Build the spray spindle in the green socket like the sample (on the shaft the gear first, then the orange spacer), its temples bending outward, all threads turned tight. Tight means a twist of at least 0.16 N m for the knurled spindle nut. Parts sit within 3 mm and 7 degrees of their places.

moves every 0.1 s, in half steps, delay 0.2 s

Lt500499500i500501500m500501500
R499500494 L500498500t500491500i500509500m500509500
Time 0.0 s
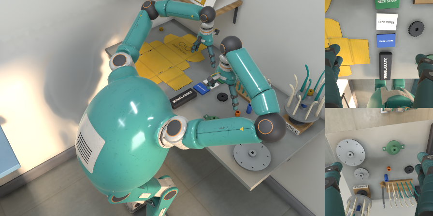C548 R552717457501600500445500583126t500425646i512574647m488574647e576685391 L543742547500600500554499416126t500575645i512426647m488426647e479697583

R499500484 L500496500t500488500i500512500m500512500
R498500463 L500494500t500489500i500511500m500511500
R497500441 Lt500491500i500511500m500511500
R497502420 Lt500493500i500511500m500511500
R495504406 Lt500494500i500511500m500511500
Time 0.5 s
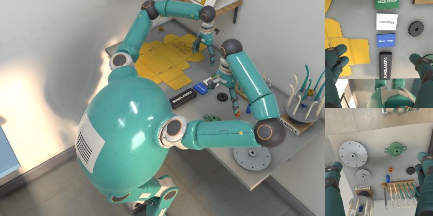C548 R552717451501600500445500583126t500425646i512574647m488574647e575687387 L543741547500600500554499416108t500563646i512438647m488438647e479696583

R495514406 Lt500494500i500511500m500511500
R496530414 Lt500494500i500511500m500511500
R496534437 Lt500493500i500510500m500510500
R499528459 Lt500492500i500504500m500504500
R499518480 Lt500491500i500504500m500504500
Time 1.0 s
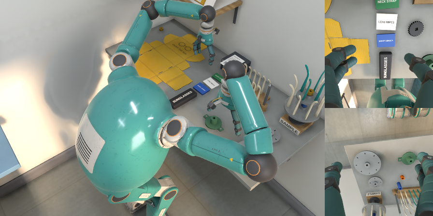C548 R551722428501600501445500583126t500425646i512574647m488574647e565698365 L543741547500600500554499416082t500554646i512454647m488454647e479696583

Lt500491500
Li500508499m500508499
Lt500500499i500501500m500501500
Lt500499500
B500498499
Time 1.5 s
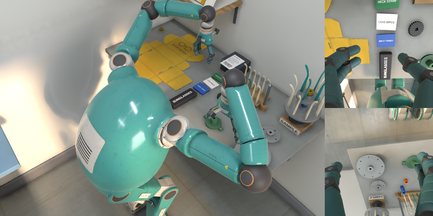C548 R550725424501600500445500583126t500425646i512574647m488574647e561702359 L543741547500600500554499416064t500542646i512462647m488462647e479696583

B501493497
Lt500499500 B502486493
B503479490
B504474487
B504470486
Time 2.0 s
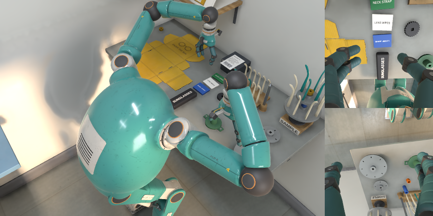C548 R552725420501600500446500584126t500425646i512574647m488574647e562702355 L547741543501600499553499415065t500542646i512460647m488460647e482696581

B504467484
B505466484
L500500498 B505467484
B504469485
B504472486
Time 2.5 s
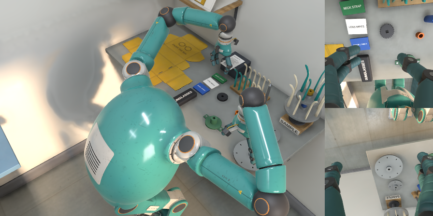C548 R562725401501600500451500587126t500425646i512574647m488574647e567702337 L563741524500600500548500412065t500542646i512460647m488460647e500696566

B503477489
B502483492
B501491495
hold
hold
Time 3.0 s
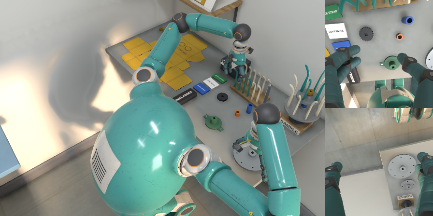C548 R568725386500600500455500589126t500425646i512574647m488574647e571702321 L575741510500600500544500410065t500542646i512460647m488460647e514696554

hold
hold
hold
hold
hold
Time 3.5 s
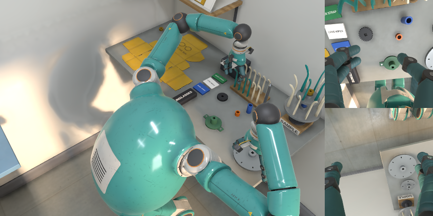C548 R568725387501600500455500589126t500425646i512574647m488574647e571702321 L575741510500600500544499410065t500542646i512460647m488460647e515696553

L509490497500510500500t500494500i500506500m500506500
L519478495502526502500t500488500i500512500m500512500
L534464489502548502500t500488500i500512500m500512500
L551458486502568502500t500488500i500512500m500512500e547488459
L563468484504588503500t500487500i500513500m500513500e551476446
L572484481506600503500t500496499i500503499m500503499e555480438
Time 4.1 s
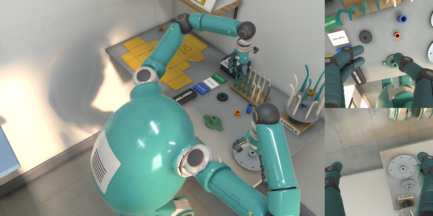C548 R568725387501600500455500589126t500425646i512574647m488574647e571702321 L579737509499600500526500403047t500532646i512469647m488469647e519695550

L576492480508606501500t500485495i500512497m500512497e553486436
L576498480508606499500t500495500i500505500m500505500e550496439
L574498480507606497500t500487496i500510497m500510497e550504443
L572502481506604499500t500502502i500500501m500500501e543512446
L566502482505596497500t500495499i500505499m500505499
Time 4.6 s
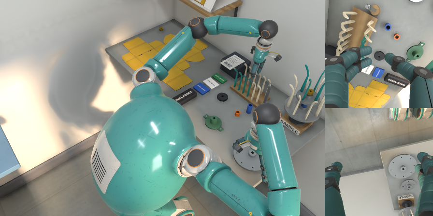C548 R568725387501600500455500589126t500425646i512574647m488574647e571702321 L598732504500600506440505420018t500517643i512482645m488482645e534692533

L557504485505582497500t500488495i500511497m500511497
L540514490503560496500t500503501i500499501m500499501
L525526494502538498500
L512528500
L504524499500504498500t500505502i500496501m500496501
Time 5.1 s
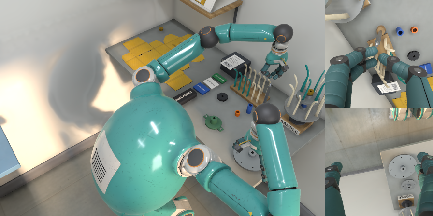C548 R568725387501600500455500589126t500425646i512574647m488574647e571702321 L615733499508599507401509488000t500507641i512491644m488491644e543695522

L498514500
hold
hold
hold
L500508500
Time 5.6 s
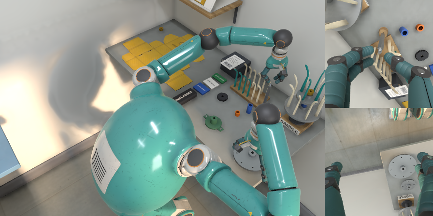C548 R568725387501600500455500589126t500425646i512574647m488574647e571702321 L616738499509599507401510495018t500518645i512483646m488483646e544698523

L500516500
L502530500
L502540500
L500550498
L500552498
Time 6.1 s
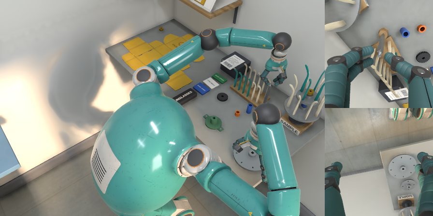C548 R568725387501600500455500589126t500425646i512574647m488574647e571702321 L616743499509599507401510495018t500518645i512483646m488483646e544699524

L500552500
L500550500
L500550498
L500546498
L500534500
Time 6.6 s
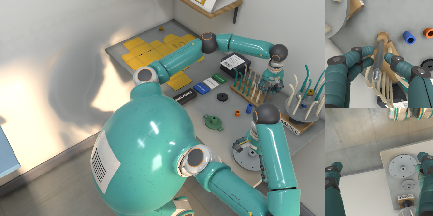C548 R568725387501600500455500589126t500425646i512574647m488574647e571702321 L616757498509599507401510495018t500518645i512483646m488483646e544706527

L500520500
L500510500
hold
hold
hold
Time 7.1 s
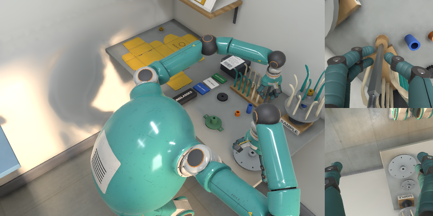C548 R568725387501600500455500589126t500425646i512574647m488574647e571702321 L616763498509599507401510495018t500518645i512483646m488483646e545710529

Lt500496501m500505500
hold
Lt500495500m500505499
Lt500493499m500506499
Lt500495499m500506498
hold
Lt500495499m500506498
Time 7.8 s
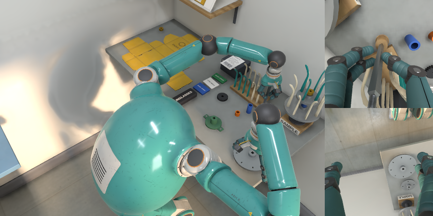C548 R568725387501600500455500589126t500425646i512574647m488574647e571702321 L616763498509599507401510495009t500512646i512483646m488489646e545710529

Lt500493499m500506498
hold
Lt500492497m500507497
hold
Lt500493496
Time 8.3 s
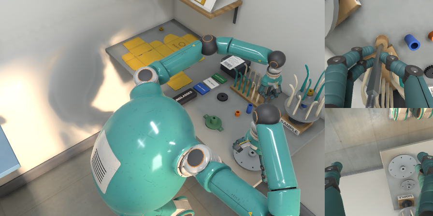C548 R568725387501600500455500589126t500425646i512574647m488574647e571702321 L616763498509599507401510495006t500509646i512483646m488489646e544710529

hold
L500490500
L500478500
L500456500
L498438500
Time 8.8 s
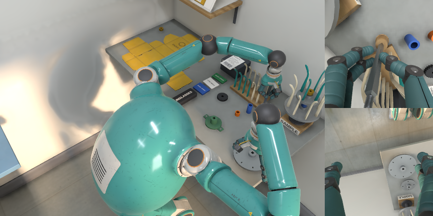C548 R568725387501600500455500589126t500425646i512574647m488574647e571702321 L616762498509599507401510495006t500508645i512483646m488489646e544710529

L489428494
L473430490
L452446484e475462518
L433466477e466470533
L415484472500500502500e463478541
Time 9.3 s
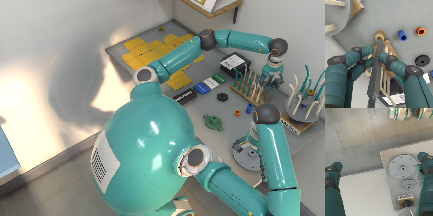C548 R568725387501600500455500589126t500425646i512574647m488574647e571702321 L612745497510599507401510495005t500508645i512483646m488489646e543702527

L404494468
L398500467
L398500467
L400498466
L400500466e468482521
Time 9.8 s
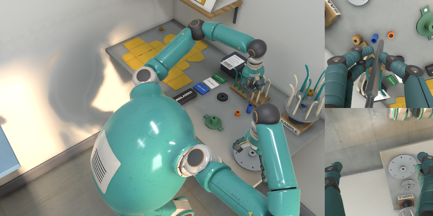C548 R568725387501600500455500589126t500425646i512574647m488574647e571702321 L587742489510599507401510495005t500508645i512483646m488489646e532696538

L400500466e469478515
L404500466e474480512
L416502470e481484507
L435504475498502502500
L458518485
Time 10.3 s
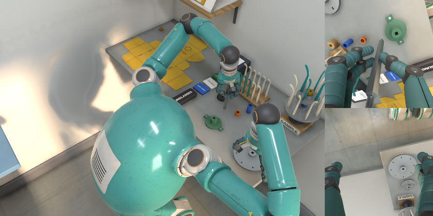C548 R568725387501600500455500589126t500425646i512574647m488574647e571702321 L561743481510599507401510495005t500508645i512483646m488489646e524691544

L477532492500500502500
L492534497
L498524498
L500512500
hold
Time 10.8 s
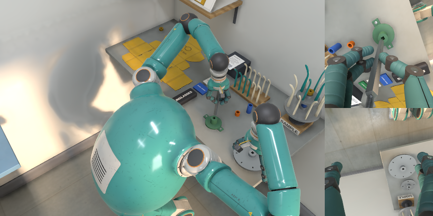C548 R568725387501600500455500589126t500425646i512574647m488574647e571702321 L552749478509599507401509496005t500508645i512483646m488489646e523692545

hold
hold
L500502500
L498504502
L498504502
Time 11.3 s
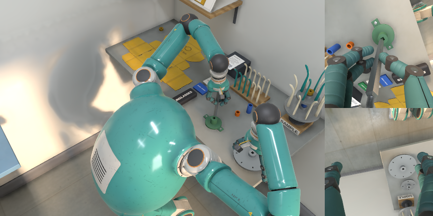C548 R568725387501600500455500589126t500425646i512574647m488574647e571702321 L552750478509599507400509496005t500508645i512483646m488489646e524693545

L498504502
L500508500
L500512500
L500512500
L500510500
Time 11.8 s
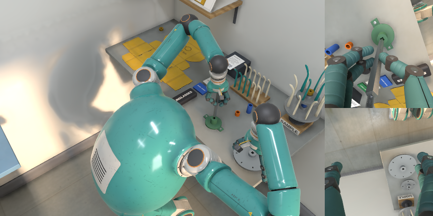C548 R568725387501600500455500589126t500425646i512574647m488574647e571702321 L552752478509599507400509496005t500508645i512483646m488489646e524694545

L500510500
L500508500
L500506500
L500506500
hold
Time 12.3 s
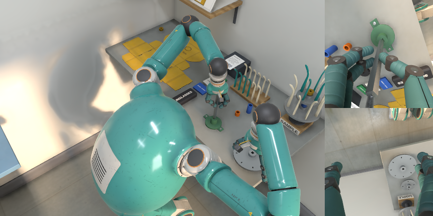C548 R568725387501600500455500589126t500425646i512574647m488574647e571702321 L552755478509599507401509496005t500508645i512483646m488489646e525695546

hold
hold
L498502498502502498500
L497504495504502499500
L497506495504502499500e506492491
L499508496504502499500e506492491
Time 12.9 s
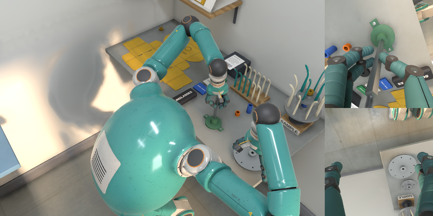C548 R568725387501600500455500589126t500425646i512574647m488574647e571702321 L552755478509599507401509496005t500508645i512483646m488489646e525696545

L498514498
L500518498
L500520500
L500518500
L500514500
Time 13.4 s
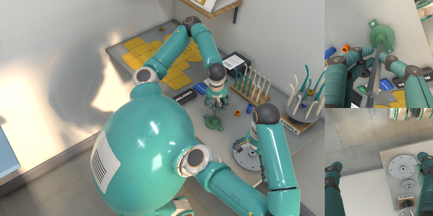C548 R568725387501600500455500589126t500425646i512574647m488574647e571702321 L551759477510599510401510498005t500508645i512483646m488489646e527696544

L500508500
hold
hold
hold
Lt500501500m500503499
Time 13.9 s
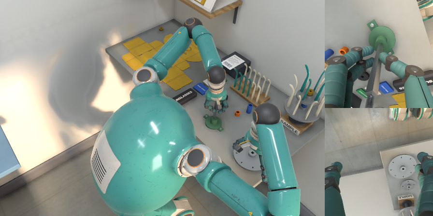C548 R568725387501600500455500589126t500425646i512574647m488574647e571702321 L551762477510599510401510498005t500508645i512483646m488489646e528698544

L500498500t500499500m500501500
L500496500t500501500i500498500m500498500
Lt500502500i500497500m500497500
L500496500t500503499i500495500m500496499
L500496500t500512500i500492500m500492500
L500488500t500519500i500484500m500484500
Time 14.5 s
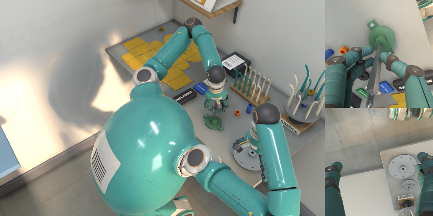C548 R568725387501600500455500589126t500425646i512574647m488574647e571702321 L551762477510599510401510498009t500510646i512482646m488487647e528697544

L500478500t500525500i500478500m500478500
L500456498t500527500i500473500m500473500
L500436498t500522500m500479500
L500420500i500490500e479458493
L500418502i500499500e477458492
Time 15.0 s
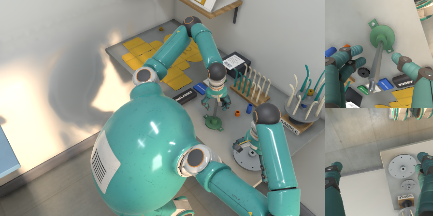C548 R568725387501600500455500589126t500425646i512574647m488574647e571702321 L551756477510599510401510498056t500535646i512460647m488466647e526695544

L501432506502496500500i500502500e483468493
L505454517504490501500e487480496
L514480539510478502500
L525506561516466503500
L534534580522454504500
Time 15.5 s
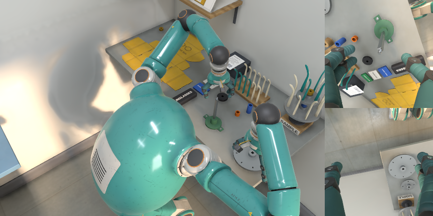C548 R568725387501600500455500589126t500425646i512574647m488574647e571702321 L552737479510599511401510495080t500549646i512451647m488453647e521686542

L537558595525446506500
L540580604525444510500e507518507
L542592604522444512500e512518502
L539598598520448511500
L533598584518454513500
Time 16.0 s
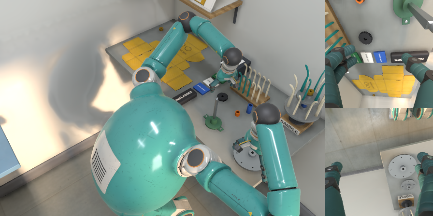C548 R568725387501600500455500589126t500425646i512574647m488574647e571702321 L561748501494595531411509455080t500549646i512452647m488453647e522690545

L524590563513468510500
L516578539507480505500
L507556517
L502534502502498500500
L500514498
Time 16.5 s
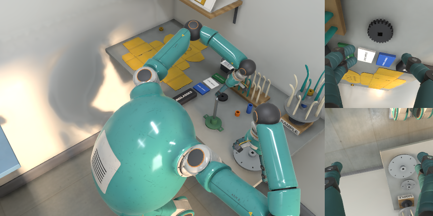C548 R568725387501600500455500589126t500425646i512574647m488574647e571702321 L568773521472588537432509427080t500549646i512452647m488453647e529702545

hold
L500500500
hold
Lt500496500i500504500m500504500
L500504500t500488500i500512500m500512500
L500508500m500512500
L500516500t500491500i500512500m500512500
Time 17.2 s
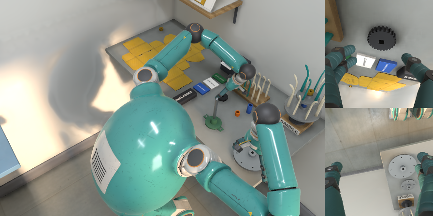C548 R568725387501600500455500589126t500425646i512574647m488574647e571702321 L568777522471588538433510426079t500549646i512452647m488453647e530705545

L498524500498500498500t500490500i500511500m500510500e502506500
L500526500t500494499i500505499m500505499e502506500
L500524500t500498500i500503500m500503500
L500520500t500496499i500504500m500503500
L500514500t500492498i500507499m500506499
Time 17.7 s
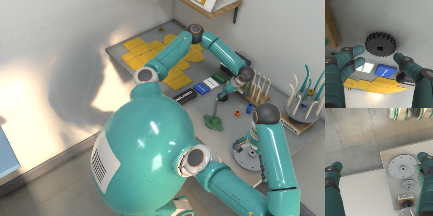C548 R568725387501600500455500589126t500425646i512574647m488574647e571702321 L568782522472588537433510426048t500533646i512468647m488469647e530707545

L500512500t500493499i500506499m500504499
Lt500493499i500507499
Lt500493499i500509499m500502500
Lt500492499
hold
Lt500490499i500511499m500502500
Lt500489498i500512498m500503499
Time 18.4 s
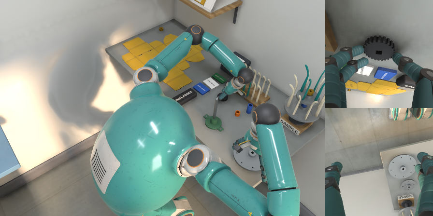C548 R568725386501600500455500589126t500425646i512574647m488574647e571702321 L568784521472589537433510426045t500532645i512467646m488475646e531708545

Li500513498
L500508502t500488498i500514498m500503499
L500500502
L500488502m500502500
L500464502500496500500
L500442498500490500500i500507499m500500501
L498420489500476500500t500497500e491458490
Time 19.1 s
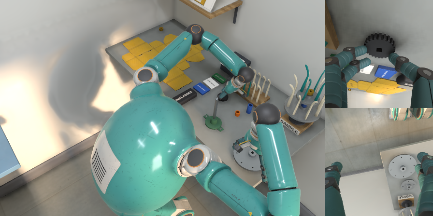C548 R568725387501600500455500589126t500425646i512574647m488574647e571702321 L568782521472589537433510426033t500525644i512472646m488479645e530707546

L491410478500462502500t500500501i500504500m500497501e491438478
L482406461500448502500e492438474
L475406439500436500500i500503500e491450478
L468406422500430500500e489452480
L460408410500430500500t500501500i500499500m500496501e483450481
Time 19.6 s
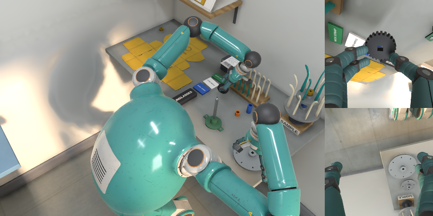C548 R568725387501600500455500589126t500425646i512574647m488574647e571702321 L565759515461588525462509408034t500526646i512474647m488477646e528695542

L456414408500430502500t500504500i500496500m500495501e476452484
L458424410498432502500e475462492
L475454443498456502500e484480499
Le496496501
Lt500501500m500499500
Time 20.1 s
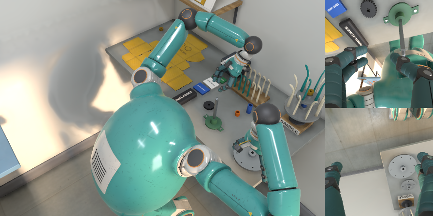C548 R568725387501600500455500589126t500425646i512574647m488574647e571702321 L554736491453588497523509403040t500529646i512472646m488472647e523682538

L502502502500500500500
hold
Lt500502500i500498500m500498500
L499508508t500510500i500490500m500490500
L495518517500498500500t500518500i500482500m500482500
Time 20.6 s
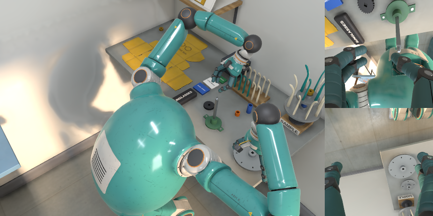C548 R568725387501600500455500589126t500425646i512574647m488574647e571702321 L554736490453588496526509404042t500530646i512471646m488471647e522681538

L490538535500496500500t500517500i500483500m500483500
L485560554500494500500
L482578560500492500500
L483590554500490500500e477538541
L490594539500490500500e489536529
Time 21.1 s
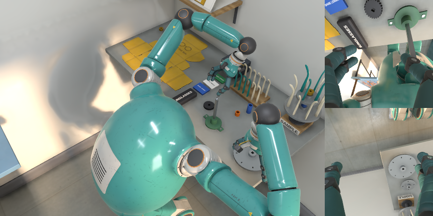C548 R568725387501600500455500589126t500425646i512574647m488574647e571702321 L551746499453588494529509405078t500548646i512454647m488454647e519685544

L495596519502492500500e503536519
L499588508502494498500e513532508
L500578502
L500558500
L500538500
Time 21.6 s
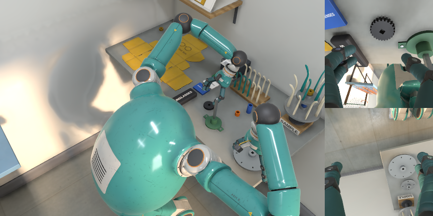C548 R568725387501600500455500589126t500425646i512574647m488574647e571702321 L550771506454588491536510407079t500549646i512453647m488453647e517695551

L500518500
L500506500
hold
hold
L500506500t500493500i500506500m500506500
L500512500500498500500t500487500i500512500m500512500
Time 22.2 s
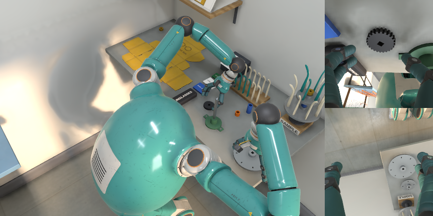C548 R568725387501600500455500589126t500425646i512574647m488574647e571702321 L549778506454588491536509407079t500549646i512453647m488453647e519700552

L500522500i500512500m500512500
L500528500t500489500i500512500m500512500
L498526500t500498500i500502500m500502500
L498516500t500489498i500509499m500509499
L500508500t500499500i500501500m500505500
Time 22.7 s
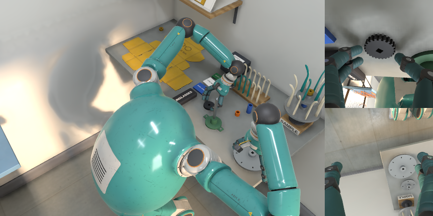C548 R568725387501600500455500589126t500425646i512574647m488574647e571702321 L549783506454588491537509408053t500535646i512465647m488466647e520702552

Lt500489498i500509499m500508499
Lt500481495i500517497m500513497
Lt500473491i500523494m500517495
Lt500476492
Lt500476493i500525494m500515496
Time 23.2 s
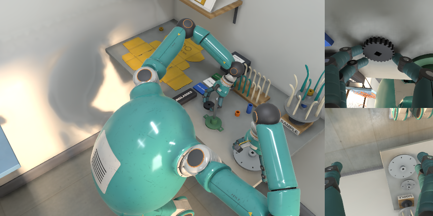C548 R568725387501600500455500589126t500425646i512574647m488574647e571702321 L549784506454588490537509408045t500531645i512465647m488474646e521703552

Lt500479494i500523495m500513496
Lt500480494i500522495
Lt500481495m500512497
Li500521495m500511497
Lt500482496i500521496
L500492500i500520496m500510497
L500478500
L500452500500496502500t500482495e486474500
L498430500500492502500t500483496i500519496m500509498e478464500
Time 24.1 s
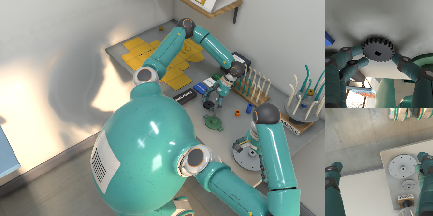C548 R568725387501600500455500589126t500425646i512574647m488574647e571702321 L549783506454588491537509408044t500531645i512466647m488474646e520703552

L489414490500482500500t500484496e463456504
L475406478500472500500i500518496m500508498
L462400457500464500500t500485496
L457400440500458500500
L469402428500454502500i500517497
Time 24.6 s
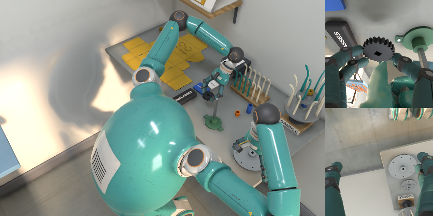C548 R568725387501600500455500589126t500425646i512574647m488574647e571702321 L546762503456588483552510415045t500531645i512466647m488474646e513693553

L486404423498454502500
L513412423498456502500e505478485
L532426426500458502500e526488480
L542458440500466502500e532488475
L540488456500476502500e526488478
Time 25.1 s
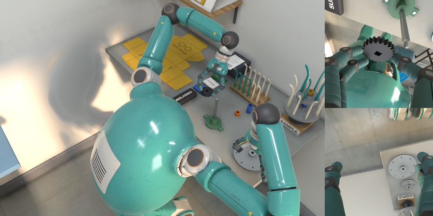C548 R568725387501600500455500589126t500425646i512574647m488574647e571702321 L542736483466588467582510443045t500531645i512465647m488474646e504683551

L526508476498486500500
L511516492498494500500
L502514498500498500500
hold
L500500500
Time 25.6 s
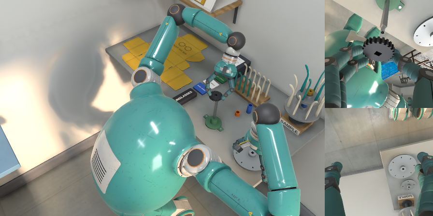C548 R568725387501600500455500589126t500425646i512574647m488574647e571702321 L549735474471588462590511457045t500531645i512465647m488474646e511682547

hold
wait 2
L503502505
L506506511502502498500t500486497
L511510518502504498500
L513510520502504498500
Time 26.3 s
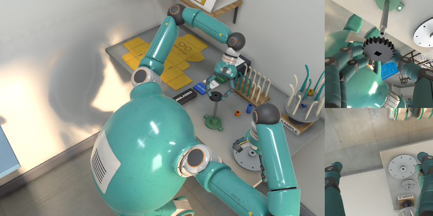C548 R568725387501600500455500589126t500425646i512574647m488574647e571702321 L550735475471588462590511457045t500531645i512465647m488474646e511682547

L510510516
L505510509
L502512502500502500500
L500514500
L500514500
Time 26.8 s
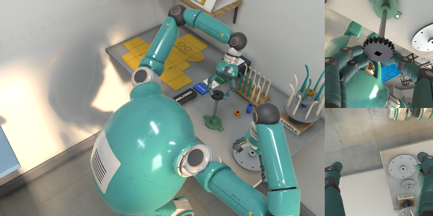C548 R568725387501600500455500589126t500425646i512574647m488574647e571702321 L552738479472589464589510455045t500532645i512466647m488474646e511684548

L500510500
hold
hold
hold
L500504500
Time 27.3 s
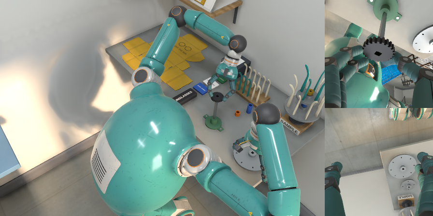C548 R568725387501600500455500589126t500425646i512574647m488574647e571702321 L552741479471589464588510455045t500532645i512466647m488474646e512685548

L500510500
L500516500
L500522498502500500500
L500530498
L500538500500498500500
L500548502e503510505
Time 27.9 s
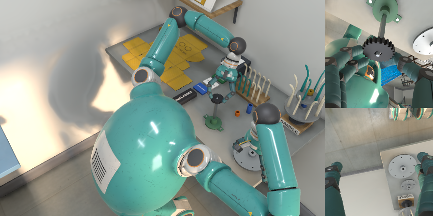C548 R568725387501600500455500589126t500425646i512574647m488574647e571702321 L552744479471589464589510455045t500532645i512466647m488474646e513686548

L498554502
L500556500500498498500
L500558500
L500560500502498500500
L500560502
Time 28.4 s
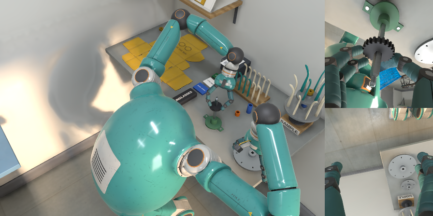C548 R568725387501600500455500589126t500425646i512574647m488574647e571702321 L552757478472589464589510456045t500532645i512466647m488474646e515690550

L500554500500498500500
L500546500
L500534502
L500520500
L500508500
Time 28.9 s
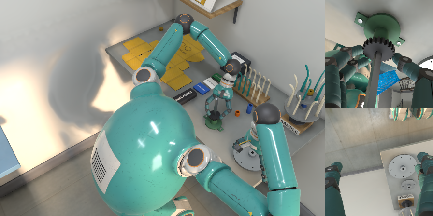C548 R568725387501600500455500589126t500425646i512574647m488574647e571702321 L552772478472589464590510457045t500532645i512466647m488474646e519697551

Lt500487497i500516497m500507498
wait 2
Lt500493499i500508499m500503499
Lt500499500i500501500m500501500
L500500502t500502500i500499500m500498500
L500498502t500503500i500497500m500497500
L503488505t500504500i500496500m500495500e496490497
L507476509t500508500i500492500m500488500e492486499
L513456518i500495500m500488500e486484502
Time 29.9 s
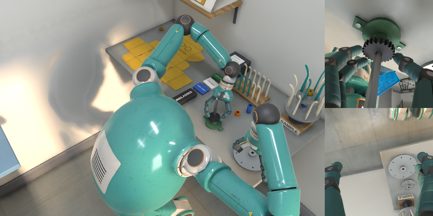C548 R568725387501600500455500589126t500425646i512574647m488574647e571702321 L552774479472589464590510457050t500535645i512464647m488473646e519698551

L518440525500498500500t500505500i500498500e481482503
L516440525500494500500i500501500e479480503
L512452524500484502500
L516472537500464502500m500499501
L526490553502442502500
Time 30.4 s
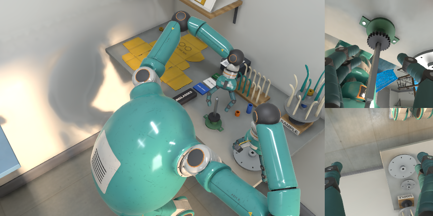C548 R568725387501600500455500589126t500425646i512574647m488574647e571702321 L556761484474589463591510461065t500542645i512459647m488461646e515693551

L537498557502420502500
L549500550502404502500e446490518
L558504532499396504500e463480504
L565512511499396504500
L567530489500402502500
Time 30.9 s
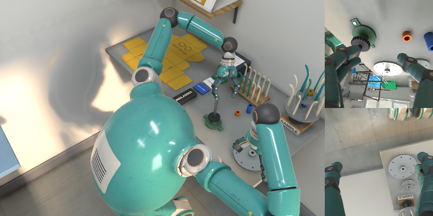C548 R568725387501600500455500589126t500425646i512574647m488574647e571702321 L567759497501589454595513528065t500542646i512459647m488460647e502692557

L563546476500414502500
L547560473498440502500e552486468
L532566479498462500500e550506478
L514554488500480500500e534518493
L503534496e516518503
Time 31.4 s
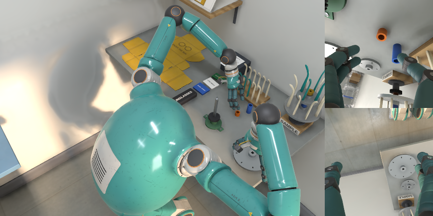C548 R568725386501600500455500589126t500425646i512574647m488574647e571702321 L583770493529589465551516585065t500542646i512459647m488460647e508686551

L500516500
hold
hold
hold
L498504500t500492500i500508500m500508500
L498508500t500488500i500512500m500512500
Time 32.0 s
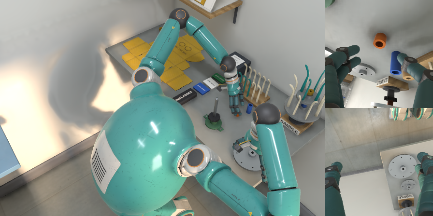C548 R568725387501600500455500589126t500425646i512574647m488574647e571702321 L584777492532589467546516587065t500542646i512459647m488460647e513689550

L498516498t500488500i500512500m500512500
L498522498t500488500i500512500m500513500
L498526498498500498500t500488500i500513500m500513500
L498524498t500488500i500513500m500513500
L498518500t500491500m500508500
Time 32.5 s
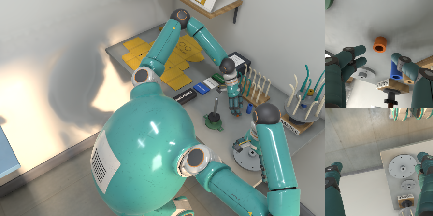C548 R568725387501600500455500589126t500425646i512574647m488574647e571702321 L583780491531589467546516587041t500529646i512471647m488472647e514690550

L500510500t500494498i500505498m500506498
L500504500t500497500i500504500m500504500
L500502500t500494498i500506498m500506498
Lt500487495i500512496m500510496
Lt500480490i500518492m500515493
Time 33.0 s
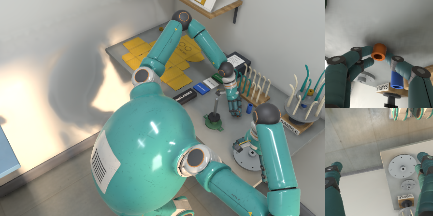C548 R568725387501600500455500589126t500425646i512574647m488574647e571702321 L583784491532588466546517587017t500517645i512482647m488485646e515691550

Lt500481491m500512495
Lt500482492i500520492m500509497
Lt500488495i500516494m500501500
Lt500489496
hold
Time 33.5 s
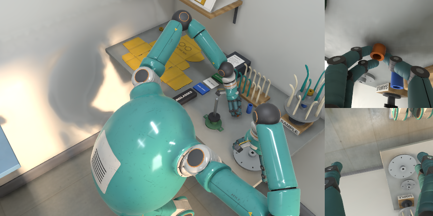C548 R568725387501600500455500589126t500425646i512574647m488574647e571702321 L583784491532588466546517587009t500514644i512483647m488493643e515691550

hold
hold
L500490500
L500478500
L496456497500504500500
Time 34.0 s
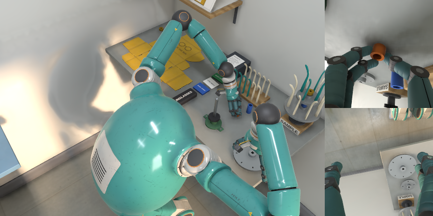C548 R568725387501600500455500589126t500425646i512574647m488574647e571702321 L583784491532588466546517587010t500514644i512483647m488492644e515691550

L489434494500508500500
L478418488500518500500
L464408482500528502500
L451404476500540502500
L444404473500546502500t500486494i500518493m500503499e460484508
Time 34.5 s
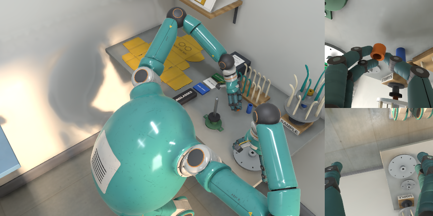C548 R568725387501600500455500589126t500425646i512574647m488574647e571702321 L581770490530588464552516584010t500515644i512483647m488492644e509688552

L440404470500548500500t500484492i500519492m500505498e469488505
L440406470500550500500t500483492i500520492e481500507
L440414470500550502500
L446428473500546502500i500521492
L457456477500536502500e508506501
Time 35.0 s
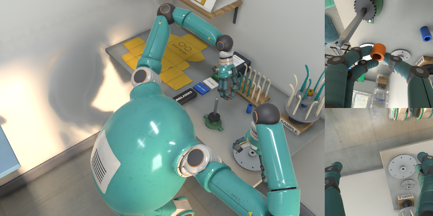C548 R568725387501600500455500589126t500425646i512574647m488574647e571702321 L565744483513589456581515556009t500514644i512483647m488493644e499686555

L468486483500526502500e511514506
L483508491500514502500
L494516497t500489496i500517493m500501500
L498512500498502500500t500490496m500500501
L500504500
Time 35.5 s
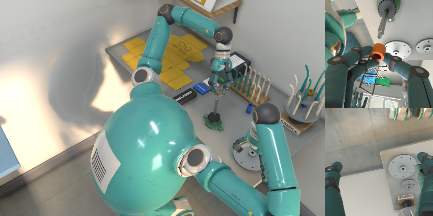C548 R568725387501600500455500589126t500425646i512574647m488574647e571702321 L554734478499589454594516530009t500514644i512482647m488493644e500686555

L500500500500500500500i500516494
hold
L500502500t500491497
L497506504499500504500i500515494
L495510507499500508500m500499500
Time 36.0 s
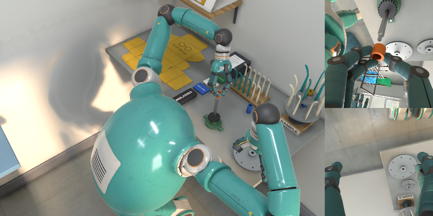C548 R568725387501600500455500589126t500425646i512574647m488574647e571702321 L554736478499589454594516529010t500514644i512482647m488492645e500687556

L495512505
L498512502t500492497i500514495
L500512500500500502500
L500514500
L500512500
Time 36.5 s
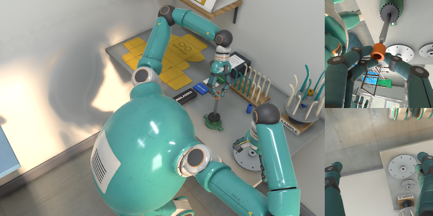C548 R568725387501600500455500589126t500425646i512574647m488574647e571702321 L553738479496588453594520529011t500515645i512483647m488492645e500688556

L500508502
L500504502
L500502500
hold
hold
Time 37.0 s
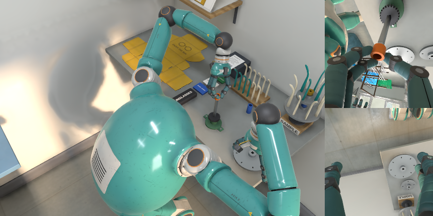C548 R568725387501600500455500589126t500425646i512574647m488574647e571702321 L553741479495588453594521529011t500515645i512483647m488491645e501689557

L500508500
L500520500
L500536500
L500550500
L500560500
L500564502e508514503
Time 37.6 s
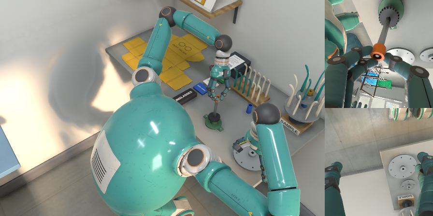C548 R568725387501600500455500589126t500425646i512574647m488574647e571702321 L553745479495588453594521529011t500515645i512483647m488491645e501691557

L500564502e510514502
L500562500502500498500
L498562500
L500556502
L500542502
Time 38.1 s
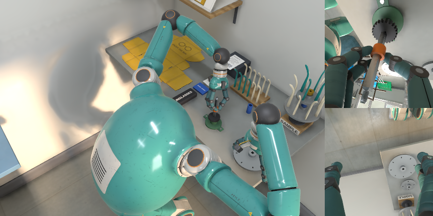C548 R568725387501600500455500589126t500425646i512574647m488574647e571702321 L553762479495588453594520529011t500515645i512483647m488491645e504696558

L500526500
L498512500
hold
L500504500t500491497i500516494m500501500
Lt500489495i500517493m500502499
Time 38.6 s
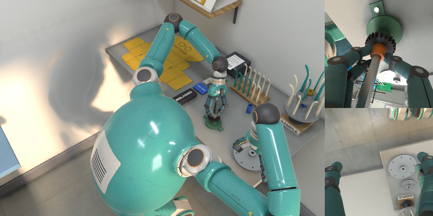C548 R568725387501600500455500589126t500425646i512574647m488574647e571702321 L553771479495588454594520529011t500515645i512483647m488491645e507700559

Lt500488495i500518493m500503499
hold
Lt500488495i500519492m500503499
hold
Lt500490496i500515494
L500502502t500497499i500505499m500501500
Lt500501500i500499500m500499500
L500500502t500502500i500498500m500498500
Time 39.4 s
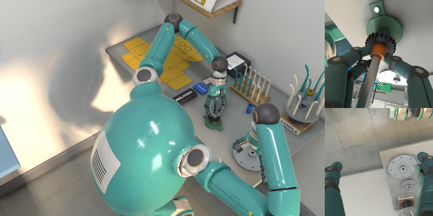C548 R568725387501600500455500589126t500425646i512574647m488574647e571702321 L553771479495588454594520529010t500514645i512483647m488492645e507700559

L500498502t500503500i500497500m500496500
L501490506t500504500i500496500m500495500
L502476512t500513500i500488499m500481501
L502456523t500519501i500483500m500472501
L501440529i500487500m500478502
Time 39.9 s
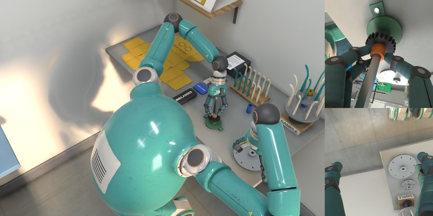C548 R568725387501600500455500589126t500425646i512574647m488574647e571702321 L553771479495589454594520529017t500518645i512479647m488488645e506700559

L501440516i500493500m500488501
L503452494502504500500t500504500
L506472462508510501500e535468473
L513488435512514500500
L520496412517518497500
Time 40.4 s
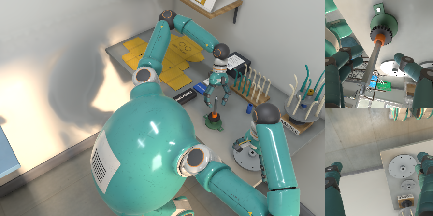C548 R568725387501600500455500589126t500425646i512574647m488574647e571702321 L553757483495589454594520528055t500536646i512464647m488464647e501696559

L526500401521522495500
L536500401521524495500
L544500404521526493500e591472389
L553500411520526491500e577478385
L560500417520526491500e568488383
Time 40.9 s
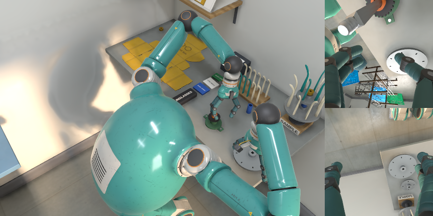C548 R568725387501600500455500589126t500425646i512574647m488574647e571702321 L559756461490595471598514513056t500537646i512464647m488464647e525687540

L571506424520526489500e559500384
L578518432518526489500e553514387
L578540442516524488500
L572560453514522488500
L555570471510516491500
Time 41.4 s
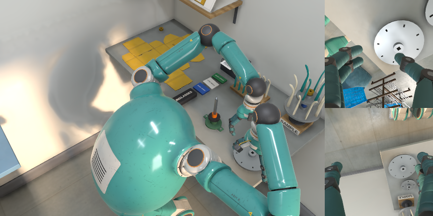C548 R568725387501600500455500589126t500425646i512574647m488574647e571702321 L577758439493599491599506490056t500537646i512464647m488464647e543685508

L535570483505510493500
L517556495
L506534499
L500516500500500500500
hold
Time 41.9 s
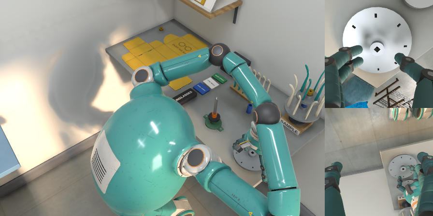C548 R568725387501600500455500589126t500425646i512574647m488574647e571702321 L589774432499600500597500477056t500537646i512464647m488464647e551696493

hold
hold
L500504500t500491500i500509500m500509500
L500512500t500488500i500512500m500512500
L498522502t500488500i500512500m500512500
L496526501498500500500t500487500i500513500m500513500
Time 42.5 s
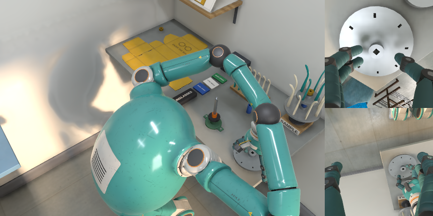C548 R568725387501600500455500589126t500425646i512574647m488574647e571702321 L589776432500600500597500477054t500536646i512465647m488465647e551697492

L496522501t500495499i500504499m500504499
L498516502t500486495i500511497m500511497
Lt500479491i500516494m500517494
Lt500474488i500520493m500521492
Lt500474487i500520492m500522491
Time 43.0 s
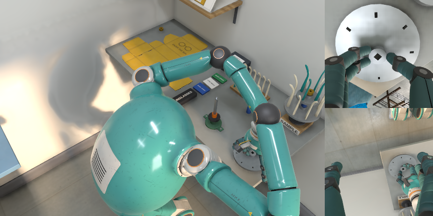C548 R568725387501600500455500589126t500425646i512574647m488574647e571702321 L589782432500600499597500477025t500521645i512479646m488478646e552700493

Lt500473487i500521492m500523491
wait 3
L498494500
L498480502
L497452508
L492428515
L478408535
L466400557e458432558
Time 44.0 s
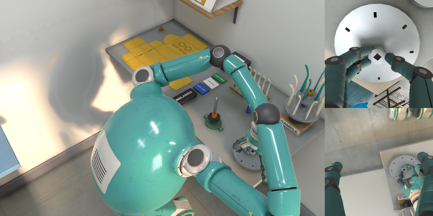C548 R568725387500600500455500589126t500425646i512574647m488574647e571702321 L588778433499600499597500477022t500519644i512481646m488480646e551697494

L454396574
L440398583
L432400582e436460593
L429400578e439478591
L423406573e441492586
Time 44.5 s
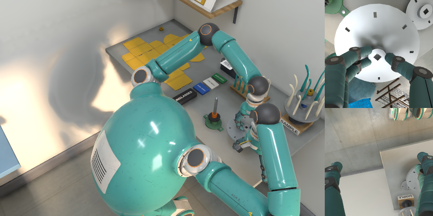C548 R568725387500600500455500589126t500425646i512574647m488574647e571702321 L578752449500600499597500477022t500519644i512481646m488480646e539681512

L420414568
L417434561
L412452555e441504563
L407474550
L405490547
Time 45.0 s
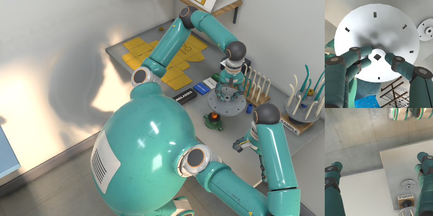C548 R568725387501600500455500589126t500425646i512574647m488574647e571702321 L558730468501600499597499477022t500519644i512481646m488480646e521676534

L402498541
L406504531
L422520522e458522536
L441534515e477528529
L466534509e489520518
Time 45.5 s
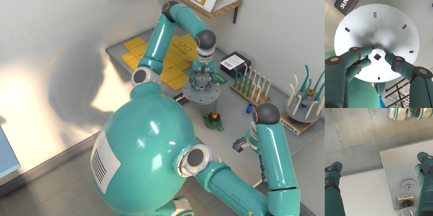C548 R568725387501600500455500589126t500425646i512574647m488574647e571702321 L532727480501600500597499477022t500519644i512481646m488480646e503679549

L486524502e497508508
L496512497t500475488i500522491m500523491e504504503
L500508500t500517509i500489506m500489506e502502500
Li500488506
hold
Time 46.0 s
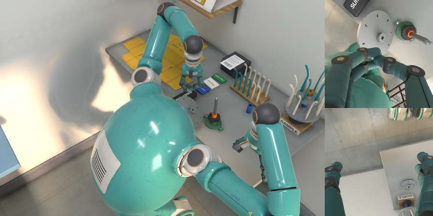C548 R568725387501600500455500589126t500425646i512574647m488574647e571702321 L523735483501600500597499477000t500500636i512495641m488495641e500683553

Lt500508503
hold
hold
hold
hold
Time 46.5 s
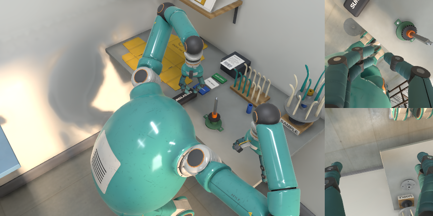C548 R568725387501600500455500589126t500425646i512574647m488574647e571702321 L523735483501600500597500477017t500518645i512484647m488484647e500683553

hold
hold
hold
hold
hold
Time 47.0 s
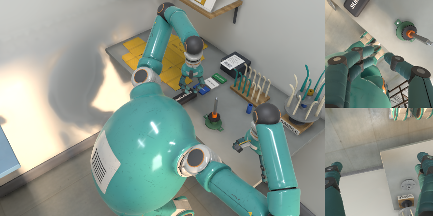C548 R568725387501600500455500589126t500425646i512574647m488574647e571702321 L523735483500600500597500477018t500518646i512483647m488484647e500683553

hold
hold
hold
hold
hold
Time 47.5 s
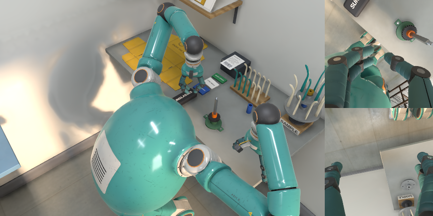C548 R568725387501600500455500589126t500425646i512574647m488574647e571702321 L523735483500600500597500477018t500518646i512483647m488484647e500683553

hold
hold
hold
hold
hold
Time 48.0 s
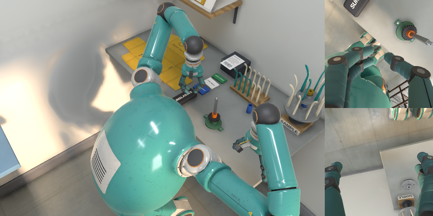C548 R568725387501600500455500589126t500425646i512574647m488574647e571702321 L523735483500600500597500477018t500518646i512483647m488484647e500683553

hold
hold
hold
hold
R507504493500496500500
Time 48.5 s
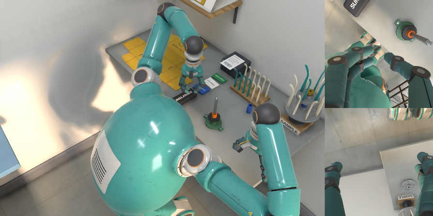C548 R568725387501600500455500589126t500425646i512574647m488574647e571702321 L523735483500600500597500477018t500518646i512483647m488484647e500683553

R517508484500492500500
R533514471500486500500
R547520459500480500500
R561526447500474500500e445522465
R571528439500470500500e446520469
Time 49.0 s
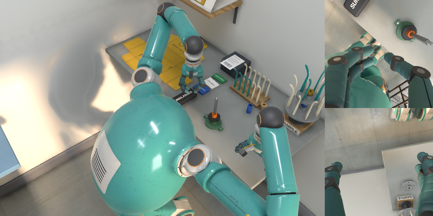C548 R572726383500600500449500586126t500425646i512574647m488574647e567705318 L523735483500600500597500477018t500518646i512483647m488484647e500683553

R573530435498468498500e451514476
R575532437500468498500e452500482
R575532435500468498500e455488489
R575530435498468498500e469486493
R575530435498466498500
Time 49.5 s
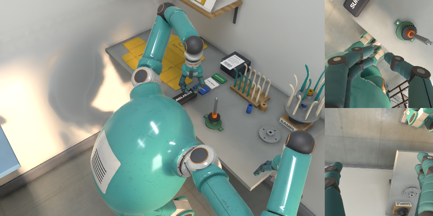C548 R590734367499600501428499570126t500425646i512574647m488574647e554709310 L523735483500600500597500477018t500518646i512483647m488484647e500684553

R573532439500466498500
R568540446500464498500
R559548459498458498500
R548560477498452498500
R537572494500446498500
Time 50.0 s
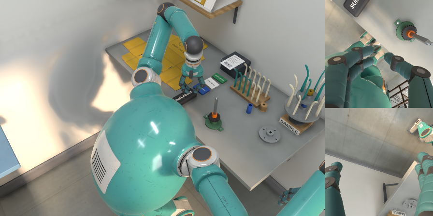C548 R610744350499600501410499544126t500425646i512574647m488574647e550707310 L523735483500600500597500477018t500518646i512483647m488484647e500683553

R526580504500442498500
R521582509500442500500
R516574511500448500500e519506505
R513564510500456498500e517508505
R509544508500468498500
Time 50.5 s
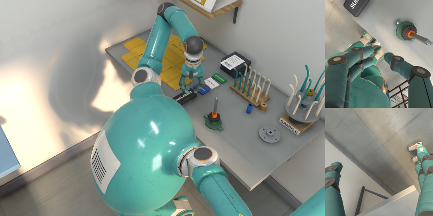C548 R619763348500600500400500495126t500425646i512574647m488574647e554707311 L523735483500600500597500477018t500518646i512483647m488484647e500683553

R505526505500480500500
R502512502
hold
hold
hold
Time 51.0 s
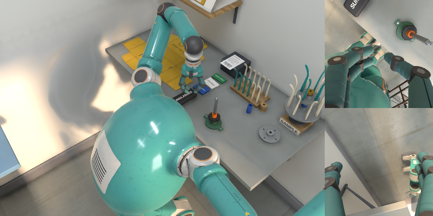C548 R622774350500600500405500470126t500425646i512574647m488574647e557708312 L523735483500600500597500477018t500518646i512483647m488484647e500683553

R498490502500504500500 L499500506500498500500t500508500i500492500m500492500
R491476505500510500500 L497500516t500516500i500484500m500483500
R483454507500518498500 L495500530500494500500t500518500i500482500m500482500
R474436512500528500500 L493498543500490500500
R465420515500536500500 L493498556500488500500
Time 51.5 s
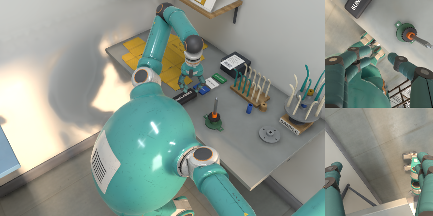C548 R620771350500600500403500475126t500425646i512574647m488574647e556708312 L523735485500600500598500479036t500528646i512474647m488474647e498684554

R463408516500540500500e487504494 L492500562500488500500
R461404518500542500500e494504497 L492500563500488500500
R458406520500542500500e502500500 L492498563500488500500m500499500
R454416523500544502500e504494503 L492498563500486500500
R448428532500546502500e501484504 L492498563502486500500
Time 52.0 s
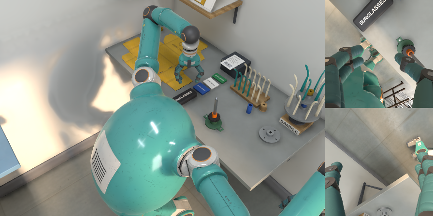C548 R610747355501600500401501510126t500425646i512574647m488574647e552708310 L521735501500600500599500490055t500537646i512465647m488465647e483691561

R438448543500546502500e491474505 L492500563502488500500
R429462551500548502500e483466505 L492498563500488500500
R421472560502552500500e481466507 L492498563500486500500
R419478564502552500500e492474509 L492500562502486500500
R418482566502550502500 L493500558502488500500
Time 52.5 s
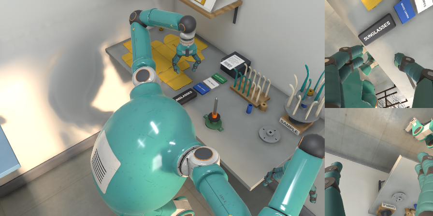C548 R593731366501600500414501551126t500425646i512574647m488574647e551703311 L519734518500600499600500502056t500537646i512465647m488464647e466698564

R420482566502550502500 L494498548500490500500
R430484559502546502500 L495500534500494500500
R439488549502538502500 L499500520502496500500
R458490534502528502500 L501500508
R474494522502518502500 L500500502
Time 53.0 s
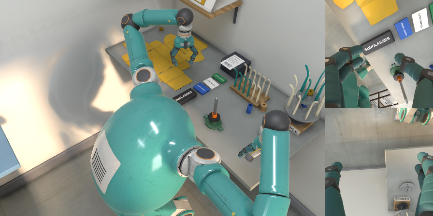C548 R572726382501600500445501583126t500425646i512574647m488574647e556698315 L517734531500600500599500511056t500537646i512465647m488464647e456702563

R488498512
hold
hold
hold
B498501501
B492506504
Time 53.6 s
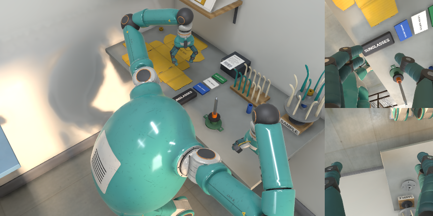C548 R567725386500600500454500589126t500425646i512574647m488574647e565699319 L517734531500600500599500512056t500537646i512465647m488464647e456702563

B484512508
B475518512
B468523515
R496498499 B462528518
B457531520
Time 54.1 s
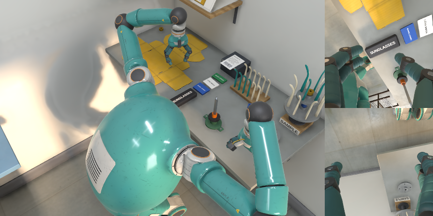C548 R561725389500600500452500588126t500425646i512574647m488574647e560699322 L508734533500600500599500514056t500537646i512465647m488464647e445702564

B454533522
B452534522
B453534522
B455532521
B459529520
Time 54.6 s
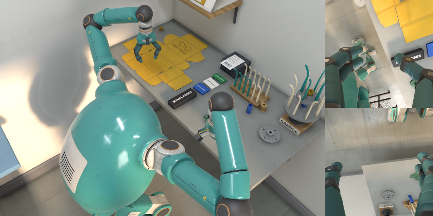C548 R535725400500600500446500584126t500425646i512574647m488574647e539699332 L470734539500600500598500522056t500537646i512465647m488464647e406702565

B464525517
B470521514
B478516511
B486511507
hold
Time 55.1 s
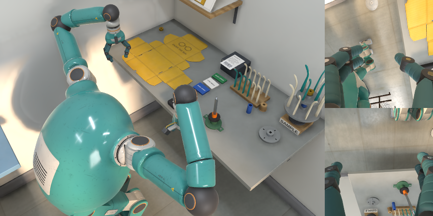C548 R510725407500600500440500580126t500425646i512574647m488574647e519699340 L436734542500600500596500528056t500537646i512465647m488464647e370702563

hold
hold
hold
hold
hold
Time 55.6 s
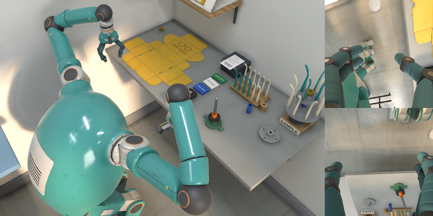C548 R507725408500600500439500579126t500425646i512574647m488574647e516699342 L431734542500600500596500529056t500537646i512465647m488464647e365702563

hold
hold
R500502500 L500502500
R500508500e496504499 L500508500e502508502
R500516500e494512499 L500516500e504518503
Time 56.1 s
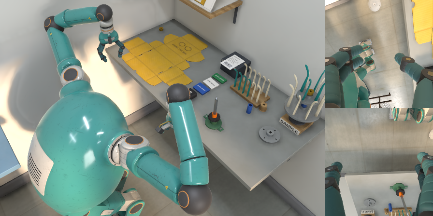C548 R506725408500600500439500579126t500425646i512574647m488574647e516699342 L431734542500600500596500530056t500537646i512465647m488464647e365702563

R500522500e494518499 L500524500e504528503
R500528500e492522497 L500530500e503534505
R502536500e488528496 L500536500e503538505
R502544500e485530493 L500542500e502542502
R500550500500500502500e481530491 L502548500500500500500e500542502
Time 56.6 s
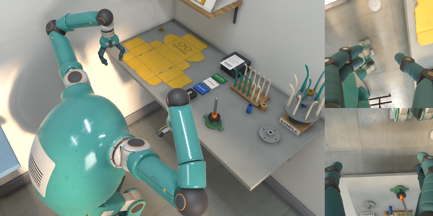C548 R506731408500600500439500579126t500425646i512574647m488574647e514703341 L431740542500600500596500530056t500537646i512465647m488464647e365708563

R500550500e483530493 L500550502e498540502
R500544500500500500500e488532496 L500544502e498540502
R500538500e494534499 L500538500e502538502
R500536500e498534502 L502536500e504538503
R500538500e496534499 L502538500e502536500
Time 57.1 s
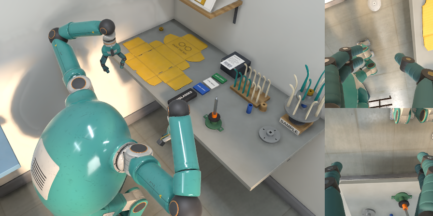C548 R507744408499600500439500579126t500425646i512574647m488574647e510712339 L431753542500600500596500530056t500537646i512465647m488464647e365719564

R500538500e496534499 L500538500e500536500
R500536500e496534501 L500536500e500534500
R502536500e498536502 L500536500e500536500
R502538500e498538502 L500538500498500502500e502538500
R500540500e498540502 L500540500e500538500
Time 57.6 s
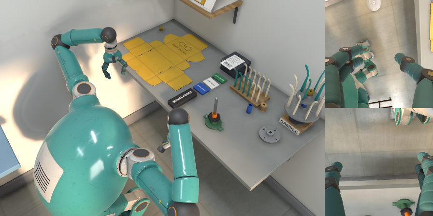C548 R507754409499600500439500579126t500425646i512574647m488574647e509721339 L431763542500600500596500530056t500537646i512465647m488464647e365729564

R500540500e498540502 L500542500e500540500
R500540500e500542502 L500540500e500540500
R500540500e501542504 L502538500e500540500
R500540500e501542504 L502540500e500540500
R502538500e501542504 L500540500e500540500
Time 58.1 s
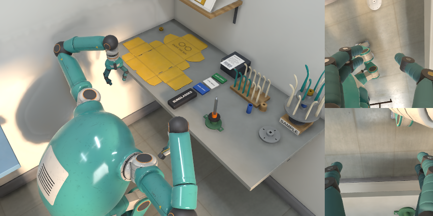C548 R507765409499600500439500579126t500425646i512574647m488574647e508732339 L431774542499600500596501530056t500537646i512465647m488464647e365739564

R500538500e501544504 L500538500e498540498
R500542500e503546505 L500540500e498540498
R500542500e503546505 L500540500e498540498
R500538500e503544505 L500538500e498540498
R500536500e505544507 L500536500e500540498
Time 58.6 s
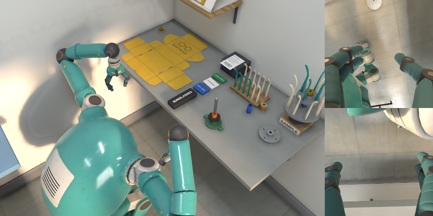C548 R507776409499600500439500579126t500425646i512574647m488574647e509745339 L432785542499600500595501530056t500537646i512465647m488464647e365750564

R500538500e505546505 L500538500e499538496
R500536500e505546505 L500538500e497538495
R500536500e505546505 L500538500e497538493
R500540500e505548505 L500540500500500498500e495538493
R500540500e505546505 L500538500e495536491
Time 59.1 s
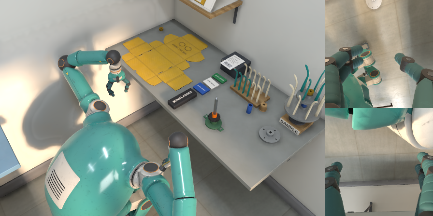C548 R507786409500600500439499579126t500425646i512574647m488574647e510757341 L432796542499600500596501530056t500537646i512465647m488464647e364760563

R500538500e505544505 L498536500e495534491
R500536500e507544505 L498536500e495532491
R504534503e509540508 L500534500e495530491
R505534505498500502500e509536508 L500534500e496528489
R507534505e509534510 L498536500e494528487
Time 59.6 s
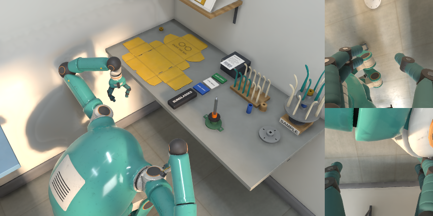C548 R507797409500600500439500579126t500425646i512574647m488574647e511770342 L431806542500600500596500530056t500537646i512465647m488464647e363770561

R506530503e507532507 L498532498e494528487
R504522503e505526505 L498524498e494522489
R502514502e504516503 L500518500e494512489
L500514500e494502489
Le495496491
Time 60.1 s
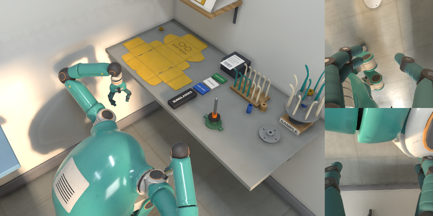C548 R508804410499600499439500579126t500425646i512574647m488574647e513779344 L431814542500600500596500530056t500537646i512465647m488464647e362777557

R502502500
hold
hold
L500500500502500498500
hold
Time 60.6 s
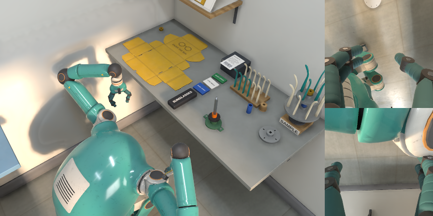C548 R508805410499600499439500579126t500425646i512574647m488574647e514780344 L431815542499600500596501530056t500537646i512465647m488464647e361777556

L500500500500500500500
hold
hold
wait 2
L494502509
L488504522
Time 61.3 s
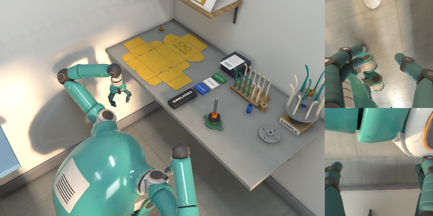C548 R509805410499600499439500579126t500425646i512574647m488574647e514780344 L431815542500600500596500530056t500537646i512465647m488464647e361777555

L479508543500502500500
L468512562
L459516576500504500500
L453518588
L450518593502504500500e475520478
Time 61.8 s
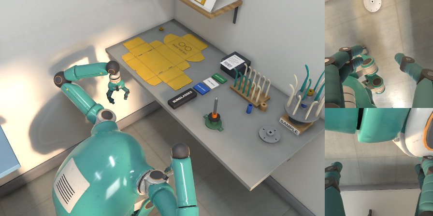C548 R509805410499600499439500579126t500425646i512574647m488574647e514780344 L427817551500600500596500529056t500537646i512465647m488464647e355780551

L450518593502504500500e484518487
L452520594502504500500e489512492
L453522590502504500500e494510497
L459534576502504500500
L468552562
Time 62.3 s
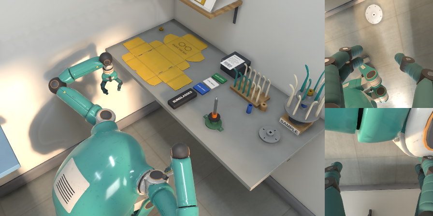C548 R509805410499600499439500579126t500425646i512574647m488574647e514780344 L414821575501600499597500525056t500537646i512465647m488464647e349784545

L479574541502502502500e496514501
L490592523e491532505
L499606508e489550508
L500612502e489552506
L500614500502500500500
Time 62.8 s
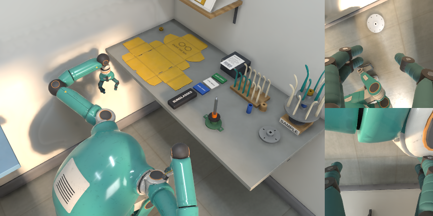C548 R509805410499600499439500579126t500425646i512574647m488574647e514780344 L407838590500600499597500523056t500537646i512465647m488464647e348789546

L498614500
L498616498e506500511
L496616497502502500500e513502520
L494618499502504500500e523486530
L490618498e536480542
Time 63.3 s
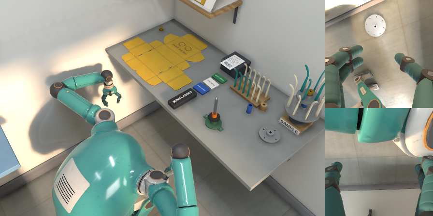C548 R509805410499600499439500579126t500425646i512574647m488574647e514780344 L407869590500600499597500523056t500537646i512465647m488464647e347795548

L486620498502504500500e544488552
L486620498502506500500e555498562
L488620498502506500500e571502572
L488618500502506500500e592516582
L488620500e597534579
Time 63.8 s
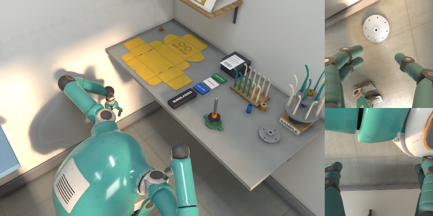C548 R508805410499600499439500579126t500425646i512574647m488574647e514780344 L404902589500600500598500519056t500537646i512464647m488464647e358793561

L488622498502504498500
L490620498502506498500e582578554
Re502500502 L490618498502506500500e567594537
L492614499500506500500
L490606496500504500500
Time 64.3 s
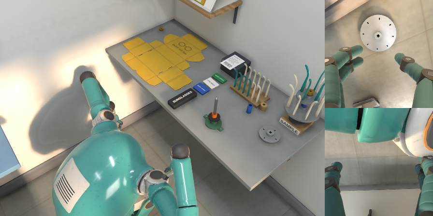C548 R508805410499600499439500579126t500425646i512574647m488574647e514780344 L401936588500600500599500515056t500537646i512464647m488464647e383805580

L496592499
L494578499502502500500
L499560504
L499546504
L500532502
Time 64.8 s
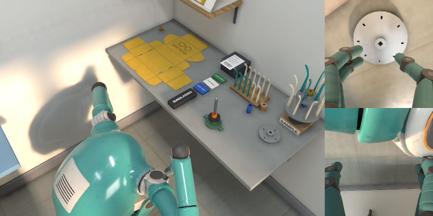C548 R509805410499600499439500579126t500425646i512574647m488574647e514780344 L399963587500600500599500511056t500537646i512464647m488464647e393830582

L500520502
L502508502
hold
hold
L502506500
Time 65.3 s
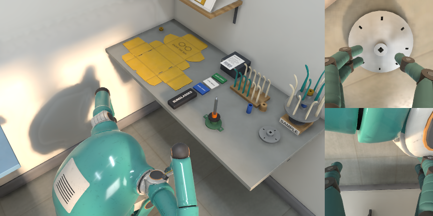C548 R509805410499600499439500579126t500425646i512574647m488574647e514780344 L399971587500600500599500511056t500537646i512464647m488464647e396838581

L504512499
L507520497
L507526497
L507528495
L504526499
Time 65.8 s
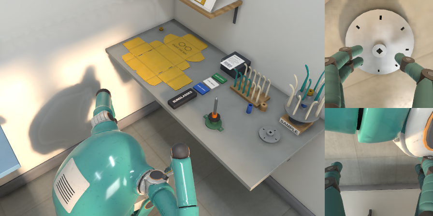C548 R509805410499600499439500579126t500425646i512574647m488574647e514780344 L400974587500600500599500511056t500537646i512464647m488464647e397840580

L502526500
L502524500
L502518500
L500512502
hold
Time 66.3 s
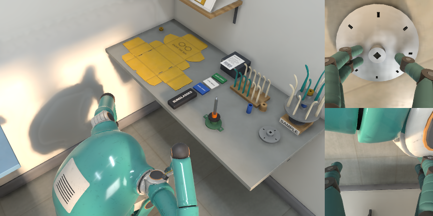C548 R509805410499600499439500579126t500425646i512574647m488574647e514780344 L400981586500600500599500511056t500537646i512464647m488464647e403848578

hold
L500500500
hold
Lt500496500i500504500m500505500
L500500500498502498500t500488500i500512500m500512500
L500500498t500488500i500512500m500512500
Lt500487500i500513500m500513500
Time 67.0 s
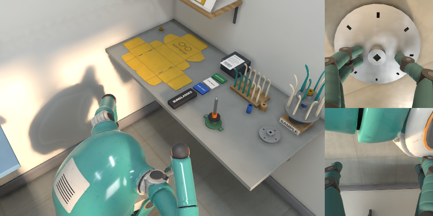C548 R509805410499600499439500579126t500425646i512574647m488574647e514780344 L401982586500600500599500511055t500537646i512465647m488465647e404849578

Lt500497499i500503499m500503499
Lt500488496i500510497m500510497
Lt500480491i500516494m500516494
Lt500473487i500522491m500522491
L500500500i500521492m500521492
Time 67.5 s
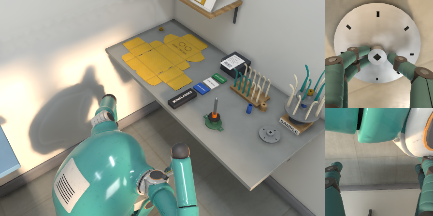C548 R509805410499600499439500579126t500425646i512574647m488574647e514780344 L400982586501600500599499511028t500522645i512477646m488478646e405850578

Lt500488496i500510497m500510497
Lt500501500i500499500m500499500
Lt500502500i500498500m500498500
Lt500503500i500497500m500497500
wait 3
L500502500t500501500m500499500
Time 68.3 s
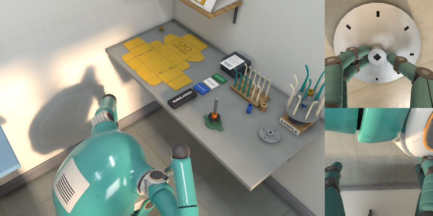C548 R509805410499600499439500579126t500425646i512574647m488574647e514780344 L401982586501600500599499511030t500523644i512476646m488476646e405850578

Lt500502501i500499501
L498504500502500502500t500503501
hold
L498502502t500502501m500499501
Li500499500
Lt500502501
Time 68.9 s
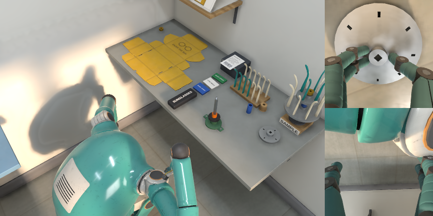C548 R508805410499600499439500579126t500425646i512574647m488574647e514780344 L400983586500600500599500511033t500525645i512476646m488476646e404850577

hold
Lt500496500i500505500m500504500
L502504500
Lm500505500
Lt500496500i500505500m500505500
Lt500496500m500499500
Lt500490497i500507498m500507498
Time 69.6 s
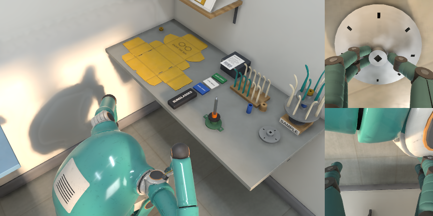C548 R509805410499600499439500579126t500425646i512574647m488574647e514780344 L400983586500600500599500511027t500523645i512480647m488478647e405850577

L502506498t500480492i500515494m500516494
Lt500472486i500522490m500523491
L500502498t500474487
Lt500473487i500521491m500523491
Lt500476489i500519492m500521492
Lt500482493i500514495m500516495
hold
Lt500480492i500516494m500517494
L500500500
L500498500t500482493i500515495m500516495
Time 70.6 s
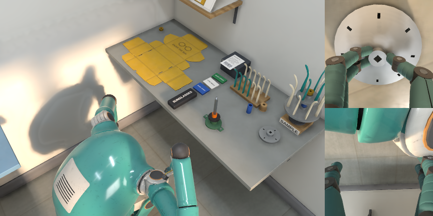C548 R509805410499600499439500579126t500425646i512574647m488574647e514780344 L400983586500600500599500511022t500520644i512482646m488480646e405850577

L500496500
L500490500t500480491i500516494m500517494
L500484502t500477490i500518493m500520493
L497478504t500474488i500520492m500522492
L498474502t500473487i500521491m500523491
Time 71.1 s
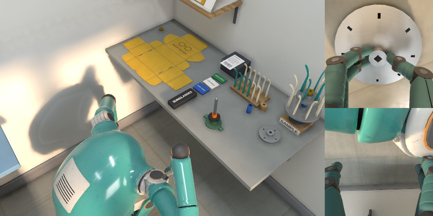C548 R509805410499600499439500579126t500425646i512574647m488574647e514780344 L400982586500600500599500511023t500520645i512482646m488480646e403849578

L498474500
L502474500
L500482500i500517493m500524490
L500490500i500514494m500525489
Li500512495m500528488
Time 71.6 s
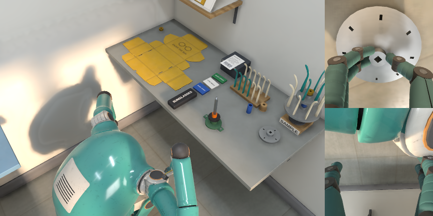C548 R508805410499600499439500579126t500425646i512574647m488574647e514780344 L400977586500600500599500510020t500520644i512486645m488479647e398844579

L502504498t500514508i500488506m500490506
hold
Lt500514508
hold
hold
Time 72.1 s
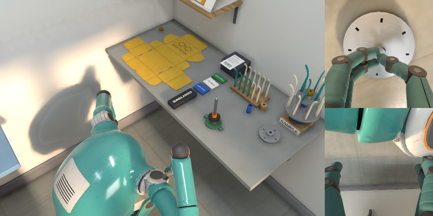C548 R509805410499600499439500579126t500425646i512574647m488574647e514780344 L400976586500600500599500510003t500510642i512490645m488490645e397843580

L500500498t500506500i500494500m500494500
L501500496t500514500i500486500m500486500
L501500492t500514500i500486500m500486500
L504502490
L503504492
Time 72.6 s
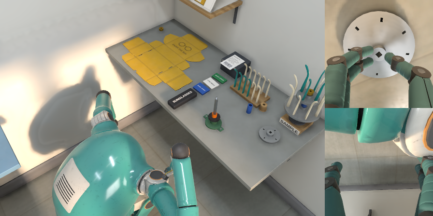C548 R509805410499600499439500579126t500425646i512574647m488574647e514780344 L401976586500600500599500510024t500521646i512481646m488481647e397843579

L501504496
L500510498
L502516500
L502520498
L500520502
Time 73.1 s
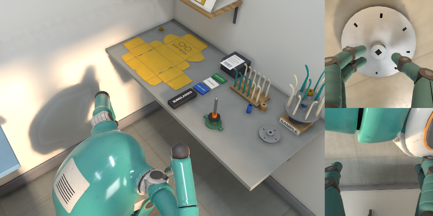C548 R508805410499600499439500579126t500425646i512574647m488574647e514780344 L401977584500600501599500510044t500531646i512470647m488470647e395844579

L500518500
L502514502
hold
hold
hold
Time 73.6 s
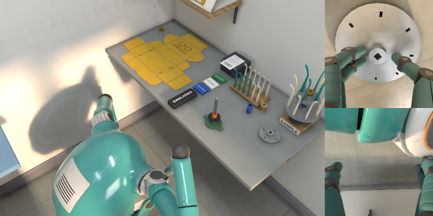C548 R508805410499600499439500579126t500425646i512574647m488574647e514780344 L401982584500600500599500511044t500531646i512470647m488470647e399849577

hold
L498500498t500491500i500508500m500509500
L496502497t500488500i500512500m500512500
Lt500494500i500505500m500505500
L500500500t500492497i500507498m500507498
Lt500483493i500512496m500512495
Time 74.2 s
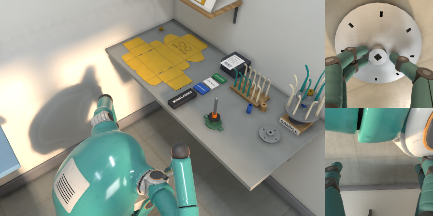C548 R509805410499600499439500579126t500425646i512574647m488574647e514780344 L401982584500600500599500511032t500525646i512475647m488476647e399849577

Lt500474488i500520493m500520492
Lt500473487i500520492m500520492
Lt500473487i500521492m500521492
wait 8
L500496502
hold
hold
hold
L502494500
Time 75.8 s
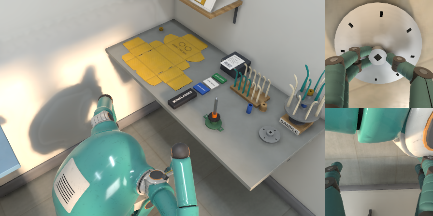C548 R509805410499600499439500579126t500425646i512574647m488574647e514780344 L401982584500600500599500511022t500520644i512480646m488481646e399849577

L500492500
L498486500
L498482500
L500478500
L500474500
L498476502
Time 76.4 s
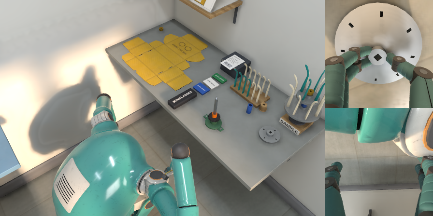C548 R508805410499600499439500579126t500425646i512574647m488574647e514780344 L401980584500600500599500511022t500520644i512480646m488481646e397847578

L500482500
L502490500
hold
hold
L500496500
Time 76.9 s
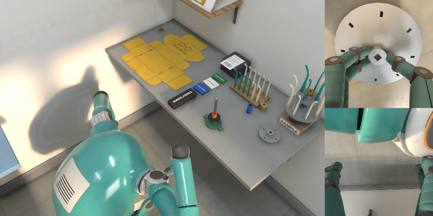C548 R509805410499600499439500579126t500425646i512574647m488574647e514780344 L401976584500600500599500510022t500520644i512480646m488481646e394843579

hold
L500496500
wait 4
L498498500
hold
hold
hold
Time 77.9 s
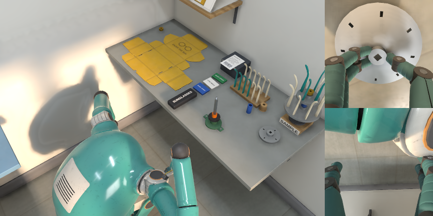C548 R509805410499600499439500579126t500425646i512574647m488574647e514780344 L401976584500600500599500510022t500520644i512480646m488481646e393843579

L500488500
L500476500
L500460500
L500446500
L502436502
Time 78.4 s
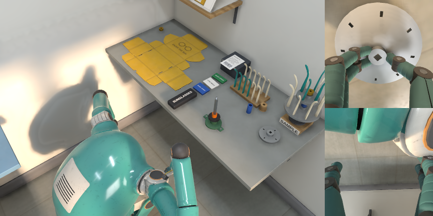C548 R509805410499600499439500579126t500425646i512574647m488574647e514780344 L401973584500600501599500510022t500520644i512480646m488481646e392841579

L505428505t500474488i500522491
L507414505
L505402505498502500500e487412506
L507398505
L507398505
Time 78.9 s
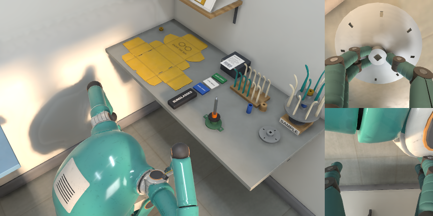C548 R508805410499600499439500579126t500425646i512574647m488574647e514780344 L402953585500600501600500510022t500520644i512480646m488481646e386825581

L505398505500502500500
L507396505
L509396506
L509398506498502500500
L509398506
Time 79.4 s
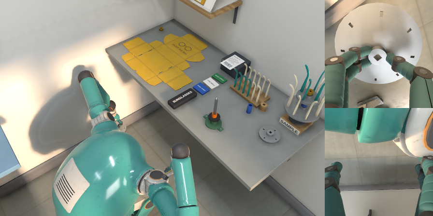C548 R509805410499600499439500579126t500425646i512574647m488574647e514780344 L404926587500600501600500508022t500520644i512480646m488481646e379800578

L509396506e461442451
L509396506
L507398505
L507398507498502500500
L507400505
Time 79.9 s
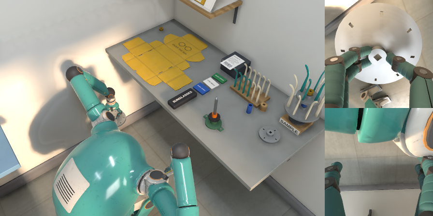C548 R508805410499600499439500579126t500425646i512574647m488574647e514780344 L406898589500600500600500507022t500520644i512480646m488481646e369782565

L504402503e472472449
L502406502
L502422502
L502440500
L502446500e478504476
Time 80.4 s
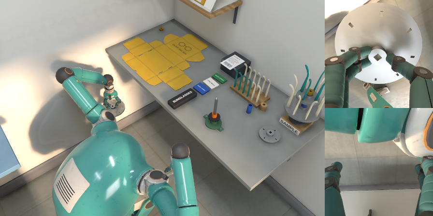C548 R508805410499600499439500579126t500425646i512574647m488574647e514780344 L407872590500600500600500505022t500520644i512480646m488481646e361771551

L500450500e457540481
L500458500e443576489
L500464500e448594498
L502464500e461596504
L502462500498500500500e476582508
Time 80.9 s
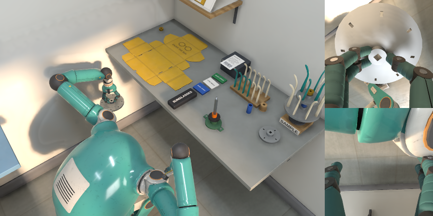C548 R508805410499600499439500579126t500425646i512574647m488574647e514780344 L407860590500600500600500505022t500520644i512480646m488481646e352778545

L502456500e487560508
L502434500e495532507
L502414498e501512508
L502406498500500500500e506496511
L503408494e510490514
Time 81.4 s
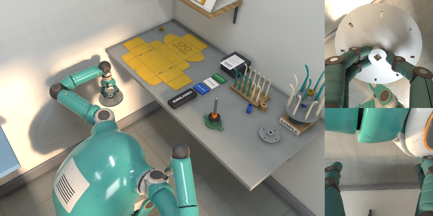C548 R508805410499600499439500579126t500425646i512574647m488574647e514780344 L407846590500600500600500506022t500520644i512480646m488481646e346796547

L507420485e508490511
L511436471e507494509
L515452456
L520466442
L522474437
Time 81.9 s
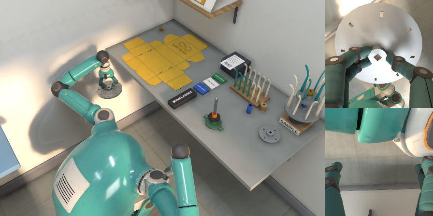C548 R509805410499600499439500579126t500425646i512574647m488574647e514780344 L408826585500600500600500506022t500520644i512480646m488481646e348795550

L523476435
L520480440e503502507
L517482448
L514486466
L507492479
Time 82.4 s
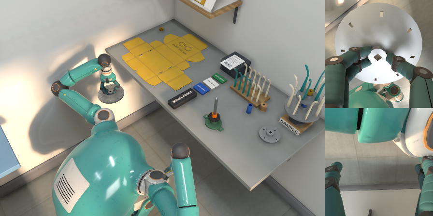C548 R509805410499600499439500579126t500425646i512574647m488574647e514780344 L414820569499600501600501506022t500520644i512480646m488481646e349794550

hold
L500496498
hold
hold
L500496500
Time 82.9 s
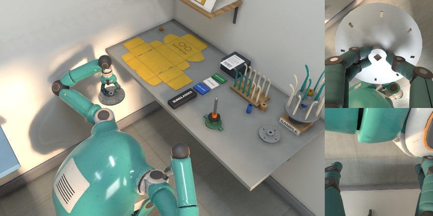C548 R509805410499600499439500579126t500425646i512574647m488574647e514780344 L415819565499600500600501506022t500520644i512480646m488481646e349793551

R500496500 L500492500e495492495
R500490500e506492501 L500486500500500498500e494474485
R498482498e510488504 L500478500e493462481
R498474498e510480504 L498470498e495456483
R500466500e508470503 L498462498e496450485
R500458500e508464503 L498454500e496444487
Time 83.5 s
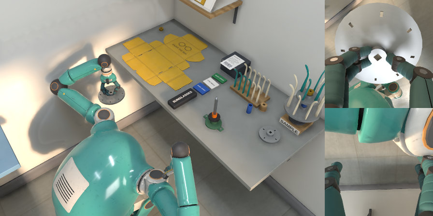C548 R508803410499600499439500579126t500425646i512574647m488574647e515778344 L415817565500600500600500506022t500520644i512480646m488481646e348788548

R498452498e508460503 L500448500e498440489
R498448498e508456503 L500444500e497440491
R498450500500500498500e506456503 L498446498e497440491
R500458500e502460498 L498456500e495446493
R500462498e503462496 L500460500502500498500e495450495
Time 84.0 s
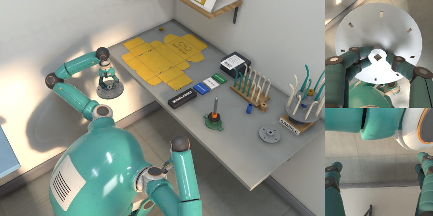C548 R508791409499600499439500579126t500425646i512574647m488574647e517768345 L415804564500600500600500506022t500520644i512480646m488481646e348773545

R500462500e503458496 L500456500e495448495
R498458500e502456498 L500454498e497444495
R498460500e500458498 L500458500e496446497
R500462500e501460496 L500460500e496448497
R500464500e501460496 L500460500e496448497
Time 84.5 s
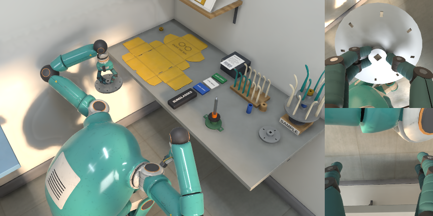C548 R508779409500600499439500579126t500425646i512574647m488574647e518756345 L414793564501600501600499506022t500520644i512480646m488481646e346759543

R500464500502500500500e499460496 L500458500e496448497
R500460500e501458496 L500454500e498446500
R500456498e502454498 L500452500t500475489i500523490e498444500
R500458498e498452498 L500454500e498444498
R500458500e500454500 L500456500e498446498
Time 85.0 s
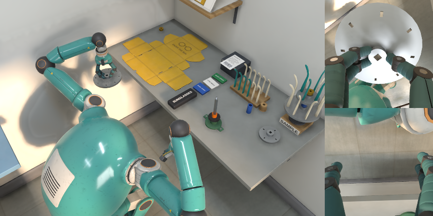C548 R508768410499600500439500579126t500425646i512574647m488574647e518745344 L414782564501600501600499505022t500520644i512480646m488481646e345744542

R500458500e500456500 L500458500e498448498
R502458500e502456500 L500456500e500450500
R500460500e500456500 L500456500e500450500
R500460500e500458500 L500456500e500450500
R500460500e504460503 L500454500e500450500
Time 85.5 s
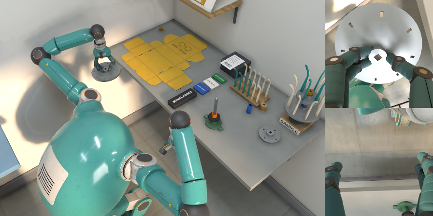C548 R508756410499600500439500579126t500425646i512574647m488574647e518733344 L414771564501600501600499505022t500520645i512481646m488481646e345730542

R502458500e504458503 L500454500e500450500
R502456500e505458505 L500452500e502450500
R500456500e505460505 L500454498t500475489i500522491m500520493e502450500
R500458500e507462505 L502456498e502452500
R500456500e516468511 L500452500e502452500
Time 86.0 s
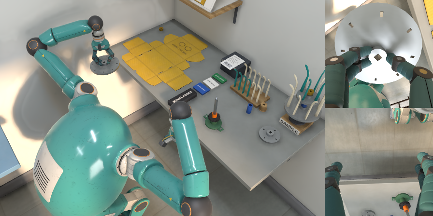C548 R508745410499600500439500579126t500425646i512574647m488574647e519721344 L415759564501600501600499505022t500520645i512481646m488481646e344716542

R500454500e522472516 L500450502500500500500e502450498
R502458500e520474515 L500454500t500477489i500520491m500519492e502452498
R502462498e513472508 L500458498e502454500
R500460500e504466503 L500458500e502454498
R500464500e502462500 L500460500t500477490i500520492m500518493e502452498
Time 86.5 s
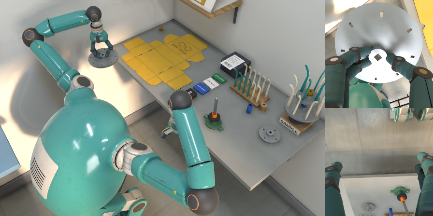C548 R508733410499600500439500579126t500425646i512574647m488574647e523713347 L415747564501600500600499505022t500520645i512481646m488481646e345703541

R500470500e485454490 L500468500e500452498
R500480498498500502500e485464490 L500476500e503462496
R500486498e496480497 L500482500500500502500e503474496
R502494500e502494502 Le503486496
hold
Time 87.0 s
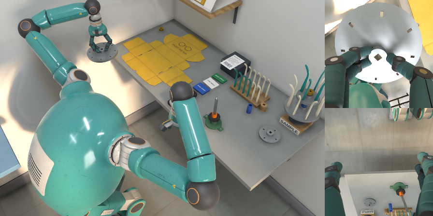C548 R508724410499600499439500579126t500425646i512574647m488574647e522703346 L415739565501600500600499505023t500520645i512481646m488481646e344691540

hold
hold
B501499499
B506495497
B515489493
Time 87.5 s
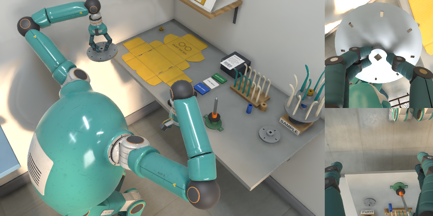C548 R509724410499600499439500579126t500425646i512574647m488574647e522702346 L415738565500600500600500505023t500520645i512481646m488481646e345689540

B524483489
B531477485
B537472482
B541468480
B544465479
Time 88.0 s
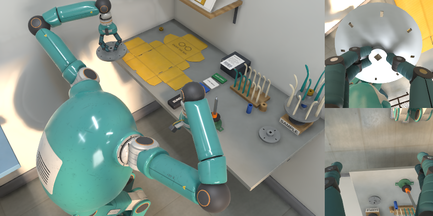C548 R519724407499600499442500581126t500425646i512574647m488574647e531702343 L431738565500600500600500502023t500520645i512481646m488481646e360689542

B546464478
B546465477
B544466478
B541469480
B536473483
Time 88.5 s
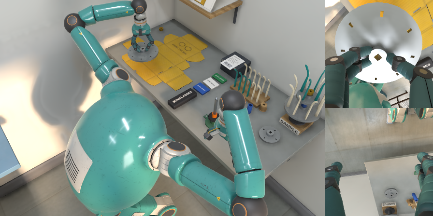C548 R548724397499600499448500586126t500425646i512574647m488574647e554702332 L472738561500600500600500494023t500520645i512481646m488481646e400689545

B529478486
B521483489
B513489493
B506496497
hold
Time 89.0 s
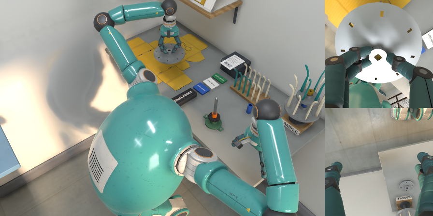C548 R568724388498600499454500589126t500425646i512574647m488574647e570702323 L503738557500600500599500488023t500520645i512481646m488481646e429689545

hold
hold
hold
hold
hold
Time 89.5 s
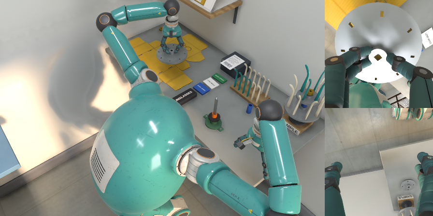C548 R569724388499600499454500589126t500425646i512574647m488574647e572702323 L505738557500600500599500487023t500520645i512481646m488481646e432689545

hold
L506486489500508500500
L514474476500518500500
L529464456500534500500
L540462440500550500500
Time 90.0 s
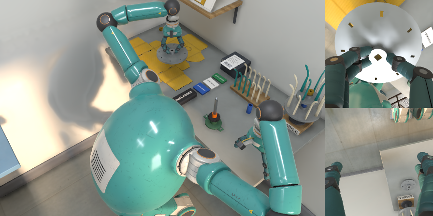C548 R569724388499600499454500589126t500425646i512574647m488574647e572702323 L505737556500600500599500485023t500520645i512481646m488481646e432689546

L543474434500554502500
L543488434500554502500
L541494438500550500500e619582576
L535496447498544500500e600552547
L530494452500538500500e578516521
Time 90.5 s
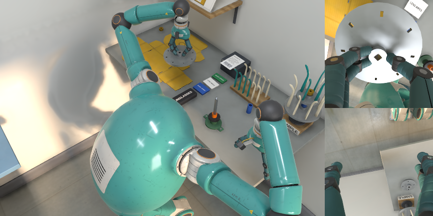C548 R569724388499600499454500589126t500425646i512574647m488574647e572702323 L515730541499600501584501445023t500520645i512481646m488481646e450700561

L525496456500534500500e563504510
L525496459500532500500e556498505
L533498449500542502500e574498504
L548498427500560500500e604494497
L557496412500570500500e614480484
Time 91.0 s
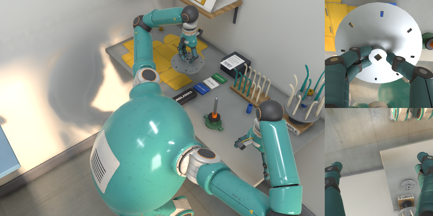C548 R569724388499600499454500589126t500425646i512574647m488574647e572702323 L523730528500600501559501419023t500520645i512481646m488481646e471707568

L557496410500570500500e601466474
L547500423500562500500e577466472
L536510443500548498500e553476476
L524516465498530498500e531492487
L511518484498514500500e513500496
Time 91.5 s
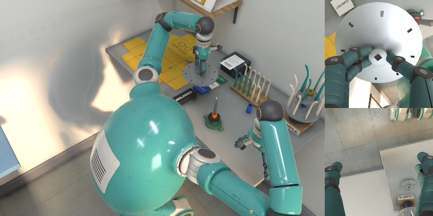C548 R570724388499600499454500589126t500425646i512574647m488574647e572702323 L536730507500600502503502400023t500520645i512481646m488481646e498701563

L503514494
hold
hold
hold
L503496492
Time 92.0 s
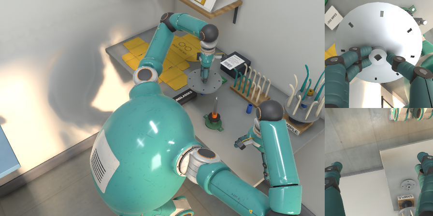C548 R569724388499600499454500589126t500425646i512574647m488574647e571701323 L540735502500600502489502401023t500520645i512481646m488481646e502700561

L509496483
L517498468t500478491i500519492e530484480
L525498456502500500500e537470472
L531496444e550474466
L532496438e559482459
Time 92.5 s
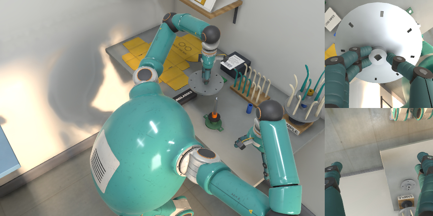C548 R569724388499600499454500589126t500425646i512574647m488574647e572702323 L542735498500600501489501401023t500520645i512481646m488481646e506699559

L532500440e557488459
L529498446
L521498461
L512500476
L506504489
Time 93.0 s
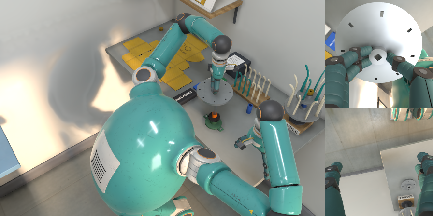C548 R570724388499600499454500589126t500425646i512574647m488574647e572702323 L550735483500600502489502401023t500521645i512481646m488481646e521694548

L502506498
L500510500
L498512500
L498510500
L500506502
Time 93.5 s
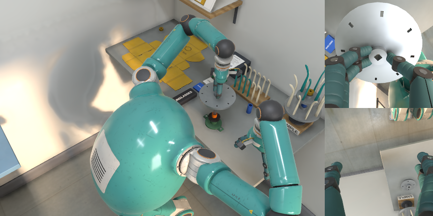C548 R569724388499600499454500589126t500425646i512574647m488574647e572702323 L552737480500600502489502401023t500521645i512481646m488481646e524695546

hold
L500498500
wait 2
L500500500
L500506500
L500514500
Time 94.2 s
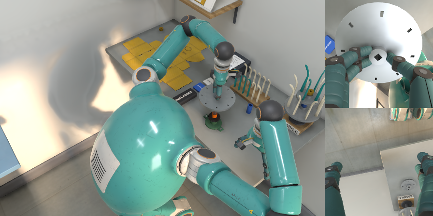C548 R569724388499600499454500589126t500425646i512574647m488574647e572702323 L552739480500600502489502401023t500521645i512481646m488481646e524696546

L498518498
L500524498
L500532500502500500500
L500540500e503514505
L500548500e506520503
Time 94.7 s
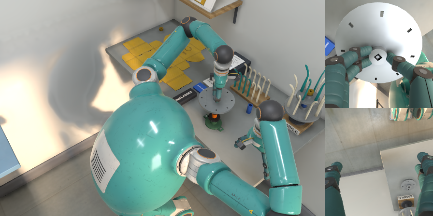C548 R569724388499600499454500589126t500425646i512574647m488574647e572702323 L552744480500600502489502401023t500521645i512481646m488481646e525699547

L502552500e505524507
L502554500
L500550500
L500542500
L500528500
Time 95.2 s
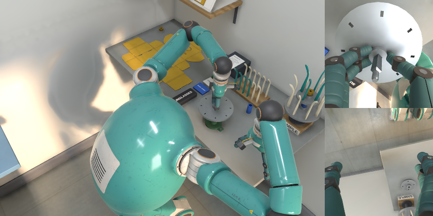C548 R569724388499600499454500589126t500425646i512574647m488574647e572702323 L552758480500600502489502401023t500521645i512481646m488481646e526705548

L500516500
L500506500
hold
hold
L500504500t500489496i500509497m500509497
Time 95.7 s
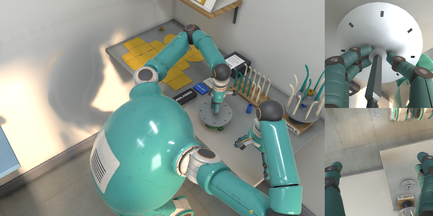C548 R569724388499600499454500589126t500425646i512574647m488574647e572702323 L552765479500600502489502401023t500520645i512481646m488481646e527709549

Lt500499500i500501500m500501500
L500502500t500502500i500499500m500499500
L500500500t500503500i500498500m500497500
L500492500t500504500i500497500m500497500
L500482500t500508500i500492500m500491500
L500466500500502500500t500509500i500490500m500490500
L504458499500504500500i500492500m500492500
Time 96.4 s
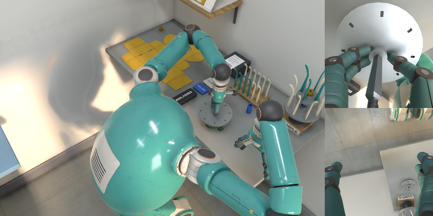C548 R569724388499600499454500589126t500425646i512574647m488574647e572702323 L552764479500600502489502401029t500524645i512478646m488478646e528709548

L519464495500514502500
L536476490499526504500
L559490487501544506500e536504465
L577500488503560509500e546512457
L586502496504570511500e542506456
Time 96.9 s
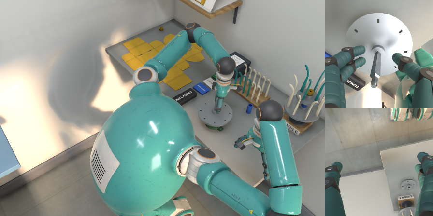C548 R569724388499600499454500589126t500425646i512574647m488574647e572702323 L556756478499600502478502402047t500533645i512469646m488469647e529706546

L586502508505576509500e534492455
L584500520507578507500e523480461
L582500532507580507500e520482463
L576502545507580505500e514496478
L568510556510576504500e504492488
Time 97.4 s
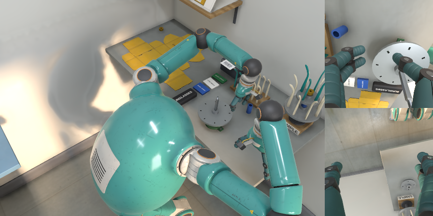C548 R569724388499600499454500589126t500425646i512574647m488574647e572702323 L578756479493599509424501435047t500533645i512469646m488469647e539705534

L555524560510568502500e498494500
L544538554508558501500
L530552541504540501500
L516556527502524500500
L506544513
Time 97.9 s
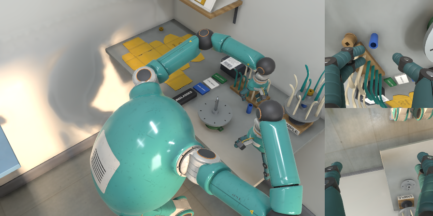C548 R569724388499600499454500589126t500425646i512574647m488574647e572702323 L596761493499598520400500495047t500533645i512469646m488468647e541705531

L502528502
hold
hold
L500500500
hold
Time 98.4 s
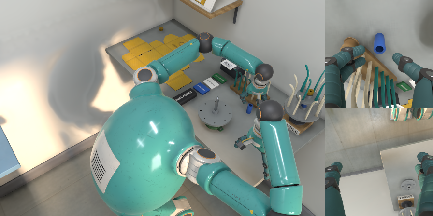C548 R569724388499600499454500589126t500425646i512574647m488574647e572702323 L598770496501598520400500506047t500533645i512469646m488468647e541710533

Lt500496500i500503500m500504500
L498504500t500488500i500511500m500512500
L498508500
L498516500t500488500i500511500m500512500
L498524498t500489500i500511500m500511500
L497528495t500498500i500501500m500502500
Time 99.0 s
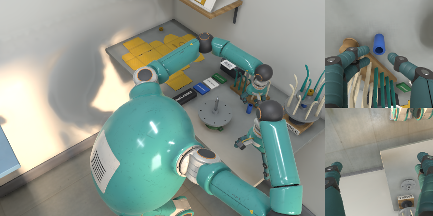C548 R569724388499600499454500589126t500425646i512574647m488574647e572702323 L598772496501598520400500506028t500523645i512477646m488478647e541711534

L496526497t500493498i500505499m500506498
L498520500t500489495i500509497m500509496
L500512500t500485493i500512496m500512495
L500508498t500487494
Lt500487495
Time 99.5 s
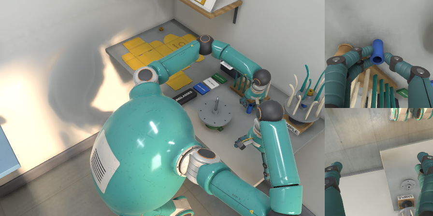C548 R569724388499600499454500589126t500425646i512574647m488574647e572702323 L597777496501598520400500506014t500515644i512484646m488485646e542714534

L500506500m500510497
hold
hold
L500496500
L498484500500502500500
L494458497
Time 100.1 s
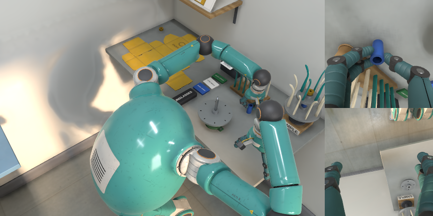C548 R569724388499600499454500589126t500425646i512574647m488574647e572702323 L597777495501598520400500506013t500515644i512484645m488486646e542714534

L485434495500504500500
L467418489500512500500
L448410481500520500500
L429404474500526500500e465440517
L414404470500530502500e461440516
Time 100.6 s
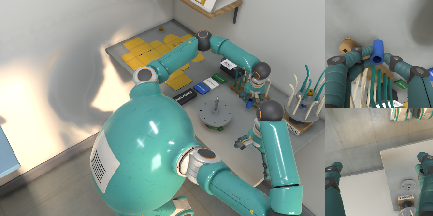C548 R569724388499600499454500589126t500425646i512574647m488574647e572702323 L593765494503598520401500511013t500515644i512484646m488486646e539707535

L408404469500532502500e455436513
L407408471500532502500e448426506
L412414469500532502500e451434504
L416428470500530502500e461454502
L433458477500524502500e475474504
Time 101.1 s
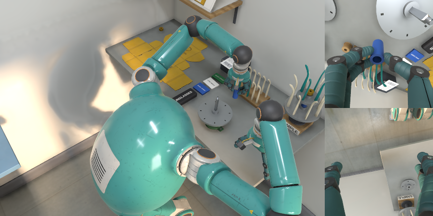C548 R569724388499600499454500589126t500425646i512574647m488574647e572702323 L571739487509598519407501538013t500515644i512484646m488486646e527690539

L454488484500516502500e485488504
L475506492500508502500
L490516496500504502500
L498512498
L500504500500500502500
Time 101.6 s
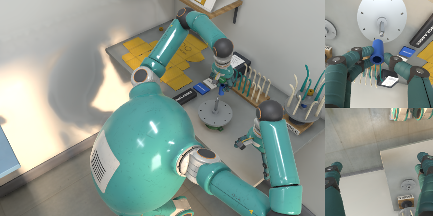C548 R569724388499600499454500589126t500425646i512574647m488574647e572702323 L555730482512598518416500555013t500515644i512484646m488486646e521683540

L500500500
hold
hold
L492500497498500500500
L487500494
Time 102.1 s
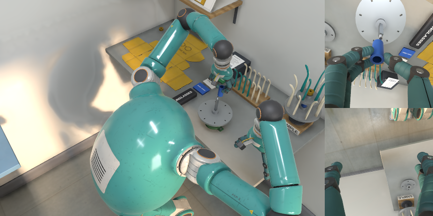C548 R569724388499600499454500589126t500425646i512574647m488574647e572702323 L555731482511598518417500555013t500515644i512484646m488486646e521684540

L487502494498500498500
L491504494498500498500
L496508497
L498512500i500511496
L500512500
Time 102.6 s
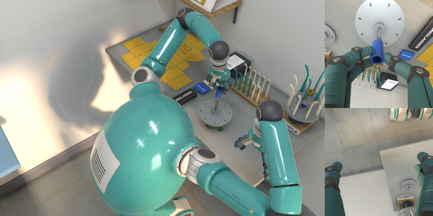C548 R569724388499600499454500589126t500425646i512574647m488574647e572702323 L552732480512598516417501555013t500515644i512484646m488486646e520683541

L500510500
hold
hold
hold
L500506500
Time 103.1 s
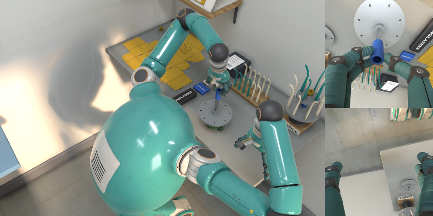C548 R569724388499600499454500589126t500425646i512574647m488574647e572702323 L552734481512598516417501555013t500515644i512484646m488486646e521685541

L500516500
L500530498
L498542498
L498550500e507516505
L498554500e510518504
L498552498e512520504
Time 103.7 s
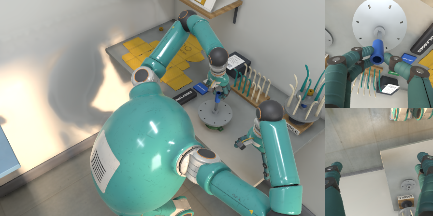C548 R569724388499600499454500589126t500425646i512574647m488574647e572702323 L552740480512598516417501555013t500515644i512484646m488486646e523687542

L498548498e512520504
L498534500
L500520500
hold
L500502500
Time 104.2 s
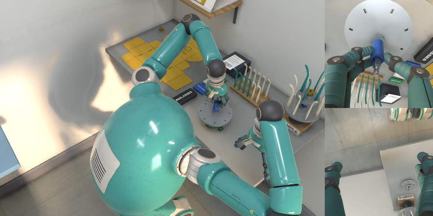C548 R569724388499600499454500589126t500425646i512574647m488574647e572702323 L552753480512598516417501555013t500515644i512484646m488486646e525692543

L500502500
hold
Lt500491496i500509497m500508497
Lt500497499i500503499m500503499
L500500500t500501500i500499500m500499500
L500498500t500502500i500498500m500498500
L500496500t500503500i500497500m500497500
L500488500t500504500i500496500m500496500
L500478500t500513500i500486500m500485500
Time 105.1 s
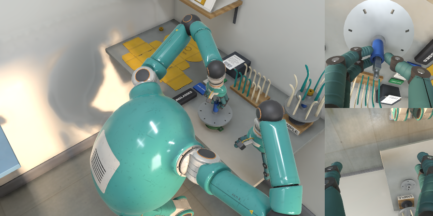C548 R569724388499600499454500589126t500425646i512574647m488574647e572702323 L552754480512598516417501555017t500517645i512482646m488484646e526693543

L502456498t500518501i500483501m500482501
L509438497498500502500
L526434492498496502500m500491500e496472485
L545442487498492502500t500504500e508474473
L570462479495490503500
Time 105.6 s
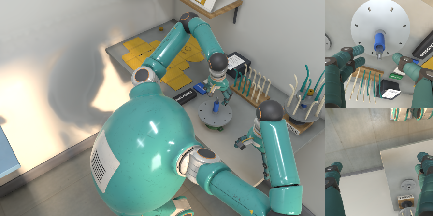C548 R569724388499600499454500589126t500425646i512574647m488574647e572702323 L553743479512598515416502555051t500534645i512466647m488467647e524689542

L591482474493488505500
L602500470493484505500
L604516468493484505500
L604540468491484503500e554528444
L606560469492484501500
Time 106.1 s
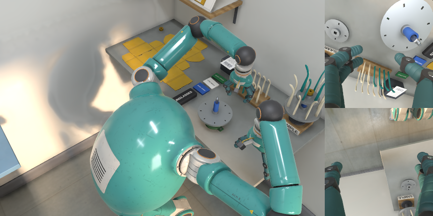C548 R569724388499600499454500589126t500425646i512574647m488574647e572702323 L575736472505599511410500545056t500537645i512464647m488464646e533688531

L606580469492484501500
L604594468491484503500
L596600471492486501500
L583598475494488499500
L559588483496492499500
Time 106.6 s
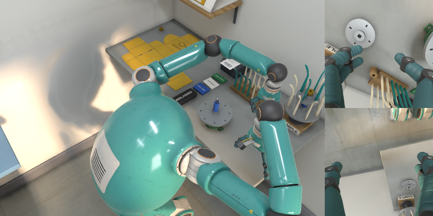C548 R569724388499600499454500589126t500425646i512574647m488574647e572702323 L603756463500600503405499530056t500537645i512464647m488464646e548701514

L536576490496496499500
L517554495498498498500
L504534499
L500514500
hold
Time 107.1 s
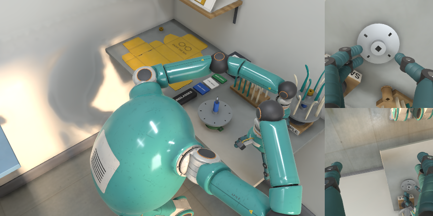C548 R569724388499600499454500589126t500425646i512574647m488574647e572702323 L615775460499600500403499525056t500537645i512464647m488464646e554715503

L500500500
hold
L500502500t500496500i500504500m500504500
L500506500t500488500i500512500m500512500
L498512498t500488500i500512500
L499520496t500488500i500512500m500512500
L499526496498500500500t500495500i500504500m500504500
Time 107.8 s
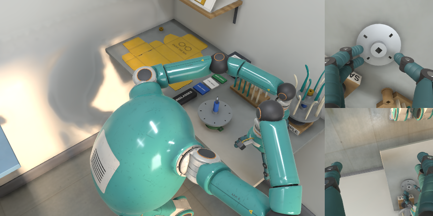C548 R569724388499600499454500589126t500425646i512574647m488574647e572702323 L615777460500600500403500525049t500533646i512467647m488467647e554716504

L498522498t500494499i500505499m500504499
L498514500t500497500i500504500m500503500
L500508498t500499500i500505500m500505500
Lt500499500i500501500m500500501
L500502500t500491497i500505498m500505498
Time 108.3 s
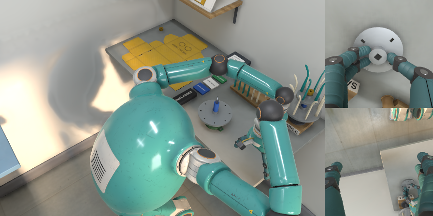C548 R569724388499600499454500589126t500425646i512574647m488574647e572702323 L614782459500600499403500525027t500522645i512479647m488478646e554719504

Lt500483494i500510496m500510496
Lt500480492i500513495m500513495
Li500513495
Lt500481492i500514495m500514495
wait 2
L500488500
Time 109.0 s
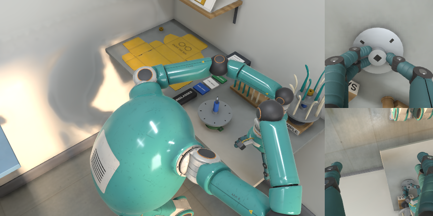C548 R569724388499600499454500589126t500425646i512574647m488574647e572702323 L614782459500600499403500525023t500520645i512480646m488479646e555719504

L500474500
L493450503
L480430509
L461412518500498500500e479442541
L440404531e468434562
L421400540e455434578
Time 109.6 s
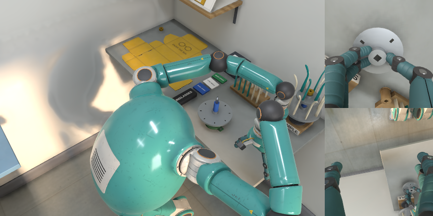C548 R570724388499600499454500589126t500425646i512574647m488574647e572702323 L612773460500600499403500525023t500520645i512480646m488479646e553714506

L405400545e444434582
L397400550500498502500
L399402550
L403412549
L407430546
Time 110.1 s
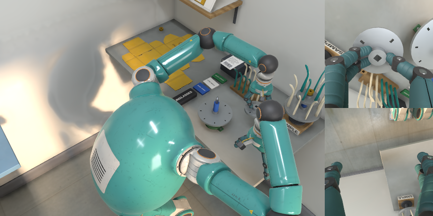C548 R569724388499600499454500589126t500425646i512574647m488574647e572702323 L590747471501600499403501524023t500520645i512480646m488479646e541696526

L423462536
L445488528
L471508516
L489516506
L496512499
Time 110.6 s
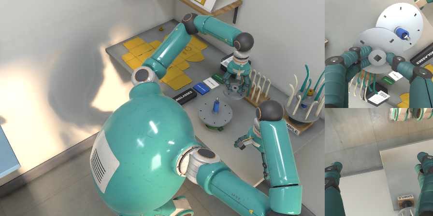C548 R569724388499600499454500589126t500425646i512574647m488574647e572702323 L569732482501600500403501524023t500520645i512480646m488479646e525690541

L498504500
Le496492497
hold
hold
L494498499
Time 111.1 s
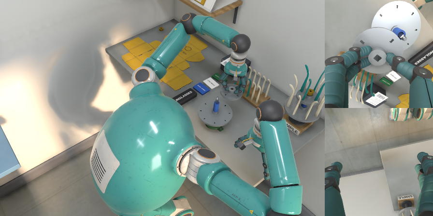C548 R569724388499600499454500589126t500425646i512574647m488574647e572702323 L567735483500600500403500524023t500520645i512480646m488479646e524690543

L486498498
L471500493
L459500489500500498500
L453500488
L453502490
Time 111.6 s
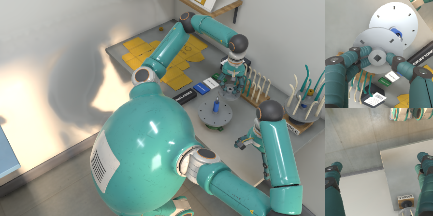C548 R569724388499600499454500589126t500425646i512574647m488574647e572702323 L564735482500600500403500524023t500520645i512480646m488479646e523690543

L461502492500502500500
L473500494
L487504496
L496508499
L500512500
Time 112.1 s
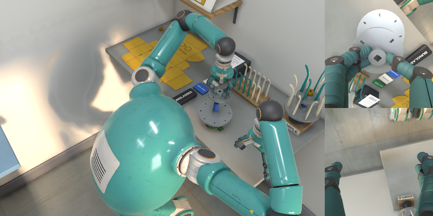C548 R569724388499600499454500589126t500425646i512574647m488574647e572702323 L553735480501600500403501524023t500520645i512480646m488479646e519689546

L500514500e500500500
L500512500
L500508500
hold
hold
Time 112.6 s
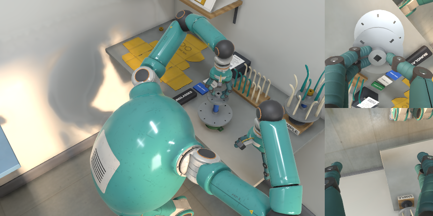C548 R569724388499600499454500589126t500425646i512574647m488574647e572702323 L552738480501600500403501524023t500520645i512480646m488479646e519689546

hold
L500502500
L500508500
L498516500
L496520497
L496524497
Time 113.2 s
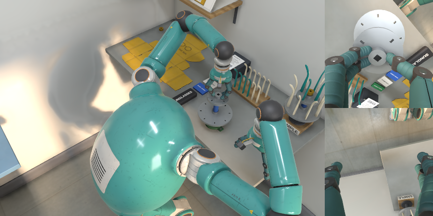C548 R569724388499600499454500589126t500425646i512574647m488574647e572702323 L552740480501600500403501524023t500520645i512480646m488479646e519690547

L498524498
L498518500
L498510500
L500504500
hold
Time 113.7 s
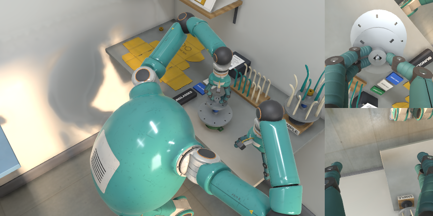C548 R569724388499600499454500589126t500425646i512574647m488574647e572702323 L551746479501600500403501524023t500520645i512480646m488479646e520693547

hold
Lt500491497i500507498m500508498
L500498500t500499500i500501500m500501500
Lt500501500i500498500m500498500
L500496500t500503500i500497500m500497500
L500488500t500503500i500496500m500496500
L500478500t500508500i500492500m500492500
L498466502500498502500t500513500i500488500m500489500e490480496
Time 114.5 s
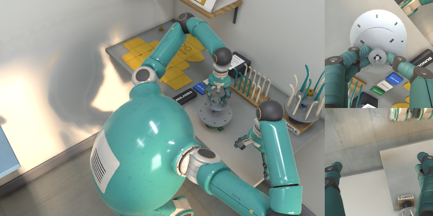C548 R569724388499600499454500589126t500425646i512574647m488574647e572702323 L551746479501600500403501524028t500522645i512478646m488477646e521693547

L497456506500494500500t500511500
L492464515502480498500
L481480529504460499500
L470492548506436499500
L461498563511418498500e435484528
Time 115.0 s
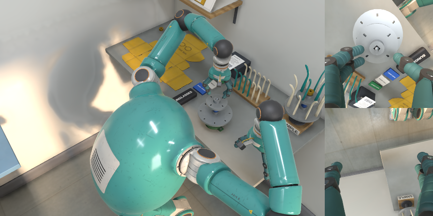C548 R569724388499600499454500589126t500425646i512574647m488574647e571701323 L551738481501600501402501518052t500535645i512466647m488466646e517689547

L458500572512406500500e427482527
L457500576512400502500
L459500578512398504500
L461500581511396506500
L463500581511398508500e436510522
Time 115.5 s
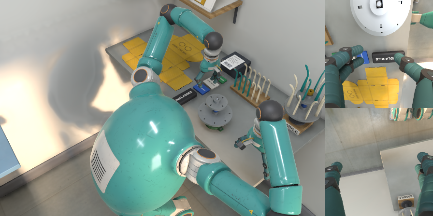C548 R569724388499600500454500589126t500425646i512574647m488574647e572702323 L541737498498600509417503444053t500535645i512465646m488466646e501685554

L463500581509398510500e436514520
L464500581506398511500e436522522
L464500583504398513500e436528520
L466502586504398513500e434532518
L468502586502400512500e435532514
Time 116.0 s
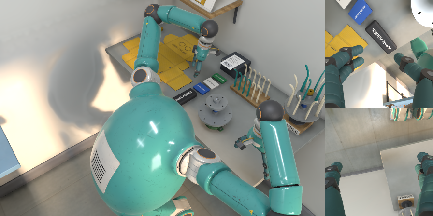C548 R569724388499600500454500589126t500425646i512574647m488574647e572702323 L530737520481598507498506400053t500535645i512465646m488466646e483690561

L468500586498400512500
L466500586496398512500
L466502586494400509500
L468502586494400509500
L470502586493400507500
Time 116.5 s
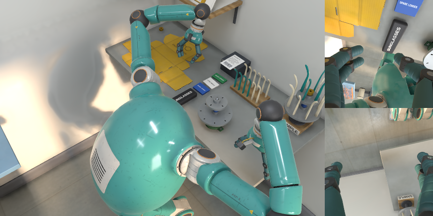C548 R569724388499600500454500589126t500425646i512574647m488574647e572702323 L521737543474595481580510442053t500535645i512465646m488466646e465699565

L470500586491400505500
L470500586489400502500
L470502584490400500500
L470502584492400499500
L472502585493400495500
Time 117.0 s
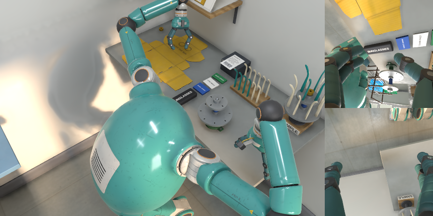C548 R569724388499600499454500589126t500425646i512574647m488574647e572702323 L514737566500591458594514530053t500535645i512465646m488466646e449707563

L474502583493400493500e445524477
L475502581495400493500e449528478
L477502581495398491500e451526476
L479506582498398489500e452520472
L483518582502400490500e453514468
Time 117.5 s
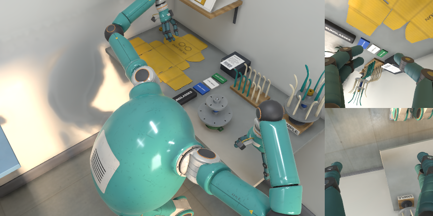C548 R569724388499600500454500589126t500425646i512574647m488574647e572702323 L507737589541586471531517593053t500535645i512465646m488466646e434713558

L485532583504400490500e455512466
L485554583504398490500e461506467
L487572581506400491500e474496475
L490576573509410493500e490484488
L493574566509418495500e508478503
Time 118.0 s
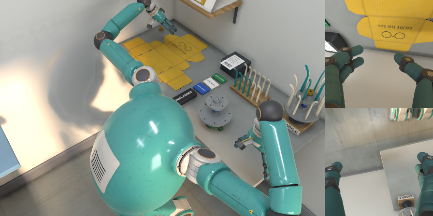C548 R569724388499600499454500589126t500425646i512574647m488574647e572702323 L503744613555581520443518580053t500535645i512465646m488465646e422717549

L495572566509426495500e529476521
L494570572509432497500e549480536
L491558578508444499500
L485542581506464501500
L481528582502482500500
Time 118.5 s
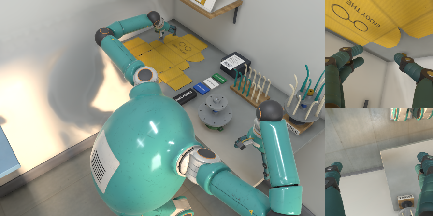C548 R569724388499600499454500589126t500425646i512574647m488574647e572702323 L501763634529576559404520522053t500535645i512465646m488465646e426712552

L478520584
L476516583
L476516583
L479512580
L480510572
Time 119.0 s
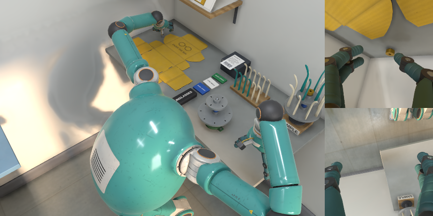C548 R569724388499600499454500589126t500425646i512574647m488574647e572702323 L495771656519575564402520505053t500535645i512465646m488465646e441710561

L483506564
L485506556502500500500
L488508549
L495510534502500500500
L499512516
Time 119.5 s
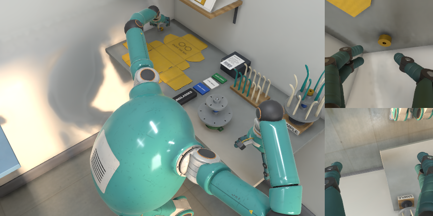C548 R569724388499600499454500589126t500425646i512574647m488574647e572702323 L490774675518575564402520505053t500535645i512465646m488465646e460713568

L499510506
L500508502
hold
hold
hold
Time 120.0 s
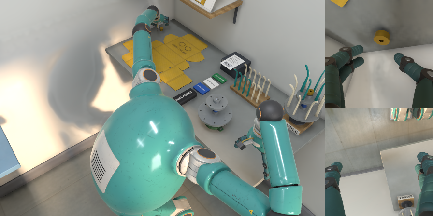C548 R569724388499600499454500589126t500425646i512574647m488574647e572702323 L489777680518574565402519505053t500535645i512465646m488465646e467719570

L500502498t500493500i500507500m500507500
L500508498t500488500i500512500m500512500
L500516498t500488500i500512500m500512500
L502522498t500488500i500512500m500512500
L503524496t500499500i500501500m500501500
L503524496500502498500t500495499i500504499m500504499
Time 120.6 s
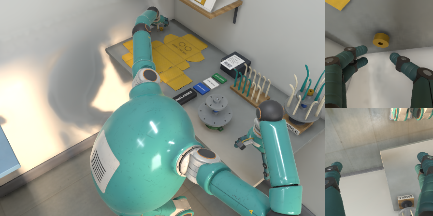C548 R569724388499600499454500589126t500425646i512574647m488574647e572702323 L489779680518574565402519505035t500526645i512474647m488474647e467720570

L500518498t500496500i500505500m500505500
L500512498i500505500m500505500
L502506498t500501500i500499500
Lt500497499i500503499
Lt500492497i500507497m500504498
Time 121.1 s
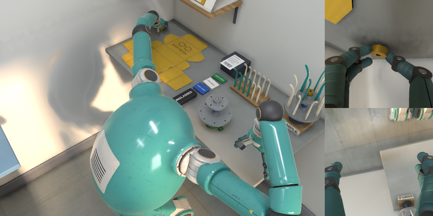C548 R569724388499600499454500589126t500425646i512574647m488574647e572702323 L490784679519574565402520506022t500520646i512480647m488482646e467721570

Lt500487495i500511497m500507497
hold
Lt500489496i500512496m500505498
Li500514496
hold
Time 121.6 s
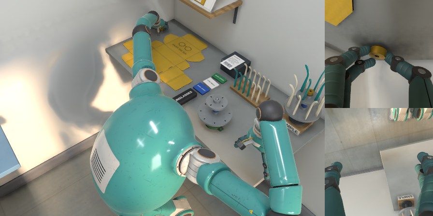C548 R569724388499600499454500589126t500425646i512574647m488574647e572702323 L490785679519574565402520506017t500517644i512479647m488488644e467721570

L500498500
L500490500
L500476500
L501454494500502500500
L503436482500506500500
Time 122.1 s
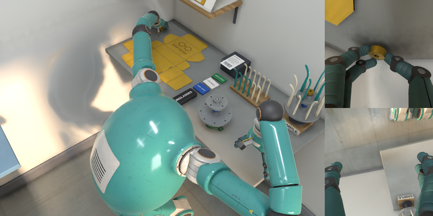C548 R569724388499600499454500589126t500425646i512574647m488574647e572702323 L490784679519574565402520506016t500517644i512478647m488489644e467721570

L506424462498512500500
L513422445498518500500
L522416427498526500500
L529410409498534500500
L532404400500538498500t500491497i500515495
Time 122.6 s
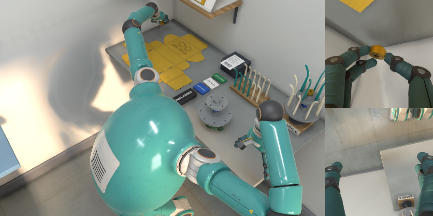C548 R569724388499600499454500589126t500425646i512574647m488574647e572702323 L492767672525574562403520515016t500517644i512479647m488489644e453711566

L535404396500540498500e431508464
L535410396498540500500e450510472
L535422396498540500500e461512477
L535442396498540500500
L535464396498540500500
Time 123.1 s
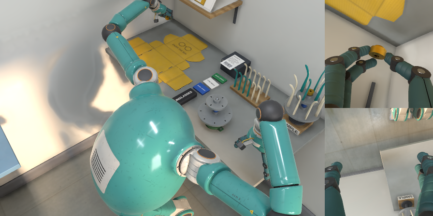C548 R569724388499600499454500589126t500425646i512574647m488574647e572702323 L501741645545574551414521546016t500517645i512479647m488490644e431711555

L537482395498542500500
L537494395496542499500e480516487
L537500397496540499500e484518489
L539502397498540498500e485514490
L537502397498540498500e489512492
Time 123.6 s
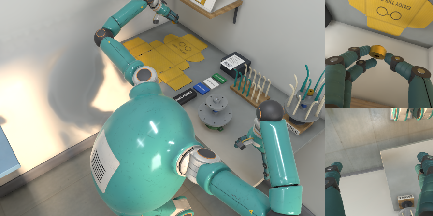C548 R569724388499600499454500589126t500425646i512574647m488574647e572702323 L510731616560574532435521573016t500517645i512479647m488490644e423714550

L537500395498542500500e494512497
L537500397498542500500e500510502
L537500399498540500500e503508505
L535500396498538500500e507506507
L537498397498538500500e514502512
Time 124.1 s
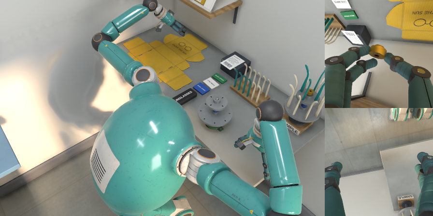C548 R569724388499600499454500589126t500425646i512574647m488574647e572702323 L520732587567574507467521592015t500517645i512479647m488490643e420717548

L537498399498540500500e518498515
L537500399498540500500e521494518
L537500397498540500500e525492520
L537498397498538500500e533486524
L537498399498538500500e540484527
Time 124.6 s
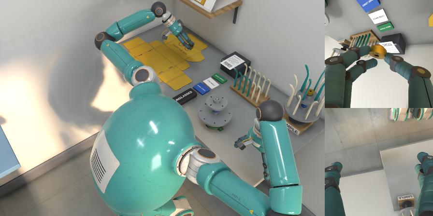C548 R569724388499600499454500589126t500425646i512574647m488574647e572702323 L529732558565574482501522598015t500517645i512479647m488491643e424718551

L537500399498538500500e546480528
L537500397498540500500e556474529
L539498397498538500500e564472531
L539498397500538500500
L537500397500538500500
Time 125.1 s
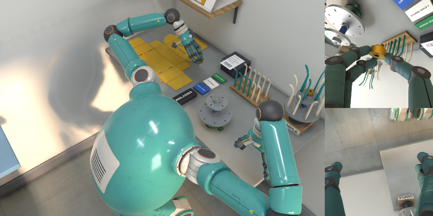C548 R569724388499600499454500589126t500425646i512574647m488574647e572702323 L538732529554573459536523590015t500517645i512479647m488491643e436712559

L537500397498538500500t500491497i500516494m500501500
L539500397498538500500
L538498401498538500500
L536500403498536500500e608458497
L530506418500530500500
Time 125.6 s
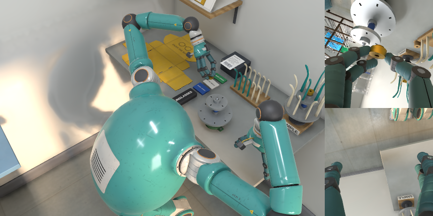C548 R569724388499600499454500589126t500425646i512574647m488574647e572702323 L548732501536574443565524572015t500517645i512479647m488491643e460702565

L522514439500522498500
L514520464498514500500
L507520485
L501514496
hold
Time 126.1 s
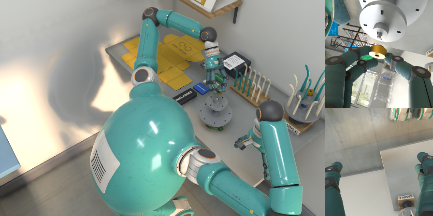C548 R569724388499600499454500589126t500425646i512574647m488574647e572702323 L554735481520573435581525553015t500517645i512479646m488491643e482695563

L500500500
hold
hold
L494502497501500496500
L491504492
L493506495501500496500
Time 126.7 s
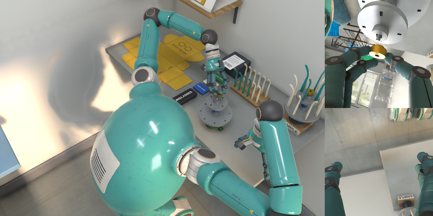C548 R569724388499600499454500589126t500425646i512574647m488574647e572702323 L555736480520573435581525553015t500517645i512479646m488491643e483695564

L496508497
L498512500
L500512500
L500510500
L500508500
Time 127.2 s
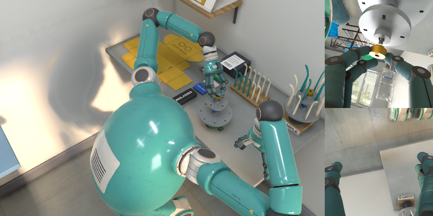C548 R569724388499600499454500589126t500425646i512574647m488574647e572702323 L553739479522573435582522553015t500517645i512479646m488491643e482696564

hold
hold
L500500500
L498494502
L495494505
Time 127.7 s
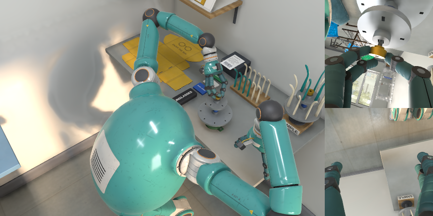C548 R569724388499600499454500589126t500425646i512574647m488574647e572702323 L553739479522572435582522553015t500517645i512479646m488491643e482696564

L492496509
L483498516
L476500522
L476502524
L478504523
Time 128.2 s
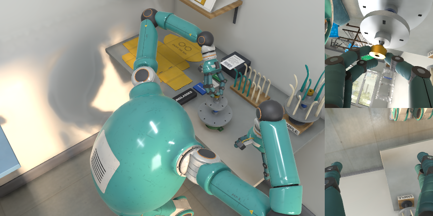C548 R569724388499600499454500589126t500425646i512574647m488574647e572702323 L551739481522573435582522553015t500517645i512479646m488491643e479697565

L488510514
L495514507
L498518502
L498520500
L500520500
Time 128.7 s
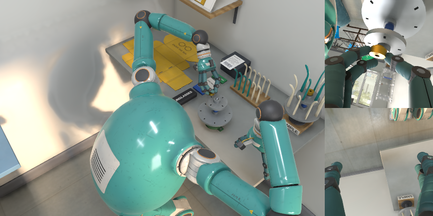C548 R569724388499600499454500589126t500425646i512574647m488574647e572702323 L547741486522573435582522553015t500517645i512479646m488491643e472700566

L500520500
L500516500
L500508500
L500504500
hold
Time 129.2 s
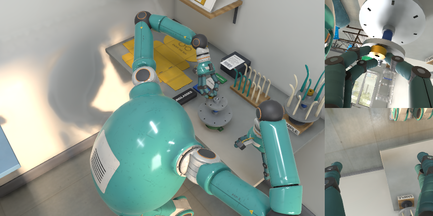C548 R569724388499600499454500589126t500425646i512574647m488574647e572702323 L547746486522573435582522553015t500517645i512479646m488491643e472701566

hold
Lt500495499i500508498
L500502500t500501500i500501500
L500500500t500502500i500499500m500498500
Lt500503500i500498500m500497500
L502498498t500504500i500497500m500495501
L500496498t500508500i500492500m500487502
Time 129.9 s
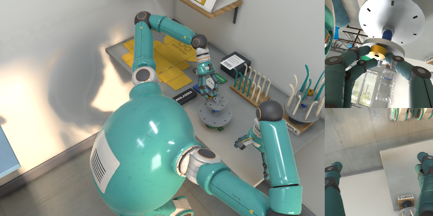C548 R569724388499600499454500589126t500425646i512574647m488574647e572702323 L546746486522573435582522553017t500518645i512478647m488491643e472701566

L500488500t500511500i500491500m500483503
L500480500t500508500i500494500
L500464500502500500500i500499500m500490502
L500452500508498503500e508476491
L499458496524496512500
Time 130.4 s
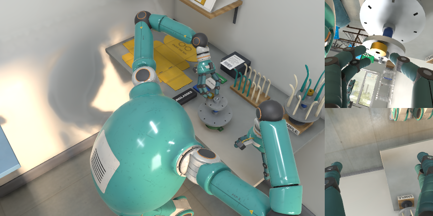C548 R569724388499600499454500589126t500425646i512574647m488574647e572702323 L547743486522573435582522553039t500529645i512469647m488476646e472700566

L499474494541492521500
L501488494560488528500e603442464
L501496494574488530500e633436443
L501506492567492525500e628452438
L501514492550496518500e596470447
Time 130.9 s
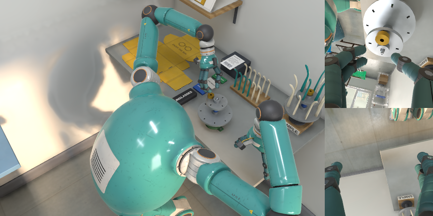C548 R569724388499600499454500589126t500425646i512574647m488574647e572702323 L546735486513591461576516563042t500530645i512470647m488471647e485689561

L498520498529498511500
L498520500513500506500
L498514502
hold
L500500500
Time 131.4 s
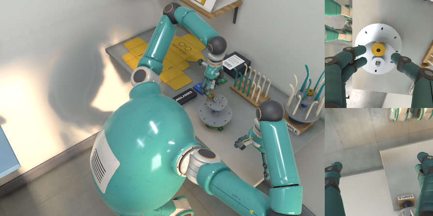C548 R569724388499600499454500589126t500425646i512574647m488574647e572702323 L546739486500600500572500569042t500530645i512470647m488471647e507682549

hold
hold
L500506500
L500512500
L502522500
L502528500498500498500
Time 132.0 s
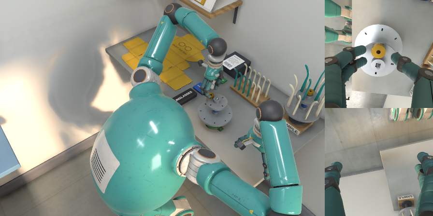C548 R569724388499600499454500589126t500425646i512574647m488574647e572702323 L546740486500600500573500569042t500530645i512470647m488471647e507682549

L500524500
L500516500
L500508500
L500504500
hold
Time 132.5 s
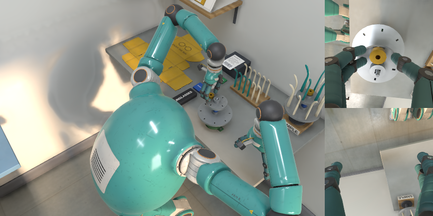C548 R569724388499600499454500589126t500425646i512574647m488574647e572702323 L546746486501600500572500569042t500530645i512470647m488471647e508684550

hold
Lt500496500i500505500m500504500
L498500502502500502500t500489500i500513500m500512500
Lt500489500m500512500
L500500500t500499500i500502500m500501500
Lt500495499i500504499m500504499
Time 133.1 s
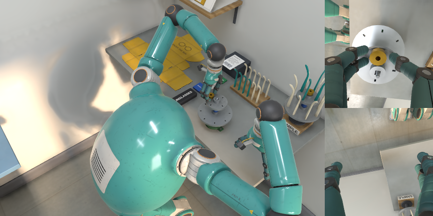C548 R569724388499600499454500589126t500425646i512574647m488574647e572702323 L546746486500600500572500569030t500524645i512477647m488477647e508684550

Lt500490496i500507497m500507497
Lt500485495i500511496m500512496
Lt500488496
L500498500m500510497
L500488500
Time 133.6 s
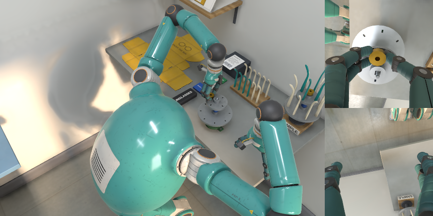C548 R569724388499600499454500589126t500425646i512574647m488574647e572702323 L546746486500600500572500569021t500519644i512482646m488481646e508684550

L500474500
L502454498
L505440497500494500500
L520446489500478500500
L538462480500464500500e530490475
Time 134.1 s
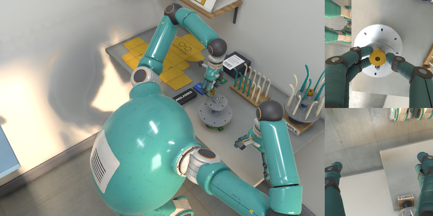C548 R569724388499600499454500589126t500425646i512574647m488574647e572702323 L546739486500600500572500569021t500519645i512482646m488481646e507683550

L547488475500456500500e541498472
Re494496497 L546510477500456498500e537498474
L531518485500470498500e523498483
L513520492498486498500e511502494
L502514498
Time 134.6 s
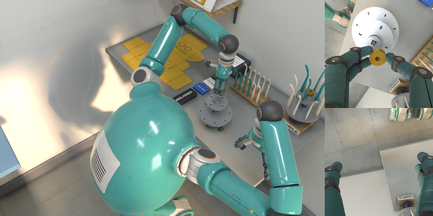C548 R570724388499600499454500589126t500425646i512574647m488574647e572702323 L556734481500600500545500589021t500519645i512482646m488481646e514680543

L500504500500500500500
hold
hold
L494502501
L488504500
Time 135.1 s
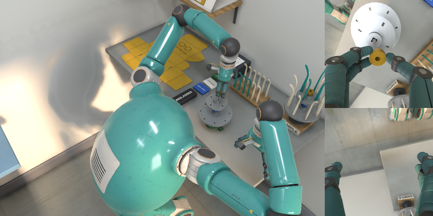C548 R569724388499600499454500589126t500425646i512574647m488574647e572702323 L557736480500600500542500591021t500519645i512482646m488481646e516680542

L480506499
L476508500
L482508501
L492508501
L498510500
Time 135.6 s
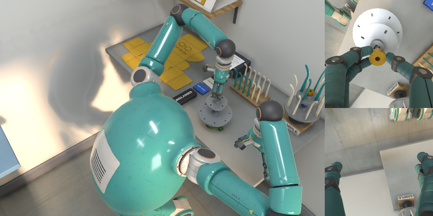C548 R569724388499600499454500589126t500425646i512574647m488574647e572702323 L553738480500600500542500591021t500519645i512482646m488481646e514680544

L500512500
L500512500
L500508500
L500504500
hold
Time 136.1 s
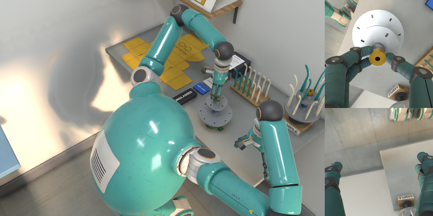C548 R569724388499600499454500589126t500425646i512574647m488574647e572702323 L552741480500600500542500591021t500519645i512482646m488481646e514681544

hold
hold
L500500500500544500500i500508498
L500500498500590500500
L500500498500606500500t500490496i500507498m500509497e515524507
L502500498500606500500t500490497
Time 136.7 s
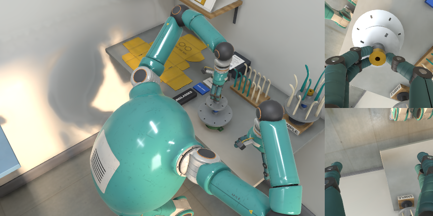C548 R569724388499600499454500589126t500425646i512574647m488574647e572702323 L552741480500600500553500585021t500519645i512482646m488481646e515682545

L500500498500608500500
L500498498500608500500m500508498e513522504
L500500498500608500500
L498500498500608500500
L498500498500608500500
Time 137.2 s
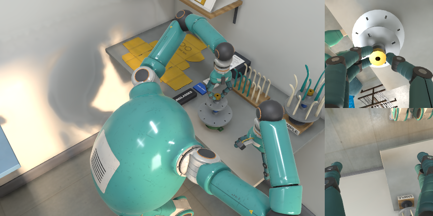C548 R569724388499600499454500589126t500425646i512574647m488574647e572702323 L552741480500600499600500501021t500520645i512482646m488481646e519689546

L498500498500608500500e516524501
L498500500500608500500
L496500499500608500500
L498500500500608500500e514524498
L498500500500606500500
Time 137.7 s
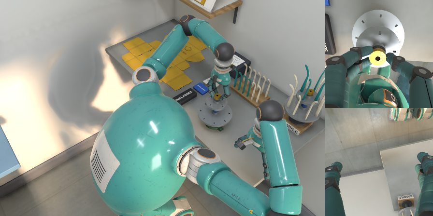C548 R569724388499600499454500589126t500425646i512574647m488574647e572702323 L552741479500600499554499416021t500520645i512482646m488481646e523697547

L498498500500606500500e502502498
L498498500500608500500e498496500
L498500502500608500500e496494501
L498500502500608500500e500502502
L498498502500608500500e498498502
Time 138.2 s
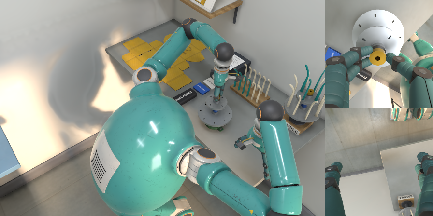C548 R569724388499600499454500589126t500425646i512574647m488574647e572702323 L552741479500600499458500409021t500520645i512482646m488481646e526700547

L500500502500608500500e500502500
L500498502500608500500e498498502
L500498502500608500500e502506502
L500500502500608500500e497500504
L500500502500608500500e502506500
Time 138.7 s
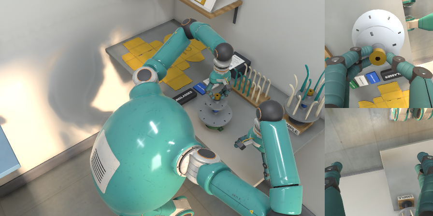C548 R569724388499600499454500589126t500425646i512574647m488574647e572702323 L551741480500600500401500487021t500520645i512482646m488481646e525700547

L502498502500608500500
L502500500500600500500e515524496
L502500500500564500500
L500498500500524500500
hold
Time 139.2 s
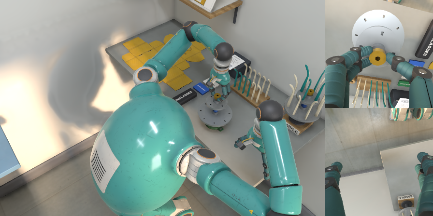C548 R569724388499600499454500589126t500425646i512574647m488574647e572702323 L552741480500600500434501576021t500520645i512482646m488481646e527704547

hold
L500502500500494500500t500493497i500505499m500506498
L500502500500482500500t500498499i500502499m500502499
L500502500500446500500t500501500i500499500m500499500
L500502500500410500500t500502500i500498500m500498500e486474502
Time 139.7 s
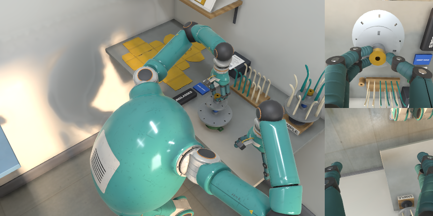C548 R569724388499600499454500589126t500425646i512574647m488574647e572702323 L552741480500600499442501581021t500520645i512482646m488481646e527705547

L500502500500392500500t500503500i500496500m500497500
L498500500500390500500t500504500i500496500m500497500
L498500498500390500500t500503500i500496500m500497500e484470499
L500500498500390500500i500498500
L502498498500390500500e482468499
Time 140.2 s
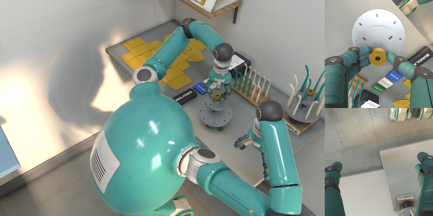C548 R569724388499600499454500589126t500425646i512574647m488574647e572702323 L551742480500600500401500516028t500523645i512478646m488478647e524699548

L502498500498390500500i500499500m500499500
L500498500500390500500t500501500
L500500500500390500500e485472493
L502500498500390500500
L502500498500390500500e483470493
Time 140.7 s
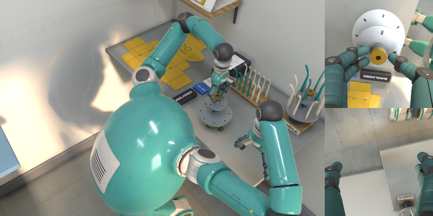C548 R569724388499600499454500589126t500425646i512574647m488574647e572702323 L552741479500600500435500424032t500525645i512476646m488476647e520692547

L502500500500390500500
L502500500500390498500
L502500500500390498500e483472493
L502500502500390500500
L500498502500390500500e492490499
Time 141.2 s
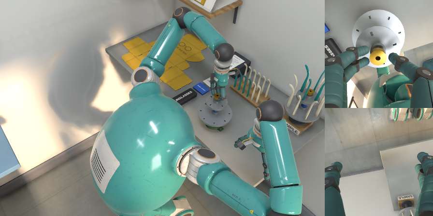C548 R569724388499600499454500589126t500425646i512574647m488574647e572702323 L552742479500600500532500405033t500526645i512476646m488476647e516684545

L500500500500390500500
L502500500500390500500e500500500
L502500502498390500500
L500500502498390500500e497502504
L498500502500390500500e500500502
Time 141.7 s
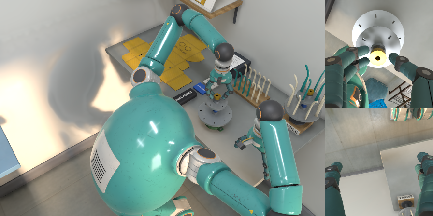C548 R569724388499600499454500589126t500425646i512574647m488574647e572702323 L552742479500600500598500479033t500526645i512476646m488476647e514681544

L500502502500390500500e502504500
L500500500500390500500
L498500502500390502500e500500500
L498498502500390500500
L500500502500390500500
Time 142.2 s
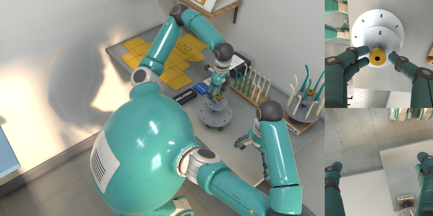C548 R569724388499600499454500589126t500425646i512574647m488574647e573702323 L552742480500600500568500573033t500526645i512476646m488476647e513680544

L500500500500396500500
L500500500500434500500
L498500500
hold
hold
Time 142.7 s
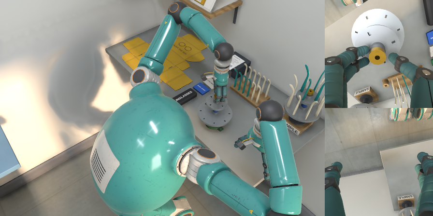C548 R569724388499600499454500589126t500425646i512574647m488574647e572702323 L552742480500600500486500599033t500526645i512476646m488476647e511677543

L500500498498506500500t500497500i500504500m500504500
L502500498500512500500t500496500i500505500m500505500
L502500500500514500500t500496500m500505500
L500500500500520500500t500496500i500505500m500505500
L500500500500554500500t500496500
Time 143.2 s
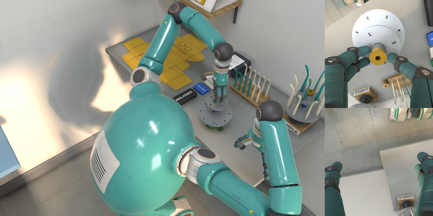C548 R569724388499600499454500589126t500425646i512574647m488574647e572702323 L552742480500600500489500599029t500524645i512478646m488478647e512677543

L500500500500588500500t500498499i500502499m500502499e511518508
L502500500500604500500t500494498i500505498m500505498
L502502500502608500500t500491496i500508497m500507497
L500502498500610500500m500506498
L500500498500610500500t500491497i500509497m500506498e515524507
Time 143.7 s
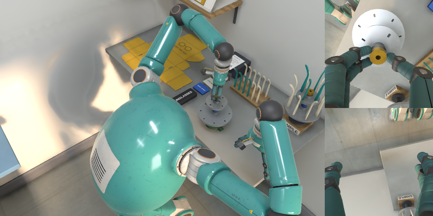C548 R569724388499600499454500589126t500425646i512574647m488574647e572702323 L552741480500600499546500589022t500520645i512480647m488482646e514681544

L500500500500610500500
L500500500500608500500
L500500500500608500500e515526505
L500500498500608500500
L500500498500610500500
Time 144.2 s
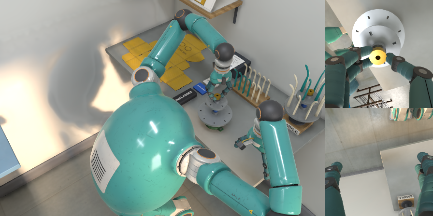C548 R569724388499600499454500589126t500425646i512574647m488574647e572702323 L552742479500600499600500507020t500519644i512481646m488483646e519689546

L500500498500610500500e514522502
L500500500500608498500
L498500500500610498500
L498500498500610500500
L498500498500608500500e516526499
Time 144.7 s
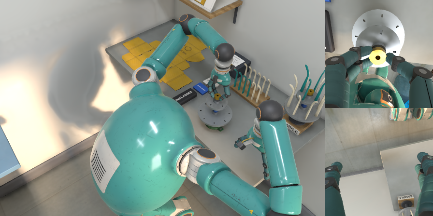C548 R569724388499600499454500589126t500425646i512574647m488574647e572702323 L552742479500600499559499419020t500519644i512481646m488483646e523695547

L500500500500608500500e510518500
L498500500500608500500e502506500
L498500500500608500500e500502500
L500500500500610500500e498496500
L500500500500610500500e500500500
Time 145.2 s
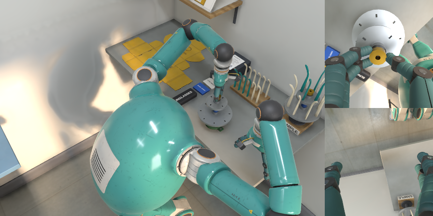C548 R569724388499600499454500589126t500425646i512574647m488574647e572702323 L552742479500600499462500408020t500519644i512481646m488483646e526701547

L500500500500610500500e498498502
L500500502500610500500e500500498
L500500502500608500500e498500502
L500500500500608500500e500502502
L500500500500610500500e498496500
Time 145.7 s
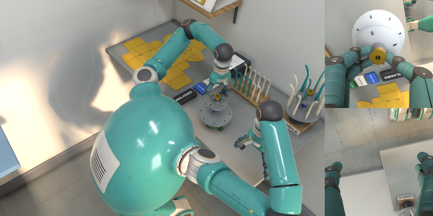C548 R569724388499600499454500589126t500425646i512574647m488574647e572702323 L552742480500600500401500485020t500519644i512481646m488483646e526701547

L500500500500610500500
L500500500500602500500e512522498
L500500500500564500500
L500500500500524500500
hold
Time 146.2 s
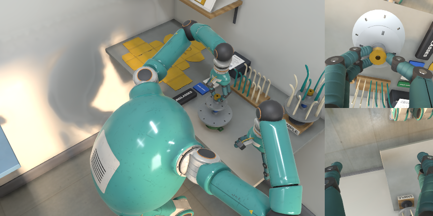C548 R569724388499600499454500589126t500425646i512574647m488574647e572702323 L552742480500600499433501575020t500519644i512481646m488483646e527703547

hold
L498500500500494500500t500494498i500507498m500504499
L498502500500480500500t500498500i500502500m500501500
L498502500500446500500t500501500i500499500m500499500e490482500
L498502500500410500500t500502500i500498500m500498500
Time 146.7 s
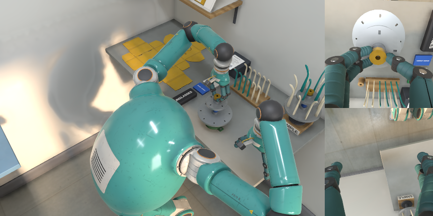C548 R569724388499600499454500589126t500425646i512574647m488574647e572702323 L552742480500600499440501580020t500519644i512481646m488483646e527704547

L498500500500392500500t500503500i500496500m500497500e484470501
L500500500500390500500m500498500
L500500500500390500500t500502500i500498500e485468495
L500500500500390500500t500501500m500499500
L500498498500390500500m500498500
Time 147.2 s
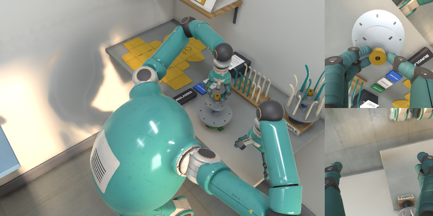C548 R569724388499600500454500589126t500425646i512574647m488574647e571701323 L551742480501600500401501515027t500522645i512478646m488479646e524698548

L502498498498390500500t500501500i500499500e485472495
L502500498500390500500t500502500m500498500
L500500500500390500500m500498500e483470493
L502500498500390500500i500499500
L502498500500390498500
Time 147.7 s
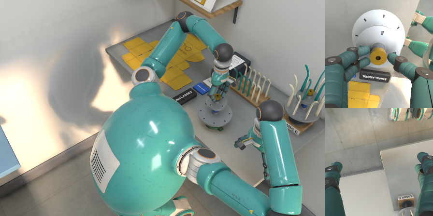C548 R569724388499600499454500589126t500425646i512574647m488574647e572702323 L552742479500600500436500423030t500524645i512477646m488477646e520690547

L502500500500390500500e483472493
L500500500500390500500
L502498500500390500500
L502500500500390500500
L502500502500390500500e492490499
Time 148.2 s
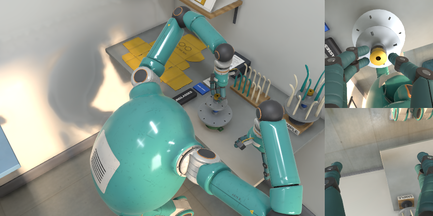C548 R569724388499600499454500589126t500425646i512574647m488574647e573702323 L552742479500600500533500406033t500525645i512476646m488476646e515683544

L500500502500390500500e498498502
L500500502500390500500e498498502
L500500502500390500500e500502502
L500500502500390500500
L500500502500390500500e498500500
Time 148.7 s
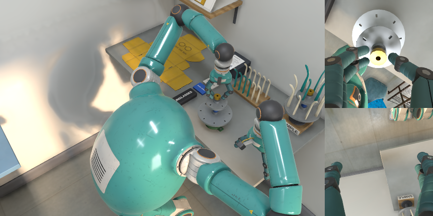C548 R569724388499600499454500589126t500425646i512574647m488574647e572702323 L552742479500600499598500480033t500525645i512476646m488476646e514680544

L500500500500390500500e500500500
L500502502500390500500e504506503
L500500502500390500500
L498500502500390500500e500502502
L498498500500390500500
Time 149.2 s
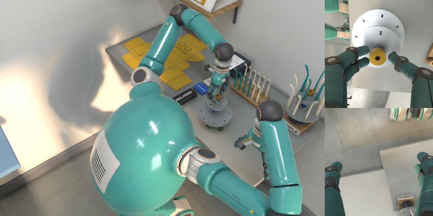C548 R569724388499600499454500589126t500425646i512574647m488574647e572702323 L552742480500600500568500574033t500525645i512476646m488476646e513681544

L500500500500398500500
L500500500500436500500
L500500500500476500500
L500500500
hold
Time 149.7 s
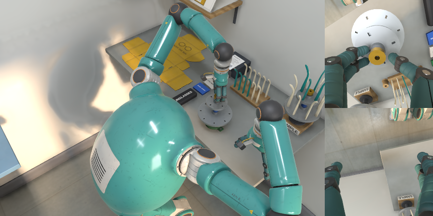C548 R569724388499600499454500589126t500425646i512574647m488574647e572702323 L552742480500600500485500599033t500525645i512476646m488476646e512678543

Lt500497500i500504500m500504500
L500500500500506500500
L500500498500512500500t500496500i500504500m500504500
L500500498500514500500t500496500i500505500m500504500
L500500500500520500500m500504500
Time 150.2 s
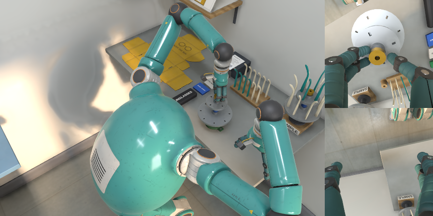C548 R569724388499600499454500589126t500425646i512574647m488574647e572702323 L552742480500600500486500599028t500523645i512478646m488479646e512679543

L500500500500554500500t500501500i500501500m500500501
L502500500500590500500t500497499i500502499m500502499
L502502500500606500500t500494498i500504498m500504498
L500502500500608500500t500493498i500505498m500505498e515526508
L500500500500608500500
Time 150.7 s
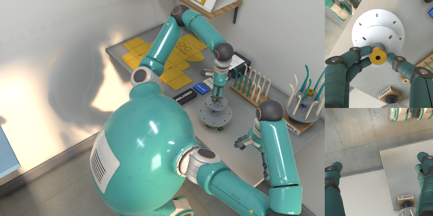C548 R569724388499600499454500589126t500425646i512574647m488574647e572702323 L552742480500600500537500593023t500521645i512481646m488481647e514682545

L500500498500610500500i500505499m500505499
L500500498500610500500e516522503
L500500498502610500500t500494498
L500500498502610500500
L498500498500610500500
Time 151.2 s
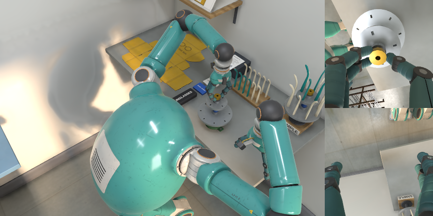C548 R569724388499600499454500589126t500425646i512574647m488574647e572702323 L552742480500600499598500518022t500520645i512482646m488481646e519689547

L498500500500608500500e512524504
L498500500500608500500
L498500498500610500500
L498500498500610500500
L498500500500610500500e514524498
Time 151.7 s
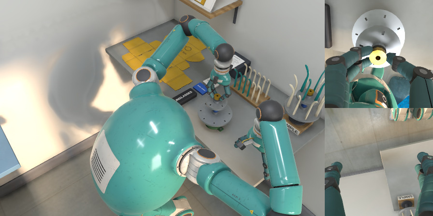C548 R569724388499600499454500589126t500425646i512574647m488574647e572702323 L552742479500600500566499425022t500520645i512482646m488481646e523696547

L498500500500610500500e504508501
L498500500500608500500e502504500
L498500500500608500500e500500500
L498500500500610500500e500500500
L498500500500610500500e498496500
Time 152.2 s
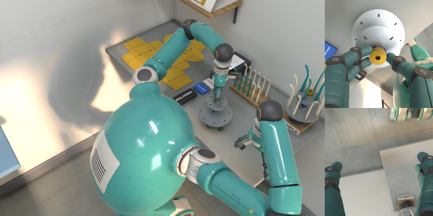C548 R569724388499600499454500589126t500425646i512574647m488574647e572702323 L552742479500600500470500404022t500520645i512482646m488481646e526701547

L498500500500610500500e500500498
L500500502500608500500e498500502
L500500502500610500500e500502500
L500500502500610500500e498498502
L500500500500610500500e500500500
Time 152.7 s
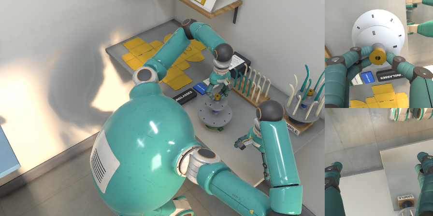C548 R569724388499600499454500589126t500425646i512574647m488574647e572702323 L552742479501600500403500475022t500520645i512482646m488481646e525701547

L500500500500608500500
L500500500500610502500e514526498
L500500500500602502500
L500500500500564500500t500493498i500505498m500506498
Lt500492498i500506498m500507498
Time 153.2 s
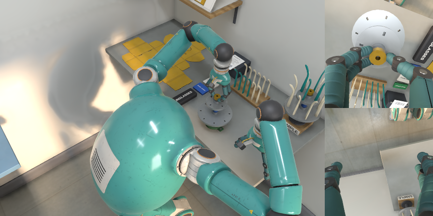C548 R569724388499600499454500589126t500425646i512574647m488574647e572702323 L552742480500600499428500570022t500520645i512482646m488481646e527704547

L500500500500504500500
hold
Lt500492497
Lt500494498i500504499m500505499
L498500500500494500500t500498500i500501500m500502500
L498502500500482500500t500501500i500499500m500499500
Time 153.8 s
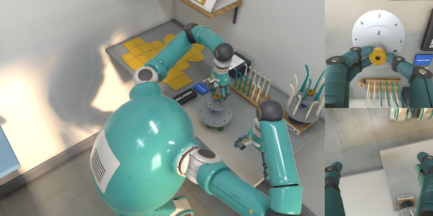C548 R569724388499600499454500589126t500425646i512574647m488574647e572702323 L552742480500600499443501582021t500520645i512482646m488481646e528706547

L498502500500446500500t500502500i500498500m500498500e489482502
L498502500500410500500t500503500i500497500m500497500
L500500500500394500500t500503500i500496500m500497500
L500500500500392500500e484468497
L500500498500390500500
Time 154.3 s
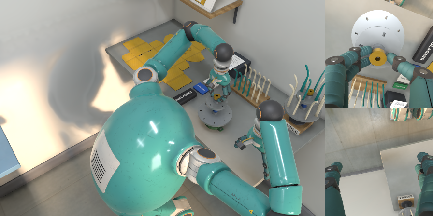C548 R569724388499600499454500589126t500425646i512574647m488574647e572702323 L551742480500600499416501554026t500522645i512480646m488479647e526703548

L500498498500390500500t500501500i500498500m500499500
L500498500500390500500t500501500e484470497
L500500500500390500500t500501500
L500500498500390500500t500501500e485470495
L502500498500390500500
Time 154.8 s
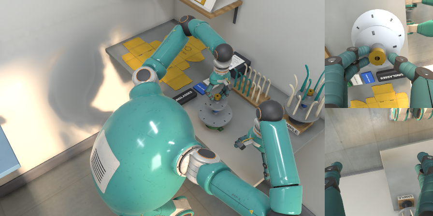C548 R569724388499600499454500589126t500425646i512574647m488574647e572702323 L551742479500600500410500457031t500524645i512476646m488476647e522695547

L502498498500390500500e483468493
L502500500500390500500
L502500500500390498500
L502500500500390498500e485474493
L502500500500390500500
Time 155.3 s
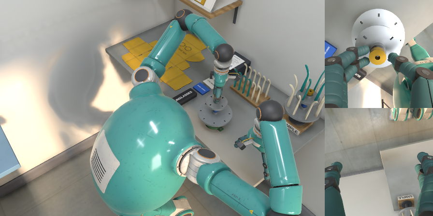C548 R569724388499600499454500589126t500425646i512574647m488574647e572702323 L552742479500600500491500400032t500525645i512476646m488476647e518688546

L502498502500390500500e483472491
L502500502500390500500
L500500502500390500500e492490497
L500500502498390500500
L500500502500390500500e500502502
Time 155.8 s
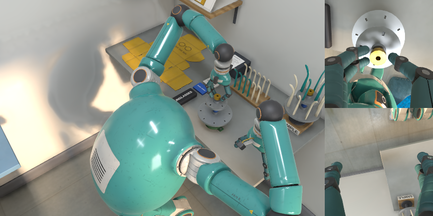C548 R569724388499600499454500589126t500425646i512574647m488574647e572702323 L552742479500600500581500441032t500525645i512476646m488476647e514681544

L500500500500390500500
L500500500500390500500e502504502
L500500502500390500500
L500500502500390500500e500502502
L500500502500390500500e501504504
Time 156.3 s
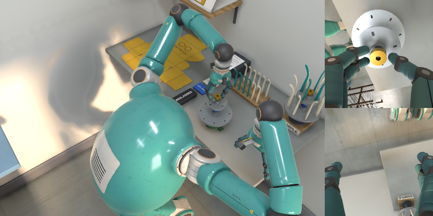C548 R569724388499600499454500589126t500425646i512574647m488574647e572702323 L552742480500600500592500539032t500525645i512476646m488476647e513680544

L498500502500390500500e500502502
L498500500500390500500
L498500500498398500500
L500498500498436500500
L500500500500476500500
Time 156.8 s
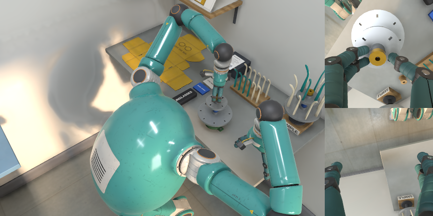C548 R569724388499600499454500589126t500425646i512574647m488574647e572702323 L552742480500600500514500599032t500525645i512476646m488476647e513680544

hold
hold
L500500500500508500500t500496500i500504500m500505500
L502500500500512500500i500505500m500506500
L502500500500514500500t500495500
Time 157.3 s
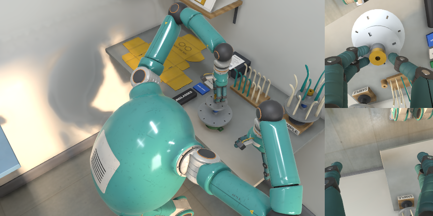C548 R569724388499600499454500589126t500425646i512574647m488574647e572702323 L552742480500600500485500599032t500525645i512476646m488476647e512678543

L500500500500520500500t500495500i500505500m500504500
L500500500500554500500t500498499i500501499m500502499
L502500500500590500500t500495498i500504499m500505498e511518508
L502500500500606500500t500493497i500506498m500507497
L500500500500608500500
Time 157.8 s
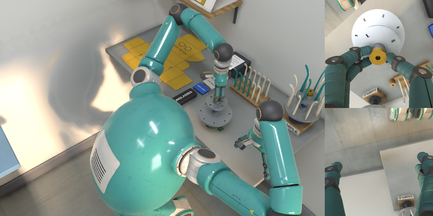C548 R569724388499600499454500589126t500425646i512574647m488574647e572702323 L552742480500600500510500599023t500520646i512480647m488481647e513680544

L500500498500608500500t500492498i500507498m500508498
L500500498502610500500e515520505
L500500500502610500500
L500500500500610500500t500492497
L500500500500608500500
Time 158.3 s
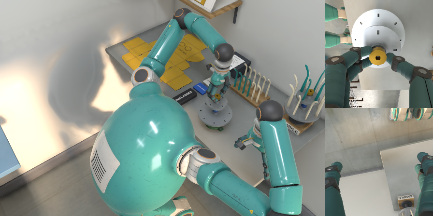C548 R569724388499600499454500589126t500425646i512574647m488574647e572702323 L552742480500600500589500545021t500519645i512481646m488482647e517687546

L500500498500608500500t500491497m500508497e516524503
L500500498500608500500i500507498
L498500498500610500500
L498500500500610500500
L498500500500610500500e514524498
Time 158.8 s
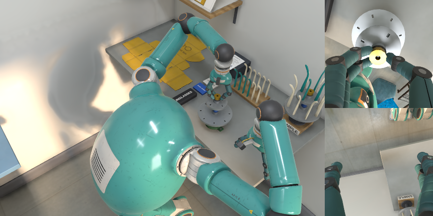C548 R569724388499600499454500589126t500425646i512574647m488574647e572702323 L552742479500600500585500448020t500519645i512481646m488482647e522694547

L500500500500608500500
L500500500500608500500
L498500500500610500500e504506499
L498500500500610500500e500498498
L498500500500610500500e496494501
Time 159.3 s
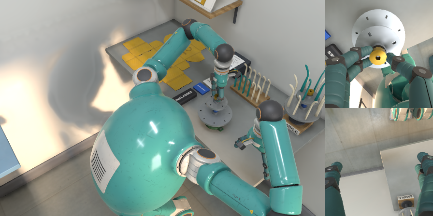C548 R569724388499600499454500589126t500425646i512574647m488574647e572702323 L552742479500600499500499400020t500519645i512482646m488483646e526702547

L498500500500610500500e500502502
L500500500500610500500e500500500
L500500500500610500500e502504500
L500498502500608500500e498500502
L500500502500608500500e498500502
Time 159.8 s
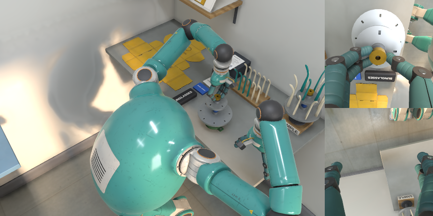C548 R569724388499600499454500589126t500425646i512574647m488574647e572702323 L552742479500600500414500448020t500519645i512482646m488482646e526701547

L500500500500610500500e498498502
L500498500500610500500e500500500
L500500500500610500500
L500500500500602500500e512522498
L500498500500564500500
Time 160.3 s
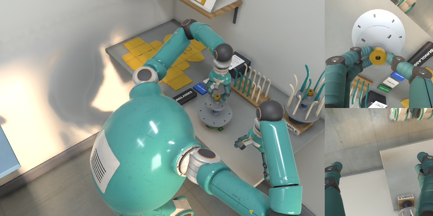C548 R569724388499600499454500589126t500425646i512574647m488574647e572702323 L552742480501600500411501546020t500519645i512482646m488482646e525702548

hold
hold
hold
hold
hold
hold
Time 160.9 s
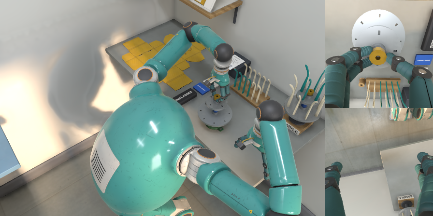C548 R569724388499600499454500589126t500425646i512574647m488574647e571701323 L552742480501600499443501582020t500519645i512482646m488482646e527705548

hold
L498498500500496500500t500495498i500504499m500504499
L498500500500484500500t500499500i500501500m500501500
L498500500500446500500t500502500i500498500m500498500
L498500500500410500500t500503500i500497500m500497500e486474502
L500500500500394500500t500504500i500496500m500496500
L500500498500390500500i500496500
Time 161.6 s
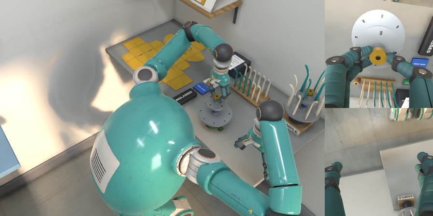C548 R569724388499600499454500589126t500425646i512574647m488574647e571701323 L551742480501600499428501570022t500520645i512481647m488481647e527704548

L500500498500390500500m500497500e484470499
L500500498500390500500t500502500
L500498500500388500500t500501500e482470499
L500500500498388500500t500501500
L502500498500390500500m500499500e484472497
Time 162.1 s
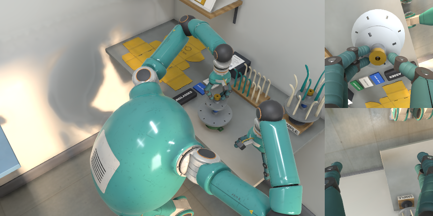C548 R569724388499600499454500589126t500425646i512574647m488574647e572702323 L551742479500600500403500476031t500524645i512476647m488477647e523696547

L502500498500390500500
L502498498500390500500e483468493
L500500500500390500500
L502500500500390498500
L502500500500390500500e485474493
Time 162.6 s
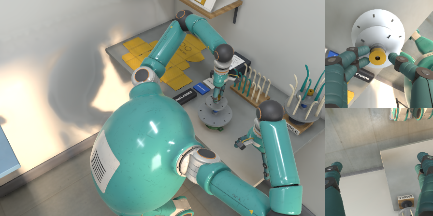C548 R569724388499600499454500589126t500425646i512574647m488574647e572702323 L552742479500600500471500404032t500525645i512476647m488476647e518688546

L502498502500390500500
L502498502500390500500
L500500500500392500500e492490497
L500500500500390500500
L500500502500390500500e498500502
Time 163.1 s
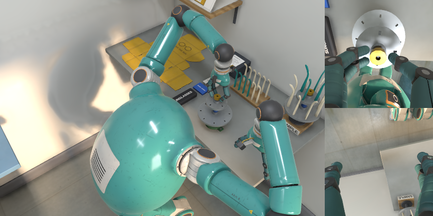C548 R569724388499600499454500589126t500425646i512574647m488574647e572702323 L552742479500600500567500426033t500525645i512476647m488475647e515681544

L502500502500390500500
L500502502500390500500e500502502
L500500502500390500500e500502502
L500500502500390500500e502504502
L500500500500390500500
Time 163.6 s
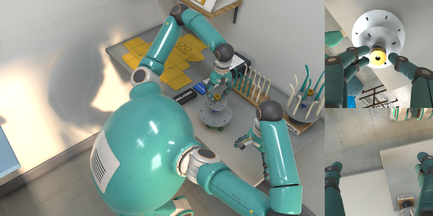C548 R569724388499600499454500589126t500425646i512574647m488574647e572702323 L552742480500600500598500520033t500525645i512476647m488475647e514680544

L498500500500390500500e500500500
L498500500500390500500
L500500502500390500500
L500498502500398500500
L498500500498434500500
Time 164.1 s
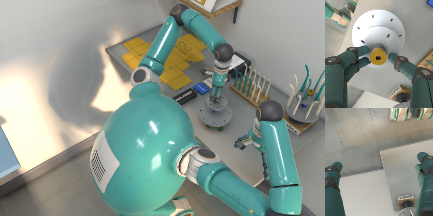C548 R569724388499600499454500589126t500425646i512574647m488574647e572702323 L552742480500600500534500594033t500525645i512476647m488475647e513680544

hold
L500500500500496500500
hold
hold
L502500500500508500500t500496500i500504500m500505500
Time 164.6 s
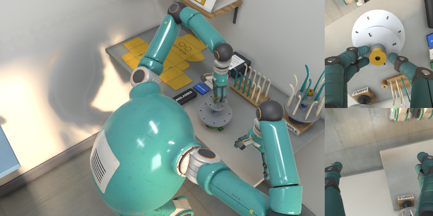C548 R569724388499600499454500589126t500425646i512574647m488574647e572702323 L552742480500600499485501599033t500525645i512476647m488475647e511677543

L502500500500512500500t500490500i500510500m500506500
L502500500500514500500t500493500i500505500
L500500500500520500500t500495500i500501500m500506500
L500500500500552500500t500499499i500502499m500501499
L500502500500584500500t500489496i500510497m500508497e511516506
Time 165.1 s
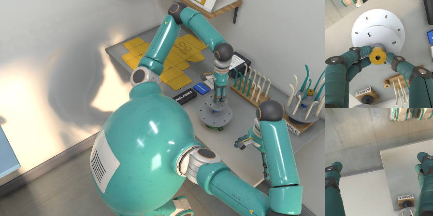C548 R569724388499600499454500589126t500425646i512574647m488574647e572702323 L552742480500600500492500600023t500520646i512480647m488480647e512678543

L502502500500600500500t500481492i500517494m500514494
L502500498500604500500t500481492i500517494m500514495
L500500498500604500500m500514495
L500500498500604500500e513520504
L500500498500604500500
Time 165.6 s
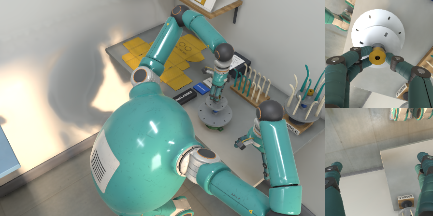C548 R569724388499600499454500589126t500425646i512574647m488574647e571702323 L552742480500600499561501579019t500518645i512481647m488482646e515683545

L500500498500604498500
L500500498500604498500
L498500500502604500500
L498500498502604500500e514520502
L500500498500604500500
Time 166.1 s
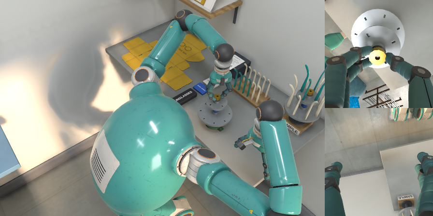C548 R569724388499600499454500589126t500425646i512574647m488574647e572702323 L552742479501600499600499495019t500518645i512482646m488482646e519690547

L498500500500604500500
L498500500500604500500
L498500500500604500500e512522500
L498500500500600500500
L500500500500586500500
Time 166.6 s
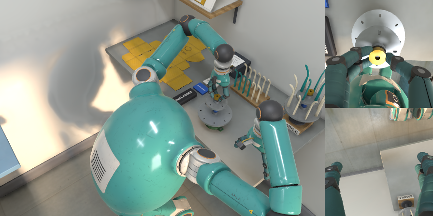C548 R569724388499600499454500589126t500425646i512574647m488574647e572702323 L552742479501600500551499414019t500518645i512482646m488482646e523697547

L500500500500572500500
L498500500500566500500
L498500500500564500500e500500500
L500500500500562500500e494488501
L500500500500562500500
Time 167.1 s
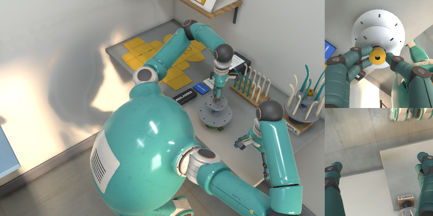C548 R569724388499600499454500589126t500425646i512574647m488574647e572702323 L552742479501600500477500403019t500518645i512482646m488482646e526703547

L500500500500562502500e504506499
L500498500500562502500e496492499
L500498500500564500500
L500500500500564500500e502506502
L500500500500564500500t500481491i500516494m500514495e498498502
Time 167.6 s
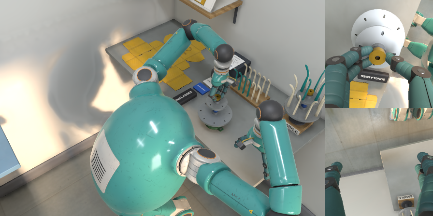C548 R569724388499600499454500589126t500425646i512574647m488574647e572702323 L552742479500600500427500432019t500518645i512482646m488482646e526701547

L500498500500560500500t500478490i500518493m500516494e494490501
L500500500500476500500e502504500
hold
hold
hold
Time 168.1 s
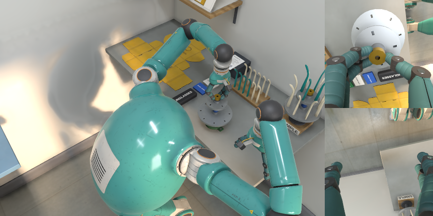C548 R569724388499600499454500589126t500425646i512574647m488574647e572702323 L551742479500600500408500460018t500517645i512482646m488482646e526702547

hold
L500500500500512500500t500482492i500515494m500513495
L500500500500524500500
L500500500500528500500e498494498
L500500500500526500500i500515495e490482500
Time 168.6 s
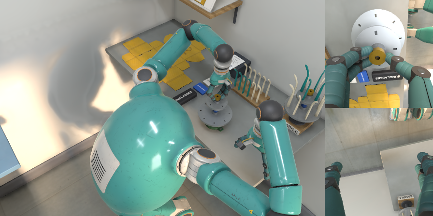C548 R569724388499600499454500589126t500425646i512574647m488574647e572702323 L551742479500600500410500457018t500518645i512482646m488482646e526702547

Re500500500 L500500500500526500500
L500500500500526500500t500480491i500517494m500515495
L500500500500518500500t500477489i500519493m500517494
Lt500475487i500521491m500519492
hold
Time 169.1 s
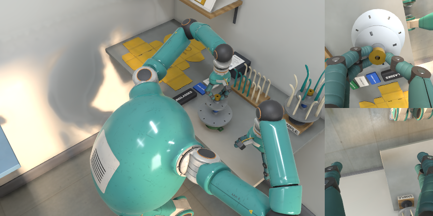C548 R569724388499600499454500589126t500425646i512574647m488574647e572702323 L551742480500600500402500480019t500518645i512482647m488483646e525701548

hold
L500500500500492500500m500518493
L500500500500484500500
L498500500500480500500
L498500502500480502500
L500500502500488502500t500478490i500519493m500517494
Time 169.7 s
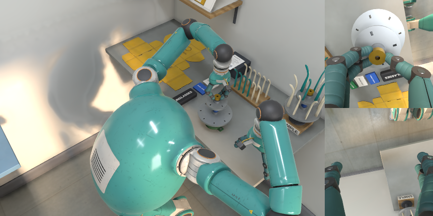C548 R569724388499600499454500589126t500425646i512574647m488574647e572702323 L551743480500600500403500474018t500517645i512482646m488483646e525701548

L500500500500496500500t500483493i500515495m500513496
hold
Lm500513495
hold
hold
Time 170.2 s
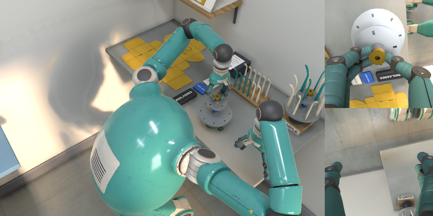C548 R569724388499600499454500589126t500425646i512574647m488574647e572702323 L551742480500600500406500465018t500517645i512482646m488482647e525700548

hold
L500502500
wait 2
Lt500491497i500508498m500507498
L500500500t500500499i500501500m500501500
L500498500t500501500i500499500m500499500
L500498500t500502500i500497500m500497500
L500494500t500503500i500496500m500496500
L500488500t500506500i500494500m500494500
L500482500m500495500
L500478500i500497500m500497500
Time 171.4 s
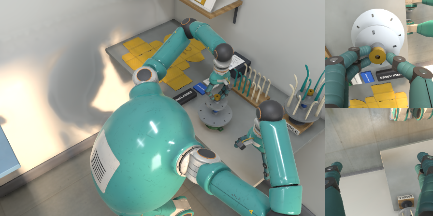C548 R569724388499600499454500589126t500425646i512574647m488574647e572702323 L551741480500600500406500465026t500521645i512478647m488479647e525700548

L500480500i500499500
L500484500
L500490500
hold
hold
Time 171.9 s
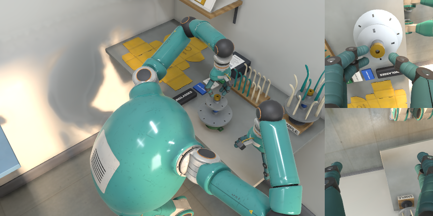C548 R569724388499600499454500589126t500425646i512574647m488574647e572702323 L551737480500600500406500465034t500526645i512475647m488475647e525698547

hold
L500490500500498500500t500495500i500506500m500505500e494488499
L502480502500494500500
L509476506500480500500i500506500m500505500
L517480509500462500500t500495500i500506500m500505500
L526488512502436500500t500495500i500505500m500505500
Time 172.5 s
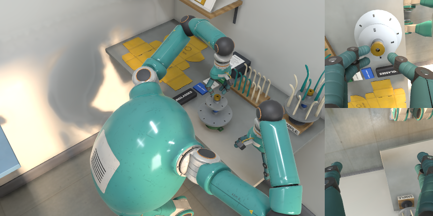C548 R569724388499600499454500589126t500425646i512574647m488574647e572702323 L551734480500600500407500464028t500523645i512478647m488478647e524696546

L536496518502414498500t500498500i500501500m500502500
L541500521502402498500t500494498i500506498m500506498e491478494
L545500523502394500500t500499500i500502500m500502500e491476492
L545500523502392500500t500494498i500506498m500505498e497482491
L545500522502392500500t500490496i500509497m500508497e502486490
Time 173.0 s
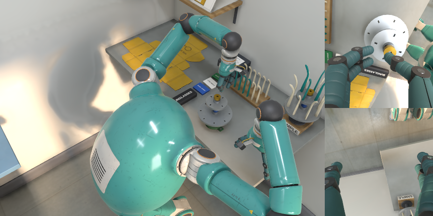C548 R569724388499600499454500589126t500425646i512574647m488574647e572702323 L559732484500600501447501415017t500517645i512484647m488483646e522691545

L543500521502394500500t500501501i500499501m500499501e502486488
L543500521502394500500i500496501e502486486
L545500522502392500500i500494502e504486487
L545500522502392500500e504486487
L543500523502392500500
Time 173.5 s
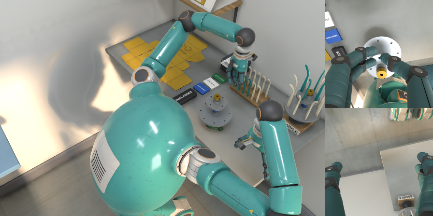C548 R569724388499600499454500589126t500425646i512574647m488574647e572702323 L571732490497600501544502410009t500513644i512488646m488487646e522687542

L543500523500392500500
L545500523500392500500
L545500523500392500500
L543498521500392500500e507490483
L543500521498392500500e505486481
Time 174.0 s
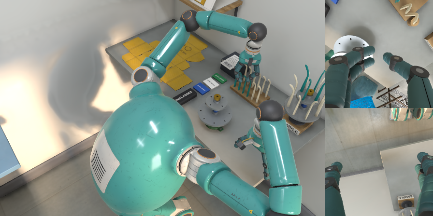C548 R569724388499600499454500589126t500425646i512574647m488574647e571702323 L584732495496600497599504490014t500516645i512485647m488485647e525685538

L543500523498392498500
L543502523498394498500
L541516521500400500500
L536534518500410500500
L526552512500434498500
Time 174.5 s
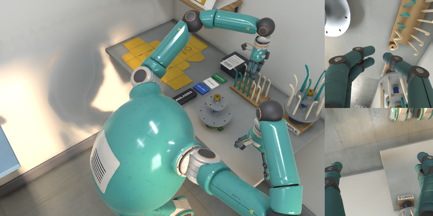C548 R569724388499600499454500589126t500425646i512574647m488574647e572702323 L596732501501600494561505579014t500516645i512485647m488485647e527682534

L517558509500456498500
L507548505500478500500
L502532502
L500514500
hold
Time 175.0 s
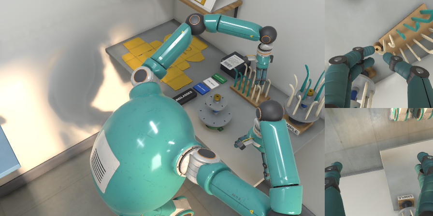C548 R569724388499600499454500589126t500425646i512574647m488574647e572702323 L602744504504600495511505599014t500516645i512485647m488485647e530686533

L500500500
hold
hold
L497502495498500498500
L495506491498498498500
L501512496
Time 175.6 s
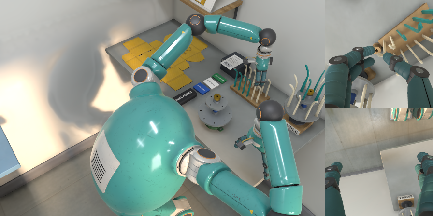C548 R569724388499600499454500589126t500425646i512574647m488574647e572702323 L602746504504600495511505599014t500516645i512485647m488485647e530687534

L506520503
L509528506
L511528508
L507522507
L505514505e503500496
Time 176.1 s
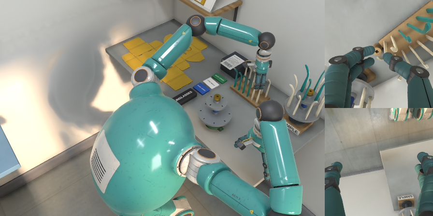C548 R569724388499600499454500589126t500425646i512574647m488574647e572702323 L603751504505600494510506599014t500516645i512485647m488485647e530688535

hold
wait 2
Lt500494499m500505499
Lm500506498
Lt500494499
Lt500494499m500505499
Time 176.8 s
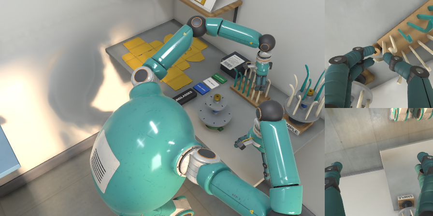C548 R569724388499600499454500589126t500425646i512574647m488574647e572702323 L604753505505600494510506599013t500515645i512485647m488485647e531689534

Lt500495499m500505499
hold
Lt500496499m500505499
Lt500495499m500505498
Lt500494499m500506498
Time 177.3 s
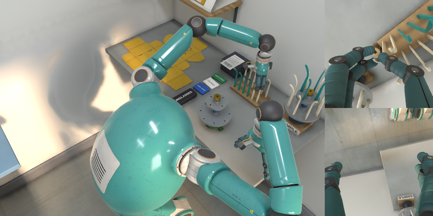C548 R569724388499600499454500589126t500425646i512574647m488574647e572702323 L604753505505600494510506599002t500507644i512485647m488492645e531689534

Lm500507497
hold
Lt500496498
hold
L500492500
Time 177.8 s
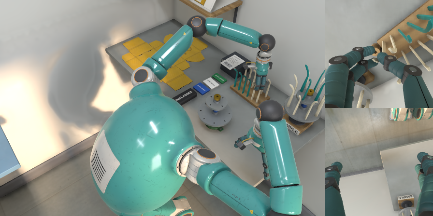C548 R569724388499600499454500589126t500425646i512574647m488574647e572702323 L604753505505600494510506599000t500505645i512485647m488492646e531689534

L498480500
L495460495
L487442492
L470424483
L452414474
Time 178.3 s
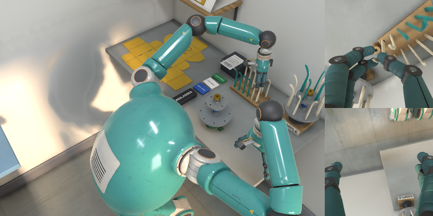C548 R569724388499600499454500589126t500425646i512574647m488574647e572702323 L603747504505600494510506599000t500506645i512485647m488492646e531687534

L433410461500502500500
L419408452e453466515
L411410451e458478520
L411410451e460476512
L409410449e467476503
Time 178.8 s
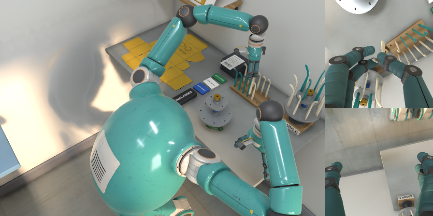C548 R569724388499600500454500589126t500425646i512574647m488574647e572702323 L586723495505600494511505599000t500506645i512485647m488492646e520677535

L409414449498502502500e470476499
L409428449e476482500
L409442449500502500500e474480496
L409466449e478486498
L409486449e483492503
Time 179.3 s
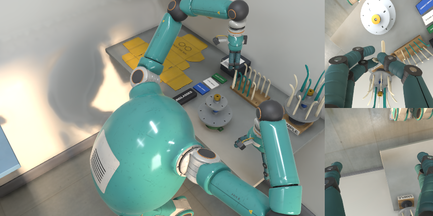C548 R569724388499600499454500589126t500425646i512574647m488574647e571701323 L561701482506600494512505599000t500506645i512485647m488492646e511671536

L414512454
L422534457498502502500
L439558466e502516514
L457574475e513524518
L480584487
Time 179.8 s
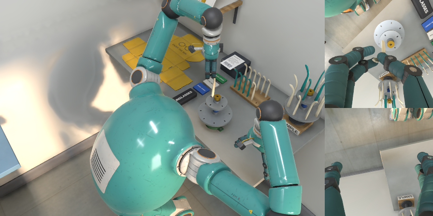C548 R569724388499600499454500589126t500425646i512574647m488574647e571701323 L538703470506600494513505599000t500506645i512485647m488492646e505668537

L491586494500502500500
L498580500
L500568500
L502546500
L500528500
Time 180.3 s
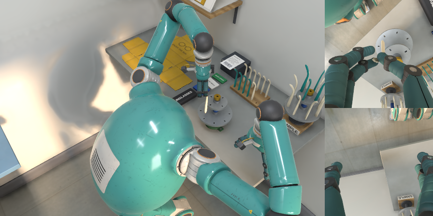C548 R569724388499600499454500589126t500425646i512574647m488574647e571701323 L534725467506600494514505599000t500506645i512485647m488492646e509674542

L500514500
hold
hold
hold
L499500504
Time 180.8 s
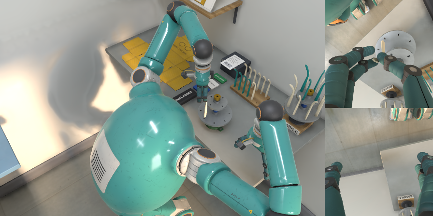C548 R569724388499600499454500589126t500425646i512574647m488574647e571701323 L534731467506600494514505599000t500506645i512485647m488492646e510676543

L497500508
L497502508
L497504508
L499510504
L500514500
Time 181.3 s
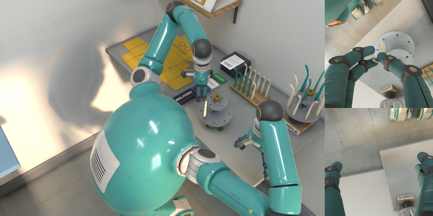C548 R569724388499600499454500589126t500425646i512574647m488574647e571701323 L533731469506600494514505599000t500506645i512485647m488492646e509677544

L500512500
L500510500
L500510500
L500508500
L500506500
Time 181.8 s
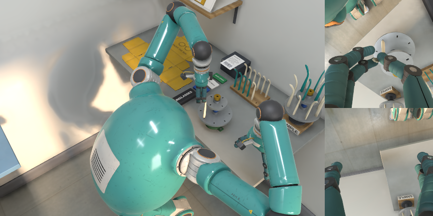C548 R569724388499600499454500589126t500425646i512574647m488574647e571701323 L533734469506600494514505599000t500506645i512485647m488492646e510678544

L500504500
hold
hold
L500502500
L500504498
L502508498502498500500
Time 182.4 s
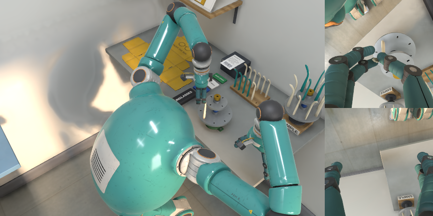C548 R569724388499600499454500589126t500425646i512574647m488574647e571701323 L533735469506600494514505599000t500506645i512485647m488492646e510678545

L502508498
L503506496502498502500
L500504498
hold
hold
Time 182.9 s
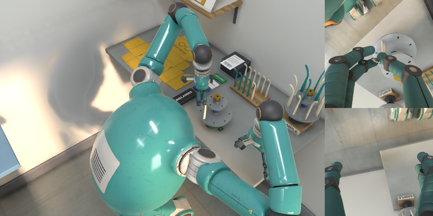C548 R569724388499600499454500589126t500425646i512574647m488574647e571701323 L533737468505600495513504599000t500506645i512485647m488492646e512678544

hold
Lt500500499m500502499
Lt500499500m500501500
Lt500501500i500498500m500498500
Lt500502500i500497500m500497500
Lt500504500i500495500m500496500
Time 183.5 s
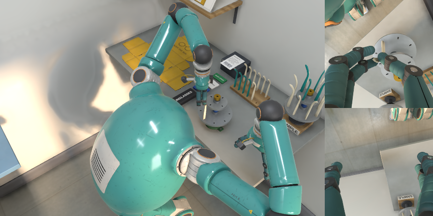C548 R569724388499600499454500589126t500425646i512574647m488574647e571701323 L533737468505600495513504599002t500507645i512485647m488491646e512678543

L500498500t500504500i500497500
L496490497t500506500i500501500
L493478495t500506500i500504500m500498500
L489460490
L489450492m500498500
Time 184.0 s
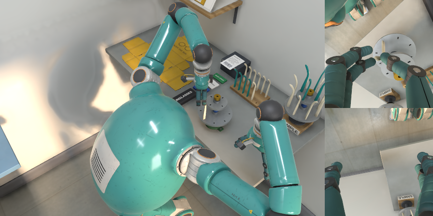C548 R569724388499600499454500589126t500425646i512574647m488574647e571701323 L533736468505600495513504599011t500512645i512482647m488487646e512678543

L507458505
L531474521
L557488538
L575498551e503524517
L586502559
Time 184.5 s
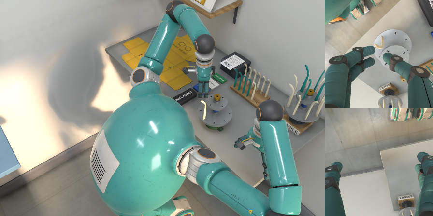C548 R569724388499600499454500589126t500425646i512574647m488574647e571701323 L536726470505600495513504599014t500516645i512485647m488485646e510676543

L591500561
L593500562500498500500
L593502562
L593502562
L591500561
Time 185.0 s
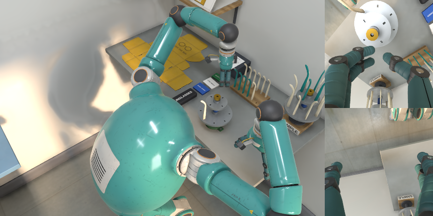C548 R569724388499600499454500589126t500425646i512574647m488574647e572702323 L560726486504600494512505599014t500516645i512485647m488485646e513683547

L592506559e531512487
L592518559
L586538557502498498500
L577558551
L559570538
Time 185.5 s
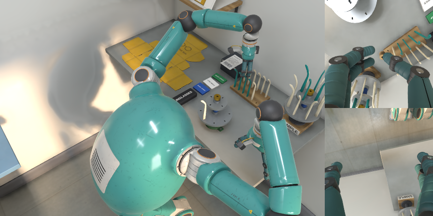C548 R569724388499600499454500589126t500425646i512574647m488574647e571701323 L585728502504600494511505599014t500516645i512485647m488485646e521689544

L539570525
L518554511
L506532503
L500514500
hold
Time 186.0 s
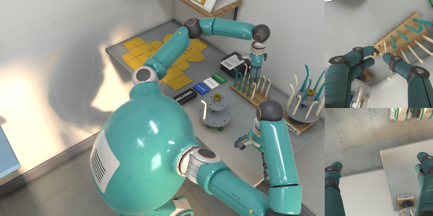C548 R569724388499600499454500589126t500425646i512574647m488574647e571701323 L597744509504600495511504599014t500516645i512485647m488485646e528698544

hold
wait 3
L500498498
hold
hold
hold
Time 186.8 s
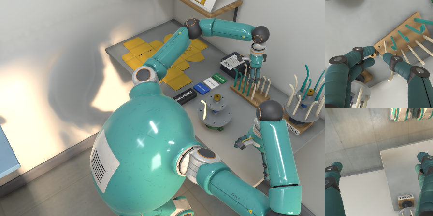C548 R569724388499600499454500589126t500425646i512574647m488574647e571701323 L597745509505600495511504599014t500516645i512485647m488485646e528699544

L502504502
L504510503
L505518505
L507524505500498500500
L509528508
L511528508498498502500
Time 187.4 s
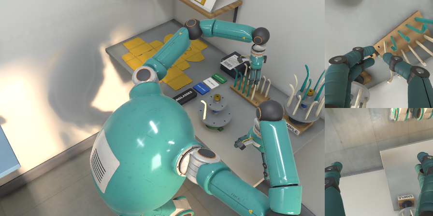C548 R569724388499600499454500589126t500425646i512574647m488574647e571701323 L598748510505600495511504599014t500516645i512485647m488485646e528699544

L507520505
L504512503
hold
hold
hold
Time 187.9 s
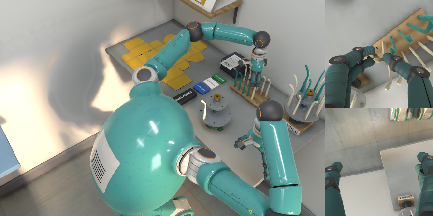C548 R569724388499600499454500589126t500425646i512574647m488574647e571701323 L600753511504600494509506599014t500516645i512485647m488485646e529703545

Lt500495500m500504500
hold
Lt500495500m500505500
Lt500494499m500505499
Lt500494499m500506499
Lm500506498
Lt500497499m500506498
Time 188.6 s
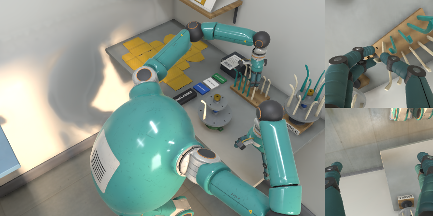C548 R569724388499600499454500589126t500425646i512574647m488574647e571701323 L600753511504600494509506599006t500510645i512485647m488490646e529703545

Lt500496498m500507497
Lt500495498m500507497
Lt500494498m500507497
Lt500494498
Lt500494498
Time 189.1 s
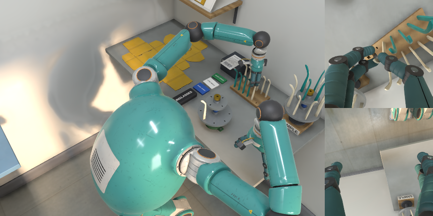C548 R569724388499600499454500589126t500425646i512574647m488574647e571701323 L600753511504600494509506599001t500507644i512485647m488493645e529703545

L500498500
L500490500
L500478500
L500456500500508500500
L500434498500518500500
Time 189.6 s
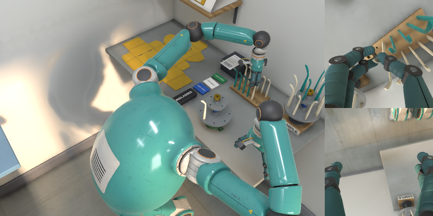C548 R569724388499600499454500589126t500425646i512574647m488574647e571701323 L600752511504600494509506599000t500506645i512485647m488492646e529702544

L500416490500540500500
L500410478500562500500
L500418462500584500500
L500432447502600500500e525470447
L498456439502606500500e521466447
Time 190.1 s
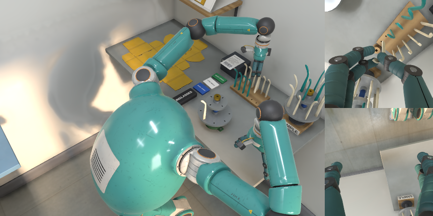C548 R569724388499600499454500589126t500425646i512574647m488574647e571701323 L600734509502600493537506593000t500506645i512485647m488492646e531696539

L494476434500608500500e518476454
L492490436500608500500e514482462
L490498438500606500500e514486466
L485502441500606500500e513492472
L483502443500608500500e508490475
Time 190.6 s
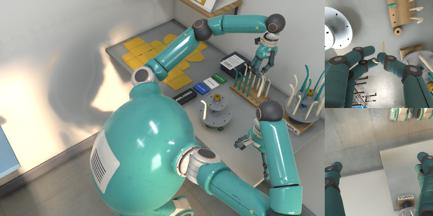C548 R569724388499600499454500589126t500425646i512574647m488574647e572702323 L598723493496600495598505521000t500506645i512485647m488492646e536689526

L480500446498608502500e508492477
L476500449498608502500e507494481
L473502455500608500500e500490486
L471500457500608500500e498490489
L466500458500608502500
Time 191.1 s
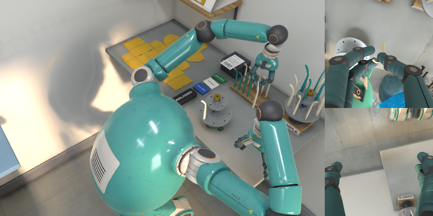C548 R569724388499600499454500589126t500425646i512574647m488574647e572702323 L593724478493600500570505429000t500506645i512485647m488492646e539686520

L464500462498608502500e498494498
L461500465498606502500e491488503
L456498469500606502500e495496505
L452500470500608502500e499504508
L452502474500608502500e492496511
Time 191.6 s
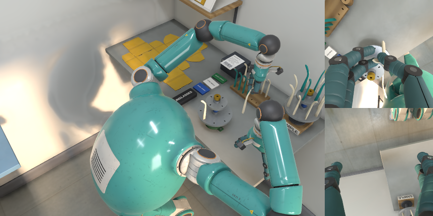C548 R569724388499600499454500589126t500425646i512574647m488574647e572702323 L584724467496600506476505403000t500506645i512485647m488492646e538684518

L449500479500606502500e488492514
L444498481500606502500e491500517
L442500484500608502500e495508519
L439500488500608502500e486498522
L437500490500606502500e486500522
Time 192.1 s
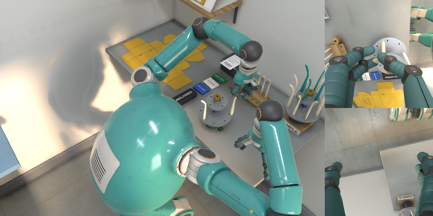C548 R569724388499600499454500589126t500425646i512574647m488574647e572702323 L570724461503600507405505469000t500506645i512485647m488492646e536683522

L435500491500604502500e494512521
L440502496500594502500e503522519
L447504500502580502500e504520515
L462516500502556502500
L478528500500534502500
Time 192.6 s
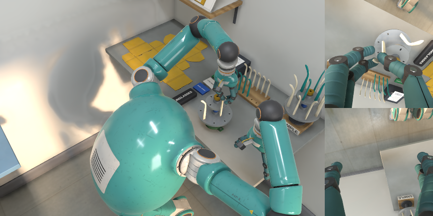C548 R569724388499600500454500589126t500425646i512574647m488574647e572702323 L553724458507600502421505561000t500506645i512485647m488492646e534686528

L490530500500516502500
L498526500
L500514500
L500504500
hold
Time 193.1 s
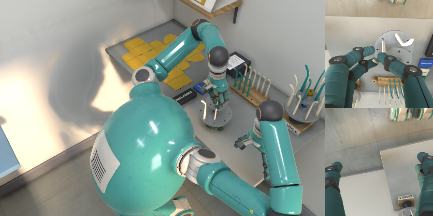C548 R569724388499600499454500589126t500425646i512574647m488574647e572702323 L547730459507600500442504582000t500506645i512485647m488492646e536691530

L500500500
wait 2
L500502498
L501506496
L500510498
L500514500
L500514500
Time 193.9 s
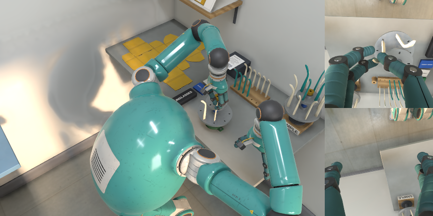C548 R569724388499600499454500589126t500425646i512574647m488574647e572702323 L547731458507600500442504581000t500506645i512485647m488492646e536692530

L500512500
L500510500
L500510500
L500508500
L500504500
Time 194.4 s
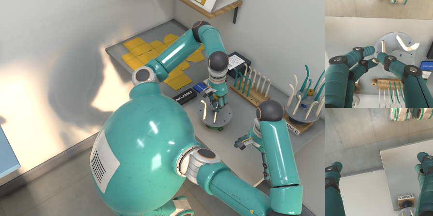C548 R569724388499600499454500589126t500425646i512574647m488574647e572702323 L547734458507600500442504581000t500506645i512485647m488492646e537694530

hold
hold
L500502500
L500506500500498500500
L500508500
L502508500500496500500
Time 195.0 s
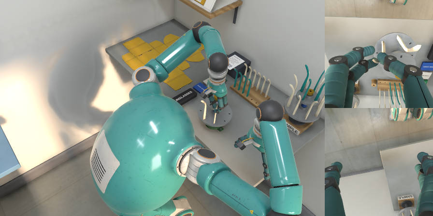C548 R569724388499600499454500589126t500425646i512574647m488574647e572702323 L547736458507600500442504581000t500506645i512485647m488492646e537694530

L502506500
L500502500500498500500
hold
L500500500
hold
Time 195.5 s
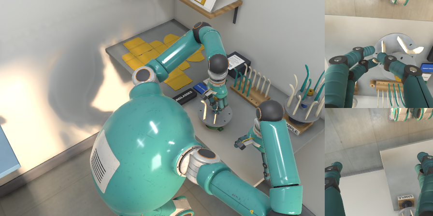C548 R569724388499600499454500589126t500425646i512574647m488574647e572702323 L547737458507600501440504580000t500506645i512485647m488492646e537695530

Lt500500499m500502499
Lt500501500m500501500
Lt500501500i500498500m500499500
Lt500502500i500497500m500497500
Lt500503500i500495500m500496500
Lt500504500i500497500m500496500
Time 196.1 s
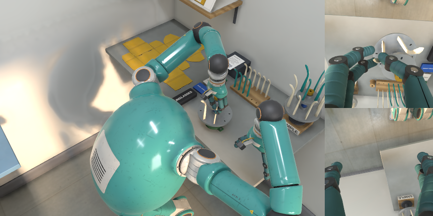C548 R569724388499600499454500589126t500425646i512574647m488574647e572702323 L547737458507600501440504580003t500507645i512485647m488491646e537695530

L498496498t500505500i500501500
L499486494t500505500i500504500m500498500e497486495
L498470489t500504500m500498500e496476489
L499454484t500503501i500502500e495468481
L502454488500490500500m500498501
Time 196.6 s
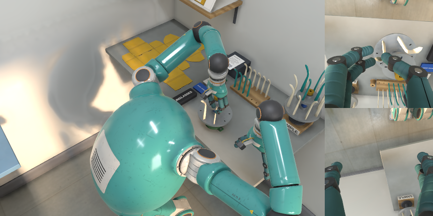C548 R569724388499600499454500589126t500425646i512574647m488574647e572702323 L547735457507600501440504580011t500513645i512484647m488487646e537694530

L508464501500476500500
L518478515498456500500
L528492525498434500500
L537500532500416500500e480482513
L543500535500406500500e478480513
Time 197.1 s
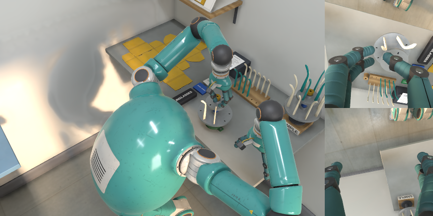C548 R569724388499600499454500589126t500425646i512574647m488574647e572702323 L549726458506600501422504563014t500516646i512485647m488485647e535687528

L545500538500400498500e480482509
L544500540500396498500e483484505
L544500540500396500500e485486504
L544500540500398500500e488486502
L545500538500398498500e490488500
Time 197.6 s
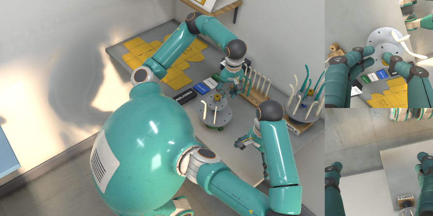C548 R569724388499600499454500589126t500425646i512574647m488574647e572702323 L561726467502600506403504476014t500516646i512485647m488485647e530683530

L545500538500396498500e492488499
L544500540502396498500e494492497
L544498540502398498500e497492495
L545500538500398498500e499494494
L545500538500398498500e499492494
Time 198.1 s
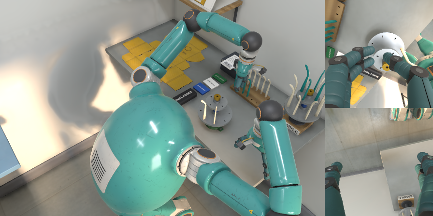C548 R569724388499600499454500589126t500425646i512574647m488574647e572702323 L573726478496600506465504406014t500516646i512485647m488485647e527680530

L544500540500398500500e501494492
L542500539500398500500e503496492
L542502539502398500500e506498491
L545500538502398498500e506498489
L545498538500396498500e506498489
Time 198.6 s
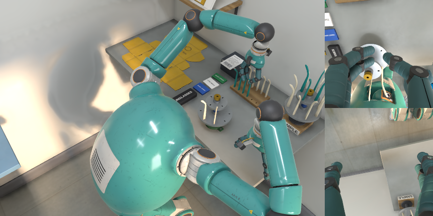C548 R569724388499600499454500589126t500425646i512574647m488574647e572702323 L585726488493600500557504418014t500516646i512485647m488485647e527678529

L542500539500398498500e510498487
L542500539502398500500
L543500537502398500500
L543500537500398500500
L542500539500398498500
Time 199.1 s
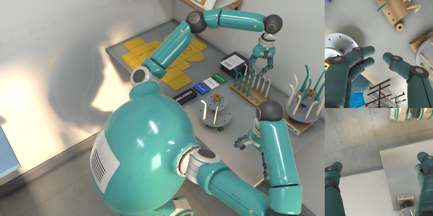C548 R569724388499600499454500589126t500425646i512574647m488574647e572702323 L597726499495600495600505501014t500516646i512485647m488485647e530678525

L544506540500396498500
L545514538500396500500
L541532535500402500500e521516483
L537552532500412500500
L530564525500430498500
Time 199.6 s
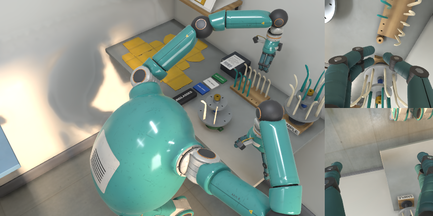C548 R569724388499600499454500589126t500425646i512574647m488574647e572702323 L610728509501600492556506583014t500516646i512485647m488485647e535682521

L519568517500452498500
L510558512500472500500
L505538505
L502522500
hold
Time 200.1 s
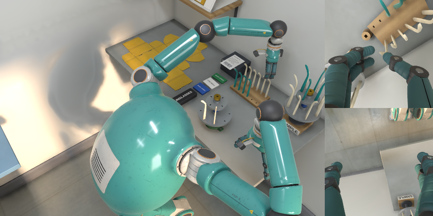C548 R569724388499600499454500589126t500425646i512574647m488574647e572702323 L616744514504600494511506599014t500516646i512485647m488485647e538687522

hold
hold
hold
hold
hold
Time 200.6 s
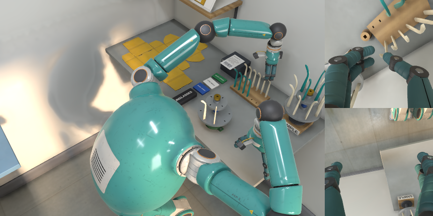C548 R569724388499600499454500589126t500425646i512574647m488574647e572702323 L616746514504600494511506599014t500516646i512485647m488485647e539688522

hold
hold
hold
L500502500
L502506502
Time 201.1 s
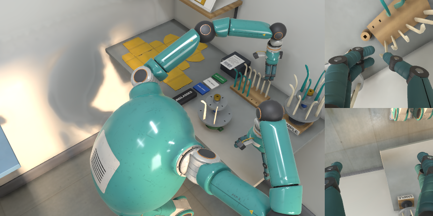C548 R569724388499600499454500589126t500425646i512574647m488574647e572702323 L616746514504600494511506599014t500516646i512485647m488485647e539688522

L503514505502500500500
L507526505
L509532508
L509528508
L505518505
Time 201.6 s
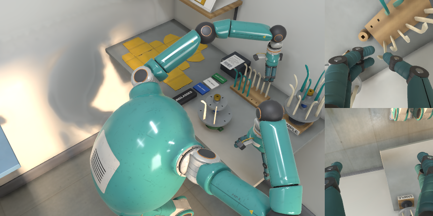C548 R569724388499600499454500589126t500425646i512574647m488574647e572702323 L617750515504600495511505599014t500516646i512485647m488485647e539690522

hold
L500502500
hold
hold
hold
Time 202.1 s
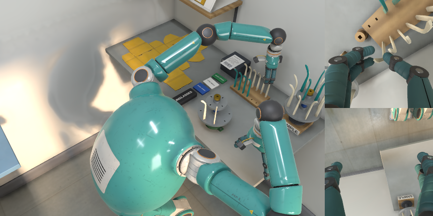C548 R569724388499600499454500589126t500425646i512574647m488574647e572702323 L618753516504600494511505599014t500516646i512485647m488485647e541692523

hold
hold
hold
Lt500494499m500506499
hold
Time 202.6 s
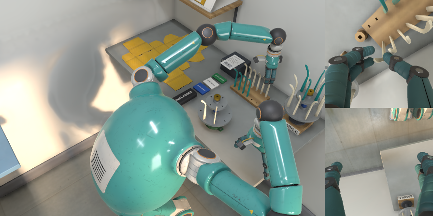C548 R569724388499600499454500589126t500425646i512574647m488574647e572702323 L618753516504600495511505599014t500516646i512485647m488485647e541692523

Lt500494499
Lt500494499m500506499
Lt500495499m500506498
hold
Lt500496499m500507497
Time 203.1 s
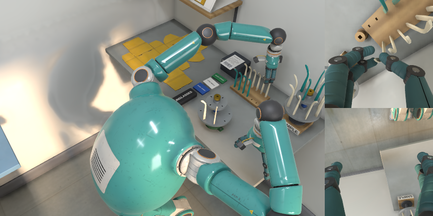C548 R569724388499600499454500589126t500425646i512574647m488574647e572702323 L618753516504600495511505599003t500508644i512485647m488491646e541692523

Lt500495498
Lt500494498m500507497
Lt500493498m500507497
Lt500493497
hold
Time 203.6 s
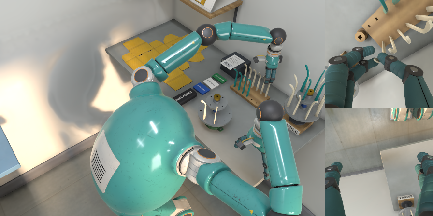C548 R569724388499600499454500589126t500425646i512574647m488574647e572702323 L618753516504600495511505599000t500506644i512485647m488493645e541692523

hold
L500490500
L500478500
L495456493
L486438486500502500500
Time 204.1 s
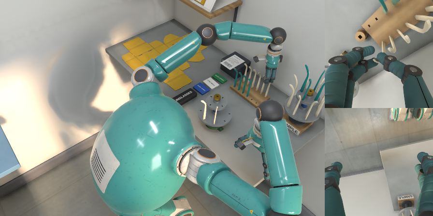C548 R569724388499600499454500589126t500425646i512574647m488574647e572702323 L618752516504600495511505599000t500505644i512485647m488492646e541692522

L472420473500508500500
L454410460500514500500
L434406447500518500500
L421408438500520500500e441440517
L415408440500522502500e444456523
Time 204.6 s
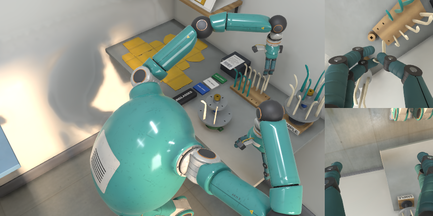C548 R569724388499600499454500589126t500425646i512574647m488574647e572702323 L610732509504600495518504598000t500505644i512485647m488492646e535682521

L412408445500524502500e451470525
L409410449500524502500e456476523
L408416455500522502500e458480520
L405430460500522502500e456480519
L405452464500524502500e461492526
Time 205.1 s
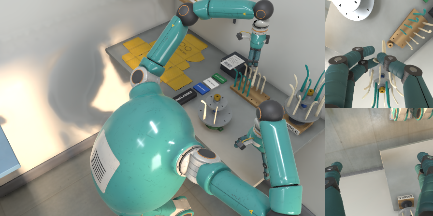C548 R569724388499600500454500589126t500425646i512574647m488574647e572702323 L586707494503600495539504592000t500505644i512485647m488492646e520670527

L404472468498524502500e462500534
L403490474498524502500e465510539
L398498479500524502500e465512539
L397504485500522502500e469518542
L398516490500522502500e465520543
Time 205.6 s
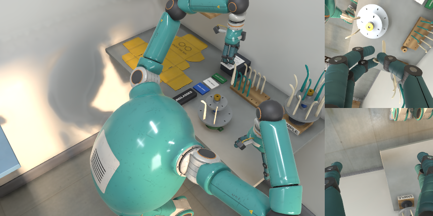C548 R569724388499600499454500589126t500425646i512574647m488574647e572702323 L559698485503600494558503581000t500505644i512485647m488492646e509668535

L406532495500524502500e469528544
L423554498498524502500e479536541
L443572501498522502500
L467586501500520502500
L486590500500518502500
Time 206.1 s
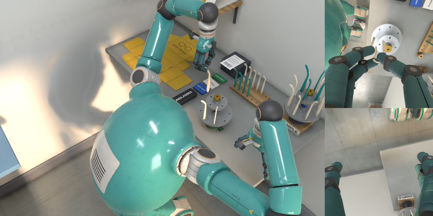C548 R569724388499600499454500589126t500425646i512574647m488574647e572702323 L534707484502600494574502567000t500505644i512485647m488492646e500675547

L498584500500512502500
L500570500500506502500
L500550500
L500530500
L500512500
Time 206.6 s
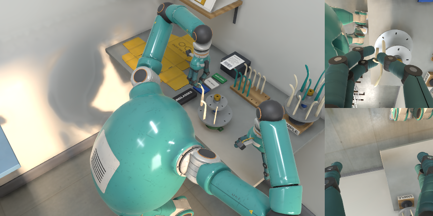C548 R569724388499600499454500589126t500425646i512574647m488574647e572702323 L531728484500600494582503558000t500505644i512485647m488492646e500683553

L500504500
hold
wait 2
L500502500
L500504500
L498510502
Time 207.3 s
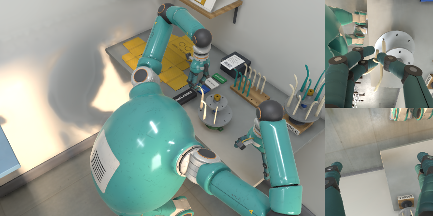C548 R569724388499600499454500589126t500425646i512574647m488574647e572702323 L531731484500600494582503558000t500505644i512485647m488492646e500685554

L498514502
L500512500
L502510500
L500508500
L500508500
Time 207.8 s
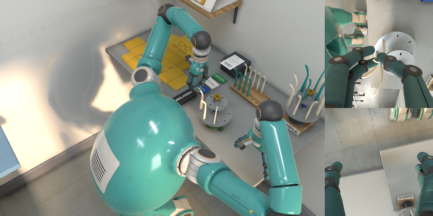C548 R569724388499600499454500589126t500425646i512574647m488574647e572702323 L531734484500600494581504558000t500505644i512485647m488492646e500686555

L500506500
L500504500
hold
hold
hold
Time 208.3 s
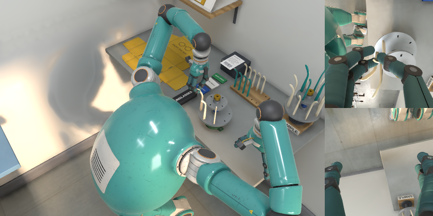C548 R569724388499600499454500589126t500425646i512574647m488574647e572702323 L531735484500600494582503558000t500505644i512485647m488492646e500687555

hold
hold
hold
L500502500
L500506500
L500506500498498500500
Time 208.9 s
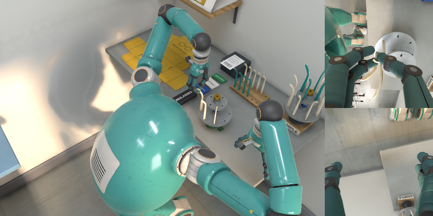C548 R569724388499600499454500589126t500425646i512574647m488574647e572702323 L531735484500600494582504558000t500505644i512485647m488492646e500687555

L500506502
L498506502498496500500
L498504502498496500500
L500502502498496498500
hold
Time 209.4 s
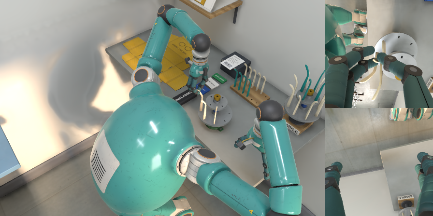C548 R569724388499600499454500589126t500425646i512574647m488574647e572702323 L531737484500600493580504560000t500505644i512485647m488492646e500688556

hold
hold
Lt500501500m500503499
Lt500501500m500501500
Li500499500m500499500
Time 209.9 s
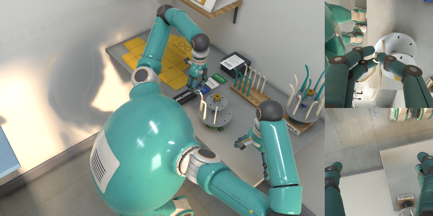C548 R569724388499600499454500589126t500425646i512574647m488574647e572702323 L531737485501600492579504561000t500505644i512485647m488492646e499688557

Lt500501500i500497500m500498500
Lt500502500i500496500m500497500
Lt500503500m500496500
L496490501i500501500
L489478502t500505500i500503500e486488498
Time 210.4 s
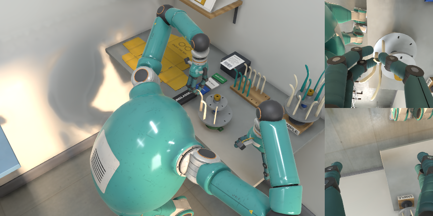C548 R569724388499600499454500589126t500425646i512574647m488574647e572702323 L531737485501600492580504561005t500508645i512482647m488490646e499688557

L486460502t500506500m500498500e480482497
L487450504t500505501
L509460510500494502500
L534474518500490502500t500502501m500499501
L561490526500484502500
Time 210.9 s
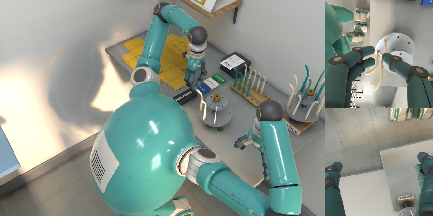C548 R569724388499600499454500589126t500425646i512574647m488574647e572702323 L528728485502600492579504561012t500515645i512484647m488486646e495685556

L582498534500478500500
L595502542502472500500
L600502545502470500500e534504489
L602502545502472500500e537500484
L602500543502472498500
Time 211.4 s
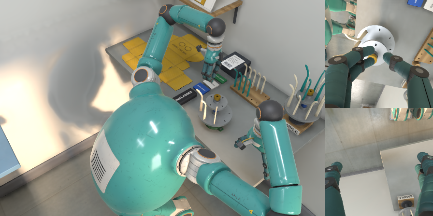C548 R569724388499600499454500589126t500425646i512574647m488574647e572702323 L548726494501600492566505575014t500516646i512485647m488485647e501687555

L602502543502470498500
L602500543502470500500
L602500543500472500500
L600502543500472498500
L602510545502470498500
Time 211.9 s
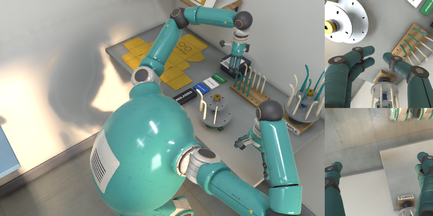C548 R569724388499600499454500589126t500425646i512574647m488574647e572702323 L576726505502600493543505590014t500516646i512485647m488485647e514688549

L600518543502472498500
L595540538502474500500
L586558534500476498500
L565570527500482498500
L542568517500488498500
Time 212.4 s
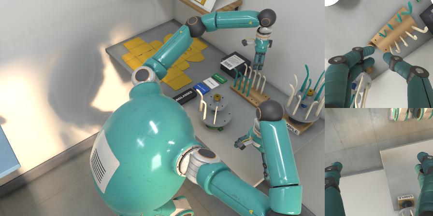C548 R569724388499600499454500589126t500425646i512574647m488574647e572702323 L603732516502600494518506598014t500516646i512485647m488485647e530692538

L521554507
L506532501
L500514500
hold
L500500500
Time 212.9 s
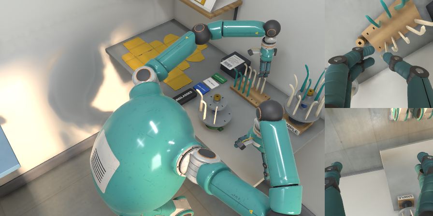C548 R569724388499600499454500589126t500425646i512574647m488574647e572702323 L611746519504600494511506599014t500516646i512485647m488485647e536700536

hold
L500500500
L502504500
L504508503
L507514505502498500500
L509520506
L511524506
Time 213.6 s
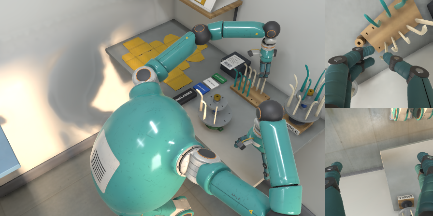C548 R569724388499600499454500589126t500425646i512574647m488574647e572702323 L611747520504600494511505599014t500516646i512485647m488485647e536701536

L511524506500498500500
L507518505
L504510503
L502504500
hold
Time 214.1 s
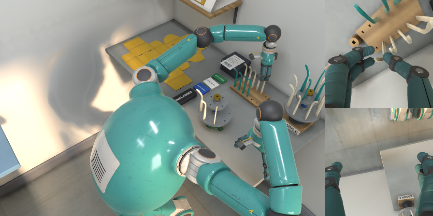C548 R569724388499600499454500589126t500425646i512574647m488574647e572702323 L614753522504600495509505599014t500516646i512485647m488485647e538704535

hold
Lt500494499m500506498
L500500500
Lt500494499
Lt500494499m500505499
Lt500495499m500505499
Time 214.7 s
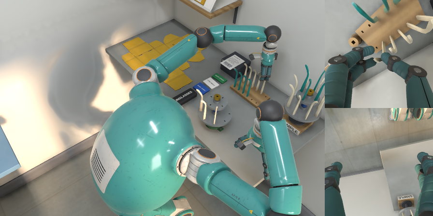C548 R569724388499600499454500589126t500425646i512574647m488574647e572702323 L614753521504600495509505599007t500511645i512485647m488490645e538704535

hold
Lt500495499m500505499
Lt500494498
Lt500493498m500506498
Lm500507497
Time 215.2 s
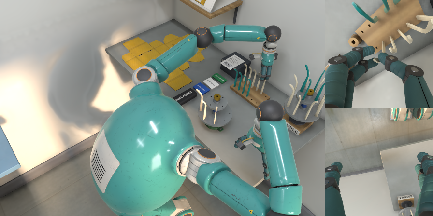C548 R569724388499600499454500589126t500425646i512574647m488574647e572702323 L614753521504600495509505599002t500507645i512485647m488492646e538704535

Lt500494497
Lt500495497
L500498500
L500490500
L500476500
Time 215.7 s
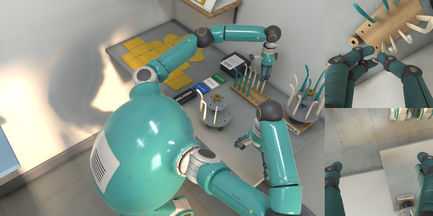C548 R569724388499600499454500589126t500425646i512574647m488574647e572702323 L614753522504600495509505599000t500505644i512485647m488492646e538704535

L499454496500508500500
L496434487500520500500
L492418472500540500500
L490410462500562500500
L486418449500584500500
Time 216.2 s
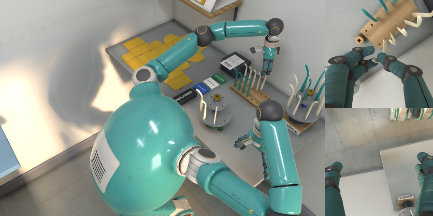C548 R569724388499600499454500589126t500425646i512574647m488574647e572702323 L613742520503600494520505598000t500505644i512485647m488492646e539700532

L481434440500600500500
L477458440500606500500
L477478442500608500500
L475492443500610500500e499488492
L475498443500608500500e493482493
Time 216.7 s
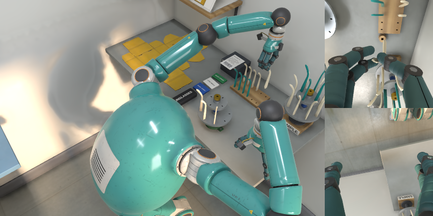C548 R569724388499600499454500589126t500425646i512574647m488574647e572702323 L608724505499600494587504549000t500505644i512485647m488492646e540692523

L471500445500608500500e495482495
L468500446500608500500e494484497
L466500450500608502500e492486497
L465500452500608502500e496494499
L463500451500608502500e492490501
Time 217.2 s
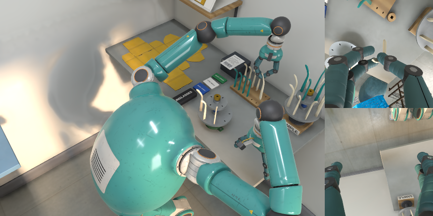C548 R569724388499600499454500589126t500425646i512574647m488574647e572702323 L600724490495600498587504451000t500505644i512485647m488492646e539688521

L461500453500608502500e488486502
L456500456500606502500e491490505
L456500456498608502500e497500508
L454500458498608502500e493494507
L452502460500608502500e489490506
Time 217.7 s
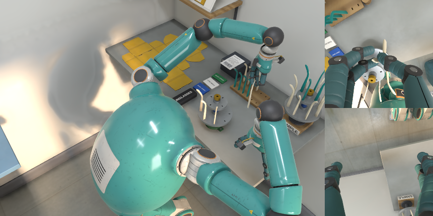C548 R569724388499600500454500589126t500425646i512574647m488574647e572702323 L589723478495600505504505400000t500505644i512485647m488492646e537685521

L450500461500608502500e491494507
L447500463500608502500e496504510
L445500467500608502500e500508510
L444500469500606502500e490494511
L450500474500594502500e489490508
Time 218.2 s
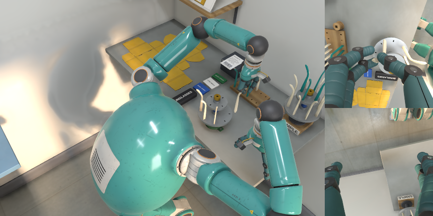C548 R569724388499600499454500589126t500425646i512574647m488574647e572702323 L575724467501600507417505444000t500505644i512485647m488492646e535684523

L455502477500580502500e497502508
L468518485500556502500e505514509
L483530491500534502500
L492530497500516500500
L498526500
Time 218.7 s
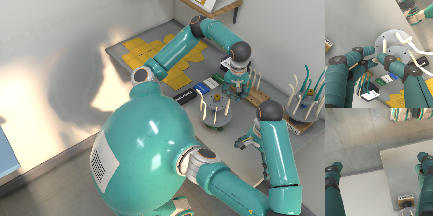C548 R569724388499600499454500589126t500425646i512574647m488574647e572702323 L564726462505600505401504513000t500505644i512485647m488492646e534684526

L500514500
hold
L500500500
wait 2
L504502501
L506502501
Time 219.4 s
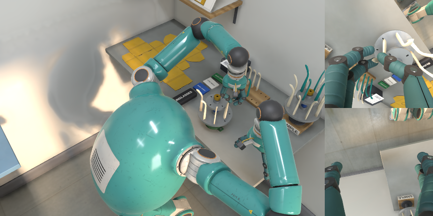C548 R569724388499600499454500589126t500425646i512574647m488574647e571701323 L563730461505600505402505518000t500505644i512485647m488492646e535687527

L506502501
L506504501
L504510501
L502514500
L500514500
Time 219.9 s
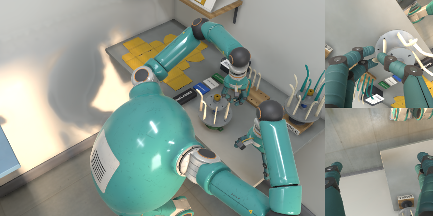C548 R569724388499600499454500589126t500425646i512574647m488574647e571701323 L564731462505600505402504517000t500505644i512485647m488492646e536688527

L500512500
L500510500
L500508500
L500506500
L500504500
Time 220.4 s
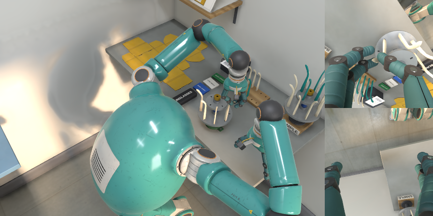C548 R569724388499600499454500589126t500425646i512574647m488574647e571701323 L565735462505600505402504517000t500505644i512485647m488492646e536690528

hold
hold
L500500500
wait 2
L498502500
L498506500502498498500
L498506498
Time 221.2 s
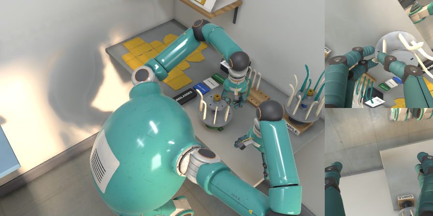C548 R569724388499600499454500589126t500425646i512574647m488574647e571701323 L564735462505600505402504517000t500505644i512485647m488492646e537690528

L497506495503498496500
L494506497503498496500
L494504497503496496500
hold
hold
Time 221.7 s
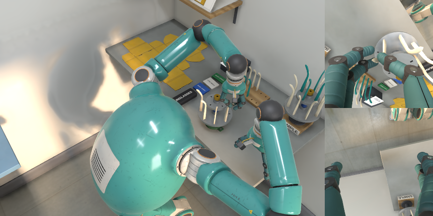C548 R569724388499600499454500589126t500425646i512574647m488574647e571701323 L563737461508599507401507516000t500505644i512485647m488492646e537690527

hold
Lt500500499m500502499
Lt500501500m500501500
Lt500501500i500498500m500498500
Lt500502500i500497500m500497500
Lt500503500i500496500m500496500
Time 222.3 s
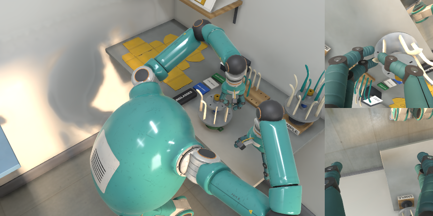C548 R569724388499600499454500589126t500425646i512574647m488574647e571701323 L563737461508599508401507515002t500507644i512485647m488492646e537689527

Li500499500
L503490496t500505500i500502500m500497500
L505480493t500505501i500504500
L508464487t500505501i500503500m500498501
L510452487500498498500e494470477
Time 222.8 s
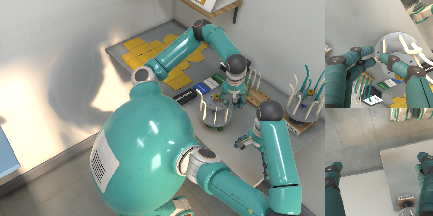C548 R569724388499600499454500589126t500425646i512574647m488574647e571701323 L564736460508599508401507515009t500511644i512483647m488487646e537689527

L511456498500486498500
L510470512500468500500t500501500m500499500
L518486527500444500500t500501500
L524496538500424500500
L529500545498410500500e486490512
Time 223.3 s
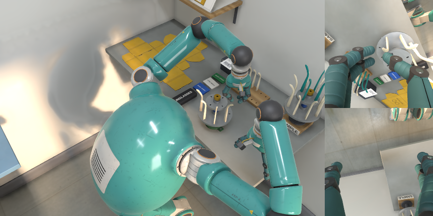C548 R569724388499600499454500589126t500425646i512574647m488574647e572702323 L567726460507599509400508497013t500515645i512485646m488485647e535683523

L530500550498402498500e484486512
L530500552498398498500e484488512
L532500552500398500500e488494510
L532500552500396500500e490496509
L530498552500398498500e488494510
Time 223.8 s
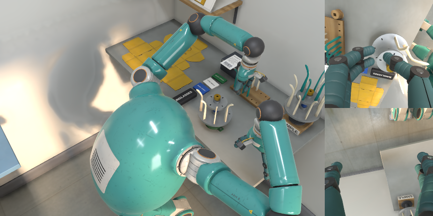C548 R569724388499600499454500589126t500425646i512574647m488574647e572702323 L574726473498599510439507421014t500516645i512485646m488485647e532681526

L530500552501398496500e488496510
L532500552501398496500e490496509
L532500552500398498500e492500509
L530498552500396498500e492498509
L530500553500396498500e491496507
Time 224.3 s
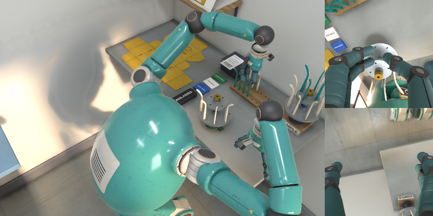C548 R569724388499600499454500589126t500425646i512574647m488574647e572702323 L583726487491600504530507405014t500516645i512485646m488485647e529680528

L530500552500398498500
L530500552500398498500
L530500552500398498500
L530500552502398498500
L528500551502398498500e496494497
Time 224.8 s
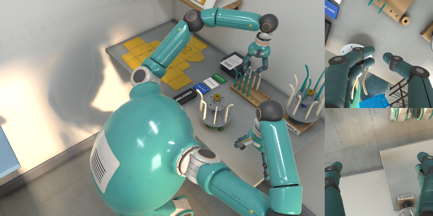C548 R569724388499600499454500589126t500425646i512574647m488574647e572702323 L592726501493600495596506472014t500516645i512485646m488485647e527680530

Re498498500 L528498551502396498500
L530500552502396498500
L530510550502398498500
L528524549500400500500
L527542545500406500500
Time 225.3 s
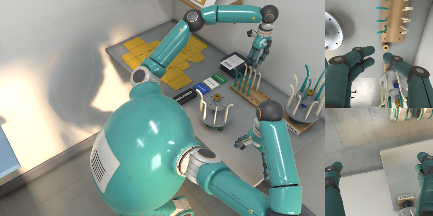C548 R569724388499600500454500589126t500425646i512574647m488574647e572702323 L600726515499600493577505563014t500516645i512485646m488485647e527679530

L524560540502418500500
L518568529502442500500
L511564518500464498500
L505548509500482498500
L502528502500494500500
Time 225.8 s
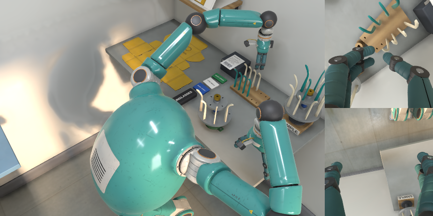C548 R569724388499600499454500589126t500425646i512574647m488574647e572702323 L607740525504600494516505599014t500516645i512485646m488485647e530684532

L500512500
L500504500
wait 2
L500502500
L502508502
L505516505
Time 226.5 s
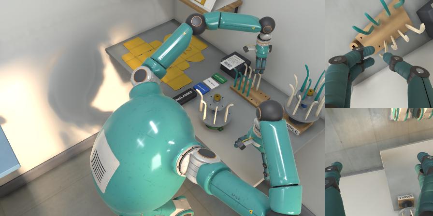C548 R569724388499600499454500589126t500425646i512574647m488574647e572702323 L607746526504600494511505599014t500516645i512485646m488485647e530686533

L507522505
L507526505
L507526507e505506497
L505520505500498498500e502502498
L504510501
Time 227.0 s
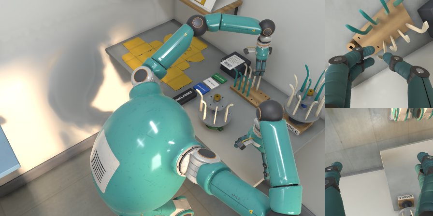C548 R569724388499600499454500589126t500425646i512574647m488574647e572702323 L608750527504600494511505599014t500516645i512485646m488485647e531688534

L500504500500500500500
hold
L500500500
hold
Lt500495500m500504500
Lm500505499
Lt500494500m500505499
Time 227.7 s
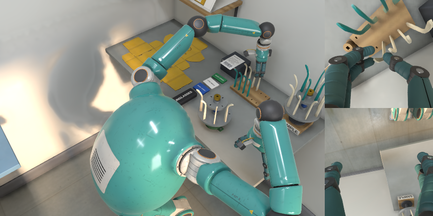C548 R569724388499600499454500589126t500425646i512574647m488574647e572702323 L609753527505600495511505599014t500516645i512485646m488485647e532689534

Lt500493498m500506498
Lm500506498
Lt500496499
Lt500496499m500505499
Lt500495499
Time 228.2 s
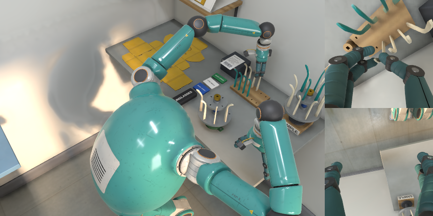C548 R569724388499600499454500589126t500425646i512574647m488574647e572702323 L609753527505600495511505599003t500508644i512485646m488491645e532689534

Lt500494499m500505499
Lt500494498m500506498
Lm500507497
hold
hold
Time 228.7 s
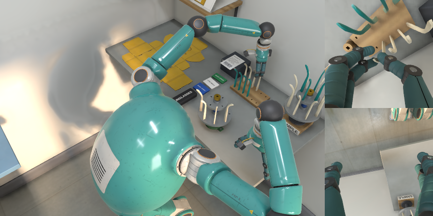C548 R569724388499600499454500589126t500425646i512574647m488574647e572702323 L609753527505600495511505599000t500506645i512485646m488492646e532689534

L500490500
L500478500
L500456500500504500500
L500438500500508500500
L498420498500520500500
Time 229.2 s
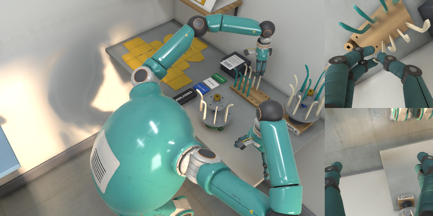C548 R569724388499600499454500589126t500425646i512574647m488574647e572702323 L609751528505600495511505599000t500505645i512485646m488492646e532688533

L493408495500532500500
L477406490500544500500
L460408481500552500500
L437412474500556500500
L419422464500556500500
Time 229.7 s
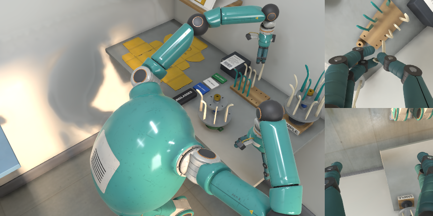C548 R569724388499600499454500589126t500425646i512574647m488574647e572702323 L607729526504600494534505594000t500505645i512485646m488492646e531683529

L407440459500556502500e427454527
L404460456500556502500
L404482456500556502500e436494546
L404496456500556502500e446518556
L404500456498556502500e452520549
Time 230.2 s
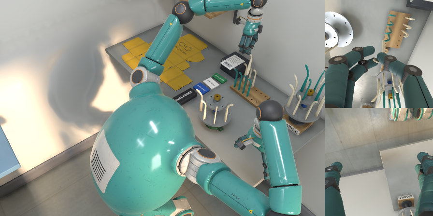C548 R569724388499600500454500589126t500425646i512574647m488574647e572702323 L585711517500600493577504564000t500505645i512485646m488492646e514671535

L402502456498556502500e458524544
L402510456498556502500
L406524456498556502500
L415544460500550502500e474528532
L430562466500540502500
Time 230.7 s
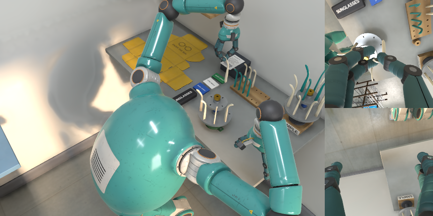C548 R569724388499600499454500589126t500425646i512574647m488574647e572702323 L558711505497600494599504516000t500505645i512485646m488492646e500676548

L455572478498526502500
L474568488498516502500
L487552494
L496532497
hold
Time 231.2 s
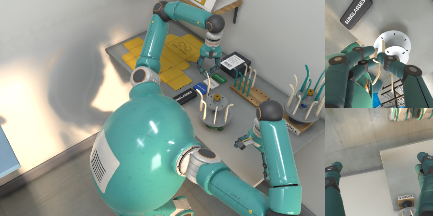C548 R569724388499600499454500589126t500425646i512574647m488574647e571701323 L541726498495600495598504483000t500505645i512485646m488492646e495683555

L502504500
hold
hold
hold
L500502498
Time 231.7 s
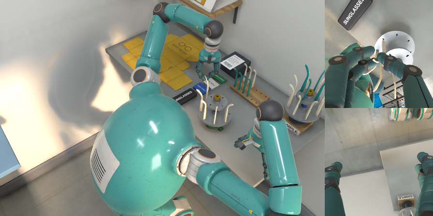C548 R569724388499600499454500589126t500425646i512574647m488574647e571701323 L541730498495600495598504482000t500505645i512485646m488492646e495685556

L498506498
L498510500
L500514502
L500514500
L500512500
L500508500
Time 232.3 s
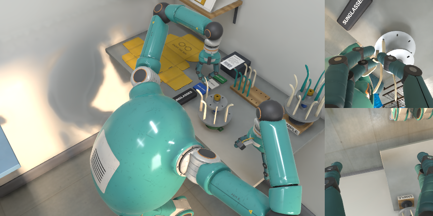C548 R569724388499600499454500589126t500425646i512574647m488574647e571701323 L541732498495600495598504483000t500505645i512485646m488492646e495685556

L500508500
L500506500
L500504500
L500502500
hold
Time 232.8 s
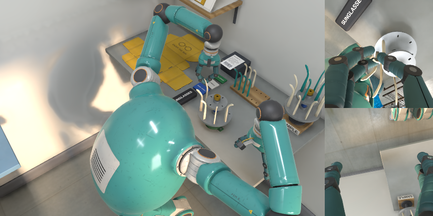C548 R569724388499600499454500589126t500425646i512574647m488574647e571701323 L541735498495600495598504483000t500505645i512485646m488492646e495686557

hold
L500502500
L500504500
L500506500500496500500
L500506500500494502500
L500506502498494502500
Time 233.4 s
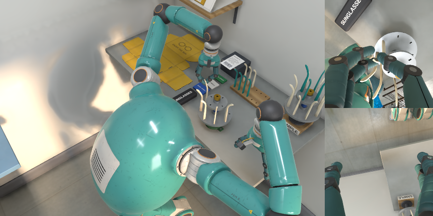C548 R569724388499600499454500589126t500425646i512574647m488574647e571701323 L541736498495600495598504483000t500505645i512485646m488492646e495686557

L500504502498492500500
hold
L500502500500498500500
hold
hold
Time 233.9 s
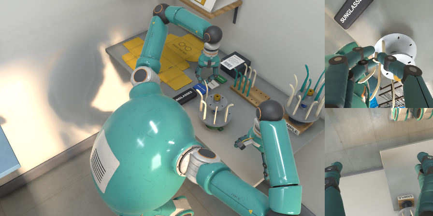C548 R569724388499600499454500589126t500425646i512574647m488574647e571701323 L541737498495600494599504488000t500505645i512485646m488492646e495687557

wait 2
Lt500500499m500502499
Lt500499500m500501500
Lt500501500i500498500m500498500
Lt500502500i500497500m500497500
Lt500504500i500495500m500496500
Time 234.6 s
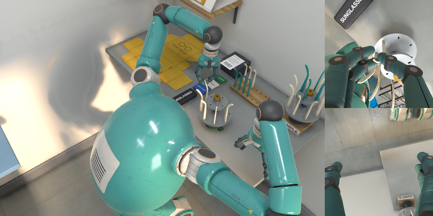C548 R569724388499600499454500589126t500425646i512574647m488574647e571701323 L541737498495600494599505488001t500506645i512485646m488491646e495687557

L500498500t500504500i500497500m500496500
L497490504t500505500i500501500
L495480507t500506500i500504500
L490464511m500499500
L492452515500498500500m500499500e480486497
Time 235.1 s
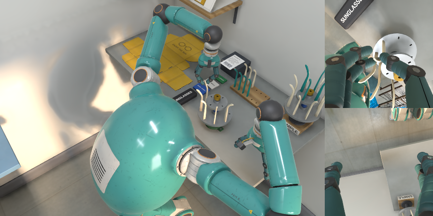C548 R569724388499600499454500589126t500425646i512574647m488574647e571701323 L540736498495600494599505488010t500510645i512481647m488487646e494687557

L506458515500490500500t500502501
L526472516500480500500
L548486526500466502500
L567496535502452502500
L582500542502440500500
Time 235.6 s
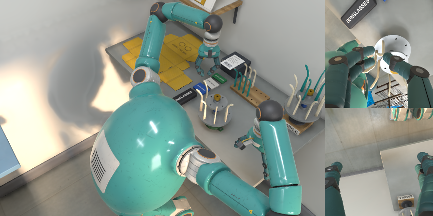C548 R569724388499600499454500589126t500425646i512574647m488574647e572702323 L542726502495600493600504496014t500516645i512485646m488486646e492685557

L590500545502434498500e535494485
L592502547502432500500e535492481
L592500547502432500500
L594502548502432498500
L592502547502434498500
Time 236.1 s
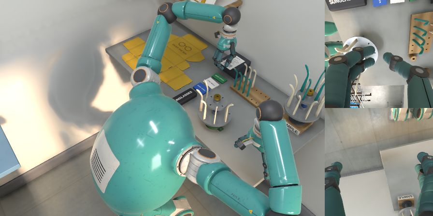C548 R569724388499600499454500589126t500425646i512574647m488574647e572702323 L564726513498600492587506549014t500516646i512485646m488485646e501684553

L592512547502434500500
L592524545502434500500
L584544542502440498500
L571560536502448498500e546524479
L550568526500462498500e534524489
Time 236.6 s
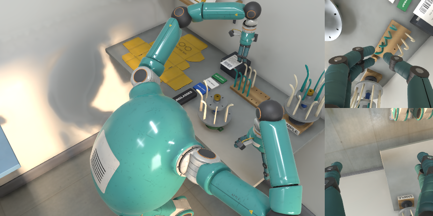C548 R569724388499600499454500589126t500425646i512574647m488574647e572702323 L589728525502600493541506591014t500516646i512485646m488485646e517685545

L532564515500476498500
L515546507
L506528503
L500512500500500500500
hold
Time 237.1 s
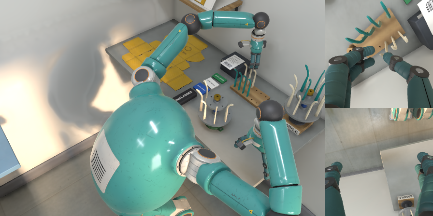C548 R569724388499600499454500589126t500425646i512574647m488574647e572702323 L602744532504600494511505599014t500516646i512485646m488485646e525692543

L500500500
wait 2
L502504500
L504508501
L506516503500498498500
L509522506
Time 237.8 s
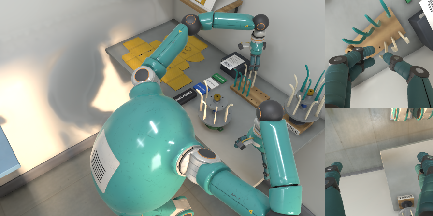C548 R569724388499600499454500589126t500425646i512574647m488574647e572702323 L602746532504600494511505599014t500516646i512485646m488485646e525693543

L511526508
L511526508
L507518505
L504510503
L502504500
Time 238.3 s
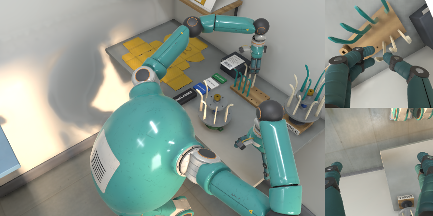C548 R569724388499600499454500589126t500425646i512574647m488574647e572702323 L604752533505600494510505599014t500516646i512485646m488485646e527696543

hold
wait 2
Lt500494499m500505499
hold
Lt500494499
Lt500494499m500505499
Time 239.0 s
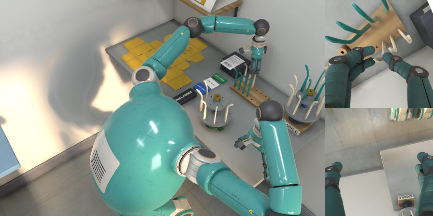C548 R569724388499600499454500589126t500425646i512574647m488574647e572702323 L605753533505600494510505599011t500514645i512485646m488487646e528696543

Lt500495499m500505499
hold
Lt500496499m500505499
Lt500495498
Lt500494498m500505499
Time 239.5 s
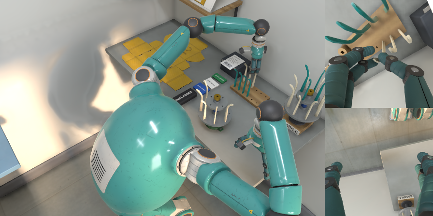C548 R569724388499600499454500589126t500425646i512574647m488574647e572702323 L605753533505600494510505599002t500508644i512485646m488492645e528696543

Lt500493498m500506498
hold
Lm500507497
hold
L500490500
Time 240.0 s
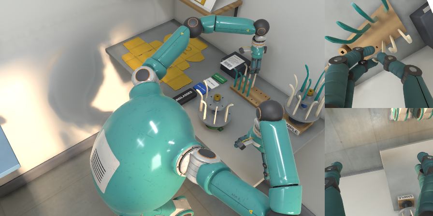C548 R569724388499600499454500589126t500425646i512574647m488574647e572702323 L605753533505600494510505599000t500505645i512485646m488492646e528696543

L500476498
L501454494502508500500
L500434486502518500500
L501416472500540500500
L501410458500564502500
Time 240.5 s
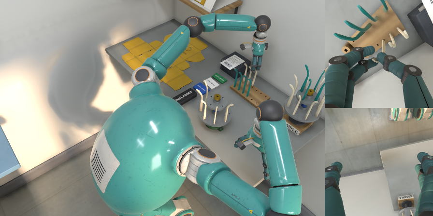C548 R569724388499600499454500589126t500425646i512574647m488574647e572702323 L605746533505600495514505599000t500505645i512485646m488492646e528694542

L499420443500586502500
L496436435500600500500
L493458434500606500500
L490478436500608502500
L486494437500608502500e509494479
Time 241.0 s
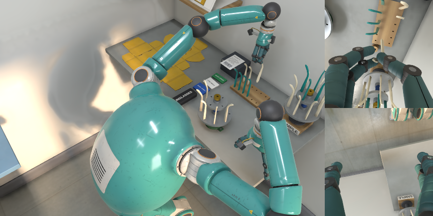C548 R569724388499600499454500589126t500425646i512574647m488574647e572702323 L604725519500600493576505564000t500505645i512485646m488492646e532688532

L484500437500610502500e507494483
L479500440500610502500e506498489
L477500442498608502500e503500494
L473502443498608502500e503500496
L471502445498608502500e500500498
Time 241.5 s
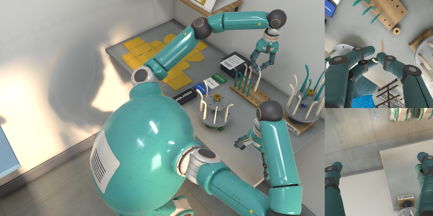C548 R569724388499600499454500589126t500425646i512574647m488574647e572702323 L599724502493600497595506468000t500505645i512485646m488492646e535686526

L466500446498608502500e498496500
L462500449498608502500e490484498
L457500451500608502500e490486500
L455500452500608502500e493496505
L453500454498608502500
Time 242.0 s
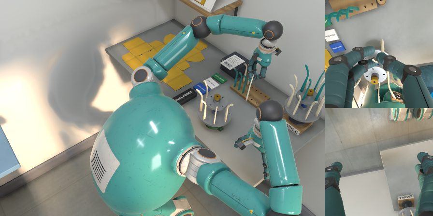C548 R569724388499600499454500589126t500425646i512574647m488574647e572702323 L590724488493600504522506403000t500505645i512485646m488492646e535685526

L450502457498606502500e494502511
L453500464500594502500e487486506
L456502469500582502500e487488506
L469516479500558502500e496504510
L482530489500534502500e502514511
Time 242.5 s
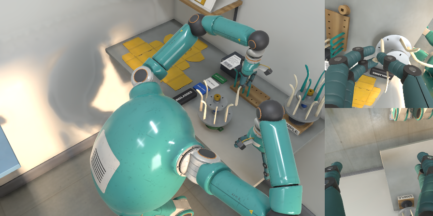C548 R569724388499600499454500589126t500425646i512574647m488574647e572702323 L577724477499600509434506426000t500505645i512485646m488492646e532683528

L492530497500514502500
L498526500498504502500
L500514500
hold
hold
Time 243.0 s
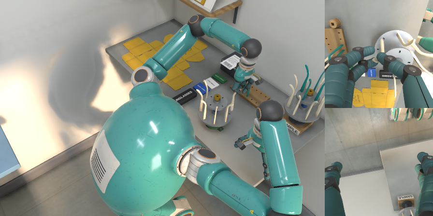C548 R569724388499600499454500589126t500425646i512574647m488574647e572702323 L573731474500600508418504443000t500505645i512485646m488492646e532686530

L498502498
L494502497
L492502499
L494504499
L496508499
L500512500
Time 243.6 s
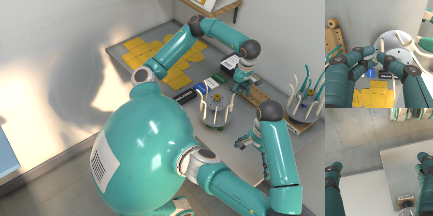C548 R569724388499600499454500589126t500425646i512574647m488574647e572702323 L572731474500600508418504443000t500505645i512485646m488492646e532686531

L500512500
L500510500
L500508500
L500506500
L500506500
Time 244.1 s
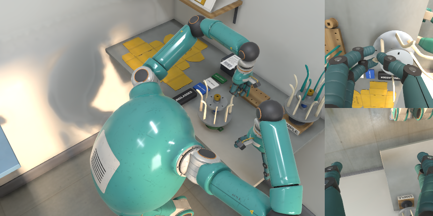C548 R569724388499600499454500589126t500425646i512574647m488574647e572702323 L572734474500600508418504443000t500505645i512485646m488492646e532687531

L500506500
hold
hold
hold
hold
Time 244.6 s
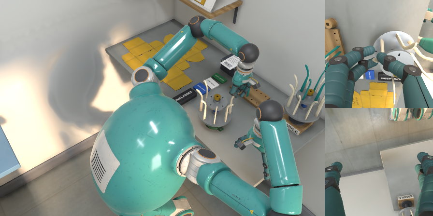C548 R569724388499600499454500589126t500425646i512574647m488574647e572702323 L572735474500600508418504443000t500505645i512485646m488492646e532688532

hold
hold
L500502500
L502504500502498500500
L504506501502494502500
L504506501500494502500
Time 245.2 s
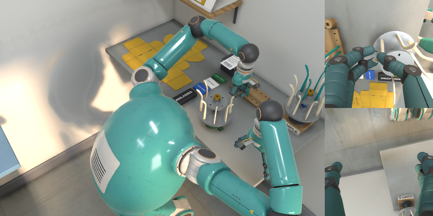C548 R569724388499600499454500589126t500425646i512574647m488574647e572702323 L572735474500600508418504443000t500505645i512485646m488492646e533688532

L504506501499492504500
L506506503501490504500
L506504501
L502502500500498502500
L500500500
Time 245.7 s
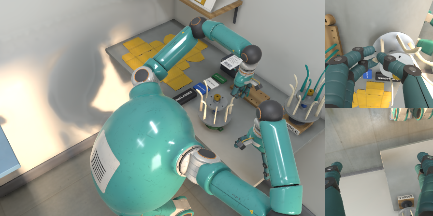C548 R569724388499600499454500589126t500425646i512574647m488574647e572702323 L573737474496600509422503437000t500505645i512485646m488492646e534689530

hold
hold
hold
Lt500501500m500502499
Lt500499500m500501500
Lt500501500i500498500m500499500
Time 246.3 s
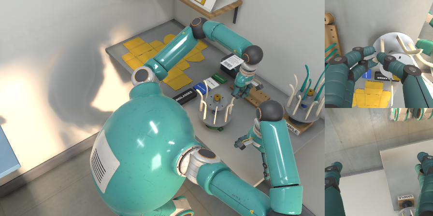C548 R569724388499600499454500589126t500425646i512574647m488574647e572702323 L573737474495600509423502436000t500505645i512485646m488492646e534689530

Lt500502500i500497500m500497500
Lt500504500i500495500m500496500
L502498500t500504500m500496500
L504490499t500504500i500499500
L508480499t500506500i500503500m500498500
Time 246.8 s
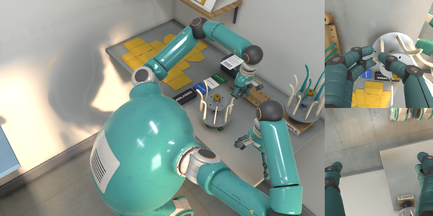C548 R569724388499600499454500589126t500425646i512574647m488574647e572702323 L573737474495600509423502436006t500508645i512482646m488488646e534689530

L512464498t500506500i500504500
L516452499500496500500m500499500
L513458506500484498500i500502500e494476487
L509470518500470498500e488480498
L511486532500448498500e487488508
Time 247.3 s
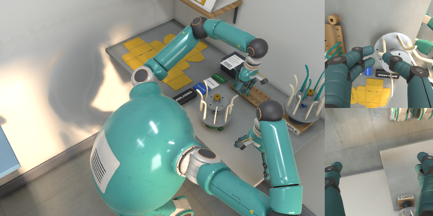C548 R569724388499600499454500589126t500425646i512574647m488574647e572702323 L576728474495600508425502434013t500515645i512484646m488486646e535686527

L515496543500426498500e483494516
Re498498500 L516500551500412498500e480494521
L517500557500402498500e478494523
L517500557500400498500e478494523
L519500560500398498500e478496521
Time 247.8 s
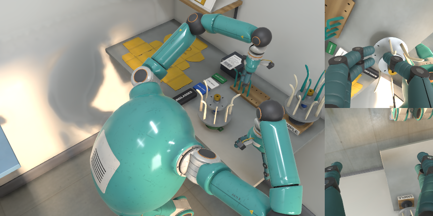C548 R569724388499600499454500589126t500425646i512574647m488574647e572702323 L580726484492600505478503403014t500516645i512485646m488485646e530683530

Re500500500 L519500558500398498500e479494519
L519500558502398498500
L517498557502398498500
L517500559502398498500
L517500559502400500500
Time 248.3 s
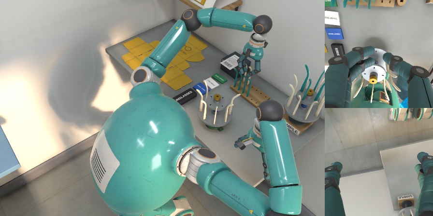C548 R569724388499600499454500589126t500425646i512574647m488574647e572702323 L585726500492600497567503426014t500516645i512485646m488485646e525682535

L519500558502400500500e485492506
L519500558502398500500
L517498557502398500500
L517498557500398500500
L517502557500398500500
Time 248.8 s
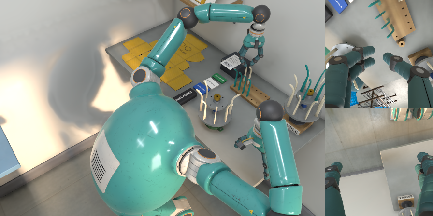C548 R569724388499600499454500589126t500425646i512574647m488574647e572702323 L590726516497600493599504513014t500516645i512485646m488485646e521681538

L517512557502398500500e496496501
L517524555502400500500
L516542551500410500500
L515562547500420502500
L511568532500442502500
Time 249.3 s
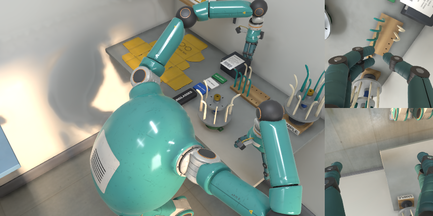C548 R569724388499600500454500589126t500425646i512574647m488574647e572702323 L595729531503600493548504588014t500516645i512485646m488485646e520681539

L507564519500464500500
L502548511500482498500
L500528502
L500512498
hold
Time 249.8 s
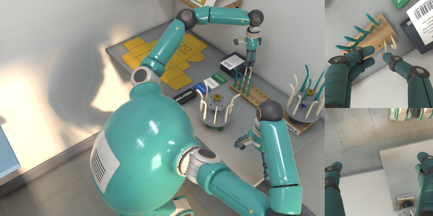C548 R569724388499600499454500589126t500425646i512574647m488574647e572702323 L598745538505600494510505599014t500516645i512485646m488485646e520686543

L500500500
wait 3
L502504500
L504508503
L505516505502500502500
L507522505
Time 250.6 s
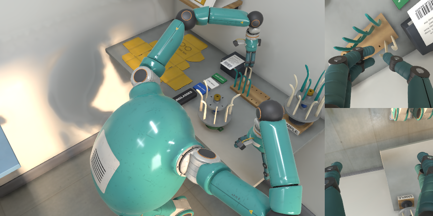C548 R569724388499600499454500589126t500425646i512574647m488574647e572702323 L598746538505600494511505599014t500516645i512485646m488485646e520686544

L507526505
L507526507500498500500
L507520505
L506512503
hold
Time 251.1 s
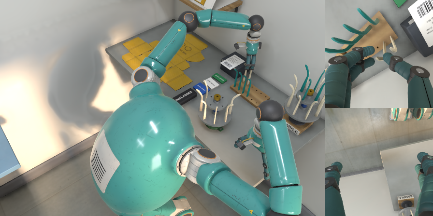C548 R569724388499600499454500589126t500425646i512574647m488574647e572702323 L599752539504600495510505599014t500516645i512485646m488485646e522689544

hold
hold
L500500500t500495500m500505499
hold
Lt500495500m500505499
Lt500494499m500505499
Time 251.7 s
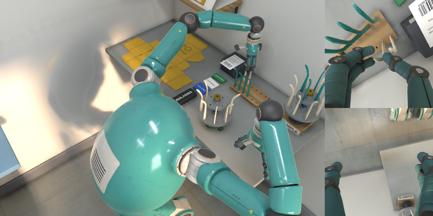C548 R569724388499600499454500589126t500425646i512574647m488574647e572702323 L600753539504600495510505599011t500514645i512485646m488487646e523690544

Lt500494499m500505499
Lm500505499
Lt500496499m500505499
Lt500495498m500506498
Lt500494497m500507497
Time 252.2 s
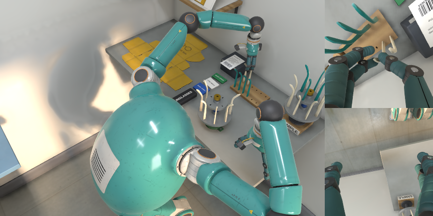C548 R569724388499600499454500589126t500425646i512574647m488574647e572702323 L600753539504600495510505599002t500507645i512485646m488492645e523690544

Lt500493497
Lm500507497
hold
L500498500
L500490500
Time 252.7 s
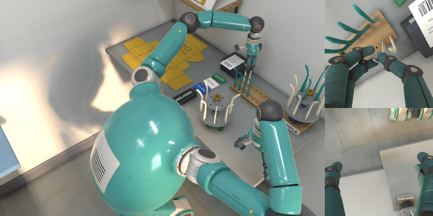C548 R569724388499600499454500589126t500425646i512574647m488574647e572702323 L600753539504600495510505599000t500506644i512485646m488493645e523690544

L500480500e499488492
L500460500500506500500
L500442500500514500500
L498424498500532500500
L495414495500552500500
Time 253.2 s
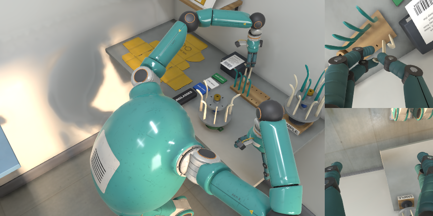C548 R569724388499600499454500589126t500425646i512574647m488574647e572702323 L600747540504600495513505599000t500506644i512485646m488493645e523688542

L486408486500572500500
L474408473500588500500
L456412458500596502500
L442420446500598502500e466462497
L431436436498600500500e456464507
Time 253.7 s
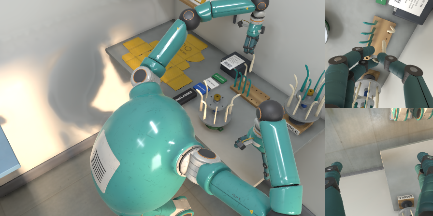C548 R569724388499600499454500589126t500425646i512574647m488574647e572702323 L596723535501600493568504573000t500506644i512485646m488493645e523683538

L426452429498600500500e453474513
L424476429498598502500e459486518
L426492429498598502500e462492520
L426510429498598502500
L426526429498596502500
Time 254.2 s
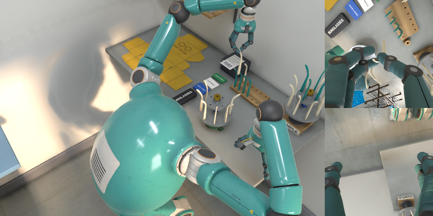C548 R569724388499600499454500589126t500425646i512574647m488574647e572702323 L576710518495600495599504489000t500506644i512485646m488493645e512675540

L435548439498582502500
L449564451498566502500
L467568468498546502500e495518517
L483564483500526502500e498514512
L493548491
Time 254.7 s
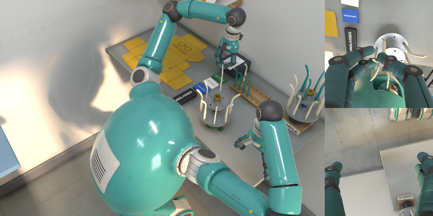C548 R569724388499600499454500589126t500425646i512574647m488574647e572702323 L559721502492600500563505423000t500506644i512485646m488493645e506678547

L498530498498502500500
L500512500498500500500
hold
L500500500
hold
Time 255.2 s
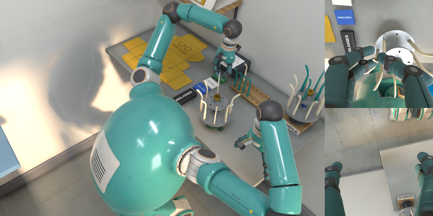C548 R569724388499600499454500589126t500425646i512574647m488574647e572702323 L557730500492600500557504418000t500506644i512485646m488493645e506681549

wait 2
L500502502
L499506504
L500510502
L500514500
L500516500
L500516500
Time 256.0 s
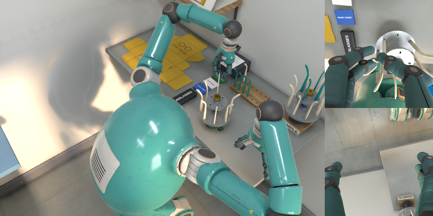C548 R569724388499600499454500589126t500425646i512574647m488574647e572702323 L557731501492600500557504418000t500506644i512485646m488493645e505681549

L500512500
L500508500
L500506500
L500504500
L500502500
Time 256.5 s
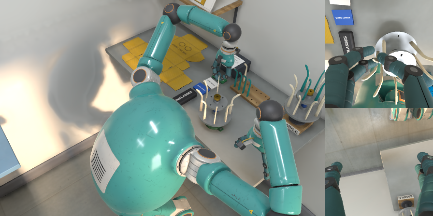C548 R569724388499600499454500589126t500425646i512574647m488574647e572702323 L557735501492600500557504418000t500506644i512485646m488493645e506682550

hold
hold
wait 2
L500502500
L500504500
L500506500502498500500
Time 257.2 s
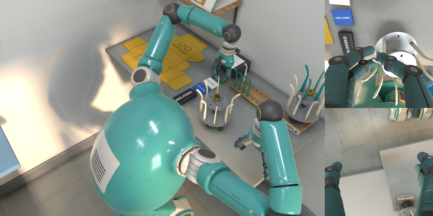C548 R569724388499600499454500589126t500425646i512574647m488574647e572702323 L557735501492600500557504418000t500506644i512485646m488493645e506683550

L500506500502496500500
L500506498500496500500
L500504498500496502500
L500504500500496502500
hold
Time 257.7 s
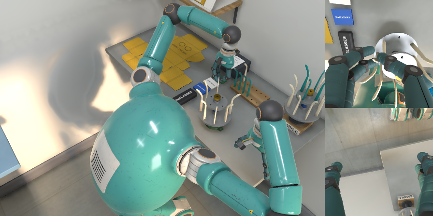C548 R569724388499600499454500589126t500425646i512574647m488574647e572702323 L557737501492600500559505419000t500506644i512485646m488493645e506683550

L500500500
hold
hold
Lt500500499m500502499
Lt500499500m500501500
Lt500501500i500498500m500499500
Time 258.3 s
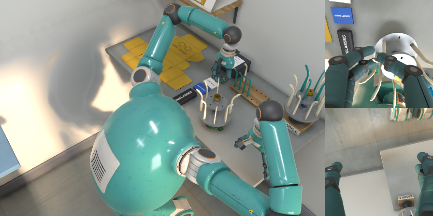C548 R569724388499600499454500589126t500425646i512574647m488574647e572702323 L557737500491600500560505421000t500506644i512485646m488493645e507683550

Lt500502500i500497500m500497500
Lt500504500i500496500m500496500
L500498500i500499500
L501490504t500504500i500502500m500497500
L501480508t500505500i500503500m500498500
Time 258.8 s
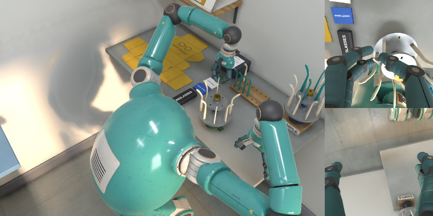C548 R569724388499600499454500589126t500425646i512574647m488574647e572702323 L557737500491600500560505421007t500509644i512482646m488489646e507683550

L502464514t500505501m500498501
L505452519500496500500m500498501
L509458520500486500500e491484492
L515472521502470500500
L527486533502446498500
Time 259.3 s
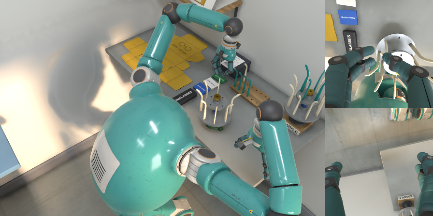C548 R569724388499600499454500589126t500425646i512574647m488574647e572702323 L558728504491600499562505422013t500515645i512485646m488486647e505682550

L539496545500426498500
L546500554500412498500e500498498
L549500559502404500500e503496494
L549498559502400500500e509496493
L551500559502398498500e511498494
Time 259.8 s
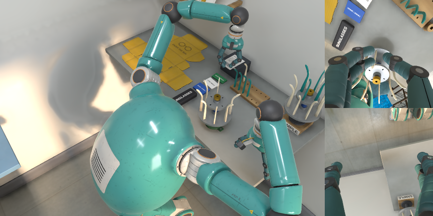C548 R569724388499600499454500589126t500425646i512574647m488574647e572702323 L567726515493600495596505474013t500515645i512485646m488486647e505680549

L551500561502398498500e513498492
L551502559502398498500e518498489
L551510559502398498500e522502487
L549522559502400498500e528508490
L546542554502408500500e525514494
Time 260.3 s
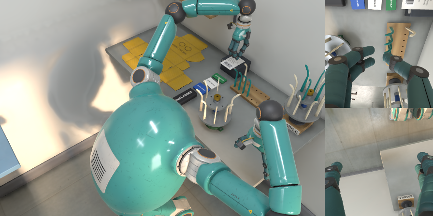C548 R569724388499600499454500589126t500425646i512574647m488574647e571701323 L582726531500600492577505564013t500515645i512485646m488486647e508680547

L539560545500422500500e525518498
L529568533500442498500
L519564521502464498500
L508546511502482500500
L502530502
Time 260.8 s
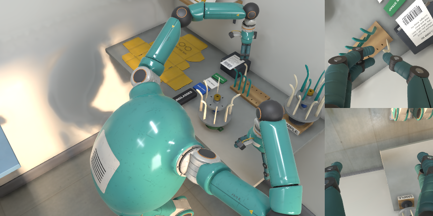C548 R569724388499600499454500589126t500425646i512574647m488574647e572702323 L593740543504600494516505599013t500515645i512485646m488486647e515684545

L500514500
hold
hold
hold
L502502500
L504508501
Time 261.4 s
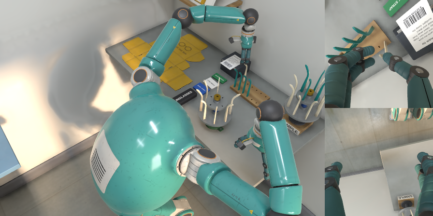C548 R569724388499600499454500589126t500425646i512574647m488574647e572702323 L593746544504600495511504599013t500515645i512485646m488486647e516686547

L506516503
L507522505498498500500
L509526508
L507526505
L506518503
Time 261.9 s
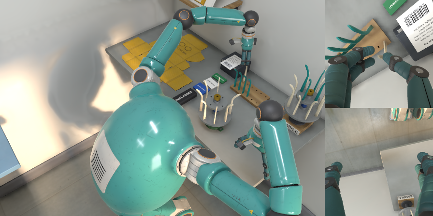C548 R569724388499600499454500589126t500425646i512574647m488574647e572702323 L595749544504600494510505599013t500515645i512485646m488486647e517688547

L504512503
hold
hold
hold
Lt500494499m500506499
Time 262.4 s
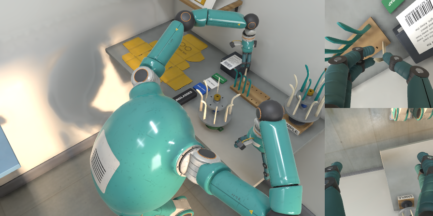C548 R569724388499600499454500589126t500425646i512574647m488574647e572702323 L596753545504600494510505599013t500515645i512485646m488486647e519690547

hold
Lt500494499
Lt500494499m500506498
hold
Lm500505498
Lt500495499m500506498
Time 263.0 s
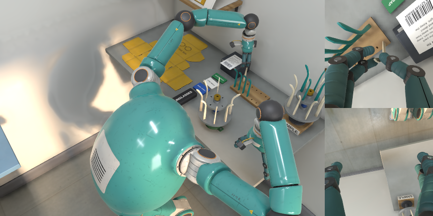C548 R569724388499600499454500589126t500425646i512574647m488574647e572702323 L596753545504600494510505599003t500508644i512485646m488492645e519690547

Lt500494498
Lt500493498m500507497
hold
hold
L500492500
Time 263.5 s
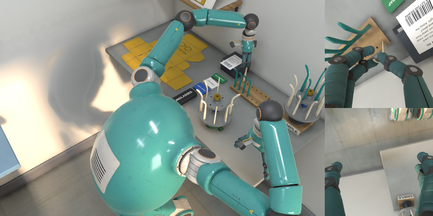C548 R569724388499600499454500589126t500425646i512574647m488574647e572702323 L596753545504600494510505599000t500506644i512485646m488492646e518690547

L500478498
L503458494500504498500
L508442487500514498500
L515426470500532500500
L522416451500552502500
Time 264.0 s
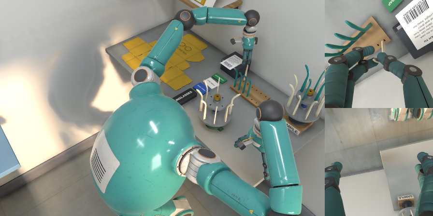C548 R569724388499600499454500589126t500425646i512574647m488574647e572702323 L596747545505600494513505599000t500506645i512485646m488492646e518688546

L527418435502572500500
L529428424502588500500
L523448421500598500500
L515470421500600500500e534492451
L506486426500600500500e522492463
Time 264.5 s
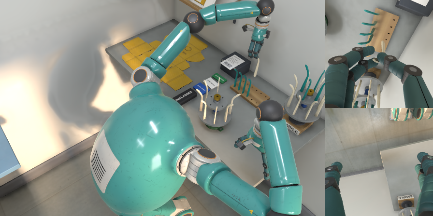C548 R569724388499600499454500589126t500425646i512574647m488574647e572702323 L602726529501600493568505573000t500506645i512485646m488492646e528684535

L497496431500600500500e514496476
L486500435500602500500e504494488
L477502440500602502500
L469500444500600502500
L460502447498600502500
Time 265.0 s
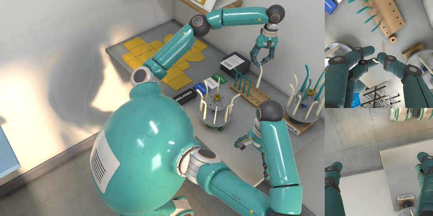C548 R569724388499600499454500589126t500425646i512574647m488574647e572702323 L601723509495600496599505486000t500505645i512485646m488492646e533683526

L449500453498600500500
L440500456498600500500
L431500460500598502500e471492528
L425502463500596502500e469492529
L428502470500584502500
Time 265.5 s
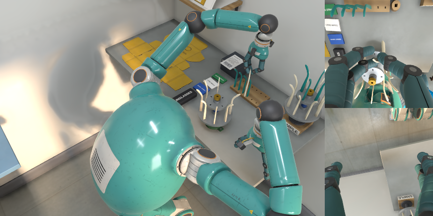C548 R569724388499600499454500589126t500425646i512574647m488574647e572702323 L588723496493600502547505412000t500505645i512485646m488492646e529681530

L438506480500568502500
L457518489500546502500
L475530494498526502500
L488530496498510502500
L498524500500502502500
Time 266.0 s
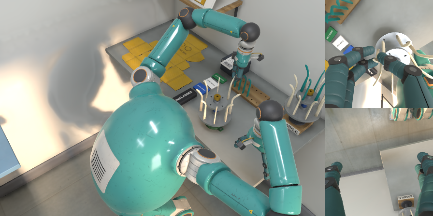C548 R569724388499600499454500589126t500425646i512574647m488574647e572702323 L572726491495600506486505401000t500505645i512485646m488492646e522681538

L500512500
L500504500
hold
hold
hold
L502502498
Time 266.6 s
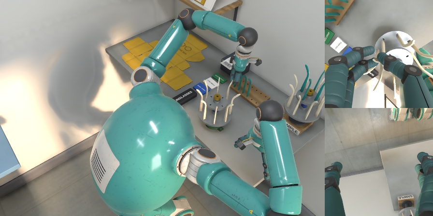C548 R569724388499600499454500589126t500425646i512574647m488574647e572702323 L571730490495600506483505402000t500505645i512485646m488492646e522683540

L503506496
L502512498
L500514500
L500514500
L500512500
L500510500
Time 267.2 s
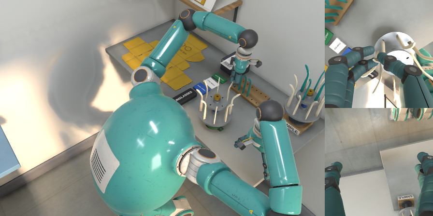C548 R569724388499600499454500589126t500425646i512574647m488574647e572702323 L571732490494600506483505402000t500505645i512485646m488492646e523684540

L500506500
L500506500
hold
L500502500
hold
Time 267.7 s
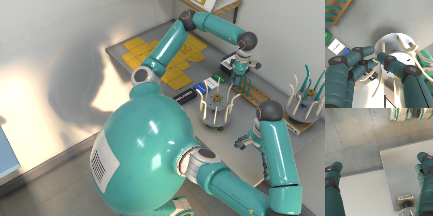C548 R569724388499600499454500589126t500425646i512574647m488574647e572702323 L571735490495600506483505402000t500505645i512485646m488492646e523685540

hold
L500502500
L500504500
L500506502498498500500e494494501
L497506504e491496505
L497504504498496498500
L497504504498496498500
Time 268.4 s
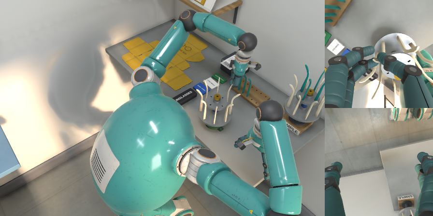C548 R569724388499600499454500589126t500425646i512574647m488574647e572702323 L571736490494600505484504401000t500505645i512485646m488492646e523685541

L500504502
L500502500500498500500
hold
hold
Lt500500499m500503499
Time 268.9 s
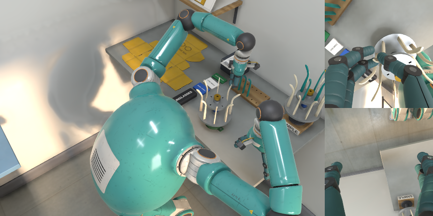C548 R569724388499600499454500589126t500425646i512574647m488574647e572702323 L571737491496600504486503401000t500505645i512485646m488492646e521686542

Lt500500499m500501500
Lt500501500i500499500m500499500
Lt500501500i500497500m500498500
Lt500503500i500496500m500497500
L500498500t500504500i500496500m500496500
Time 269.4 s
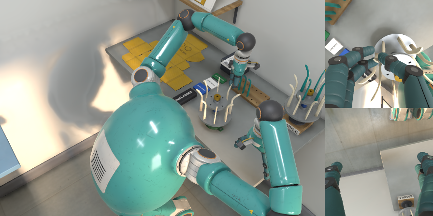C548 R569724388499600499454500589126t500425646i512574647m488574647e572702323 L571737491495600504487504401002t500507645i512485646m488491646e521685542

L504492503i500499500
L507480505t500506500i500502500
L511464508i500504500m500498500
L513452510500498500500
L513456510500486500500t500502501m500498501
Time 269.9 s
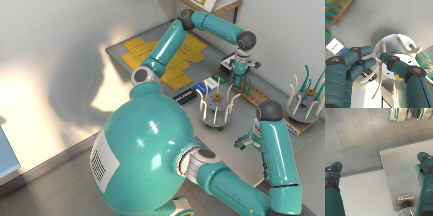C548 R569724388499600499454500589126t500425646i512574647m488574647e572702323 L571735491495600504487503401010t500512645i512481646m488487646e521685541

L511470510500470500500
L512486514500446500500
L515496519500424498500e492488497
L518500525500410498500e490486496
L520500526500402500500e492488497
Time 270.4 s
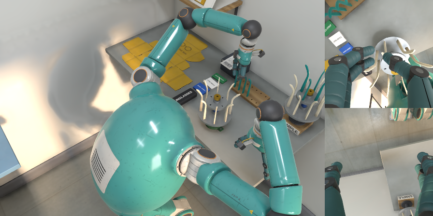C548 R569724388499600499454500589126t500425646i512574647m488574647e572702323 L575726494494600503510503401014t500516646i512485646m488485647e521682539

L522500526500398500500e495490495
Re498498500 L522500526502398500500e495490495
L520500526500398500500e494490497
L520500526500398500500e494490497
L520500526500398500500e494492497
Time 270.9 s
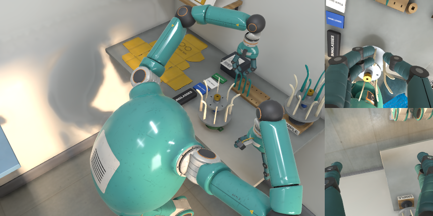C548 R569724388499600499454500589126t500425646i512574647m488574647e572702323 L580726501494600498585504447014t500516646i512485646m488485647e519679538

L522500526500398500500e495490495
L520500526500398500500e496492497
L520500526500398500500e499504504
L520510526500398500500
L520526526500398500500e501510508
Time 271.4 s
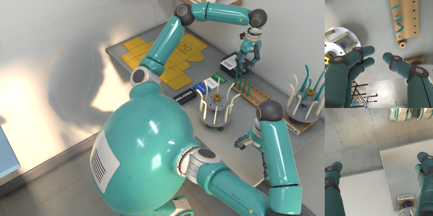C548 R569724388499600499454500589126t500425646i512574647m488574647e571701323 L586726508498600493592505539014t500516646i512485646m488485647e518676537

L519544521500406500500e504518515
L515562519500420500500
L512568514500442500500
L509564510500462500500
L503548505500482500500
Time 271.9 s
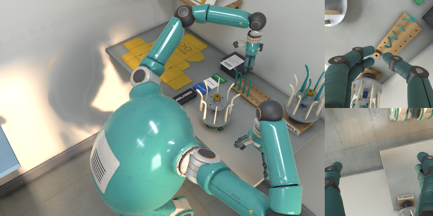C548 R569724388499600499454500589126t500425646i512574647m488574647e572702323 L592735514503600494528505596014t500516646i512485646m488485647e518680540

L500528502
L500512500
L500504500500500500500
hold
hold
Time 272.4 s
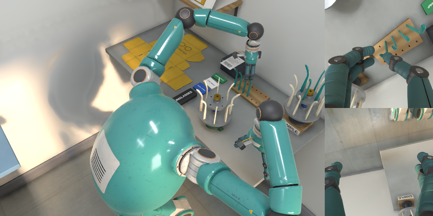C548 R569724388499600499454500589126t500425646i512574647m488574647e572702323 L593746515504600494511505599014t500516646i512485646m488485647e519683542

L502504500
L504508503
L505516505
L507522507
L507526507
L507526507
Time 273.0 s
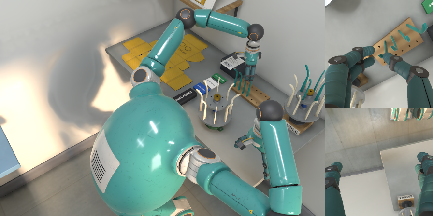C548 R569724388499600499454500589126t500425646i512574647m488574647e572702323 L593748516504600494511505599014t500516646i512485646m488485647e520684542

L507518505
L506510503
hold
L500502500
hold
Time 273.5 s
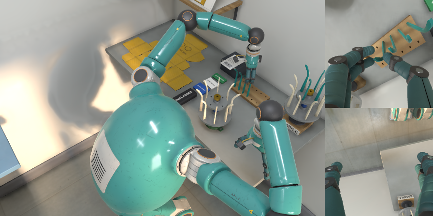C548 R569724388499600499454500589126t500425646i512574647m488574647e572702323 L595753517504600494511505599014t500516646i512485646m488485647e522687543

hold
Lt500494499m500505499
Lm500506499
Lt500494499
Lt500494498m500506498
Lt500495499m500506498
hold
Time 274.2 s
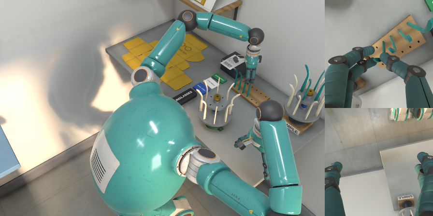C548 R569724388499600499454500589126t500425646i512574647m488574647e572702323 L595753517504600494511505599005t500510645i512485646m488490646e522687543

Lt500496499m500506498
Lt500495499
Lt500494499m500506498
Lm500507497
hold
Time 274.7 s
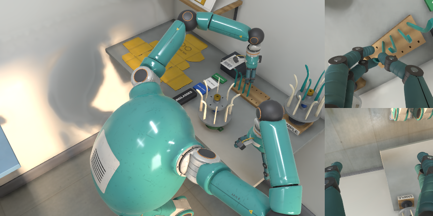C548 R569724388499600499454500589126t500425646i512574647m488574647e572702323 L595753517504600494511505599001t500507644i512485646m488492645e522687543

Lt500496498
L500498500
L500490500
L500478498500502500500
L497458493
L492438485
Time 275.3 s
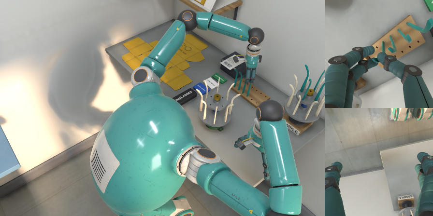C548 R569724388499600499454500589126t500425646i512574647m488574647e572702323 L595752517504600494511505599000t500506645i512485646m488492646e522687543

L486420463e487460478
L475412443e485460477
L462408425e488476488
L451408417500502500500e489482490
L442408418e490478488
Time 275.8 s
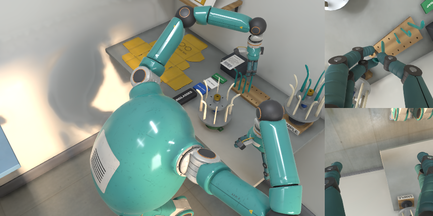C548 R569724388499600499454500589126t500425646i512574647m488574647e572702323 L592735510504600494512505599000t500506645i512485646m488492646e519679539

L438408421e485468481
L431414428500502500500e484472483
L426426433e482476487
L421444440e481482495
L417462448498502500500e479488503
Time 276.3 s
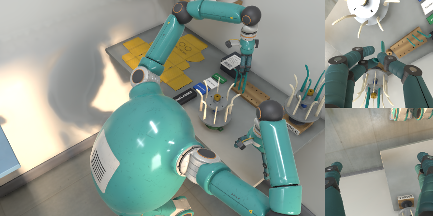C548 R569724388499600499454500589126t500425646i512574647m488574647e572702323 L575710488505600495513504599000t500506645i512485646m488492646e515672535

L412482455e476492510
L409496461e479500515
L416508470500502502500e481502517
L428518480
L449534488
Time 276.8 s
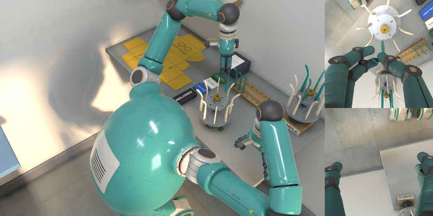C548 R569724388499600499454500589126t500425646i512574647m488574647e572702323 L552701475506600495514504599000t500506645i512485646m488492646e509669536

L471546493500500500500
L488542498
L498528500
hold
L500504500
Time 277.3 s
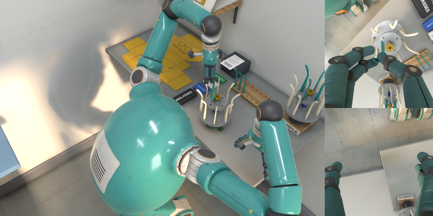C548 R569724388499600499454500589126t500425646i512574647m488574647e571701323 L540710472506600495515504599000t500506645i512485646m488492646e506671540

L500500500
hold
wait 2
L500500502
L497502504
L497504506
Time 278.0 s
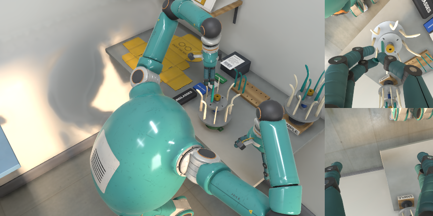C548 R569724388499600499454500589126t500425646i512574647m488574647e571701323 L540712472506600495515504599000t500506645i512485646m488492646e506671541

L497504506
L497508504
L498514500
L500516500
L502514500
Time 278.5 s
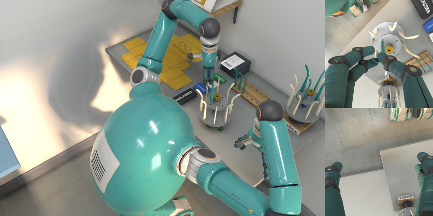C548 R569724388499600499454500589126t500425646i512574647m488574647e571701323 L539713473506600495515504599000t500506645i512485646m488492646e505672542

L500510500
L500508500
L500506500
L500504500
hold
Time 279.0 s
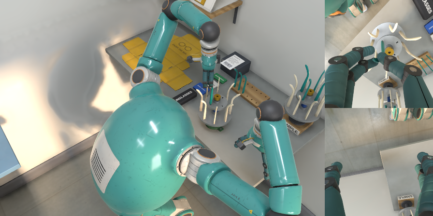C548 R569724388499600499454500589126t500425646i512574647m488574647e571701323 L539716473506600495515504599000t500506645i512485646m488492646e505673543

hold
hold
L500504500
L500506498500498500500
L502506498502496502500
L503504496502496502500
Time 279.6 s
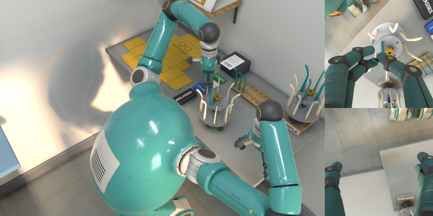C548 R569724388499600499454500589126t500425646i512574647m488574647e571701323 L539717473506600495515504599000t500506645i512485646m488492646e505673543

L503504496502496502500
L501504496502496500500
L500504498
hold
hold
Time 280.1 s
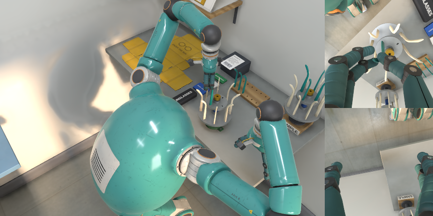C548 R569724388499600499454500589126t500425646i512574647m488574647e571702323 L540719472505600497511503599000t500506645i512485646m488492646e507673542

hold
Lt500500499m500502499
Lt500499500m500501500
Lt500501500i500498500m500498500
Lt500502500i500497500m500497500
Lt500504500i500495500m500496500
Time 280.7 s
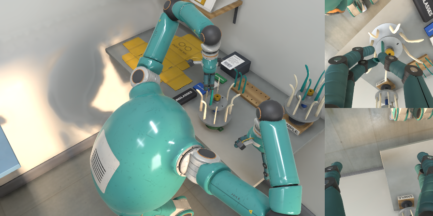C548 R569724388499600499454500589126t500425646i512574647m488574647e571702323 L540719472505600497511503599002t500507645i512485646m488491646e507673542

L500498500t500504500i500497500
L496490497t500507500i500501500
L493478495i500504500m500498500
L489462492m500498500
L489452492
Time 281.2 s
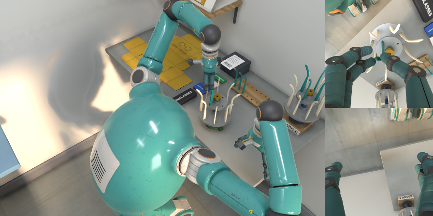C548 R569724388499600499454500589126t500425646i512574647m488574647e571702323 L539717472505600497511503599011t500513645i512482646m488487646e507672541

L501458504t500501500
L519472521
L540488541
L555498558500498502500
L566500567
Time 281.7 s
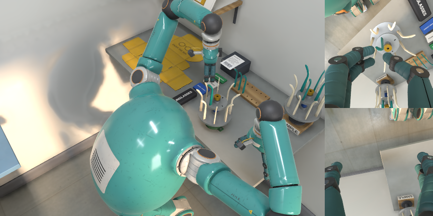C548 R569724388499600499454500589126t500425646i512574647m488574647e571701323 L540707474505600497511503599013t500516645i512485646m488486646e506670540

L571502572498500500500e505524517
L575508577
L575518577
L573536577
L573556575500500500500
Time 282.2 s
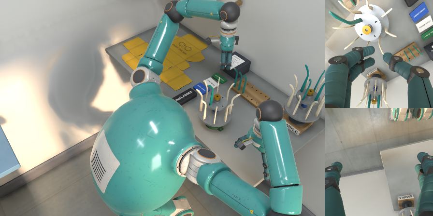C548 R569724388499600499454500589126t500425646i512574647m488574647e572702323 L559708493504600495511504599013t500516645i512485646m488486646e508677545

L573574575
L573588575
L566592569e518542515
L557592560
L540580541
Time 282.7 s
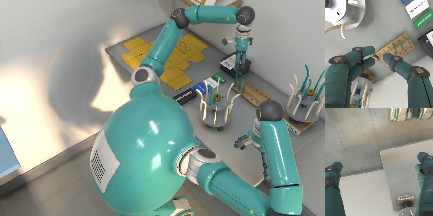C548 R569724388499600499454500589126t500425646i512574647m488574647e572702323 L580727513503600494511505599013t500516645i512485646m488486646e514689549

L526570527
L512548512
L504528503
L500512500
hold
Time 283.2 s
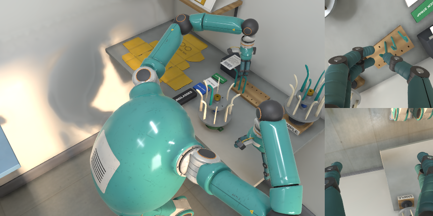C548 R569724388499600499454500589126t500425646i512574647m488574647e572702323 L588745521504600495511505599013t500516645i512485646m488486646e517698552

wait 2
L502502500
L504508501
L506516503
L509522506
L511526506
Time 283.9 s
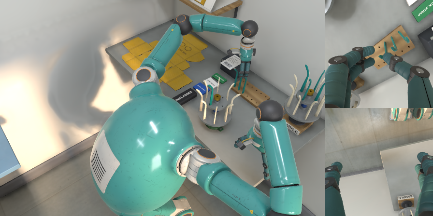C548 R569724388499600499454500589126t500425646i512574647m488574647e572702323 L588747522504600495511505599013t500516645i512485646m488486646e517699553

L509526506
L507518505
L506510503
hold
hold
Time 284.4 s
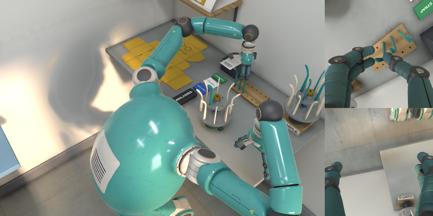C548 R569724388499600499454500589126t500425646i512574647m488574647e572702323 L591753523504600494511505599013t500516645i512485646m488486646e519701553

hold
Lt500495500m500505499
hold
Lt500495499
Lt500494499m500505499
Lt500494499m500505499
hold
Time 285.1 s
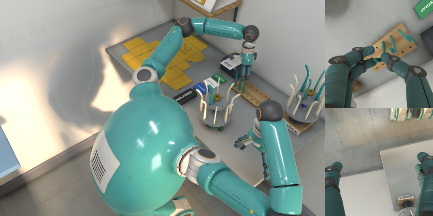C548 R569724388499600499454500589126t500425646i512574647m488574647e572702323 L591753523504600495511505599007t500511645i512485646m488490645e519702553

Lt500496499m500505499
Lt500495498
Lt500494498
Lt500494498m500506498
Lt500494498m500507497
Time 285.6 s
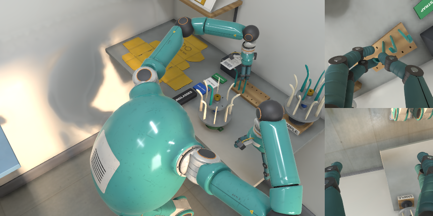C548 R569724388499600499454500589126t500425646i512574647m488574647e572702323 L591753523504600495511505599001t500507644i512485646m488492645e519702553

hold
hold
L500490500
L498476500500502500500
L496454497500508500500
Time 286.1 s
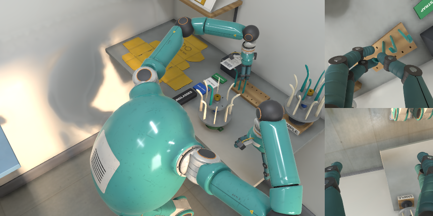C548 R569724388499600499454500589126t500425646i512574647m488574647e572702323 L591753523504600495511505599000t500505644i512485646m488492646e519702553

L491434494500518500500
L482416489498540500500
L472406483500562500500
L463404476500584500500e494462485
L458402469500600500500e493452479
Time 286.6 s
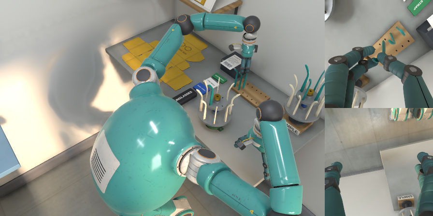C548 R569724388499600499454500589126t500425646i512574647m488574647e572702323 L589739522503600494527505596000t500505644i512485646m488492646e518697551

L457402467500606500500e492446472
L459406465500608500500e493446468
L463416464500608502500e501458468
L466430462500608502500e499460467
L468454460498608500500e492460472
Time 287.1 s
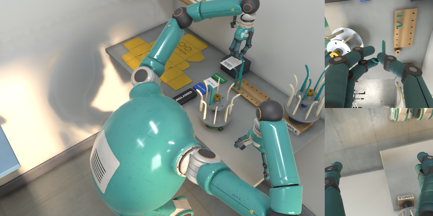C548 R569724388499600499454500589126t500425646i512574647m488574647e572702323 L578713514498600493592504539000t500505644i512485646m488492646e516684545

L468472460498608500500e487468480
L470488461500608500500e492480487
L474498459500608500500e500488490
L477500456500608502500e504492490
L477500454498608502500e506494489
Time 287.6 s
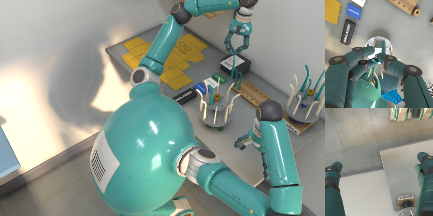C548 R569724388499600499454500589126t500425646i512574647m488574647e572702323 L568701504493600498582505442000t500505644i512485646m488492646e514675539

L479500452498608502500e508496487
L481500452498608500500e512498488
L484500451500608500500e516500486
L486500449500608500500e521502483
L490500450500606502500e523504481
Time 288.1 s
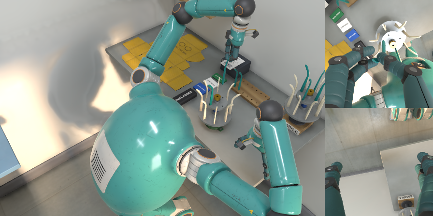C548 R569724388499600499454500589126t500425646i512574647m488574647e572702323 L562701491494600505494504400000t500505644i512485646m488492646e516674535

L492500448500606502500e524506480
Re502502500 L493500446498608500500e528508478
L495502446498606500500e530510479
L498506451500594500500e515498480
L499516459500580500500e511498484
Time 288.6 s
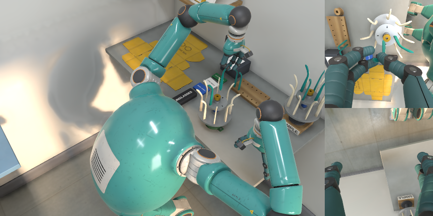C548 R569724388499600499454500589126t500425646i512574647m488574647e572702323 L559701477501600507412505453000t500505644i512485646m488492646e523675530

L499532471500556500500e515512496
L501546484500534500500e517522507
L501542492500516502500e511520510
L500530498
L500516500500500500500
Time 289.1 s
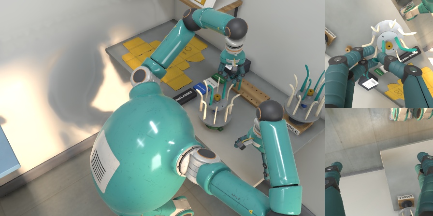C548 R569724388499600499454500589126t500425646i512574647m488574647e571701323 L559708468506600506401505515000t500505644i512485646m488492646e527677528

hold
hold
L502502498
L502506498
L502510498
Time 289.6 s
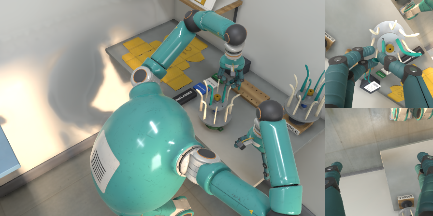C548 R569724388499600499454500589126t500425646i512574647m488574647e572702323 L559712467506600505402505517000t500505644i512485646m488492646e528679529

L500514498
L500514500
L500512500
L500510500
L500510500
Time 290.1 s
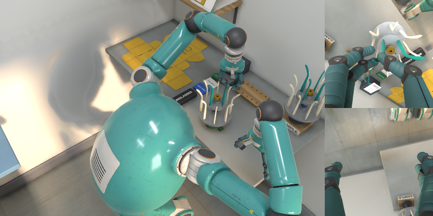C548 R569724388499600499454500589126t500425646i512574647m488574647e572702323 L559715467505600505402504517000t500505644i512485646m488492646e529680529

hold
L502504500
hold
hold
hold
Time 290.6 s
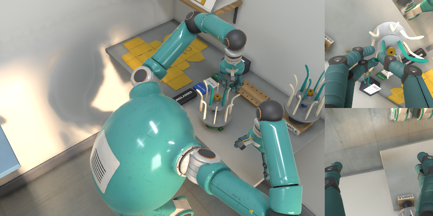C548 R569724388499600499454500589126t500425646i512574647m488574647e572702323 L559717467505600505402504517000t500505644i512485646m488492646e529681530

L498502500
L498504500500498500500
L500506500500496500500
L500506500500496498500
L500504500500494498500
L500504500500494498500
L500504500500496500500
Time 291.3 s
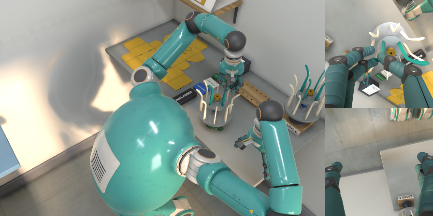C548 R569724388499600499454500589126t500425646i512574647m488574647e572702323 L559718467506600506401505515000t500505644i512485646m488492646e529682530

hold
L500500500500498500500
hold
hold
Lt500500499m500502499
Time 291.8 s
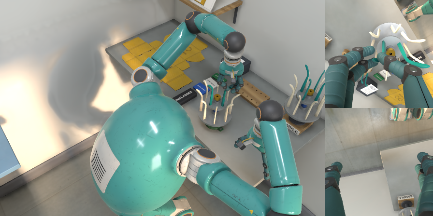C548 R569724388499600499454500589126t500425646i512574647m488574647e572702323 L559719467506600506401505511000t500505644i512485646m488492646e529681530

Lt500499500m500501500
Lt500501500i500498500m500499500
Lt500502500i500497500m500497500
Lt500504500i500495500m500496500
L500498500i500498500
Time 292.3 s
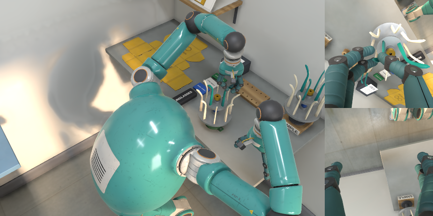C548 R569724388499600499454500589126t500425646i512574647m488574647e572702323 L559718467506600506401506511002t500507645i512485646m488491646e529681530

L503490496t500506500i500501500m500497500
L505480493t500505500i500504500m500498500
L508464489t500505500m500498500
L508452487500498500500e496474473
L509458497500486500500
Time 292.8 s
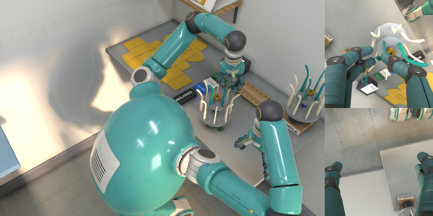C548 R569724388499600499454500589126t500425646i512574647m488574647e572702323 L560716466506600506401506511011t500513645i512483646m488487646e529681529

L508472511500468500500
L510486526500446500500
L513496534500426498500
L515498543500410498500e476484512
L517500547500402500500e474482512
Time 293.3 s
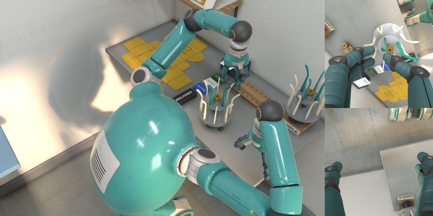C548 R569724388499600499454500589126t500425646i512574647m488574647e572702323 L562707467504600507401505488013t500516645i512485646m488486646e527676525

L517500547500398500500e478486511
L517500547500398498500e480490511
L517500547500398498500e480492513
L517500547500398498500e482492511
L516498549500398498500e482492511
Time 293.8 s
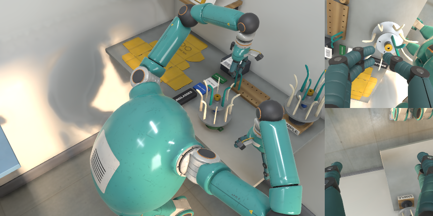C548 R569724388499600499454500589126t500425646i512574647m488574647e572702323 L567707480497600508449506414013t500516645i512485646m488486646e521672528

L517498547500398498500e482494509
L517500547500398498500e482494509
L516500549500398500500e482494509
L516498549500398498500e482494509
L516500549500398498500e485496508
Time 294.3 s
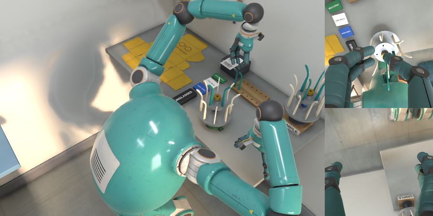C548 R569724388499600499454500589126t500425646i512574647m488574647e572702323 L571707493493600503541505409013t500516645i512485646m488486646e516670531

L515500547500398500500e485496508
L517502547500398500500e490502513
L517508547502396498500e493510519
L514520549502398500500
L516536549500398500500e489520529
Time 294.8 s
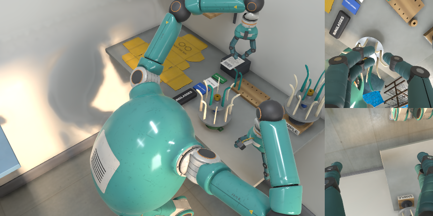C548 R569724388499600500454500589126t500425646i512574647m488574647e572702323 L576707505494600495598505482013t500516645i512485646m488486646e512669534

L517554547500398498500e492530537
L515574547502398500500e489536541
L515586547500398500500e491542543
L515592543500406500500e492538537
L512592538500420500500
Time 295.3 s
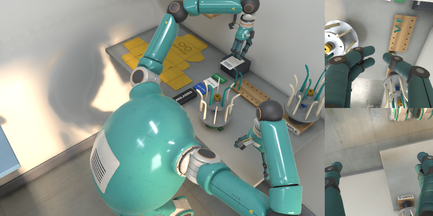C548 R569724388499600499454500589126t500425646i512574647m488574647e572702323 L580719518500600493571505570013t500516645i512485646m488486646e510676543

L508580526500442498500
L505568517500462498500
L503548509500482500500
L502530502
hold
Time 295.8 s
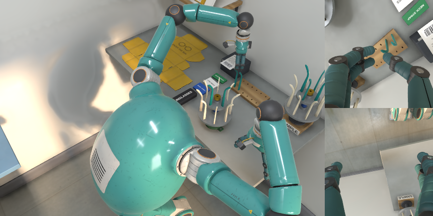C548 R569724388499600499454500589126t500425646i512574647m488574647e571701323 L583742527505600494513505599013t500516645i512485646m488486646e509684550

L500502500
hold
hold
L502504500
L502510502
L506518503
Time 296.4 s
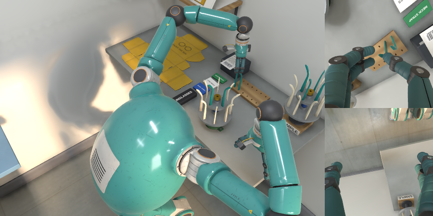C548 R569724388499600499454500589126t500425646i512574647m488574647e571701323 L584746527504600494511505599013t500516645i512485646m488486646e509685550

L507524505
L509526506
L509524508502498500500
L507520505
L504512503
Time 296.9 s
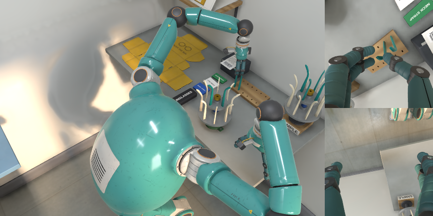C548 R569724388499600499454500589126t500425646i512574647m488574647e571701323 L585750528504600494511505599013t500516645i512485646m488486646e511687551

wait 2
L500500500
hold
Lt500496500m500505499
Lt500495500
Lt500495500
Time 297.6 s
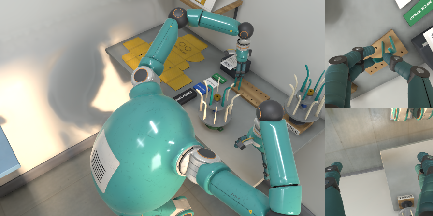C548 R569724388499600499454500589126t500425646i512574647m488574647e571701323 L586753529504600495511504599013t500516645i512485646m488486646e512689551

Lt500494499m500505499
Lt500494499m500505499
hold
Lt500496499m500505499
Lt500495498
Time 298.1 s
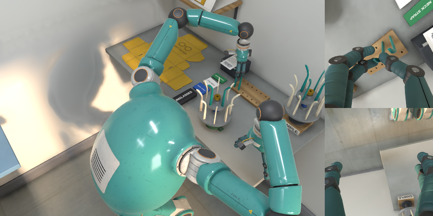C548 R569724388499600499454500589126t500425646i512574647m488574647e571701323 L586753529504600495511504599003t500508644i512485646m488492645e512689551

Lt500494498
Lt500493497m500506498
hold
Lm500507497
hold
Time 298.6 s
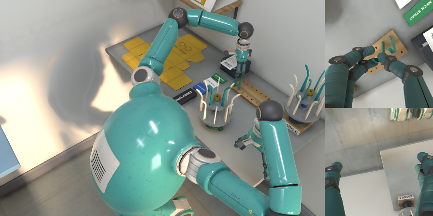C548 R569724388499600499454500589126t500425646i512574647m488574647e571701323 L586753529504600495511504599000t500506644i512485646m488492646e512689551

L500498500
L500490500
L500478500500502500500
L500458500500506500500
L498440498500510500500
L493424491500526500500e492474487
L484412483498542500500e488470486
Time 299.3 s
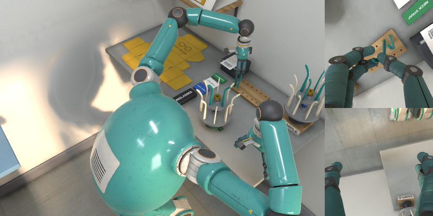C548 R569724388499600499454500589126t500425646i512574647m488574647e571701323 L586748529504600495513504599000t500506644i512485646m488492646e511687550

L467406468498558500500
L449406455500570500500
L435408441500574500500
L426408431498576500500
L423408427498578500500
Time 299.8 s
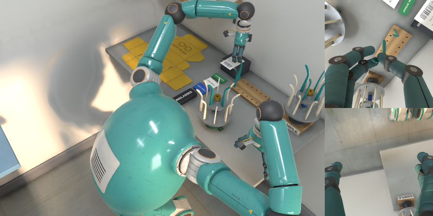C548 R569724388499600499454500589126t500425646i512574647m488574647e571701323 L579725523502600493553504584000t500506644i512485646m488492646e507680548

L423412427500578500500e479468480
L423428427500576502500e492482487
L426450429498574502500
L435490439498566502500
L446524449500554502500
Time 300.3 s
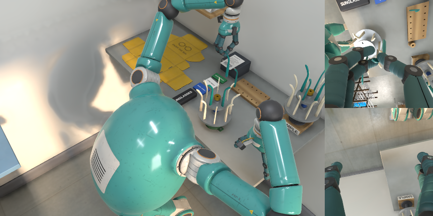C548 R569724388499600499454500589126t500425646i512574647m488574647e572702323 L558701504498600493596504528000t500506644i512485646m488492646e501673545

L463548466500536502500
L481556481498522500500
L493548493
L498530498
L500514500500500502500
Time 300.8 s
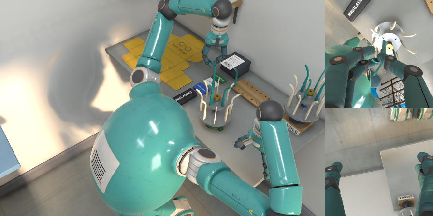C548 R569724388499600499454500589126t500425646i512574647m488574647e572702323 L545708492495600495599504484000t500506644i512485646m488492646e501675547

hold
hold
hold
L498502498
L499506496
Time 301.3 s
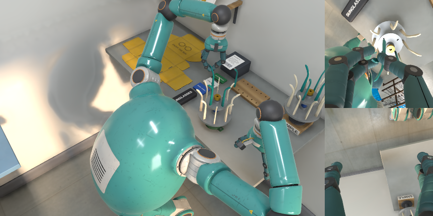C548 R569724388499600499454500589126t500425646i512574647m488574647e572702323 L545712492494600494598505483000t500506644i512485646m488492646e501677548

L499510496
L500514498
L500514500
L500514502
L500512500
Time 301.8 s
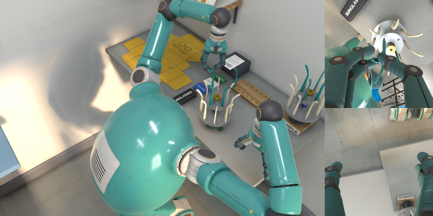C548 R569724388499600499454500589126t500425646i512574647m488574647e572702323 L544714491494600494598505483000t500506644i512485646m488492646e501677549

L500508500
L500506500
L500504500
hold
hold
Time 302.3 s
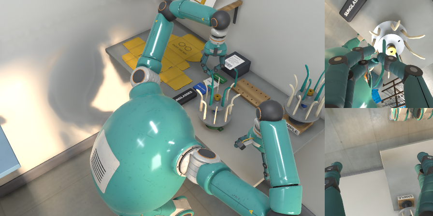C548 R569724388499600499454500589126t500425646i512574647m488574647e572702323 L544717491494600494598505483000t500506644i512485646m488492646e501678549

L500502500
L502504500500498500500
L502506502498496502500
L502506502
L502506502498496502500
L504506503497496504500
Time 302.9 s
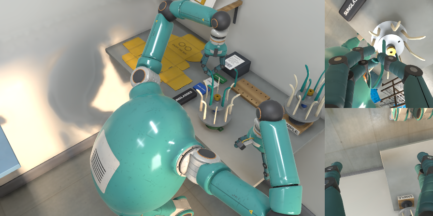C548 R569724388499600499454500589126t500425646i512574647m488574647e572702323 L545718492494600493599505485000t500506644i512485646m488492646e501679550

L504504503497496504500
hold
hold
hold
Lt500500499m500502499
Lt500501500m500501500
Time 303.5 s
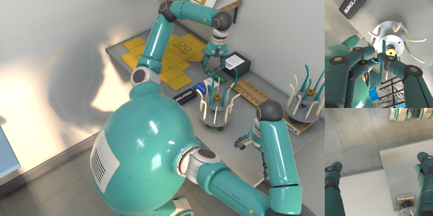C548 R569724388499600499454500589126t500425646i512574647m488574647e572702323 L545719492492599491599507487000t500506644i512485646m488492646e501680550

Lt500501500i500498500m500499500
Lt500502500i500497500m500497500
Lt500503500i500496500m500496500
L498498500i500499500
L497490504t500505500i500502500m500497500
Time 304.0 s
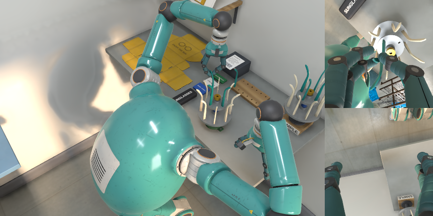C548 R569724388499600499454500589126t500425646i512574647m488574647e572702323 L545719492492599491599507487004t500508644i512483646m488490646e501680550

L495478507t500505500i500503500m500497500e488490496
L492462513t500505501
L491450517500496500500m500498501
L504458523500484500500t500502501
L523474530502468498500
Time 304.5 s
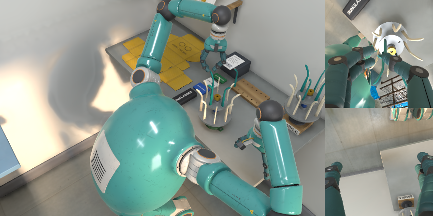C548 R569724388499600499454500589126t500425646i512574647m488574647e572702323 L544712494492599491599507488012t500514645i512485646m488486646e499678550

L543492548502444500500
L556508564502426500500
L567530576504414499500e496508510
L572550581504408499500e498510510
L572572581504404501500e506518511
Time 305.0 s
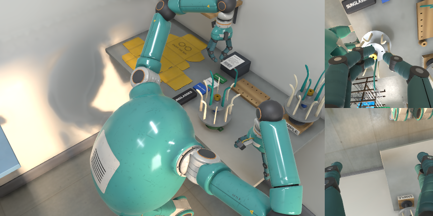C548 R569724388499600499454500589126t500425646i512574647m488574647e572702323 L554709506497599490593506535014t500516645i512485646m488485647e498678550

L572588581504406501500e514526512
L569594576504412501500e518528511
L560594567502422500500e521528509
L545586548502442500500e519526507
L529572531502464498500e513520506
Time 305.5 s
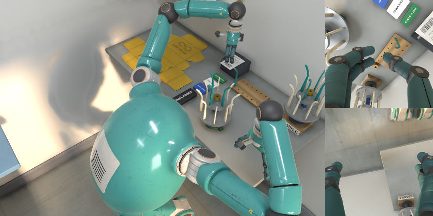C548 R569724388499600499454500589126t500425646i512574647m488574647e572702323 L574731527503600493534506594014t500516645i512485646m488485647e501683553

L514550514502482498500
L503532505
hold
L500504498
L500500498
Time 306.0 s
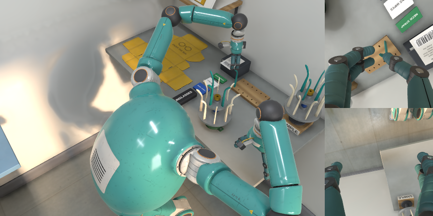C548 R569724388499600499454500589126t500425646i512574647m488574647e572702323 L579745533504600495511505599014t500516645i512485646m488485647e504688555

hold
hold
L500504500
L502508502
L505516505
L509524508
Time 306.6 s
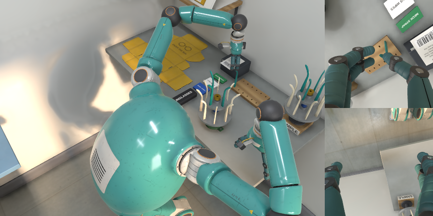C548 R569724388499600499454500589126t500425646i512574647m488574647e572702323 L579746533505600495511505599014t500516645i512485646m488485647e504689555

L509528508
L509526508
L507518505
L504512503
hold
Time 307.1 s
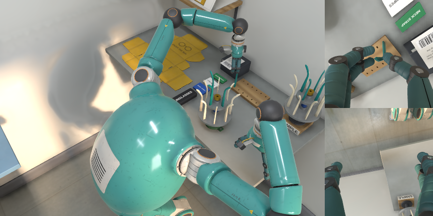C548 R569724388499600499454500589126t500425646i512574647m488574647e572702323 L582752535505600495511505599014t500516645i512485646m488485647e506691555

hold
hold
Lt500494499m500506499
hold
Lt500494499
Lt500494499m500506498
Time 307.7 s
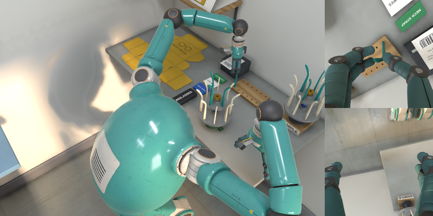C548 R569724388499600499454500589126t500425646i512574647m488574647e572702323 L582753535505600495511505599010t500513645i512485646m488487646e506692555

Lm500506498
hold
Lt500496499m500506498
Lt500494498
Lm500506498
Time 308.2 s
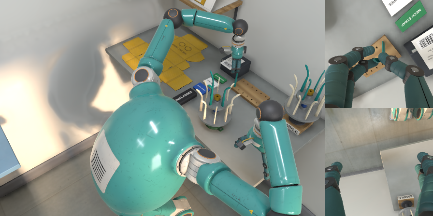C548 R569724388499600499454500589126t500425646i512574647m488574647e572702323 L582753535505600495511505599002t500508644i512485646m488493645e506692555

Lt500494498
Lm500507497
hold
L500498500
L500490500
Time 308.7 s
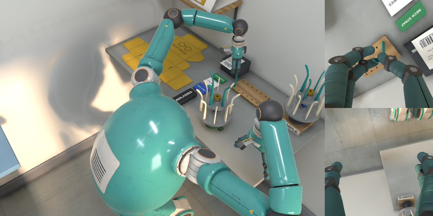C548 R569724388499600499454500589126t500425646i512574647m488574647e572702323 L582753535505600495511505599000t500506644i512485646m488492646e506692555

L500476500498502502500
L494454497500508502500
L487432492500518500500
L475414480500542500500
L460406469500564500500
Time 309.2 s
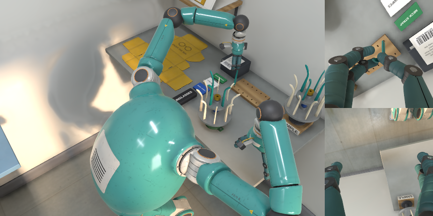C548 R569724388499600499454500589126t500425646i512574647m488574647e572702323 L581746535504600494515505599000t500506644i512485646m488492646e506690555

L452402458498586500500e481470491
L450402447498602500500e488468486
L455404440498608500500e501470480
L462412437500608502500e512474476
L470426436500608502500e521478473
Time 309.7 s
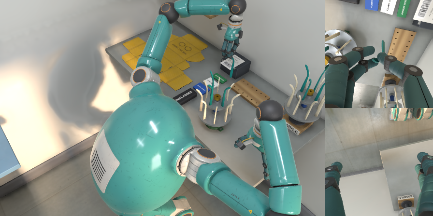C548 R569724388499600499454500589126t500425646i512574647m488574647e571701323 L569720524500600492578505563000t500506644i512485646m488492646e501683553

L476446433498608500500e527482472
L485470431498608500500e532490475
L491486428498610500500e539496474
L498496425498610502500e548498469
L506500424500608502500e552502464
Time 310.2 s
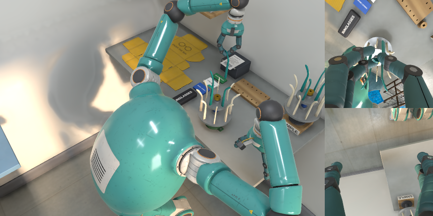C548 R569724388499600499454500589126t500425646i512574647m488574647e572702323 L562705506494600496594505466000t500506644i512485646m488492646e507677546

L511500431498608500500e551502462
L513502443498606500500e540500464
L510500461498596500500e525496472
L506502479498582500500e513496484
L502516490498558500500e506504499
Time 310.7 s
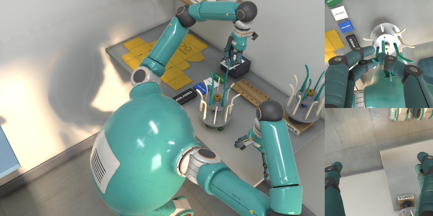C548 R569724388499600499454500589126t500425646i512574647m488574647e572702323 L564705489492600503522505403000t500506644i512485646m488492646e520677536

L500530498500536500500
L500532502500516500500
L500526500
L500514500
L500504500500500500500
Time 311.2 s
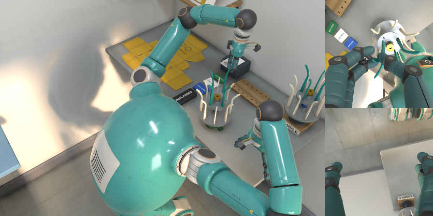C548 R569724388499600499454500589126t500425646i512574647m488574647e572702323 L564710487494600505483504402000t500506644i512485646m488492646e522679536

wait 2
L502502498
L503504496
L503510496
L502514498
L500516500
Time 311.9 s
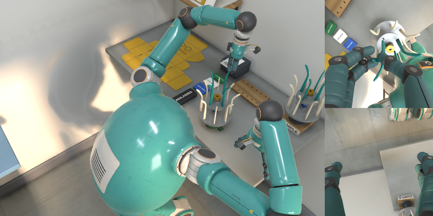C548 R569724388499600499454500589126t500425646i512574647m488574647e572702323 L565712486494600505483504402000t500506644i512485646m488492646e522680536

L500516502
L500512502
L500508500
L500506498
L500504500
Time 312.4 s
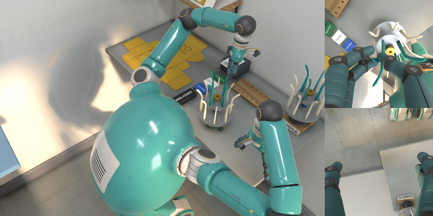C548 R569724388499600499454500589126t500425646i512574647m488574647e572702323 L565716486494600505483504402000t500506644i512485646m488492646e523682537

hold
hold
hold
L500502500
L500504500500498500500
L500506500
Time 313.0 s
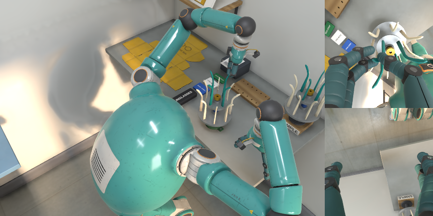C548 R569724388499600499454500589126t500425646i512574647m488574647e572702323 L565717486494600505483504402000t500506644i512485646m488492646e523682538

L500506500500496500500
L500506502500496500500
L500504502500496500500
L500504500500496500500
hold
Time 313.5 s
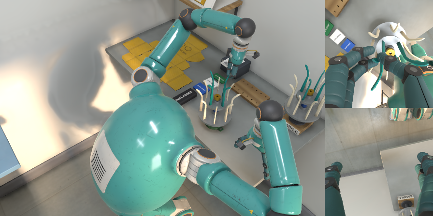C548 R569724388499600499454500589126t500425646i512574647m488574647e572702323 L565718486494600505486504401000t500506644i512485646m488492646e523683538

hold
hold
L500498500t500500499m500502499
Lt500499500m500501500
L500498500t500501500i500498500m500498500
L500498500t500502500i500497500m500497500
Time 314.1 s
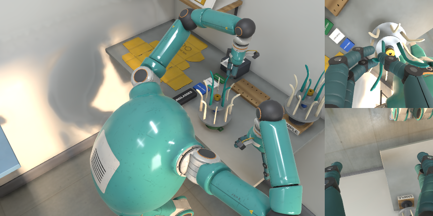C548 R569724388499600499454500589126t500425646i512574647m488574647e572702323 L565718486494600505487504401001t500507644i512485646m488492646e523683538

L502496502t500504500i500495500m500496500
L502496502t500512500i500492500m500491500
L504490503t500520500i500484500m500484500
L506480503i500488500m500485500
L511464508t500512500i500494500
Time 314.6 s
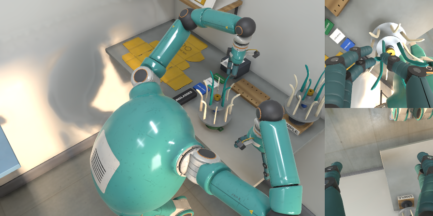C548 R569724388499600499454500589126t500425646i512574647m488574647e572702323 L565717487494600505487504401015t500514645i512479646m488486646e523683538

L516454511i500501500m500495501
L522464516500500498500t500502501e498484486
L529486521498500498500e493486493
L545518534497500495500e497500504
L561546546497500493500e506520513
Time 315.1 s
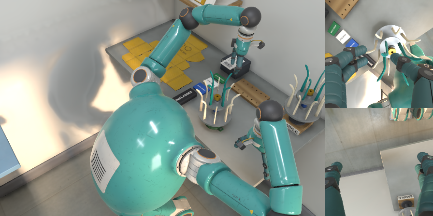C548 R569724388499600499454500589126t500425646i512574647m488574647e572702323 L570709490494600505487504401040t500529645i512472647m488472647e523680535

L567562549497500493500
L562562544495500493500
L545550532
L527530521
L513514508500500498500
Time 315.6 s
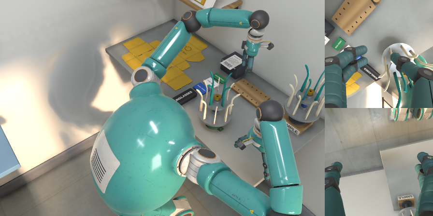C548 R570724388499600499454500589126t500425646i512574647m488574647e572702323 L585722501499600500487500401040t500529646i512472647m488472647e525685538

hold
hold
hold
hold
hold
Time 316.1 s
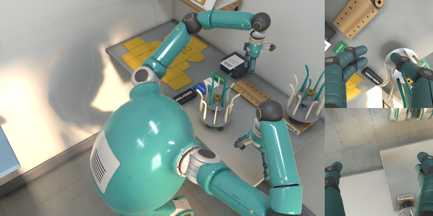C548 R569724388499600499454500589126t500425646i512574647m488574647e572702323 L588724502500600500487500401040t500529646i512472647m488472647e526688539

hold
hold
hold
hold
hold
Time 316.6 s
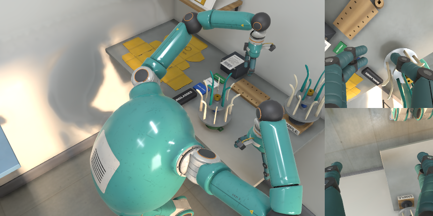C548 R569724388499600499454500589126t500425646i512574647m488574647e572702323 L588724502500600500487500401040t500529646i512472647m488472647e526688539

hold
hold
hold
hold
hold
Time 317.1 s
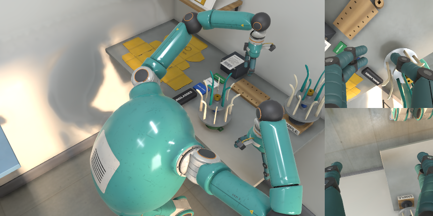C548 R569724388499600499454500589126t500425646i512574647m488574647e572702323 L588724502500600500487500401040t500529646i512472647m488472647e526688539

done
